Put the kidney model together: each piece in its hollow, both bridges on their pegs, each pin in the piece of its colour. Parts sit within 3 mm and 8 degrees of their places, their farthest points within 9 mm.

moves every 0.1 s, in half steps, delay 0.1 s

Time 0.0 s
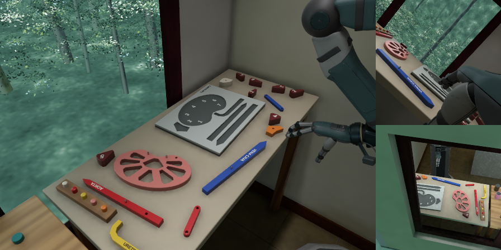C538 R590645408459588524428453551096t515488623i521606624m504606625e582549418

hold
B504500502
B513500506
B526500512
B539501518
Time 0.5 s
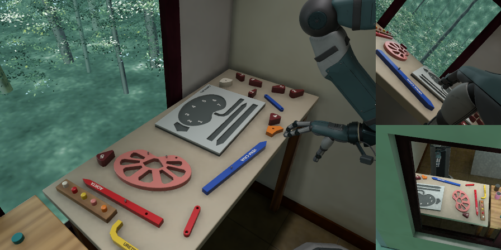C538 R587644409458588523428452550096t515488623i521606624m504606625e580549419

B550501523
B557501525
B561501526
B562502528
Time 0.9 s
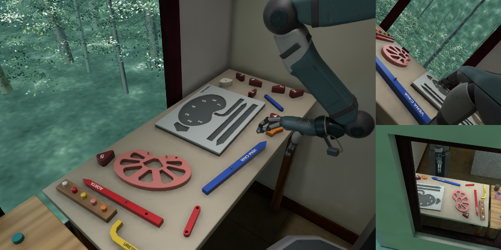C538 R565645416457588520424453545096t515488623i521606624m504606625e559549424

B561502528
B556501524
B548501520
B538501517
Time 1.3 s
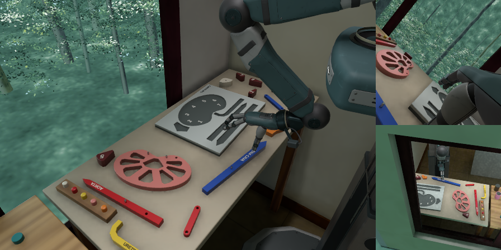C538 R539645421456588517421453539096t515488623i521606624m504606625e533548430

B526500512
B512500504
hold
hold
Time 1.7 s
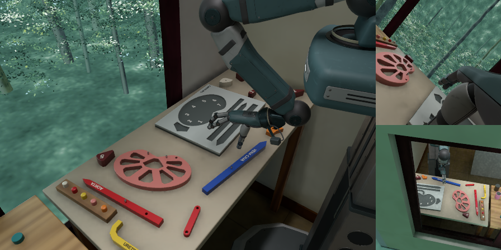C538 R530645423455588515420453536096t515488623i521606624m504606625e520548431

Rt517508501i500499500m500490500 B500500500
Rt521515501i501492502m500479501
Rt519529502i501479504m499480501
Rt511538500i503478504m499481500
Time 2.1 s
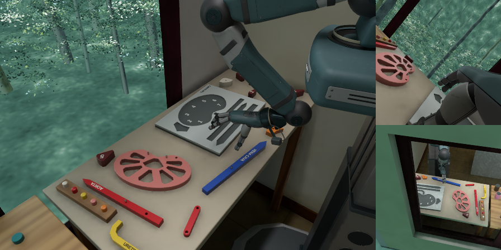C538 R530645423455588515420453536084t531498625i522601625m504593626e520549431

Rt506537497i501478502m500480496
Rt504531495i500478499m501480495
Rt505518495i498479498m501481494
Rt506509497i498479496m501482492
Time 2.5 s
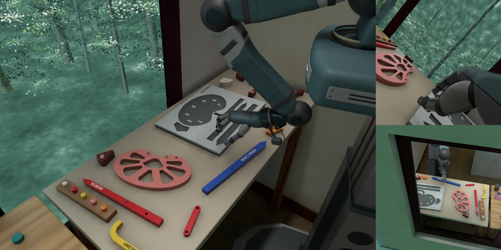C538 R530645423455588515420453536016t540539622i523572628m504568622e520549431

Rt507504498i498480494m501483491
Rt507502498i499484494m501484490
Rt507501497i499489495m500486489
Rt507501497m500487490
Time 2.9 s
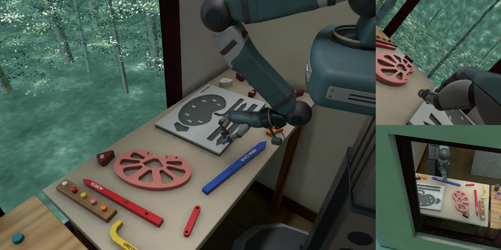C538 R530645423455588516420453536000t548545619i521549622m506548612e520549431

Rt507500497m499491493
R494500501t505500498m501495496
R483500501497498499500
R466500489493494494500
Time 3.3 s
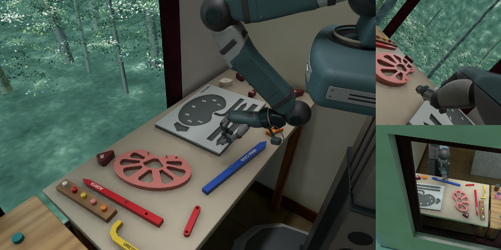C538 R529645423455588515420453536000t556546616i520545620m505537603e520548431

R452502474485490492500
R443504450475486485500
R434506427469484477500
R431506415468486471500
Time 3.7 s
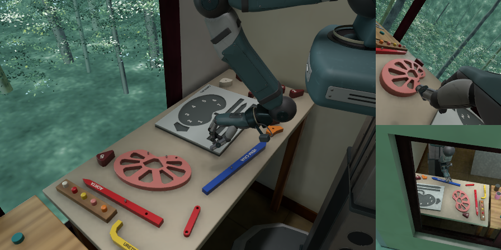C538 R519646415463593499413465535000t556545616i520545620m506537602e516537423

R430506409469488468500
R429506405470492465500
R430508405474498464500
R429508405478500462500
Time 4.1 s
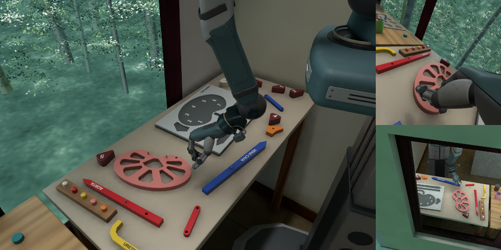C538 R504648394486596476406495533000t556545616i520545620m506537602e513517403

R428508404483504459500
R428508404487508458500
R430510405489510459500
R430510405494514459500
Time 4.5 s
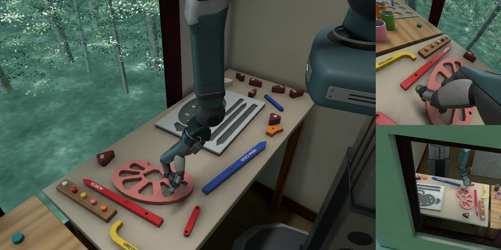C538 R489650373513592464411527536000t556545616i520545620m506537602e516507388

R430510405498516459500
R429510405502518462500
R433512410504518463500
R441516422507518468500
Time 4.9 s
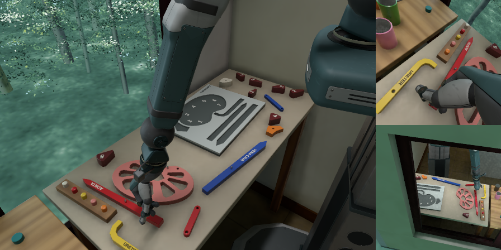C538 R474652352535584459428552546000t556545616i520545620m506537602e517513376

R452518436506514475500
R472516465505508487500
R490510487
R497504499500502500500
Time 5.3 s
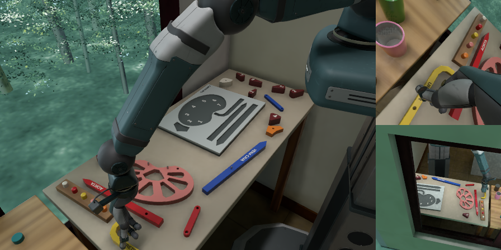C538 R466655341545580460441560554000t556545616i520545620m506537602e518529370

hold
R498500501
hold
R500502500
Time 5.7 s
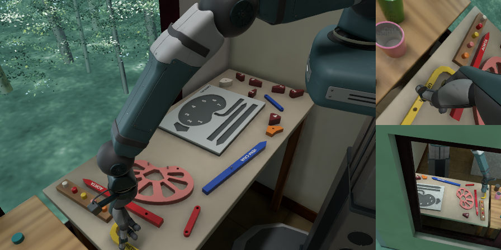C538 R466656341544580459441560554000t556545616i520545620m506537602e518530370

R499516498500496500500
R496530497500492500500
R497536499
R498534501
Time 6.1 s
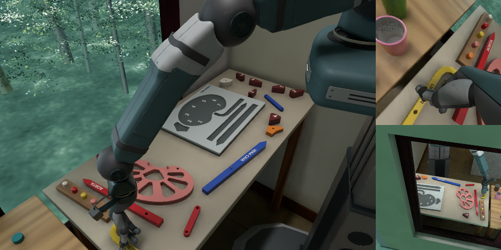C538 R466660340546580461440560552000t556545616i520545620m506537602e518535370

R501530502
R501522502
R500512500
hold
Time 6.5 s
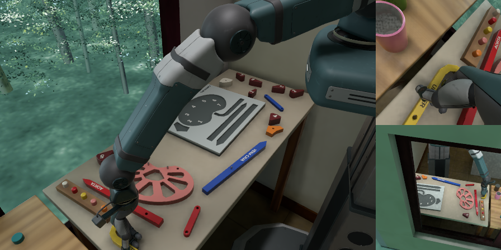C538 R466666341546580461440560552000t556545616i520545620m506537602e518542370

hold
hold
Rt493502502
hold
Rt493502502
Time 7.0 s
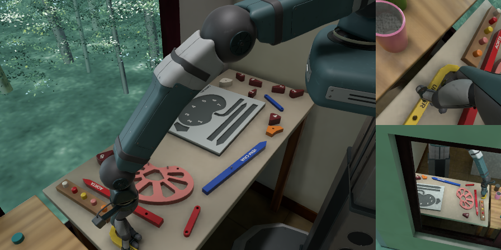C538 R466666341546580461440560552000t553546617i520545620m506537602e518542370

Rt493500502
Rt493498503i500501500
Rt493496503
Rt493497502i501502500
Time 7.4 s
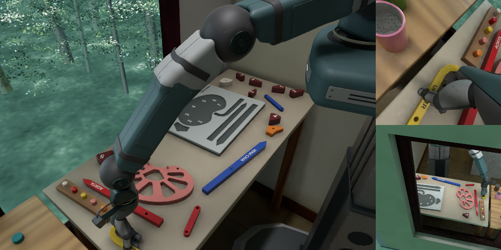C538 R466666341546580461439560552000t549545619i520545620m506537602e518542370

Rt493499501
Rt493504500
Rt493508498
hold
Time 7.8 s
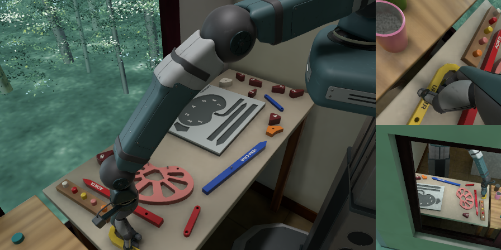C538 R466666341546580461440560552000t549544618i521546619m506537602e518542370

hold
R502494504
R504484509500496500500
R513472527500490500500
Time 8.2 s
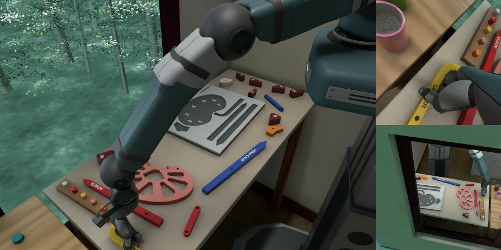C538 R466665341546580461439560552000t549547617i521548620m506537602e518541370

R523464549500482500500
R534464572500474500500
R545470591500466500500
R551478602500464500500
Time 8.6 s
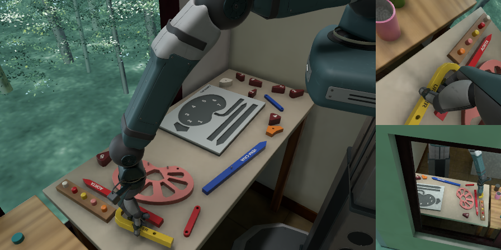C538 R472658354551580469432560542000t549547617i521549621m506537602e516528374

R550488605500462500500
R551494604500462500500
R551498604500464500500
R552498606501466497500
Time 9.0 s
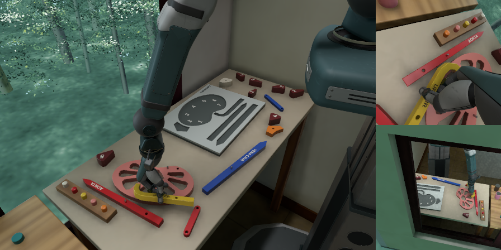C538 R484656377557580484422559521000t549547617i521549621m506537602e514517386

R553498608501468497500
R552498606500468500500
R554498605500468500500
R552498606500470500500
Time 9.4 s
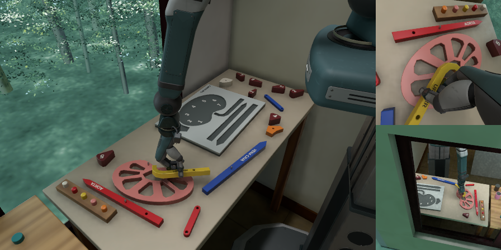C538 R495656401560580499420560502000t549547617i521550621m506537602e514513401

R552498606499472498500
R554500605499472498500
R552500606500472500500
R552500606500474500500
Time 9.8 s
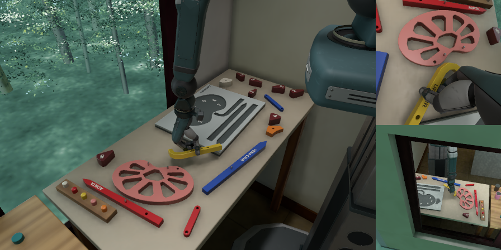C538 R507655424559580511421560485000t549547617i521550621m506537602e517510419

R554500605500474500500
R552500606500474500500
R552498606500476500500
R553498608500476500500
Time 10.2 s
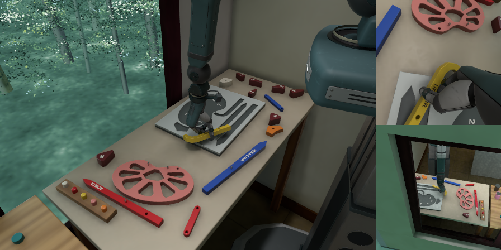C538 R518656448556580522426560471000t549547617i521550621m506537602e524510437

R553500608500474500500
R553500608500474500500
R552500606500474500500
R552500606500472500500
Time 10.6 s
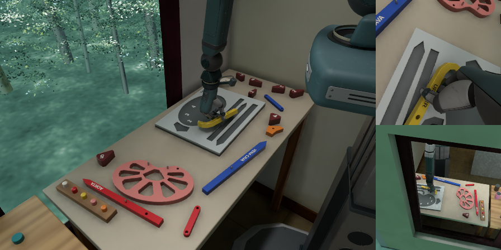C538 R530656471550580533432560457000t549547617i521550621m506537602e535510454

R552500606500472500500
R548504597500474500500
R541508582500478500500
R524508551500486500500
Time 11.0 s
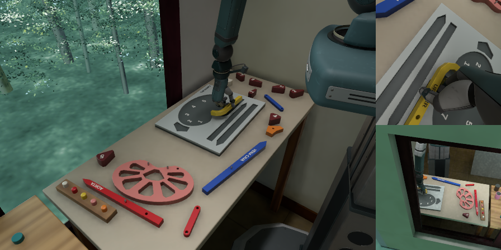C538 R541656493543580542442560445000t549547617i521550621m506537602e547513467

R509508520500494500500
hold
hold
hold
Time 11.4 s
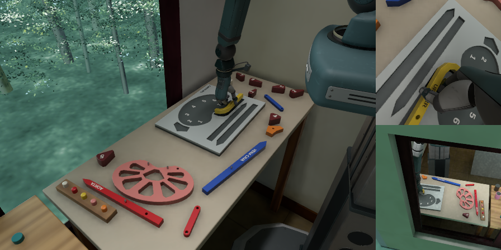C538 R543658498541580544445560442000t549547617i521550621m506537602e551515470

hold
hold
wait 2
R498500501
hold
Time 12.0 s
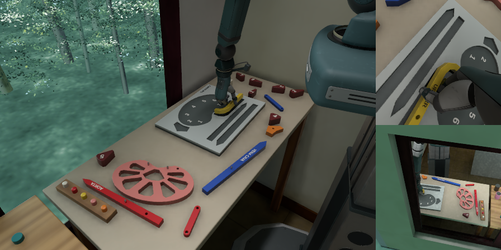C538 R543658498541580544445560442000t549547617i521550621m506537602e551515470

hold
hold
R501504497510504506500
R502508495519508513500
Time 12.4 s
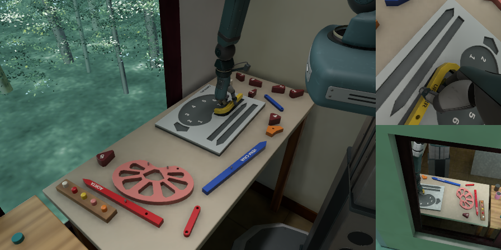C538 R543658498541580544444560443000t549547617i521550621m506537602e551515470

R504508494519510513500
R502506495514508511500
R501506497508504507500
R501508497
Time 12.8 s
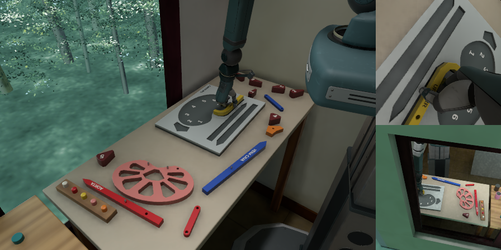C538 R543659497537577552435561455000t549547617i521550621m506537602e551515470

R500510500
R498510501
hold
R499506503500500500500
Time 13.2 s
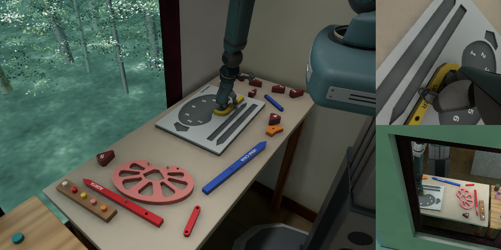C538 R543661497537577552435561455000t549546617i521547620m506537602e551516470

hold
hold
Rt505491502i499498500
Rt505489502
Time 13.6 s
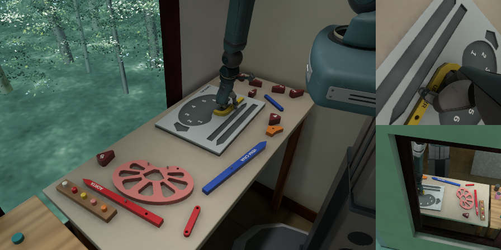C538 R544661497537577552435561455000t549546617i521548620m506537602e551516470

Rt505489502
Rt505492500
Rt501502500
Rt500506499
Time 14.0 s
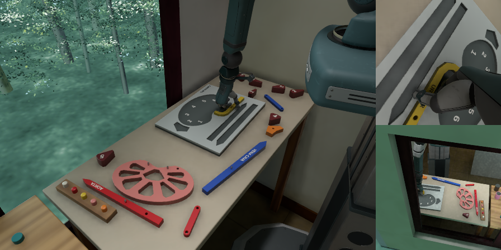C538 R543661497537577552435561455000t556534619i520545619m506537602e551516470

Rt500507499
Rt500506499
Rt500504499
hold
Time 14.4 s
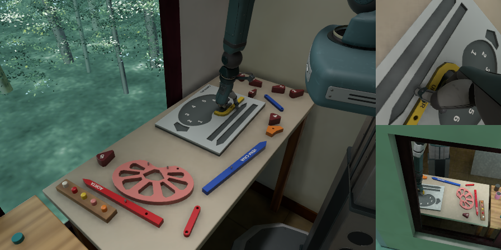C538 R543661497537577552435561455000t556542618i520545619m506537602e551516470

hold
R500492500
R500486500
R500484500
R500484500
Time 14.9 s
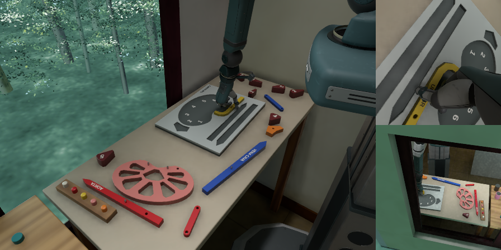C538 R543660497537577552435561455000t555543617i520545619m506537602e551515470

R500490500
hold
hold
Rt498506498
Rt505507495
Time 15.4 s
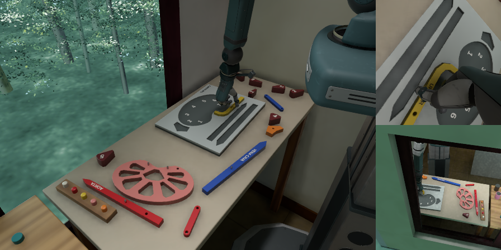C538 R543658497537577552435561455000t555543617i520545619m506537602e551513469

Ri500501500
hold
Rt505502497
hold
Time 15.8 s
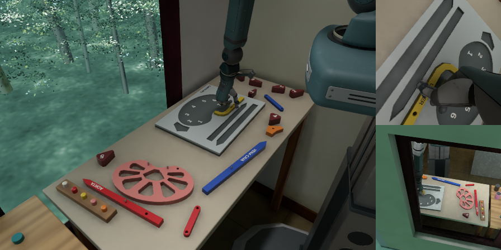C538 R543658497537577552435561455000t560550612i520545619m506537602e551513469

Rt503501498
hold
hold
R498498487498502501500
R499496470497504499500
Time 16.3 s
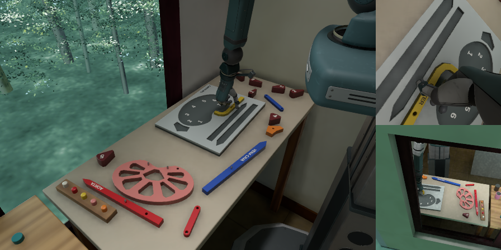C538 R543658497537577552435561455000t564551610i520545619m506537602e551513469

R496494440496508500500
R494494412494512501500
R493496391491514500500
R491498378490516498500
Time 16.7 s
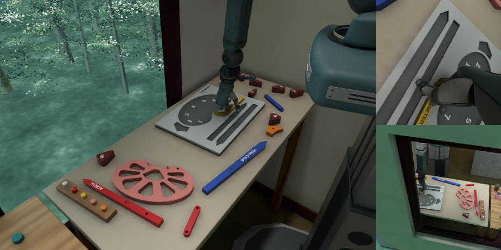C538 R543657485539579547432560457000t564551610i520545619m506537602e547510466

R491500374490512498500
R492500371492510497500
R492500371491506495500
R492502371493502494500
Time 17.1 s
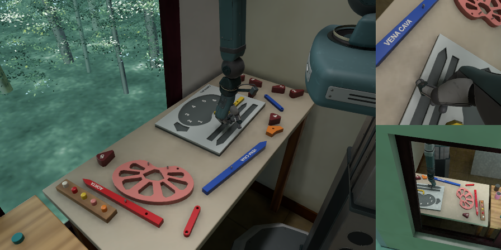C538 R541657457545581538429558460000t564551610i520545619m506537602e535509454

R492502371493498494500
R491502374495496494500
R491508387497494495500
R495514410497494495500
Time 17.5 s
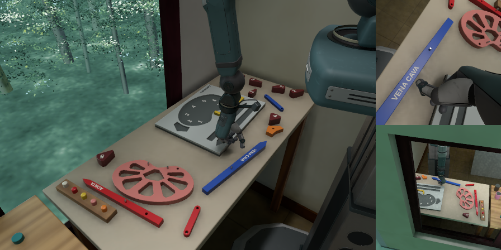C538 R540657430548581534432559456000t564551610i520545619m506537602e521510432

R497516446498496496500
R497514479
hold
hold
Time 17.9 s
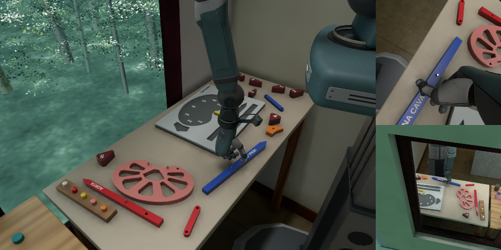C538 R539660417549580535435560454000t564551610i520545619m506537602e516513418

hold
hold
R501508502t500499500
R503516501
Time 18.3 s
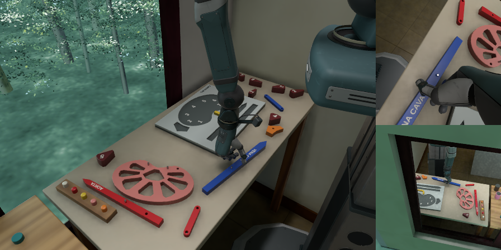C538 R539660417549580535435560454000t564551610i520545619m506537602e516514418

R502520499
R500522500
R500520500
R498516501
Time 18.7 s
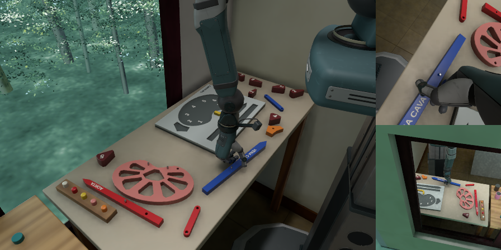C538 R539664417549580535435560454000t564550610i520545619m506537602e515518418

hold
hold
hold
Rt491503503
hold
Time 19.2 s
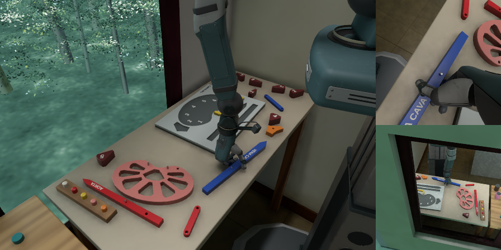C538 R539666417549580535435560454000t564550610i520545619m506537602e515520418

Rt491502503
Rt491501503
Rt491499503i501499500
Rt491497504
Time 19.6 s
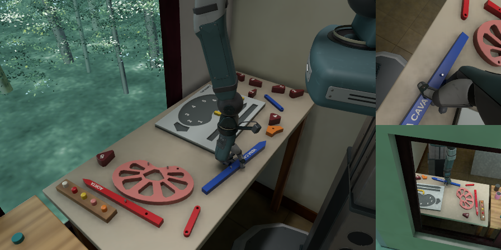C538 R539666417549580535435560454000t557551613i520546620m506537602e515520418

Rt491496504i500498500
Rt491497504
Rt492498504i500499500
hold
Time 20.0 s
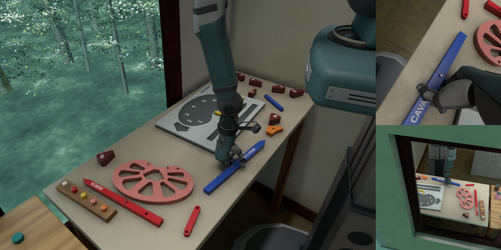C538 R539666417549580535435560454000t557547614i520544620m506537602e515520418

hold
R501494502
R502484504500504500500
R502474508500516500500
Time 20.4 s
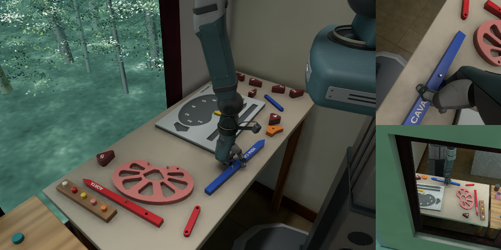C538 R539666417549580535435560454000t557546614i520544620m506537602e515520419

R503470516500532500500
R506474531500554500500
R506478541500570500500
R507484548500580500500
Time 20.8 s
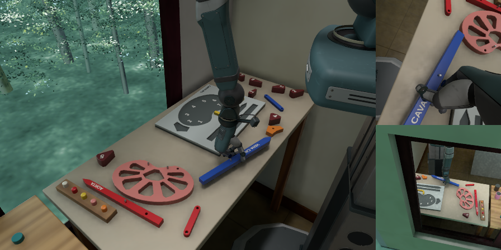C538 R540660420556580522425560471000t557546615i520545620m506537602e517514425

R510490549500584500500
R512492549500584500500
R514492549500584500500
R516492548500584500500
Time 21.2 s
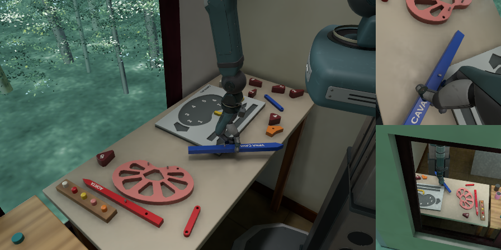C538 R542658429558580485422560520000t557546615i520545620m506537602e525511440

R516492548500584500500
R516492548500584500500
R518494547500586500500
R520494546500584500500
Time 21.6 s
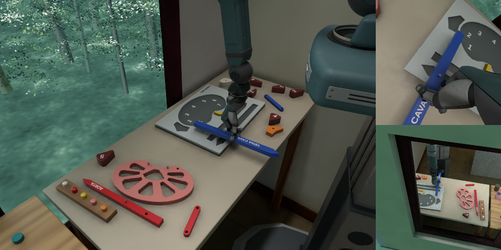C538 R545656438538580453450560562000t557546615i520545620m506537602e535509454

R520494546500584500500
R520496546500584500500
R521498545500584500500
R521498545500584500500
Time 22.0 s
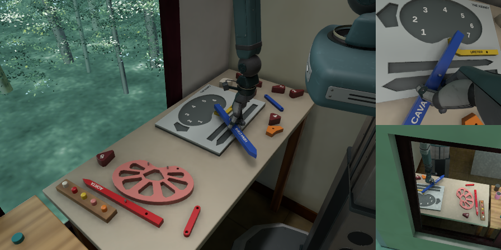C538 R548655448502580440497560580000t557546615i520545620m506537602e545508464

R519498544500582500500
R517502541500576500500
R515506533500564500500
R509508520501540502500
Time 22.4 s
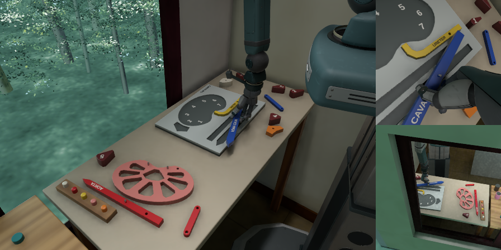C538 R551655458467580449544560567000t557546615i520545620m506537602e554508470

R502508510501516502500
hold
R500500500500500500500
hold
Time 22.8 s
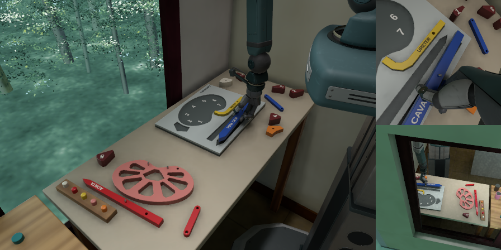C538 R551657461458580457555560558000t557546615i520545620m506537602e556510472

hold
R502508499497506499500
R504518498494512496500
R504516498495510498500
R502512499499504498500
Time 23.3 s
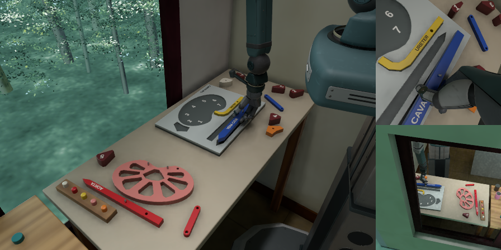C538 R552659461457579457559561554000t557546615i520545620m506537602e556512472

R500512500
R500512500500500500500
R500508500
hold
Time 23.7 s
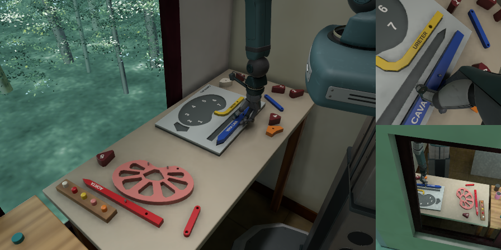C538 R552662461457579457560561552000t557546615i520545620m506537602e556514473

hold
hold
Rt507487501i500503500
Rt506485502
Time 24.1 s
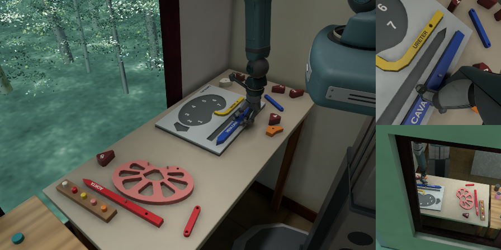C538 R552662461457579457560561552000t557546615i520545620m506537602e556515473

Rt506485502i500504501
R500500500t507495499i500501500
Rt504505497i500498499
Rt502509497
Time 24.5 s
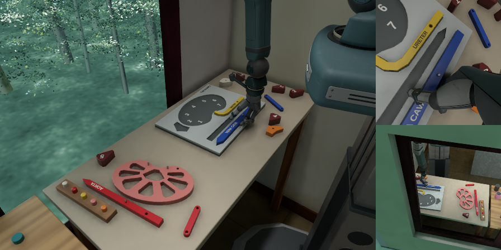C538 R552662461457579457560561552000t565531616i520548620m506537602e556515473

hold
Rt500506499i500499500
Rt500505499
Rt500503499
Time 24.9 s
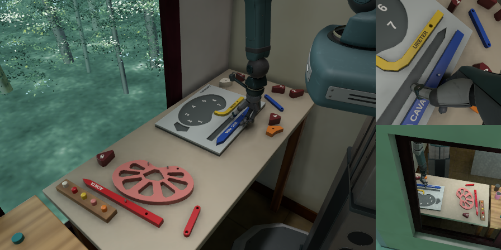C538 R552662461457579457560561552000t566540614i521546620m506537602e556515473

Rt500501500
hold
Rt501500499
R500492500
R500486500
R500484500
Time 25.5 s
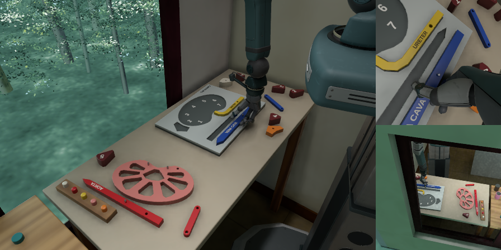C538 R552661461457579457560561552000t567543612i521545620m506537602e556514473

R499484498t498501501
Rt497501501
R500496500t497502501
Rt498501501
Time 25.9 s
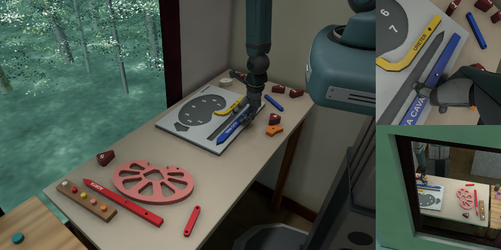C538 R552658461457579457560561552000t566543613i521545620m506537602e556511472

hold
Rt488495506i501518506m499518518
R499494498t462482511i501525506m499527520
R496486497500496500500t459479510
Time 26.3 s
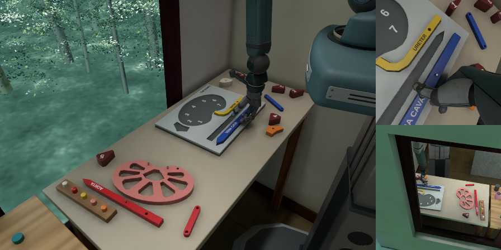C538 R552658461457579457560561552000t562543615i521548621m505539606e556511472

R485478487504482503500t469483505i500512501m499521508
R469474472507468506500t485492501
R448480456510448506500t490497500
R432486441513432509500m500502501
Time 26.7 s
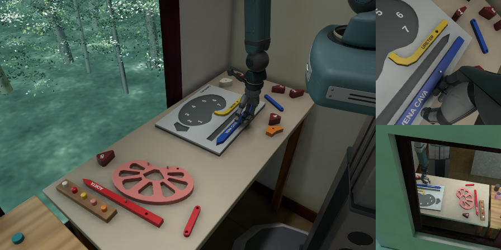C538 R549654458461580454552560561031t522523625i521571626m504569624e552507469

R424492434516422510500
R423496430516420510500
R419496428517420512500
R418496424517420512500
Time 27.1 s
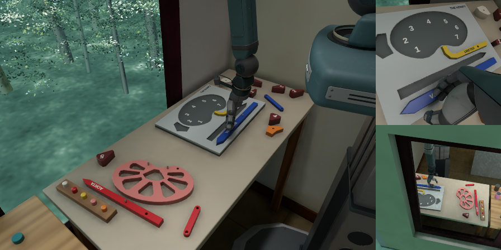C538 R534652444484583447506554584033t515523625i521571626m504571625e537505454

R419498421519420511500
R418498419519420513500
R417498418520422515500
R417496418520424515500
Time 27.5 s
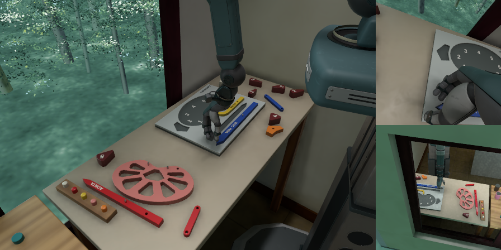C538 R518652429507590456451541577033t515522625i521571626m504571625e524506435

R418496415520424515500
R419498412521426517500
R418498411522428518500
R418498411525430519500
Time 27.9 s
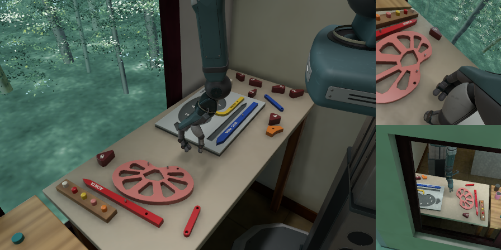C538 R501651413516596478413524542033t515522625i521571626m504571625e517506416

R418498411525432521500
R421500413525434521500
R430506422523444520500
R443512436517456516500
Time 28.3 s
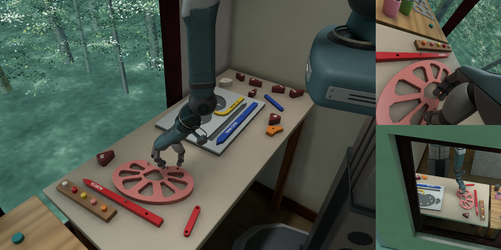C538 R483651396506600503400507495033t515522625i521571626m504571625e515509399

R466512461510474511500
R488512484504490505500
R497506495
hold
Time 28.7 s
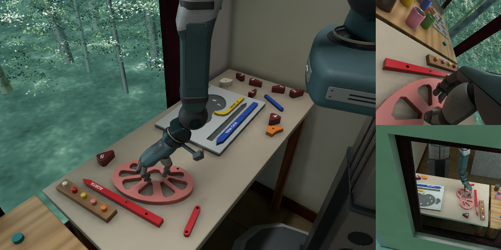C538 R475654387497599513403500474033t515522625i521571626m504571625e514513393

hold
hold
R500516487500496500500
R501532473500494500500
R501536479500496500500
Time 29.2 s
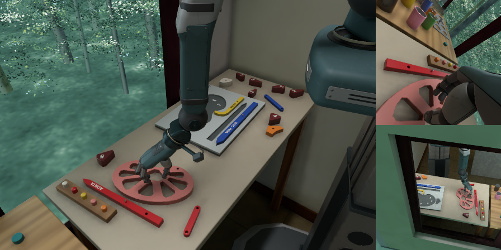C538 R475655386497599513404500473033t515522625i521571626m504571625e514515391

R501534493
R500528500
R500520500
R502512499
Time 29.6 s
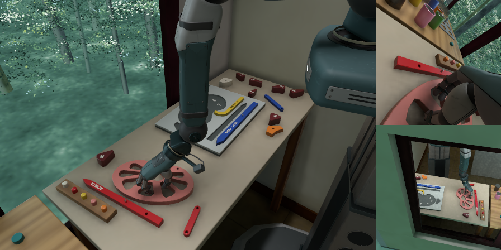C538 R475662383496599513404500471033t515522625i521571626m504571625e513522390

hold
hold
hold
Rt500506500i500494500m500495500
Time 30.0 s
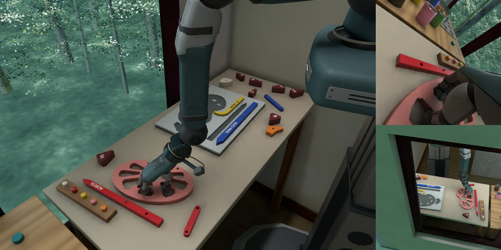C538 R475664383496599513404500471033t515522625i521571626m504571625e513524390

hold
Rt500506500i500494500m500495500
Rt500505500i500494500m500495500
Rt500500499i500499500m500495500
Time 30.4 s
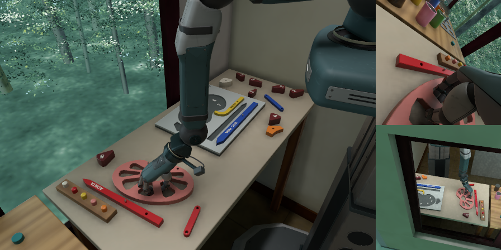C538 R475664383496599513404500471024t515527625i521566626m504566625e513524390

Rm500494500
R500500500t501511497i499492497m500497498
Rt502522494i499486495m500496497
Rt503530490i499482494m500494496
Rt503528490m501493497
R497500499496504500500
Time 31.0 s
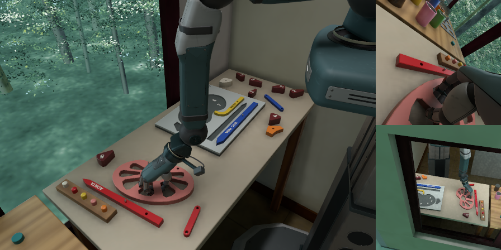C538 R475664383496599513404500471020t515529624i521564625m504563625e513524390

R496498500491514500500t502526491i499482494
R492498502479530497500m500492497
R486500502463552497500
R485500505453564500500
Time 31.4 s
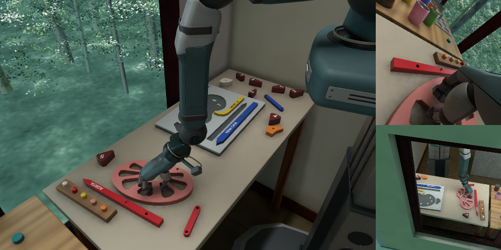C538 R474664383498600505402499482020t514529624i521564625m505564625e513524390

R486500507449566504500t507526490i499484494
R487502506456556505500
R494502505469538506500t512526491m500488496
R497504504482522504500
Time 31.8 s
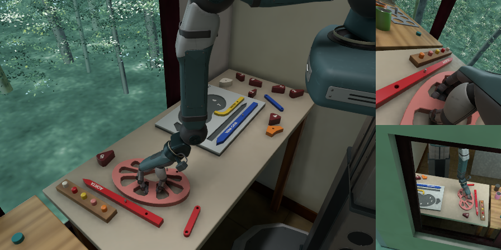C538 R470664382491596472404499528019t508529624i521562625m504566625e513527393

R499502503492510502500t514527491i499486495
hold
R501504502
hold
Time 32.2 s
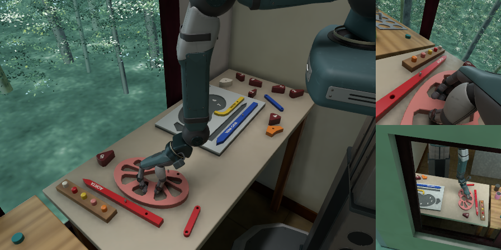C538 R470663382486593466407500537019t509529624i521561625m505566626e512528393

Rt507514497i499493498m500494498
R501502502t499500500i500499500m500500501
R501496502t499498500i500502500m500502500
R503488501t499496500i500504500m500505500
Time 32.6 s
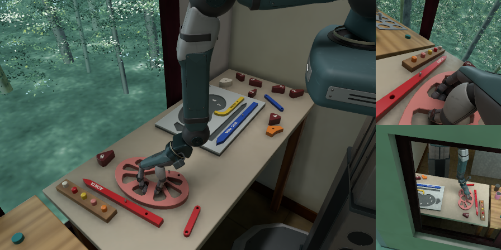C538 R470664382486593466407499537021t510528624i521562625m505566626e512528393

R501482502i500504499m500505499
R501478502t501497500i500504500m500503500
R500482500t503499500i500504500m500499500
Rt505500500
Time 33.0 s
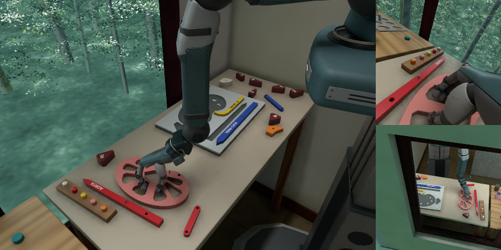C538 R470660383486593466407500537029t509524624i521566625m504571626e513525394

hold
Rt503500500
Rt502500500
R501498502503498501500t502498500i500502500m500502499
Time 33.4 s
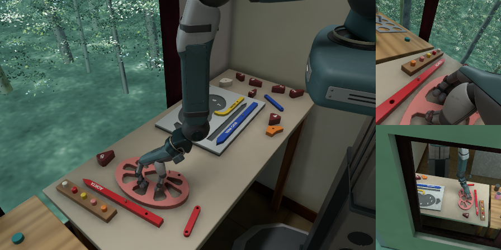C538 R470659383486593466407500537030t514524624i521569625m505569626e513524394

R501494502506492499500
R500490504516484497500m500502500
R498486510526472494500
R500490513531464492500
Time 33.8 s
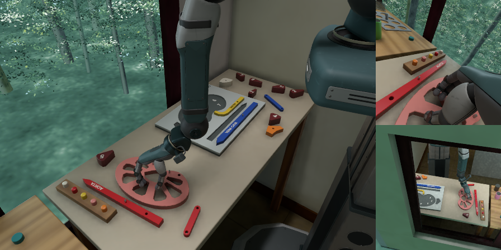C538 R470658384491596473404499528033t515522624i521571625m504571625e513522394

R501498511530466493500
R502506508520474495500
R500510504510488498500
R501508502504496498500
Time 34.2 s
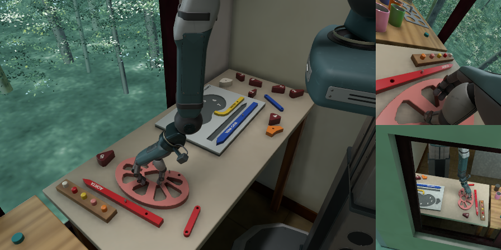C538 R470658386499599490400500507034t515522624i521571625m504571625e513519394

hold
R500500500
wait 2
R497506484500496500500
R495514471500494500500
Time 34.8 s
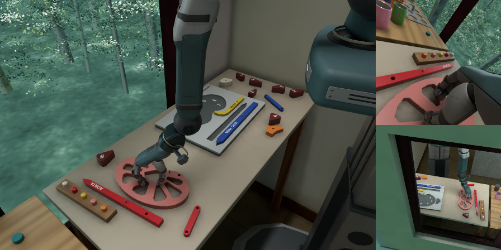C538 R470659387500600491400500506034t515522624i521571625m504571625e513519394

R496518478
R498518492
R500514500
R500510500
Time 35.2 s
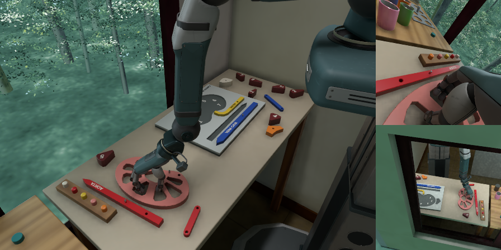C538 R470662382500600491400500503034t515522624i521571625m504571625e513523392

hold
hold
hold
hold
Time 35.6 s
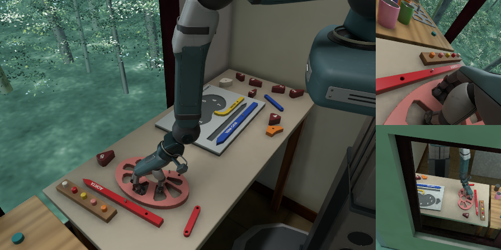C538 R469664382500600490400500503034t515522624i521571625m504571625e513524392

Rt500505500i500496500m500495500
hold
Rm500495500
Rt500501500i500496500m500495500
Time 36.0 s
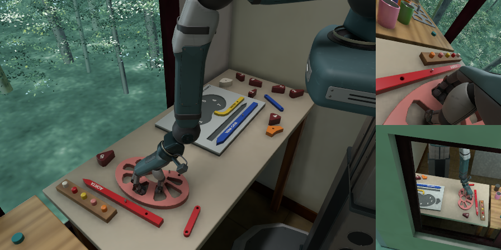C538 R470664382500600490400500503028t515525624i521568625m505568626e513524392

Rt500499500i500496500m500495500
R500502500i500496500m500495500
Ri500501500m500494500
Rt500506499i500498499m500499499
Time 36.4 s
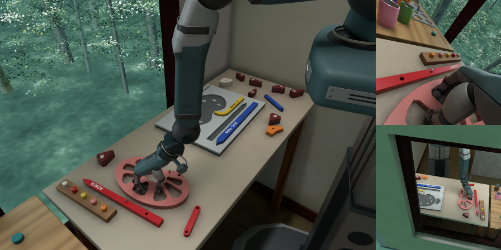C538 R469664382500600490400500503024t515525624i521565625m505563626e513525392

Rt501517496i499492498m500497498
Rt502526492i499485495m500494496
R500500500498504501500t502526491i499485495m500491496
R499500503492510502500i500484494m500490496
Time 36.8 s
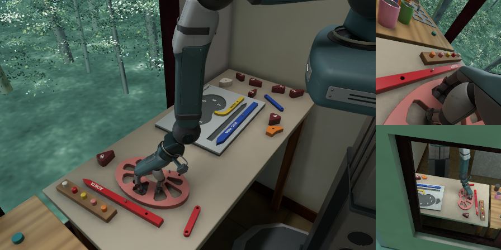C538 R470664382500600490400500503020t515528624i521563625m504562625e513525392

R499500503486520502500
R500500504478528504500
R500502504478530504500t504525492
R499502503481524502500
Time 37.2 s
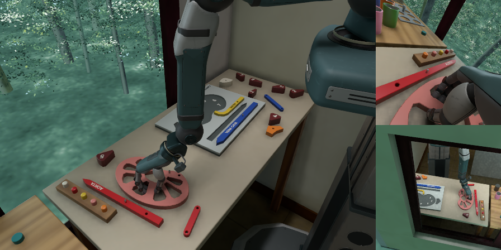C538 R469664382495598479402499520019t512528624i522562625m504563625e513526392

R499502503487514502500
Rt508526492i498487496
hold
Rt510526491i498489496
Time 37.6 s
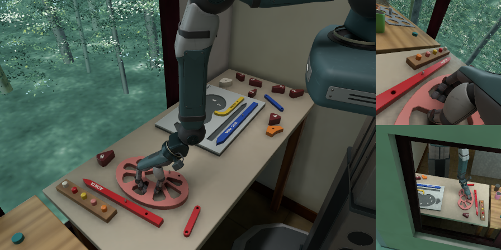C538 R469663382491596472404500528019t511527624i521560624m504563625e513527393

hold
Rt505514497i500494498m500494498
R501502502t499500500i501500500m500499500
R503498501t500498500i500502500m500502500
R503490501t500496500i500504500m500504500
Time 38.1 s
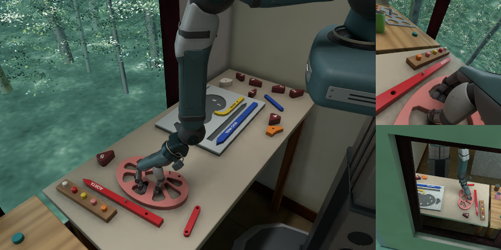C538 R469663382491596472404499528021t511527624i521561625m504564626e513527393

R501482502500500500500t500496500i500504500m500504500
R501478502t500497500
R500484500t502499500i500503501m500502500
Rt503501500
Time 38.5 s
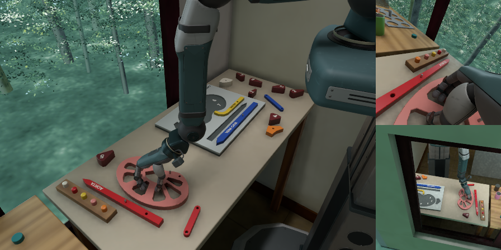C538 R469660383491596472404500528029t511523624i521566625m504568626e513524393

Rt503502500i500502500
Rt503502500i500502500
R500498500t502501500
R498498501503498501500t501489500i500512500m500512499
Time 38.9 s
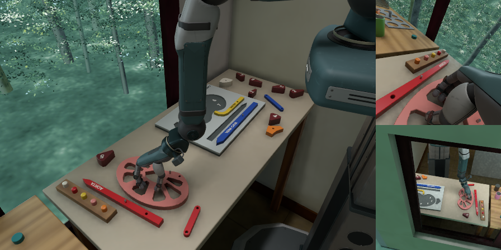C538 R469660382492596472404500528029t514524624i521568625m504569626e513523393

R495496503507492501500t501477500i500524500m500520500
R489492505517480503500t500472500i500527500m500527500
R483490506529466504500i500520500m500521500
R479490508540454505500
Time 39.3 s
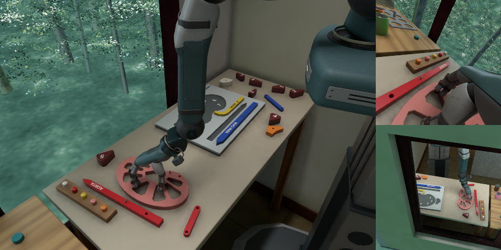C538 R468659383492597478402497521068t515505625i521589626m504587626e513522393

R475490508547444506500
R471492509553440508500
R472494511553440508500
R476498509548446508500
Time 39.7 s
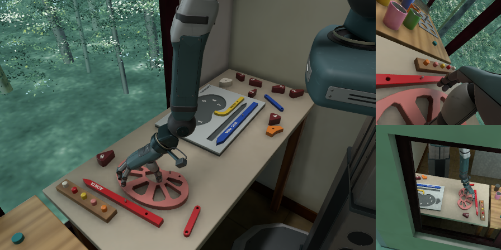C538 R462657386490599509402492479089t515494624i521599626m504599625e513520393

R481504507541454507500
R487510506529468504500
R493512503514486502500
R498510501504496500500
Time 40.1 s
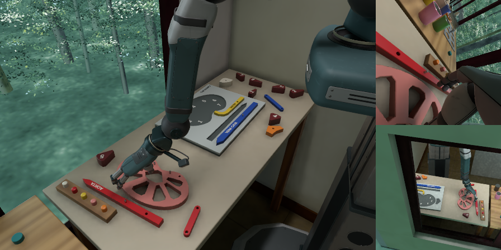C538 R458657389478592533416499447090t515494624i521599626m504599625e513522392

hold
hold
hold
hold
R503506501
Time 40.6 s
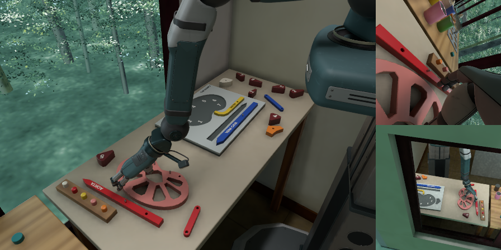C538 R457658389478591534417500445090t515494624i521599626m504599625e513523392

R503514501
R503520501
R502524499
R500520500
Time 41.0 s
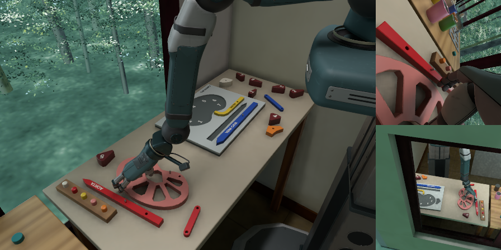C538 R458662389478591534417500445090t515494624i521599626m504599625e513526392

R500516500
R500508500
hold
hold
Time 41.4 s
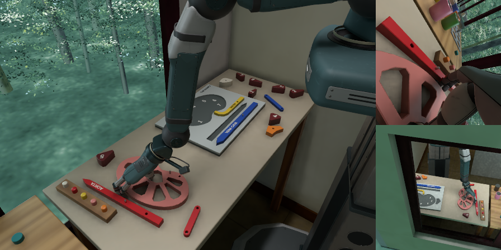C538 R458665389478591534417500445090t515494624i521599626m504599625e513529392

hold
R500500500t501505500i500496500m500495500
hold
Rt500505500i500496500m500495500
Rt500504500i500496500m500500499
Rt499500500i500496500
Rt500499500i500496500
Rt500510501i500496501m500496501
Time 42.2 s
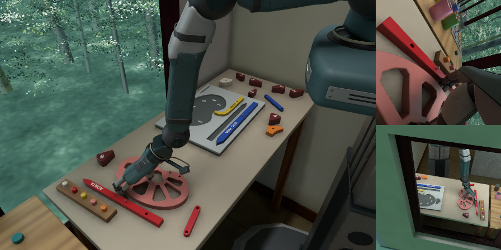C538 R458665389478591534417500445081t515499624i521593626m504596624e513529392

Rt501522501i499490501m500492501
Rt502531499i499484501m500490501
R500492500t502528499i499483500m500490500
R501484502
R503470512498504501500
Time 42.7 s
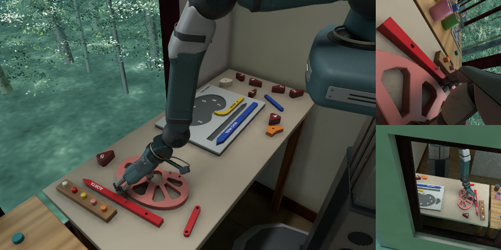C538 R458664389478591534417500445076t516503625i521593626m504595626e513529392

R511460528496510500500t499526498
R524460555494518496500t498526498
R533462579491528495500
R540468598488534497500
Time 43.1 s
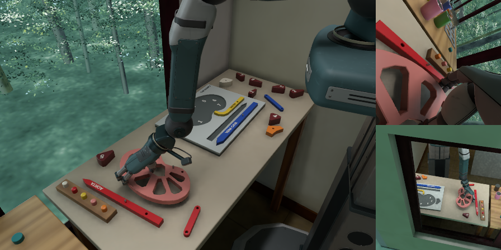C538 R461657395480592533413499451076t517503625i521593626m504594625e513521396

R544474607488538497500
R546476611488540497500
R547478613488540497500t497526498i500483500
R548480615488542497500
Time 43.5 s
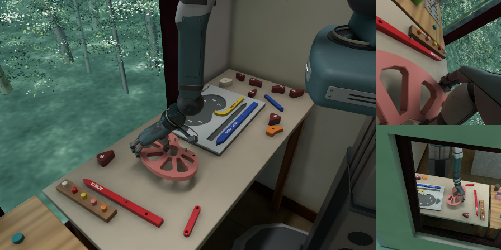C538 R470652416490596527403496477076t517503625i521592626m504594625e514514410

R548482615488542499500
R548482616488542499500
R548482616488544499500
R549482614487544502500
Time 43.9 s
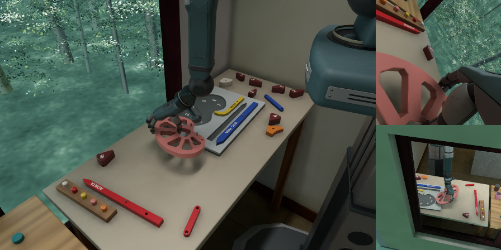C538 R480648439498598520401496509076t514502625i521592626m504595625e519510427

R551482613487544502500
R549482614487544502500
R549482614488542503500
R552484615490542502500
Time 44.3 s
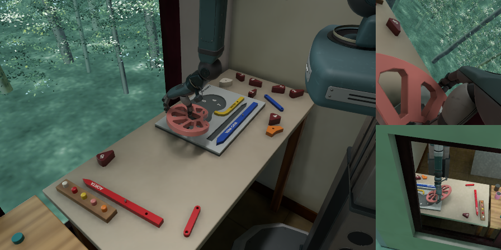C538 R491645463501599510409496542076t514502624i521592626m504595625e528506443

R552486615489542505500t501527499
R551488613489542505500
R550490611489540505500
R548494601491536504500
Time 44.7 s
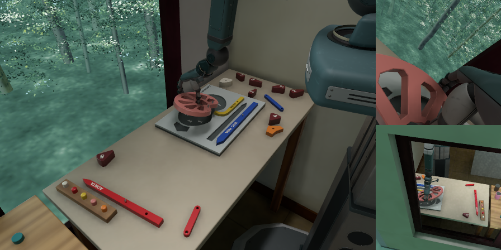C538 R501643486499600502427498568076t514502625i521592626m504595625e538504456

R543500586493530503500
R527504553496518502500
R511504524498508501500t503527498
hold
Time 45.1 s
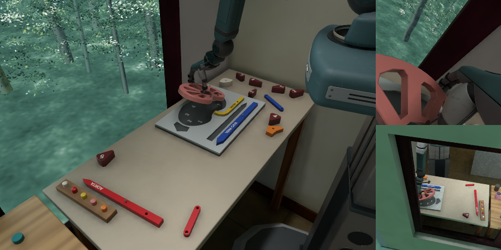C538 R509643504495600497444500583076t513502625i521592626m504595625e547506464

R502498499
hold
hold
R502510499
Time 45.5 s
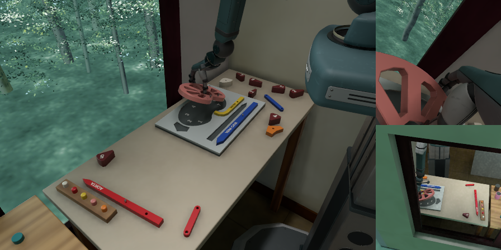C538 R510644504495600497445499583076t515503624i521592626m504595625e547507465

R504526498502498499500
R504540498
R501548497
R499546498
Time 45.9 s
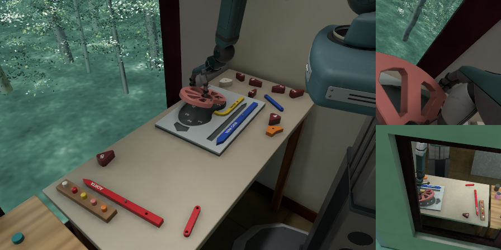C538 R511649505495600498444499583076t515503624i521592626m504595625e546512466

R499540498
R499532498
R499526498
R499514498t499526499
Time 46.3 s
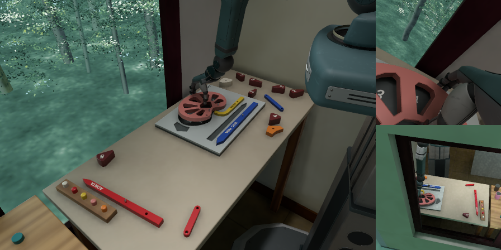C538 R511659504495600498444499583076t516503625i522592626m504595625e545521467

hold
hold
Rt499520500i499487501m500493500
Rt499507500i500496500m500498500
R501494497t500499500i500501500m500501500
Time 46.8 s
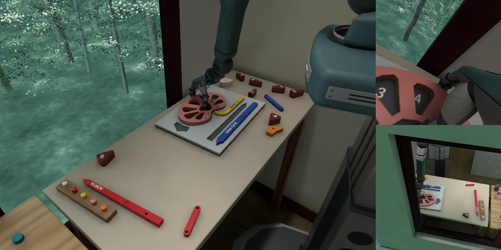C538 R510660505495600498444499583076t517502625i522592626m504594625e545523467

R501488497t500497500i500503500m500503500
R500482500t500496500i500504500m500504500
R500482500
R500488500t500496500i500501500m500501500
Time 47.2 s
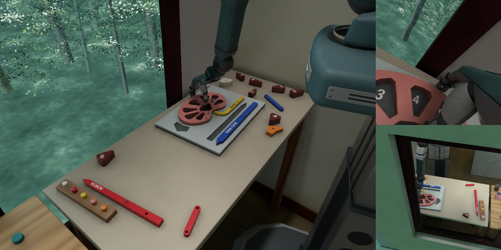C538 R511658504495600498444499583084t516499625i522596626m504598625e545521467

Rt499498500i499500500m500499500
Ri499500500
Rt499500500
Rt511507500i500494500m500493500
Rt519521499i500483501m500482500
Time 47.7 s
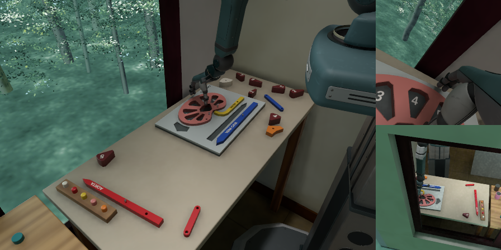C538 R511657504495600498444499583086t516496625i521597626m504598625e546519467

Rt518535499i501480501m499486502
Rt514532498i502479500m499480497
Rt511527496i501481498m500480495
Rt509522495i500482497m501480494
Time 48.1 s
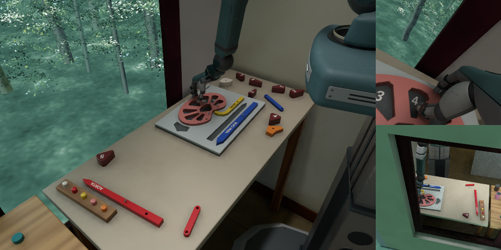C538 R511657504495600498444499583031t536529624i523574626m503577625e546519467

Rt508515495i499483496m501482492
Rt507509496i498485497m501483491
Rt507503497i498486496m501484490
Rt507501498i499490497m501486490
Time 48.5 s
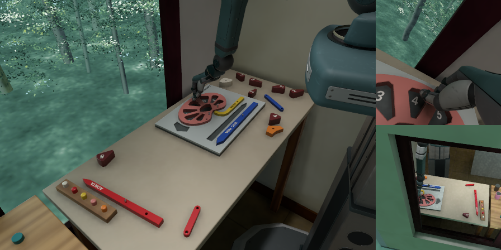C538 R511657504495600498444499583000t547547618i521553622m505553615e546519467

Rt507501498m500487491
Rt506501498m500490493
Rt506501497
R498500496t506501497
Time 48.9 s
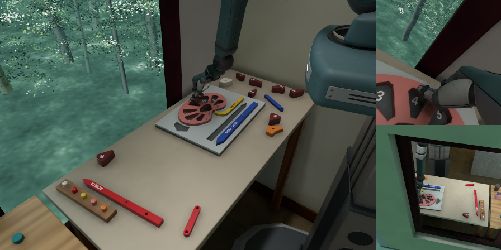C538 R511657504495600498444499583000t555548616i521546620m505538604e546519467

R493500486497500499500
R485500469495498498500
R474500441490496498500
R462498414486492498500
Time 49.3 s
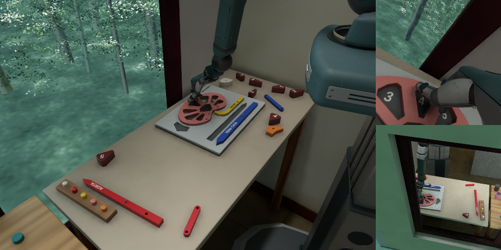C538 R508657499496600495443502582000t560548613i521546620m505537603e544519465

R451496397482492495500
R446498386481490493500
R444498382481488493500
R444498381482488491500
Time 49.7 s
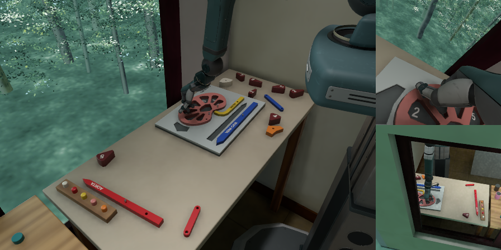C538 R498656477500598482437514577000t560548613i521546620m505537603e535515456

R444498381482488491500
R443498379484488490500
R442498377485488487500
R443498379485488487500
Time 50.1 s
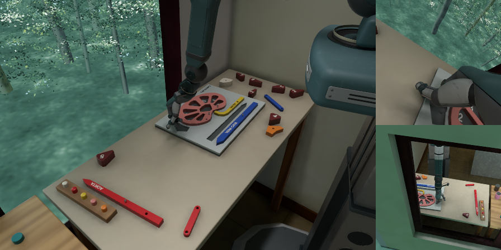C538 R487656451510595471432528568000t560548613i521546620m505537603e525513441

R443498379487488486500
R442498377489490485500
R444498376490490485500
R444500378492490484500
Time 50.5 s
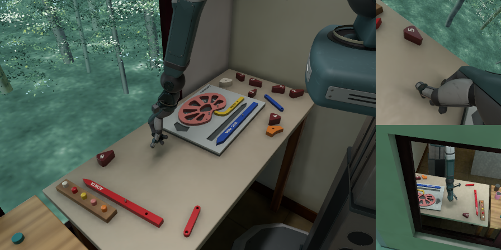C538 R475655425523590463431542559000t560548613i521546620m505537603e517514424

R444498378494490483500
R444498378494492483500
R445500380497494484500
R447500383499494483500
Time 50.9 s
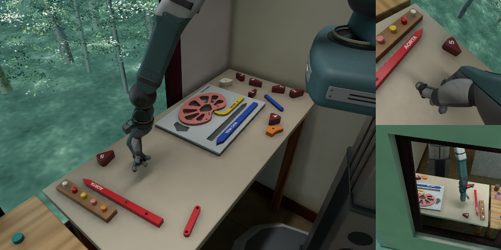C538 R464655399537584461433553552000t560548613i521546620m505537603e513520406

R454504398499494485500
R463510418499496489500
R478512453
R490512483499500498500
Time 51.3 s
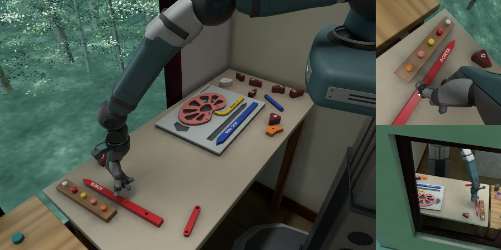C538 R455656378547580463437560550000t560548613i521546620m505537603e513532393

hold
hold
R500500500
hold
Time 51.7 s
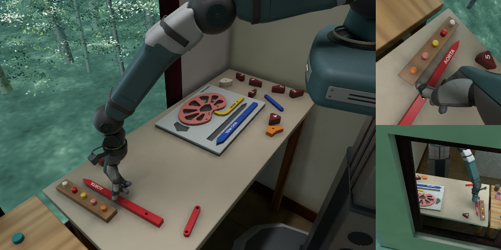C538 R454658377547580463437560550000t560548613i521546620m505537603e513536392

Rt500498501
R499508503
R498518501
R500528500t500498501
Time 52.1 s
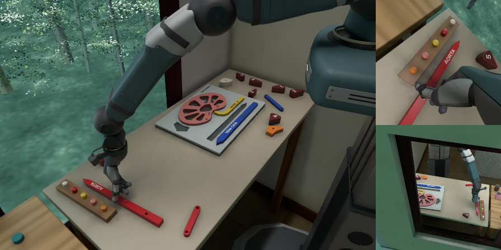C538 R454659377547580463437560550000t560547614i521546620m505537603e513537392

R500532500
R500530500
R500524500t500499500
Rt500499500
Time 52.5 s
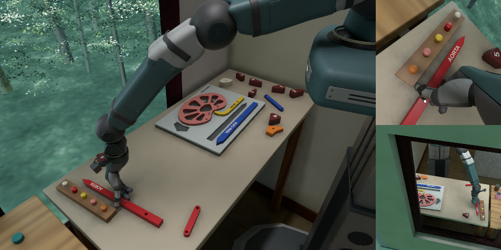C538 R454665377547580463438560550000t560546615i521545620m505537603e514545392

R500504500
R500500500t500501500
hold
Rt491503503
hold
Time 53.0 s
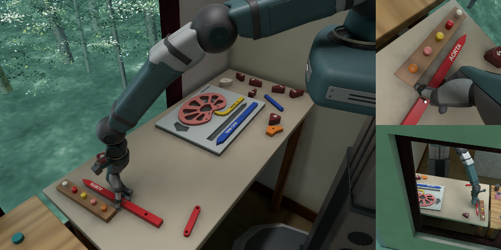C538 R454666377547580463437560550000t560546615i521545620m505537603e514547392

Rt491501503
Rt491498503
Rt491496504
R500500500500500500500t491496503i499499499
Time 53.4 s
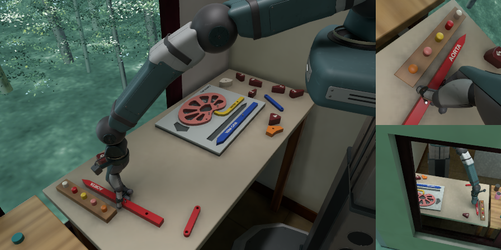C538 R454666377547580463437560550000t554546617i521545620m505537603e514547392

Rt491500501
Rt491502501
hold
hold
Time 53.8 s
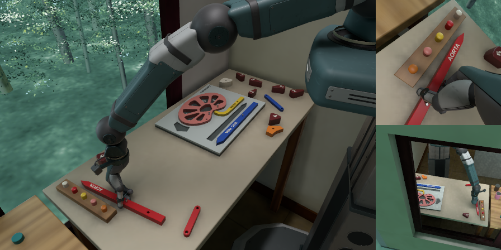C538 R454666377547580463437560550000t551544618i520545619m505537603e514547392

R501492502500502500500
R504482505500504500500
R516468515500514500500
R530456526500528500500
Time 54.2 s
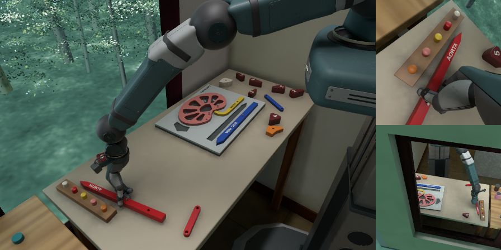C538 R454665378546580462438560551000t551544618i519547620m505537603e514544392

R549460543500546500500
R566474555500562500500
R576496562500570500500
R576516562499570498500
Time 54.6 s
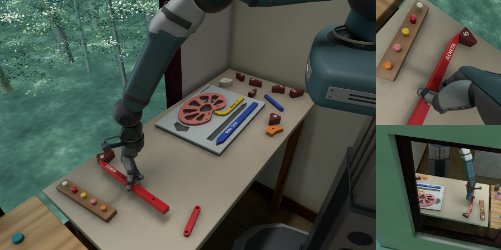C538 R464657386531580449458560568000t551544618i519548620m505537603e512525397

R567530552499560498500
R550534540499546498500
R528528522500526500500
R511520508500510500500
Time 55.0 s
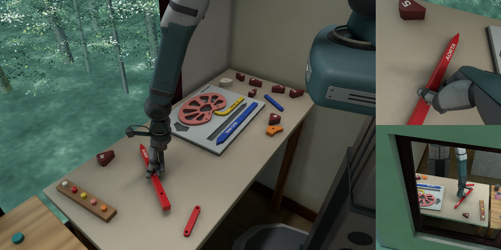C538 R477662397506580440492560579000t551544618i519548620m505537603e513521404

R503510501
hold
hold
hold
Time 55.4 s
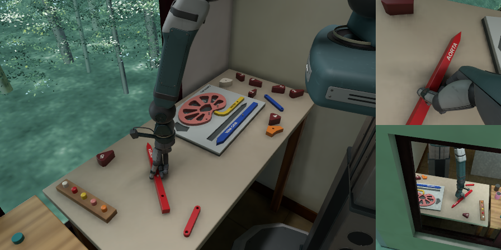C538 R478665397503580440496560580000t550544618i519548620m505537603e513523404

Rt501498501i501495498
R500500500t501497501
Rt501497501
Rt501498501i500495498
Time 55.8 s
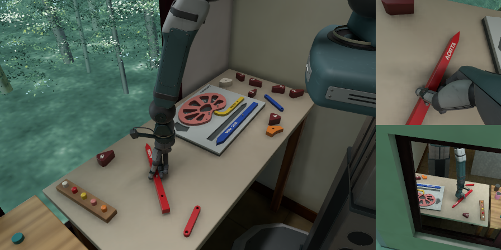C538 R478665397503580440495560580000t554542618i520545620m505537603e513523404

hold
Rt500501500i500498499
Rt500503499i500501500
Rt500503499i500503501
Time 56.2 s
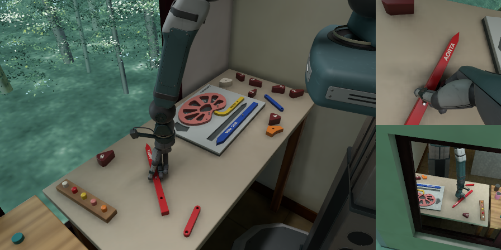C538 R478665397503580440495560580000t555542618i520542618m505537603e513523404

Ri500503501
Rt500503499i500504502
Rt499503498
Ri500501501
Rt501502498
R500488500t500500499i500499499
R500474500t501499500i500498499
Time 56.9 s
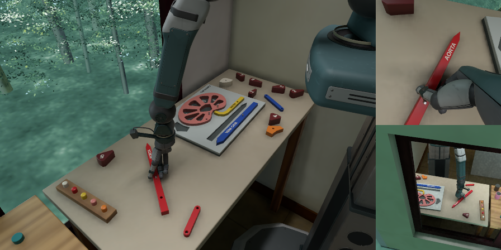C538 R478665397503580440495560580000t555545616i520546620m505537603e513523404

R500470500i500499499
R502472499t504499500
R503482501i500501500
R500492500
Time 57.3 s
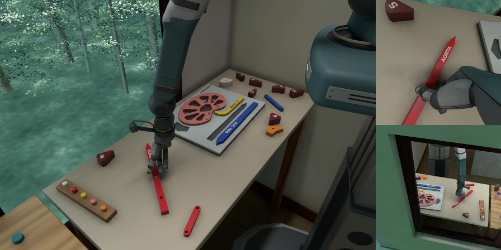C538 R478659397503580440495560580000t557544616i520544619m505537603e513518404

hold
R500500500
hold
hold
hold
R501500502
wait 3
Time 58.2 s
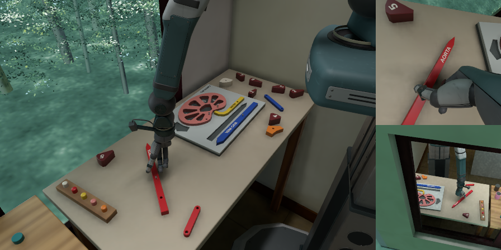C538 R478658398503580440495560580000t559544616i520545619m505537603e513517404

R500496500501494502500t478490508i501522506m499530521
R497490499501486506500t460482509
R494486501502466513500
R491482500505446520500i500507501m500511505
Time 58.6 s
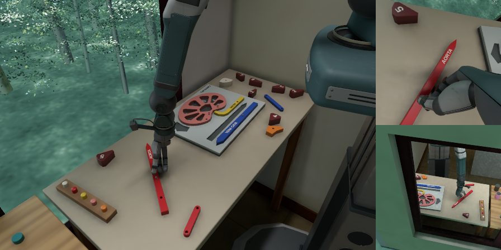C538 R478657397505580441487560579016t533532624i521564625m504562623e513516404

R488484499510430526500t489496500
R488486497515418531500
R488490497521414530500
R489492496525414530500
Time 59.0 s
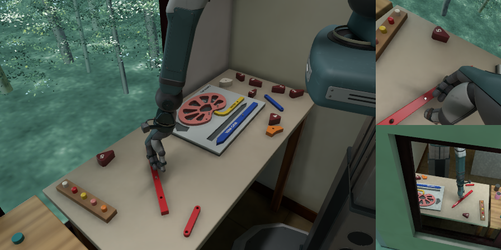C538 R476654398518587455436545562027t516526625i521568625m505568625e514512405

R490496494530416530500
R492496493534418530500
R494498492539420530500
R496498491541424530500
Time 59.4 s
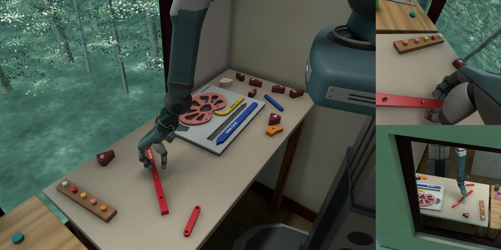C538 R473653398515598489403517516027t516526625i521568625m505568625e514511403

R497504495539436526500
R497510495533448522500
R498514496521470512500
R501514497509488505500
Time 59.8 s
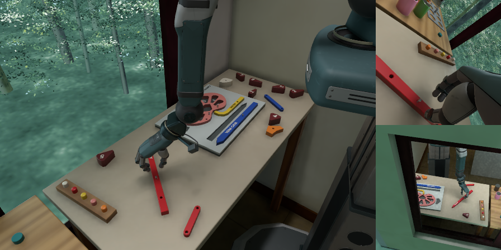C538 R472655398496598519403501475027t515526625i521568625m505568625e514514400

hold
R500502500
hold
hold
R500516500
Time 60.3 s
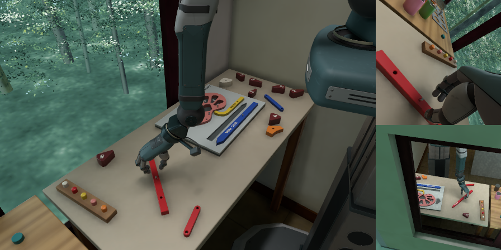C538 R472656398494598520404500472027t515526625i521568625m505568625e513516399

R500530500
R500532500
R500526500
R500520500
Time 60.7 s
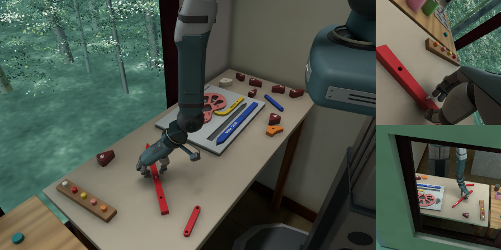C538 R472662398494598520404500472027t515526625i521568625m505568625e513521399

R500516500
R500510500
hold
hold
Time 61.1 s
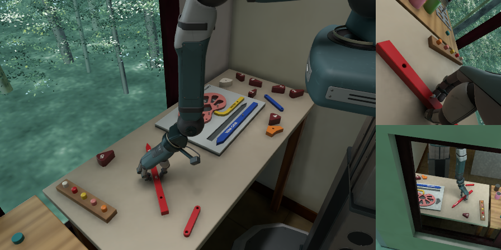C538 R472665398494598520404500472027t515526625i521568625m505568625e512525399

hold
Rt500507500i500496500m500495500
hold
Ri500496500m500495500
Rt500501500i500496500m500495500
Ri500496500m500499499
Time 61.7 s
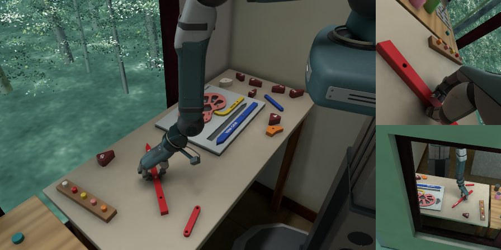C538 R472665398494598520404500472018t516531625i521564625m505563626e512525399

Rt500504499i500499500m500499499
Rt500510497i500498499m500499499
Rt501514496i499496498m500497499
R503496501
R504490505t501511497i499494498m500496498
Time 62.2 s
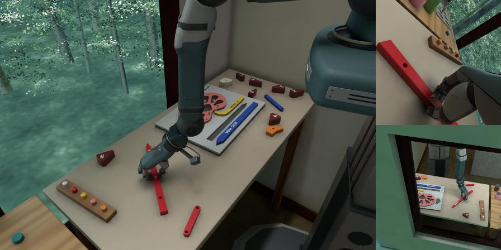C538 R472665398494598520404500472016t515533624i521563625m505563625e512525399

R515478517500504500500
R534468535500510500500t500510497
R551462556500514500500m500496499
R568464574500520500500
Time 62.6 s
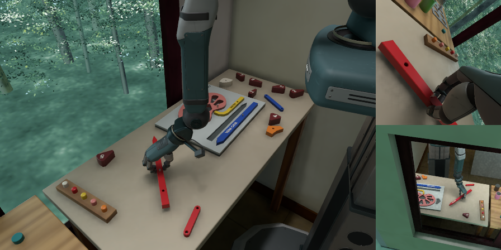C538 R477659403495598520403500477015t516533624i521563625m504563625e513520402

R578468585500524500500
R583472591500526500500
R584476593500528500500
R584480593499532498500
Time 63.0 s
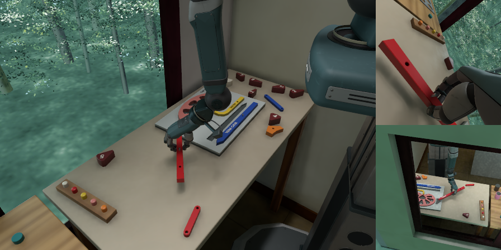C538 R494653421498598520400499495015t515533624i521563625m504563625e515513415

R583484596499534498500
R583488596500534500500
R585494595500536500500
R586502597500538500500
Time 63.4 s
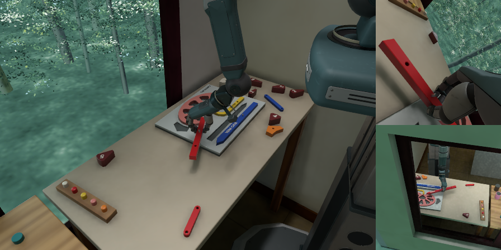C538 R512650440503598519402499520015t515533624i521563625m504563625e521511434

R587510596500538500500
R587514594499538498500
R580518590499536498500
R571522579500532500500
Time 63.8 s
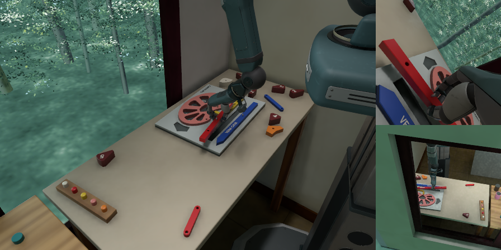C538 R530652459509598517412500547015t515533624i521563625m504563625e533514454

R553520557502524499500
R528516531502512499500
R510512511
hold
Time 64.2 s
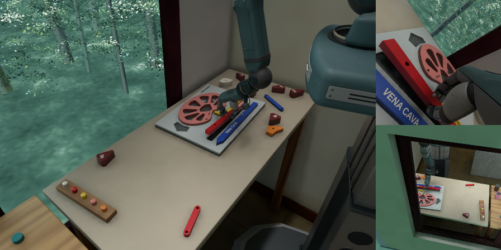C538 R539656469511598515419500559015t515533624i521563625m504563625e543518465

hold
hold
R503508501504498500500
R504516498507494501500
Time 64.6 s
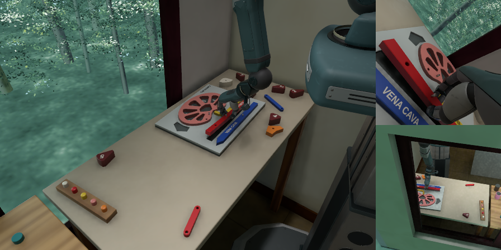C538 R539656469511598516419500559015t515533624i521563625m504563625e544519465

R504516498506496499500
R500512500
hold
R500504500500500500500
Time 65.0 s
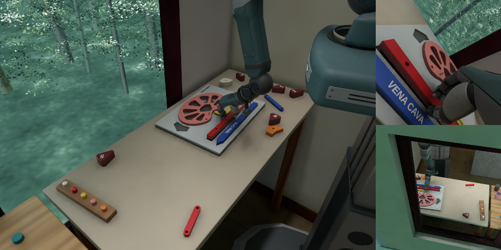C538 R539660469511597520418498557015t515533624i521563625m504563625e543523465

hold
hold
hold
R500496500t499509497i500493498m500495498
R500492500
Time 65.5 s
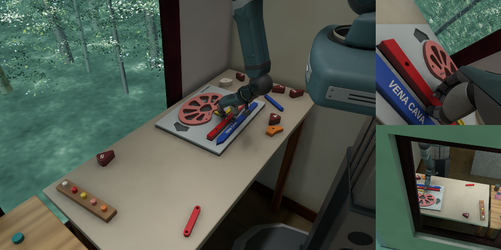C538 R539660469511597520418498557015t515533624i521563625m504563625e543524465

R500490500
R500490500
hold
hold
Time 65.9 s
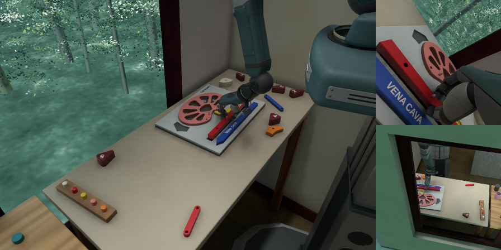C538 R539658469511597520418498557016t515532624i521563625m504563625e543522465

hold
R497496499498502501500
R497496499497506504500
R499500498
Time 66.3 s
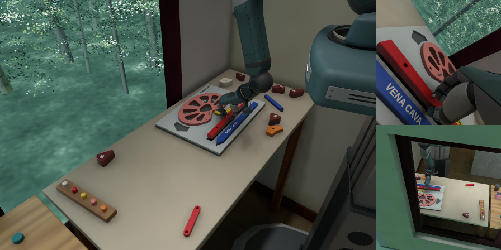C538 R539658469510598519418498557016t515532624i521563625m504563625e543522465

R500506500498502501500
R500510500
R500514500
hold
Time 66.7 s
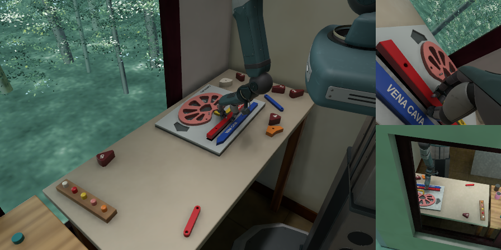C538 R539660469510598517419498559016t515532624i521563625m504563625e543523465

hold
Rt501510498i500495499
hold
R500502500t501508498i500496499m500497499
R500500500t500502499i500499499m500499499
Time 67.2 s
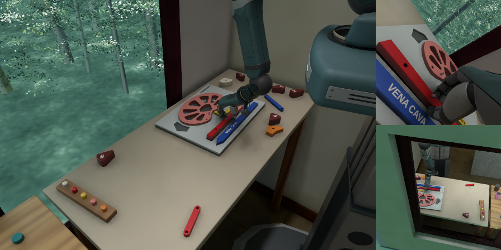C538 R539660469510598517419497559015t515532624i521563625m504563625e543524465

R498498501t500499500i500501500m500501500
R498490501t500497500i500503500m500503500
R498480501
R500474500i500501500
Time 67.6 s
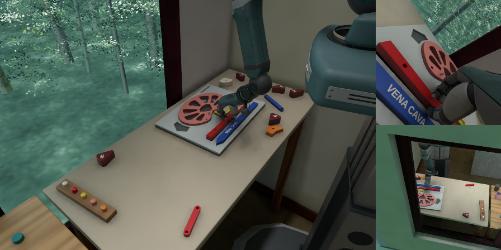C538 R539659469510598517419498559019t515530625i521564625m504564625e543523465

R500474500t500498500
R500484500
hold
Ri500501500
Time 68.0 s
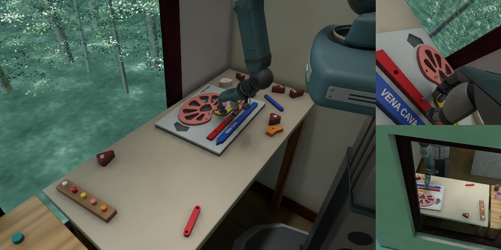C538 R539655469510598517419497559022t514528624i521565625m504566625e543518465

hold
Rt508507500i500493500m500492500
Rt516518498i500485497m501482491
Rt515517497i500484496m501482491
Rt513512497i499486495m501482489
Rt511504498m500487489
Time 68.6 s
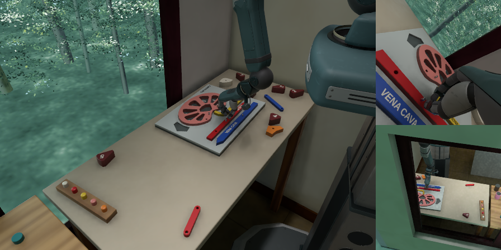C538 R539655469510598517419497559000t527541623i521553623m505551619e543518465

Rt509502498m501491490
Rt508501498i500497499m500495492
Rt507501498m500497494
Rt507500499
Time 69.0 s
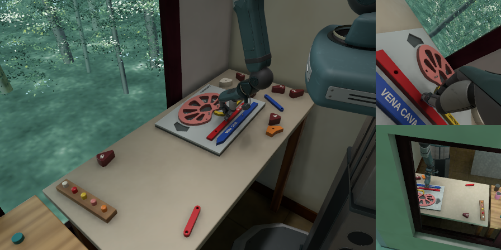C538 R539655469510598517419497559000t539545621i520546620m505538607e543518465

Rt507500498
Rt507500498m500500499
Rt507501498
Rt506501498
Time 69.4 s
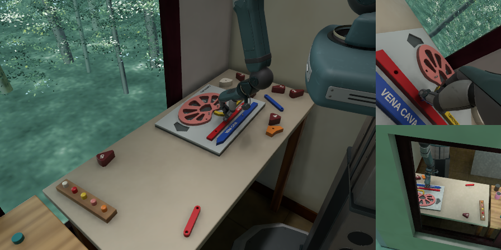C538 R539655469510598517419497559000t548545619i520545620m505536603e543518465

R501498502t506501498
R506496508496506500500t506501497
R513496518489516501500
R526494536481534502500t503500499
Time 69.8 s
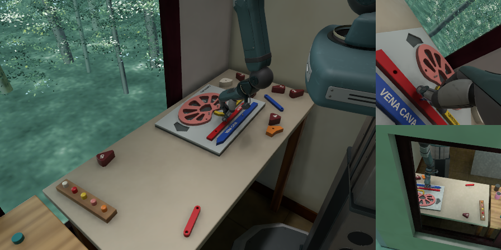C538 R539654470510598516420498560000t555546616i520545620m505536603e544517465

R539494555471550505500
R550492567465562506500
R557492573462568505500
R560492576462572505500
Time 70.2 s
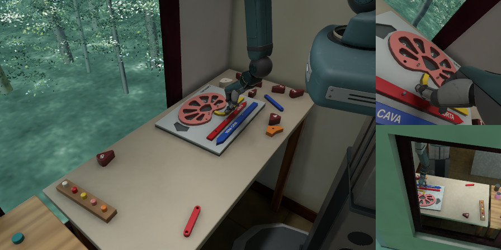C538 R546653479508599493445511583000t558546615i520545620m505536603e555510471

R563494577462572505500
R565494576464572504500
R566494575463572502500
R568496574465572501500
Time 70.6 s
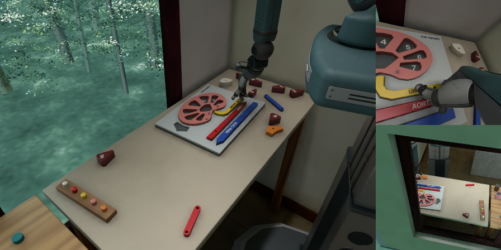C538 R558652494492593465494535593000t558546615i520545620m505536603e571505477

R566498570467570500500
R557502559471562498500
R545508547477550498500
R526512527488528499500
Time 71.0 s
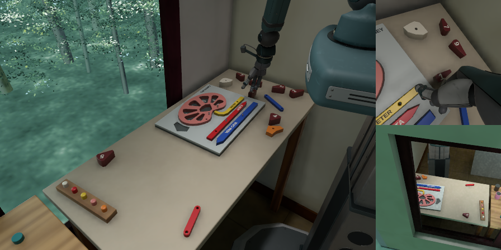C538 R571651509470582452538556573000t559546615i520545620m505536603e584508481

R510510511496510500500
R501506502
hold
hold
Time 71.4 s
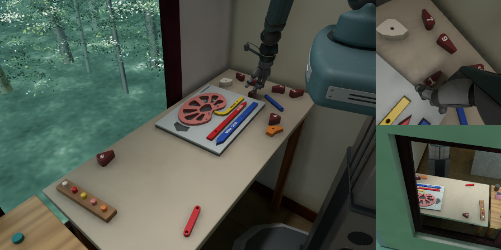C538 R574653512464580452548560564000t559546615i520545620m505536603e587512483

hold
R505510511500506500500t501498500
R511520524500514500500
R516528530500516500500
R515534528500514500500
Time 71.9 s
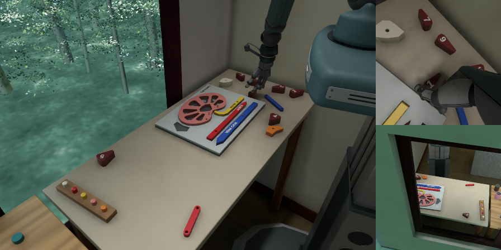C538 R575655515462580453551560561000t559545615i520545620m505536603e588515483

R508534516500508500500
R503528505
R500520500
R499514498
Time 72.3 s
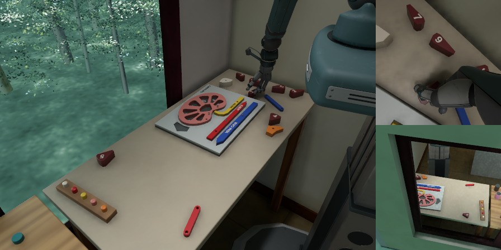C538 R577662519459580456555561558000t559544615i520545620m505536603e589523485

R500508500
hold
R500500500
hold
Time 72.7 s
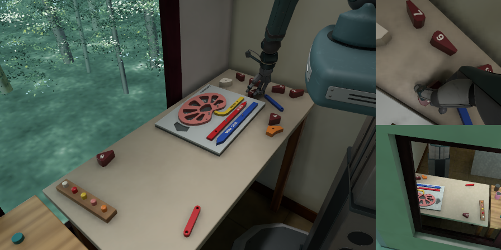C538 R577664519459580456555560558000t560544615i520545620m505536603e589525485

Rt492502502
hold
Rt492502502
Rt492502502
Rt492503502i501501500
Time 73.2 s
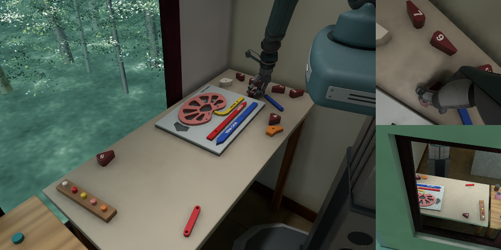C538 R577664519459580456555560558000t554544617i520545620m505536603e589525485

Ri501502500
Rt493506500i501502500
hold
Rt494504500
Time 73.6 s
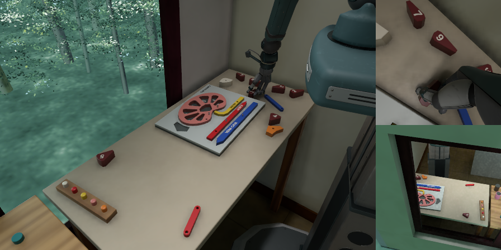C538 R577664519459580456555560558000t554544617i521547620m505536603e589525485

hold
hold
R497494499
R493482494
R479466483
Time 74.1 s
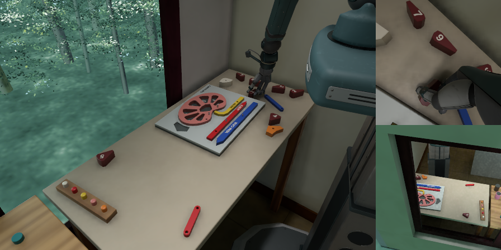C538 R577663519459580456555560558000t554545617i521548620m505536603e589524485

R462456471500498500500
R440456453500496500500
R424464438500494500500
R415476432500492500500
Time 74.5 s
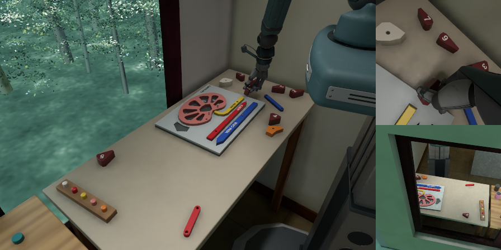C538 R569655513459580456554560559000t554545617i521550621m505536603e583514483

R409484430500490500500
R409488428500488500500
R408492426500488500500
R409494428500488500500
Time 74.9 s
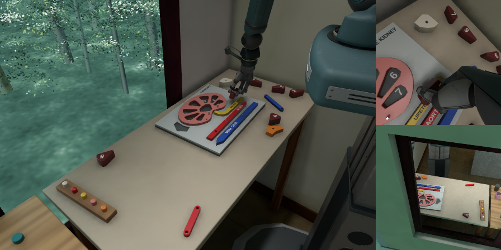C538 R550651497463580453549560563000t554545617i521550621m505536603e568507477

R409496428499486498500
R409500428500486500500
R410506427500486500500
R420512434500488500500
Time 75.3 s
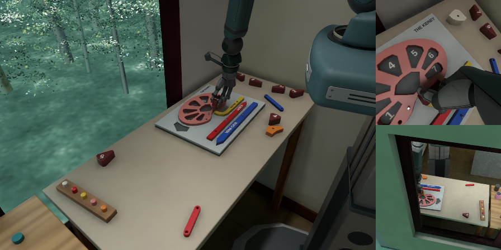C538 R530650482467580450543560568000t554545617i521550621m505536603e551506467

R432518446500490500500
R459516469
R483512488500498500500
R499508498
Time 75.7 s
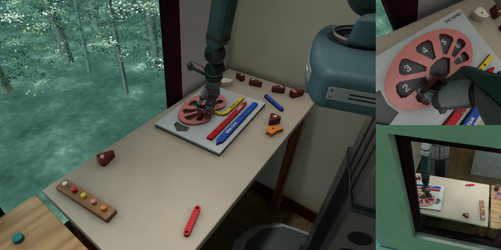C538 R515653470471580447538560570000t554545617i521550621m505536603e539509459

hold
hold
hold
R498500496499510498500
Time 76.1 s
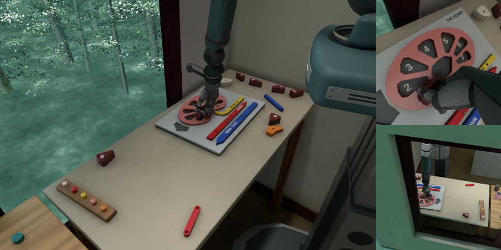C538 R515654470471580447538560570000t554545617i521550621m505536603e539510459

R497504493496520497500
R497506493
R499508498500504500500
R500514500
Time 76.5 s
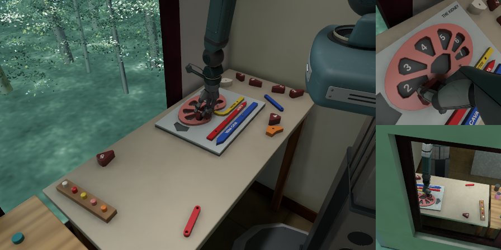C538 R514655469468580449545560566000t554545617i521550621m505536603e538511458

R500520500
R500520500
R497518499
R497514499
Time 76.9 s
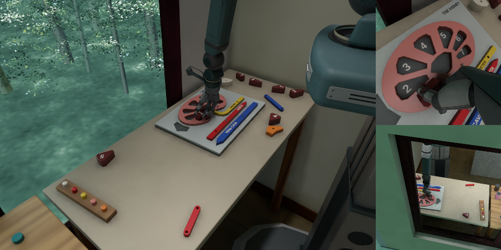C538 R515658469467580449545560566000t553545617i521547620m505536603e538514459

hold
hold
hold
R496502497
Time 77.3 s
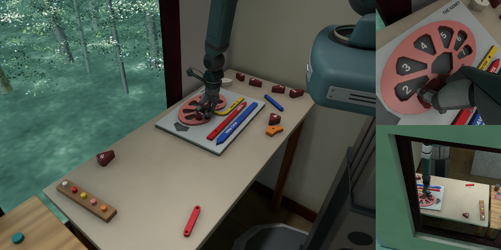C538 R515659469467580450544560566000t554544617i521546619m505536603e538514459

R496496497
R498492496
R499490498
hold
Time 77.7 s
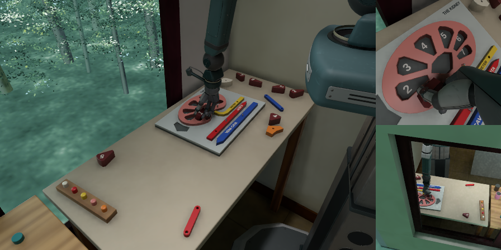C538 R514658469467580449545560566000t554545617i521548620m505536603e538513458

hold
hold
R500492500
R499484498499500498500
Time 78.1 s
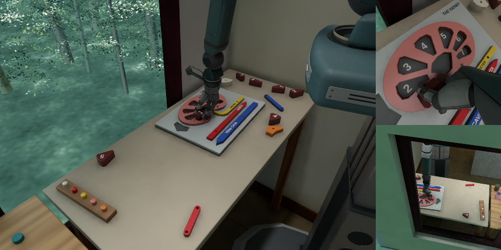C538 R515657469468580449545560566000t554545617i521548620m505536603e538513458

R490480487499496498500
R478480473496492497500
R459490451495484494500
R442504433493476490500
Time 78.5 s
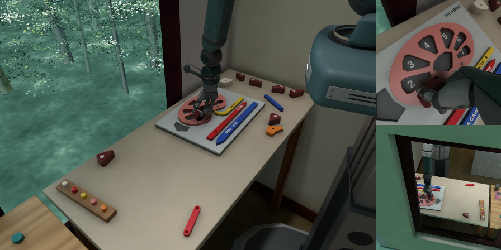C538 R512653466470579447544561566000t554545617i521548620m505536603e536509456

R433516419492472488500
R428522414492470488500
R430526414492470488500
R433528419494472487500
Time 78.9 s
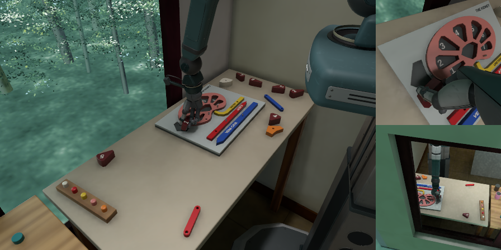C538 R499656449488578438535562571000t554545617i521548620m505536603e526514443

R444532433495478489500
R459534451497484493500
R479528474498490496500
R492520493
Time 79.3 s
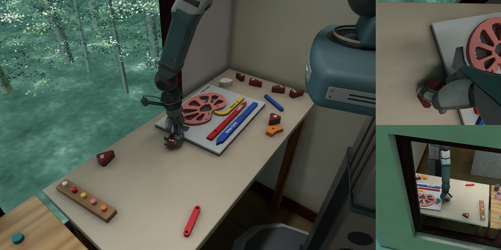C538 R487663433505575435528562574000t554545617i521548620m505536603e518526431

hold
hold
R503506501
hold
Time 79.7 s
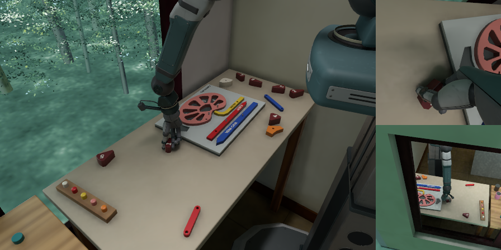C538 R486665432507575434526562574000t554544617i521545619m505536603e518529430

Rt504498500i500500501
Rt504496500
Rt504496500
Rt504498498
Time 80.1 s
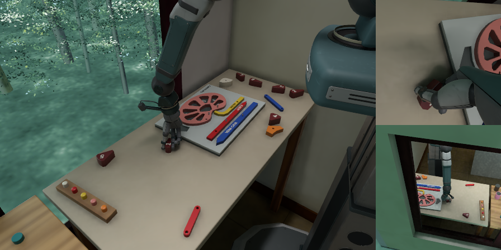C538 R486665432507575434526562574000t558542617i521545619m505536603e518529430

Rt506500497
Rt506502496
Rt503504498
Rt497503501
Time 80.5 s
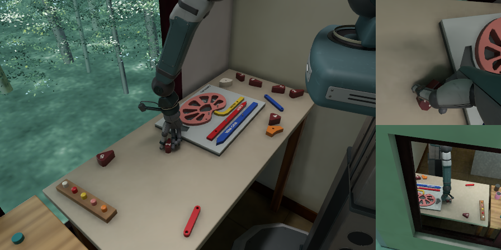C538 R486665432507575434526562574000t564540614i521545620m505536603e518529430

R500500500t495503501
Rt496502501
Rt500501500
Rt500501500
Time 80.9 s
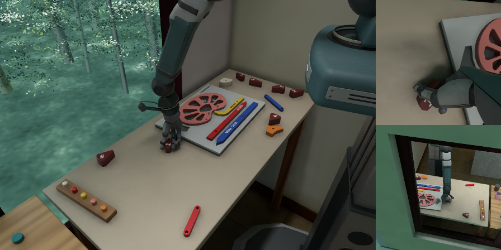C538 R486665432507575434526562574000t560544615i521545620m505536603e518529430

Rt501500500
R500498500t497500502
R500486500
R500472500
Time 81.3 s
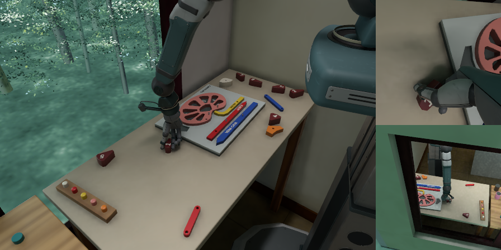C538 R486665432507575434526562574000t561544615i521545620m505536603e518529430

R500464500
R502466499t499500500
R500478500
hold
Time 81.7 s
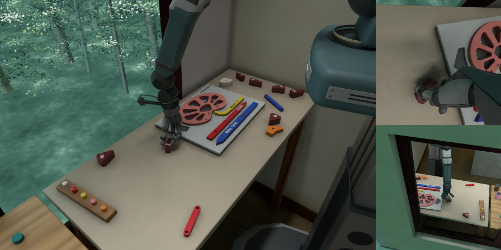C538 R486659432506575434526562574000t558544617i521545620m505536603e518522430

R501498502
hold
Rt491496504i500515505m499514515
R500496500500502500500t463484508i500523505m499526519
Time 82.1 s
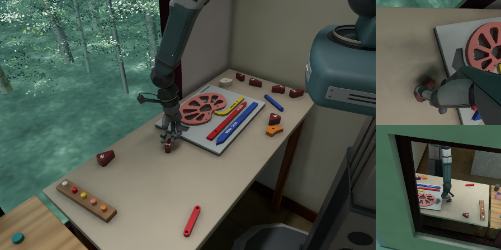C538 R486657432507575434526562574000t557544616i521545620m505536603e518521430

R500488500501506497500t464482508i500520505
R498482501503520492500m499519510
R496480502506538484500t490493500m500510505
R495484503511556477500t493498499i500501500
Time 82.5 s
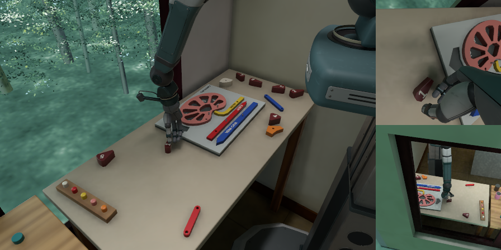C538 R486655432504576435533561572021t522528625i521566625m504562622e518520430

R492490502517570470500
R490494502520576464500t496500500
R489496501526576461500
R489500501530574461500
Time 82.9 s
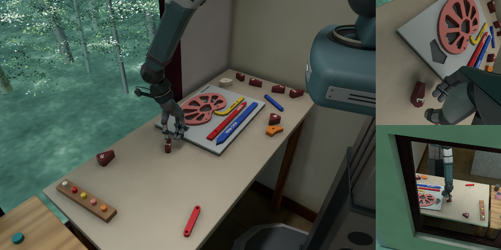C538 R484653433491583445576542551026t516526624i521567625m504567625e517523428

R487500500535570461500
R487504500534560464500
R489510501530548470500
R495514503518530483500
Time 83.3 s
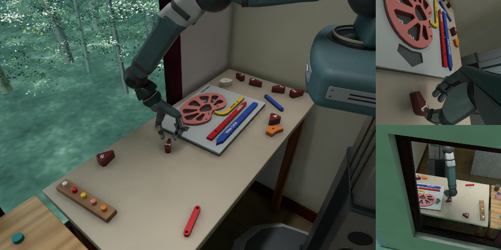C538 R481653434495596472599509510026t515526625i521567625m504567625e516536424

R499514503508512494500
hold
hold
R500502500
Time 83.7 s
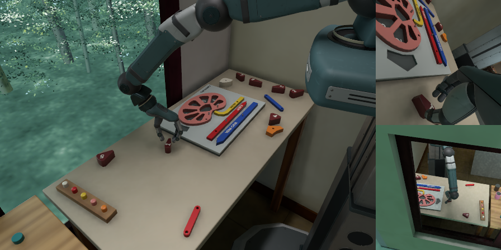C538 R481656435499598481600500497026t515526625i521567625m504567625e517545423

hold
hold
R500506500
R501514497
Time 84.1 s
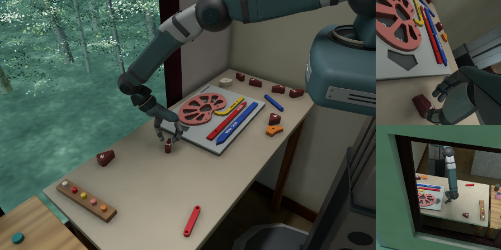C538 R481656434499598481600500497026t515526625i521567625m504567625e517546423

R501518497
R500518500
R500518500
R500514500
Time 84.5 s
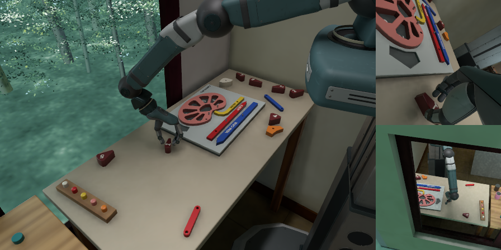C538 R481659434499598481600500497026t515526625i521567625m504567625e518550423

R500508500
hold
hold
Rt500505500i500495500m500495500
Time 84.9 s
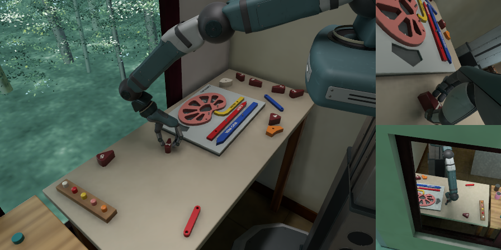C538 R481661434499598481600500497026t515526625i521567625m504567625e518553422

hold
Rt500505500i500495500m500495500
Rt500505500i500495500m500495500
Rt500502500i500495500m500495500
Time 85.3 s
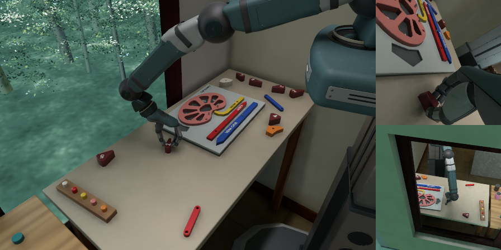C538 R481661434499598481600500497017t516530625i521562626m504563626e518553422

Ri500498500m500499500
Rt500508497i500496498m500498498
Rt501516495i500493497m500497498
R500500500502502499500t502520493i499489496m500494497
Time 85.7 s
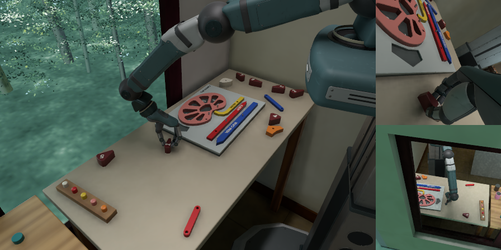C538 R481661434499598481600500497015t515531625i521560625m504562625e518553422

R502492504
R507484510500502500500m500493497
R523470531498508501500i500488496
R540460552498514501500
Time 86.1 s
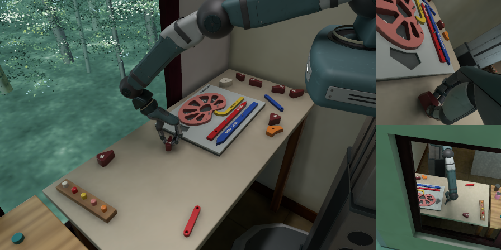C538 R482659436499598481600500495013t516533624i521561625m504562625e518550423

R557460575498520501500
R572468592497526499500
R581478601497530499500
R581488601499530498500
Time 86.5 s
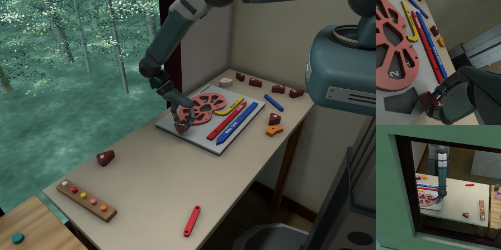C538 R495651454495598480598501479013t516533624i522560625m504562625e521534437

R574498591499528498500
R563504581500526500500
R539508550500516500500
R515508517500506500500
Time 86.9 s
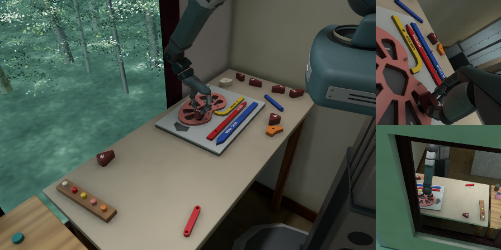C538 R511651473491598481591500459013t516533624i522560625m504562625e531531453

R500506500
hold
hold
hold
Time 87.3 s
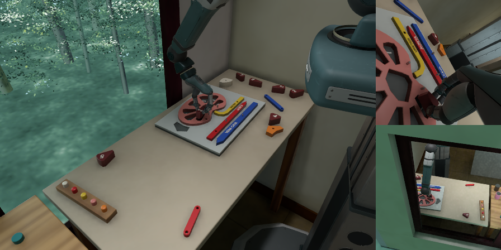C538 R512652474491598481591500458013t516533624i522560625m504562625e533533455

R496504497500502496500
R496508495498502492500
R496510497
R500510500
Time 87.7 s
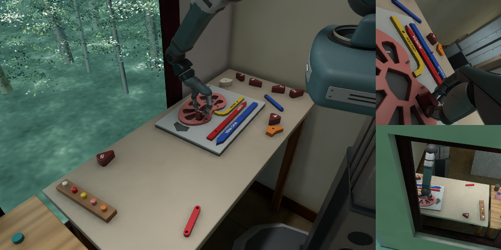C538 R511653474494598480590497457013t516533624i522560625m504562625e532536455

R501514502
R500518500
R500520500
R499520498t500516495
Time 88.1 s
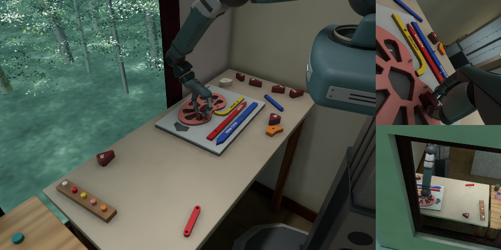C538 R512656474494598480590497457013t516533624i522560625m504562625e533539455

R498516496
hold
hold
R498500496500498500500
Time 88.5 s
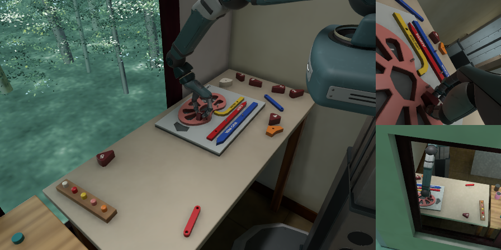C538 R512657474494598480590497457013t517533624i522560625m504562625e533541455

R497488495
R496480497
R499478498
R502486499
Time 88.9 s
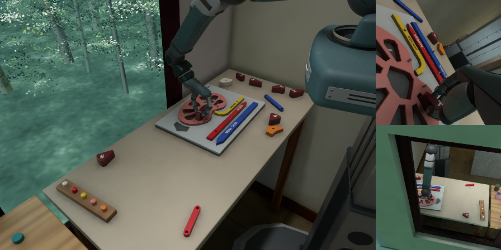C538 R511654474494598480591497458013t516532624i522560625m504562625e532538454

R500494500
hold
hold
R501492502
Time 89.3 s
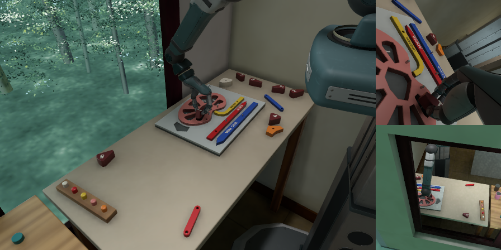C538 R511653473494598480591497458013t516532624i522560625m504562625e532536454

R500484500
R493478486500496500500
R481478465500490500500
R465490439500482500500
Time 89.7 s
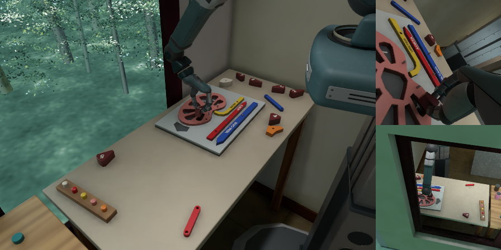C538 R510649471494598480591497460013t516532624i522560625m504562625e532532454

R453504418500476500500
R446514404499472498500
R441520399499470498500
R442526401500472500500
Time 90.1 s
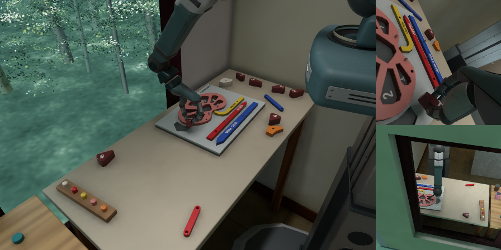C538 R499650453499598479597496477013t516532624i522560625m504562625e523531442

R447530406501472502500
R456534421501476502500
R466536443500482500500
R482530471
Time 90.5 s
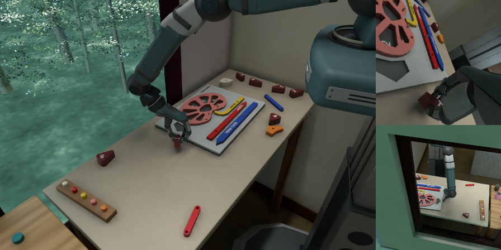C538 R488657433503598480600496496013t516532624i522560625m504562625e517540425

R495522494
R500510504499500503500
R502502504
hold
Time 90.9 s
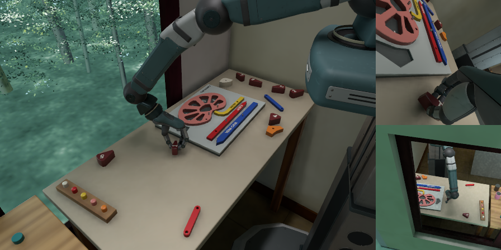C538 R487661431503598480600497499013t515532624i522559625m504562625e517547422

hold
Rt501513496i499492497m501494498
R501498502t500504499i499497499m500498499
R501492502t500499500i500501500m500501500
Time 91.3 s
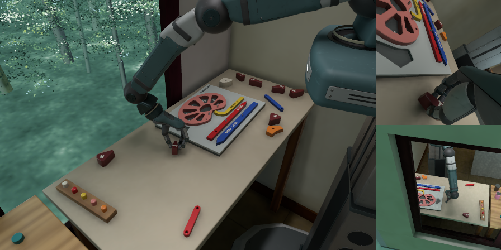C538 R487661431503598480600497499014t515532624i522560625m504562626e517546422

R500488500t500497500i500503500m500503500
R500484500t500497500i501504500m500504500
R500482500
R500488500i500503500m500501500
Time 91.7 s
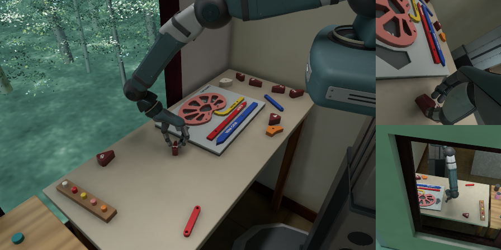C538 R487658431503598480600497499020t515529624i522563625m504566626e516543422

R500496500
hold
hold
R500496500495494504500t500497500i499503500m500502500
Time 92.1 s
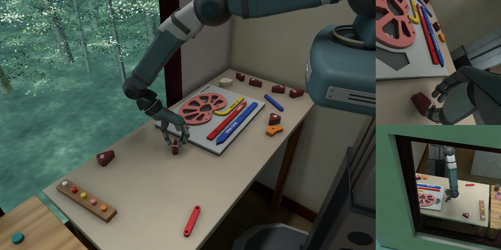C538 R487657431503598480600497499022t515528624i522565625m504566626e516542422

R503494501490486511500
R504490503481470525500
R506488504473454537500
R506486504470440543500
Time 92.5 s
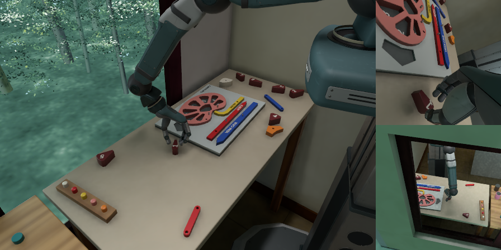C538 R487656431494595469598511515027t515525624i521568625m504568626e516535423

R506488504471430547500
R505490502477424549500
R503492501485422547500
R502496499490418545500
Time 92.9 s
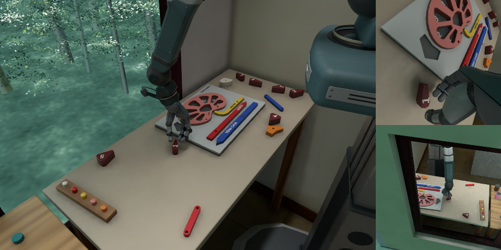C538 R488653431486583445568548555028t515525624i521568625m504568626e517518427

R502498499496416542500
R500500500503416539500
R499500498509416538500
R500500496514414535500
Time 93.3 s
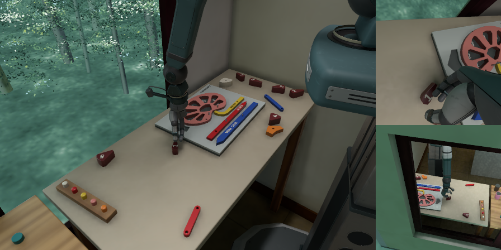C538 R489653430499579439507561579028t515525624i521568625m504568626e519511429

R500498496520414533500
R499498494525416530500
R501498493529416528500
R502498490534416526500
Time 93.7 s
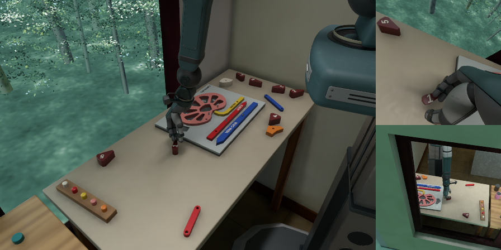C538 R489653430513589457443542571028t515525624i521568625m504568626e520508428

R504500489538418524500
R504500489542422522500
R506502488545426521500
R506508490544436519500
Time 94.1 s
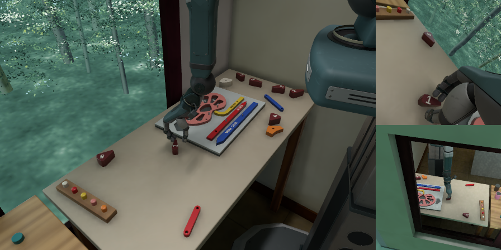C538 R490653430512599495406513532028t515525624i521568625m504568626e519509425

R505514491538448515500
R502514495524470509500
R501512497508488503500
hold
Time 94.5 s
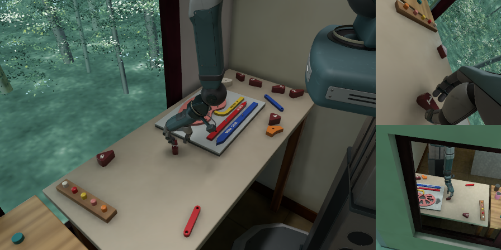C538 R491655429501598520400500502028t515525624i521568625m504568626e517514423

R500502500500500500500
hold
hold
R483508497492510502500i500501500
R471514496485518501500
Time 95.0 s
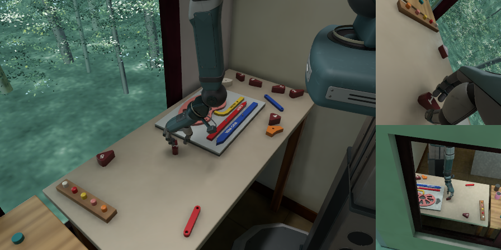C538 R490656429501598519400500502028t515525624i521568625m504568626e517515423

R479518497489512501500
R493520499
R500516500
R500512500
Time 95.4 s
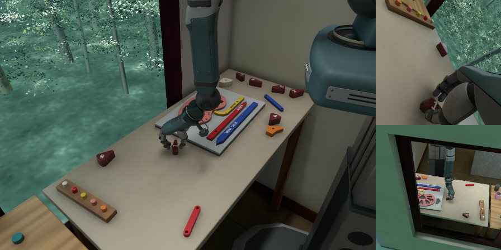C538 R487660428501599513400500510028t515525624i521569625m504568626e516519422

hold
hold
hold
Rt500505500i500496500m500494500
hold
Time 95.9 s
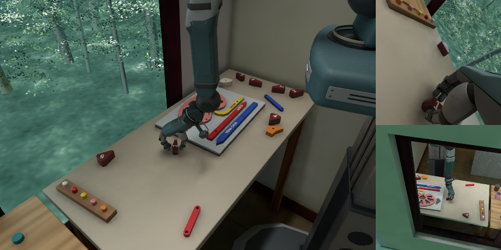C538 R487661428501599513400500510028t515525624i521569625m504568626e516520422

Rt500505500i500495500m500494500
Rt500504500i500495500m500494500
Rt500499500i500495500m500499499
Ri500497500
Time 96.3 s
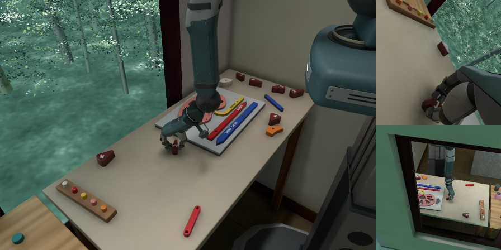C538 R486661428501599513400500509019t515529625i521563625m504562626e516520422

Rt501508498i500497499m501497498
Rt501517495i500494497m501494498
Rt502521494i500491497m500492498
R502492504500502500500i500490496
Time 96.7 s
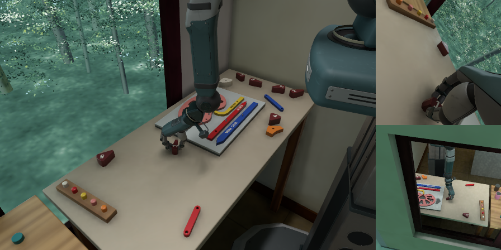C538 R487661428501599513400500509017t515530624i521562625m504562625e516520422

R508482512498504501500m500492497
R518468533498512501500
R529460557497520499500
R543462581497528499500
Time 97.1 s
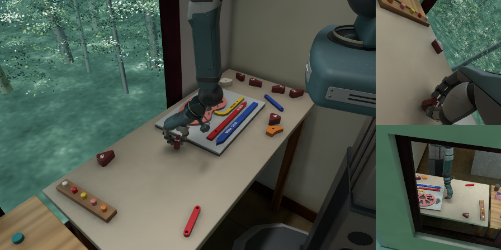C538 R489656433501599512401499516016t516531624i522562625m504561625e517517425

R555470602496534502500
R560478613496538502500
R561488615496538500500
R557498610498536501500
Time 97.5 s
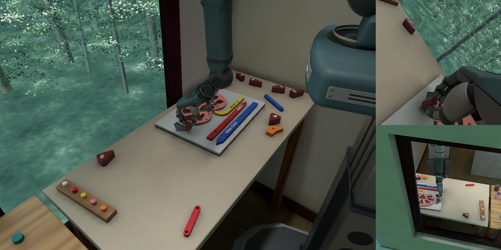C538 R501650454503600508409500541016t516531624i522562625m504561625e525510440

R550504596498530501500
R533508560500518500500
R515508526500508500500
R504504509
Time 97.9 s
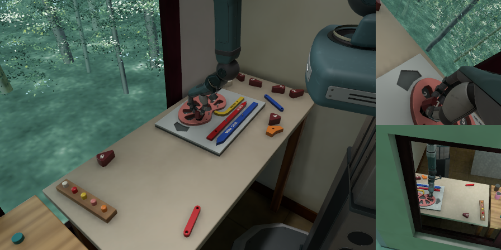C538 R509651470504600506417500556016t516531624i522562625m504561625e533510452

hold
hold
R503504501507490497500
R503508501514480491500
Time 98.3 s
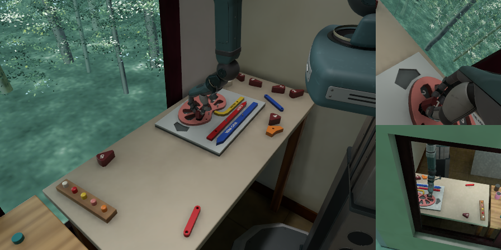C538 R509652471504600506417500556016t516531624i522562625m504561625e534511453

R502506499514480491500
R502504499511484495500
hold
R500500500502498499500
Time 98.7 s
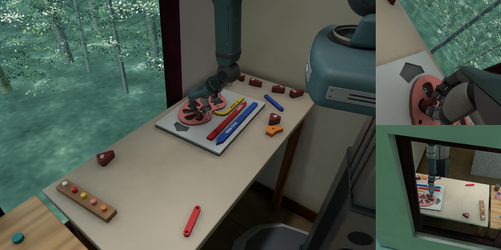C538 R510653471508598516411500545016t516531624i522562625m504561625e533512453

Rt500517494i499490497
hold
R500500500
R499500498
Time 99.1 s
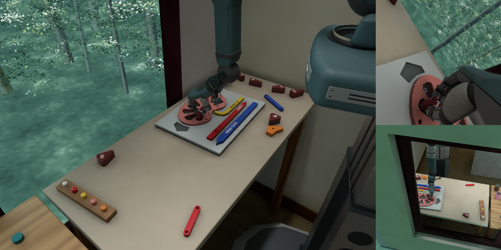C538 R510653471508598516410500544016t516531624i521562625m504561625e533512453

R496502497
R496504497501500502500
R499508498
R502514499500500500500
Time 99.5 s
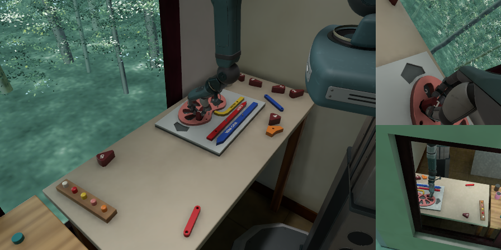C538 R509654471507598516410499544016t516531624i521562625m504561625e533513453

R502520499
R500520500
R498514501
R500508500
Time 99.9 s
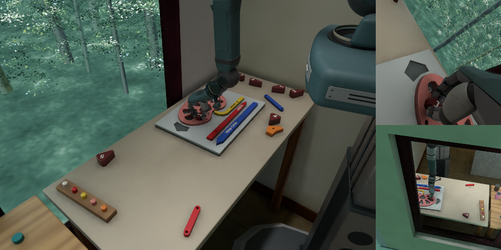C538 R509658470507598516410499544016t516531624i521562625m504561625e532517453

hold
hold
R500502500t500509498i500495499m500496498
R500500500t500501500i501500500m500499500
R500494500t500498500i500502500m500502500
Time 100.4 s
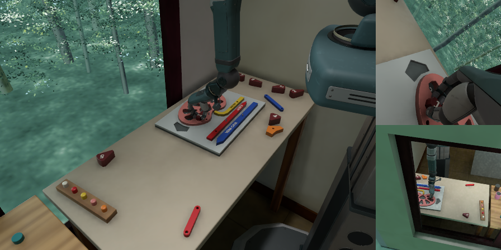C538 R509658470507598516410499544016t516530624i521562625m504561625e532517453

R500488500t500497500i500504500m500504500
R500482500
R502482499
Rm500503500
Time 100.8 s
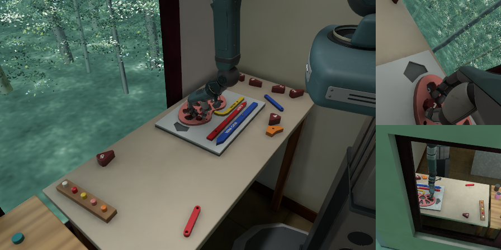C538 R509656470507598516410499544023t516527624i521565625m504564625e532515453

hold
R500500500
hold
R501498502t500494500i500507500m500506500
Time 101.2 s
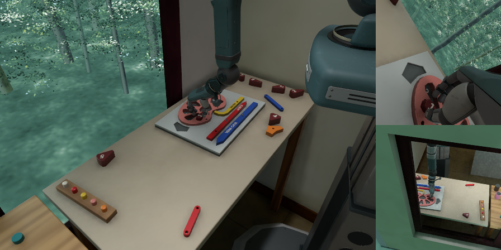C538 R509654470507598516410499544025t515527624i521566625m504567625e533514453

R506498513500504500500t500483500i500518500m500517500
R515496526500508500500
R529494553500516500500i500511500
R545492581500522500500
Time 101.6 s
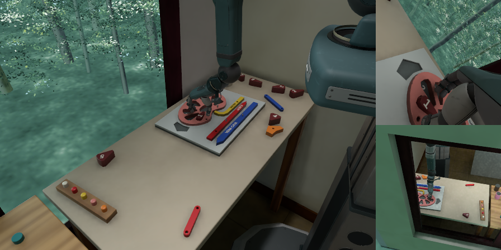C538 R512654474508598516412499548054t515512625i521582625m504582625e534513455

R556492600500528500500
R564492611500530500500
R567494614500530500500
R568494616500528500500
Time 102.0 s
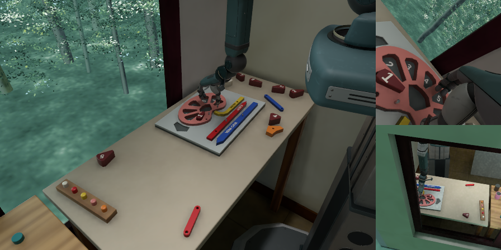C538 R524652496510599513424499565059t515510624i521584625m504584625e546512465

R570492615500528500500
R570492615500526500500
R570494615500524500500
R568494616500524500500
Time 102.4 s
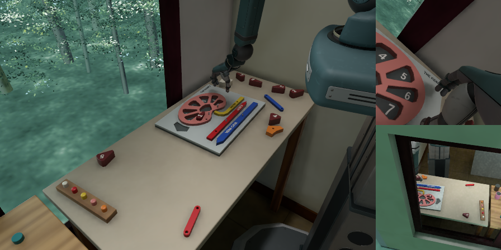C538 R538651520512599510439500579059t515510624i521584625m504584625e560512474

R568492616500522500500
R569492613500520500500
R570492615500520500500
R568494612500518500500
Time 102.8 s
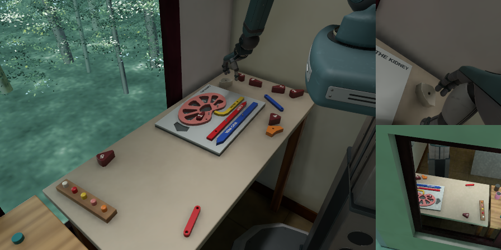C538 R552649545514599507453500588059t515510624i521584625m504584625e572517480

R563498605500516500500
R555502589501514502500
R535504556503508501500
R516504524
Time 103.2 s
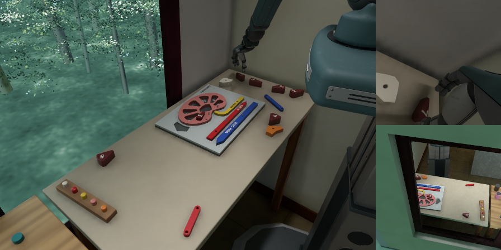C538 R565649566514599505463501593059t515510624i521584625m504584625e581527484

R503506505502500499500
R500508500
hold
R500504500
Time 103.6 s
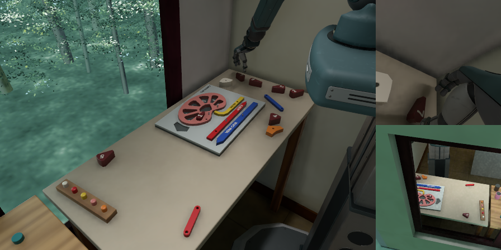C538 R566651567514599505464500593059t515510624i521584625m504584625e582530484

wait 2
R500500500
hold
R500502500
R501516497502494495500
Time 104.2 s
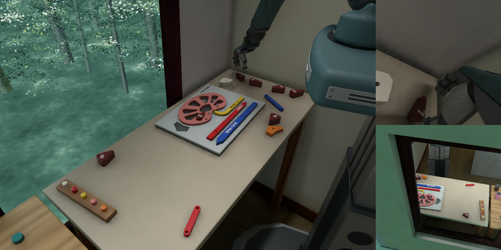C538 R566651568514599506464500593059t515510624i521584625m504584625e582531484

R503530496505488491500
R501532497504490494500
R499530498501496497500
R500526500
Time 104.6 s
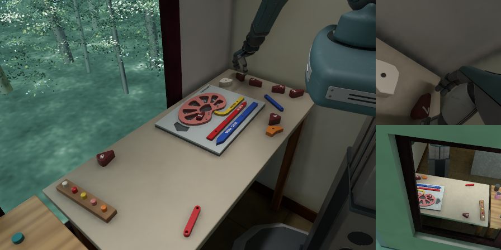C538 R566656567518598508458500591059t515510624i521584625m504584625e582535484

R500522500
R500518500
R500514500
hold
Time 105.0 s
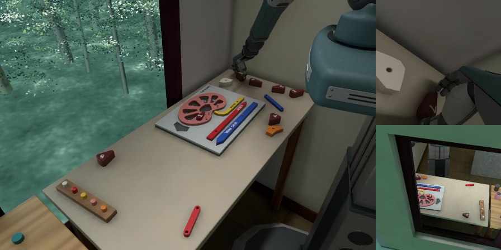C538 R566661567518598508458500591059t515510624i521584625m504584625e582541483

hold
hold
hold
Rt500506500i500495500m501495500
hold
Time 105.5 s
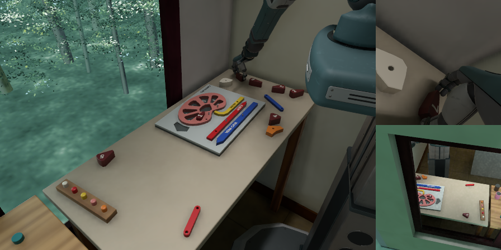C538 R566662567518598508458500591059t515510624i521584625m504584625e582542483

Rt500506500i500495500m500495500
Rt500504500i500495500m500495500
Rt500501500i500499500m500499500
Rt500505500i500497500m500499500
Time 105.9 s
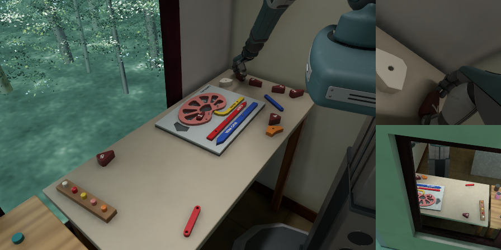C538 R566662567518598508458500591048t515515624i521579625m504577625e582542483

Rt500508499i500496499m500500499
hold
R499496498t500508499i500493499m500498499
R501486493t501507499m500498500
R504472476
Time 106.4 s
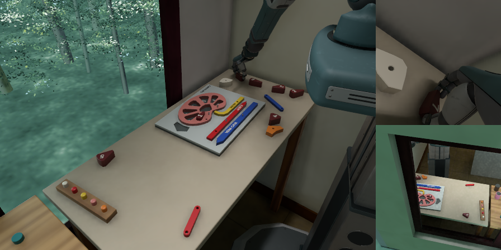C538 R566662567518598508458500591046t515517624i522579625m504577624e582541483

R508458452
R512462423
R519482396499498498500
R521506386
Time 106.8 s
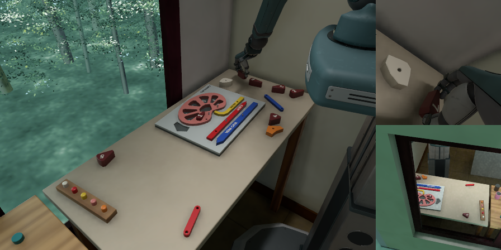C538 R568654557518598509458499591045t515517624i522579625m504575625e582526484

R520528389
R515534415
R508526456
R504518485
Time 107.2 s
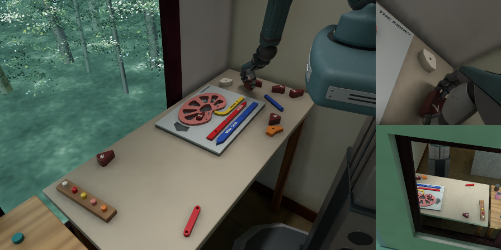C538 R572658535518598509457500590045t515517624i522579625m504575625e582521483

R500514496
R500508500
R500504500
R500502500
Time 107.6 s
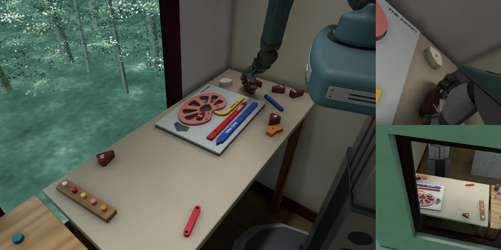C538 R572661533518598509457500590045t515517624i522579625m504575625e582523484

hold
hold
Rt502505500i499494500
R500496500t501502500i500498500
R500490500t500499500i500501500m500501500
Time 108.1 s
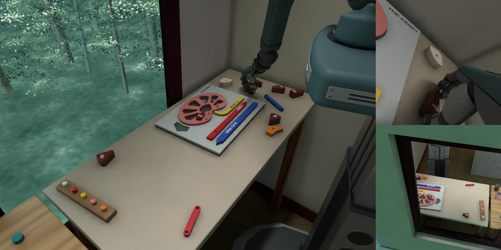C538 R572662533518598509457500590045t515517624i522579625m504575625e582524484

R500482500t499497500i500503500m500504500
R500478500t499496500i500504500
R500480500
R500486500i500500499m500503500
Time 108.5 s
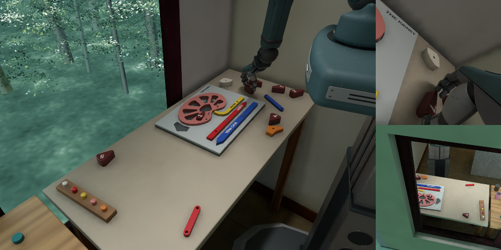C538 R572658533518598509457500590051t515514624i522582625m504578625e582520483

Rt500499500i500499500m500503500
hold
hold
Rt508507500i499493500m500493500
Rt517521500i500490502m499490503
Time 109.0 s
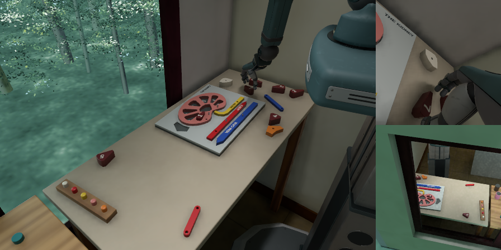C538 R572657533518598509457500590055t515512624i522582625m504582625e582519483

Rt517522499i501485500m500481494
Rt514522497i501484498m500481493
Rt511518496i500482496m501481492
Rt510512496i499484496m501483490
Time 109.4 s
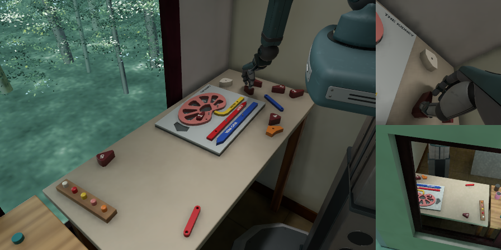C538 R572657533518598509457500590017t532533624i522567626m504563621e582519483

Rt508507497i499486496m501484489
Rt508503498i499488497m501485488
Rt507501498i499493498m501489491
Rt507501498
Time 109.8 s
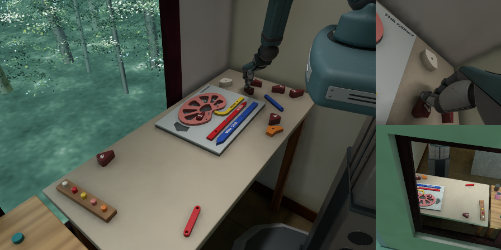C538 R572657533518598509457500590000t543545620i521549621m505543609e582519483

Rt507501498m500497497
Rt507500498
R500500500499498498500t507500497
R498500505491496495500t506501497
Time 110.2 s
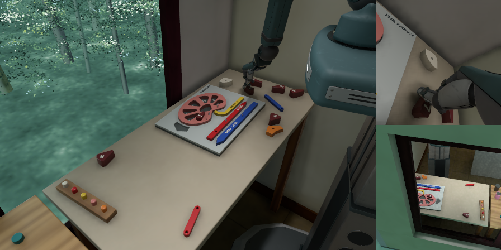C538 R572657533518598509457500590000t552545618i520546620m505537603e582519483

R494498512479494492500t505501498
R491496522457486485500
R487494528440480480500
R487496528438478481500
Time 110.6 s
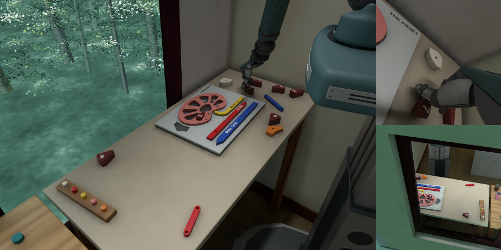C538 R571657535525597493452518586000t559546615i520546620m505537603e582518483

R489500523441480484500
R491502518452484487500
R495502509472490493500
R498504501490496498500
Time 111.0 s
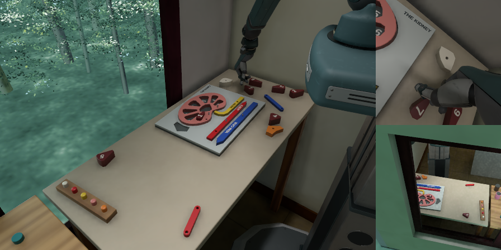C538 R570656539540582459446557562000t559546615i520546620m505537603e580534483

R500504500497500499500
R500506500
R500506500
R499504503
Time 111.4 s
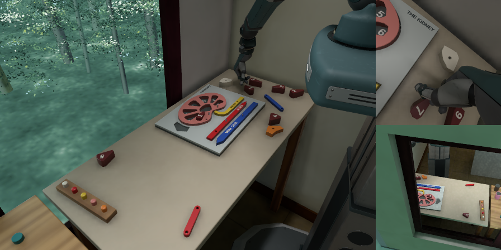C538 R569657539541580456445560558000t559546615i520546620m505537603e580539483

hold
hold
R514502491500502500500t501497501
R527506487500506500500
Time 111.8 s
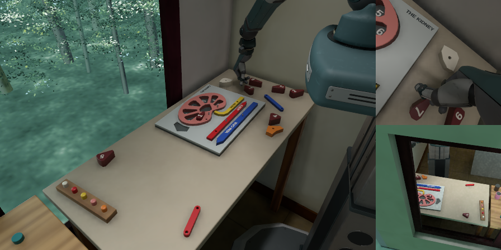C538 R569658539541580456445560558000t559546615i520546620m505537603e580540483

R533508486500506500500
R531510485500506500500t501498501
R517516490t501498501
R507522497t501498501
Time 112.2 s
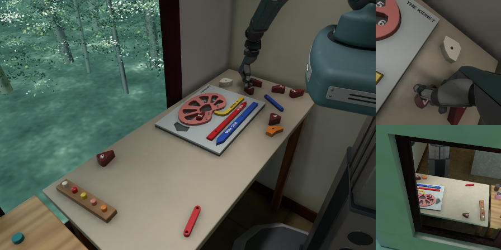C538 R576659536539580454448560560000t560543616i520546620m505537603e583537484

R502520499t501497501
R500516500t501497501
Rt501497500
hold
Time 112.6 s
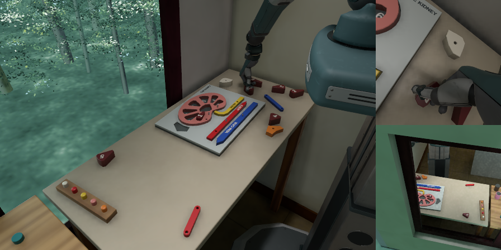C538 R576663536539580454448560561000t562540617i520546620m505537603e584541483

hold
R500500500t499501500
Rt491506501
hold
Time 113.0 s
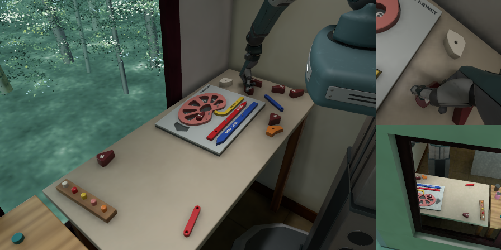C538 R576664536539580454448560561000t562539617i520546620m505537603e584541483

Rt491506501
Rt491507500
Rt491509499i500499499
Rt491510499i500498499
Rt491510499
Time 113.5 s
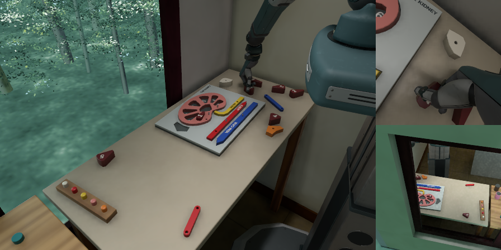C538 R576664536539580454448560561000t556543617i520546620m505537603e584541483

hold
Rt493506500i500498499
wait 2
R496496497500498500500
R490486494500492500500
R474474483500476500500
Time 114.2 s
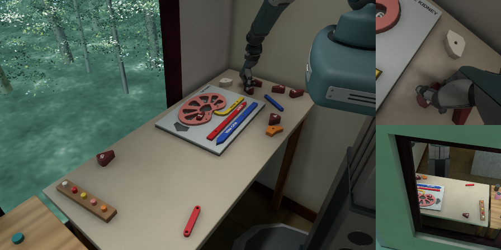C538 R576663535539580454448560560000t556545617i520547620m505537603e584541483

R456464472500458500500
R436462459500440500500
R425466449500426500500
R421474445500420500500
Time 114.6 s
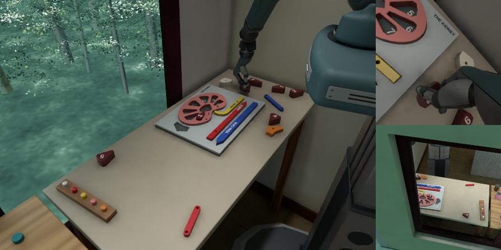C538 R568657530551580468432560542000t555546617i520547620m505537603e576530483

R420482443500418500500
R422492442499418498500
R423498441497418499500
R424498443499418498500
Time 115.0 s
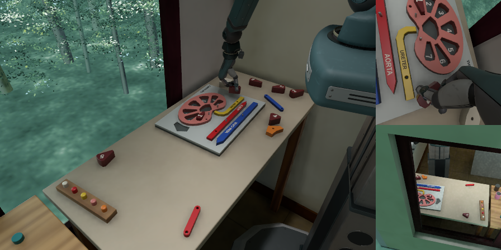C538 R551653520560580504420560496000t555546617i520547620m505537603e563520477

R425500445500420500500
R429502447500422500500
R437502450500430500500
R459502469500454500500
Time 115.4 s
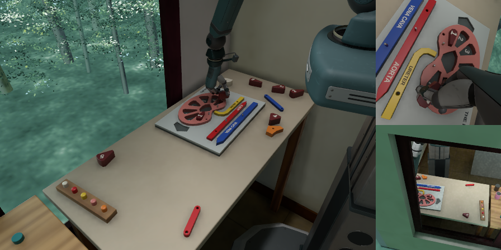C538 R534653509547580538437560450000t555546617i520547620m505537603e550517470

R482504486499480498500
R496506497
R500506500500500500500
R500504500
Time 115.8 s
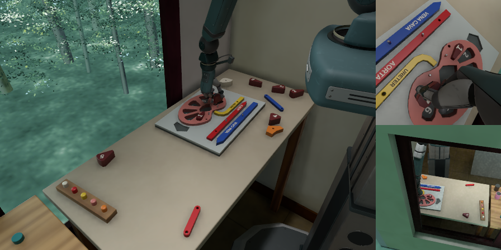C538 R528653505538580547450560438000t555546617i520547620m505537603e546517467

R500504500
hold
hold
hold
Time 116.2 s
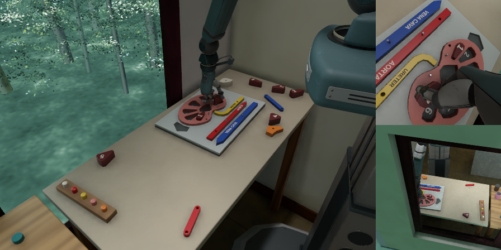C538 R528654505538580547450560438000t555546617i520547620m505537603e546518467

hold
R503502501501504502500
R504506503503508501500
R504508503
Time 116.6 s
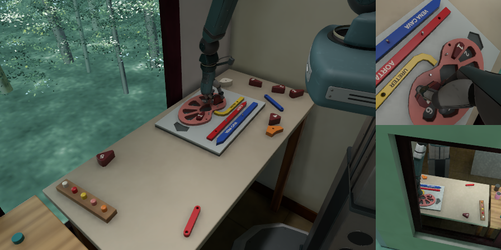C538 R528655505539580546448560440000t555546617i520547620m505537603e546518467

R501508502
R500514500500500500500
R501518497
R500518500
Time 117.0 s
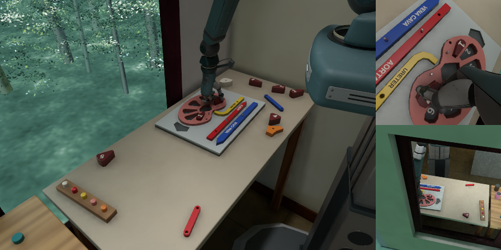C538 R528657505539580546447560441000t555546617i520547620m505537603e546520467

R500514500
hold
R500502500
hold
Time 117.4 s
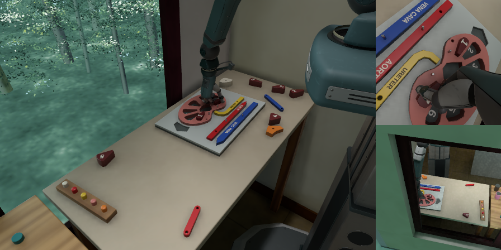C538 R528660505539580546447560441000t556546617i520546620m505537603e546523467

hold
Rt500498501i500499500
hold
Rt500499500
Rt500501499i500499499
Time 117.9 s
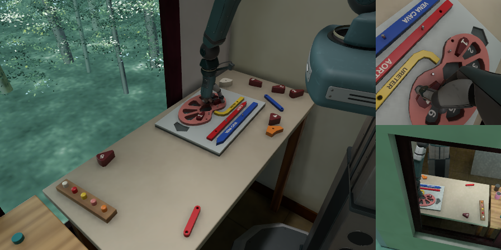C538 R528660505539580546447560441000t557544617i520546620m505537603e546523467

Rt501501499
hold
Rt501500500
hold
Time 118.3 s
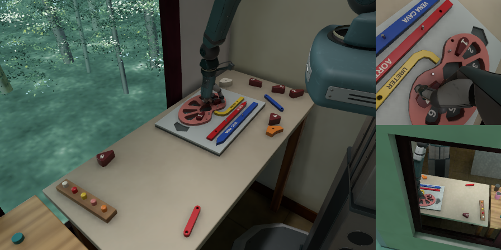C538 R528660505539580546447560441000t559544616i520545620m505537603e546523467

hold
R500492500t506501497
R500482500t505501498
R502480499
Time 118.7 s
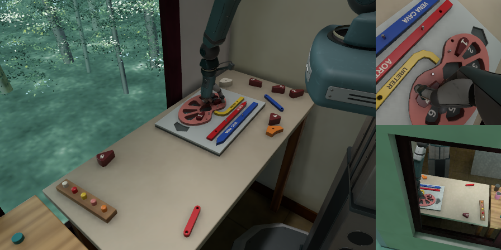C538 R528659505539580546447560441000t560544615i520545619m505537603e546522467

R502482499
R500488500
hold
hold
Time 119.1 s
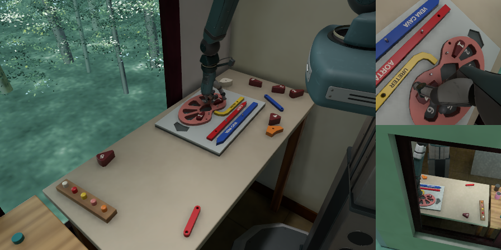C538 R529656505539580546447560441000t564545614i520545619m505537603e546519467

hold
Rt495501501
hold
hold
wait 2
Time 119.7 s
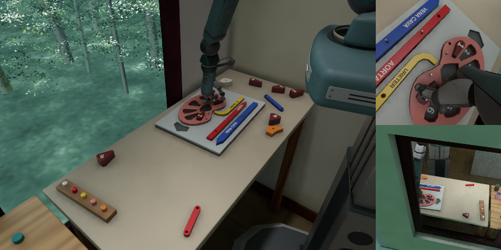C538 R529656505539580546447560441000t559546615i520545619m505537603e546519467

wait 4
R502498504500508500500
R504496509500520500500
R512496516500540500500
R520496524500560500500
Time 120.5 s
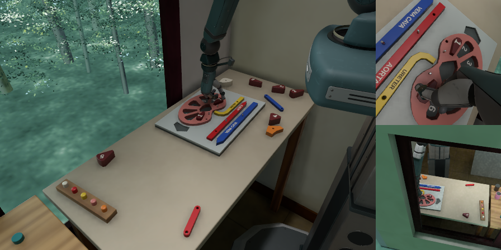C538 R529655506544580542441560447000t559546615i520545619m505537603e547519467

R525496530500576500500
R529498533500584500500
R531498536500588500500
R531498536500588500500
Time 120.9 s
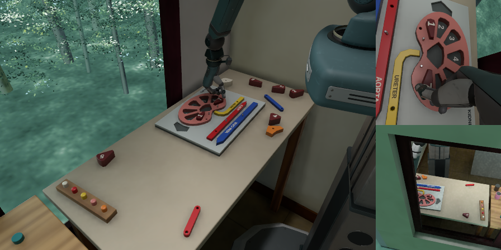C538 R536654511559580510421560488000t559546615i520545619m505537603e552521471

R533500533500588500500
R533500533500588500500
R534500535501588502500
R538500533501588502500
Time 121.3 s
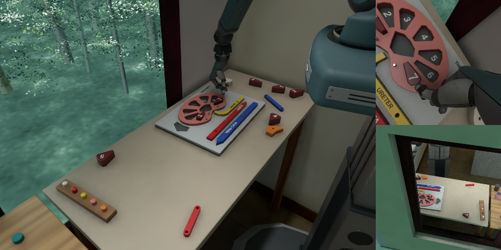C538 R543654518552580471430560539000t559546615i520545619m505537603e559524476

R539500530500586500500
R539500530500586500500
R539500530500588500500
R539500530500588500500
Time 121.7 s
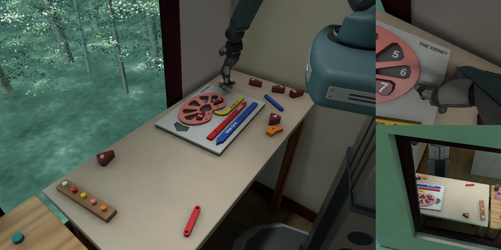C538 R550654523524580445468560574000t559546615i520545619m505537603e568526480

R540500528500588500500
R541500525500588500500
R541500525500586500500
R541500525500586500500
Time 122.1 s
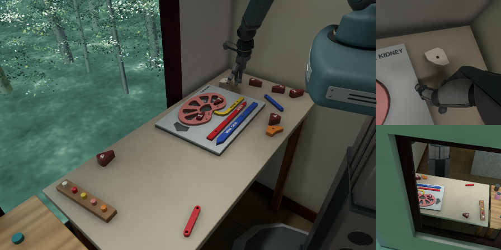C538 R557654529485580442520560577000t559546615i520545619m505537603e576526482

R540500523500588500500
R539500521500588500500
R539500521500588500500
R539500521500588500500
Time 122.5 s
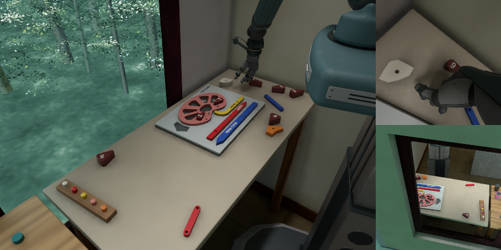C538 R565655535452580463563560548000t559546615i520545619m505537603e582526484

R536500520500588500500
R536500520500586500500
R536500520500586500500
R534502520500586500500
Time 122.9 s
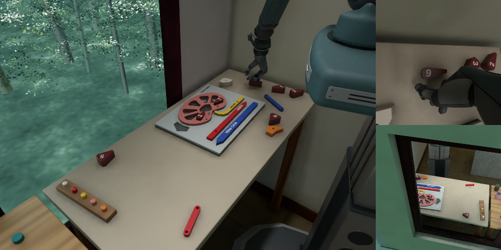C538 R572654541440580500580560500000t559546615i520545619m505537603e587525484

R529504519500580500500
R526506517500570500500
R516508510500544500500
R507508506500518500500
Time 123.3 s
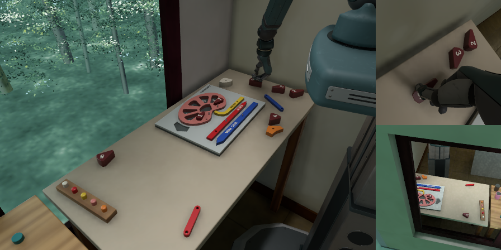C538 R579656546449580532568560458000t559546615i520545619m505537603e589526485

R501508502
R500508500
R500506500
hold
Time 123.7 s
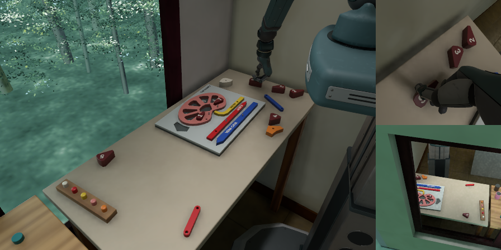C538 R579657547450580534566560455000t559546615i520545619m505537603e589528485

hold
R498500501
hold
hold
R499508498t500498500
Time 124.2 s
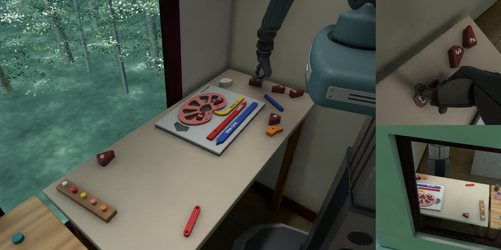C538 R579658547450580534566560455000t559546615i520545619m505537603e589529485

R499516498
R499522498
R501524497t501500500
R500520500t500501500
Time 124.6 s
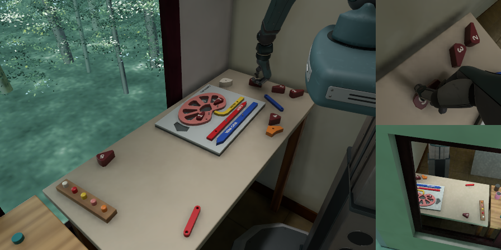C538 R579661546450580534566560455000t559544615i520545619m505537603e589531485

R500516500
Rt501500500
Rt500499500
hold
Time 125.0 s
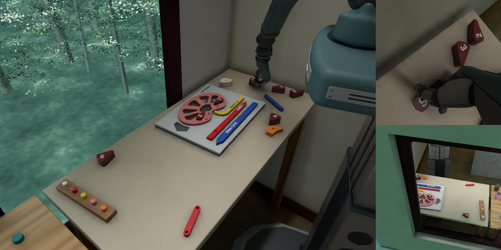C538 R579664547450580534566560455000t560545615i520545619m505537603e589535485

Rt500499500
Rt493502502
Rt492503502
hold
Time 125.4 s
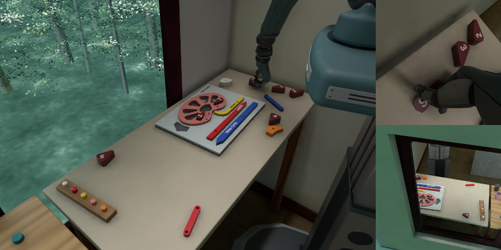C538 R579664547450580534566560455000t557544616i520545619m505537603e589535485

Rt492503502i500500501
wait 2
R500502500
hold
Rt492504501i501501500
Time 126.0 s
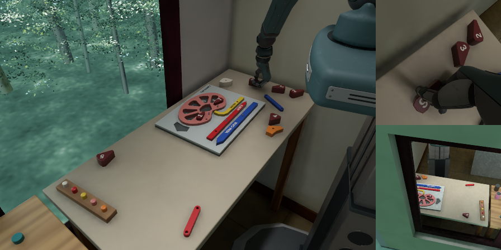C538 R579664547450580534566560455000t555544617i520545620m505537603e589535485

hold
hold
R499496498500496500500
R496490497500488500500
R489484496500472500500
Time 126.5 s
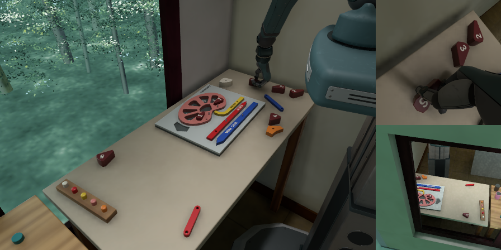C538 R579663546449580533567560457000t555545617i521547621m505537603e589534485

R481480493500452500500
R473482489500432500500
R467486487500418500500
R462488485500410500500
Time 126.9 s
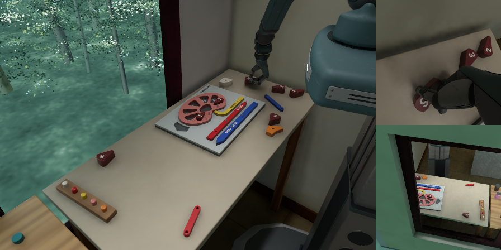C538 R574659543441580510579560487000t555545617i521549621m505537603e588531485

R460488486500408500500
R460488486500410500500
R459490484500410500500
R458490482500408500500
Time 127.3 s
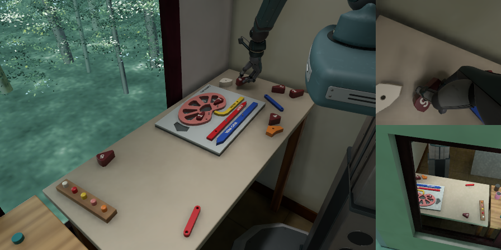C538 R566657539448580470569560540000t555545617i521549621m505537603e584530484

R458490482500408500500
R458490482500410500500
R458492482500410500500
R457492480500408500500
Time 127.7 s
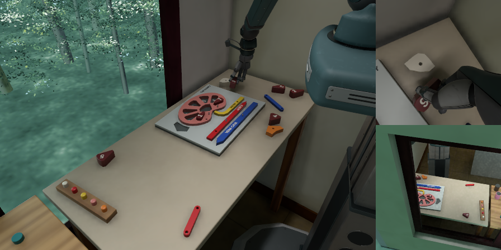C538 R558655534479580444529560574000t555545617i521549621m505537603e579530483

R457492478500408500500
R458492476500410500500
R458492476500410500500
R458494476500410500500
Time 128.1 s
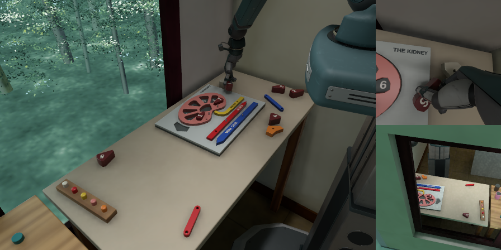C538 R550653529519580443474560576000t555545617i521549621m505537603e571530481

R459494473500410500500
R460494472500410500500
R462492471500410500500
R464492471500408500500
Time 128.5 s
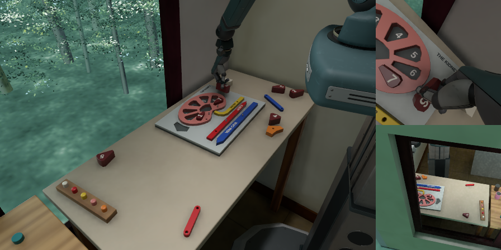C538 R542652524551580468432560543000t555545617i521549621m505537603e563528478

R464492471500408500500
R466494470500410500500
R466494470500410500500
R468498469500410500500
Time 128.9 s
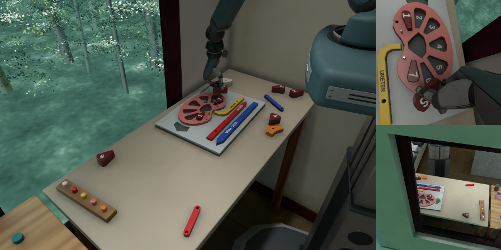C538 R535651519560580508421560490000t555545617i521549621m505537603e555524474

R468498471499410498500
R470502470497410499500
R471502472500410500500
R475506474500418500500
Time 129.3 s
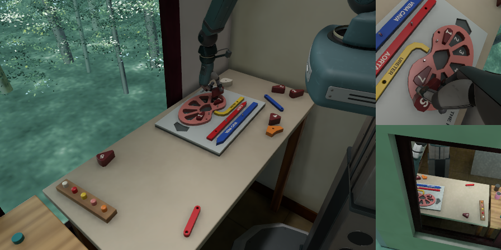C538 R527651514542580543445560442000t555545617i521549621m505537603e549520469

R479510479500430500500
R488510488500456500500
R494508496500480500500
R499508498
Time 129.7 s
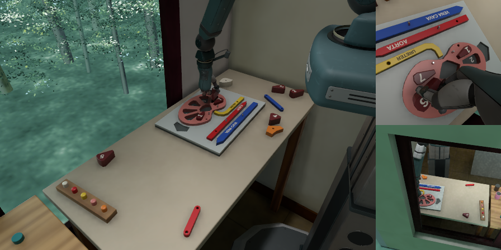C538 R522653511519580557474560425000t555545617i521549621m505537603e546519467

R500508500
R500506500
R500504500
hold
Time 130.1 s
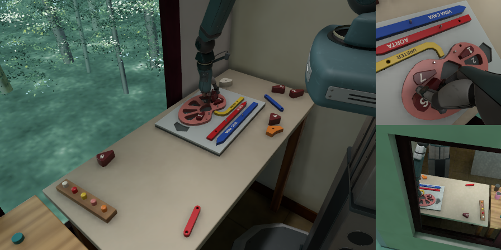C538 R522654511519580557475560424000t555545617i521549621m505537603e545520467

hold
hold
R501498502507508506500
R501498502514514511500
R500498500514514511500
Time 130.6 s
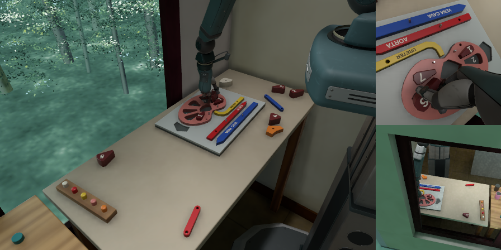C538 R522654511519579559472561426000t555545617i521549621m505537603e545520467

R502500499511510508500
R500504500504506505500
R500508500
R500510500
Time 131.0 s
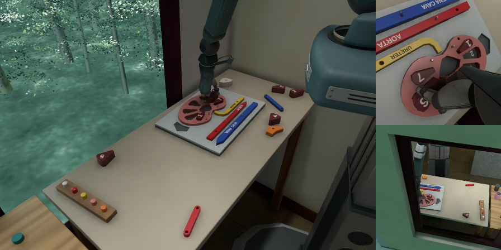C538 R522654511518576563463565433000t555545617i521549621m505537603e546518467

R500512500
R500512500
R500510500
R500506500
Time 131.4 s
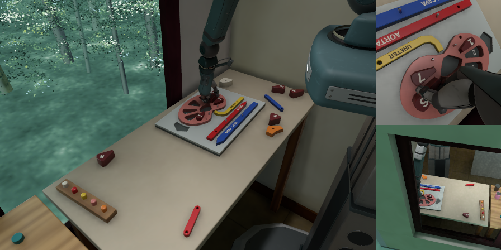C538 R522657511519576563462564433000t555545617i521549621m505537603e545520467

hold
hold
hold
Rt501498501i499499500
Rt501496501
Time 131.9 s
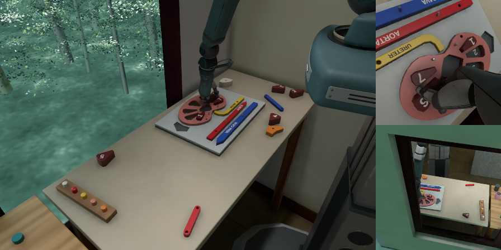C538 R522658512518576563463564433000t555545617i521549621m505537603e545521467

Rt501495501
Rt500497500
Rt500499499
Rt500502499
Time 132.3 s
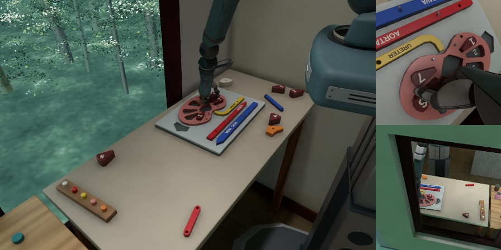C538 R522658512518576563463564433000t557540617i521548622m505537603e545521467

Rt499505498
Rt500504499i500499500
Rt500502500
hold
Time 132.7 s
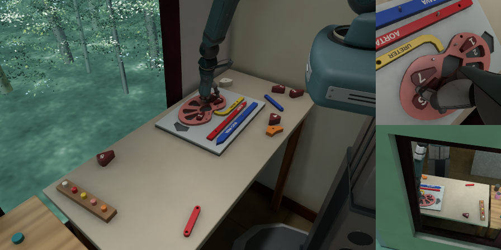C538 R522658512518576563463564433000t556544616i520548622m505537603e545521467

hold
hold
R500494500t502500500
R500488500
R500486500
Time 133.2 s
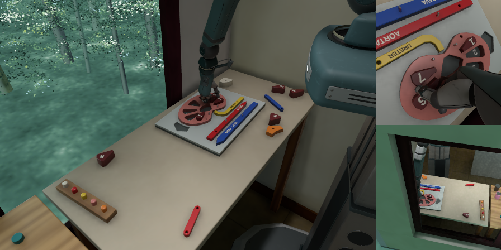C538 R522657512518576563463564433000t557544616i520547622m505537603e545521467

R502488499
hold
R500498500
hold
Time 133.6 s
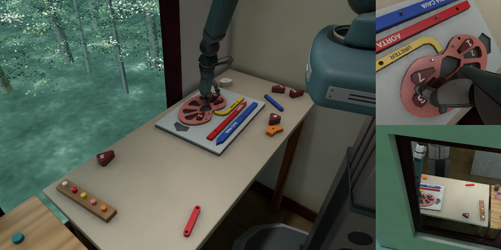C538 R522655511519576563463564433000t559544616i520547622m505537603e546518467

hold
R500492500t475489508i501521504m499525520
R504484500501504502500t457475508i501528504m499532520
R519476502502514504500m499529516
R537474504503528505500m500520506
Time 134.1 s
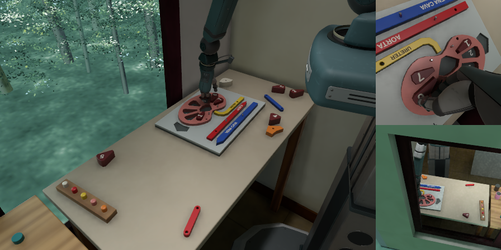C538 R523653511520575563460565435020t530529625i521568625m504560621e546517466

R561480507505546511500
R581490508507562514500m500506502
R594496511506572517500t499499500
R598500511507576519500
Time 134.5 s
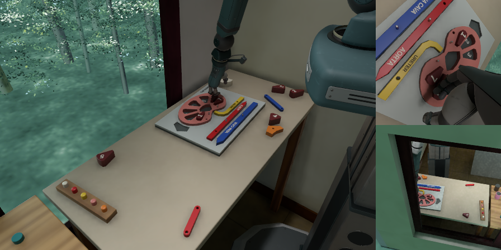C538 R538649513535576555434562458040t516519624i522575626m504574625e552510469

R599504513507576519500
R599504513505576520500
R599504513506576522500
R600502515508578523500
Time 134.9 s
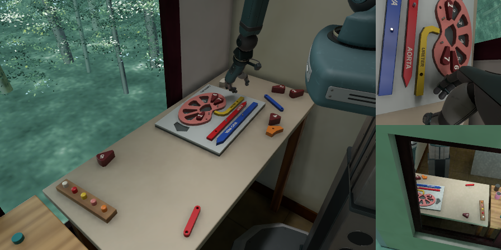C538 R560650514550580533414551506041t515519624i522575626m504575625e565507476

R602502514508576523500
R603504513509576524500
R603504511509576524500
R605504512512576525500
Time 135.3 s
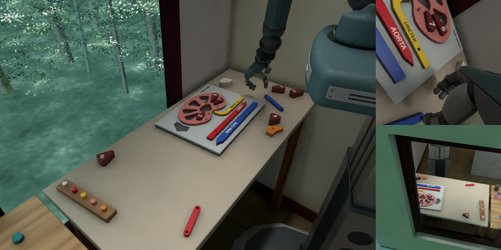C538 R581651516547588509425534557041t515519624i522575626m504575625e581507480

R607504511512576525500
R606504509515574526500
R605504508515574528500
R607504507517572527500
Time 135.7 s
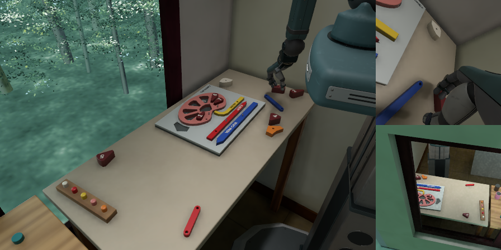C538 R602652518529596496464515592041t515519624i522575626m504575625e598509483

R600506506516566525500
R586510504515556522500
R555510500510534513500
R525508501504514505500
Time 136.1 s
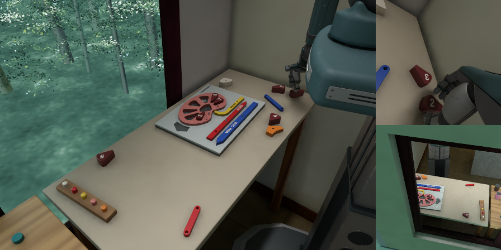C538 R621654519510600498508501600041t515519624i522575626m504575625e614513482

R509508500
R502508499
R501506497502500499500
R500504500
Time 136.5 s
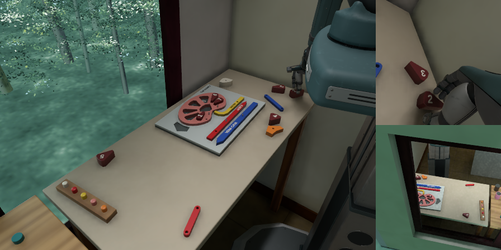C538 R622656519509600499511500599041t515519624i522575626m504575625e616515482

R500502500500500500500
hold
hold
R496506515500498500500
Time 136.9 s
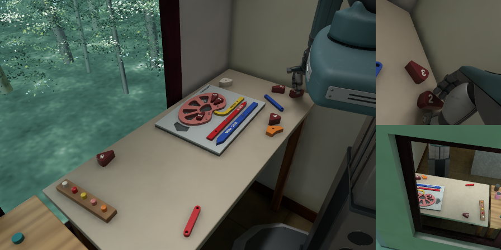C538 R623656519509600499511500599041t515519624i522575626m504575625e616516482

R490514527
R492520519500498500500
R497522508
R501520502
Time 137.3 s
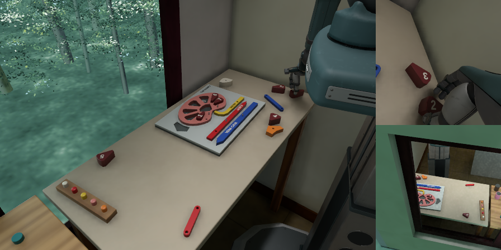C538 R621659523509600499510500600041t515519624i522575626m504575625e615519483

R501516497
hold
R500502500
hold
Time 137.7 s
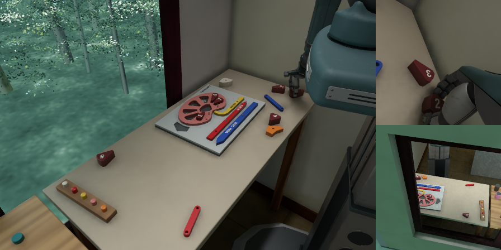C538 R621662523509600499510500600041t515519624i522575626m504575625e615522483

hold
Rt500505500i500494500m500495500
hold
Rt500505500i500494500m500495500
Rt500504500i500494500m500495500
Rt500499500i500494500m500499500
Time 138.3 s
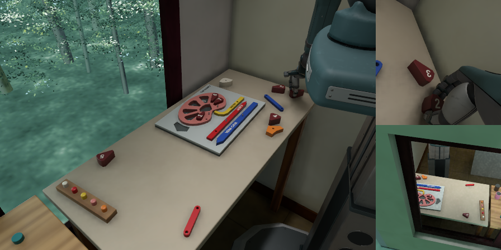C538 R621662523509600499510500600032t515523624i521570626m504570626e615522483

Rt500501500i500499500
Rm500500499
R500500500501508506500
R501500502502518513500
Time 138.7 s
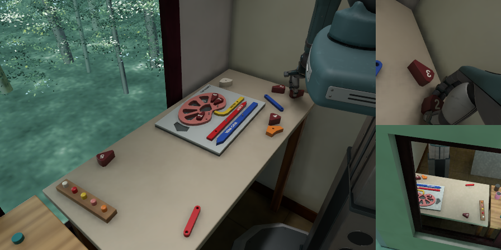C538 R621662523509600499510500600031t515522625i522568626m504569626e615522483

R504500505507534523500m500499500
R508500503511548532500
R507500501516558539500
R507502501522560543500
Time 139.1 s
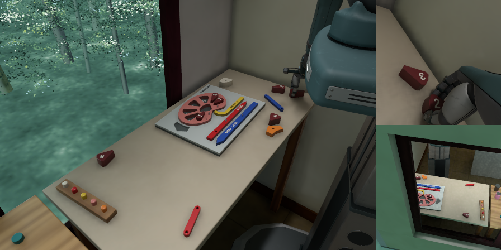C538 R622662524492600504533499594031t515522625i522568626m504569625e617523483

R509502500526556541500
R509504496528550535500
R507504497524534526500
R504502498514520516500
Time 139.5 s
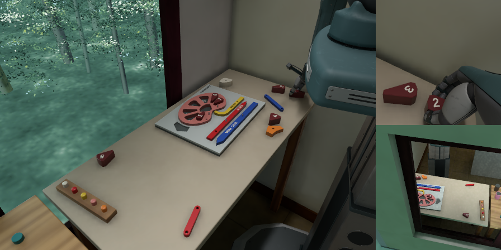C538 R622662525470591530569499572031t515522625i522568626m504569625e619528482

R502500499506510508500
hold
hold
R500500500
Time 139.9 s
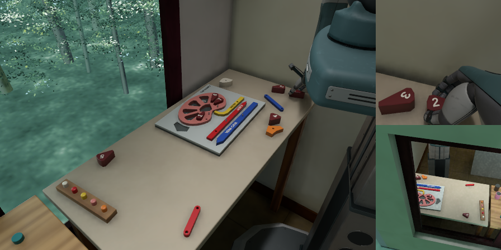C538 R623662525467586538576500565031t515522625i522568626m504569625e620530482

Rt500503499i499498499
Rt501509498i499495498m500497499
Rt501515496i499491497m500495498
R495494498500498500500t501519495i500489497m500494498
R486488493500496500500i500489497
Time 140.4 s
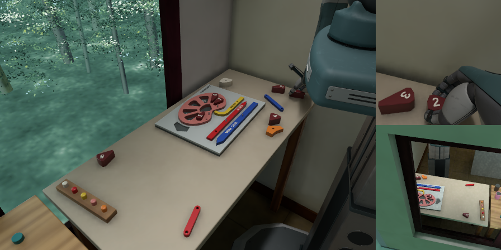C538 R623662525467586538576500565028t516524624i521567625m504569625e620530482

R462480485500492500500
R437474474499486498500m500494498
R412474464499480498500
R392478458499474498500
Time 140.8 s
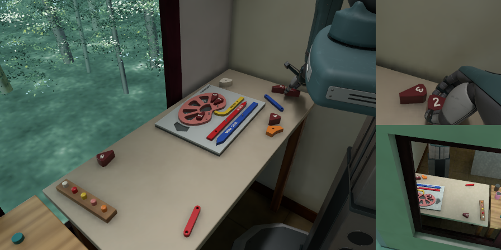C538 R613657520464587535570500571028t515525624i521567625m504569625e615526483

R383478454499470498500
R380480453499468498500
R378480454499466498500
R378482454497466499500
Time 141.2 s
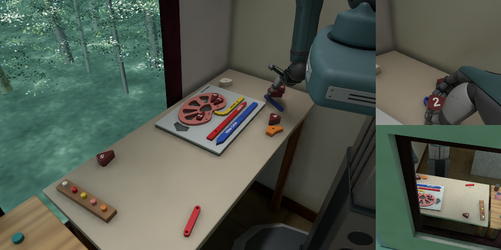C538 R588653510459588526553499585028t515525624i521567625m504569625e599522485

R378486452497464499500
R376490453499464498500
R376490453499462498500
R378492452499462498500
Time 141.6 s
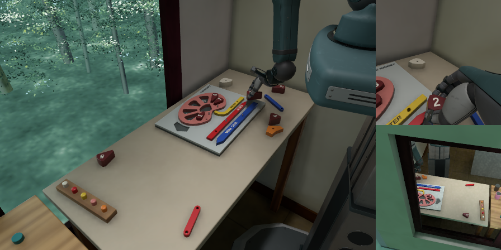C538 R563650499456589514529499596028t515525624i521567625m504569625e579519482

R378492452499462498500
R375492451499462498500
R375494451499464498500
R375498451499464498500
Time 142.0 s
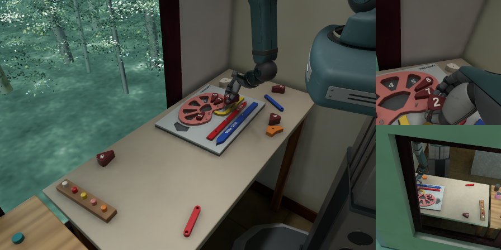C538 R537649489456590501501500600028t515525624i521567625m504569625e558516474

R375502451499464498500
R377504450499466498500
R385506453499470498500
R398510458500474500500
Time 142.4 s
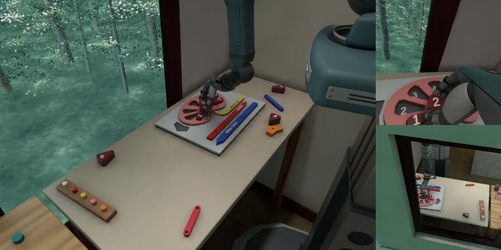C538 R512649478459591489475500597028t515525624i521567625m504569625e541515462

R434510472500484500500
R470510488500492500500
R492508497
R500508500
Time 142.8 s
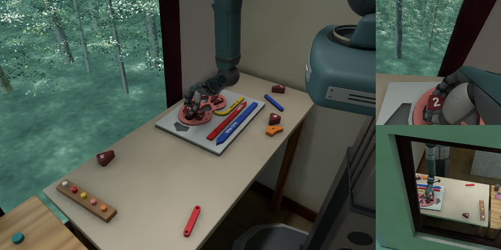C538 R500652473461591486465500594028t515525624i521567625m504569625e534517455

R500506500
hold
hold
hold
R499506498501500502500
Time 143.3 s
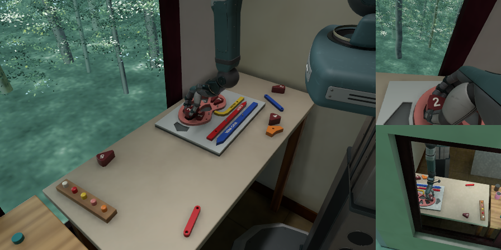C538 R500653473461591486465500594028t515525624i521567625m504569625e533518455

R497510495501502506500
R498510496
R502510499
R500510500
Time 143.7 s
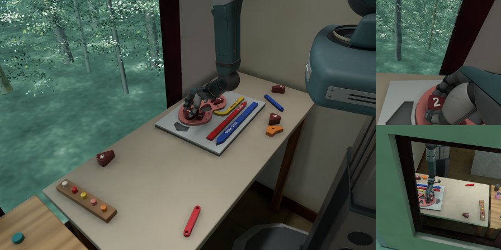C538 R499654472458590486466499594028t515525624i521567625m504569625e533521455

R500514500
R500514500
R500510500
hold
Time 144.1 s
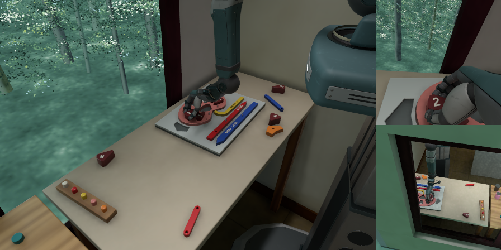C538 R499657473458590486466499594028t515525624i521567625m504568625e533523455

hold
Rt501509499i500495499m500497500
R500502500t500501500i500500501m500500501
R502496499t500498500i500502500m500502500
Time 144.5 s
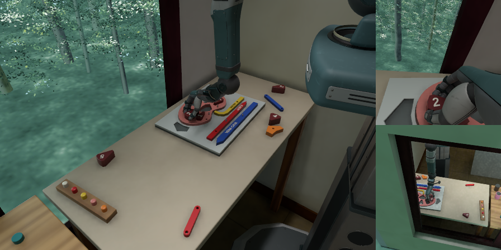C538 R499657473458590487466498594028t515524624i521567625m504568624e533524455

R499488498t500498500i500503500m500504500
R499482498
R500480500m500501500
R500488500i500503500m500501500
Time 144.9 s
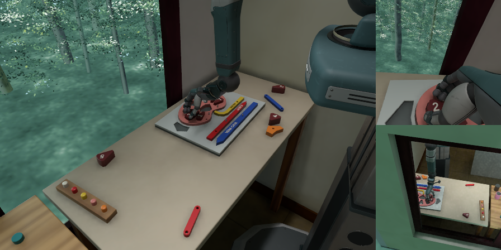C538 R499654472458590486466499594034t515522624i521570625m504572625e533521455

Rt500499500
hold
hold
R512498506503500496500t500496500i500504500m500505501
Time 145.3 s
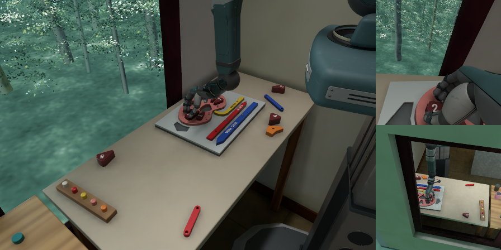C538 R499653473458590486466499594036t515521624i521572625m504572625e533520455

R527496514505500496500i500504500
R553496528509500491500
R578496543514500487500t500498500m500501500
R598496553514502482500
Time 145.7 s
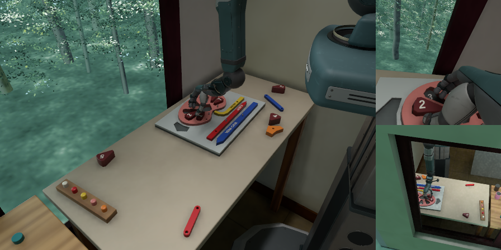C538 R508653477463592491466496594044t515518624i521576625m504577626e536519458

R608498560515504480500
R611500562516504477500
R614500563516504477500
R614500563513504476500
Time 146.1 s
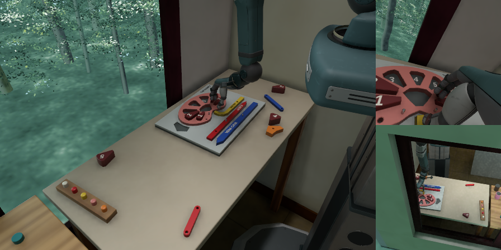C538 R531653490477597502467490594044t515517624i521576625m504577625e549517469

R615500565510504475500
R615500565510504475500
R615500565510502473500
R615500565507502472500
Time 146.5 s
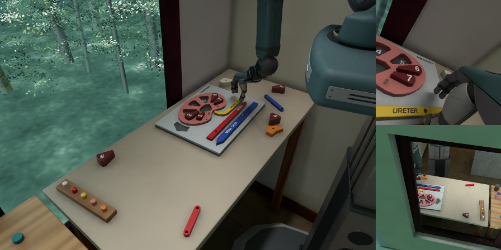C538 R556653504495599511468488594044t515517624i521576625m504577625e567516478

R617498564505502473500
R617498564505500473500
R616500562503500474500
R615500565503498474500
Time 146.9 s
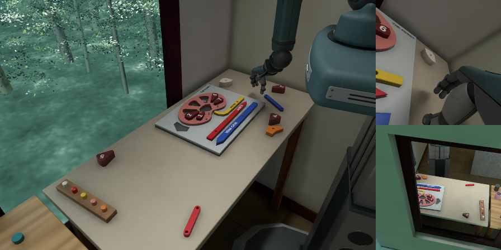C538 R581653518515598514466491594044t515517624i521576625m504577625e584515483

R614502563501496473500
R607504558500496476500
R592506549499496479500
R559508532
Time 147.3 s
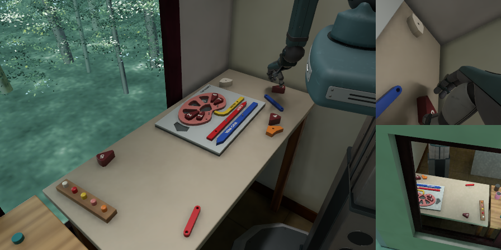C538 R604653531532594515462498593044t515517624i521576625m504577625e600516484

R526508512499498494500
R506506504
R502506499
R502506499
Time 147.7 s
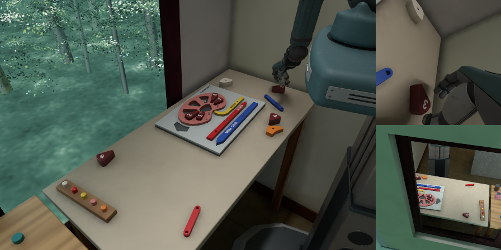C538 R610655534536592515461501592044t515517624i521576625m504577625e604518484

R500504500
hold
hold
hold
R500508500
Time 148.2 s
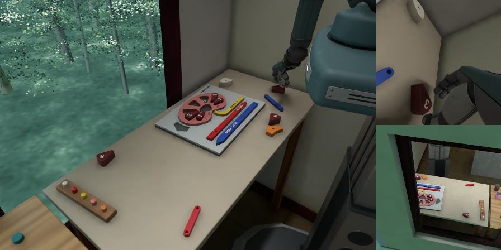C538 R610656534536592515461500592044t515517624i521576625m504577625e604519484

R500518500
R500524500
R500526500
R500524500
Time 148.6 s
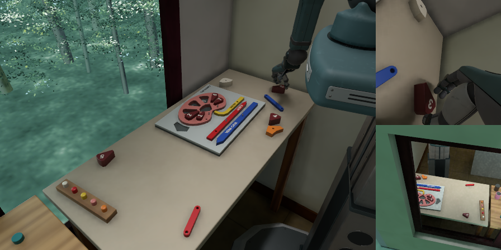C538 R610659534536592515461500592044t515517624i521576625m504577625e604522485

R500518500
R499510498
hold
hold
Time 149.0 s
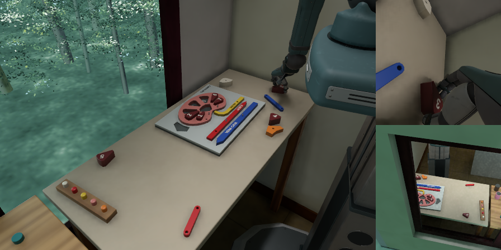C538 R610663534536592515461500592044t515517624i521576625m504577625e604526485

R500500500
Rt500505500i500495500m500495500
hold
Rt500505500m500495500
Rt500505500i500495500m500495500
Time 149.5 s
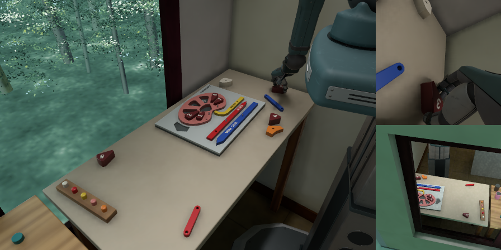C538 R610663534536592515461500592036t515521624i521572625m504572625e604526485

Rt500499500i500495500m500495500
Rt500499500i499500500m500495500
Rt500504499i500498499m500499499
Rt501513498i500495499m500499499
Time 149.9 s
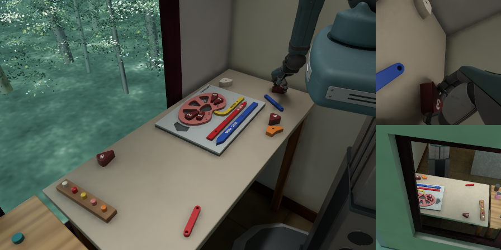C538 R610663534536592515461500592034t515520625i521570625m504568626e604526485

Rt502520496i500490498m500497499
Rt502520495i499488497m500495498
Ri499487497m500493498
R502494495501502502500
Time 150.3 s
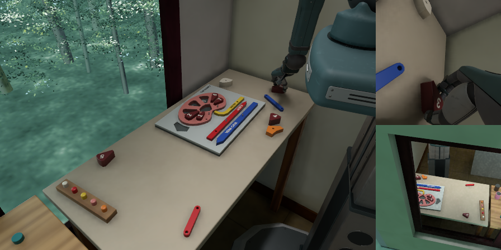C538 R610663534536592515461500592031t515524624i521570625m504569625e604526485

R504488485
R511484457500504500500
R518486430499508503500
R523494409499510503500
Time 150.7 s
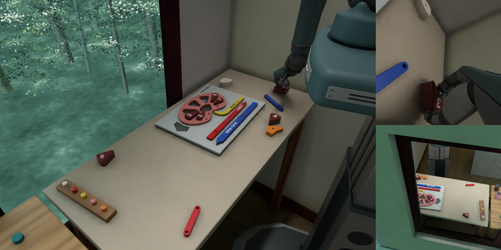C538 R612660527536592514464500593031t515524624i521570625m504569625e605523485

R524504407499510503500
R518508436498508501500
R509510472
R503510492
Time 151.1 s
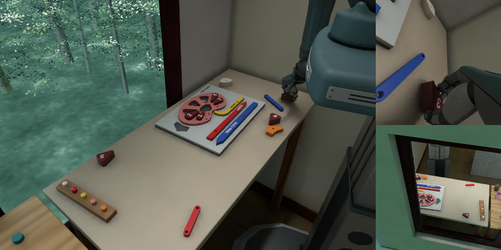C538 R615661511535593511470500595031t515524624i521570625m504569625e610522484

R502508499
hold
R500504500
hold
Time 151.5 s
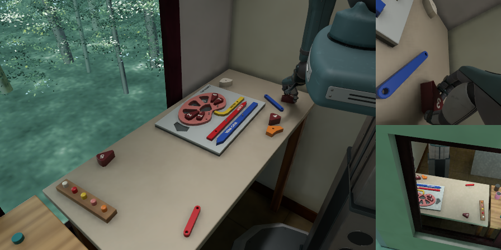C538 R616662511535593511470500595031t515524624i521570625m504569625e610524484

hold
hold
Rt501516496i500489497m500494498
R500500500501502502500t500511498i500492498m500496499
R502498499499508507500t500508499i500493499m500497499
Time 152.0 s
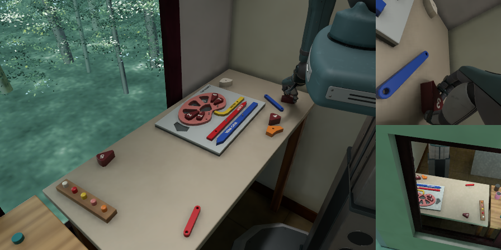C538 R616663511535593511470500595031t515523624i521570625m504569625e610524484

R503498501496518515500t500507499i500495499
R504498500496536529500t500506499i500496499m500498499
R506498499497552541500t500505499i500497499m500499500
R505498497499560545500t501504499
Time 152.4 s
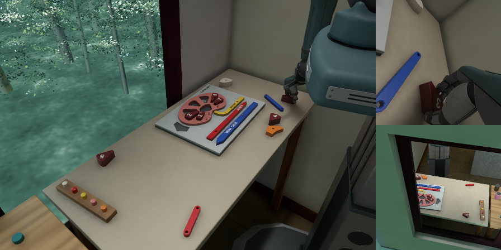C538 R616663511521598503490499599032t514522624i521570625m504569625e611523484

R505500497503560543500i499498500
R505500496504546531500t501503500
R503500496503528521500m500499500
R502500499502514510500
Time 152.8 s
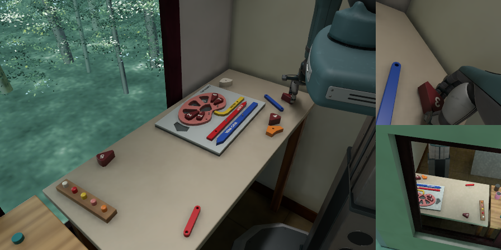C538 R616663510494600502528500596033t515522624i521570626m504569625e615522483

hold
hold
Rt500502500i500499500
R500498500t500501500m500499500
R500488500t500499500i500501500m500501500
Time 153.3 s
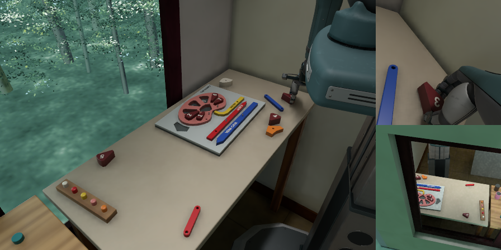C538 R616663510492600503532500595033t515521625i521570626m504569626e615522483

R500478500t500497500i500503500m500504500
R499474498t500495500i500505500m500505500
R499476498t500497500m500505500
R500484500t500499500
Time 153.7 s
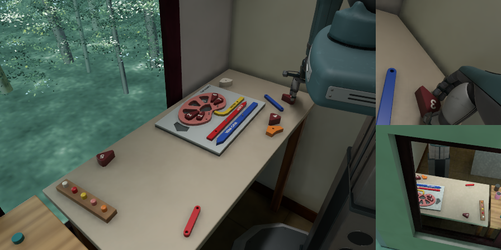C538 R616659510492600503531500595039t515519625i521573626m504572626e615519483

hold
R500500500t501501500
Ri500499500
Ri501500500
R498498501496494495500
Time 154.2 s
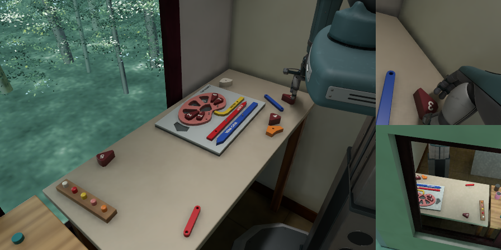C538 R616657510492600503531500595042t515518625i521576626m504575626e615517482

R497494504489484492500
R496490506479466483500
R494488507471450476500
R493488508465436472500
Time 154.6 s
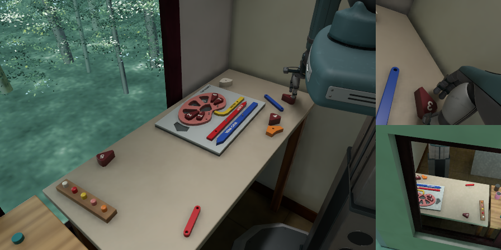C538 R616656510499600494519506598042t515518625i522575626m504575626e614513482

R493488508463428473500
R493490508462424476500
R492490506462422480500
R493492503464420484500
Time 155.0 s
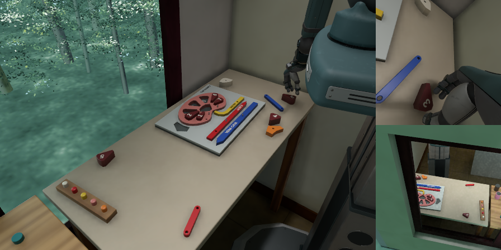C538 R615653511527593475472533590042t515518625i522576626m504575626e610508481

R495494503464418488500
R495498503463418493500
R496498500465418497500
R497498499466418503500
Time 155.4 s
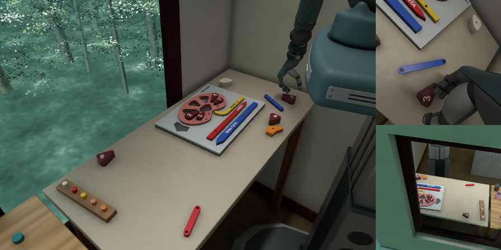C538 R615652512552582476433557547042t515518625i522576626m504575626e606510482

R498498501466418507500
R500500500466420512500
R502502499464420517500
R503502501465420523500
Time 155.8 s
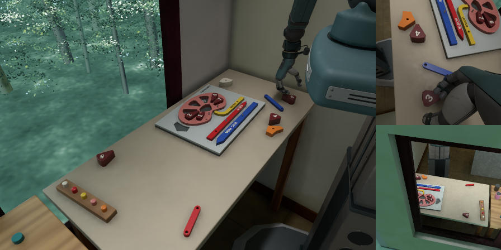C538 R615651512559580490420557485042t515518625i522576626m504575626e604515484

R501502502465422530500
R503502501465426534500
R504502503467430538500
R504504505470436541500
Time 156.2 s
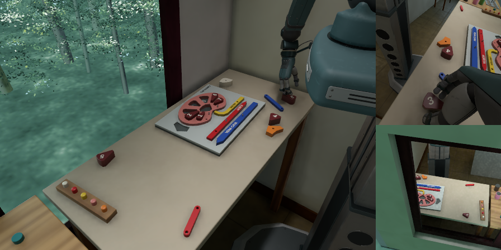C538 R615652513544590499436530429042t515518625i522576626m504575626e604526485

R502508504474448539500
R499510503483468526500
R498510501494486510500
R497508499499496503500
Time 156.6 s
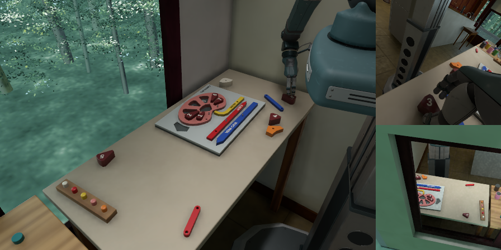C538 R615654514519598494464501407042t515518625i522576626m504575626e606538484

R500506500500500500500
R500506500
R500506500
hold
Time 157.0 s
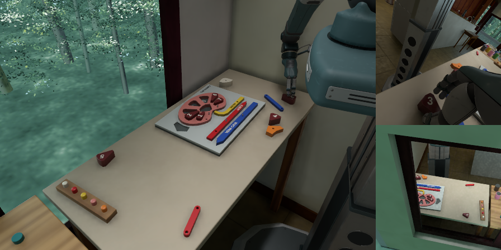C538 R615655514518598493465500406042t515518625i522576626m504575626e606540484

hold
hold
R503506483500502500500
R506514471499504498500
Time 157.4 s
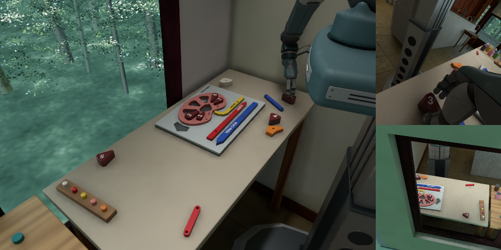C538 R615656513518598493465500406042t515518625i522576626m504575626e606541484

R507520477
R502520490
R499518498
R500514500
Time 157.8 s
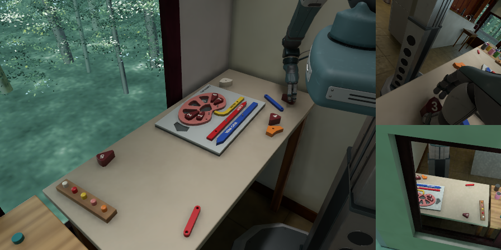C538 R616660509519598492464500407042t515518625i522576626m504575626e607541484

hold
R500502500
hold
hold
Rt500506500i500493500m500494500
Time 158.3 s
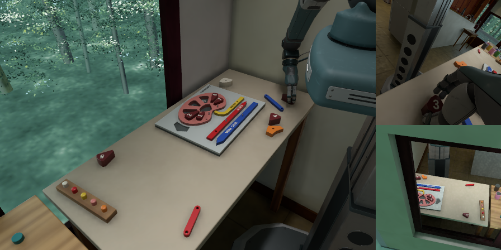C538 R616661509519598493464500407042t515518625i522576626m504575626e607544484

hold
Rt500506500i500493500m500494500
Rt500501499i500498499m500494499
Rm500494499
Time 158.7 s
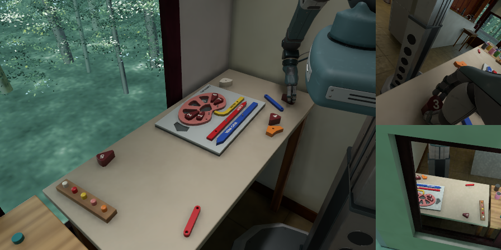C538 R616661509519598493464500407032t515522625i522570626m504569626e607543484

Rt500502499i499497499m500499499
Rt500504500i499497500m500501500
R500500500498504496500
R498500501497510493500
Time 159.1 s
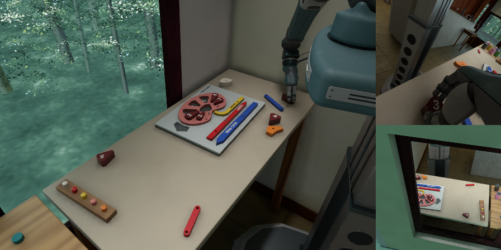C538 R616661509519598492463500407032t515522625i521569626m504568625e607543484

R496500500494514487500
R496502500492518484500
R496502500493516486500
R498502501496510491500
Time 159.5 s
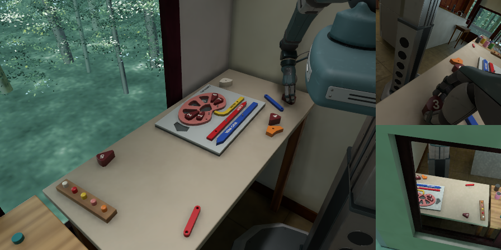C538 R615661509527595485453500412032t515522625i521569626m504568625e606548483

R500502500498506496500
R500500500499502498500
hold
hold
Rt501507499i500495499m500498500
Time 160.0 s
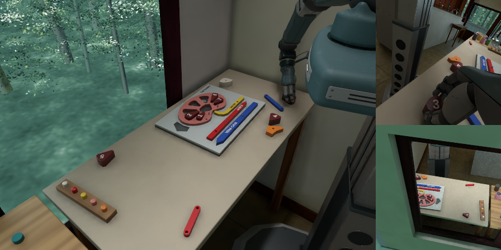C538 R615661509530594483450500413032t515522625i521569626m504569625e605551482

Rt501513497i500491498m500496499
R497494499501502497500t501519495i500487497m500494498
R488486497504504494500t501519495
R466478494510508484500t502519495i499486496m501493498
R443472487518514476500t502519495
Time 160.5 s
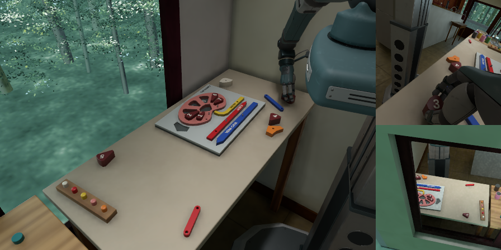C538 R614660509533593484448504415029t514524624i522569626m504568625e604547483

R418470481527524467500
R401474478534532464500
R396478476537538467500
R396480476538542473500
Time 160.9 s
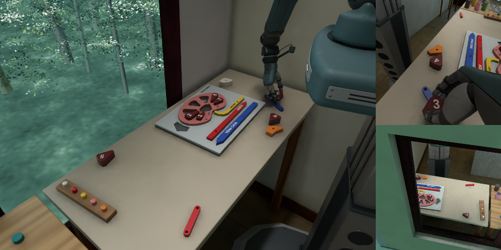C538 R595654505553584495438535430029t514524624i521568626m504568626e590528485

R399482477542544480500
R399486479541546487500
R401488478539550495500
R400490481538554502500
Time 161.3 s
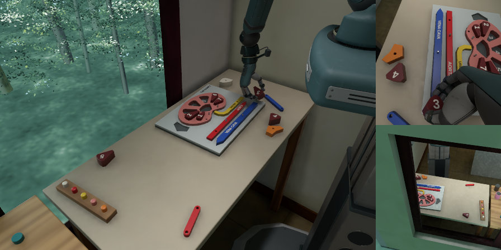C538 R571650500564577499427560468029t514524624i521568626m504568626e572514480

R401492483537554507500
R400492481534556515500
R400492481532556520500
R398492482527556525500
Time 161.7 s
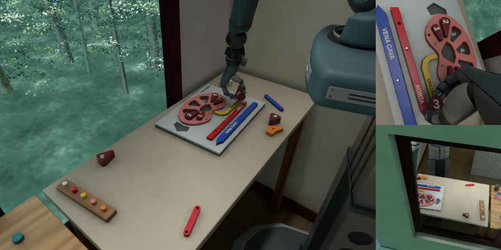C538 R549648496557582495419557516029t515524624i521568626m504568626e559506472

R398494480522558532500
R399494479519558535500
R401498478514556540500t503520495
R401502478510554544500
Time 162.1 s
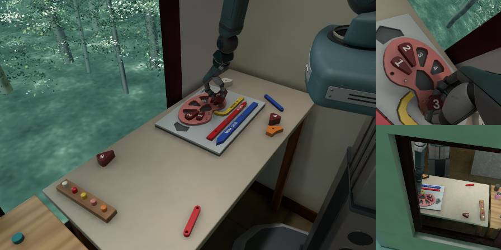C538 R527647491532594489425532557029t515524624i521568626m504567626e550503465

R403506477505552548500
R406508478502550550500
R416512482499544549500
R431516484496534544500
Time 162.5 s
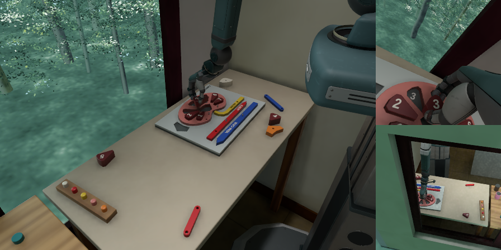C538 R505648487493599487445507583029t515524625i521568626m504567626e541507459

R457516489496520529500
R482514495497508512500
R496510500
R500510500
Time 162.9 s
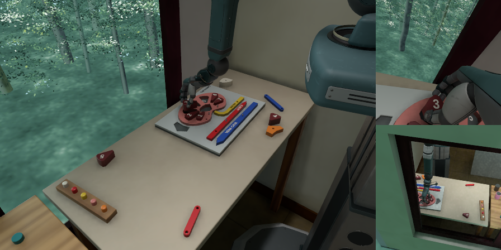C538 R496651485474596487456500590029t515524625i521568626m504567626e536514457

R500508500500500500500
hold
R501502502
hold
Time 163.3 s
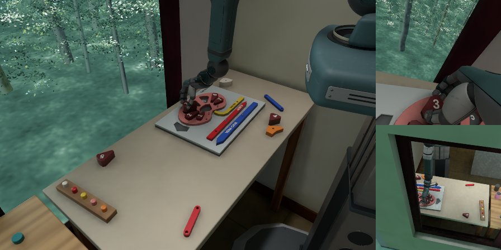C538 R496652485474596487456500590029t515524625i521568626m504567626e536516457

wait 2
R502502499
R502504499
R502506499
R500508500
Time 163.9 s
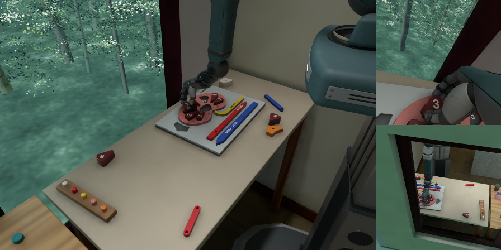C538 R497653485474596487456500590029t515524625i521568626m504567626e536516458

R500510500
R500512500
R500510500
R500508500
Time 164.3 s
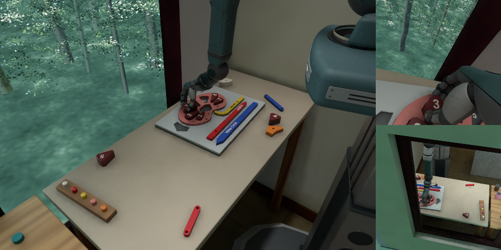C538 R497655485474596487456500590029t515524625i521568626m504567626e536519458

R500506500
hold
hold
hold
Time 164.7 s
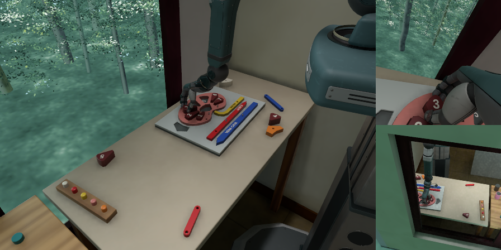C538 R497656485474596487456500590029t515524625i521568626m504567626e536520458

R501498502t501510498i500493499m500497499
R501496502t500501500i500499500m500499500
R500492500t500498500i500502500m500502500
R502490499t500496500i500504500m500504500
R502488499t500495500i500506500m500507500
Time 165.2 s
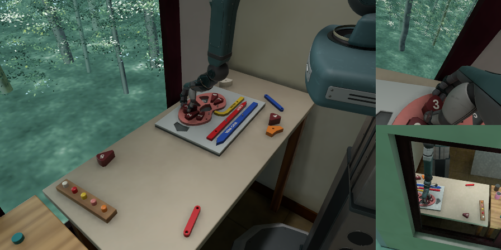C538 R497655485474596488456500590033t515522625i521570626m504569626e536519458

R500488500
R500492500t500499500i500502500m500503500
hold
Ri500499499
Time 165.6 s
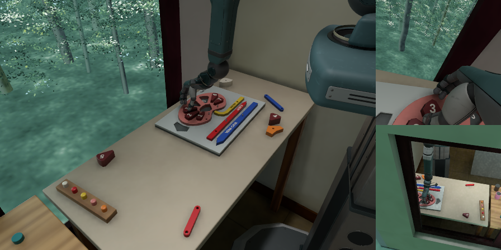C538 R497653485474596488456500590041t515519625i522575626m504575626e536517458

hold
R497500499502498499500t500496500i500505500m500505500
R491498491504492498500t500487499i500514500m500514499
R480498481507484497500
R461496463514470493500t500491500
R441496446522456490500t500496500m500503500
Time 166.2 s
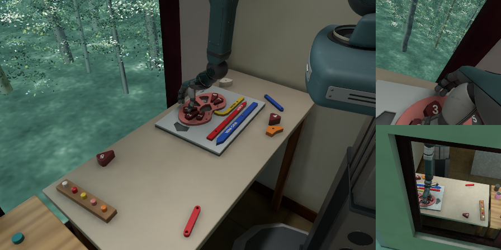C538 R495653483476597489451498587061t515510624i522585626m504585625e535517456

R428496432528446489500
R421498422532440489500
R419500417535440490500
R419500417536440492500
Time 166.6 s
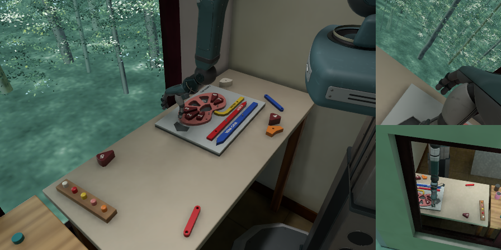C538 R481653470487599502421488560067t515506624i522588625m504588625e527517446

R419500417537442494500
R420500414538442495500
R420500414538444495500
R420500416539444497500
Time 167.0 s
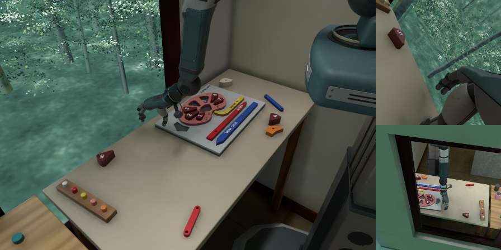C538 R463653454487596524403482516067t515506624i522588625m504588625e519521432

R420502416541446498500
R420502416542448500500
R421504413541448503500
R422504415542450504500
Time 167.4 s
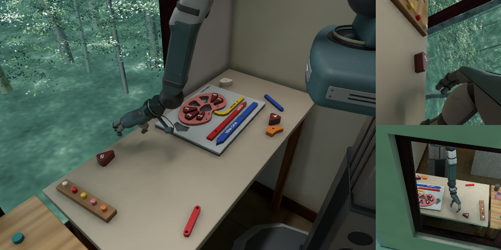C538 R446652437474586544405487471067t515506624i522588625m504588625e514526419

R428506423540456505500
R440510433534464506500
R463510455521478503500
R483508479510490502500
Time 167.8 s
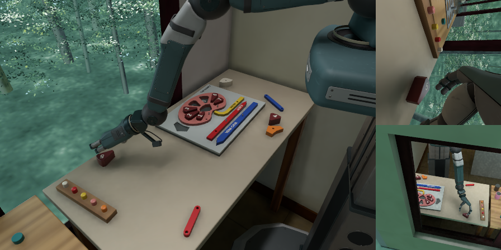C538 R429653422455570556421498439067t515506624i522588625m504588625e513535408

R495506494
R501508497
R502506499
R500504500
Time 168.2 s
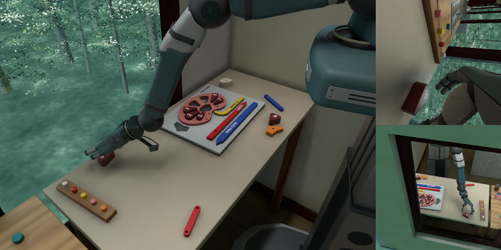C538 R427655419452567557424500436067t515506624i522588625m504588625e513539407

hold
hold
hold
R502506499503498501500
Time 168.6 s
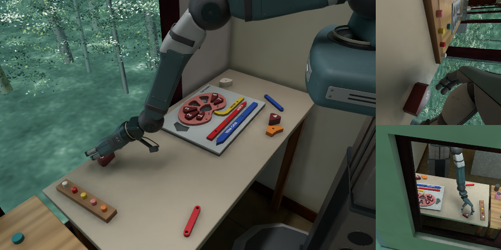C538 R427656419452567557423500436067t515506624i522588625m504588625e513539407

R502516499504498503500
R501524502
R501530502501500502500
R500528500
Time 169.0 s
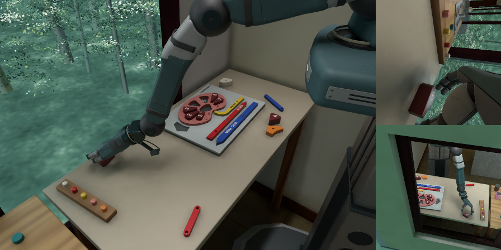C538 R427659419451565558424500435067t515506624i522588625m504588625e513543407

R500522500
hold
R500502500
hold
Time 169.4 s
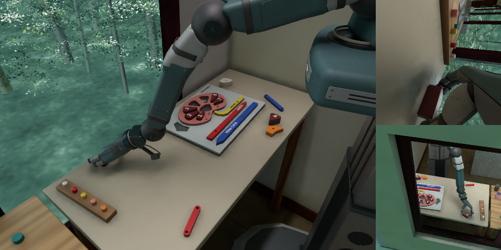C538 R427663419450565558424500435067t515506624i522588625m504588625e514548407

hold
Rt500506500i500494500m500495500
hold
Rt500506500m500495500
Rt500501500i500499500m500495500
Rm500495500
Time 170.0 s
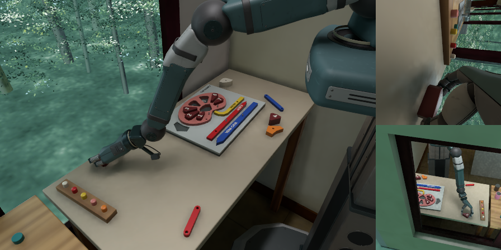C538 R427663419450565558424500435058t515510624i522583625m504583625e514548407

Rt500499500m500499500
Rt500502500m500501500
hold
R500500500496502497500i500499500
R500498500490506494500
R496496502477514484500m500499500
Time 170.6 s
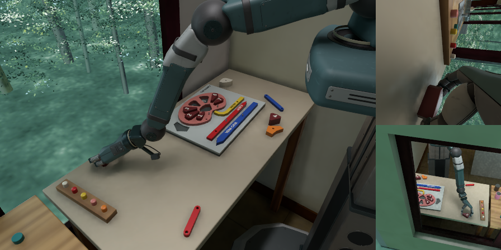C538 R427663419451566557424500435058t515510624i522583625m504583625e514548407

R495494503462528476500
R493492503451540472500
R494492505444550471500
R494494505442558476500
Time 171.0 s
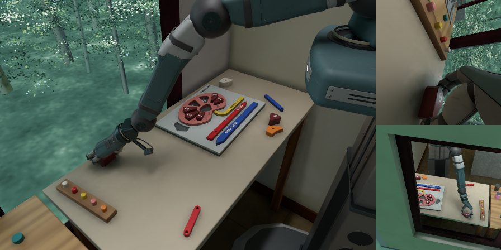C538 R427663419473585545412498452058t515510624i522583625m504583625e514544408

R495496504444564484500
R498498505446566493500
R501498506449568500500
R503498507448570507500
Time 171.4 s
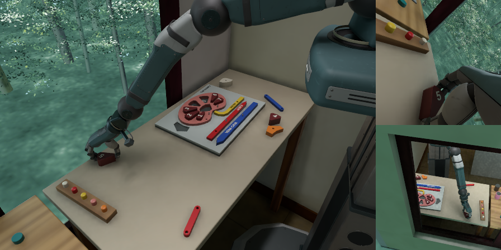C538 R427663419498599511400499498058t515510624i522583625m504583625e514544410

R503500507449570513500
R505502506451564519500
R507504506456558523500t501502500
R506502504465544523500
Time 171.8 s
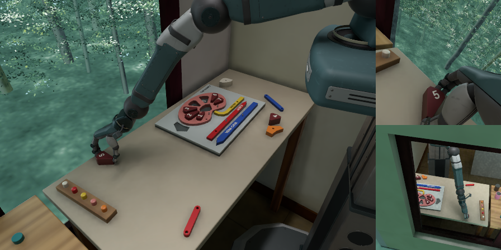C538 R427663419486596477412499547058t515510624i522583625m504583625e514543413

R505502502475530518500
R503502501485516510500
hold
hold
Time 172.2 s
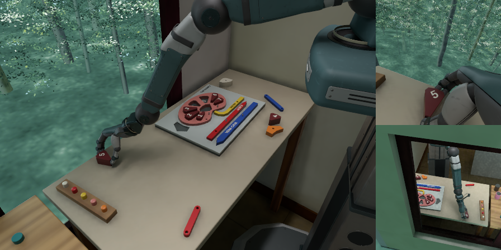C538 R428663419467587464426500568058t515510624i522583625m504583625e514544413

hold
Rt500506500i499496500m500498500
R502498499t500512499i499492499m500496499
R504494503500500500500t501519498i499488499m500494499
R509488509500502500500t501519498i500488499m500494499
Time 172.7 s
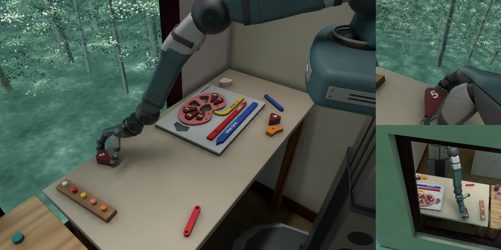C538 R428663419467587463426500568056t515511624i521582625m504582625e514544413

R528482527500504500500t501520498i500487499m500493499
R546478545500508500500
R566478564500512500500
R578482576500516500500
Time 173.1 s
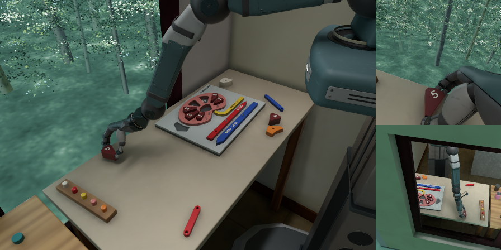C538 R433659425465587465429500570054t515512624i521582625m504581625e514537417

R585484581500518500500
R587486585501518497500
R587486585501520497500
R587486585500522500500
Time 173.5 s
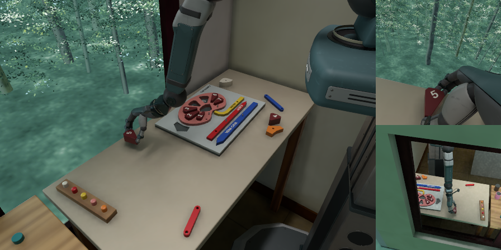C538 R451655442461587470439500579054t515512625i521582625m504581625e517527428

R587486585500522500500
R588486587501522497500
R588484587501522497500
R587486585502524499500
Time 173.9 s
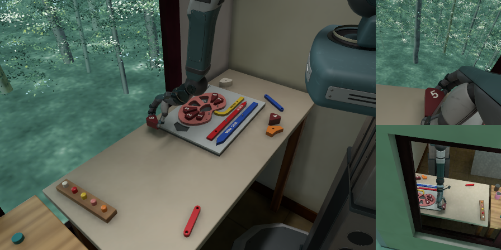C538 R470652460457587477452500588054t515512625i521582625m504581625e523521441

R587486585500524500500
R588490587499524498500
R588494587501524497500
R588496587502526499500
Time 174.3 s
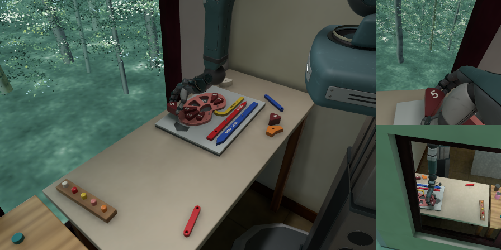C538 R488649478454588485469500595054t515512625i521582625m504581625e532517453

R589502586500526500500
R589508584499526498500
R586510583501524497500
R578512576502522499500
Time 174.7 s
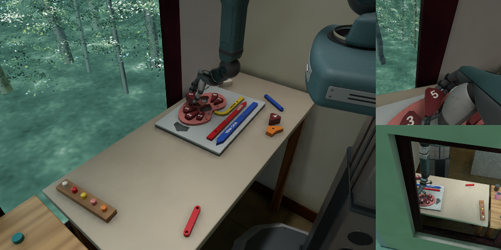C538 R507650497453588494488501599054t515512625i521582625m504581625e544517465

R552510549502514499500
R524508522
R508506507500502500500
R504506503500502500500
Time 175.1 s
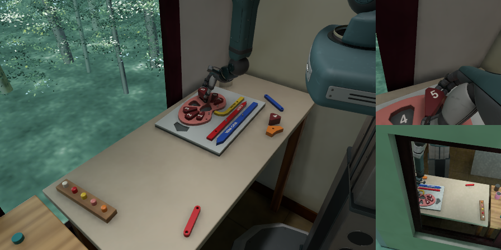C538 R518652508453588499498500600054t515512625i521582625m504581625e551520471

R503506501
R501504502
hold
hold
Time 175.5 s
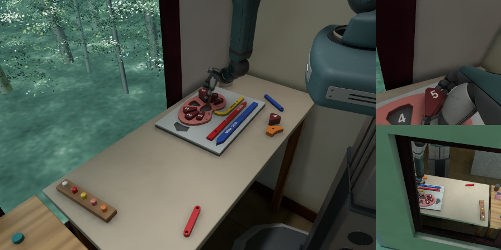C538 R518653508453588499499500600054t515512625i521582625m504581625e552521471

hold
R504502498
R505504497501498497500
R504508498
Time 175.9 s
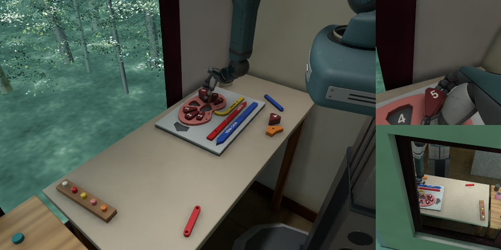C538 R518653508453588500499500600054t515512625i521582625m504581625e552521471

R500510500
R500510500
R499512498
R500510500
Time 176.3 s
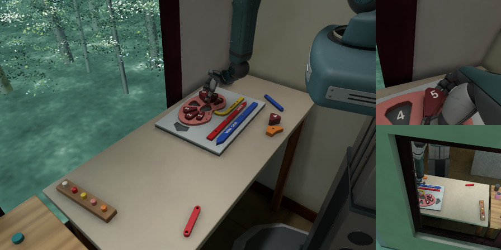C538 R519656508454589499498500600054t515512625i521582625m504581625e552523471

R500508500
hold
hold
Rt500515498i500491499m500495500
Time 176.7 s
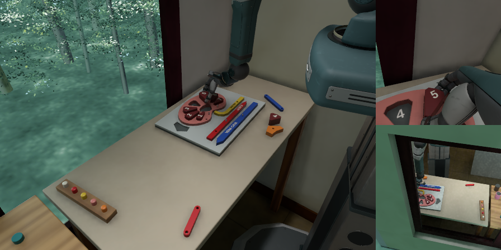C538 R519657508454589500498499600054t515512625i521581625m504581625e552524472

R499502498t500505500i500497500m500498500
R499496498t500499500i500501500m500501500
R499488498t500497500i500504500m500503500
R500482500t500496500i500505500m500505500
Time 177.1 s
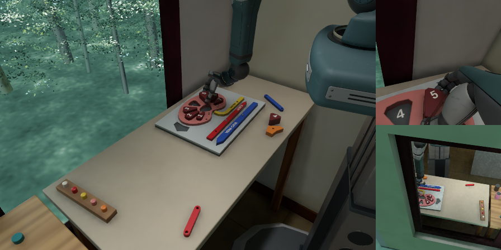C538 R519656508454589499498499600057t515510625i521582625m504582625e552524472

R500482500
R499488498i500502500m500502500
hold
Rt501500500
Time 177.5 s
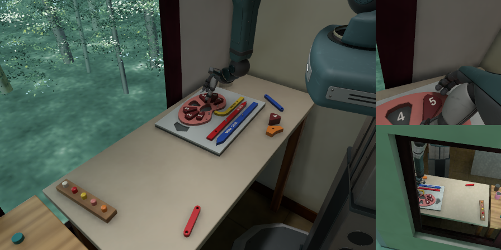C538 R519653508454589499498500600064t515507625i521586625m504586625e552521471

R500500500
R502500499t500504500i500497500m500497500
R512498497500502500500t500507500i499495500
R527496492500504500500t500503500i500497500m500498500
R557494484500510500500t500509500i500494500m500496500
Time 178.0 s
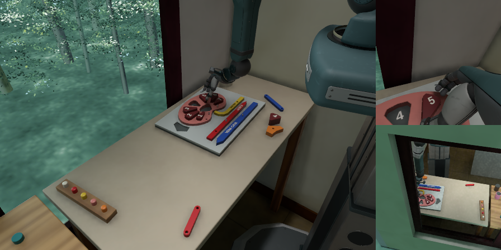C538 R520653507454589500499500600057t515511625i521583625m504584625e552520472

R584492476501514502500t500499500i500501500m499500500
R606494467501518502500i500501500m500501500
R617496462500522500500m500502500
R623496462498526501500
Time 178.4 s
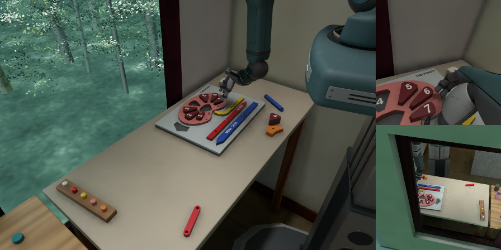C538 R540651501453588506511499599056t515512625i521583625m504583625e559519475

R626496462500528500500
R626498462500530500500
R623498462500532500500
R623498462500534500500
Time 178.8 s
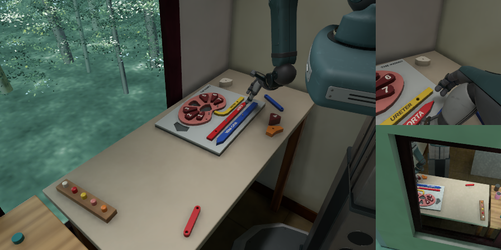C538 R566650493455588515532500595058t515511625i521583625m504584625e575521482

R625498461500538500500
R626496462500540500500
R625496461500542500500
R623498462500544500500
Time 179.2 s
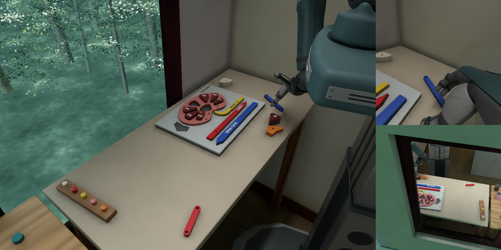C538 R593650485461588527557500582058t515511625i521583625m504584625e598526485

R623498462500544500500
R623498462499546498500
R616498465500544500500
R579498476500530500500
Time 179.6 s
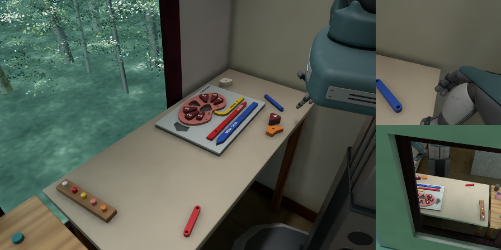C538 R619649477471588539581500559058t515511625i521583625m504584625e625528481

R539498488499514498500
R514502496
R504506500
R502508499
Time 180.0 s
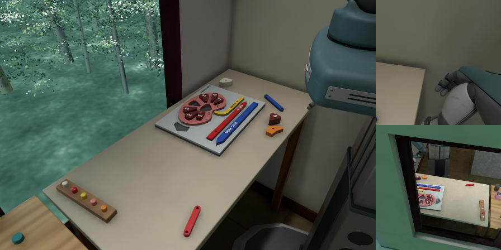C538 R626649475476588541586500550058t515511625i521583625m504584625e636528476

hold
R500502500
hold
hold
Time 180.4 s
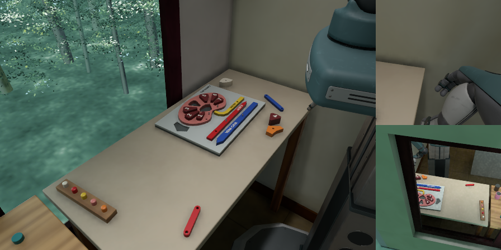C538 R627650475476588541586500550058t515511625i521583625m504584625e637529476

hold
B499500503
B495500513
B489500528
B483499543
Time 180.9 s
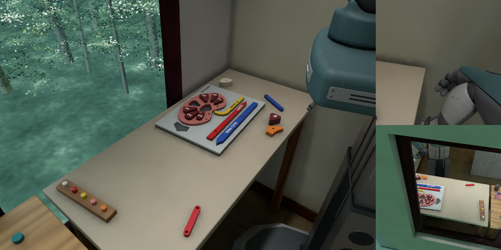C538 R626650475475588541586500552058t515511625i521583625m504584625e636529476

R502500499 B478499555
B475499563
R498500501 B472498569
B471498573
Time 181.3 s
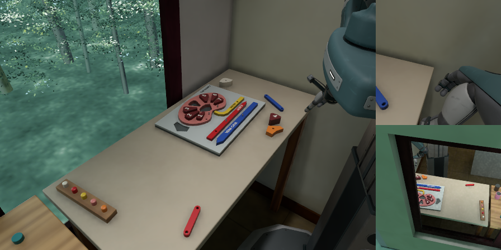C538 R622650473469588537577500564058t515511625i521583625m504584625e632529476

R500500500500500500500 B471498572
B472498568
B474498562
B478499554
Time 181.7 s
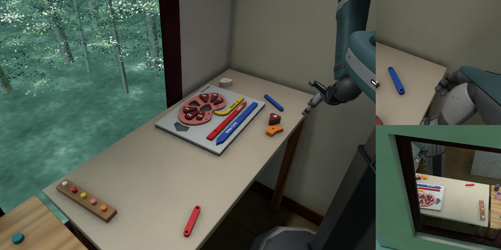C538 R616650470462588529561500580058t515511625i521583625m504584625e625529474

B483499542
B488499529
R498500501 B494500515
B503500501
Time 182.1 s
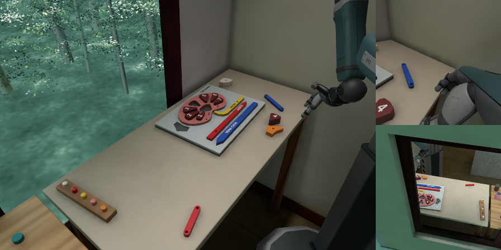C538 R614650467458588524549500587058t515511625i521583625m504584625e622529473

R500500500 B516499490
B530499479
B543499472
B553498466
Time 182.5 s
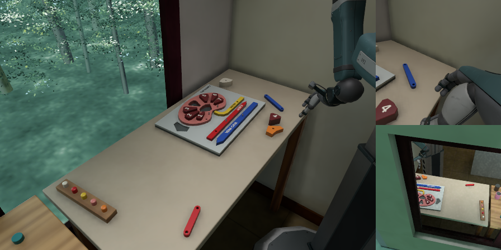C538 R610650467459588525552500585058t515511625i521583625m504584625e618529473

R498500501 B558498461
B559498460
B556498462
B549498466
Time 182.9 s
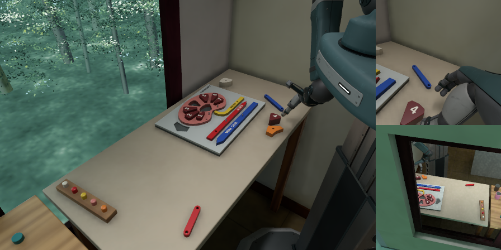C538 R595650469462588529561500579058t515511625i521583625m504584625e604529473

B538499474
B524499484
B510499494
hold
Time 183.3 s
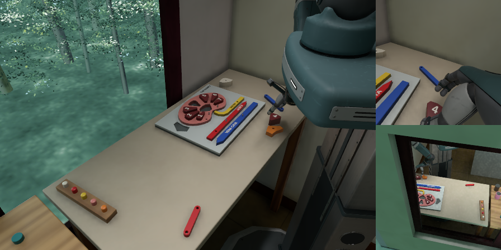C538 R584650471465588532568500574058t515511625i521583625m504584625e594529475

hold
hold
hold
R505516502499500498500 B500500500
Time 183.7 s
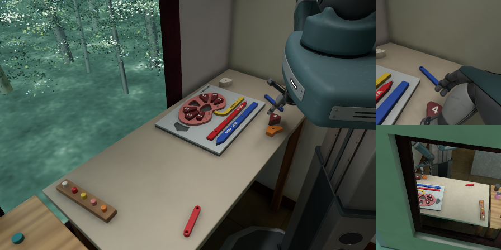C538 R584650471465588532568500574058t515511625i521583625m504584625e593529475

R514530502499502498500
R510534502
R503532501
R500530500
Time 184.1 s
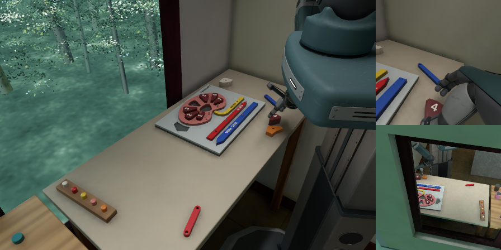C538 R586655472466588532568500573058t515511625i521583625m504584625e595533475

R502526499
R502520499
R502516499
hold
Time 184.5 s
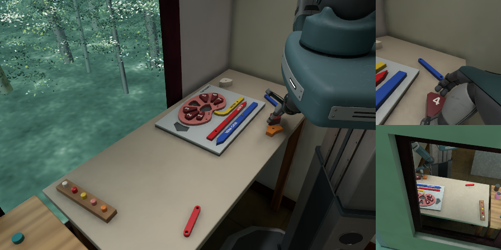C538 R586661472466588532568500573058t515511625i521583625m504584625e595539474

R500502500
hold
hold
Rt500505500i500495500m500495500
hold
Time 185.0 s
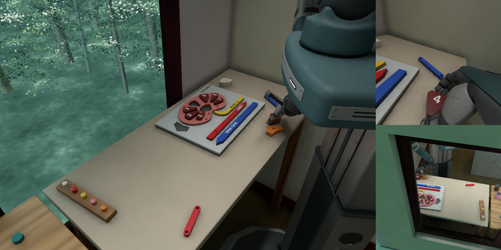C538 R586662472466588532568500573058t515511625i521583625m504584625e595540474

Ri500495500m500495500
Rt500504500i500495500m500495500
Rt500499500i500499500m500495500
Rt500501500i500499500m500501500
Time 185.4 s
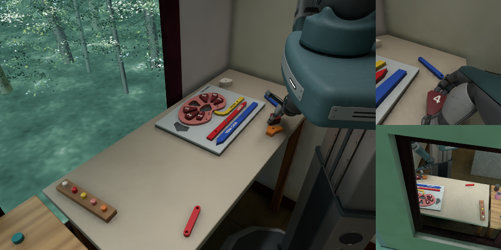C538 R586662472466588532568500573048t515514625i521578626m504578625e595540474

R500500500496496497500m500501500
R500500500491488491500
R499498503486474480500
R497498504480458467500
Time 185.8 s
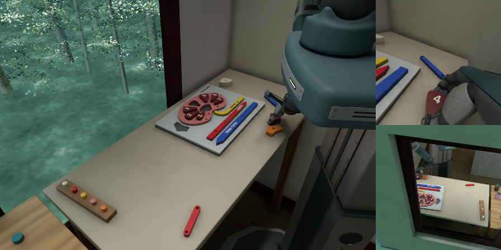C538 R586662472469591526563500577049t515514625i521578626m504578625e595538474

R495498504477444460500
R494498505479434455500
R493500503486428451500
R493502499491426449500
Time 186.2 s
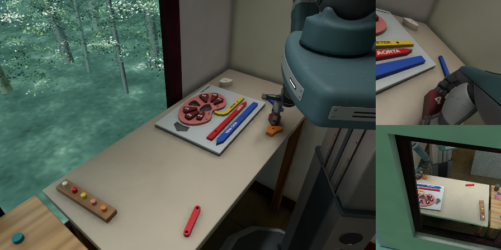C538 R586662472493600503524499597049t515514625i521578626m504578625e592529475

R492502497498430450500
R494502496505436454500
R494502496506448462500
R496502497505466473500
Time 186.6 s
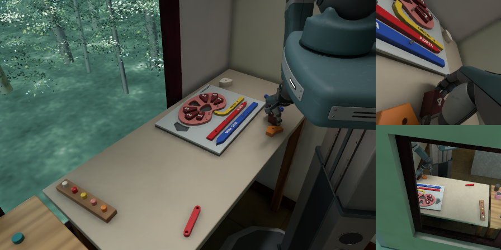C538 R586662471527596508474499597049t515514625i521578626m504578625e587529476

R496502497504482485500
hold
R500500500
R500500500500500500500
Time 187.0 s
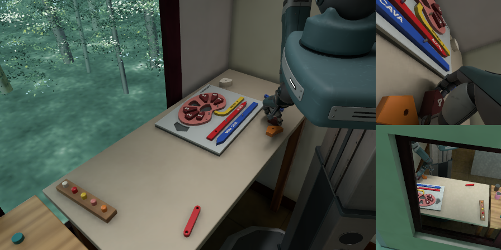C538 R586662471535593514462500593049t515514625i521578626m504578625e585532476

hold
Rt500506499i500497499m500499499
Rt501512498i500493499m500496499
R498496501t501518497i500488498m500494499
R495490503500498500500t501518497
R481478507500494500500t501518497i499486498m500493499
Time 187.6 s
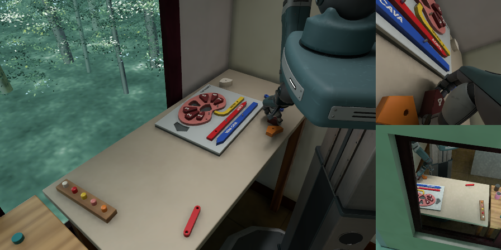C538 R586662471535593514462500592046t515516624i521577625m504578625e584532476

R458466513500486500500
R432460521498478501500t501519497i499487498
R409460528498472501500
R396464532501468502500
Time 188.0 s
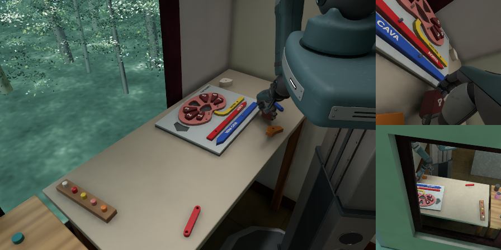C538 R577656474533593517453500588045t515516624i521576625m504577625e576524476

R390472534501468502500
R388482535498470501500
R386488534498472501500
R383492533499474503500
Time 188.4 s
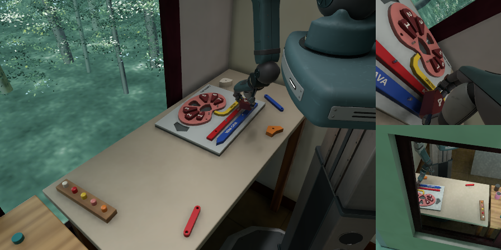C538 R554650482528593524434501575045t515516624i521576625m504577625e556513472

R382496536499476503500
R384500535499478503500
R384502535499480503500
R386506534499482503500
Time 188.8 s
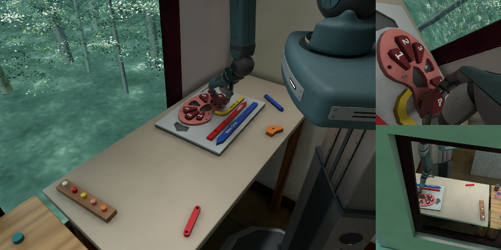C538 R530649490522593528421501561045t515516624i521576625m504577625e541510465

R391510532498484501500
R415512522498488501500
R454512511501494502500
R484508503
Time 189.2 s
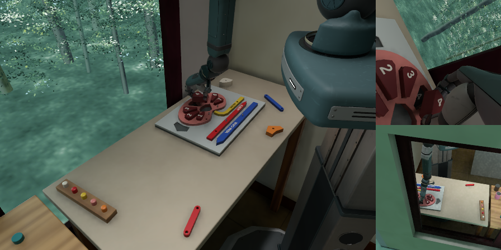C538 R508651497519594529414501552045t515516624i521576625m504577625e532513460

R495508498
R499506498
R499504498
R500502500
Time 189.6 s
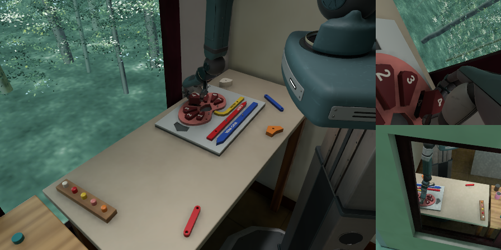C538 R506653498518594529414500551045t515516624i521576625m504577625e530515460

hold
R500500500
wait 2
R499502498498502501500
R497506499497504504500
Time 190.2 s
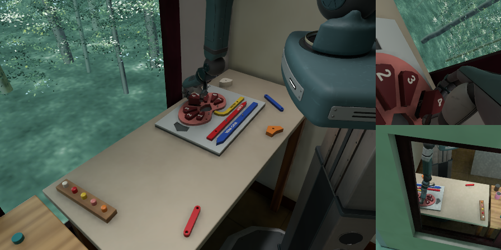C538 R506653498518594530414500551045t515516624i521576625m504577625e530515460

R497508499
R500510500
R502512499
R502514499
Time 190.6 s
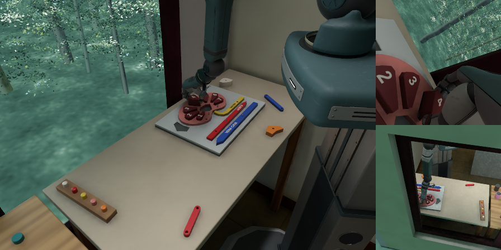C538 R505655498517594528415499553045t515516624i521576625m504577625e530517460

R500514500
R498512501
hold
hold
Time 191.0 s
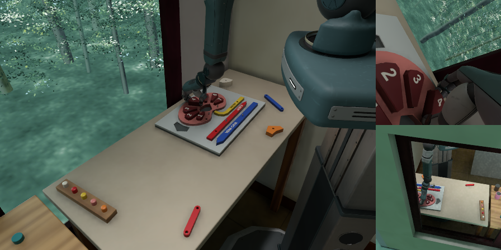C538 R505658498517594528415499553045t515516624i521576625m504576625e530520461

R500504500
hold
Rt501515498i500491499m500496499
Rt500505500i500497500m500498500
R500502500t500499500i500501500m500501500
R500494500t500497500i500504500m500503500
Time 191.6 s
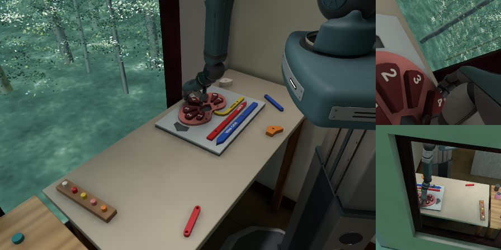C538 R505658498516594529415499553046t515515625i521576625m504576625e530520461

R502488499t500497500i500505500m500505500
R503482501
R503480501
R500486500
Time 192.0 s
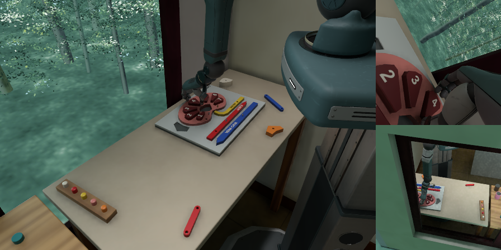C538 R505655498517594528415499553054t515512625i521580625m504581625e530517460

Rt500501500
hold
hold
R508498512498506501500
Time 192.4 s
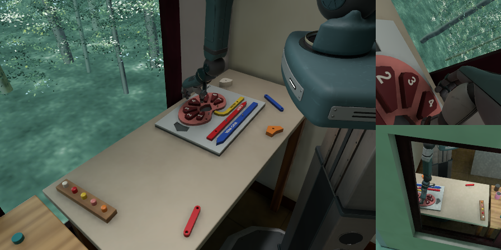C538 R505654498517594528415499553054t515512625i521581625m504581625e530516460

R517496527495514504500
R536494552493526508500
R551494575490538511500
R564496594487546515500
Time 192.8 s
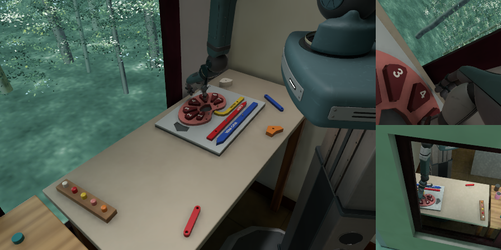C538 R511653505516596522424498564054t515512625i521581625m504581625e534515463

R573496603486552518500
R577498607489552519500
R579500606490550520500
R581500606490550520500
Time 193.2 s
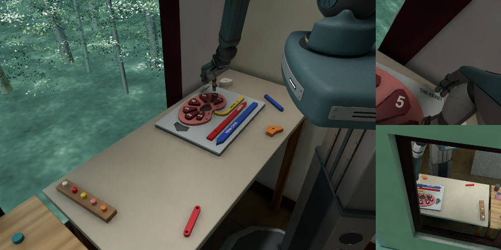C538 R525653527508599507453497588054t515512625i521581625m504581625e547518469

R580502604492548519500
R575504597493544519500
R564508585494538516500
R541508554498522510500
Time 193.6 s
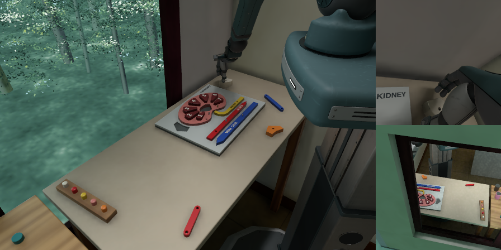C538 R541653548494600499487500599054t515512625i521581625m504581625e560525474

R519508522500508504500
R506508504
R502508499500500500500
R502506499
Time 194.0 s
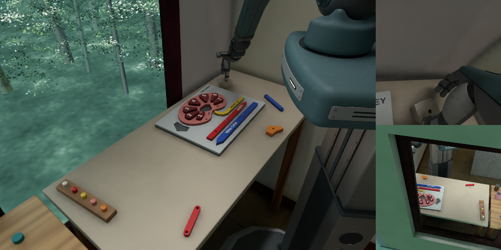C538 R544655553491600499494501600054t515512625i521581625m504581625e563531475

R502504499
R500502500
hold
hold
hold
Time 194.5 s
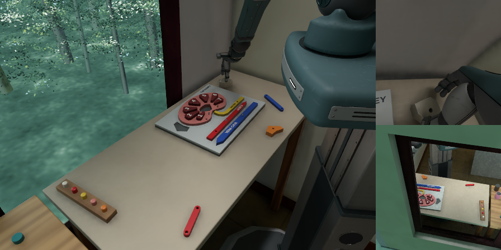C538 R545656553491600499494501600054t515512625i521581625m504581625e563532475

R500506500
R499512498
R499518498502498499500
R499520498
R500516500500500500500
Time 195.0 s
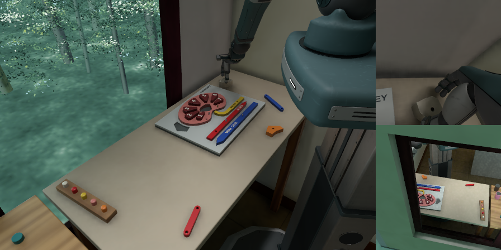C538 R545658553492600499493500600054t515512625i521581625m504581625e563534475

R500512500
hold
hold
hold
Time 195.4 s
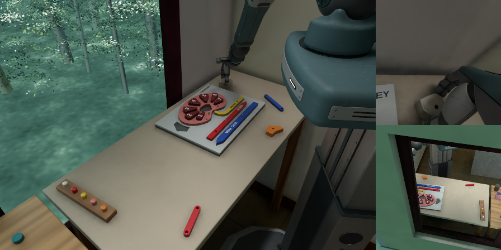C538 R544661553492600499493500600054t515512625i521581625m504581625e563537475

Rt500505500i500495500m501495500
hold
Rm500495500
Rt500504500i500495500m500495500
Rt500505500i500495500m500495500
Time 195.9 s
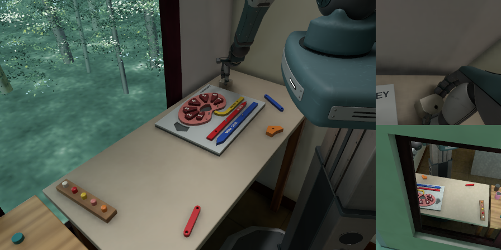C538 R544661553492600499493500600045t515516625i521576625m504577625e563537475

Rt500500499m500499500
Rt500501500i501500500m500499500
Rt500502499
R500500500501496497500
R500500500501492493500
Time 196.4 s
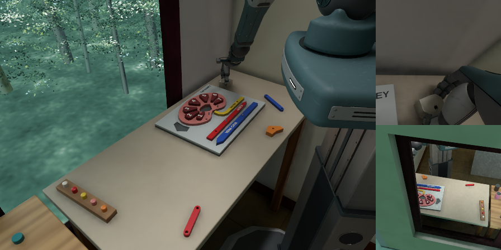C538 R544661553492600499493500600043t515516625i521573625m504575626e563537475

R497500499503482488500
R494500496505468478500
R494500496507460472500t500502500
R494502496509460472500
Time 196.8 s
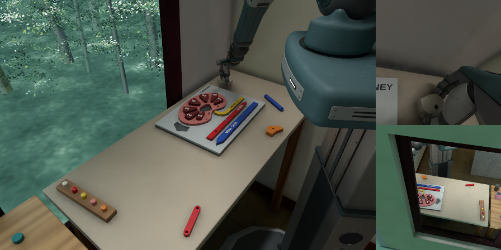C538 R544661553502600501479499598042t515517624i522574625m504575626e563537475

R496502495509466476500
R497500495506476484500
R498500496503486492500
hold
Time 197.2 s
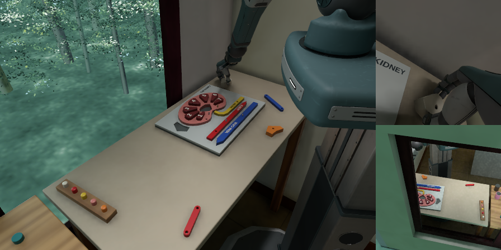C538 R544661552518598509455500589042t515517624i522574625m504575626e561536474

R500500500500500500500
R500500500500500500500
hold
hold
Rt500506500i499496500m500497499
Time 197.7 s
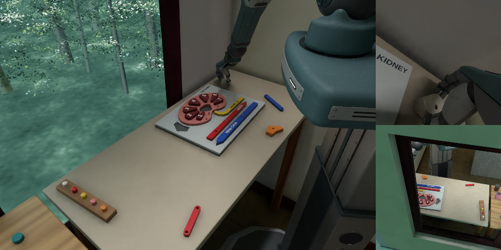C538 R544661552519598510453500588042t515517624i522574625m504575626e561536474

R500498500t500512498i499492498m500495498
R499492498499502503500t501519497i499488498m500492498
R497484495495508504500t501519496
R496474486486520513500t501519496i500489498
R492468475476534520500
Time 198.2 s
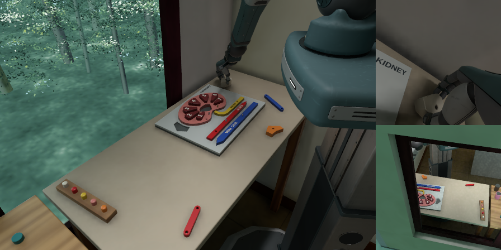C538 R544660551518598508455501590039t515519624i521572625m504574625e561534474

R487466464466550527500
R486468456461562530500m501492497
R484474452457570527500
R483478450457574522500
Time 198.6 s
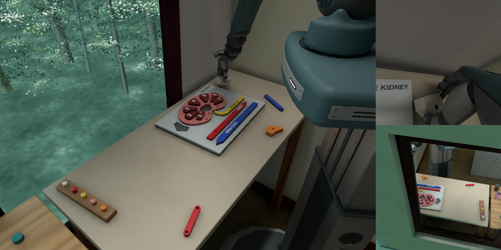C538 R541653543497598483488517598039t515519624i521572625m504574626e560525474

R483480446458576518500
R483482446459576513500
R482484444461578507500
R480486443461580501500
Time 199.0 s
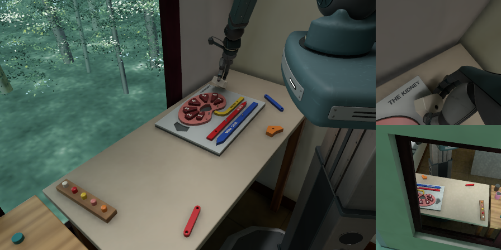C538 R536648531467587464535547581039t515519624i522572625m504574625e558519473

R478490440462580494500
R477494438464578488500
R476498436465578481500
R475500437467576473500
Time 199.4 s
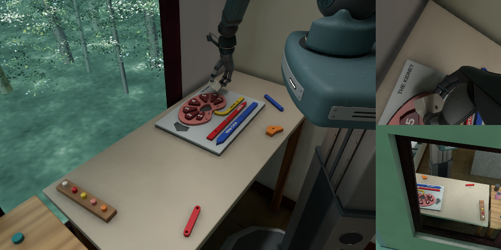C538 R530646518448579467572561532039t515519624i522572625m504574625e554516472

R472502436469574466500
R471504434472572460500
R469506435477568451500
R470508437481564447500
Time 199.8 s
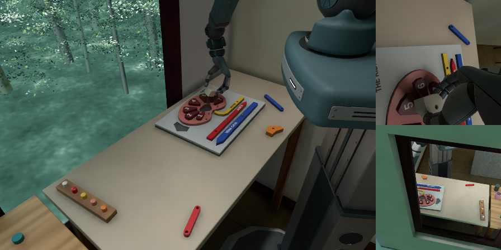C538 R525646505452585478587542473039t515519624i522572625m504574625e546519469

R471512443486554447500
R475516452490542451500
R486516471496526469500
R498514490498510487500
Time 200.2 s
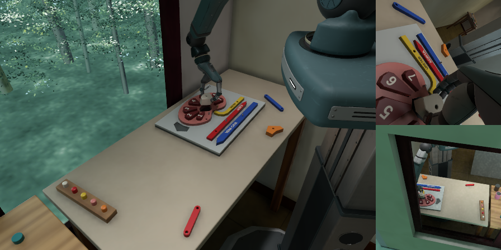C538 R519649492480596483577505436039t515519624i522572625m504574625e536531465

R502510499
R503508501
R501506502
R500504500
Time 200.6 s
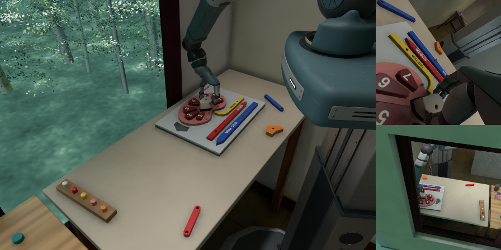C538 R519652491485597483574500433039t515519624i522572625m504574625e535535464

R500502500
hold
hold
hold
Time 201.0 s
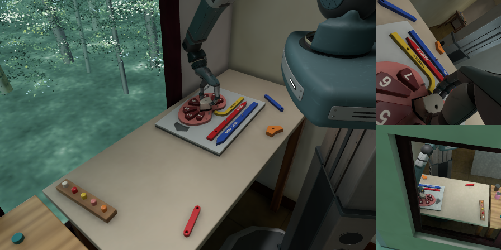C538 R519652491485597483574500433039t515519624i522572625m504574625e535536464

R501504497504504498500
R501508497507508497500
R501508497505506496500
R499508498
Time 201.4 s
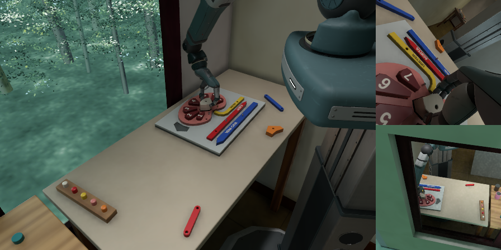C538 R519653491486598486572501430039t515519624i522572625m504574625e534535464

R500510500
R500512500
R500510500
R500508500
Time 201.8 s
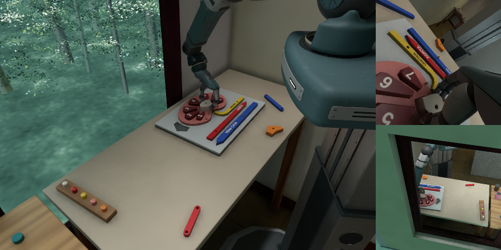C538 R519656491486598486571500430039t515519624i522572625m504574625e534538464

hold
hold
hold
Rt501509499i500494499m500496500
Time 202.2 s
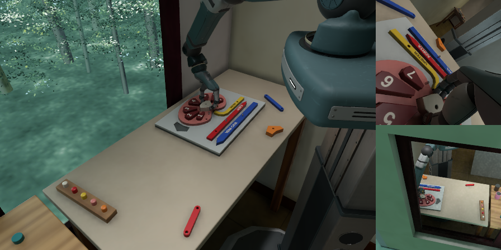C538 R519657491486598486571500430039t515519624i522572625m504574625e534539464

R500498500t501500500i500499500m500499500
R500494500t500498500i500502500m500502500
R500490500t500496500i500504500m500504500
R502488499i500505500m500505500
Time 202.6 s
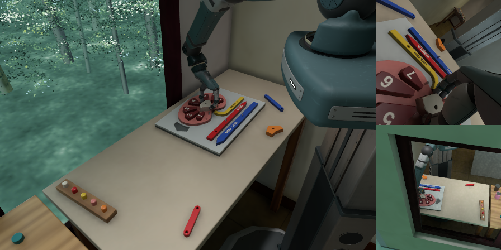C538 R519656491486598486571500430043t515517624i522574626m504576625e534539464

R502488499i500505500m500503500
R500492500
hold
Ri499501500
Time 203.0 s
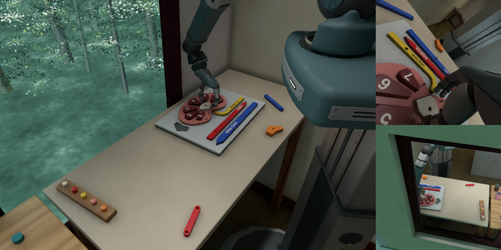C538 R519654491486598486571500430050t515514624i522579626m504579625e534536464

hold
R502500499501500502500t500495500i500505500m500505500
R509496496503496507500t500488500i500512500m500512500
R522492490507492514500t500489500m500511500
R543488478511480528500
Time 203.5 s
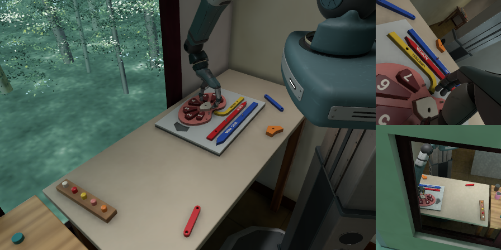C538 R520653490483598488573504432064t515507625i521587626m504587626e535533464

R563482466520468542500
R581478455529458546500
R591480448535452545500
R592484446540448538500
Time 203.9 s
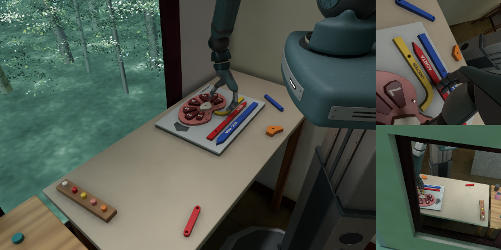C538 R534650483456589496581538455073t515503624i521591626m504591625e543511466

R590490446548448531500
R587500446553448519500
R587508446555448509500
R592516446558450497500
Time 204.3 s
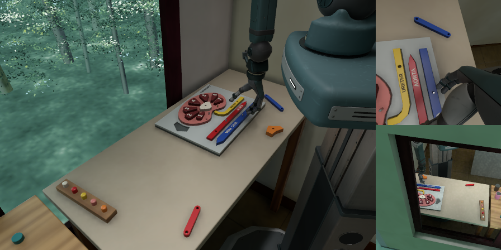C538 R553648472438579505579561507073t515503624i521591626m504591625e559500469

R592522447559454485500
R592524446558460473500
R589524445555466463500
R580524449549474455500
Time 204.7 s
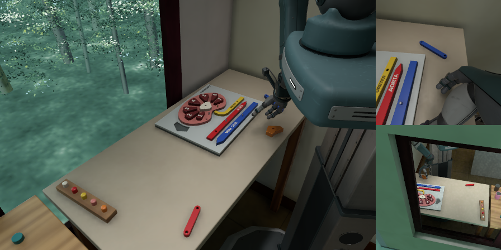C538 R573652461446582520575536555073t515503624i521591626m504591625e579519476

R565524456540480454500
R539522470525490468500
R517518485511498486500
R505512496503500496500
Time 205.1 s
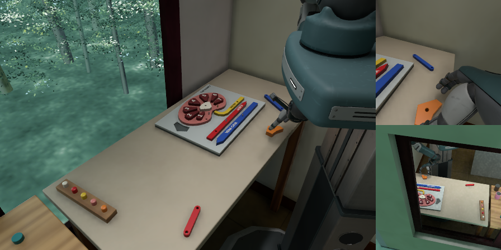C538 R585656454466587535572501569073t515503624i521591626m504591625e597545473

R500510500
R500508500
R500506500
hold
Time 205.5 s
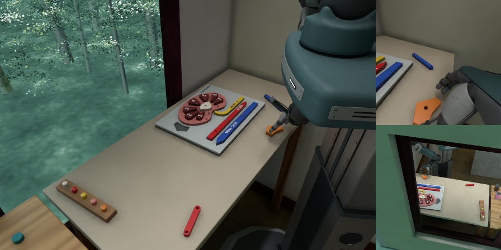C538 R585658454467587535573500569073t515503624i521591626m504591625e598548472

hold
hold
R499508498
R499516498
R499522498
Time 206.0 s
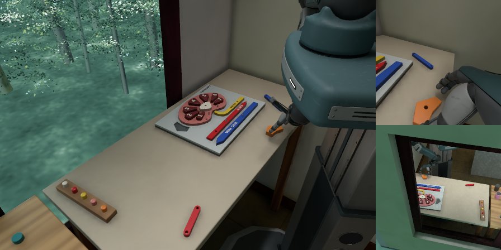C538 R585659454466587535573500569073t515503624i521591626m504591625e598549472

R500524500
R502520499
R500514500
R500508500
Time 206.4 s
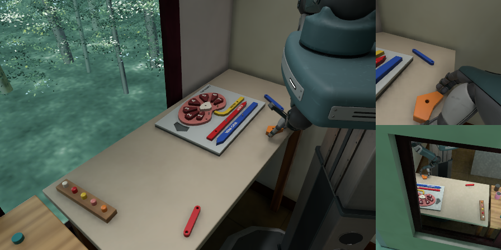C538 R585663454467587535573500569073t515503624i521591626m504591625e598553471

hold
hold
R500502500t500505500i500496500m499495500
hold
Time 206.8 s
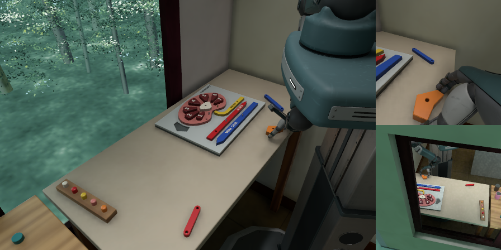C538 R585664454467587535573500569073t515503624i521591626m505591625e598554470

Ri500496500m499495500
Rt500504500i500496500m499495500
Rt500504500i500495500m499495500
Rt500499500i500501500
Ri500501500m500495500
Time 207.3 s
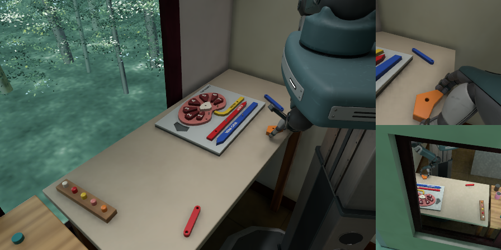C538 R585664454467587536573499569064t515508624i521586625m504587625e598554470

Rm500495500
hold
Rm499495500
hold
Rm499495500
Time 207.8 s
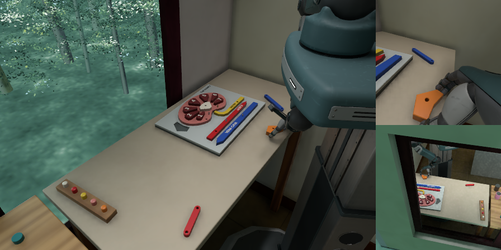C538 R585664454467587536573499569064t515506624i521587625m505583625e598554470

Rt500501500m499500500
hold
R497502499498498501500i500499500
R498502501496494495500
R498502505490486489500m500500501
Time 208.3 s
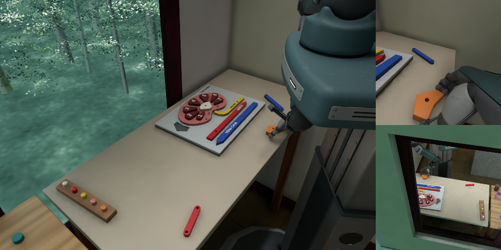C538 R585664454467588535572500569064t515506624i521587625m504583625e598554470

R498500510481470478500t500501500
R497498512476456467500m500500501
R495500513476444463500
R493500512479436459500t500502500
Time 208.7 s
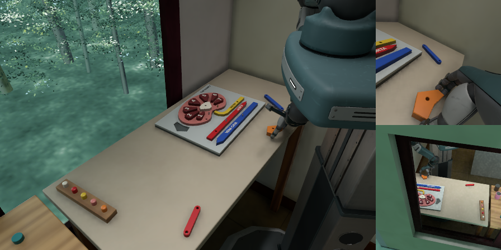C538 R585665455476595518556498583063t515506624i521587625m504583625e597546473

R490498511484432457500
R492498511490432456500
R490500507496436460500i500499500m500499500
R491502504501444464500t500501500
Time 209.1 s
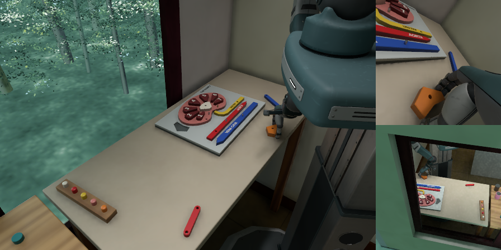C538 R585665456504600501510499600061t515508624i521586625m504582625e591538475

R495502503501460473500t500505500i500495500m500495500
R496500502501476484500m500495500
R498500501501488493500t500505500i500495500m500495500
Rt500504500i500495500m500495500
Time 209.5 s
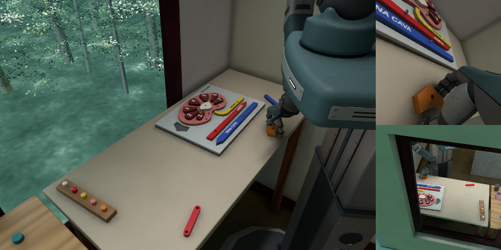C538 R584665457524597505478500598054t515511624i521583625m504578626e586539475

Rt500504500i500495500m500495500
Rt500504500i500495500m500495500
Rt500504500i500495500m500494500
R500500500500500500500t500504500i500495500m500494500
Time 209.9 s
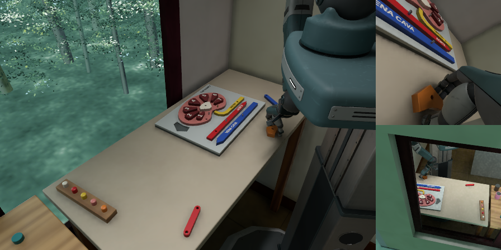C538 R584665457525597506477500597044t515516624i521577626m504573626e586539475

Rt500488500i500513500m500517500
R500498500i500515500m500520500
R500492500i500516500
R500486500i500506499
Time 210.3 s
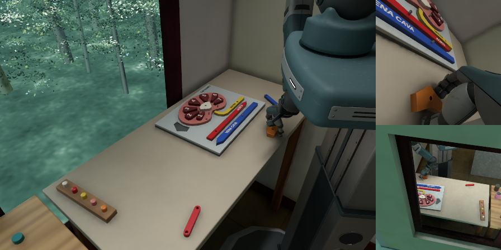C538 R584665457525597506476500597058t515510625i521584626m504582626e586539475

R500482500
R499478498i500499500
R500482500
R500492500
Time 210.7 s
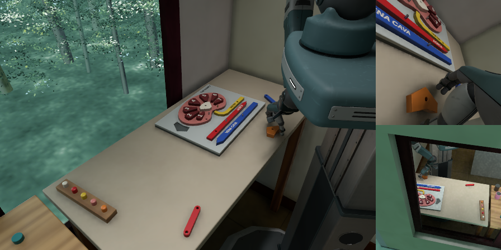C538 R584661457525597506476500597069t515505624i521590625m504589626e586535476

hold
hold
R502498499501510506500t500498500i500502500m500502500
R504494498502522514500
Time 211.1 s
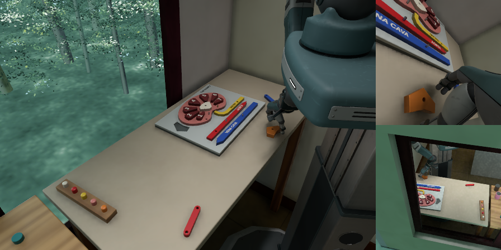C538 R584660457524597506477500597069t515505624i521589626m504589626e586534476

R505490496507540528500
R506488493508558540500
R506488488511570550500
R507488486513576556500
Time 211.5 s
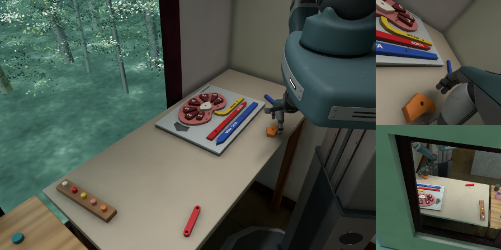C538 R584658456502600506513494599073t515503624i521591626m504591626e590535475

R507494486514574553500
R506500488513562547500
R503504492510540531500
R503504496504518514500
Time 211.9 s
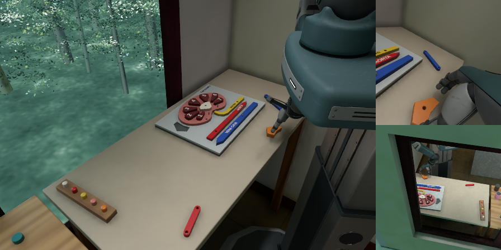C538 R584657454472594522560499580073t515503624i521591626m504591626e596540474

R502506499
R500508500
R500506500
R499504498
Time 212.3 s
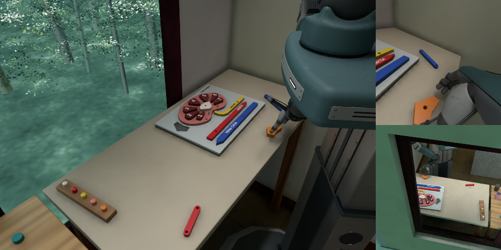C538 R584658454470592524564500577073t515503624i521591626m504591626e597543473

hold
hold
hold
R500508500
R502516499499498498500
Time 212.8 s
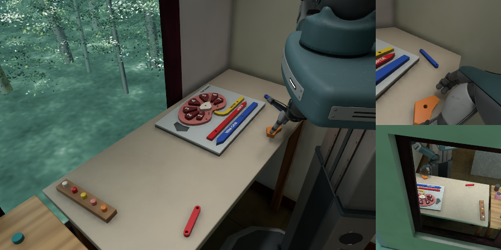C538 R584658454470592524564500577073t515503624i521591626m504591626e597544473

R500520500
R500522500
R500520500
R500516500
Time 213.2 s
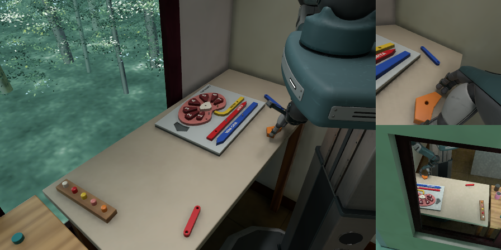C538 R584662454471593523563500578073t515503624i521591626m504591626e596547473

hold
R500504500
R500502500
hold
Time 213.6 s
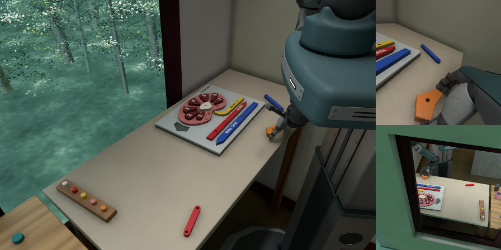C538 R584664454471593524563500578073t515503624i521591626m504591625e596549472

Rt500505500i500496500m500495500
hold
Ri500496500
Rt500504500i500496500m499495500
Rt500504500i500496500m499495500
Rt500499500i500501500
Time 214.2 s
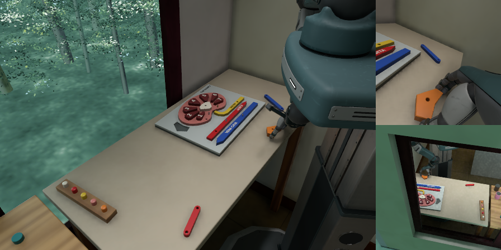C538 R584664454471593524563500578064t515507624i521587626m505587625e597549472

Ri500501500m500495500
Rm500495500
Rm500495500
Rt500502500m500501500
hold
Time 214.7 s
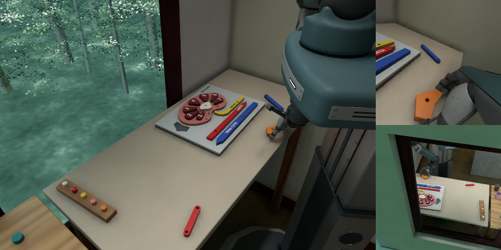C538 R584664454471593524563500578064t515506624i521587626m504583625e597549472

R499502503498494496500
R498502505493484490500i500499500
R497500508486468480500
R495500509484454470500
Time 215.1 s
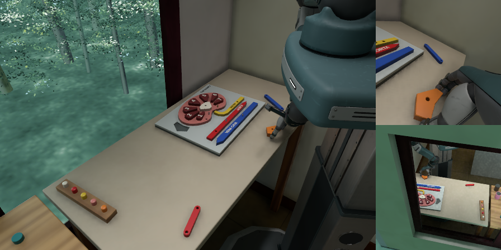C538 R584665454475595518556499583063t516507624i521587626m504584625e596547473

R493500512485444463500m500499500
R492498511486438460500
R491500509490440460500
R492500506494446465500
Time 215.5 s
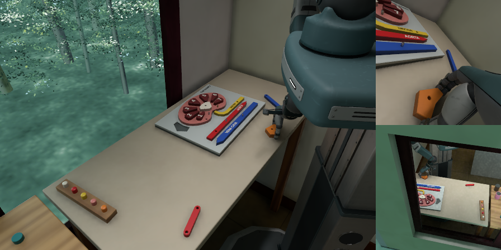C538 R584665455499600501517499599063t516507624i521587626m504584625e592540475

R493500503499460474500
R496500502499476485500
R498500501499488494500
R498500501
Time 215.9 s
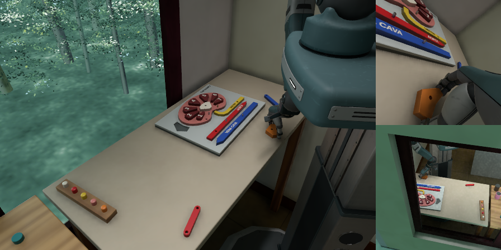C538 R584665456515599502491500600063t516507624i521587626m504584625e587538475

R500500500500500500500
R500500500
Rt500503500i500498500
Rt500509500i500495500m500497500
Rt500516499i500490500m500495500
R494494501500498500500t501519498i500488499m500494499
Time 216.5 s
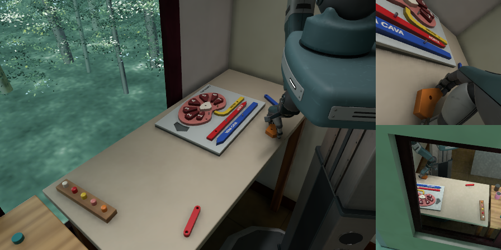C538 R584665456516599502490500599060t515509625i521586625m504583625e587538475

R485484501500494500500m500494499
R461474501500484500500t501519498i499486499m500492499
R433466503500472500500
R403462506500460500500
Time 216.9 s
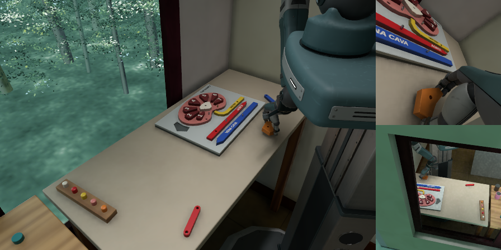C538 R578661457515599503481500598058t515510624i521585625m504582625e582535476

R384462508501454502500i500487499
R375468506499452503500
R368474507499454503500
R367480508499456503500
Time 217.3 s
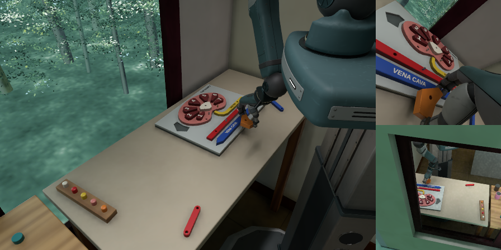C538 R553653459513599508449500586058t515510624i521585625m504582625e554524473

R367488508498460501500
R364494507498464501500
R362498508499466503500
R364502507499470503500
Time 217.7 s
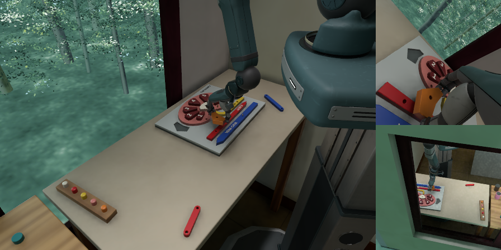C538 R525651461510599510427500568058t515510624i521585625m504582625e531514460

R367508505499474503500
R376516505499478503500
R393522504499484503500
R434522500499490503500
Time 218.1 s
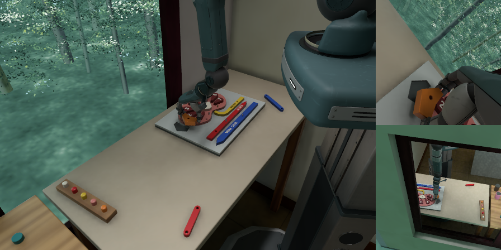C538 R498654463508599512416500554058t515510624i521585625m504582625e518513449

R472518498
R493512499
R499506498500500500500
R500506500
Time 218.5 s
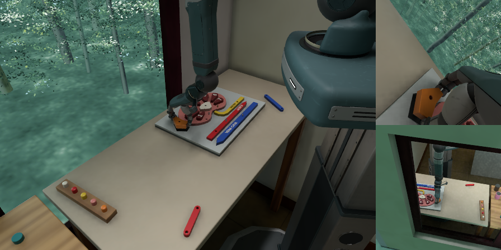C538 R492657463507599511414500551058t515510624i521585625m504582625e514516446

R500504500
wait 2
R500500500
hold
R502504499
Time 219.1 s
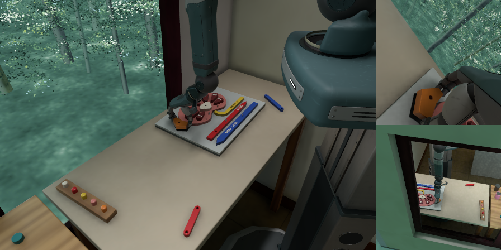C538 R492658463507599511414500551058t515510624i521585625m504582625e514517446

R504508500500502500500
R504510500
R502510499
R500508500
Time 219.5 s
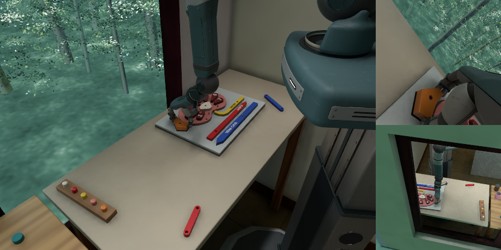C538 R492660463507599511414500552058t515510624i521585625m504582625e514519446

R500506500
hold
hold
R500502500
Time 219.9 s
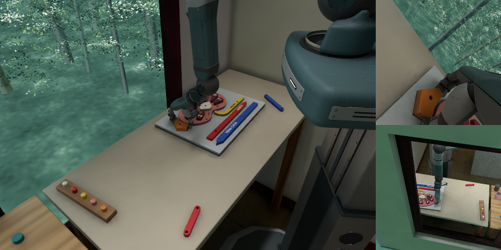C538 R492660463506599512414499552058t515510624i521584625m504582625e514520446

R500500500
R500498500
R502496499
R502496499t502520498
hold
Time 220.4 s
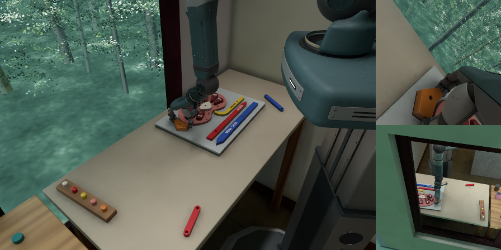C538 R492660463507599511414500552058t515510624i521584625m504582625e514519446

hold
R499498503
R497496504
R498500501
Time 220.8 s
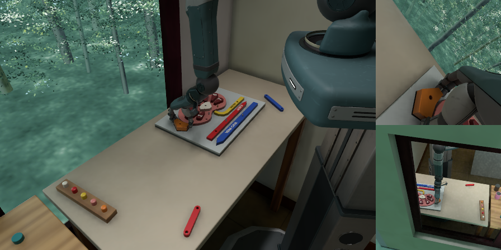C538 R492660463507599511414500552058t516510625i521584625m504582625e514519446

R496504497
R499504498
R501504502
R504502503501502502500
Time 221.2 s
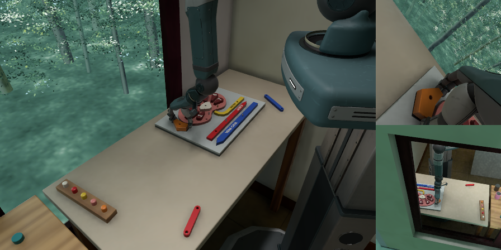C538 R492660463507599511414500552058t516510625i521584625m504582625e514519446

R504502503
R501504502500500500500
R497504499
hold
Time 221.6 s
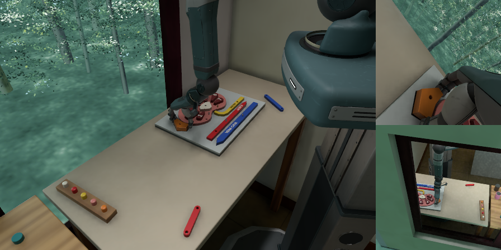C538 R492660464506599511415499552058t516510625i521584625m504581625e514520447

hold
R500502500
R500500500
R500496500
hold
R500496500
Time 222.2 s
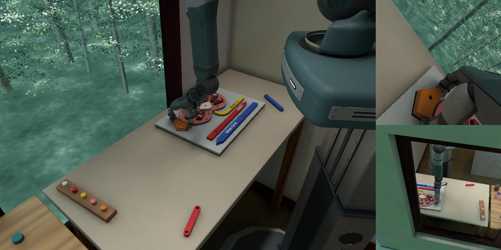C538 R492660463506599511415499552058t516510625i521584625m504582625e514519447

hold
hold
hold
R499500498499498498500
hold
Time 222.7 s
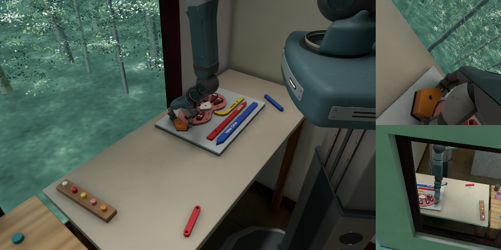C538 R492660464506599511415499552058t516510625i521584625m504582625e514519447

R499502498
hold
R500502500
R500502500
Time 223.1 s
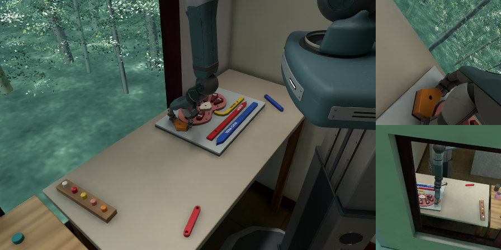C538 R492660463507599511414500552058t516510625i521584625m504582625e514519446

hold
R502502499t500520497
R502506499
R500508500
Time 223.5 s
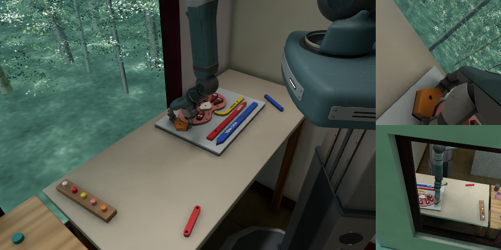C538 R492660463507599511414500552058t516510624i521584625m504582625e514519446

hold
hold
R501506502t501515499i500491500m500495499
R501504502t500505500i500497500m500498500
R501498502t500499500i500501500m500501500
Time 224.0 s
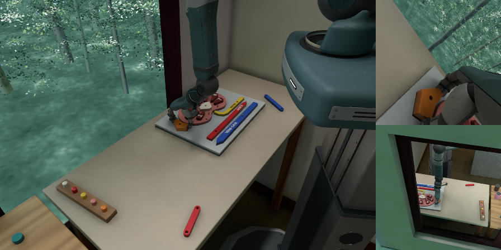C538 R492660463506599512414499552058t515509624i521584625m504581625e514520446

R501490502t500497500i500503500m500504500
R501484502t500496500i500505500m500506500
R502482499t500495500i500506500m500507500
R500488500t500497500i500503500
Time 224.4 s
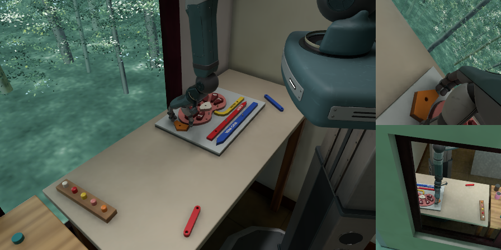C538 R492658463507599511414500552066t515506624i521588625m504586625e514518446

Rt500499500
Ri500499500
Rt500501500
Rt510507500i500493500m500493500
Rt518522500i501483501m500485501
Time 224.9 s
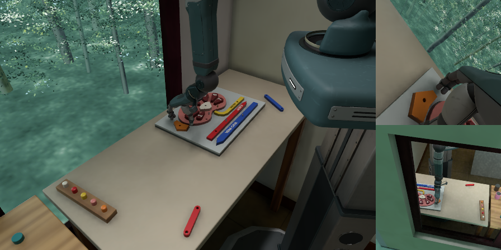C538 R492657463507599511414500552071t515504624i521590625m504590625e515516446

Rt517525500i503487502m499487501
Rt515524499i502484500m500480495
Rt511525496i500483498m500481494
Rt510518496i499482497m501481493
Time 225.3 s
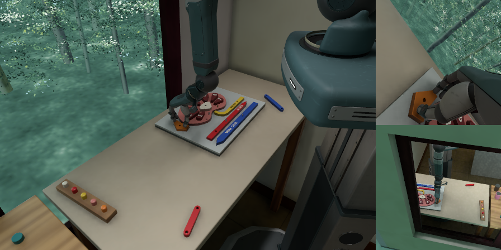C538 R492657463507599511414500552032t533527625i523575627m503574626e515516446

Rt509512496i498484496m501483491
Rt508505497i498485496m501484490
Rt508502497i499487496m501485489
Rt507501497m501486488
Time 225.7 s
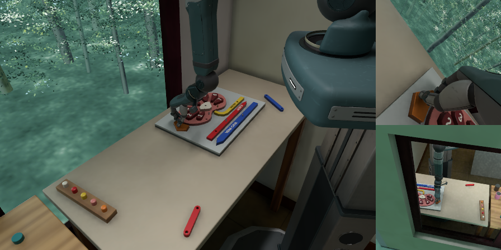C538 R492657463507599511414500552000t545544620i521553622m505550614e515516446

Rt507501497i500496498
Rt507501497m500495495
Rt506500498
R503498501
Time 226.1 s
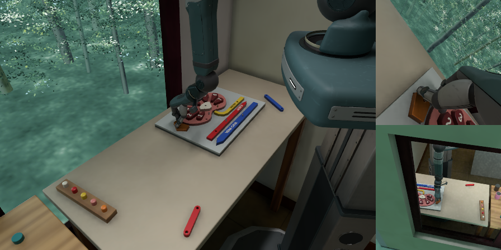C538 R492657463507599511414500552000t554546617i521545619m506537603e515516446

R513496505499502498500
R527492511497506495500
R553488524494512492500
R577484537492518488500
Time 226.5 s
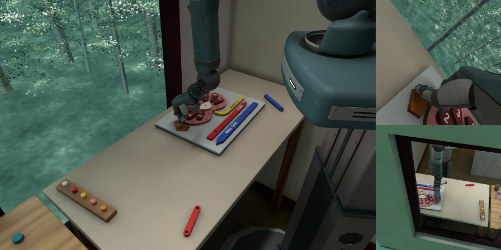C538 R495656464509599510415502553000t558545615i521545619m505537603e516515448

R598488544490522487500
R607490549489524485500
R612496549486526484500
R613500553485528487500
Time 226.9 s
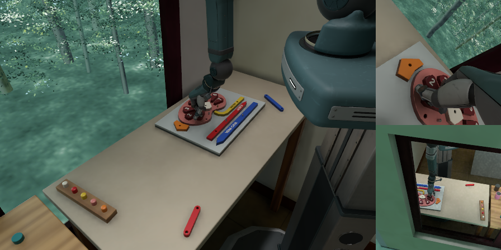C538 R515654472519598501425514565000t558545615i521545619m505537603e528509457

R615504552485530487500
R616506554483528488500
R616508554482528491500
R618508553482530491500
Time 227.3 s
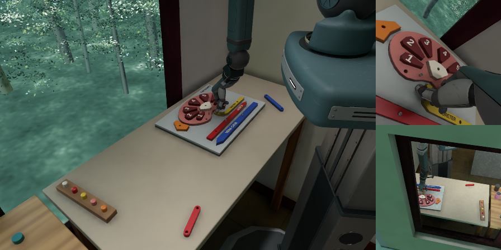C538 R539654482526595484442528577000t558545615i521545619m505537603e546508467

R618508553481528493500
R618508553481526493500
R619508550482526495500
R619508550481526498500
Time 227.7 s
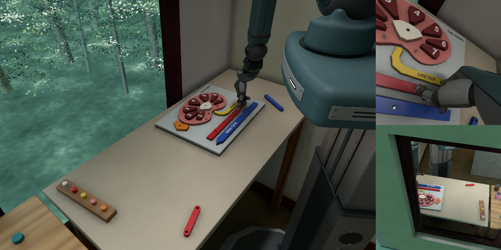C538 R563656492525590465461542582000t558545615i521545619m505537603e566509473

R617508551481524498500
R615510547482522500500
R605512545483520501500
R591512539486516502500
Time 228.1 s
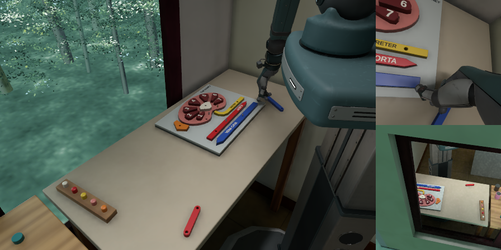C538 R588658502518584449477554581000t558545615i521545619m505536603e586516475

R555512523492508502500
R522510509
R504508503500500500500
R500506500
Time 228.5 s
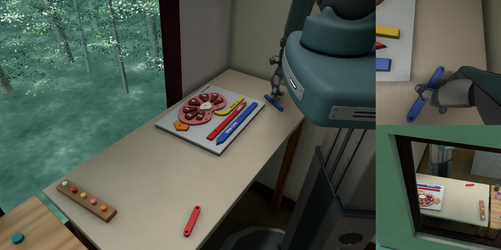C538 R601660507513580441482560578000t558545615i521545619m505536603e594524475

R499506498
R500504500
R498502501
hold
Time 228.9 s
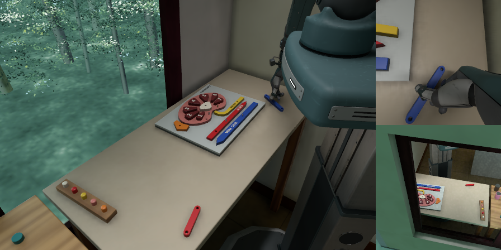C538 R601661507513580441482560578000t558545615i521545619m505536603e595525475

hold
hold
R499508498t500498500
R500516496
R500520496
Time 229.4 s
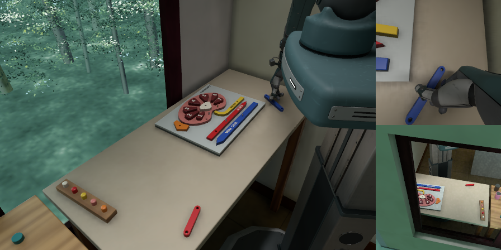C538 R601662507513580441482560578000t558545615i521545619m505537603e594525475

R500520500t500501500
R500518500
R500512500
R499508498t501500500
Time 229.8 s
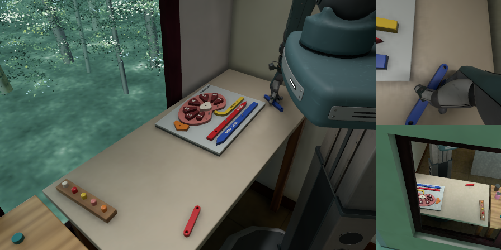C538 R601666507513580441482560578000t558544615i521545619m505537603e595529475

Rt500499500
R500500500
Rt500499500
Rt492504501
hold
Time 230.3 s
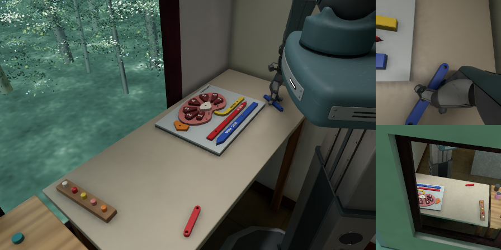C538 R601667507513580441482560578000t558544616i521545619m505537603e595530475

Rt492505501
Rt492505501
Rt492505500
Rt493506500i500500501
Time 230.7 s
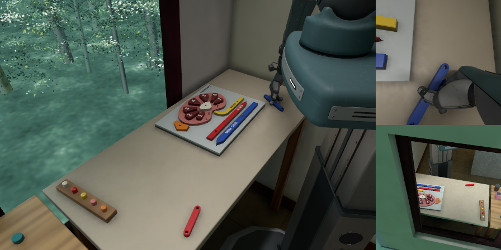C538 R601667507513580441482560578000t551547617i521545619m505536603e595530475

Rt493507500
hold
Rt493507499
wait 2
R497494499
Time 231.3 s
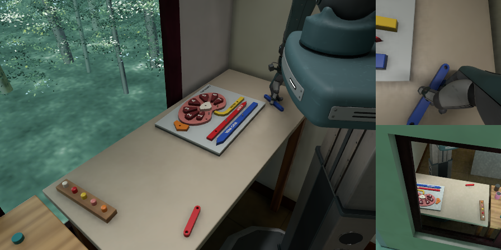C538 R601667507513580441482560578000t551548617i521546621m505536603e595530475

R491484495500498500500
R471470490500494500500
R449458480500488500500
R423458468500480500500
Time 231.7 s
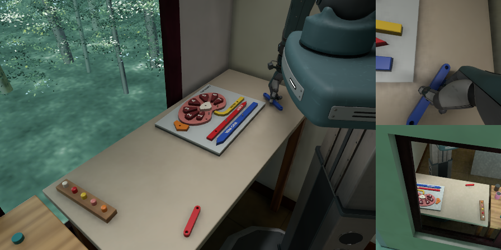C538 R598664506514580442481560578000t551548617i521547621m505536603e593526475

R402464462500474500500
R392474458500470500500
R390482455500466500500
R389486453498464501500
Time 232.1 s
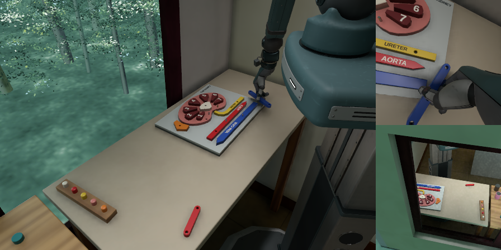C538 R579656498525580446467560573000t551548617i521547621m505536603e579514475

R387488454498466501500
R393490456500466500500
R403494459500468500500
R437498474500480500500
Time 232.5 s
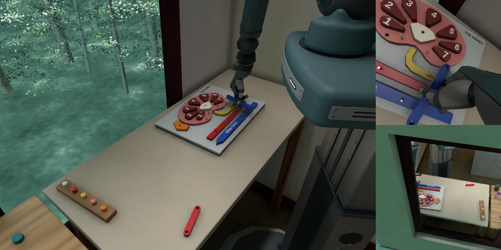C538 R555653489539580454449560562000t551548617i521547621m505536603e559510472

R474500488500492500500
R495504498
R501506502
R500506500
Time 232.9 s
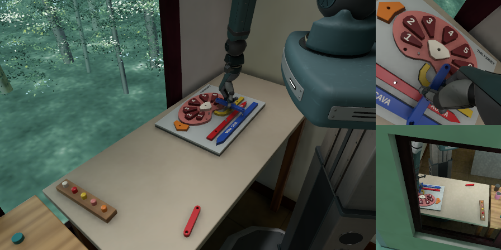C538 R547653485543580458443560556000t551548617i521547621m505536603e552509469

R500504500
hold
hold
hold
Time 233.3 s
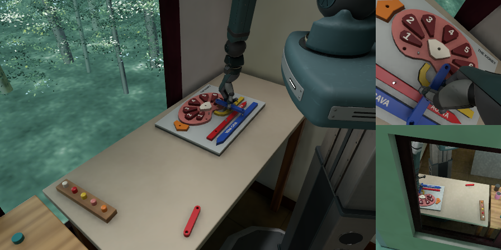C538 R547654485543580458443560556000t551548617i521547621m505536603e552510470

hold
R500506500495498498500
R501510497492496497500
R502512499
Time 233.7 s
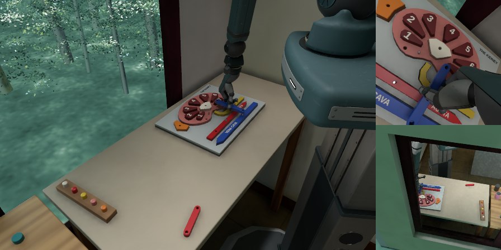C538 R547655485544579457443562554000t551548617i521547621m505536603e552511470

R502510499
R500510500
R500512500
R500512500
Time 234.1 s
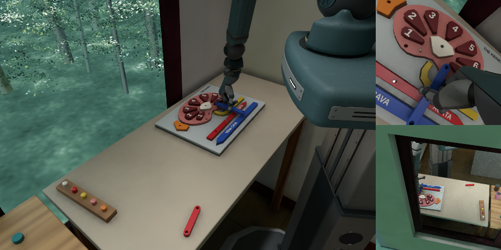C538 R547657485544578456443562553000t551548617i521547621m505537603e552514470

R500510500
R500506500
hold
hold
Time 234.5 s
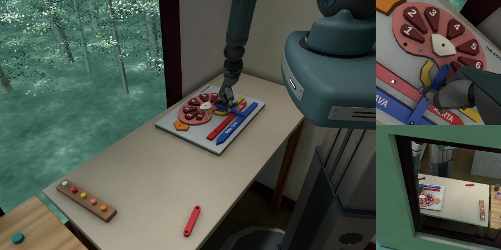C538 R547659485544578456443562553000t551548617i521547621m505536603e551516471

Rt504497500i500499499
Rt504496500
Rt504494501
Rt504495500
Rt505500498
Rt505503497
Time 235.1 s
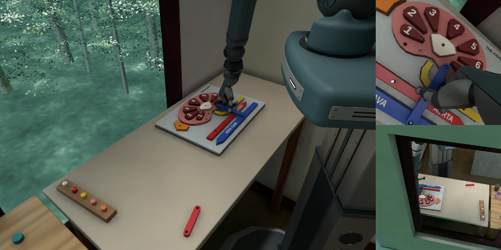C538 R547659485544578456443562553000t555543617i521546620m505536603e551516471

Rt505505496
Rt505504497i500499499
hold
Rt502501499
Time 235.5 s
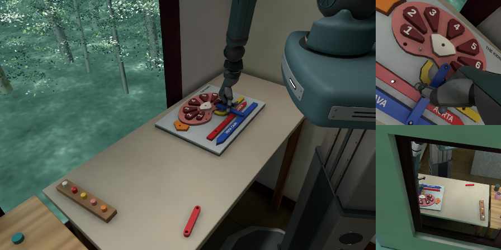C538 R547659485544578456443562553000t562547613i521546620m505536603e551516471

hold
hold
R500492500
R499484498i500499499
R495482498500498500500
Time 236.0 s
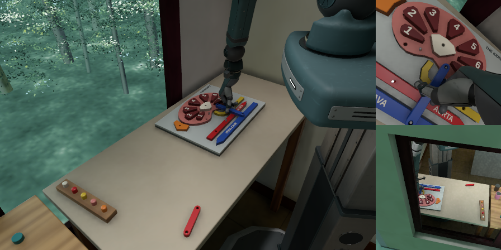C538 R547659485544578456443562553000t564548612i521545619m505536603e552515471

R488484497500496500500t498499501
R478490495500494500500t496498502
R473496495500494500500t495497503
R481506498500496500500t496497503
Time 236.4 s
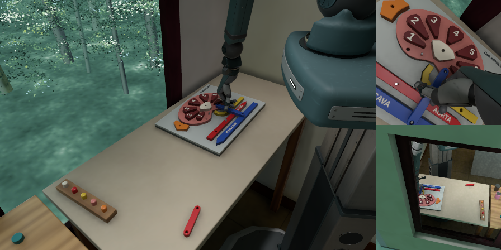C538 R545656484546578457441562552000t562547613i521544618m505536603e550512469

R493516499500498500500t497498502
hold
hold
R502492499
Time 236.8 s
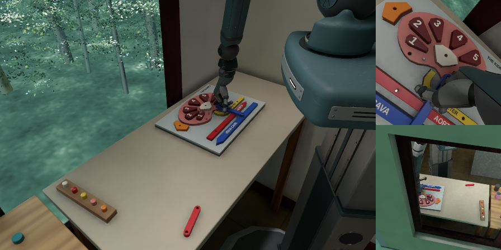C538 R542657484546578458440562550000t558544616i520542617m505536603e547514469

R502482499
R502484499
hold
hold
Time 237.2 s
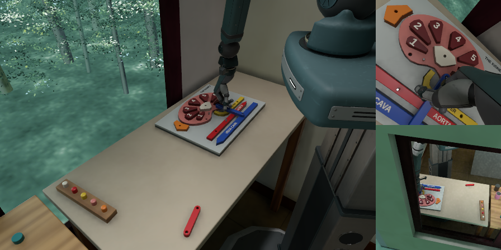C538 R542655484546578458440562551000t557544616i521544618m505536603e548512469

Rt499500500
R499500498
R496500486500496500500
R488500470500492500500
R476500440500484500500
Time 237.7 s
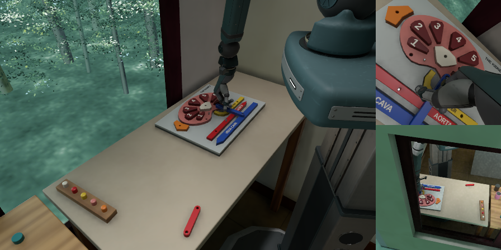C538 R542655483547578459440562550000t557544616i521544618m505536603e547512468

R468500413500476500500
R461500394500468500500
R458502387500464500500
R458504383500460500500
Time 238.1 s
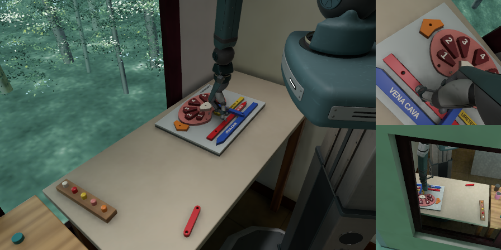C538 R536655466553578468432562539000t556544616i521544618m505536603e537509462

R458504383501458502500
R459504385501454502500
R460504384500452500500
R460506384500448500500
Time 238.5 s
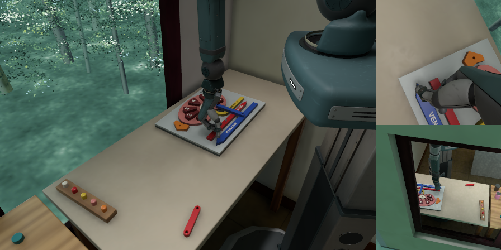C538 R527656442560579487423561516000t556544616i521544618m505536603e518508448

R461506386500446500500
R461504386500446500500
R460504386501444502500
R461506386501444502500
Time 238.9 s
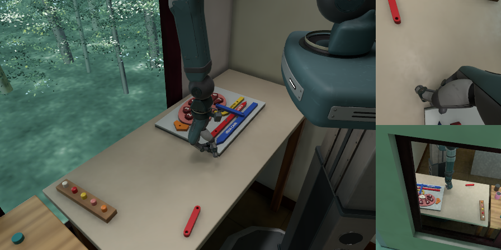C538 R518657418560579511423561484000t556544616i521544618m505537603e502509423

R461506386500446500500
R461504386500448500500
R461504386501448502500
R460504384499450503500
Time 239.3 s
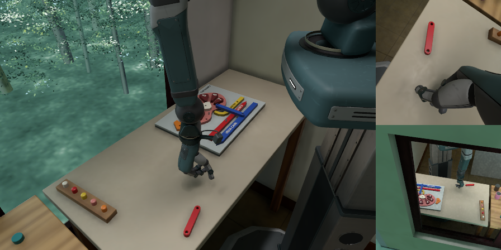C538 R509658393550579535435561454000t556544616i521544618m505537603e495510392

R461506386500456500500
R464508395500462500500
R467510412499468503500
R478510444499480503500
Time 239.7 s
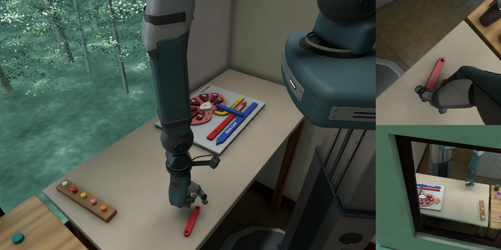C538 R501659370535579549454561435000t556544616i521544618m505537603e498512367

R491508476
R496508495
R498508501500500500500
R501506502
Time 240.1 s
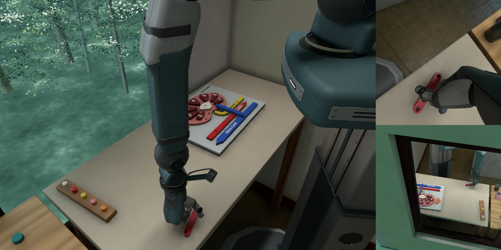C538 R498661362530580552460560431000t556544616i521544618m505537603e500514361

R500504500
hold
hold
hold
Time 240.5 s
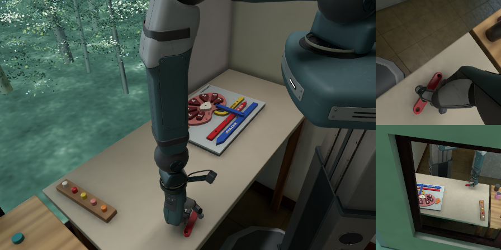C538 R498662362530580552460560431000t556544616i521544618m505536603e500515361

R498506501500502500500t500499500
R498514501
R498518501
R500518500
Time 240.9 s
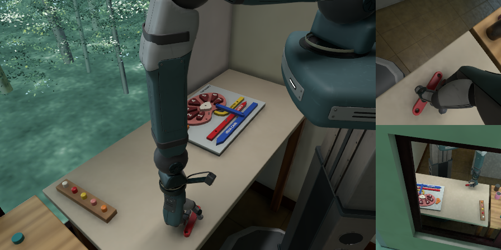C538 R497664362531580552460560431000t556544616i521544618m505536603e500516361

R500516500
R500514500
hold
hold
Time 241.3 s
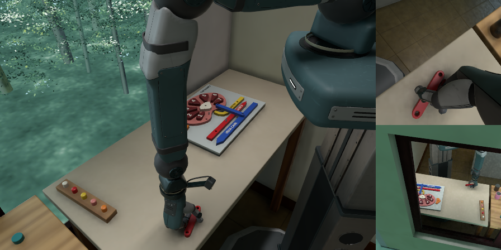C538 R497667362531580552460560431000t556543616i521544618m505536603e499520361

hold
Rt492506501
hold
Rt492505501
Rt492504501
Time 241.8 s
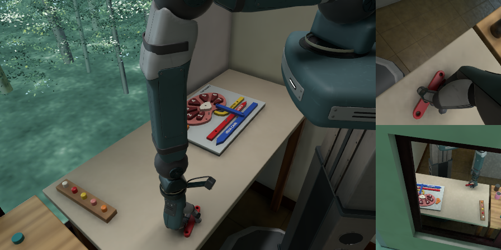C538 R497667362531580552460560431000t551546617i521544618m505536603e499520360

Rt493503501
Rt493503501
Rt493504501
Rt493506499
Rt492508498
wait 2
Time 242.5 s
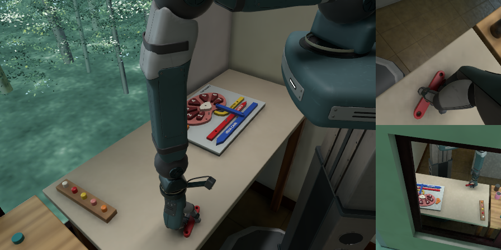C538 R497667362531580552460560431000t550547617i520545619m505536603e499520360

R503496505500502500500
R505490515500506500500
R510482540500516500500
R518478567500526500500
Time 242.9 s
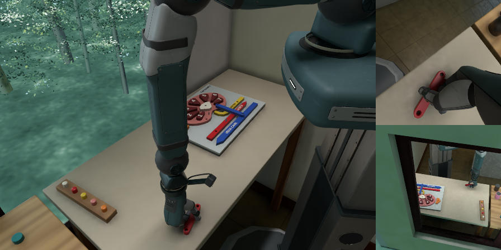C538 R498665365532580551457560433000t550548617i521545619m505537603e499519362

R527480594500538500500
R532484613500548500500t494504500
R532486620500554500500
R535486621500556500500
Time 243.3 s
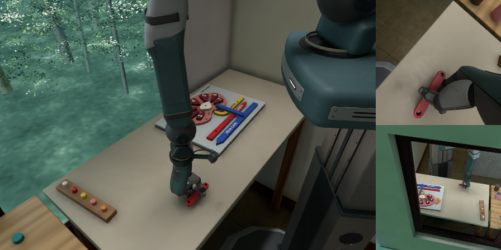C538 R505661385546580538438560449000t550547617i521545619m505536603e495514379

R536486622500558500500
R534486623500562500500
R536486622500562500500
R536486622500562500500
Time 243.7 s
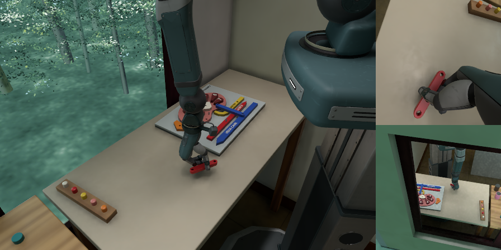C538 R513658411558580514422560481000t550547617i521545619m505536603e497511410

R536486622500562500500
R536488622500560500500
R538488623500558500500
R539490625500554500500
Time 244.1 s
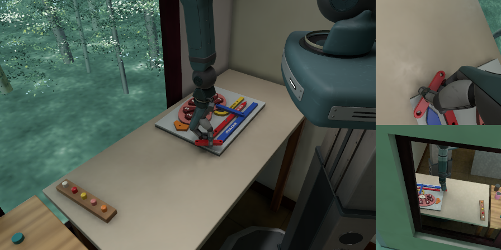C538 R521656436559580487422560518000t550547617i521545619m505536603e511508439

R539490625500552500500
R539490625500550500500
R538492622500544500500
R532494611500538500500
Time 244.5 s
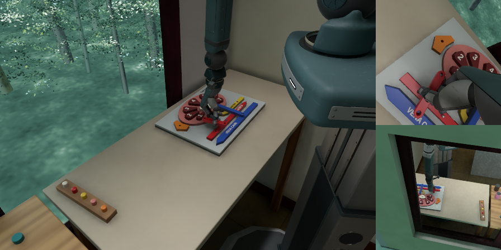C538 R529654462549580465435560546000t550547617i521545619m505536603e530507457

R521498572500524500500
R508500531
R502504508503502501500
R500506500
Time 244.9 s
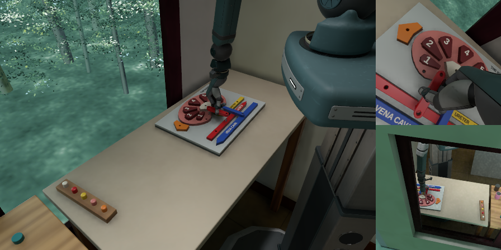C538 R533653475544580458442560555000t550547617i521545619m505536603e540508464

R499506498
R498504501
hold
hold
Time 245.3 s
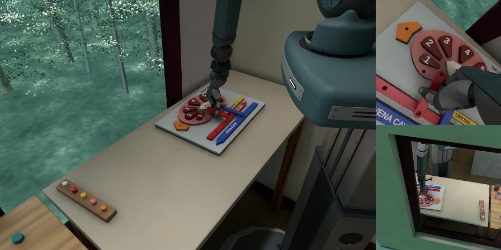C538 R533654475543580459442560555000t550547617i521545619m505536603e540509464

hold
R501504497
R502508495500502500500
R503510496
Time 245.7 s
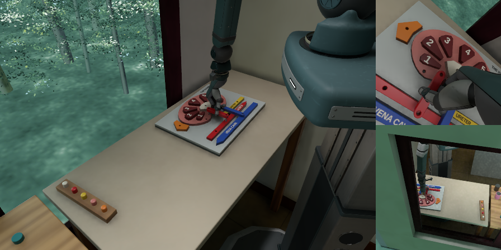C538 R533655474543580459442560556000t550547617i521545619m505537603e539510464

R502510499
R500512500
R500512500
R500512500
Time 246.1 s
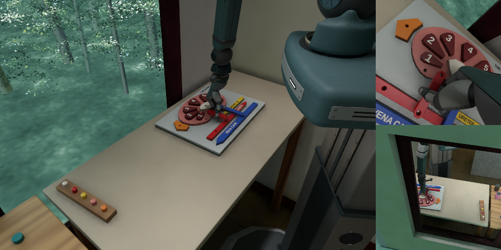C538 R533657474543580458443560556000t550547617i520545619m505537603e539512465

R500510500
hold
hold
hold
Rt505490502i500500501
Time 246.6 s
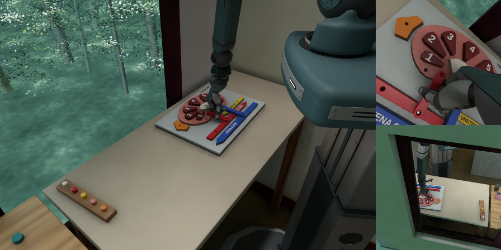C538 R533659474543580458443560556000t550547617i520545619m505536603e539514465

Rt505489502
Rt505489502
Rt506495499
Rt506502497
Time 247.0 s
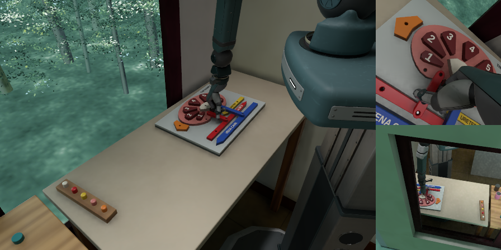C538 R533659474543580458443560556000t555537619i520545620m505536603e539514465

Rt506505496
Rt506506496
Rt505504496
hold
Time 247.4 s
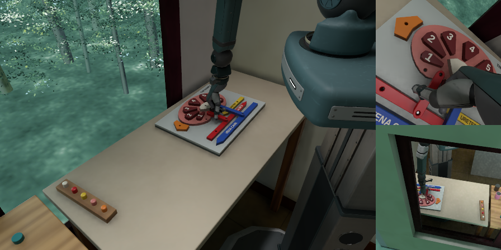C538 R533659474543580458443560556000t563542615i520545620m505536603e539514465

Rt502501499
hold
hold
R499494498
R499486498
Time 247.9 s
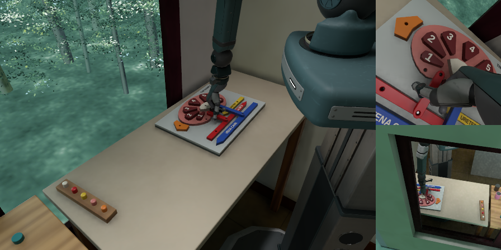C538 R533659474543580458443560556000t566543613i520545620m505537603e539514465

R494484496500498500500
R488488494500496500500
R481494493500494500500t499500500
R476500491500494500500
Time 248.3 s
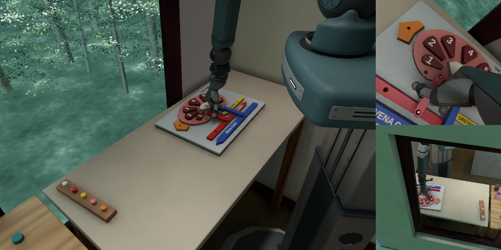C538 R532656473544580459442560555000t566543613i520545620m505536603e538511464

R482508495500496500500t496500502
R495514498t495500502
R500512500i500501501
hold
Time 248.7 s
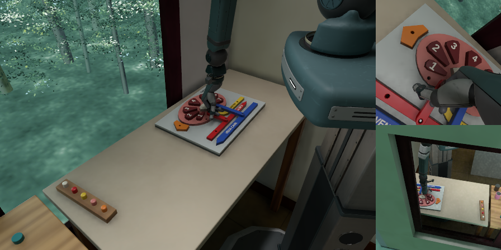C538 R529658473545580460440560553000t561543615i520541618m505537603e536512463

R502494499
R504484498
R502486499i500502501
Rt498500501
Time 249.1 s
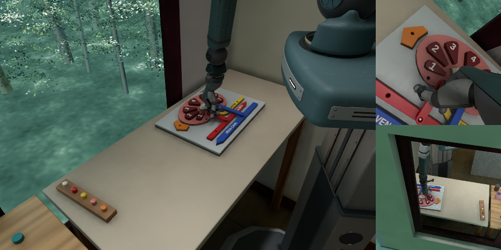C538 R529656472545580460440560553000t560543615i520545620m505536603e536511463

hold
Rt497500501
R500498500t487495505i501517505m499519518
R497492499500498500500t461485509i501521506m499522521
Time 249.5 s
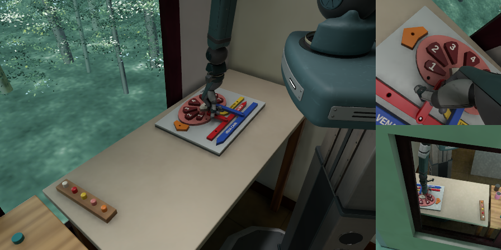C538 R529655472545580460440560553000t557543616i520545620m505537603e536510463

R492486497m499522517
R475480485503494501500t472490504i500512503m499516508
R456480468506488504500t488496500i500509501m500509503
R431486448507480506500t494499499i500503500
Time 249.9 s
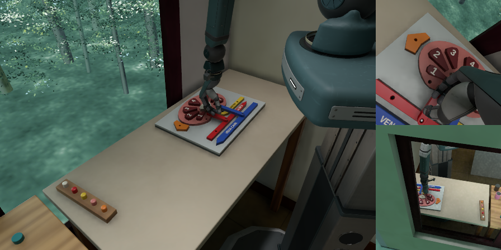C538 R525652470545581463438559552020t519529625i521565626m504562624e534508461

R412492435511476508500i500500499
R402496429511474510500t498500500i500498500
R400498428510474511500
R397500427508474512500
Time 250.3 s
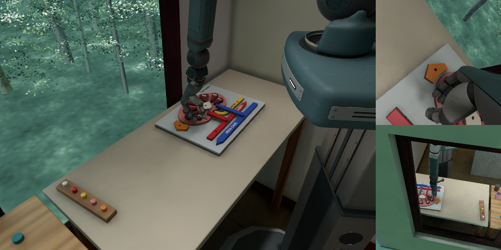C538 R506651457546586478425551543022t515528624i521566625m504565625e521505449

R397500427509476514500
R398500424507478514500
R398500424507478514500
R398500424505480515500
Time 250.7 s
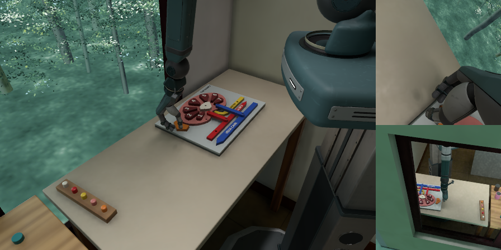C538 R484651442540591491414541531022t515528625i521565626m504565625e509505434

R399500426505482515500
R399500426503484516500
R399500426502486514500
R399500426501486515500
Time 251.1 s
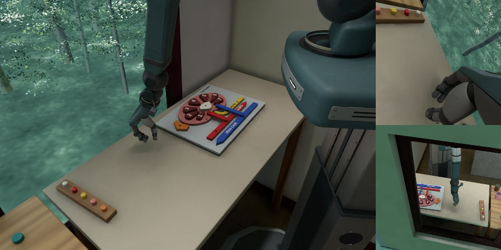C538 R462651427531595498407530520022t515528625i521565626m504565625e501508419

R401500425501488517500
R401500425500490518500
R401502427499490516500
R400500428499490516500
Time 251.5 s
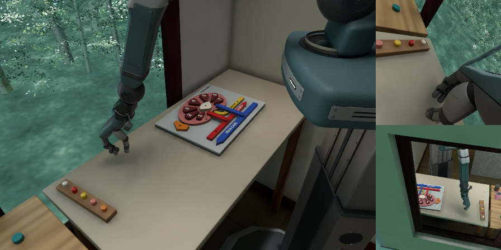C538 R440651412520598501403519511022t515528625i521565626m504565625e496513407

R400500430497492517500
R400500430497494517500
R403502431497494517500
R410504436496494515500
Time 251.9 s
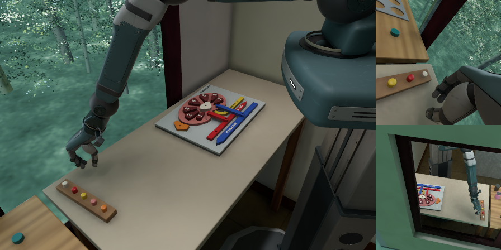C538 R418651397508600500400508505022t515528625i521565626m504565625e493523397

R422508446496496515500
R451508468
R481508487
R495508498499500503500
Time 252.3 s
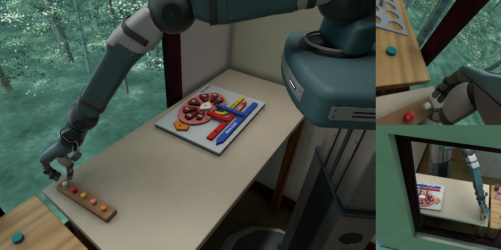C538 R404653387501600498400501502022t515528625i521565626m504565625e493536391

R500508500
R500506500
R500504500
hold
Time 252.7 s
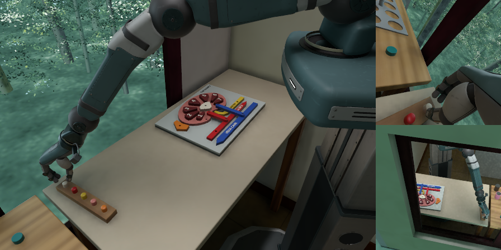C538 R403654387500600498400500502022t515528625i521565626m504565625e493538391

hold
hold
R501508502
R503516501
R503520501
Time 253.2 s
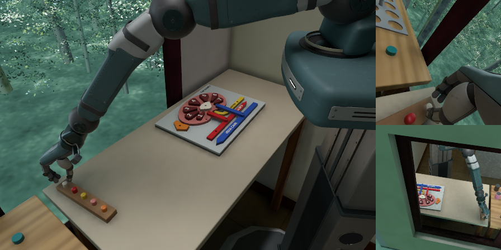C538 R403655387500600498400500502022t515528625i521565626m504565625e493539391

R500520500
R500518500
R500512500
hold
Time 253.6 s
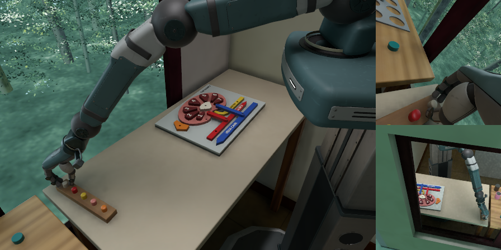C538 R404659387500600498400500502022t515528625i521565626m504565625e494543391

R500502500
hold
hold
Rt500505500i500494500m500495500
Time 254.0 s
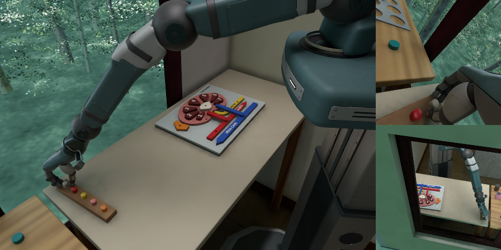C538 R404660387500600498400500502022t515528625i521565626m504565625e494544391

hold
Rt500505500i500494500m500495500
Rt500505500i500494500m500495500
Rt500505500i500494500m500495500
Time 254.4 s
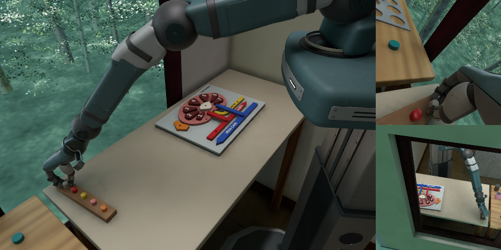C538 R404660387500600498400500502012t515533625i521560626m504560625e494544391

Rt500500499i500499500m500495500
Rt500503499i500496499m500499500
Rt501509498i500494498m500499499
Rt501514496i499491497m500498498
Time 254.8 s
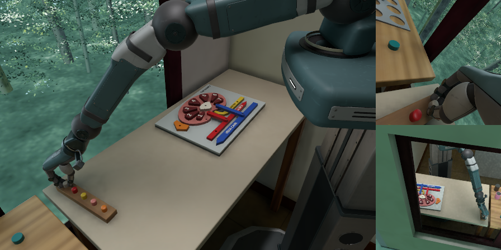C538 R404660387500600498400500502010t515533625i521558626m504557626e494544391

Rt501512496i499492497
R500498500
R501490502
R501482502t502511497m500497499
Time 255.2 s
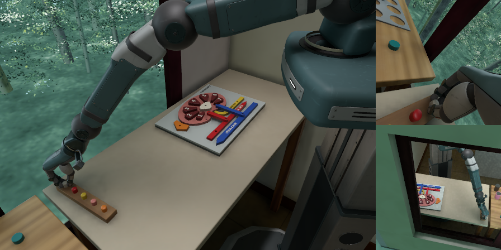C538 R404660387500600498400500502008t515534624i521557626m504558625e494544391

R500476500i500491497
R501474502t502512497
R505478506
R516484515500502500500m500496498
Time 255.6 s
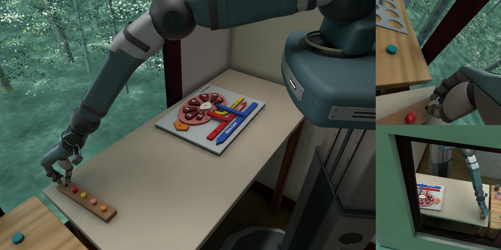C538 R404655387500600498400500503007t515535624i522556626m504558625e493539391

R538488533499506498500
R556488553499510498500
R575490571500512500500t502512496
R590494583500516500500t502513496i498490497m501495498
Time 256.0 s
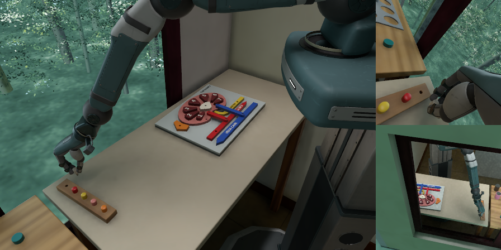C538 R413652396500600498400500508007t515535624i522556626m503558625e493529395

R596496590500518500500
R596496592499518498500i499490496
R596496592501520497500i499490496
R596496592499522498500
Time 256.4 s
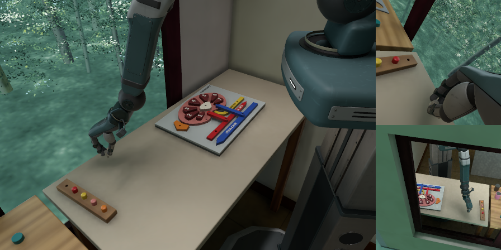C538 R434651414499600498402500521006t515535624i522556626m504558625e495518405

R596496592500522500500
R596494592502522499500
R596496592501524497500
R596496592499526498500
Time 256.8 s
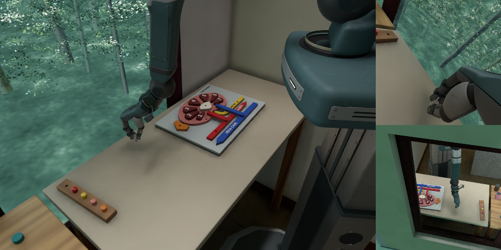C538 R455649433499600498407500538007t515535624i521556626m504557625e500511419

R597496593500528500500
R597494593500530500500
R597496593500530500500
R597496593502530499500
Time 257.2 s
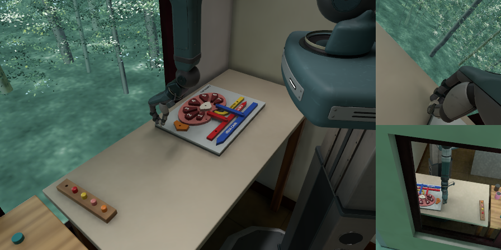C538 R475648452498600498418500557007t515535624i521556626m504557625e508508434

R599496593501530497500
R599496593499532498500
R599496593500532500500
R599496593502532499500
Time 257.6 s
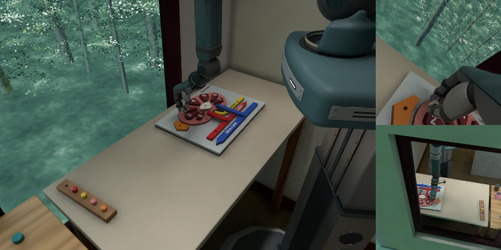C538 R496648471498600498433500575007t515535624i521556626m504557625e520507449

R596498590502530499500
R587500581500528500500
R559502554500518500500
R530504526502508499500
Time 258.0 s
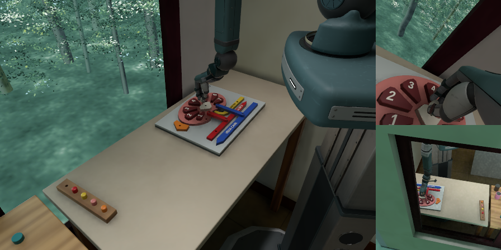C538 R514647489498600499451500587007t515535624i521556626m504557625e534507460

R511504508
R504506503
R501506502
R500504500
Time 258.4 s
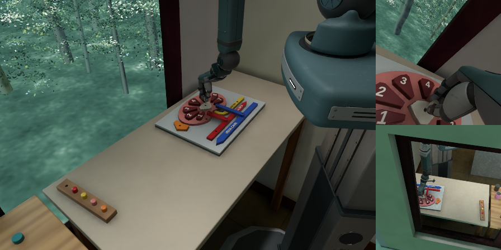C538 R517648490498600500452500588007t515535624i521556626m504557625e537508462

hold
hold
hold
hold
R501504497
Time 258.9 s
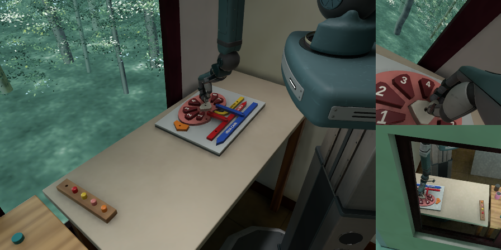C538 R517649490498600500452500588007t515535624i521556626m504557625e537508463

R500508496
R498514496
R499520498
R500520500
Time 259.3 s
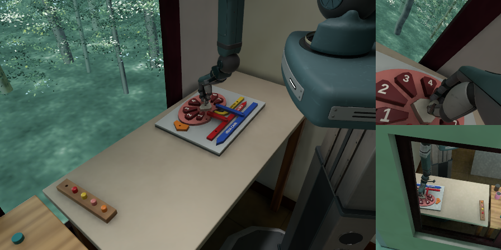C538 R516651490498600499452500588007t515535624i521556626m504557625e537510463

R500516500
hold
hold
R502504499499500498500
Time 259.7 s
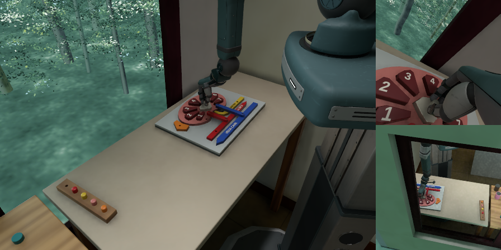C538 R516653490498600500452499588006t515535624i521556626m504557625e536513463

hold
R500502500
Rt501510497i499493497m500496498
R500500500500500500500t500503499i500498499m500499499
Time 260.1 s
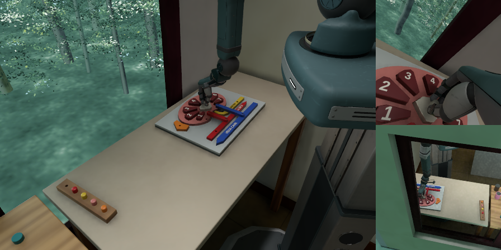C538 R517654490499600499452500588007t515535624i521556626m504557625e536513463

R500498500t500499500i500501500m500501500
R500492500t500497500i500503500m500503500
R500484500t500495500i500505500m500505500
R500478500i500504500
R501478497t500498500i500505500m500502500
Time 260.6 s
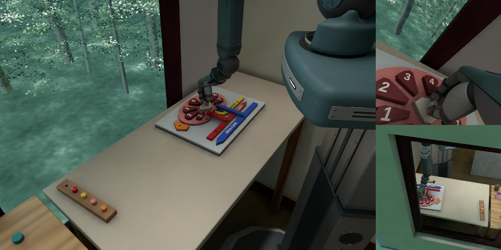C538 R516652490498600499452500588013t515532625i521559626m504560625e537511463

Ri500502500
R500496500t500501500
hold
hold
Rt500506500i500493500m500495500
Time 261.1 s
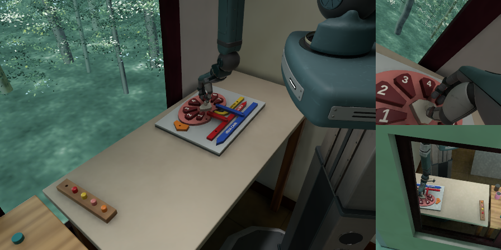C538 R517649490498600499452500588017t515531625i521563626m504563625e537508462

R503500501
R504500503t500506500i500493499m500495500
R504502503t500505500i500493499m500495500
R503512501t500505500i500494500m500495500
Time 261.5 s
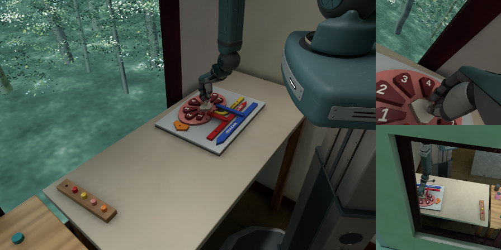C538 R517649490499600499452500588005t515536625i522556625m504558625e537508463

R502522499500500500500t500505500m500495500
R500522500t500502499i499499499m501499499
R500520500t501507498i499495498m501498499
R500516500t501508497
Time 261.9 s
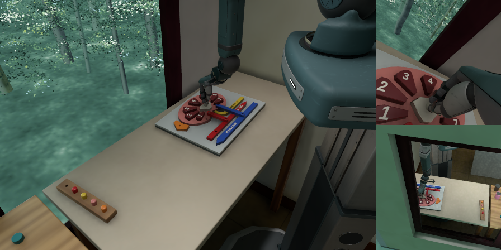C538 R517652490499600500452500588000t514538625i521552626m504553625e537511463

R500512500
R500496500
R500478500
R502470499i499496498
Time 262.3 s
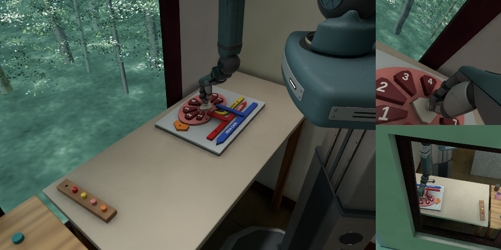C538 R517651490499600499452500588000t515542624i521551626m504553625e537511463

R501468497t501506498i499495498m500498499
R501482497t502507497i499494497
R498494501t502508497
Rt502509497i500493497m500498499
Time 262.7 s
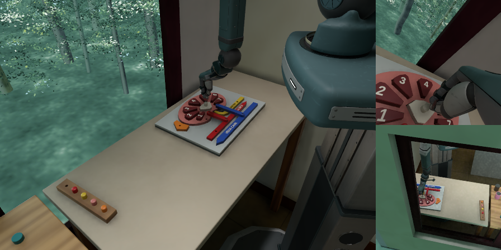C538 R517646490499600499452500588000t514543623i521551625m505552624e538506462

Rt502510497i500492497
R499500498
R490500489500496500500t502504499i499497499m500502500
R478502477500492500500t501493500i500507500m500509501
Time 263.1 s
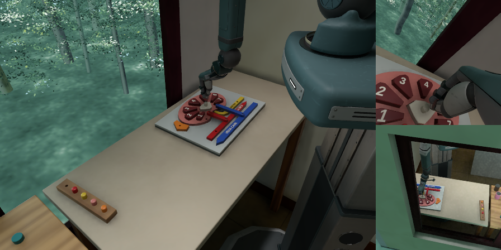C538 R517646490499600499452500588000t514544623i522551625m504552624e538506462

R460502453502484499500t501485501i500516501m500511501
R442504428501474497500t500485501m500511501
R428504413501470497500t500490501i500509500
R420504405502466499500
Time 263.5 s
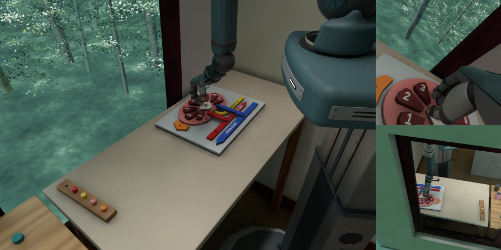C538 R507647478500600500439500580019t515530624i522565626m504563625e530506457

R418504402502464499500
R415504401500464500500m500501500
R415504399500466500500
R417504400500466500500
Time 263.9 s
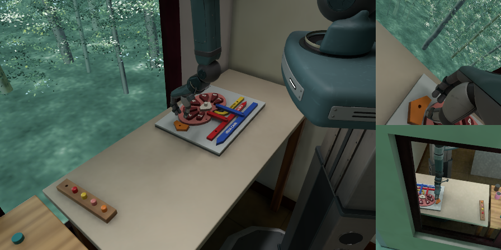C538 R490648458501600501421500561022t515528624i521566625m504565625e516507445

R417504400502464499500
R416504398502464499500
R416504398500466500500
R416504398500468500500
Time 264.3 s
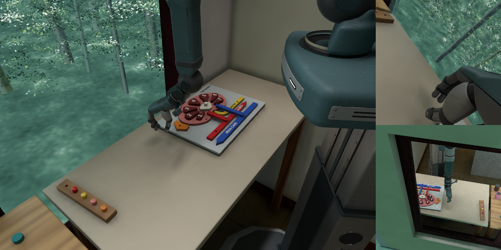C538 R473649437502600503408500538022t515528624i521566625m504566625e505508428

R417504400500470500500
R419504399503470501500
R419504399503470501500
R419504399502472499500
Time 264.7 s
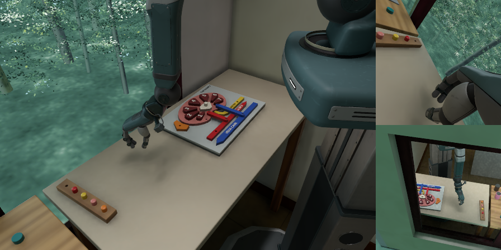C538 R455650416501600505401500516022t515528624i521566625m504566625e498510411

R419504399500474500500
R419504399501476502500
R419502399501476502500
R422504400503478501500
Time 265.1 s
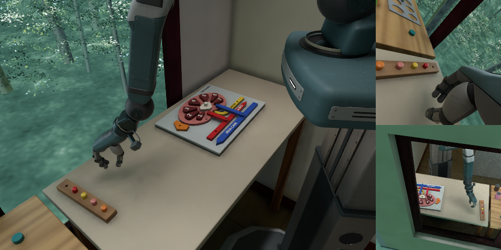C538 R437651395500600507400500496022t515528624i521566625m504566625e495514397

R428506408501480502500
R438510421501484502500
R461510450501490502500
R485508478
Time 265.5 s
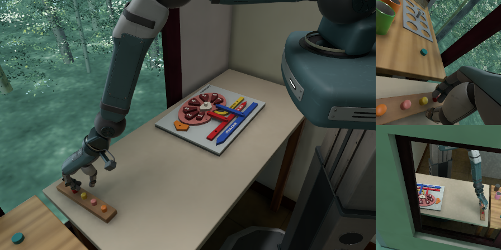C538 R422652377499600508402500482022t515528624i521566625m504566625e493522386

R497506493
R499506498
R502506499500500500500
R502506499
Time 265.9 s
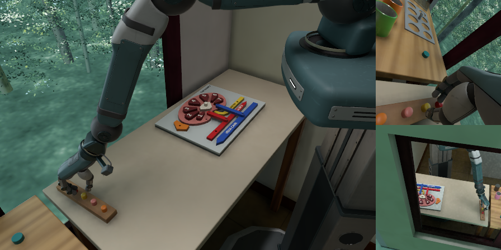C538 R421654376498600508402500482022t515528624i521566625m504566625e493525384

hold
R501500502
hold
hold
R500506500
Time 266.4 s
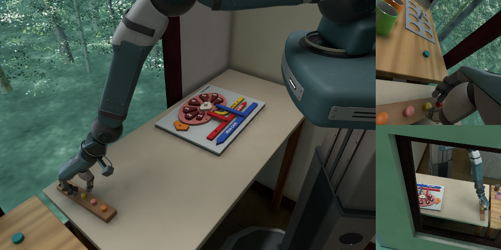C538 R421654376499600508402500482022t515528624i521566625m504566625e493525384

R501514502
R501518502
R500518500
R500516500
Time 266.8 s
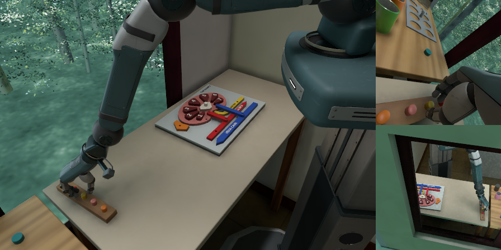C538 R422657376499600508402500482022t515528624i521566625m504566625e493527384

R500512500
R500508500
hold
hold
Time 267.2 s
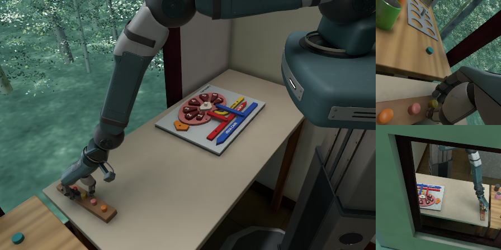C538 R422660376499600508402500482022t515528624i521566625m504566625e493530384

hold
Rt500505500i500495500m500495500
hold
Rt500505500i500495500m500495500
Rt500505500i500495500m500494500
Rt500505500i500495500m500495500
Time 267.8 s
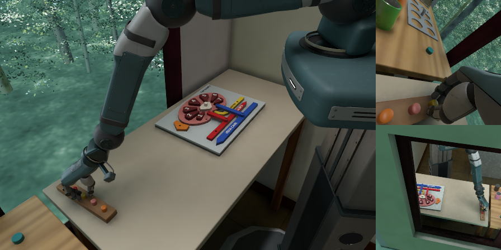C538 R422660376498600508402500482013t515533625i521561625m504561626e493530384

Rt500500499i500497500m500494500
Rt500504499m500499499
Rt501509497i499495498m500498498
Rt501515496i499493497m500498498
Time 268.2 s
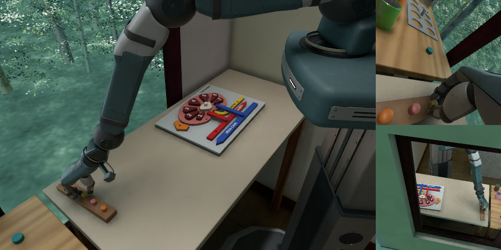C538 R422660376498600508402500482010t515533625i522559626m504557626e493530384

Rt501515495i499492497m500496498
R500494500
R500486500t501509497i500494498
R501478502
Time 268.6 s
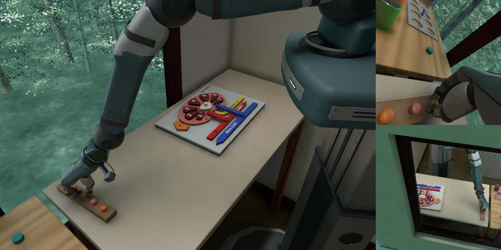C538 R422659376499600508402500482007t515536624i521559625m504558625e493530384

R501474502
R502474504m500497499
R508482507500502500500
R525488524500504500500
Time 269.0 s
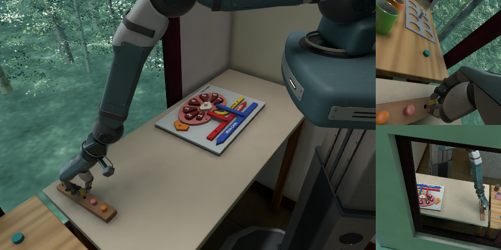C538 R422654376498600508402500482008t515535624i522559625m504558625e493525384

R546490545499508498500
R567488566500512500500
R583492582500516500500
R591496590500518500500
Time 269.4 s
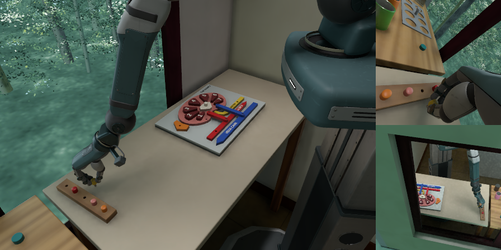C538 R431652385499600508401500487008t515535624i522559625m504558626e494518389

R593496593499520498500t500511497i499492497m501496498
R593496593501522497500t500512496m501495498
R593496593502522499500t501513496i499491497
R594496595502524499500
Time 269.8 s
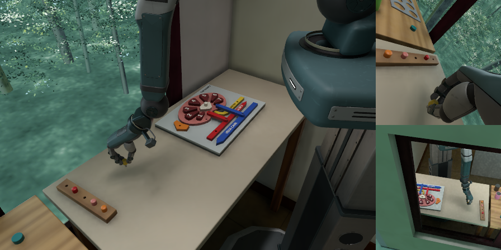C538 R451651404500600507400500503008t515535624i521558625m504558625e496511401

R594496595500526500500
R594496595499528498500
R594496595501530497500
R595496597502532499500
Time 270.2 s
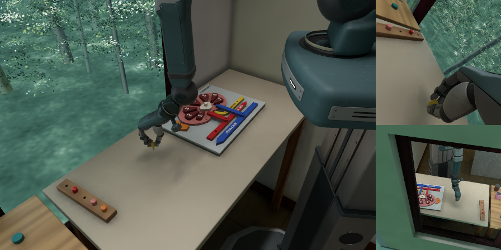C538 R471650423501600507402500522007t515535624i521558625m504558625e500509417

R595496597502534499500
R595496597502534499500
R595496597502536499500
R596496596500538500500
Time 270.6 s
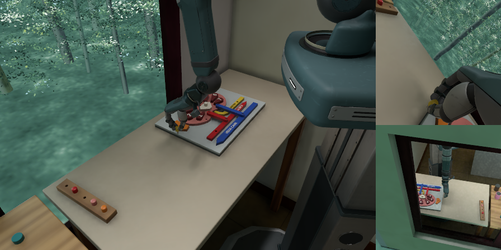C538 R491648443503600507411500545007t515535624i521558625m504558625e509508435

R596496596499538498500
R596496596501538497500
R596498596502538499500
R596498596502538499500
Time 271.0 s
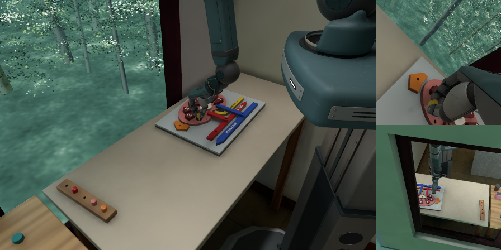C538 R512648462505600505427500568007t515535624i521558625m504558625e524507453

R596500596502536499500
R597502598502534499500
R599506597501534497500
R597510593500532500500
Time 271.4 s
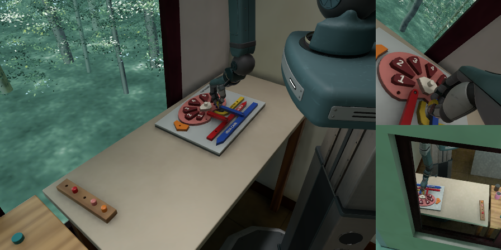C538 R532648482506600504448500585007t515535624i521558625m504558625e543507465

R593512589500530500500
R574510571502522499500
R541508540502512499500
R516508515
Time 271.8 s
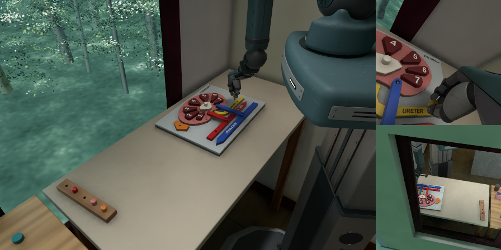C538 R550650500507600502467500595007t515535624i521558625m504558625e559509471

R506508504
R504506503
R501504502
R500504500
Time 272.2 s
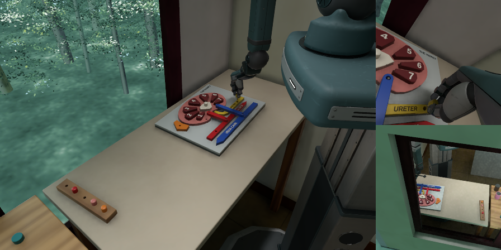C538 R552651502507600503469500595007t515535624i521558625m504558625e561511472

hold
hold
hold
R501502497
R503506496
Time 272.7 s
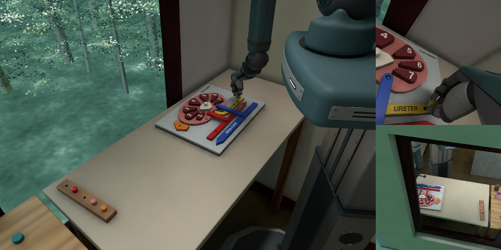C538 R552652502507600503469500595007t515535624i521558625m504558625e561511472

R504514498
R500520500
R500518500
R500516500
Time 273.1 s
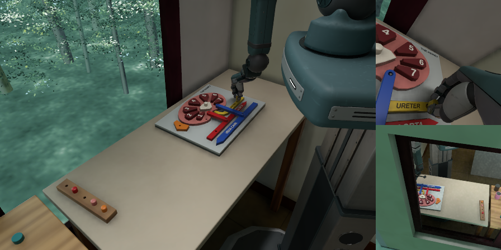C538 R552655501508600503469500595007t515535624i521558625m504558625e561514473

hold
hold
hold
Rt501506498i499496499m500497499
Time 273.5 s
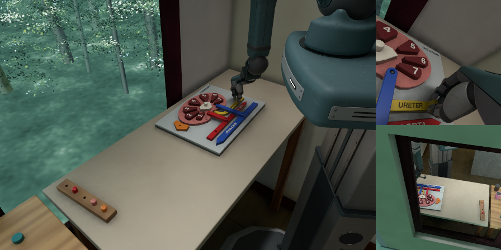C538 R552657501508600503469500595007t515535624i521558625m504558625e561516473

R500498500t500499500i500499500m500499500
R500490500t500498500i500502500m500502500
R500482500t500496500i500504500m500504500
R500474500t500498500
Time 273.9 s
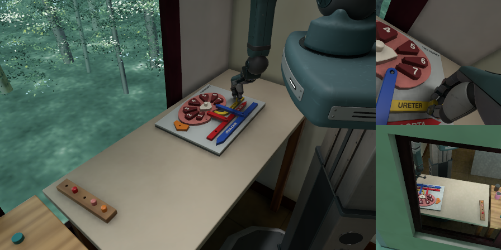C538 R552656501508600503469500595010t515533624i521559626m504558626e561515473

R500474500m500503500
R500484500
hold
hold
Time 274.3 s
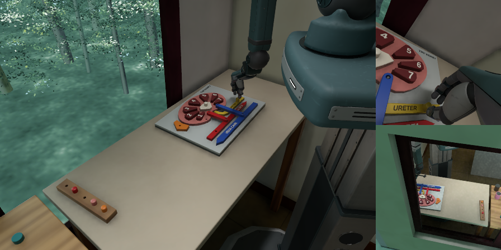C538 R552651501508600503469500595016t515531624i521563626m504562626e561510472

Rt500506500i500494500m500494500
R501502502
R501504502t500506500i500493500m500494500
R502506499t500505500i500493500m500494500
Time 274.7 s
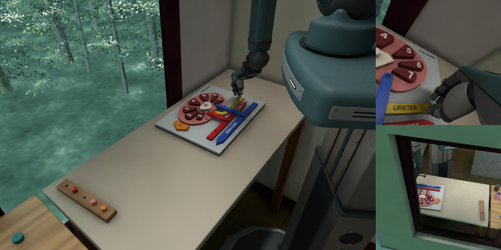C538 R553651502508600503469500595007t515536625i521558626m504557626e561510472

R502514499t500505500i500493500m500494500
R500524500t500505500
R500526500t500505499i499494498m500497499
R499524498t502517493i499488495m500494497
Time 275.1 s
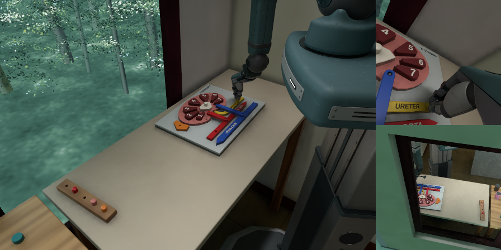C538 R553655502508600503469500595000t515540625i521551626m504551625e561513473

R501522497t504532484i497478489m501490495
R501518497t506540477i496472485m501487493
R499498498
R499478498
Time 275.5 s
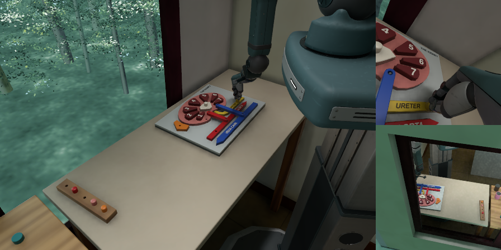C538 R553655501508600503469499595000t515543624i522551626m505546623e561515473

R500468500t502511496i498492496m499500500
R500466500500500500500t503507498i499496498m500501500
Rt503508497i499495497m501500500
R500494500t505526488i498482491m501493497
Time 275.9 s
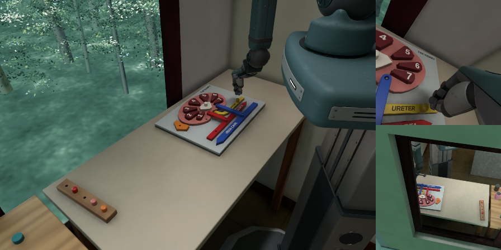C538 R553649501508600503469500595000t514544623i522551626m504548624e561509472

Rt506534481i497476487m501490494
Rt506535479i497474486m501489494
Rt505526485i498479489m501492495
Rt504522488i498481491m499493496
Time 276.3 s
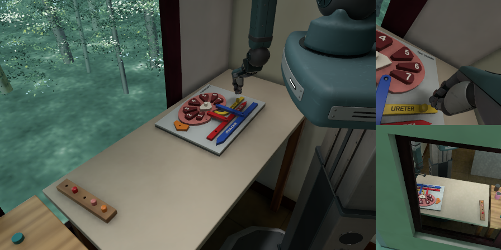C538 R553649501508600503469500595000t514548622i521551626m505548624e562508472

Rt503515492i499486494m499496498
R489500492500498500500t502509494i500492496m499500499
R477500480500494500500t500493499i501504500m499509501
R455502461500488500500t499478502i499521504m498516502
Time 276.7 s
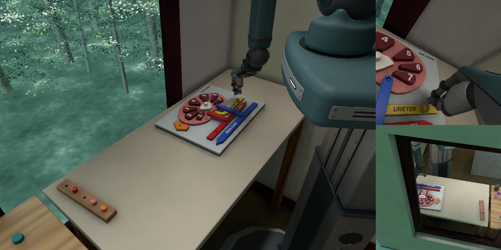C538 R551649500508600502468500595000t514550621i524547624m503549624e561508472

R431502442500480500500t499476503i500520503m500513502
R414502426498474501500i499514501m500511501
R403502417499470503500t500492501i499504499m501505500
R399502413499468503500i499500499m501503500
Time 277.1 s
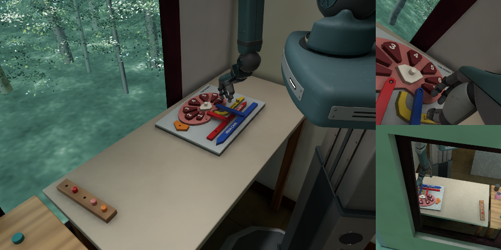C538 R536649487507600503453500588023t513527623i523567627m502564626e549508468

R396502412499468503500t501500500i499499499
R396502412499466503500t501501501
R396502412498466501500
R396502412496466502500i499500500
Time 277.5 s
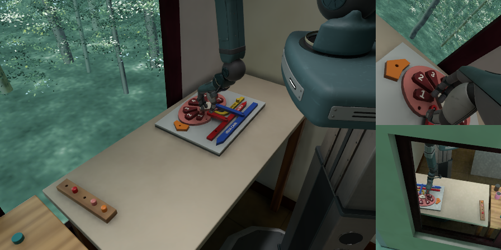C538 R515649469505600504433500574024t514527624i522566626m503566626e530509458

R395502410499466503500t501501501i499499500m501499500
R395502410499466503500t501501500
R395502410498466501500
R395502410496468502500
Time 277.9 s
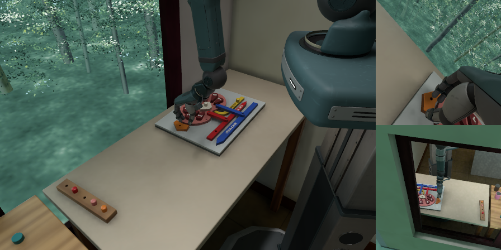C538 R493650451503600504416500555023t515528625i521565626m504565626e514509443

R395502410496470502500
R395502410496472502500
R397500409498472501500
R397500409498474501500
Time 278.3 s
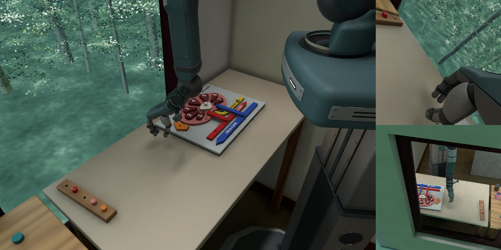C538 R471651432502600503406501535022t515528624i521565626m504565626e503509425

R397500409497476504500
R398502411497478504500
R400502410498480501500
R400502410498480501500
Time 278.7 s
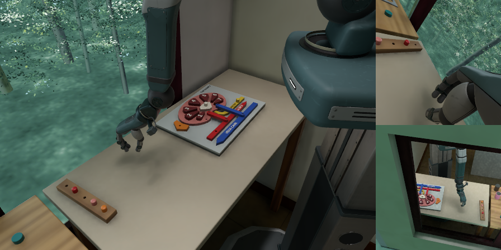C538 R449651414500600502402500517022t515528624i521565626m504565626e497512409

R401500412498482501500
R401500412498484501500
R401500412496486502500
R408504417498488501500
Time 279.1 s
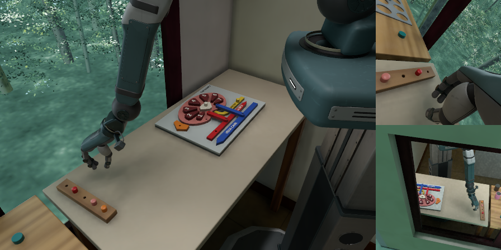C538 R428651395501600501400501504022t515528624i521565626m504565626e494518397

R417508427498490501500
R446508451498494501500
R475508476
R493508494
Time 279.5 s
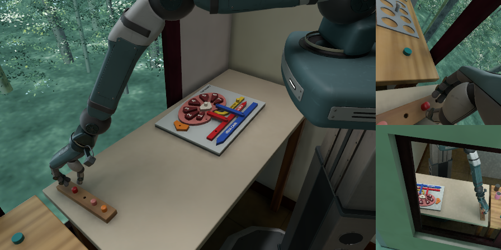C538 R413653382501600500400501498022t515528624i521565626m504565626e493528388

R500508500501500502500
R500508500
hold
R500502500
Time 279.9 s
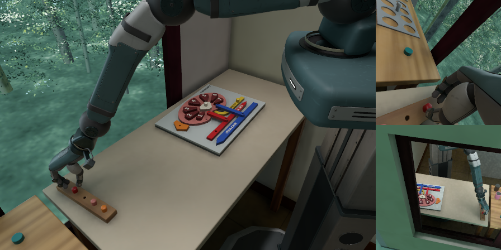C538 R412654381500600500400500497022t515528624i521565626m504565626e493531388

hold
hold
R500506500
R503514501500500500500
R503518501
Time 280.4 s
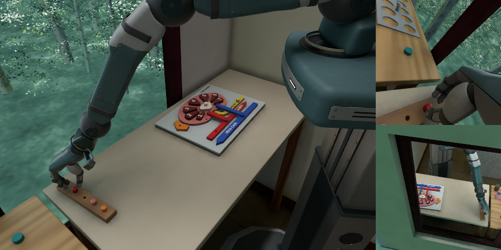C538 R412655382500600499400500497022t515528624i521565626m504565626e493531388

R500518500
R500516500
R500512500
R500508500
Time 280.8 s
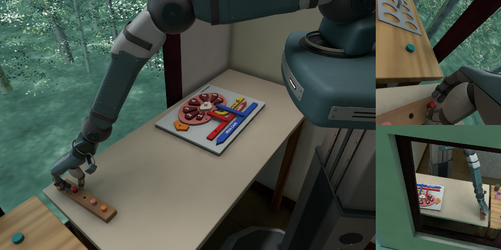C538 R413659382500600499400500497022t515528624i521565626m504565626e493535388

hold
hold
hold
Rt500505500i500494500m500494500
hold
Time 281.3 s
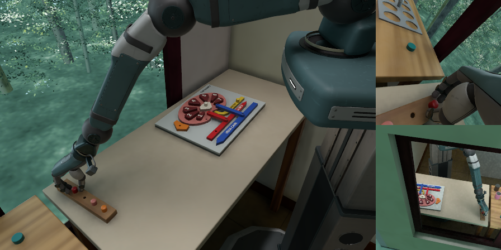C538 R413660381500600499400500497022t515528624i521565626m504565626e493536388

Ri500494499m500494499
Rt500504500i500493499m500494499
Rt500504500i500494500m500494500
Rt500499500i500501500m500495500
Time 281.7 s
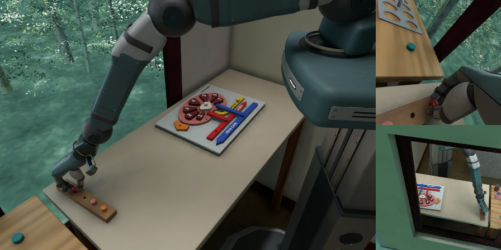C538 R413660382500600499400500497010t515532625i521558625m504558625e493536388

Rt501504499i500499499m500500499
Rt501510497i499496498m500499498
Rt501512497i499494498
Rt500509497
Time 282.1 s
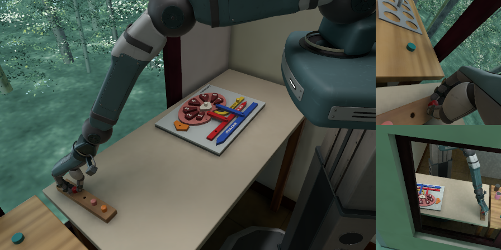C538 R413660382500600499400500497009t515534624i521558625m504557625e493536388

R501494502t500509498m500496499
R501486502
R500478500i500493498
R502474499
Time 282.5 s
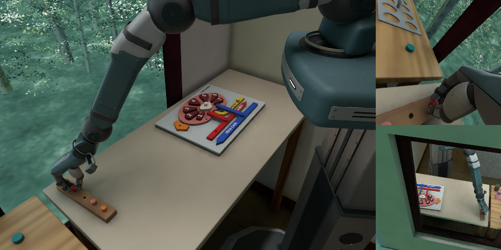C538 R413658382500600500400500497008t515534624i521558625m504557626e493535388

R504476503
R510484506t501510497m501496498
R526488517500502500500
R550490532500506500500
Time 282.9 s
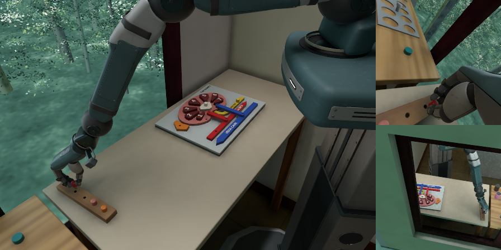C538 R414654383500600500400500498008t515534625i521557625m504557626e493529388

R575490546500508500500m500496498
R594494557500512500500t501511497
R601498565500514500500t501512496i499493497m500495498
R604498566499514498500t501513496i499492497
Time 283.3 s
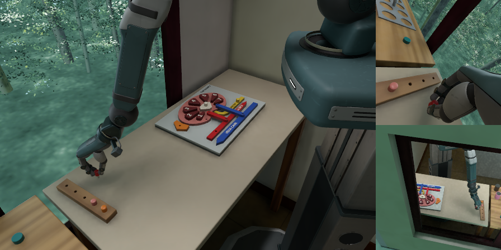C538 R431652393499600499400499505008t515534625i522557625m504557625e494519393

R605498568501516497500
R605498568501516497500t501512496m500495497
R605500568500518500500
R606498569500520500500
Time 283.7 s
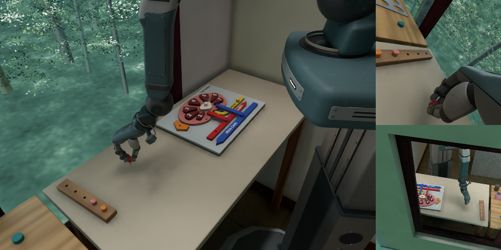C538 R454651407500600499401500517007t515535624i521557625m504557625e496512403

R606500569501522497500
R605500568501522497500
R605498568500524500500
R606498569500528500500
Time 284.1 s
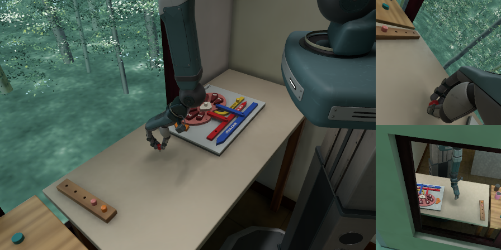C538 R477651421500600499405500533007t515535624i521557625m504557625e499510415

R606498569500530500500
R606498569501532497500
R606500569501534497500
R606500569502536499500
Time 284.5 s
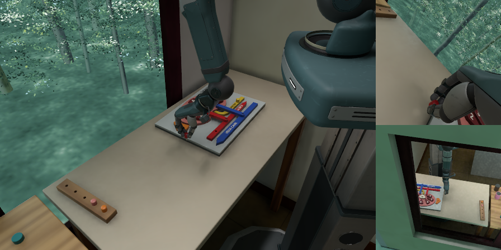C538 R500650435500600499416500554007t515535624i521557625m504557625e506512432

R603500568502538499500
R601500565500538500500
R579502551500530500500
R545504530502516499500
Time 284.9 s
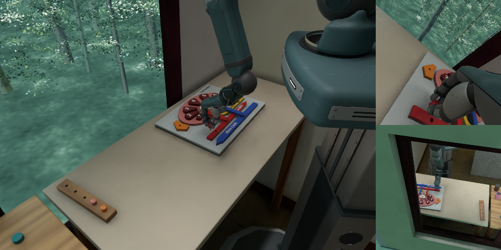C538 R521650448499600499434500575007t515535624i521557625m504557625e520515451

R517504512501506497500
R504506505
R502506504
R501506502
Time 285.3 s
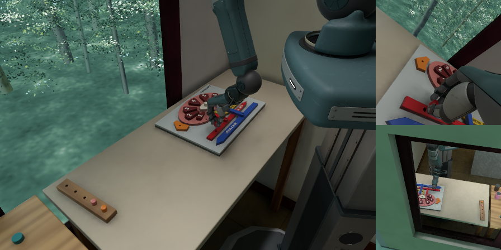C538 R525651450500600500437500578007t515535624i521557625m504557625e525516456

hold
hold
hold
R499504498
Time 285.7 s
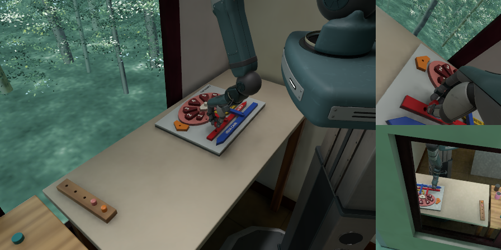C538 R525652451500600500437500578007t515535624i521557625m504557625e525517456

R497508495500498500500
R497514495
R499518498
R500518500
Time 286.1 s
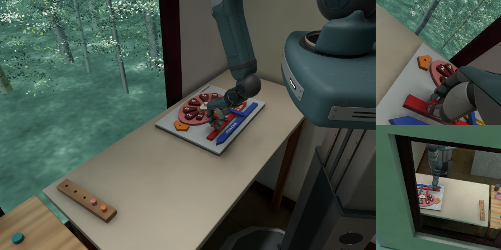C538 R524654450500600500436500577007t515535624i521557625m504557625e524519456

R500516500
Rt500512496m501496499
hold
hold
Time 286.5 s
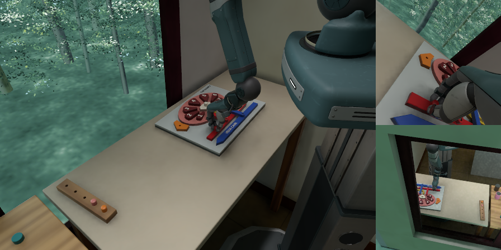C538 R524656450500600500436500577007t515535624i521557625m504557625e524522456

Rt500506498i500496499m500497499
R500500500t501500500i500499500m500499499
R500492500t501498500i500502500m500502499
R500484500t501496500i500504500m500504500
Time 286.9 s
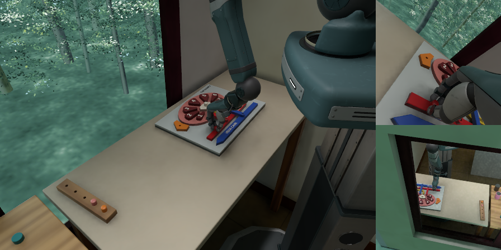C538 R524656450500600500436500577009t514533624i522557626m504558625e524522456

R499480498m500503500
R500480500t500499500i500503500m500503500
R500488500i500502500
hold
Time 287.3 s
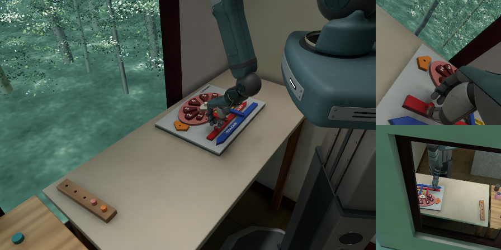C538 R524652450500600500436500577016t515530624i522561625m504561625e524518456

hold
R501500502t500505500i500495500m500496500
hold
R504502503t500505500i500495500m500496500
R504504503t500505500i500494500m500496500
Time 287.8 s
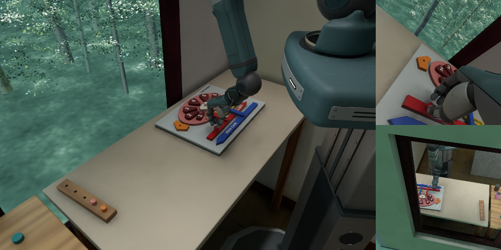C538 R525652450500600500436500577008t515535624i522558625m504559625e524518456

R503512501500500500500t500504500m500496500
R502522499t500504500i500494500m500496500
R502524499t500505500m500496500
R500520500t500500499i499498499m500498500
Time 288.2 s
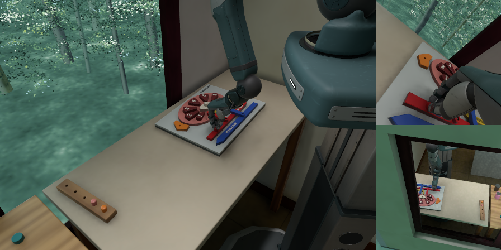C538 R525655450500600500437500577000t515538625i522553626m504554625e525520457

R500518500500500500500t501507497i499495497m500499499
R500516500i499495498
R502498499
R502480499
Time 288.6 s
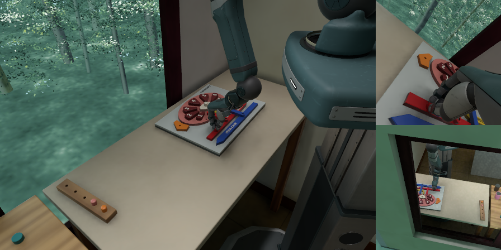C538 R525655450500600500437500577000t514538624i521552626m504554625e524521457

R502470499
R502470499t501505499i499496498
R500482500t501506499i499495498m500499500
Rt501507498
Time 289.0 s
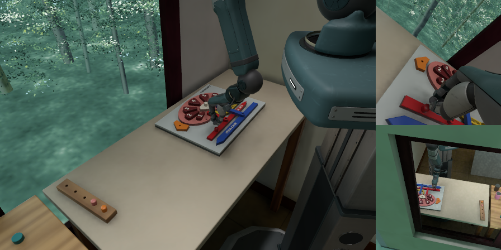C538 R525650450500600500437500577000t515541623i521551625m504553624e525516456

Rt502508497i500493497m500499499
Rt502509497i500492497m500498499
R499500498t502509497
R490500489500494500500t502503498i499497498m500502500
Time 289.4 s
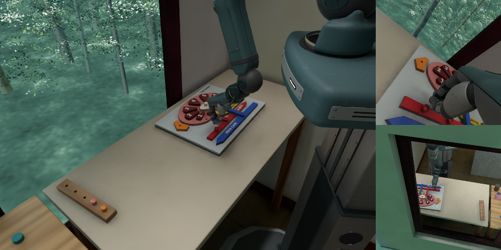C538 R525650450500600500437500577000t514543623i522551625m504552624e525515456

R476500478500488500500t501493500i500508500m500509501
R455500457500478500500t500485501i500517501m500512501
R437502437500468500500i500514501m500511502
R420502420500460500500t500490501i500508500
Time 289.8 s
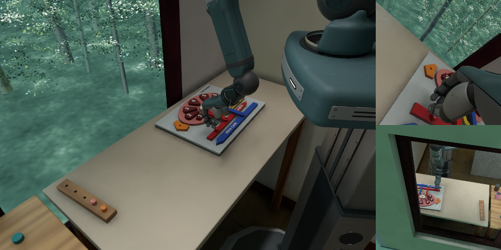C538 R518650444500600500427500569011t515535623i521561626m504561625e519515451

R412502413500458500500
R411502410500458500500m500501500
R410502408500460500500
R412500407500462500500
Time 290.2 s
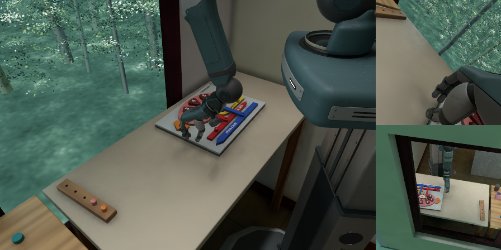C538 R500650426501600501410500543022t515528624i521565625m504565626e505514431

R410500408500464500500
R409502406500466500500
R409502406500468500500
R411502405500470500500
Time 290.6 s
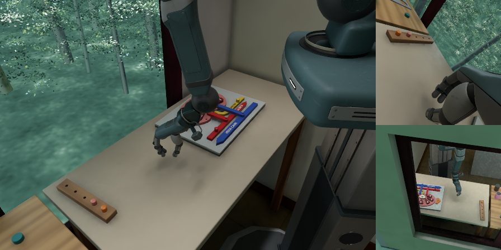C538 R481651407501600501402501518022t515528624i521565625m504565626e497511410

R412500407499474503500
R412500407499476503500
R412502407500478500500
R413502409500478500500
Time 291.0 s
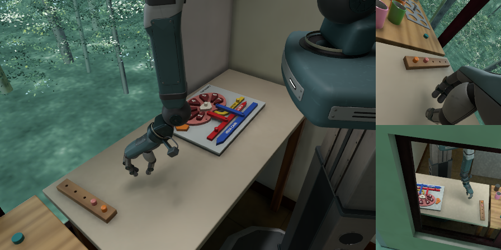C538 R461651387500600502400500498022t515528624i521565625m504565626e495510393

R413502410500480500500
R420504416498484501500
R432506426499488503500
R458508453499492503500
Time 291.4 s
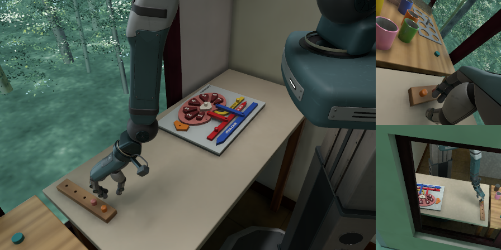C538 R443652369500600502401501484022t515528624i521565625m504565626e495514381

R483508482
R496508495
R502506499500500500500
R502504499
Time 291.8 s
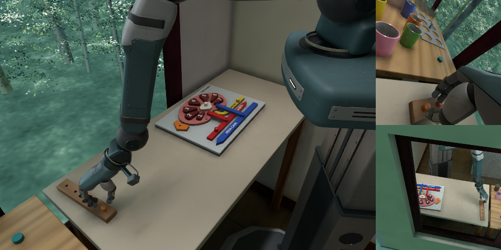C538 R439654365500600502402500482022t515528624i521565625m504565626e495518377

R500504500
hold
hold
hold
R502508499
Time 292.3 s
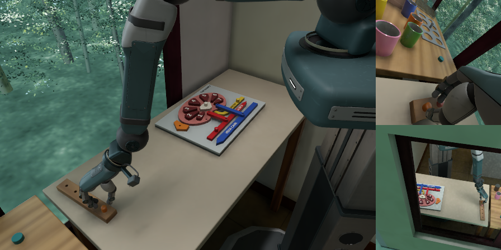C538 R439654365500600502402500482022t515528624i521565625m504565626e495518377

R502514499
R500518500
R500520500
R500516500
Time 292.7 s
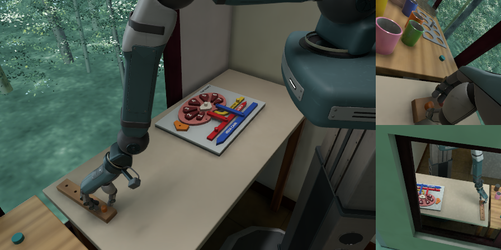C538 R439657365500600502402500482022t515528624i521565625m504565626e495521377

R500512500
R500508500
hold
hold
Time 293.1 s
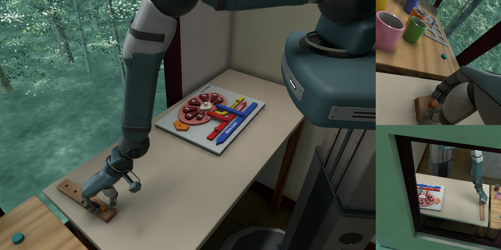C538 R439660365500600502402500482022t515528624i521565625m504565626e494524377

hold
Rt500504500i500495500m500495500
hold
Ri500495500m500494500
Rt500503501i500495500m500494500
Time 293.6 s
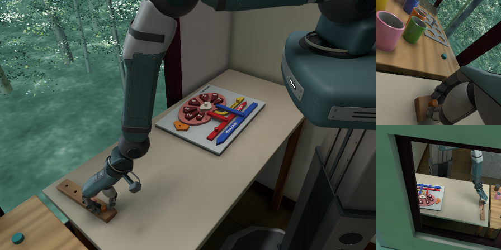C538 R439660365500600502402500482015t515531624i521561625m504561626e494524377

Rt500503501i500495500m500494500
Rt500504500i500495500m500494500
Rt500500499i500500499m500494500
Rt500506498i499496499m500498499
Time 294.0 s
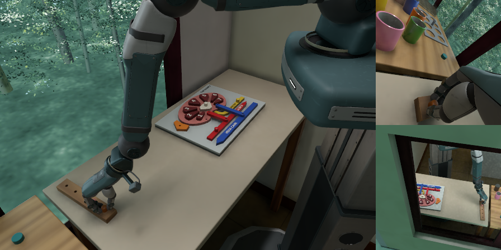C538 R439660365500600502402500482009t515532625i522558626m504556626e494524377

Rt501512497i499494498m500498498
hold
R502494499i500494498
R502486499i500493497m501496498
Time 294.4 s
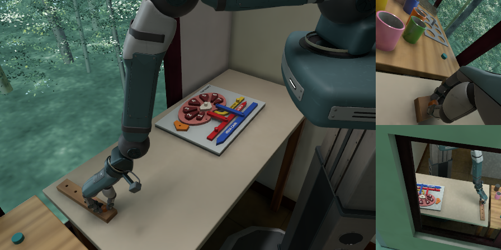C538 R439660365500600502402500482008t515534625i521558626m504556626e494524377

R500478500
R500472500
R502476504
R505484511500502500500t501510497
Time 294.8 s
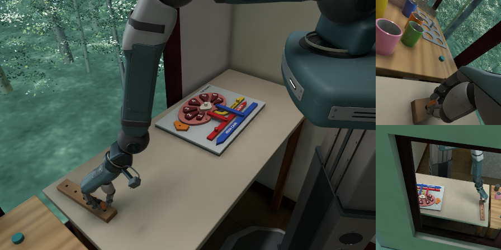C538 R439655365500600502402500482008t515534625i522557625m504556626e495519377

R514488529500506500500
R528488555500510500500t501511497
R543492581500516500500i499493498
R552494600500520500500t501511496
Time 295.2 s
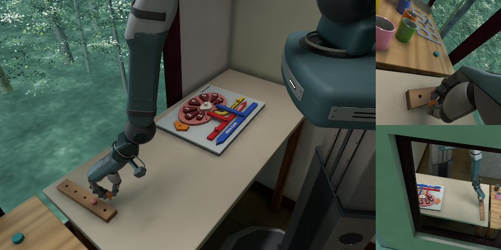C538 R444652373499600502401500487008t515534625i522557625m504556626e495515381

R557496610499524498500t501512496i499492497
R559498616501526497500t501513495i499491496m500495497
R559498616502526499500t501513496
R561498615500528500500i499491497
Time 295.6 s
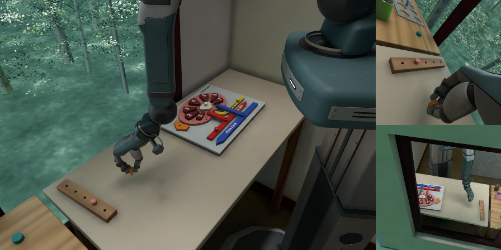C538 R456651396500600501400500505007t515534624i522557625m504556625e495511395

R559498616500530500500
R560498618502530499500
R560498618502530499500
R560498618502532499500
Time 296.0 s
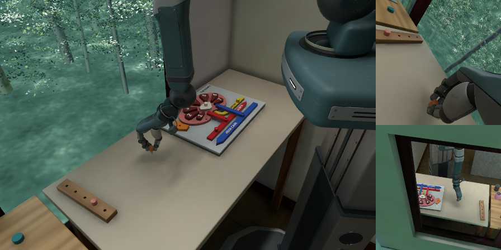C538 R469651420500600501404500527007t515534624i521557625m504556625e498510413

R560496618500532500500
R562496617502532499500
R561498615502532499500
R558500610500532500500
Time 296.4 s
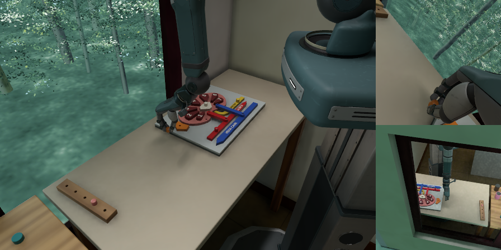C538 R482650444501600501413500550007t515534624i521557625m504556625e506509431

R545502585500524500500
R526502550502512499500
R509504520502504499500
R503506505
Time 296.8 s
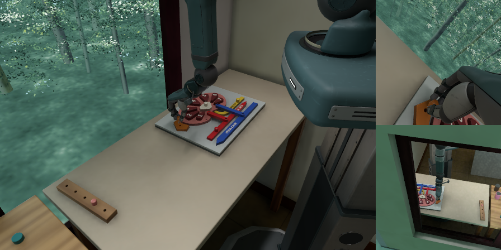C538 R490651459501600501421500562007t515534624i521557625m504556625e514510443

R501506502
R501504502
hold
R500502500
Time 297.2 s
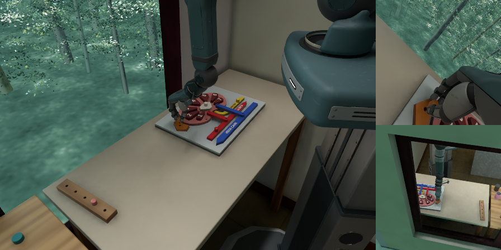C538 R490652459501600501421500562007t515534624i521557625m504556625e514511444

hold
hold
hold
R502502499
R504506498
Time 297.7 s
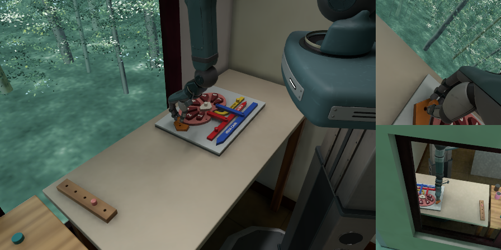C538 R490652459501600501421500562007t515534624i521557625m504556625e514511444

R502514499
R500518500
R500518500
R501514497
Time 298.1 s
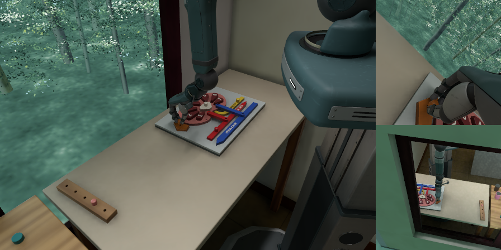C538 R490655459501600501421500562007t515534624i521557625m504556625e514514444

hold
R500504500
hold
hold
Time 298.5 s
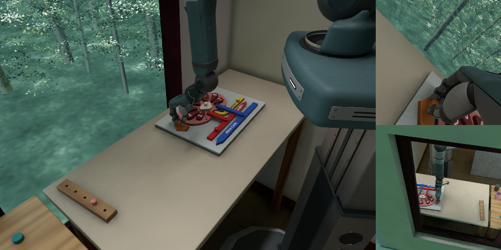C538 R490656459501600501421500562007t515534624i521557625m504556625e513515444

Rt501510497i499493498m500497499
R500498500t500503499i500498499m500499499
R500492500t500499500i500501500m500501500
R500484500t500497500i500503500m500503500
R500476500t500496500i500504500m500504500
R502478499t500497500
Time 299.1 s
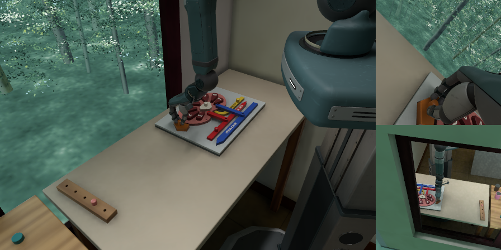C538 R490655459501600501421500562011t515532624i522559626m504557625e514514444

R500486500t500499500m500504500
Rt500501500i500501500
hold
hold
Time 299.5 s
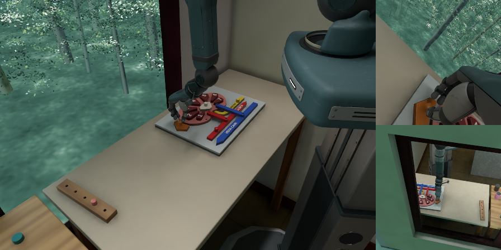C538 R490651459501600501421500562017t515530624i522562626m504562625e514511444

Rt500506500i499495500m500495500
hold
Ri500494500m500495500
R503502501t500505500i500494500m500495500
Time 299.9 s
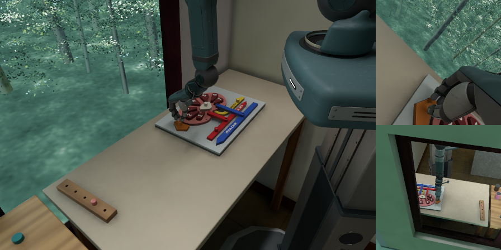C538 R490651459501600501421500562008t515535624i521558626m504558625e514511444

R503512501t500504500i500494500m500495500
R500524500t500504500i500494500m500495500
R500526500t500505500m500495500
R500522500t501507498i500495498m501498499
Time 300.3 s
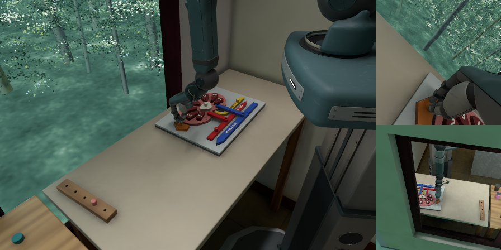C538 R490655459501600502421500562000t515539625i521552626m504553626e514513444

R502516499
R502512499
R499494498
R499474498
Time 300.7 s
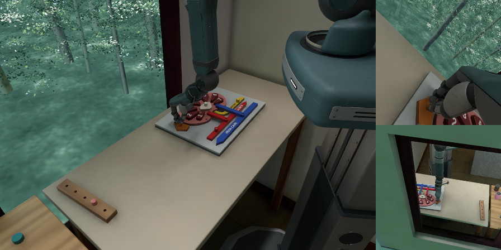C538 R491655459501600502422500562000t515540624i522552626m504554626e514515445

R502466499t500506498i499494498m500497499
R502468499t501506498i499494498m500498499
R500482500t501507497i499493497
Rt501509497i499493497m500498499
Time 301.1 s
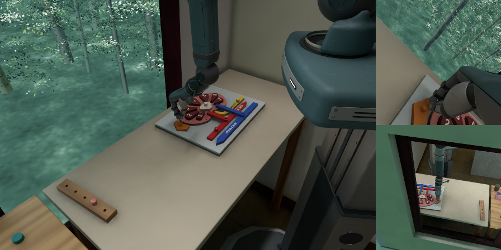C538 R491649459501600502421500562000t515542624i521551625m505551624e515509444

Ri499492497m500498499
Rt502510496i499492497
R499498498t502510496m500498499
R492500488500496500500t502504498i499497498m500502500
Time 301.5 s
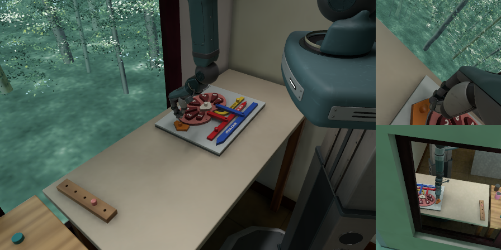C538 R490649459501600501421500562000t514543623i521550625m505551624e515508444

R481500474500492500500t501493500i500508500m500509501
R464502448500484500500t500486501i501513500m500514501
R451502424500478500500t500486501i501514501
R438502407498474501500t500490501
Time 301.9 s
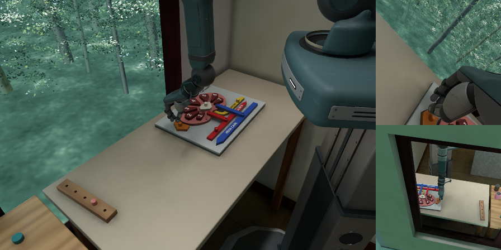C538 R485649451501600502416500555010t515535624i521559625m504561625e512508439

R432504397498472501500m500503500
R428504395498472501500t501499500
R430504394498472501500i499500499
R429504392498472501500
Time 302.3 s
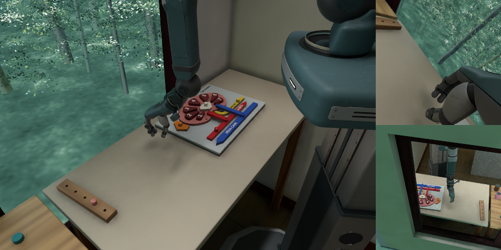C538 R470650430501600501407500536022t515528624i522566626m504565625e502509424

R429504392498474501500
R429502392498474501500
R429502392498476501500
R429502392496478502500
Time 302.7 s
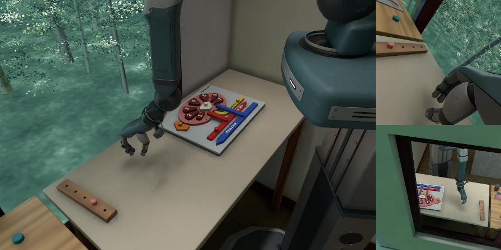C538 R455650408500600500401500517022t515528624i521565625m504565625e497510407

R431502391498478501500
R432502393498480501500
R432502395498482501500
R439506403498484501500
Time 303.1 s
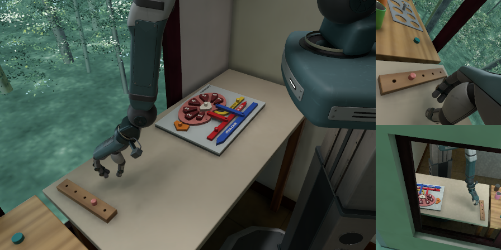C538 R440651385500600499400500501022t515528624i521565625m504565625e495513392

R447508417498486501500
R466508447498492501500
R486508476
R497508493
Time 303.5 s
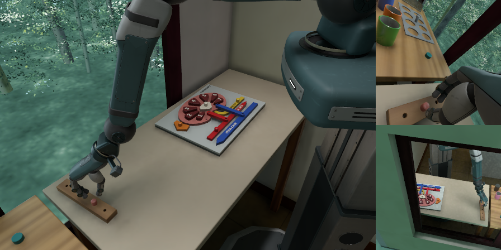C538 R430653371501600498400501493022t515528624i521565625m504566625e494519382

R500508500
R500506500
R500504500
hold
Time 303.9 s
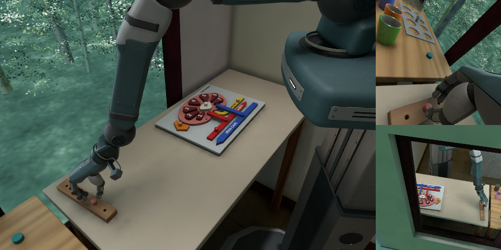C538 R430654370500600497400500492022t515528624i521565625m504566625e494521382

hold
R502508499
R504514498
R502518499
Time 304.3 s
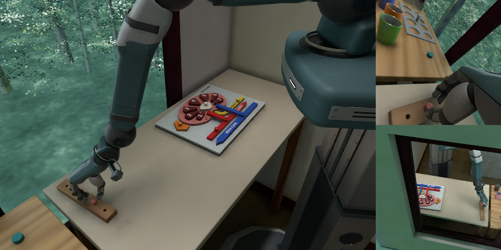C538 R430656370500600497400500492022t515528624i521565625m504566625e494522382

R501518502
R501514502
R500510500
R500506500
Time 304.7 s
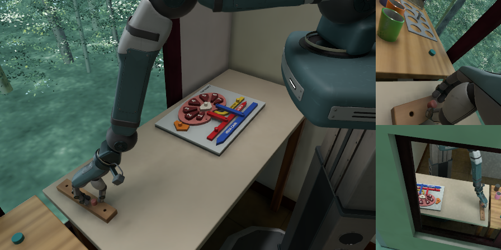C538 R431659370500600497400500493022t515528624i521565625m504566625e494525381

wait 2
Rt500504500i500497500m500496500
hold
Rt500504500i500497500m500496500
Rt500503500i500496500m500495500
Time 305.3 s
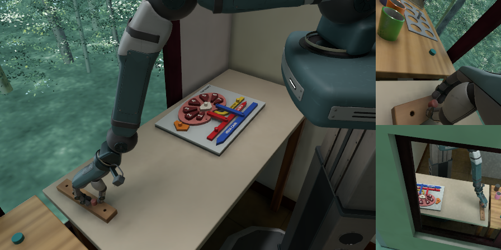C538 R431660370500600497400500493017t515531624i521563625m504563625e494526381

Rt500503500
Rt500503500i500496500m500495500
Rt500501500i500496500m500495500
Ri501500500m499500500
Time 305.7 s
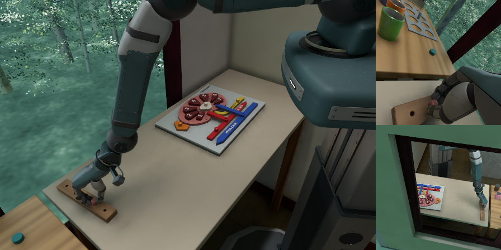C538 R431659370500600497400500493011t516533624i521560625m504558625e494526381

Rt500506498i500498499m500500499
Rt501511496i500495498m500499498
Rt501513496i499493497m500496498
R500492500
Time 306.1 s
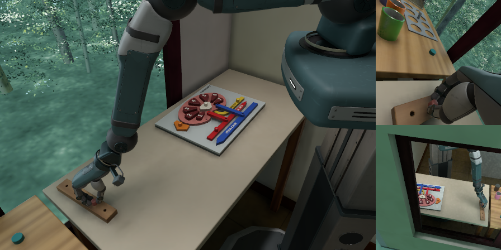C538 R431660370500600497400500493009t516535624i521559625m504558625e494526381

R500482500t500508498i499494498
R500474500t500506499i500495499m501497499
R501472502t500506498
R505478506
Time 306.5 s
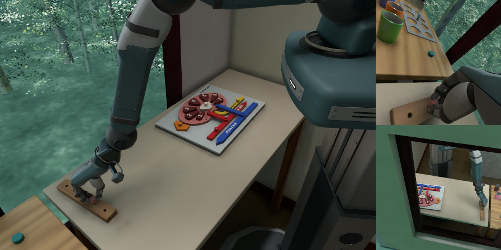C538 R431656370500600497400500493008t516535624i521559625m504557625e494523381

R511488515
R529490533500506500500
R549488557500510500500
R565490577500514500500
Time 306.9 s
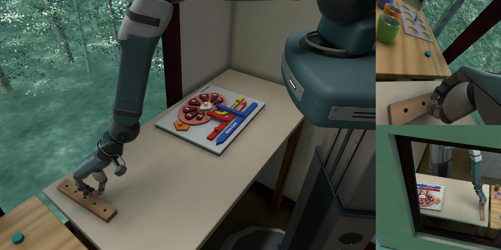C538 R434653374500600498400500494008t515535624i522559625m505558625e494518383

R576496590500518500500t501509498i499495498
R578496596500520500500t501510497i499494497m500496498
R580498595499522498500t501511496i499493497
R580496595499524498500
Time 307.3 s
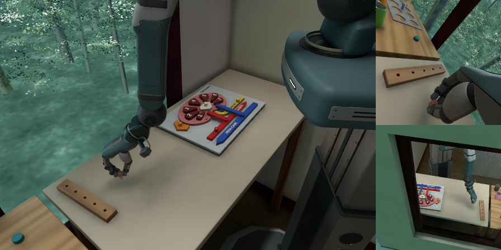C538 R449651392499600498400499507008t516535624i521559625m504558625e495512394

R581498597502524499500t501511497
R580496599502526499500
R580496599502528499500
R582496598500530500500
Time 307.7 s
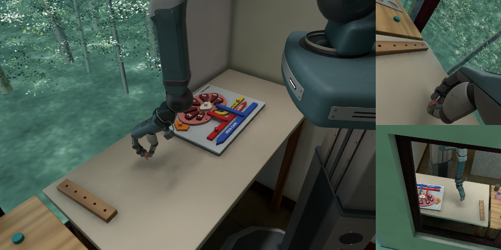C538 R467650412499600497403500526008t516535624i521559625m504557625e497510409

R581498597500530500500
R582498598502532499500
R582496598501534497500
R582496598499534498500
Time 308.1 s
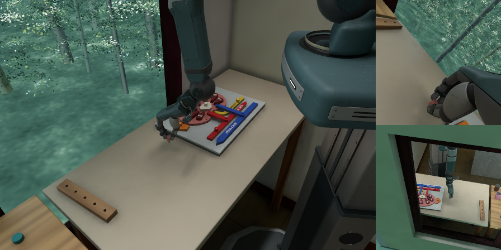C538 R484649432498600498412500547008t516535624i521559625m504557625e504509427

R582496598502534499500
R582498598502536499500
R584498598500536500500
R580502595502534499500
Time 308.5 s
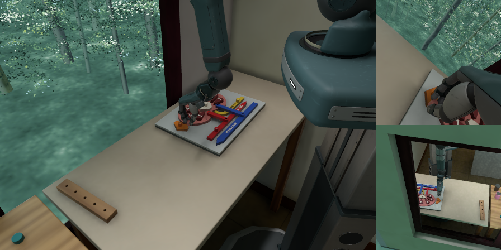C538 R501649452498600498427500568008t516535624i521559625m504557625e516509445

R573506585502530499500
R549510557502520499500
R524510526
R507508510499502498500
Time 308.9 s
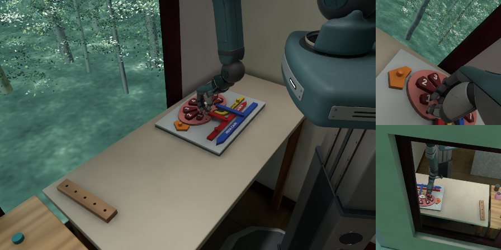C538 R515650469498600499443500582008t516535624i521559625m504557625e529510457

R502506504
R503506501500500500500
hold
R500502500
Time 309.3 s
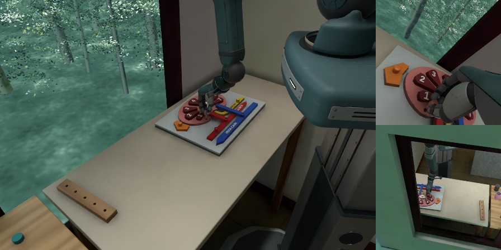C538 R516651470498600498444500583008t516535624i521559625m504557625e530511458

hold
hold
hold
R501504497
R501506497
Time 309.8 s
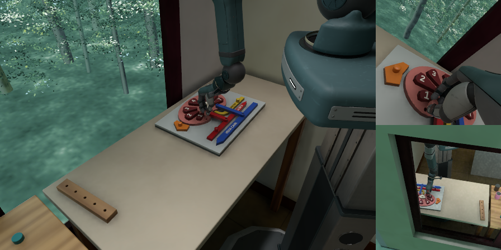C538 R516652470498600499444500583008t516535624i521559625m504557625e530512459

R502512499
R500516500
R500514500
R500510500
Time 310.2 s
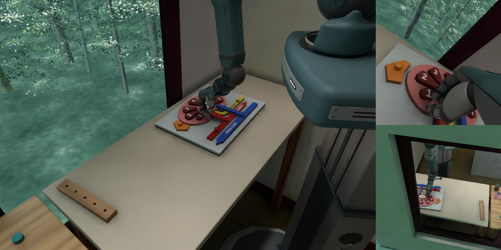C538 R517654469498600499444500583007t516535624i521559625m504557625e529514459

R500506500
R500504500
hold
hold
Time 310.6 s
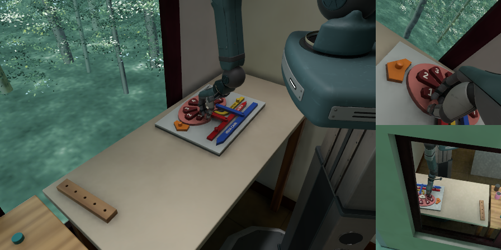C538 R517655469498600499444500583007t516535624i521559625m504557625e529515459

Rt500508497i500495498m500497499
R500498500t500503499i500498499m500499499
R500492500t500499500i500501500m500501500
R500486500t500497500i500503500m500503500
R500478500t500498500m500502500
R500480500i500501500m500503500
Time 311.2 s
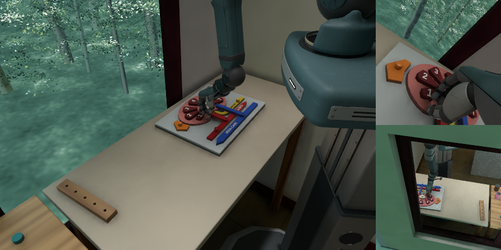C538 R517654469498600499444500583010t515534624i521560625m504559625e529514459

R500488500t500499500
Rt500499500i500500501m500502500
Ri500501501
Rt500499500
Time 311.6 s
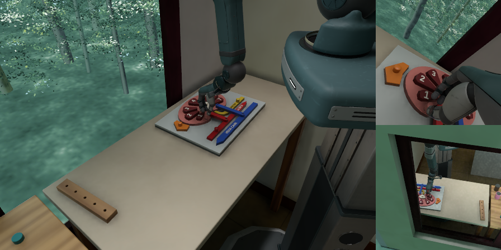C538 R517651469498600499444500583015t515532624i521562625m504562625e530511458

Rt500504500i500495500m500496500
hold
R501500502i500494500
Rt500503501i500494500m500496501
R501502502t500503501i500495500m500496501
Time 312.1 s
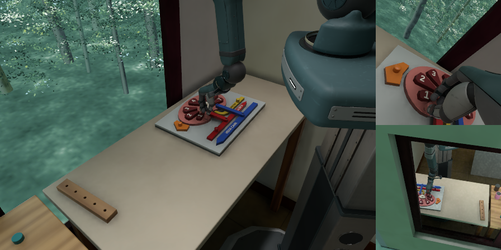C538 R517651469498600499444500583007t515535624i521557626m504558625e530511459

R501514502t500504500i500494499m500495500
R501526502t500506500i500496500m500494500
R500528500t500505498i500497499m500498499
R502526499500500500500t500507497i499496498m500498498
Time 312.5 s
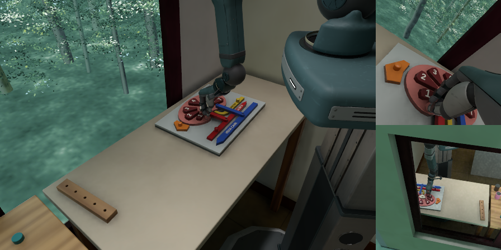C538 R517654470498600499444500583000t516538625i521552626m504554626e529514459

R500518500i499496498
R502512499t500507498
R502490499
R502468499
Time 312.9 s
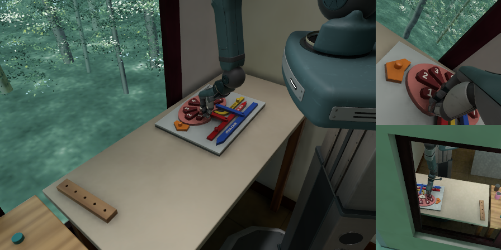C538 R517655470498600499444500583000t515538624i521549625m504554625e529516459

R502460499t501508498i500498499m500497500
R502468499t501509497i500497498m500498500
R500484500t502510497i500496498m500498500
Rt502512496i499495498m500497499
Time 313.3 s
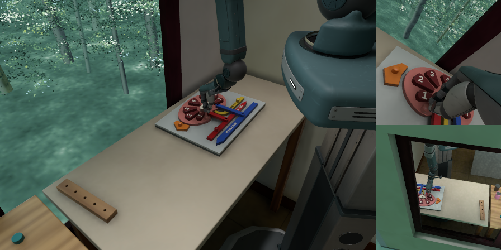C538 R517649470498600499444500583000t514540624i521548625m504551625e530509458

Rt502513496
Rt502514495i499494497
R502498499i500496498
R504492500494508501500t502506497i501502499m500504500
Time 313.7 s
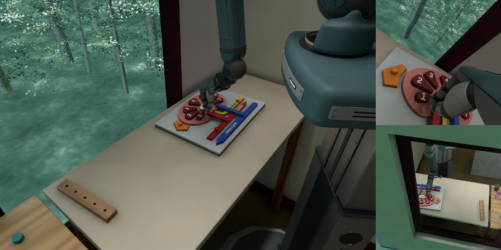C538 R517648470498600499444500583000t513541624i520548625m504549624e530508458

R509484500484520503500t502492500i501514501m500511501
R517472499472536507500t501482501i502520501m500516501
R524460495461554507500t500481501i500518501m500516501
R530452493454568506500i500512500m500511500
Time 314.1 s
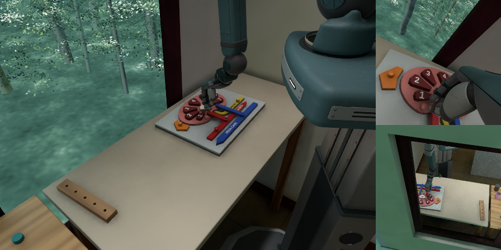C538 R519645469495599488457509590008t515536624i522559625m504559625e533502458

R533448491451574503500t500495500
R535446490451578499500
R535446490454582495500t501500500i499500499
R537448489456582492500i499499500
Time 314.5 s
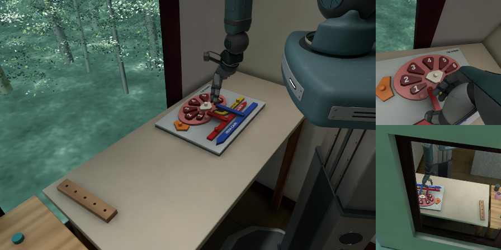C538 R525633466477589461507541591032t514523624i522570626m504570625e541487455

R534454488462576489500
R523468492475552490500
R510480498488524494500
R502494499
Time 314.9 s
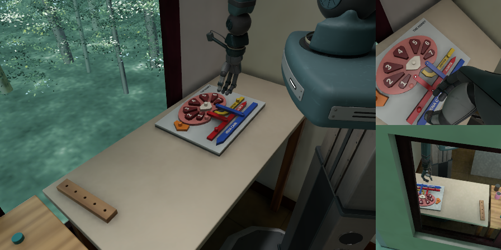C538 R531623463460580456552560561031t515524624i521570626m504570625e547478451

R500504500
R500506500
R500504500
hold
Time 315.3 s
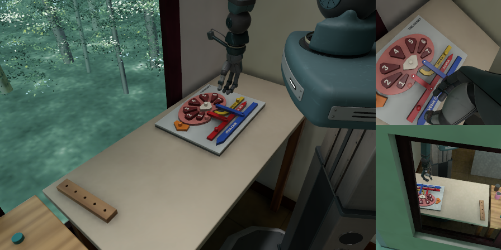C538 R531623463459580456554560559031t515524624i521570626m504570625e548477451

hold
hold
hold
hold
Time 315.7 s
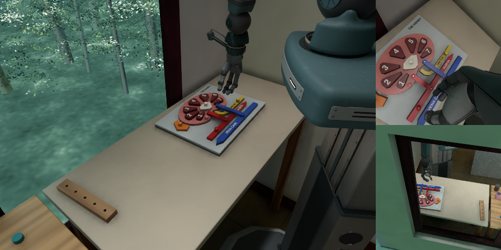C538 R531623463459580456554560559031t515524624i521570626m504570625e548478451

hold
hold
hold
hold
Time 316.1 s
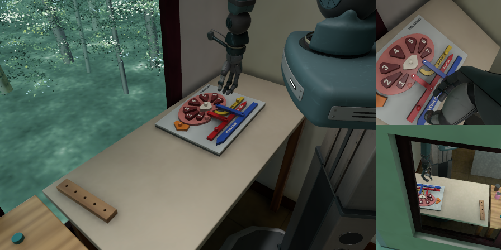C538 R531623463459580456554560559031t515524624i521570626m504570625e547478451

done
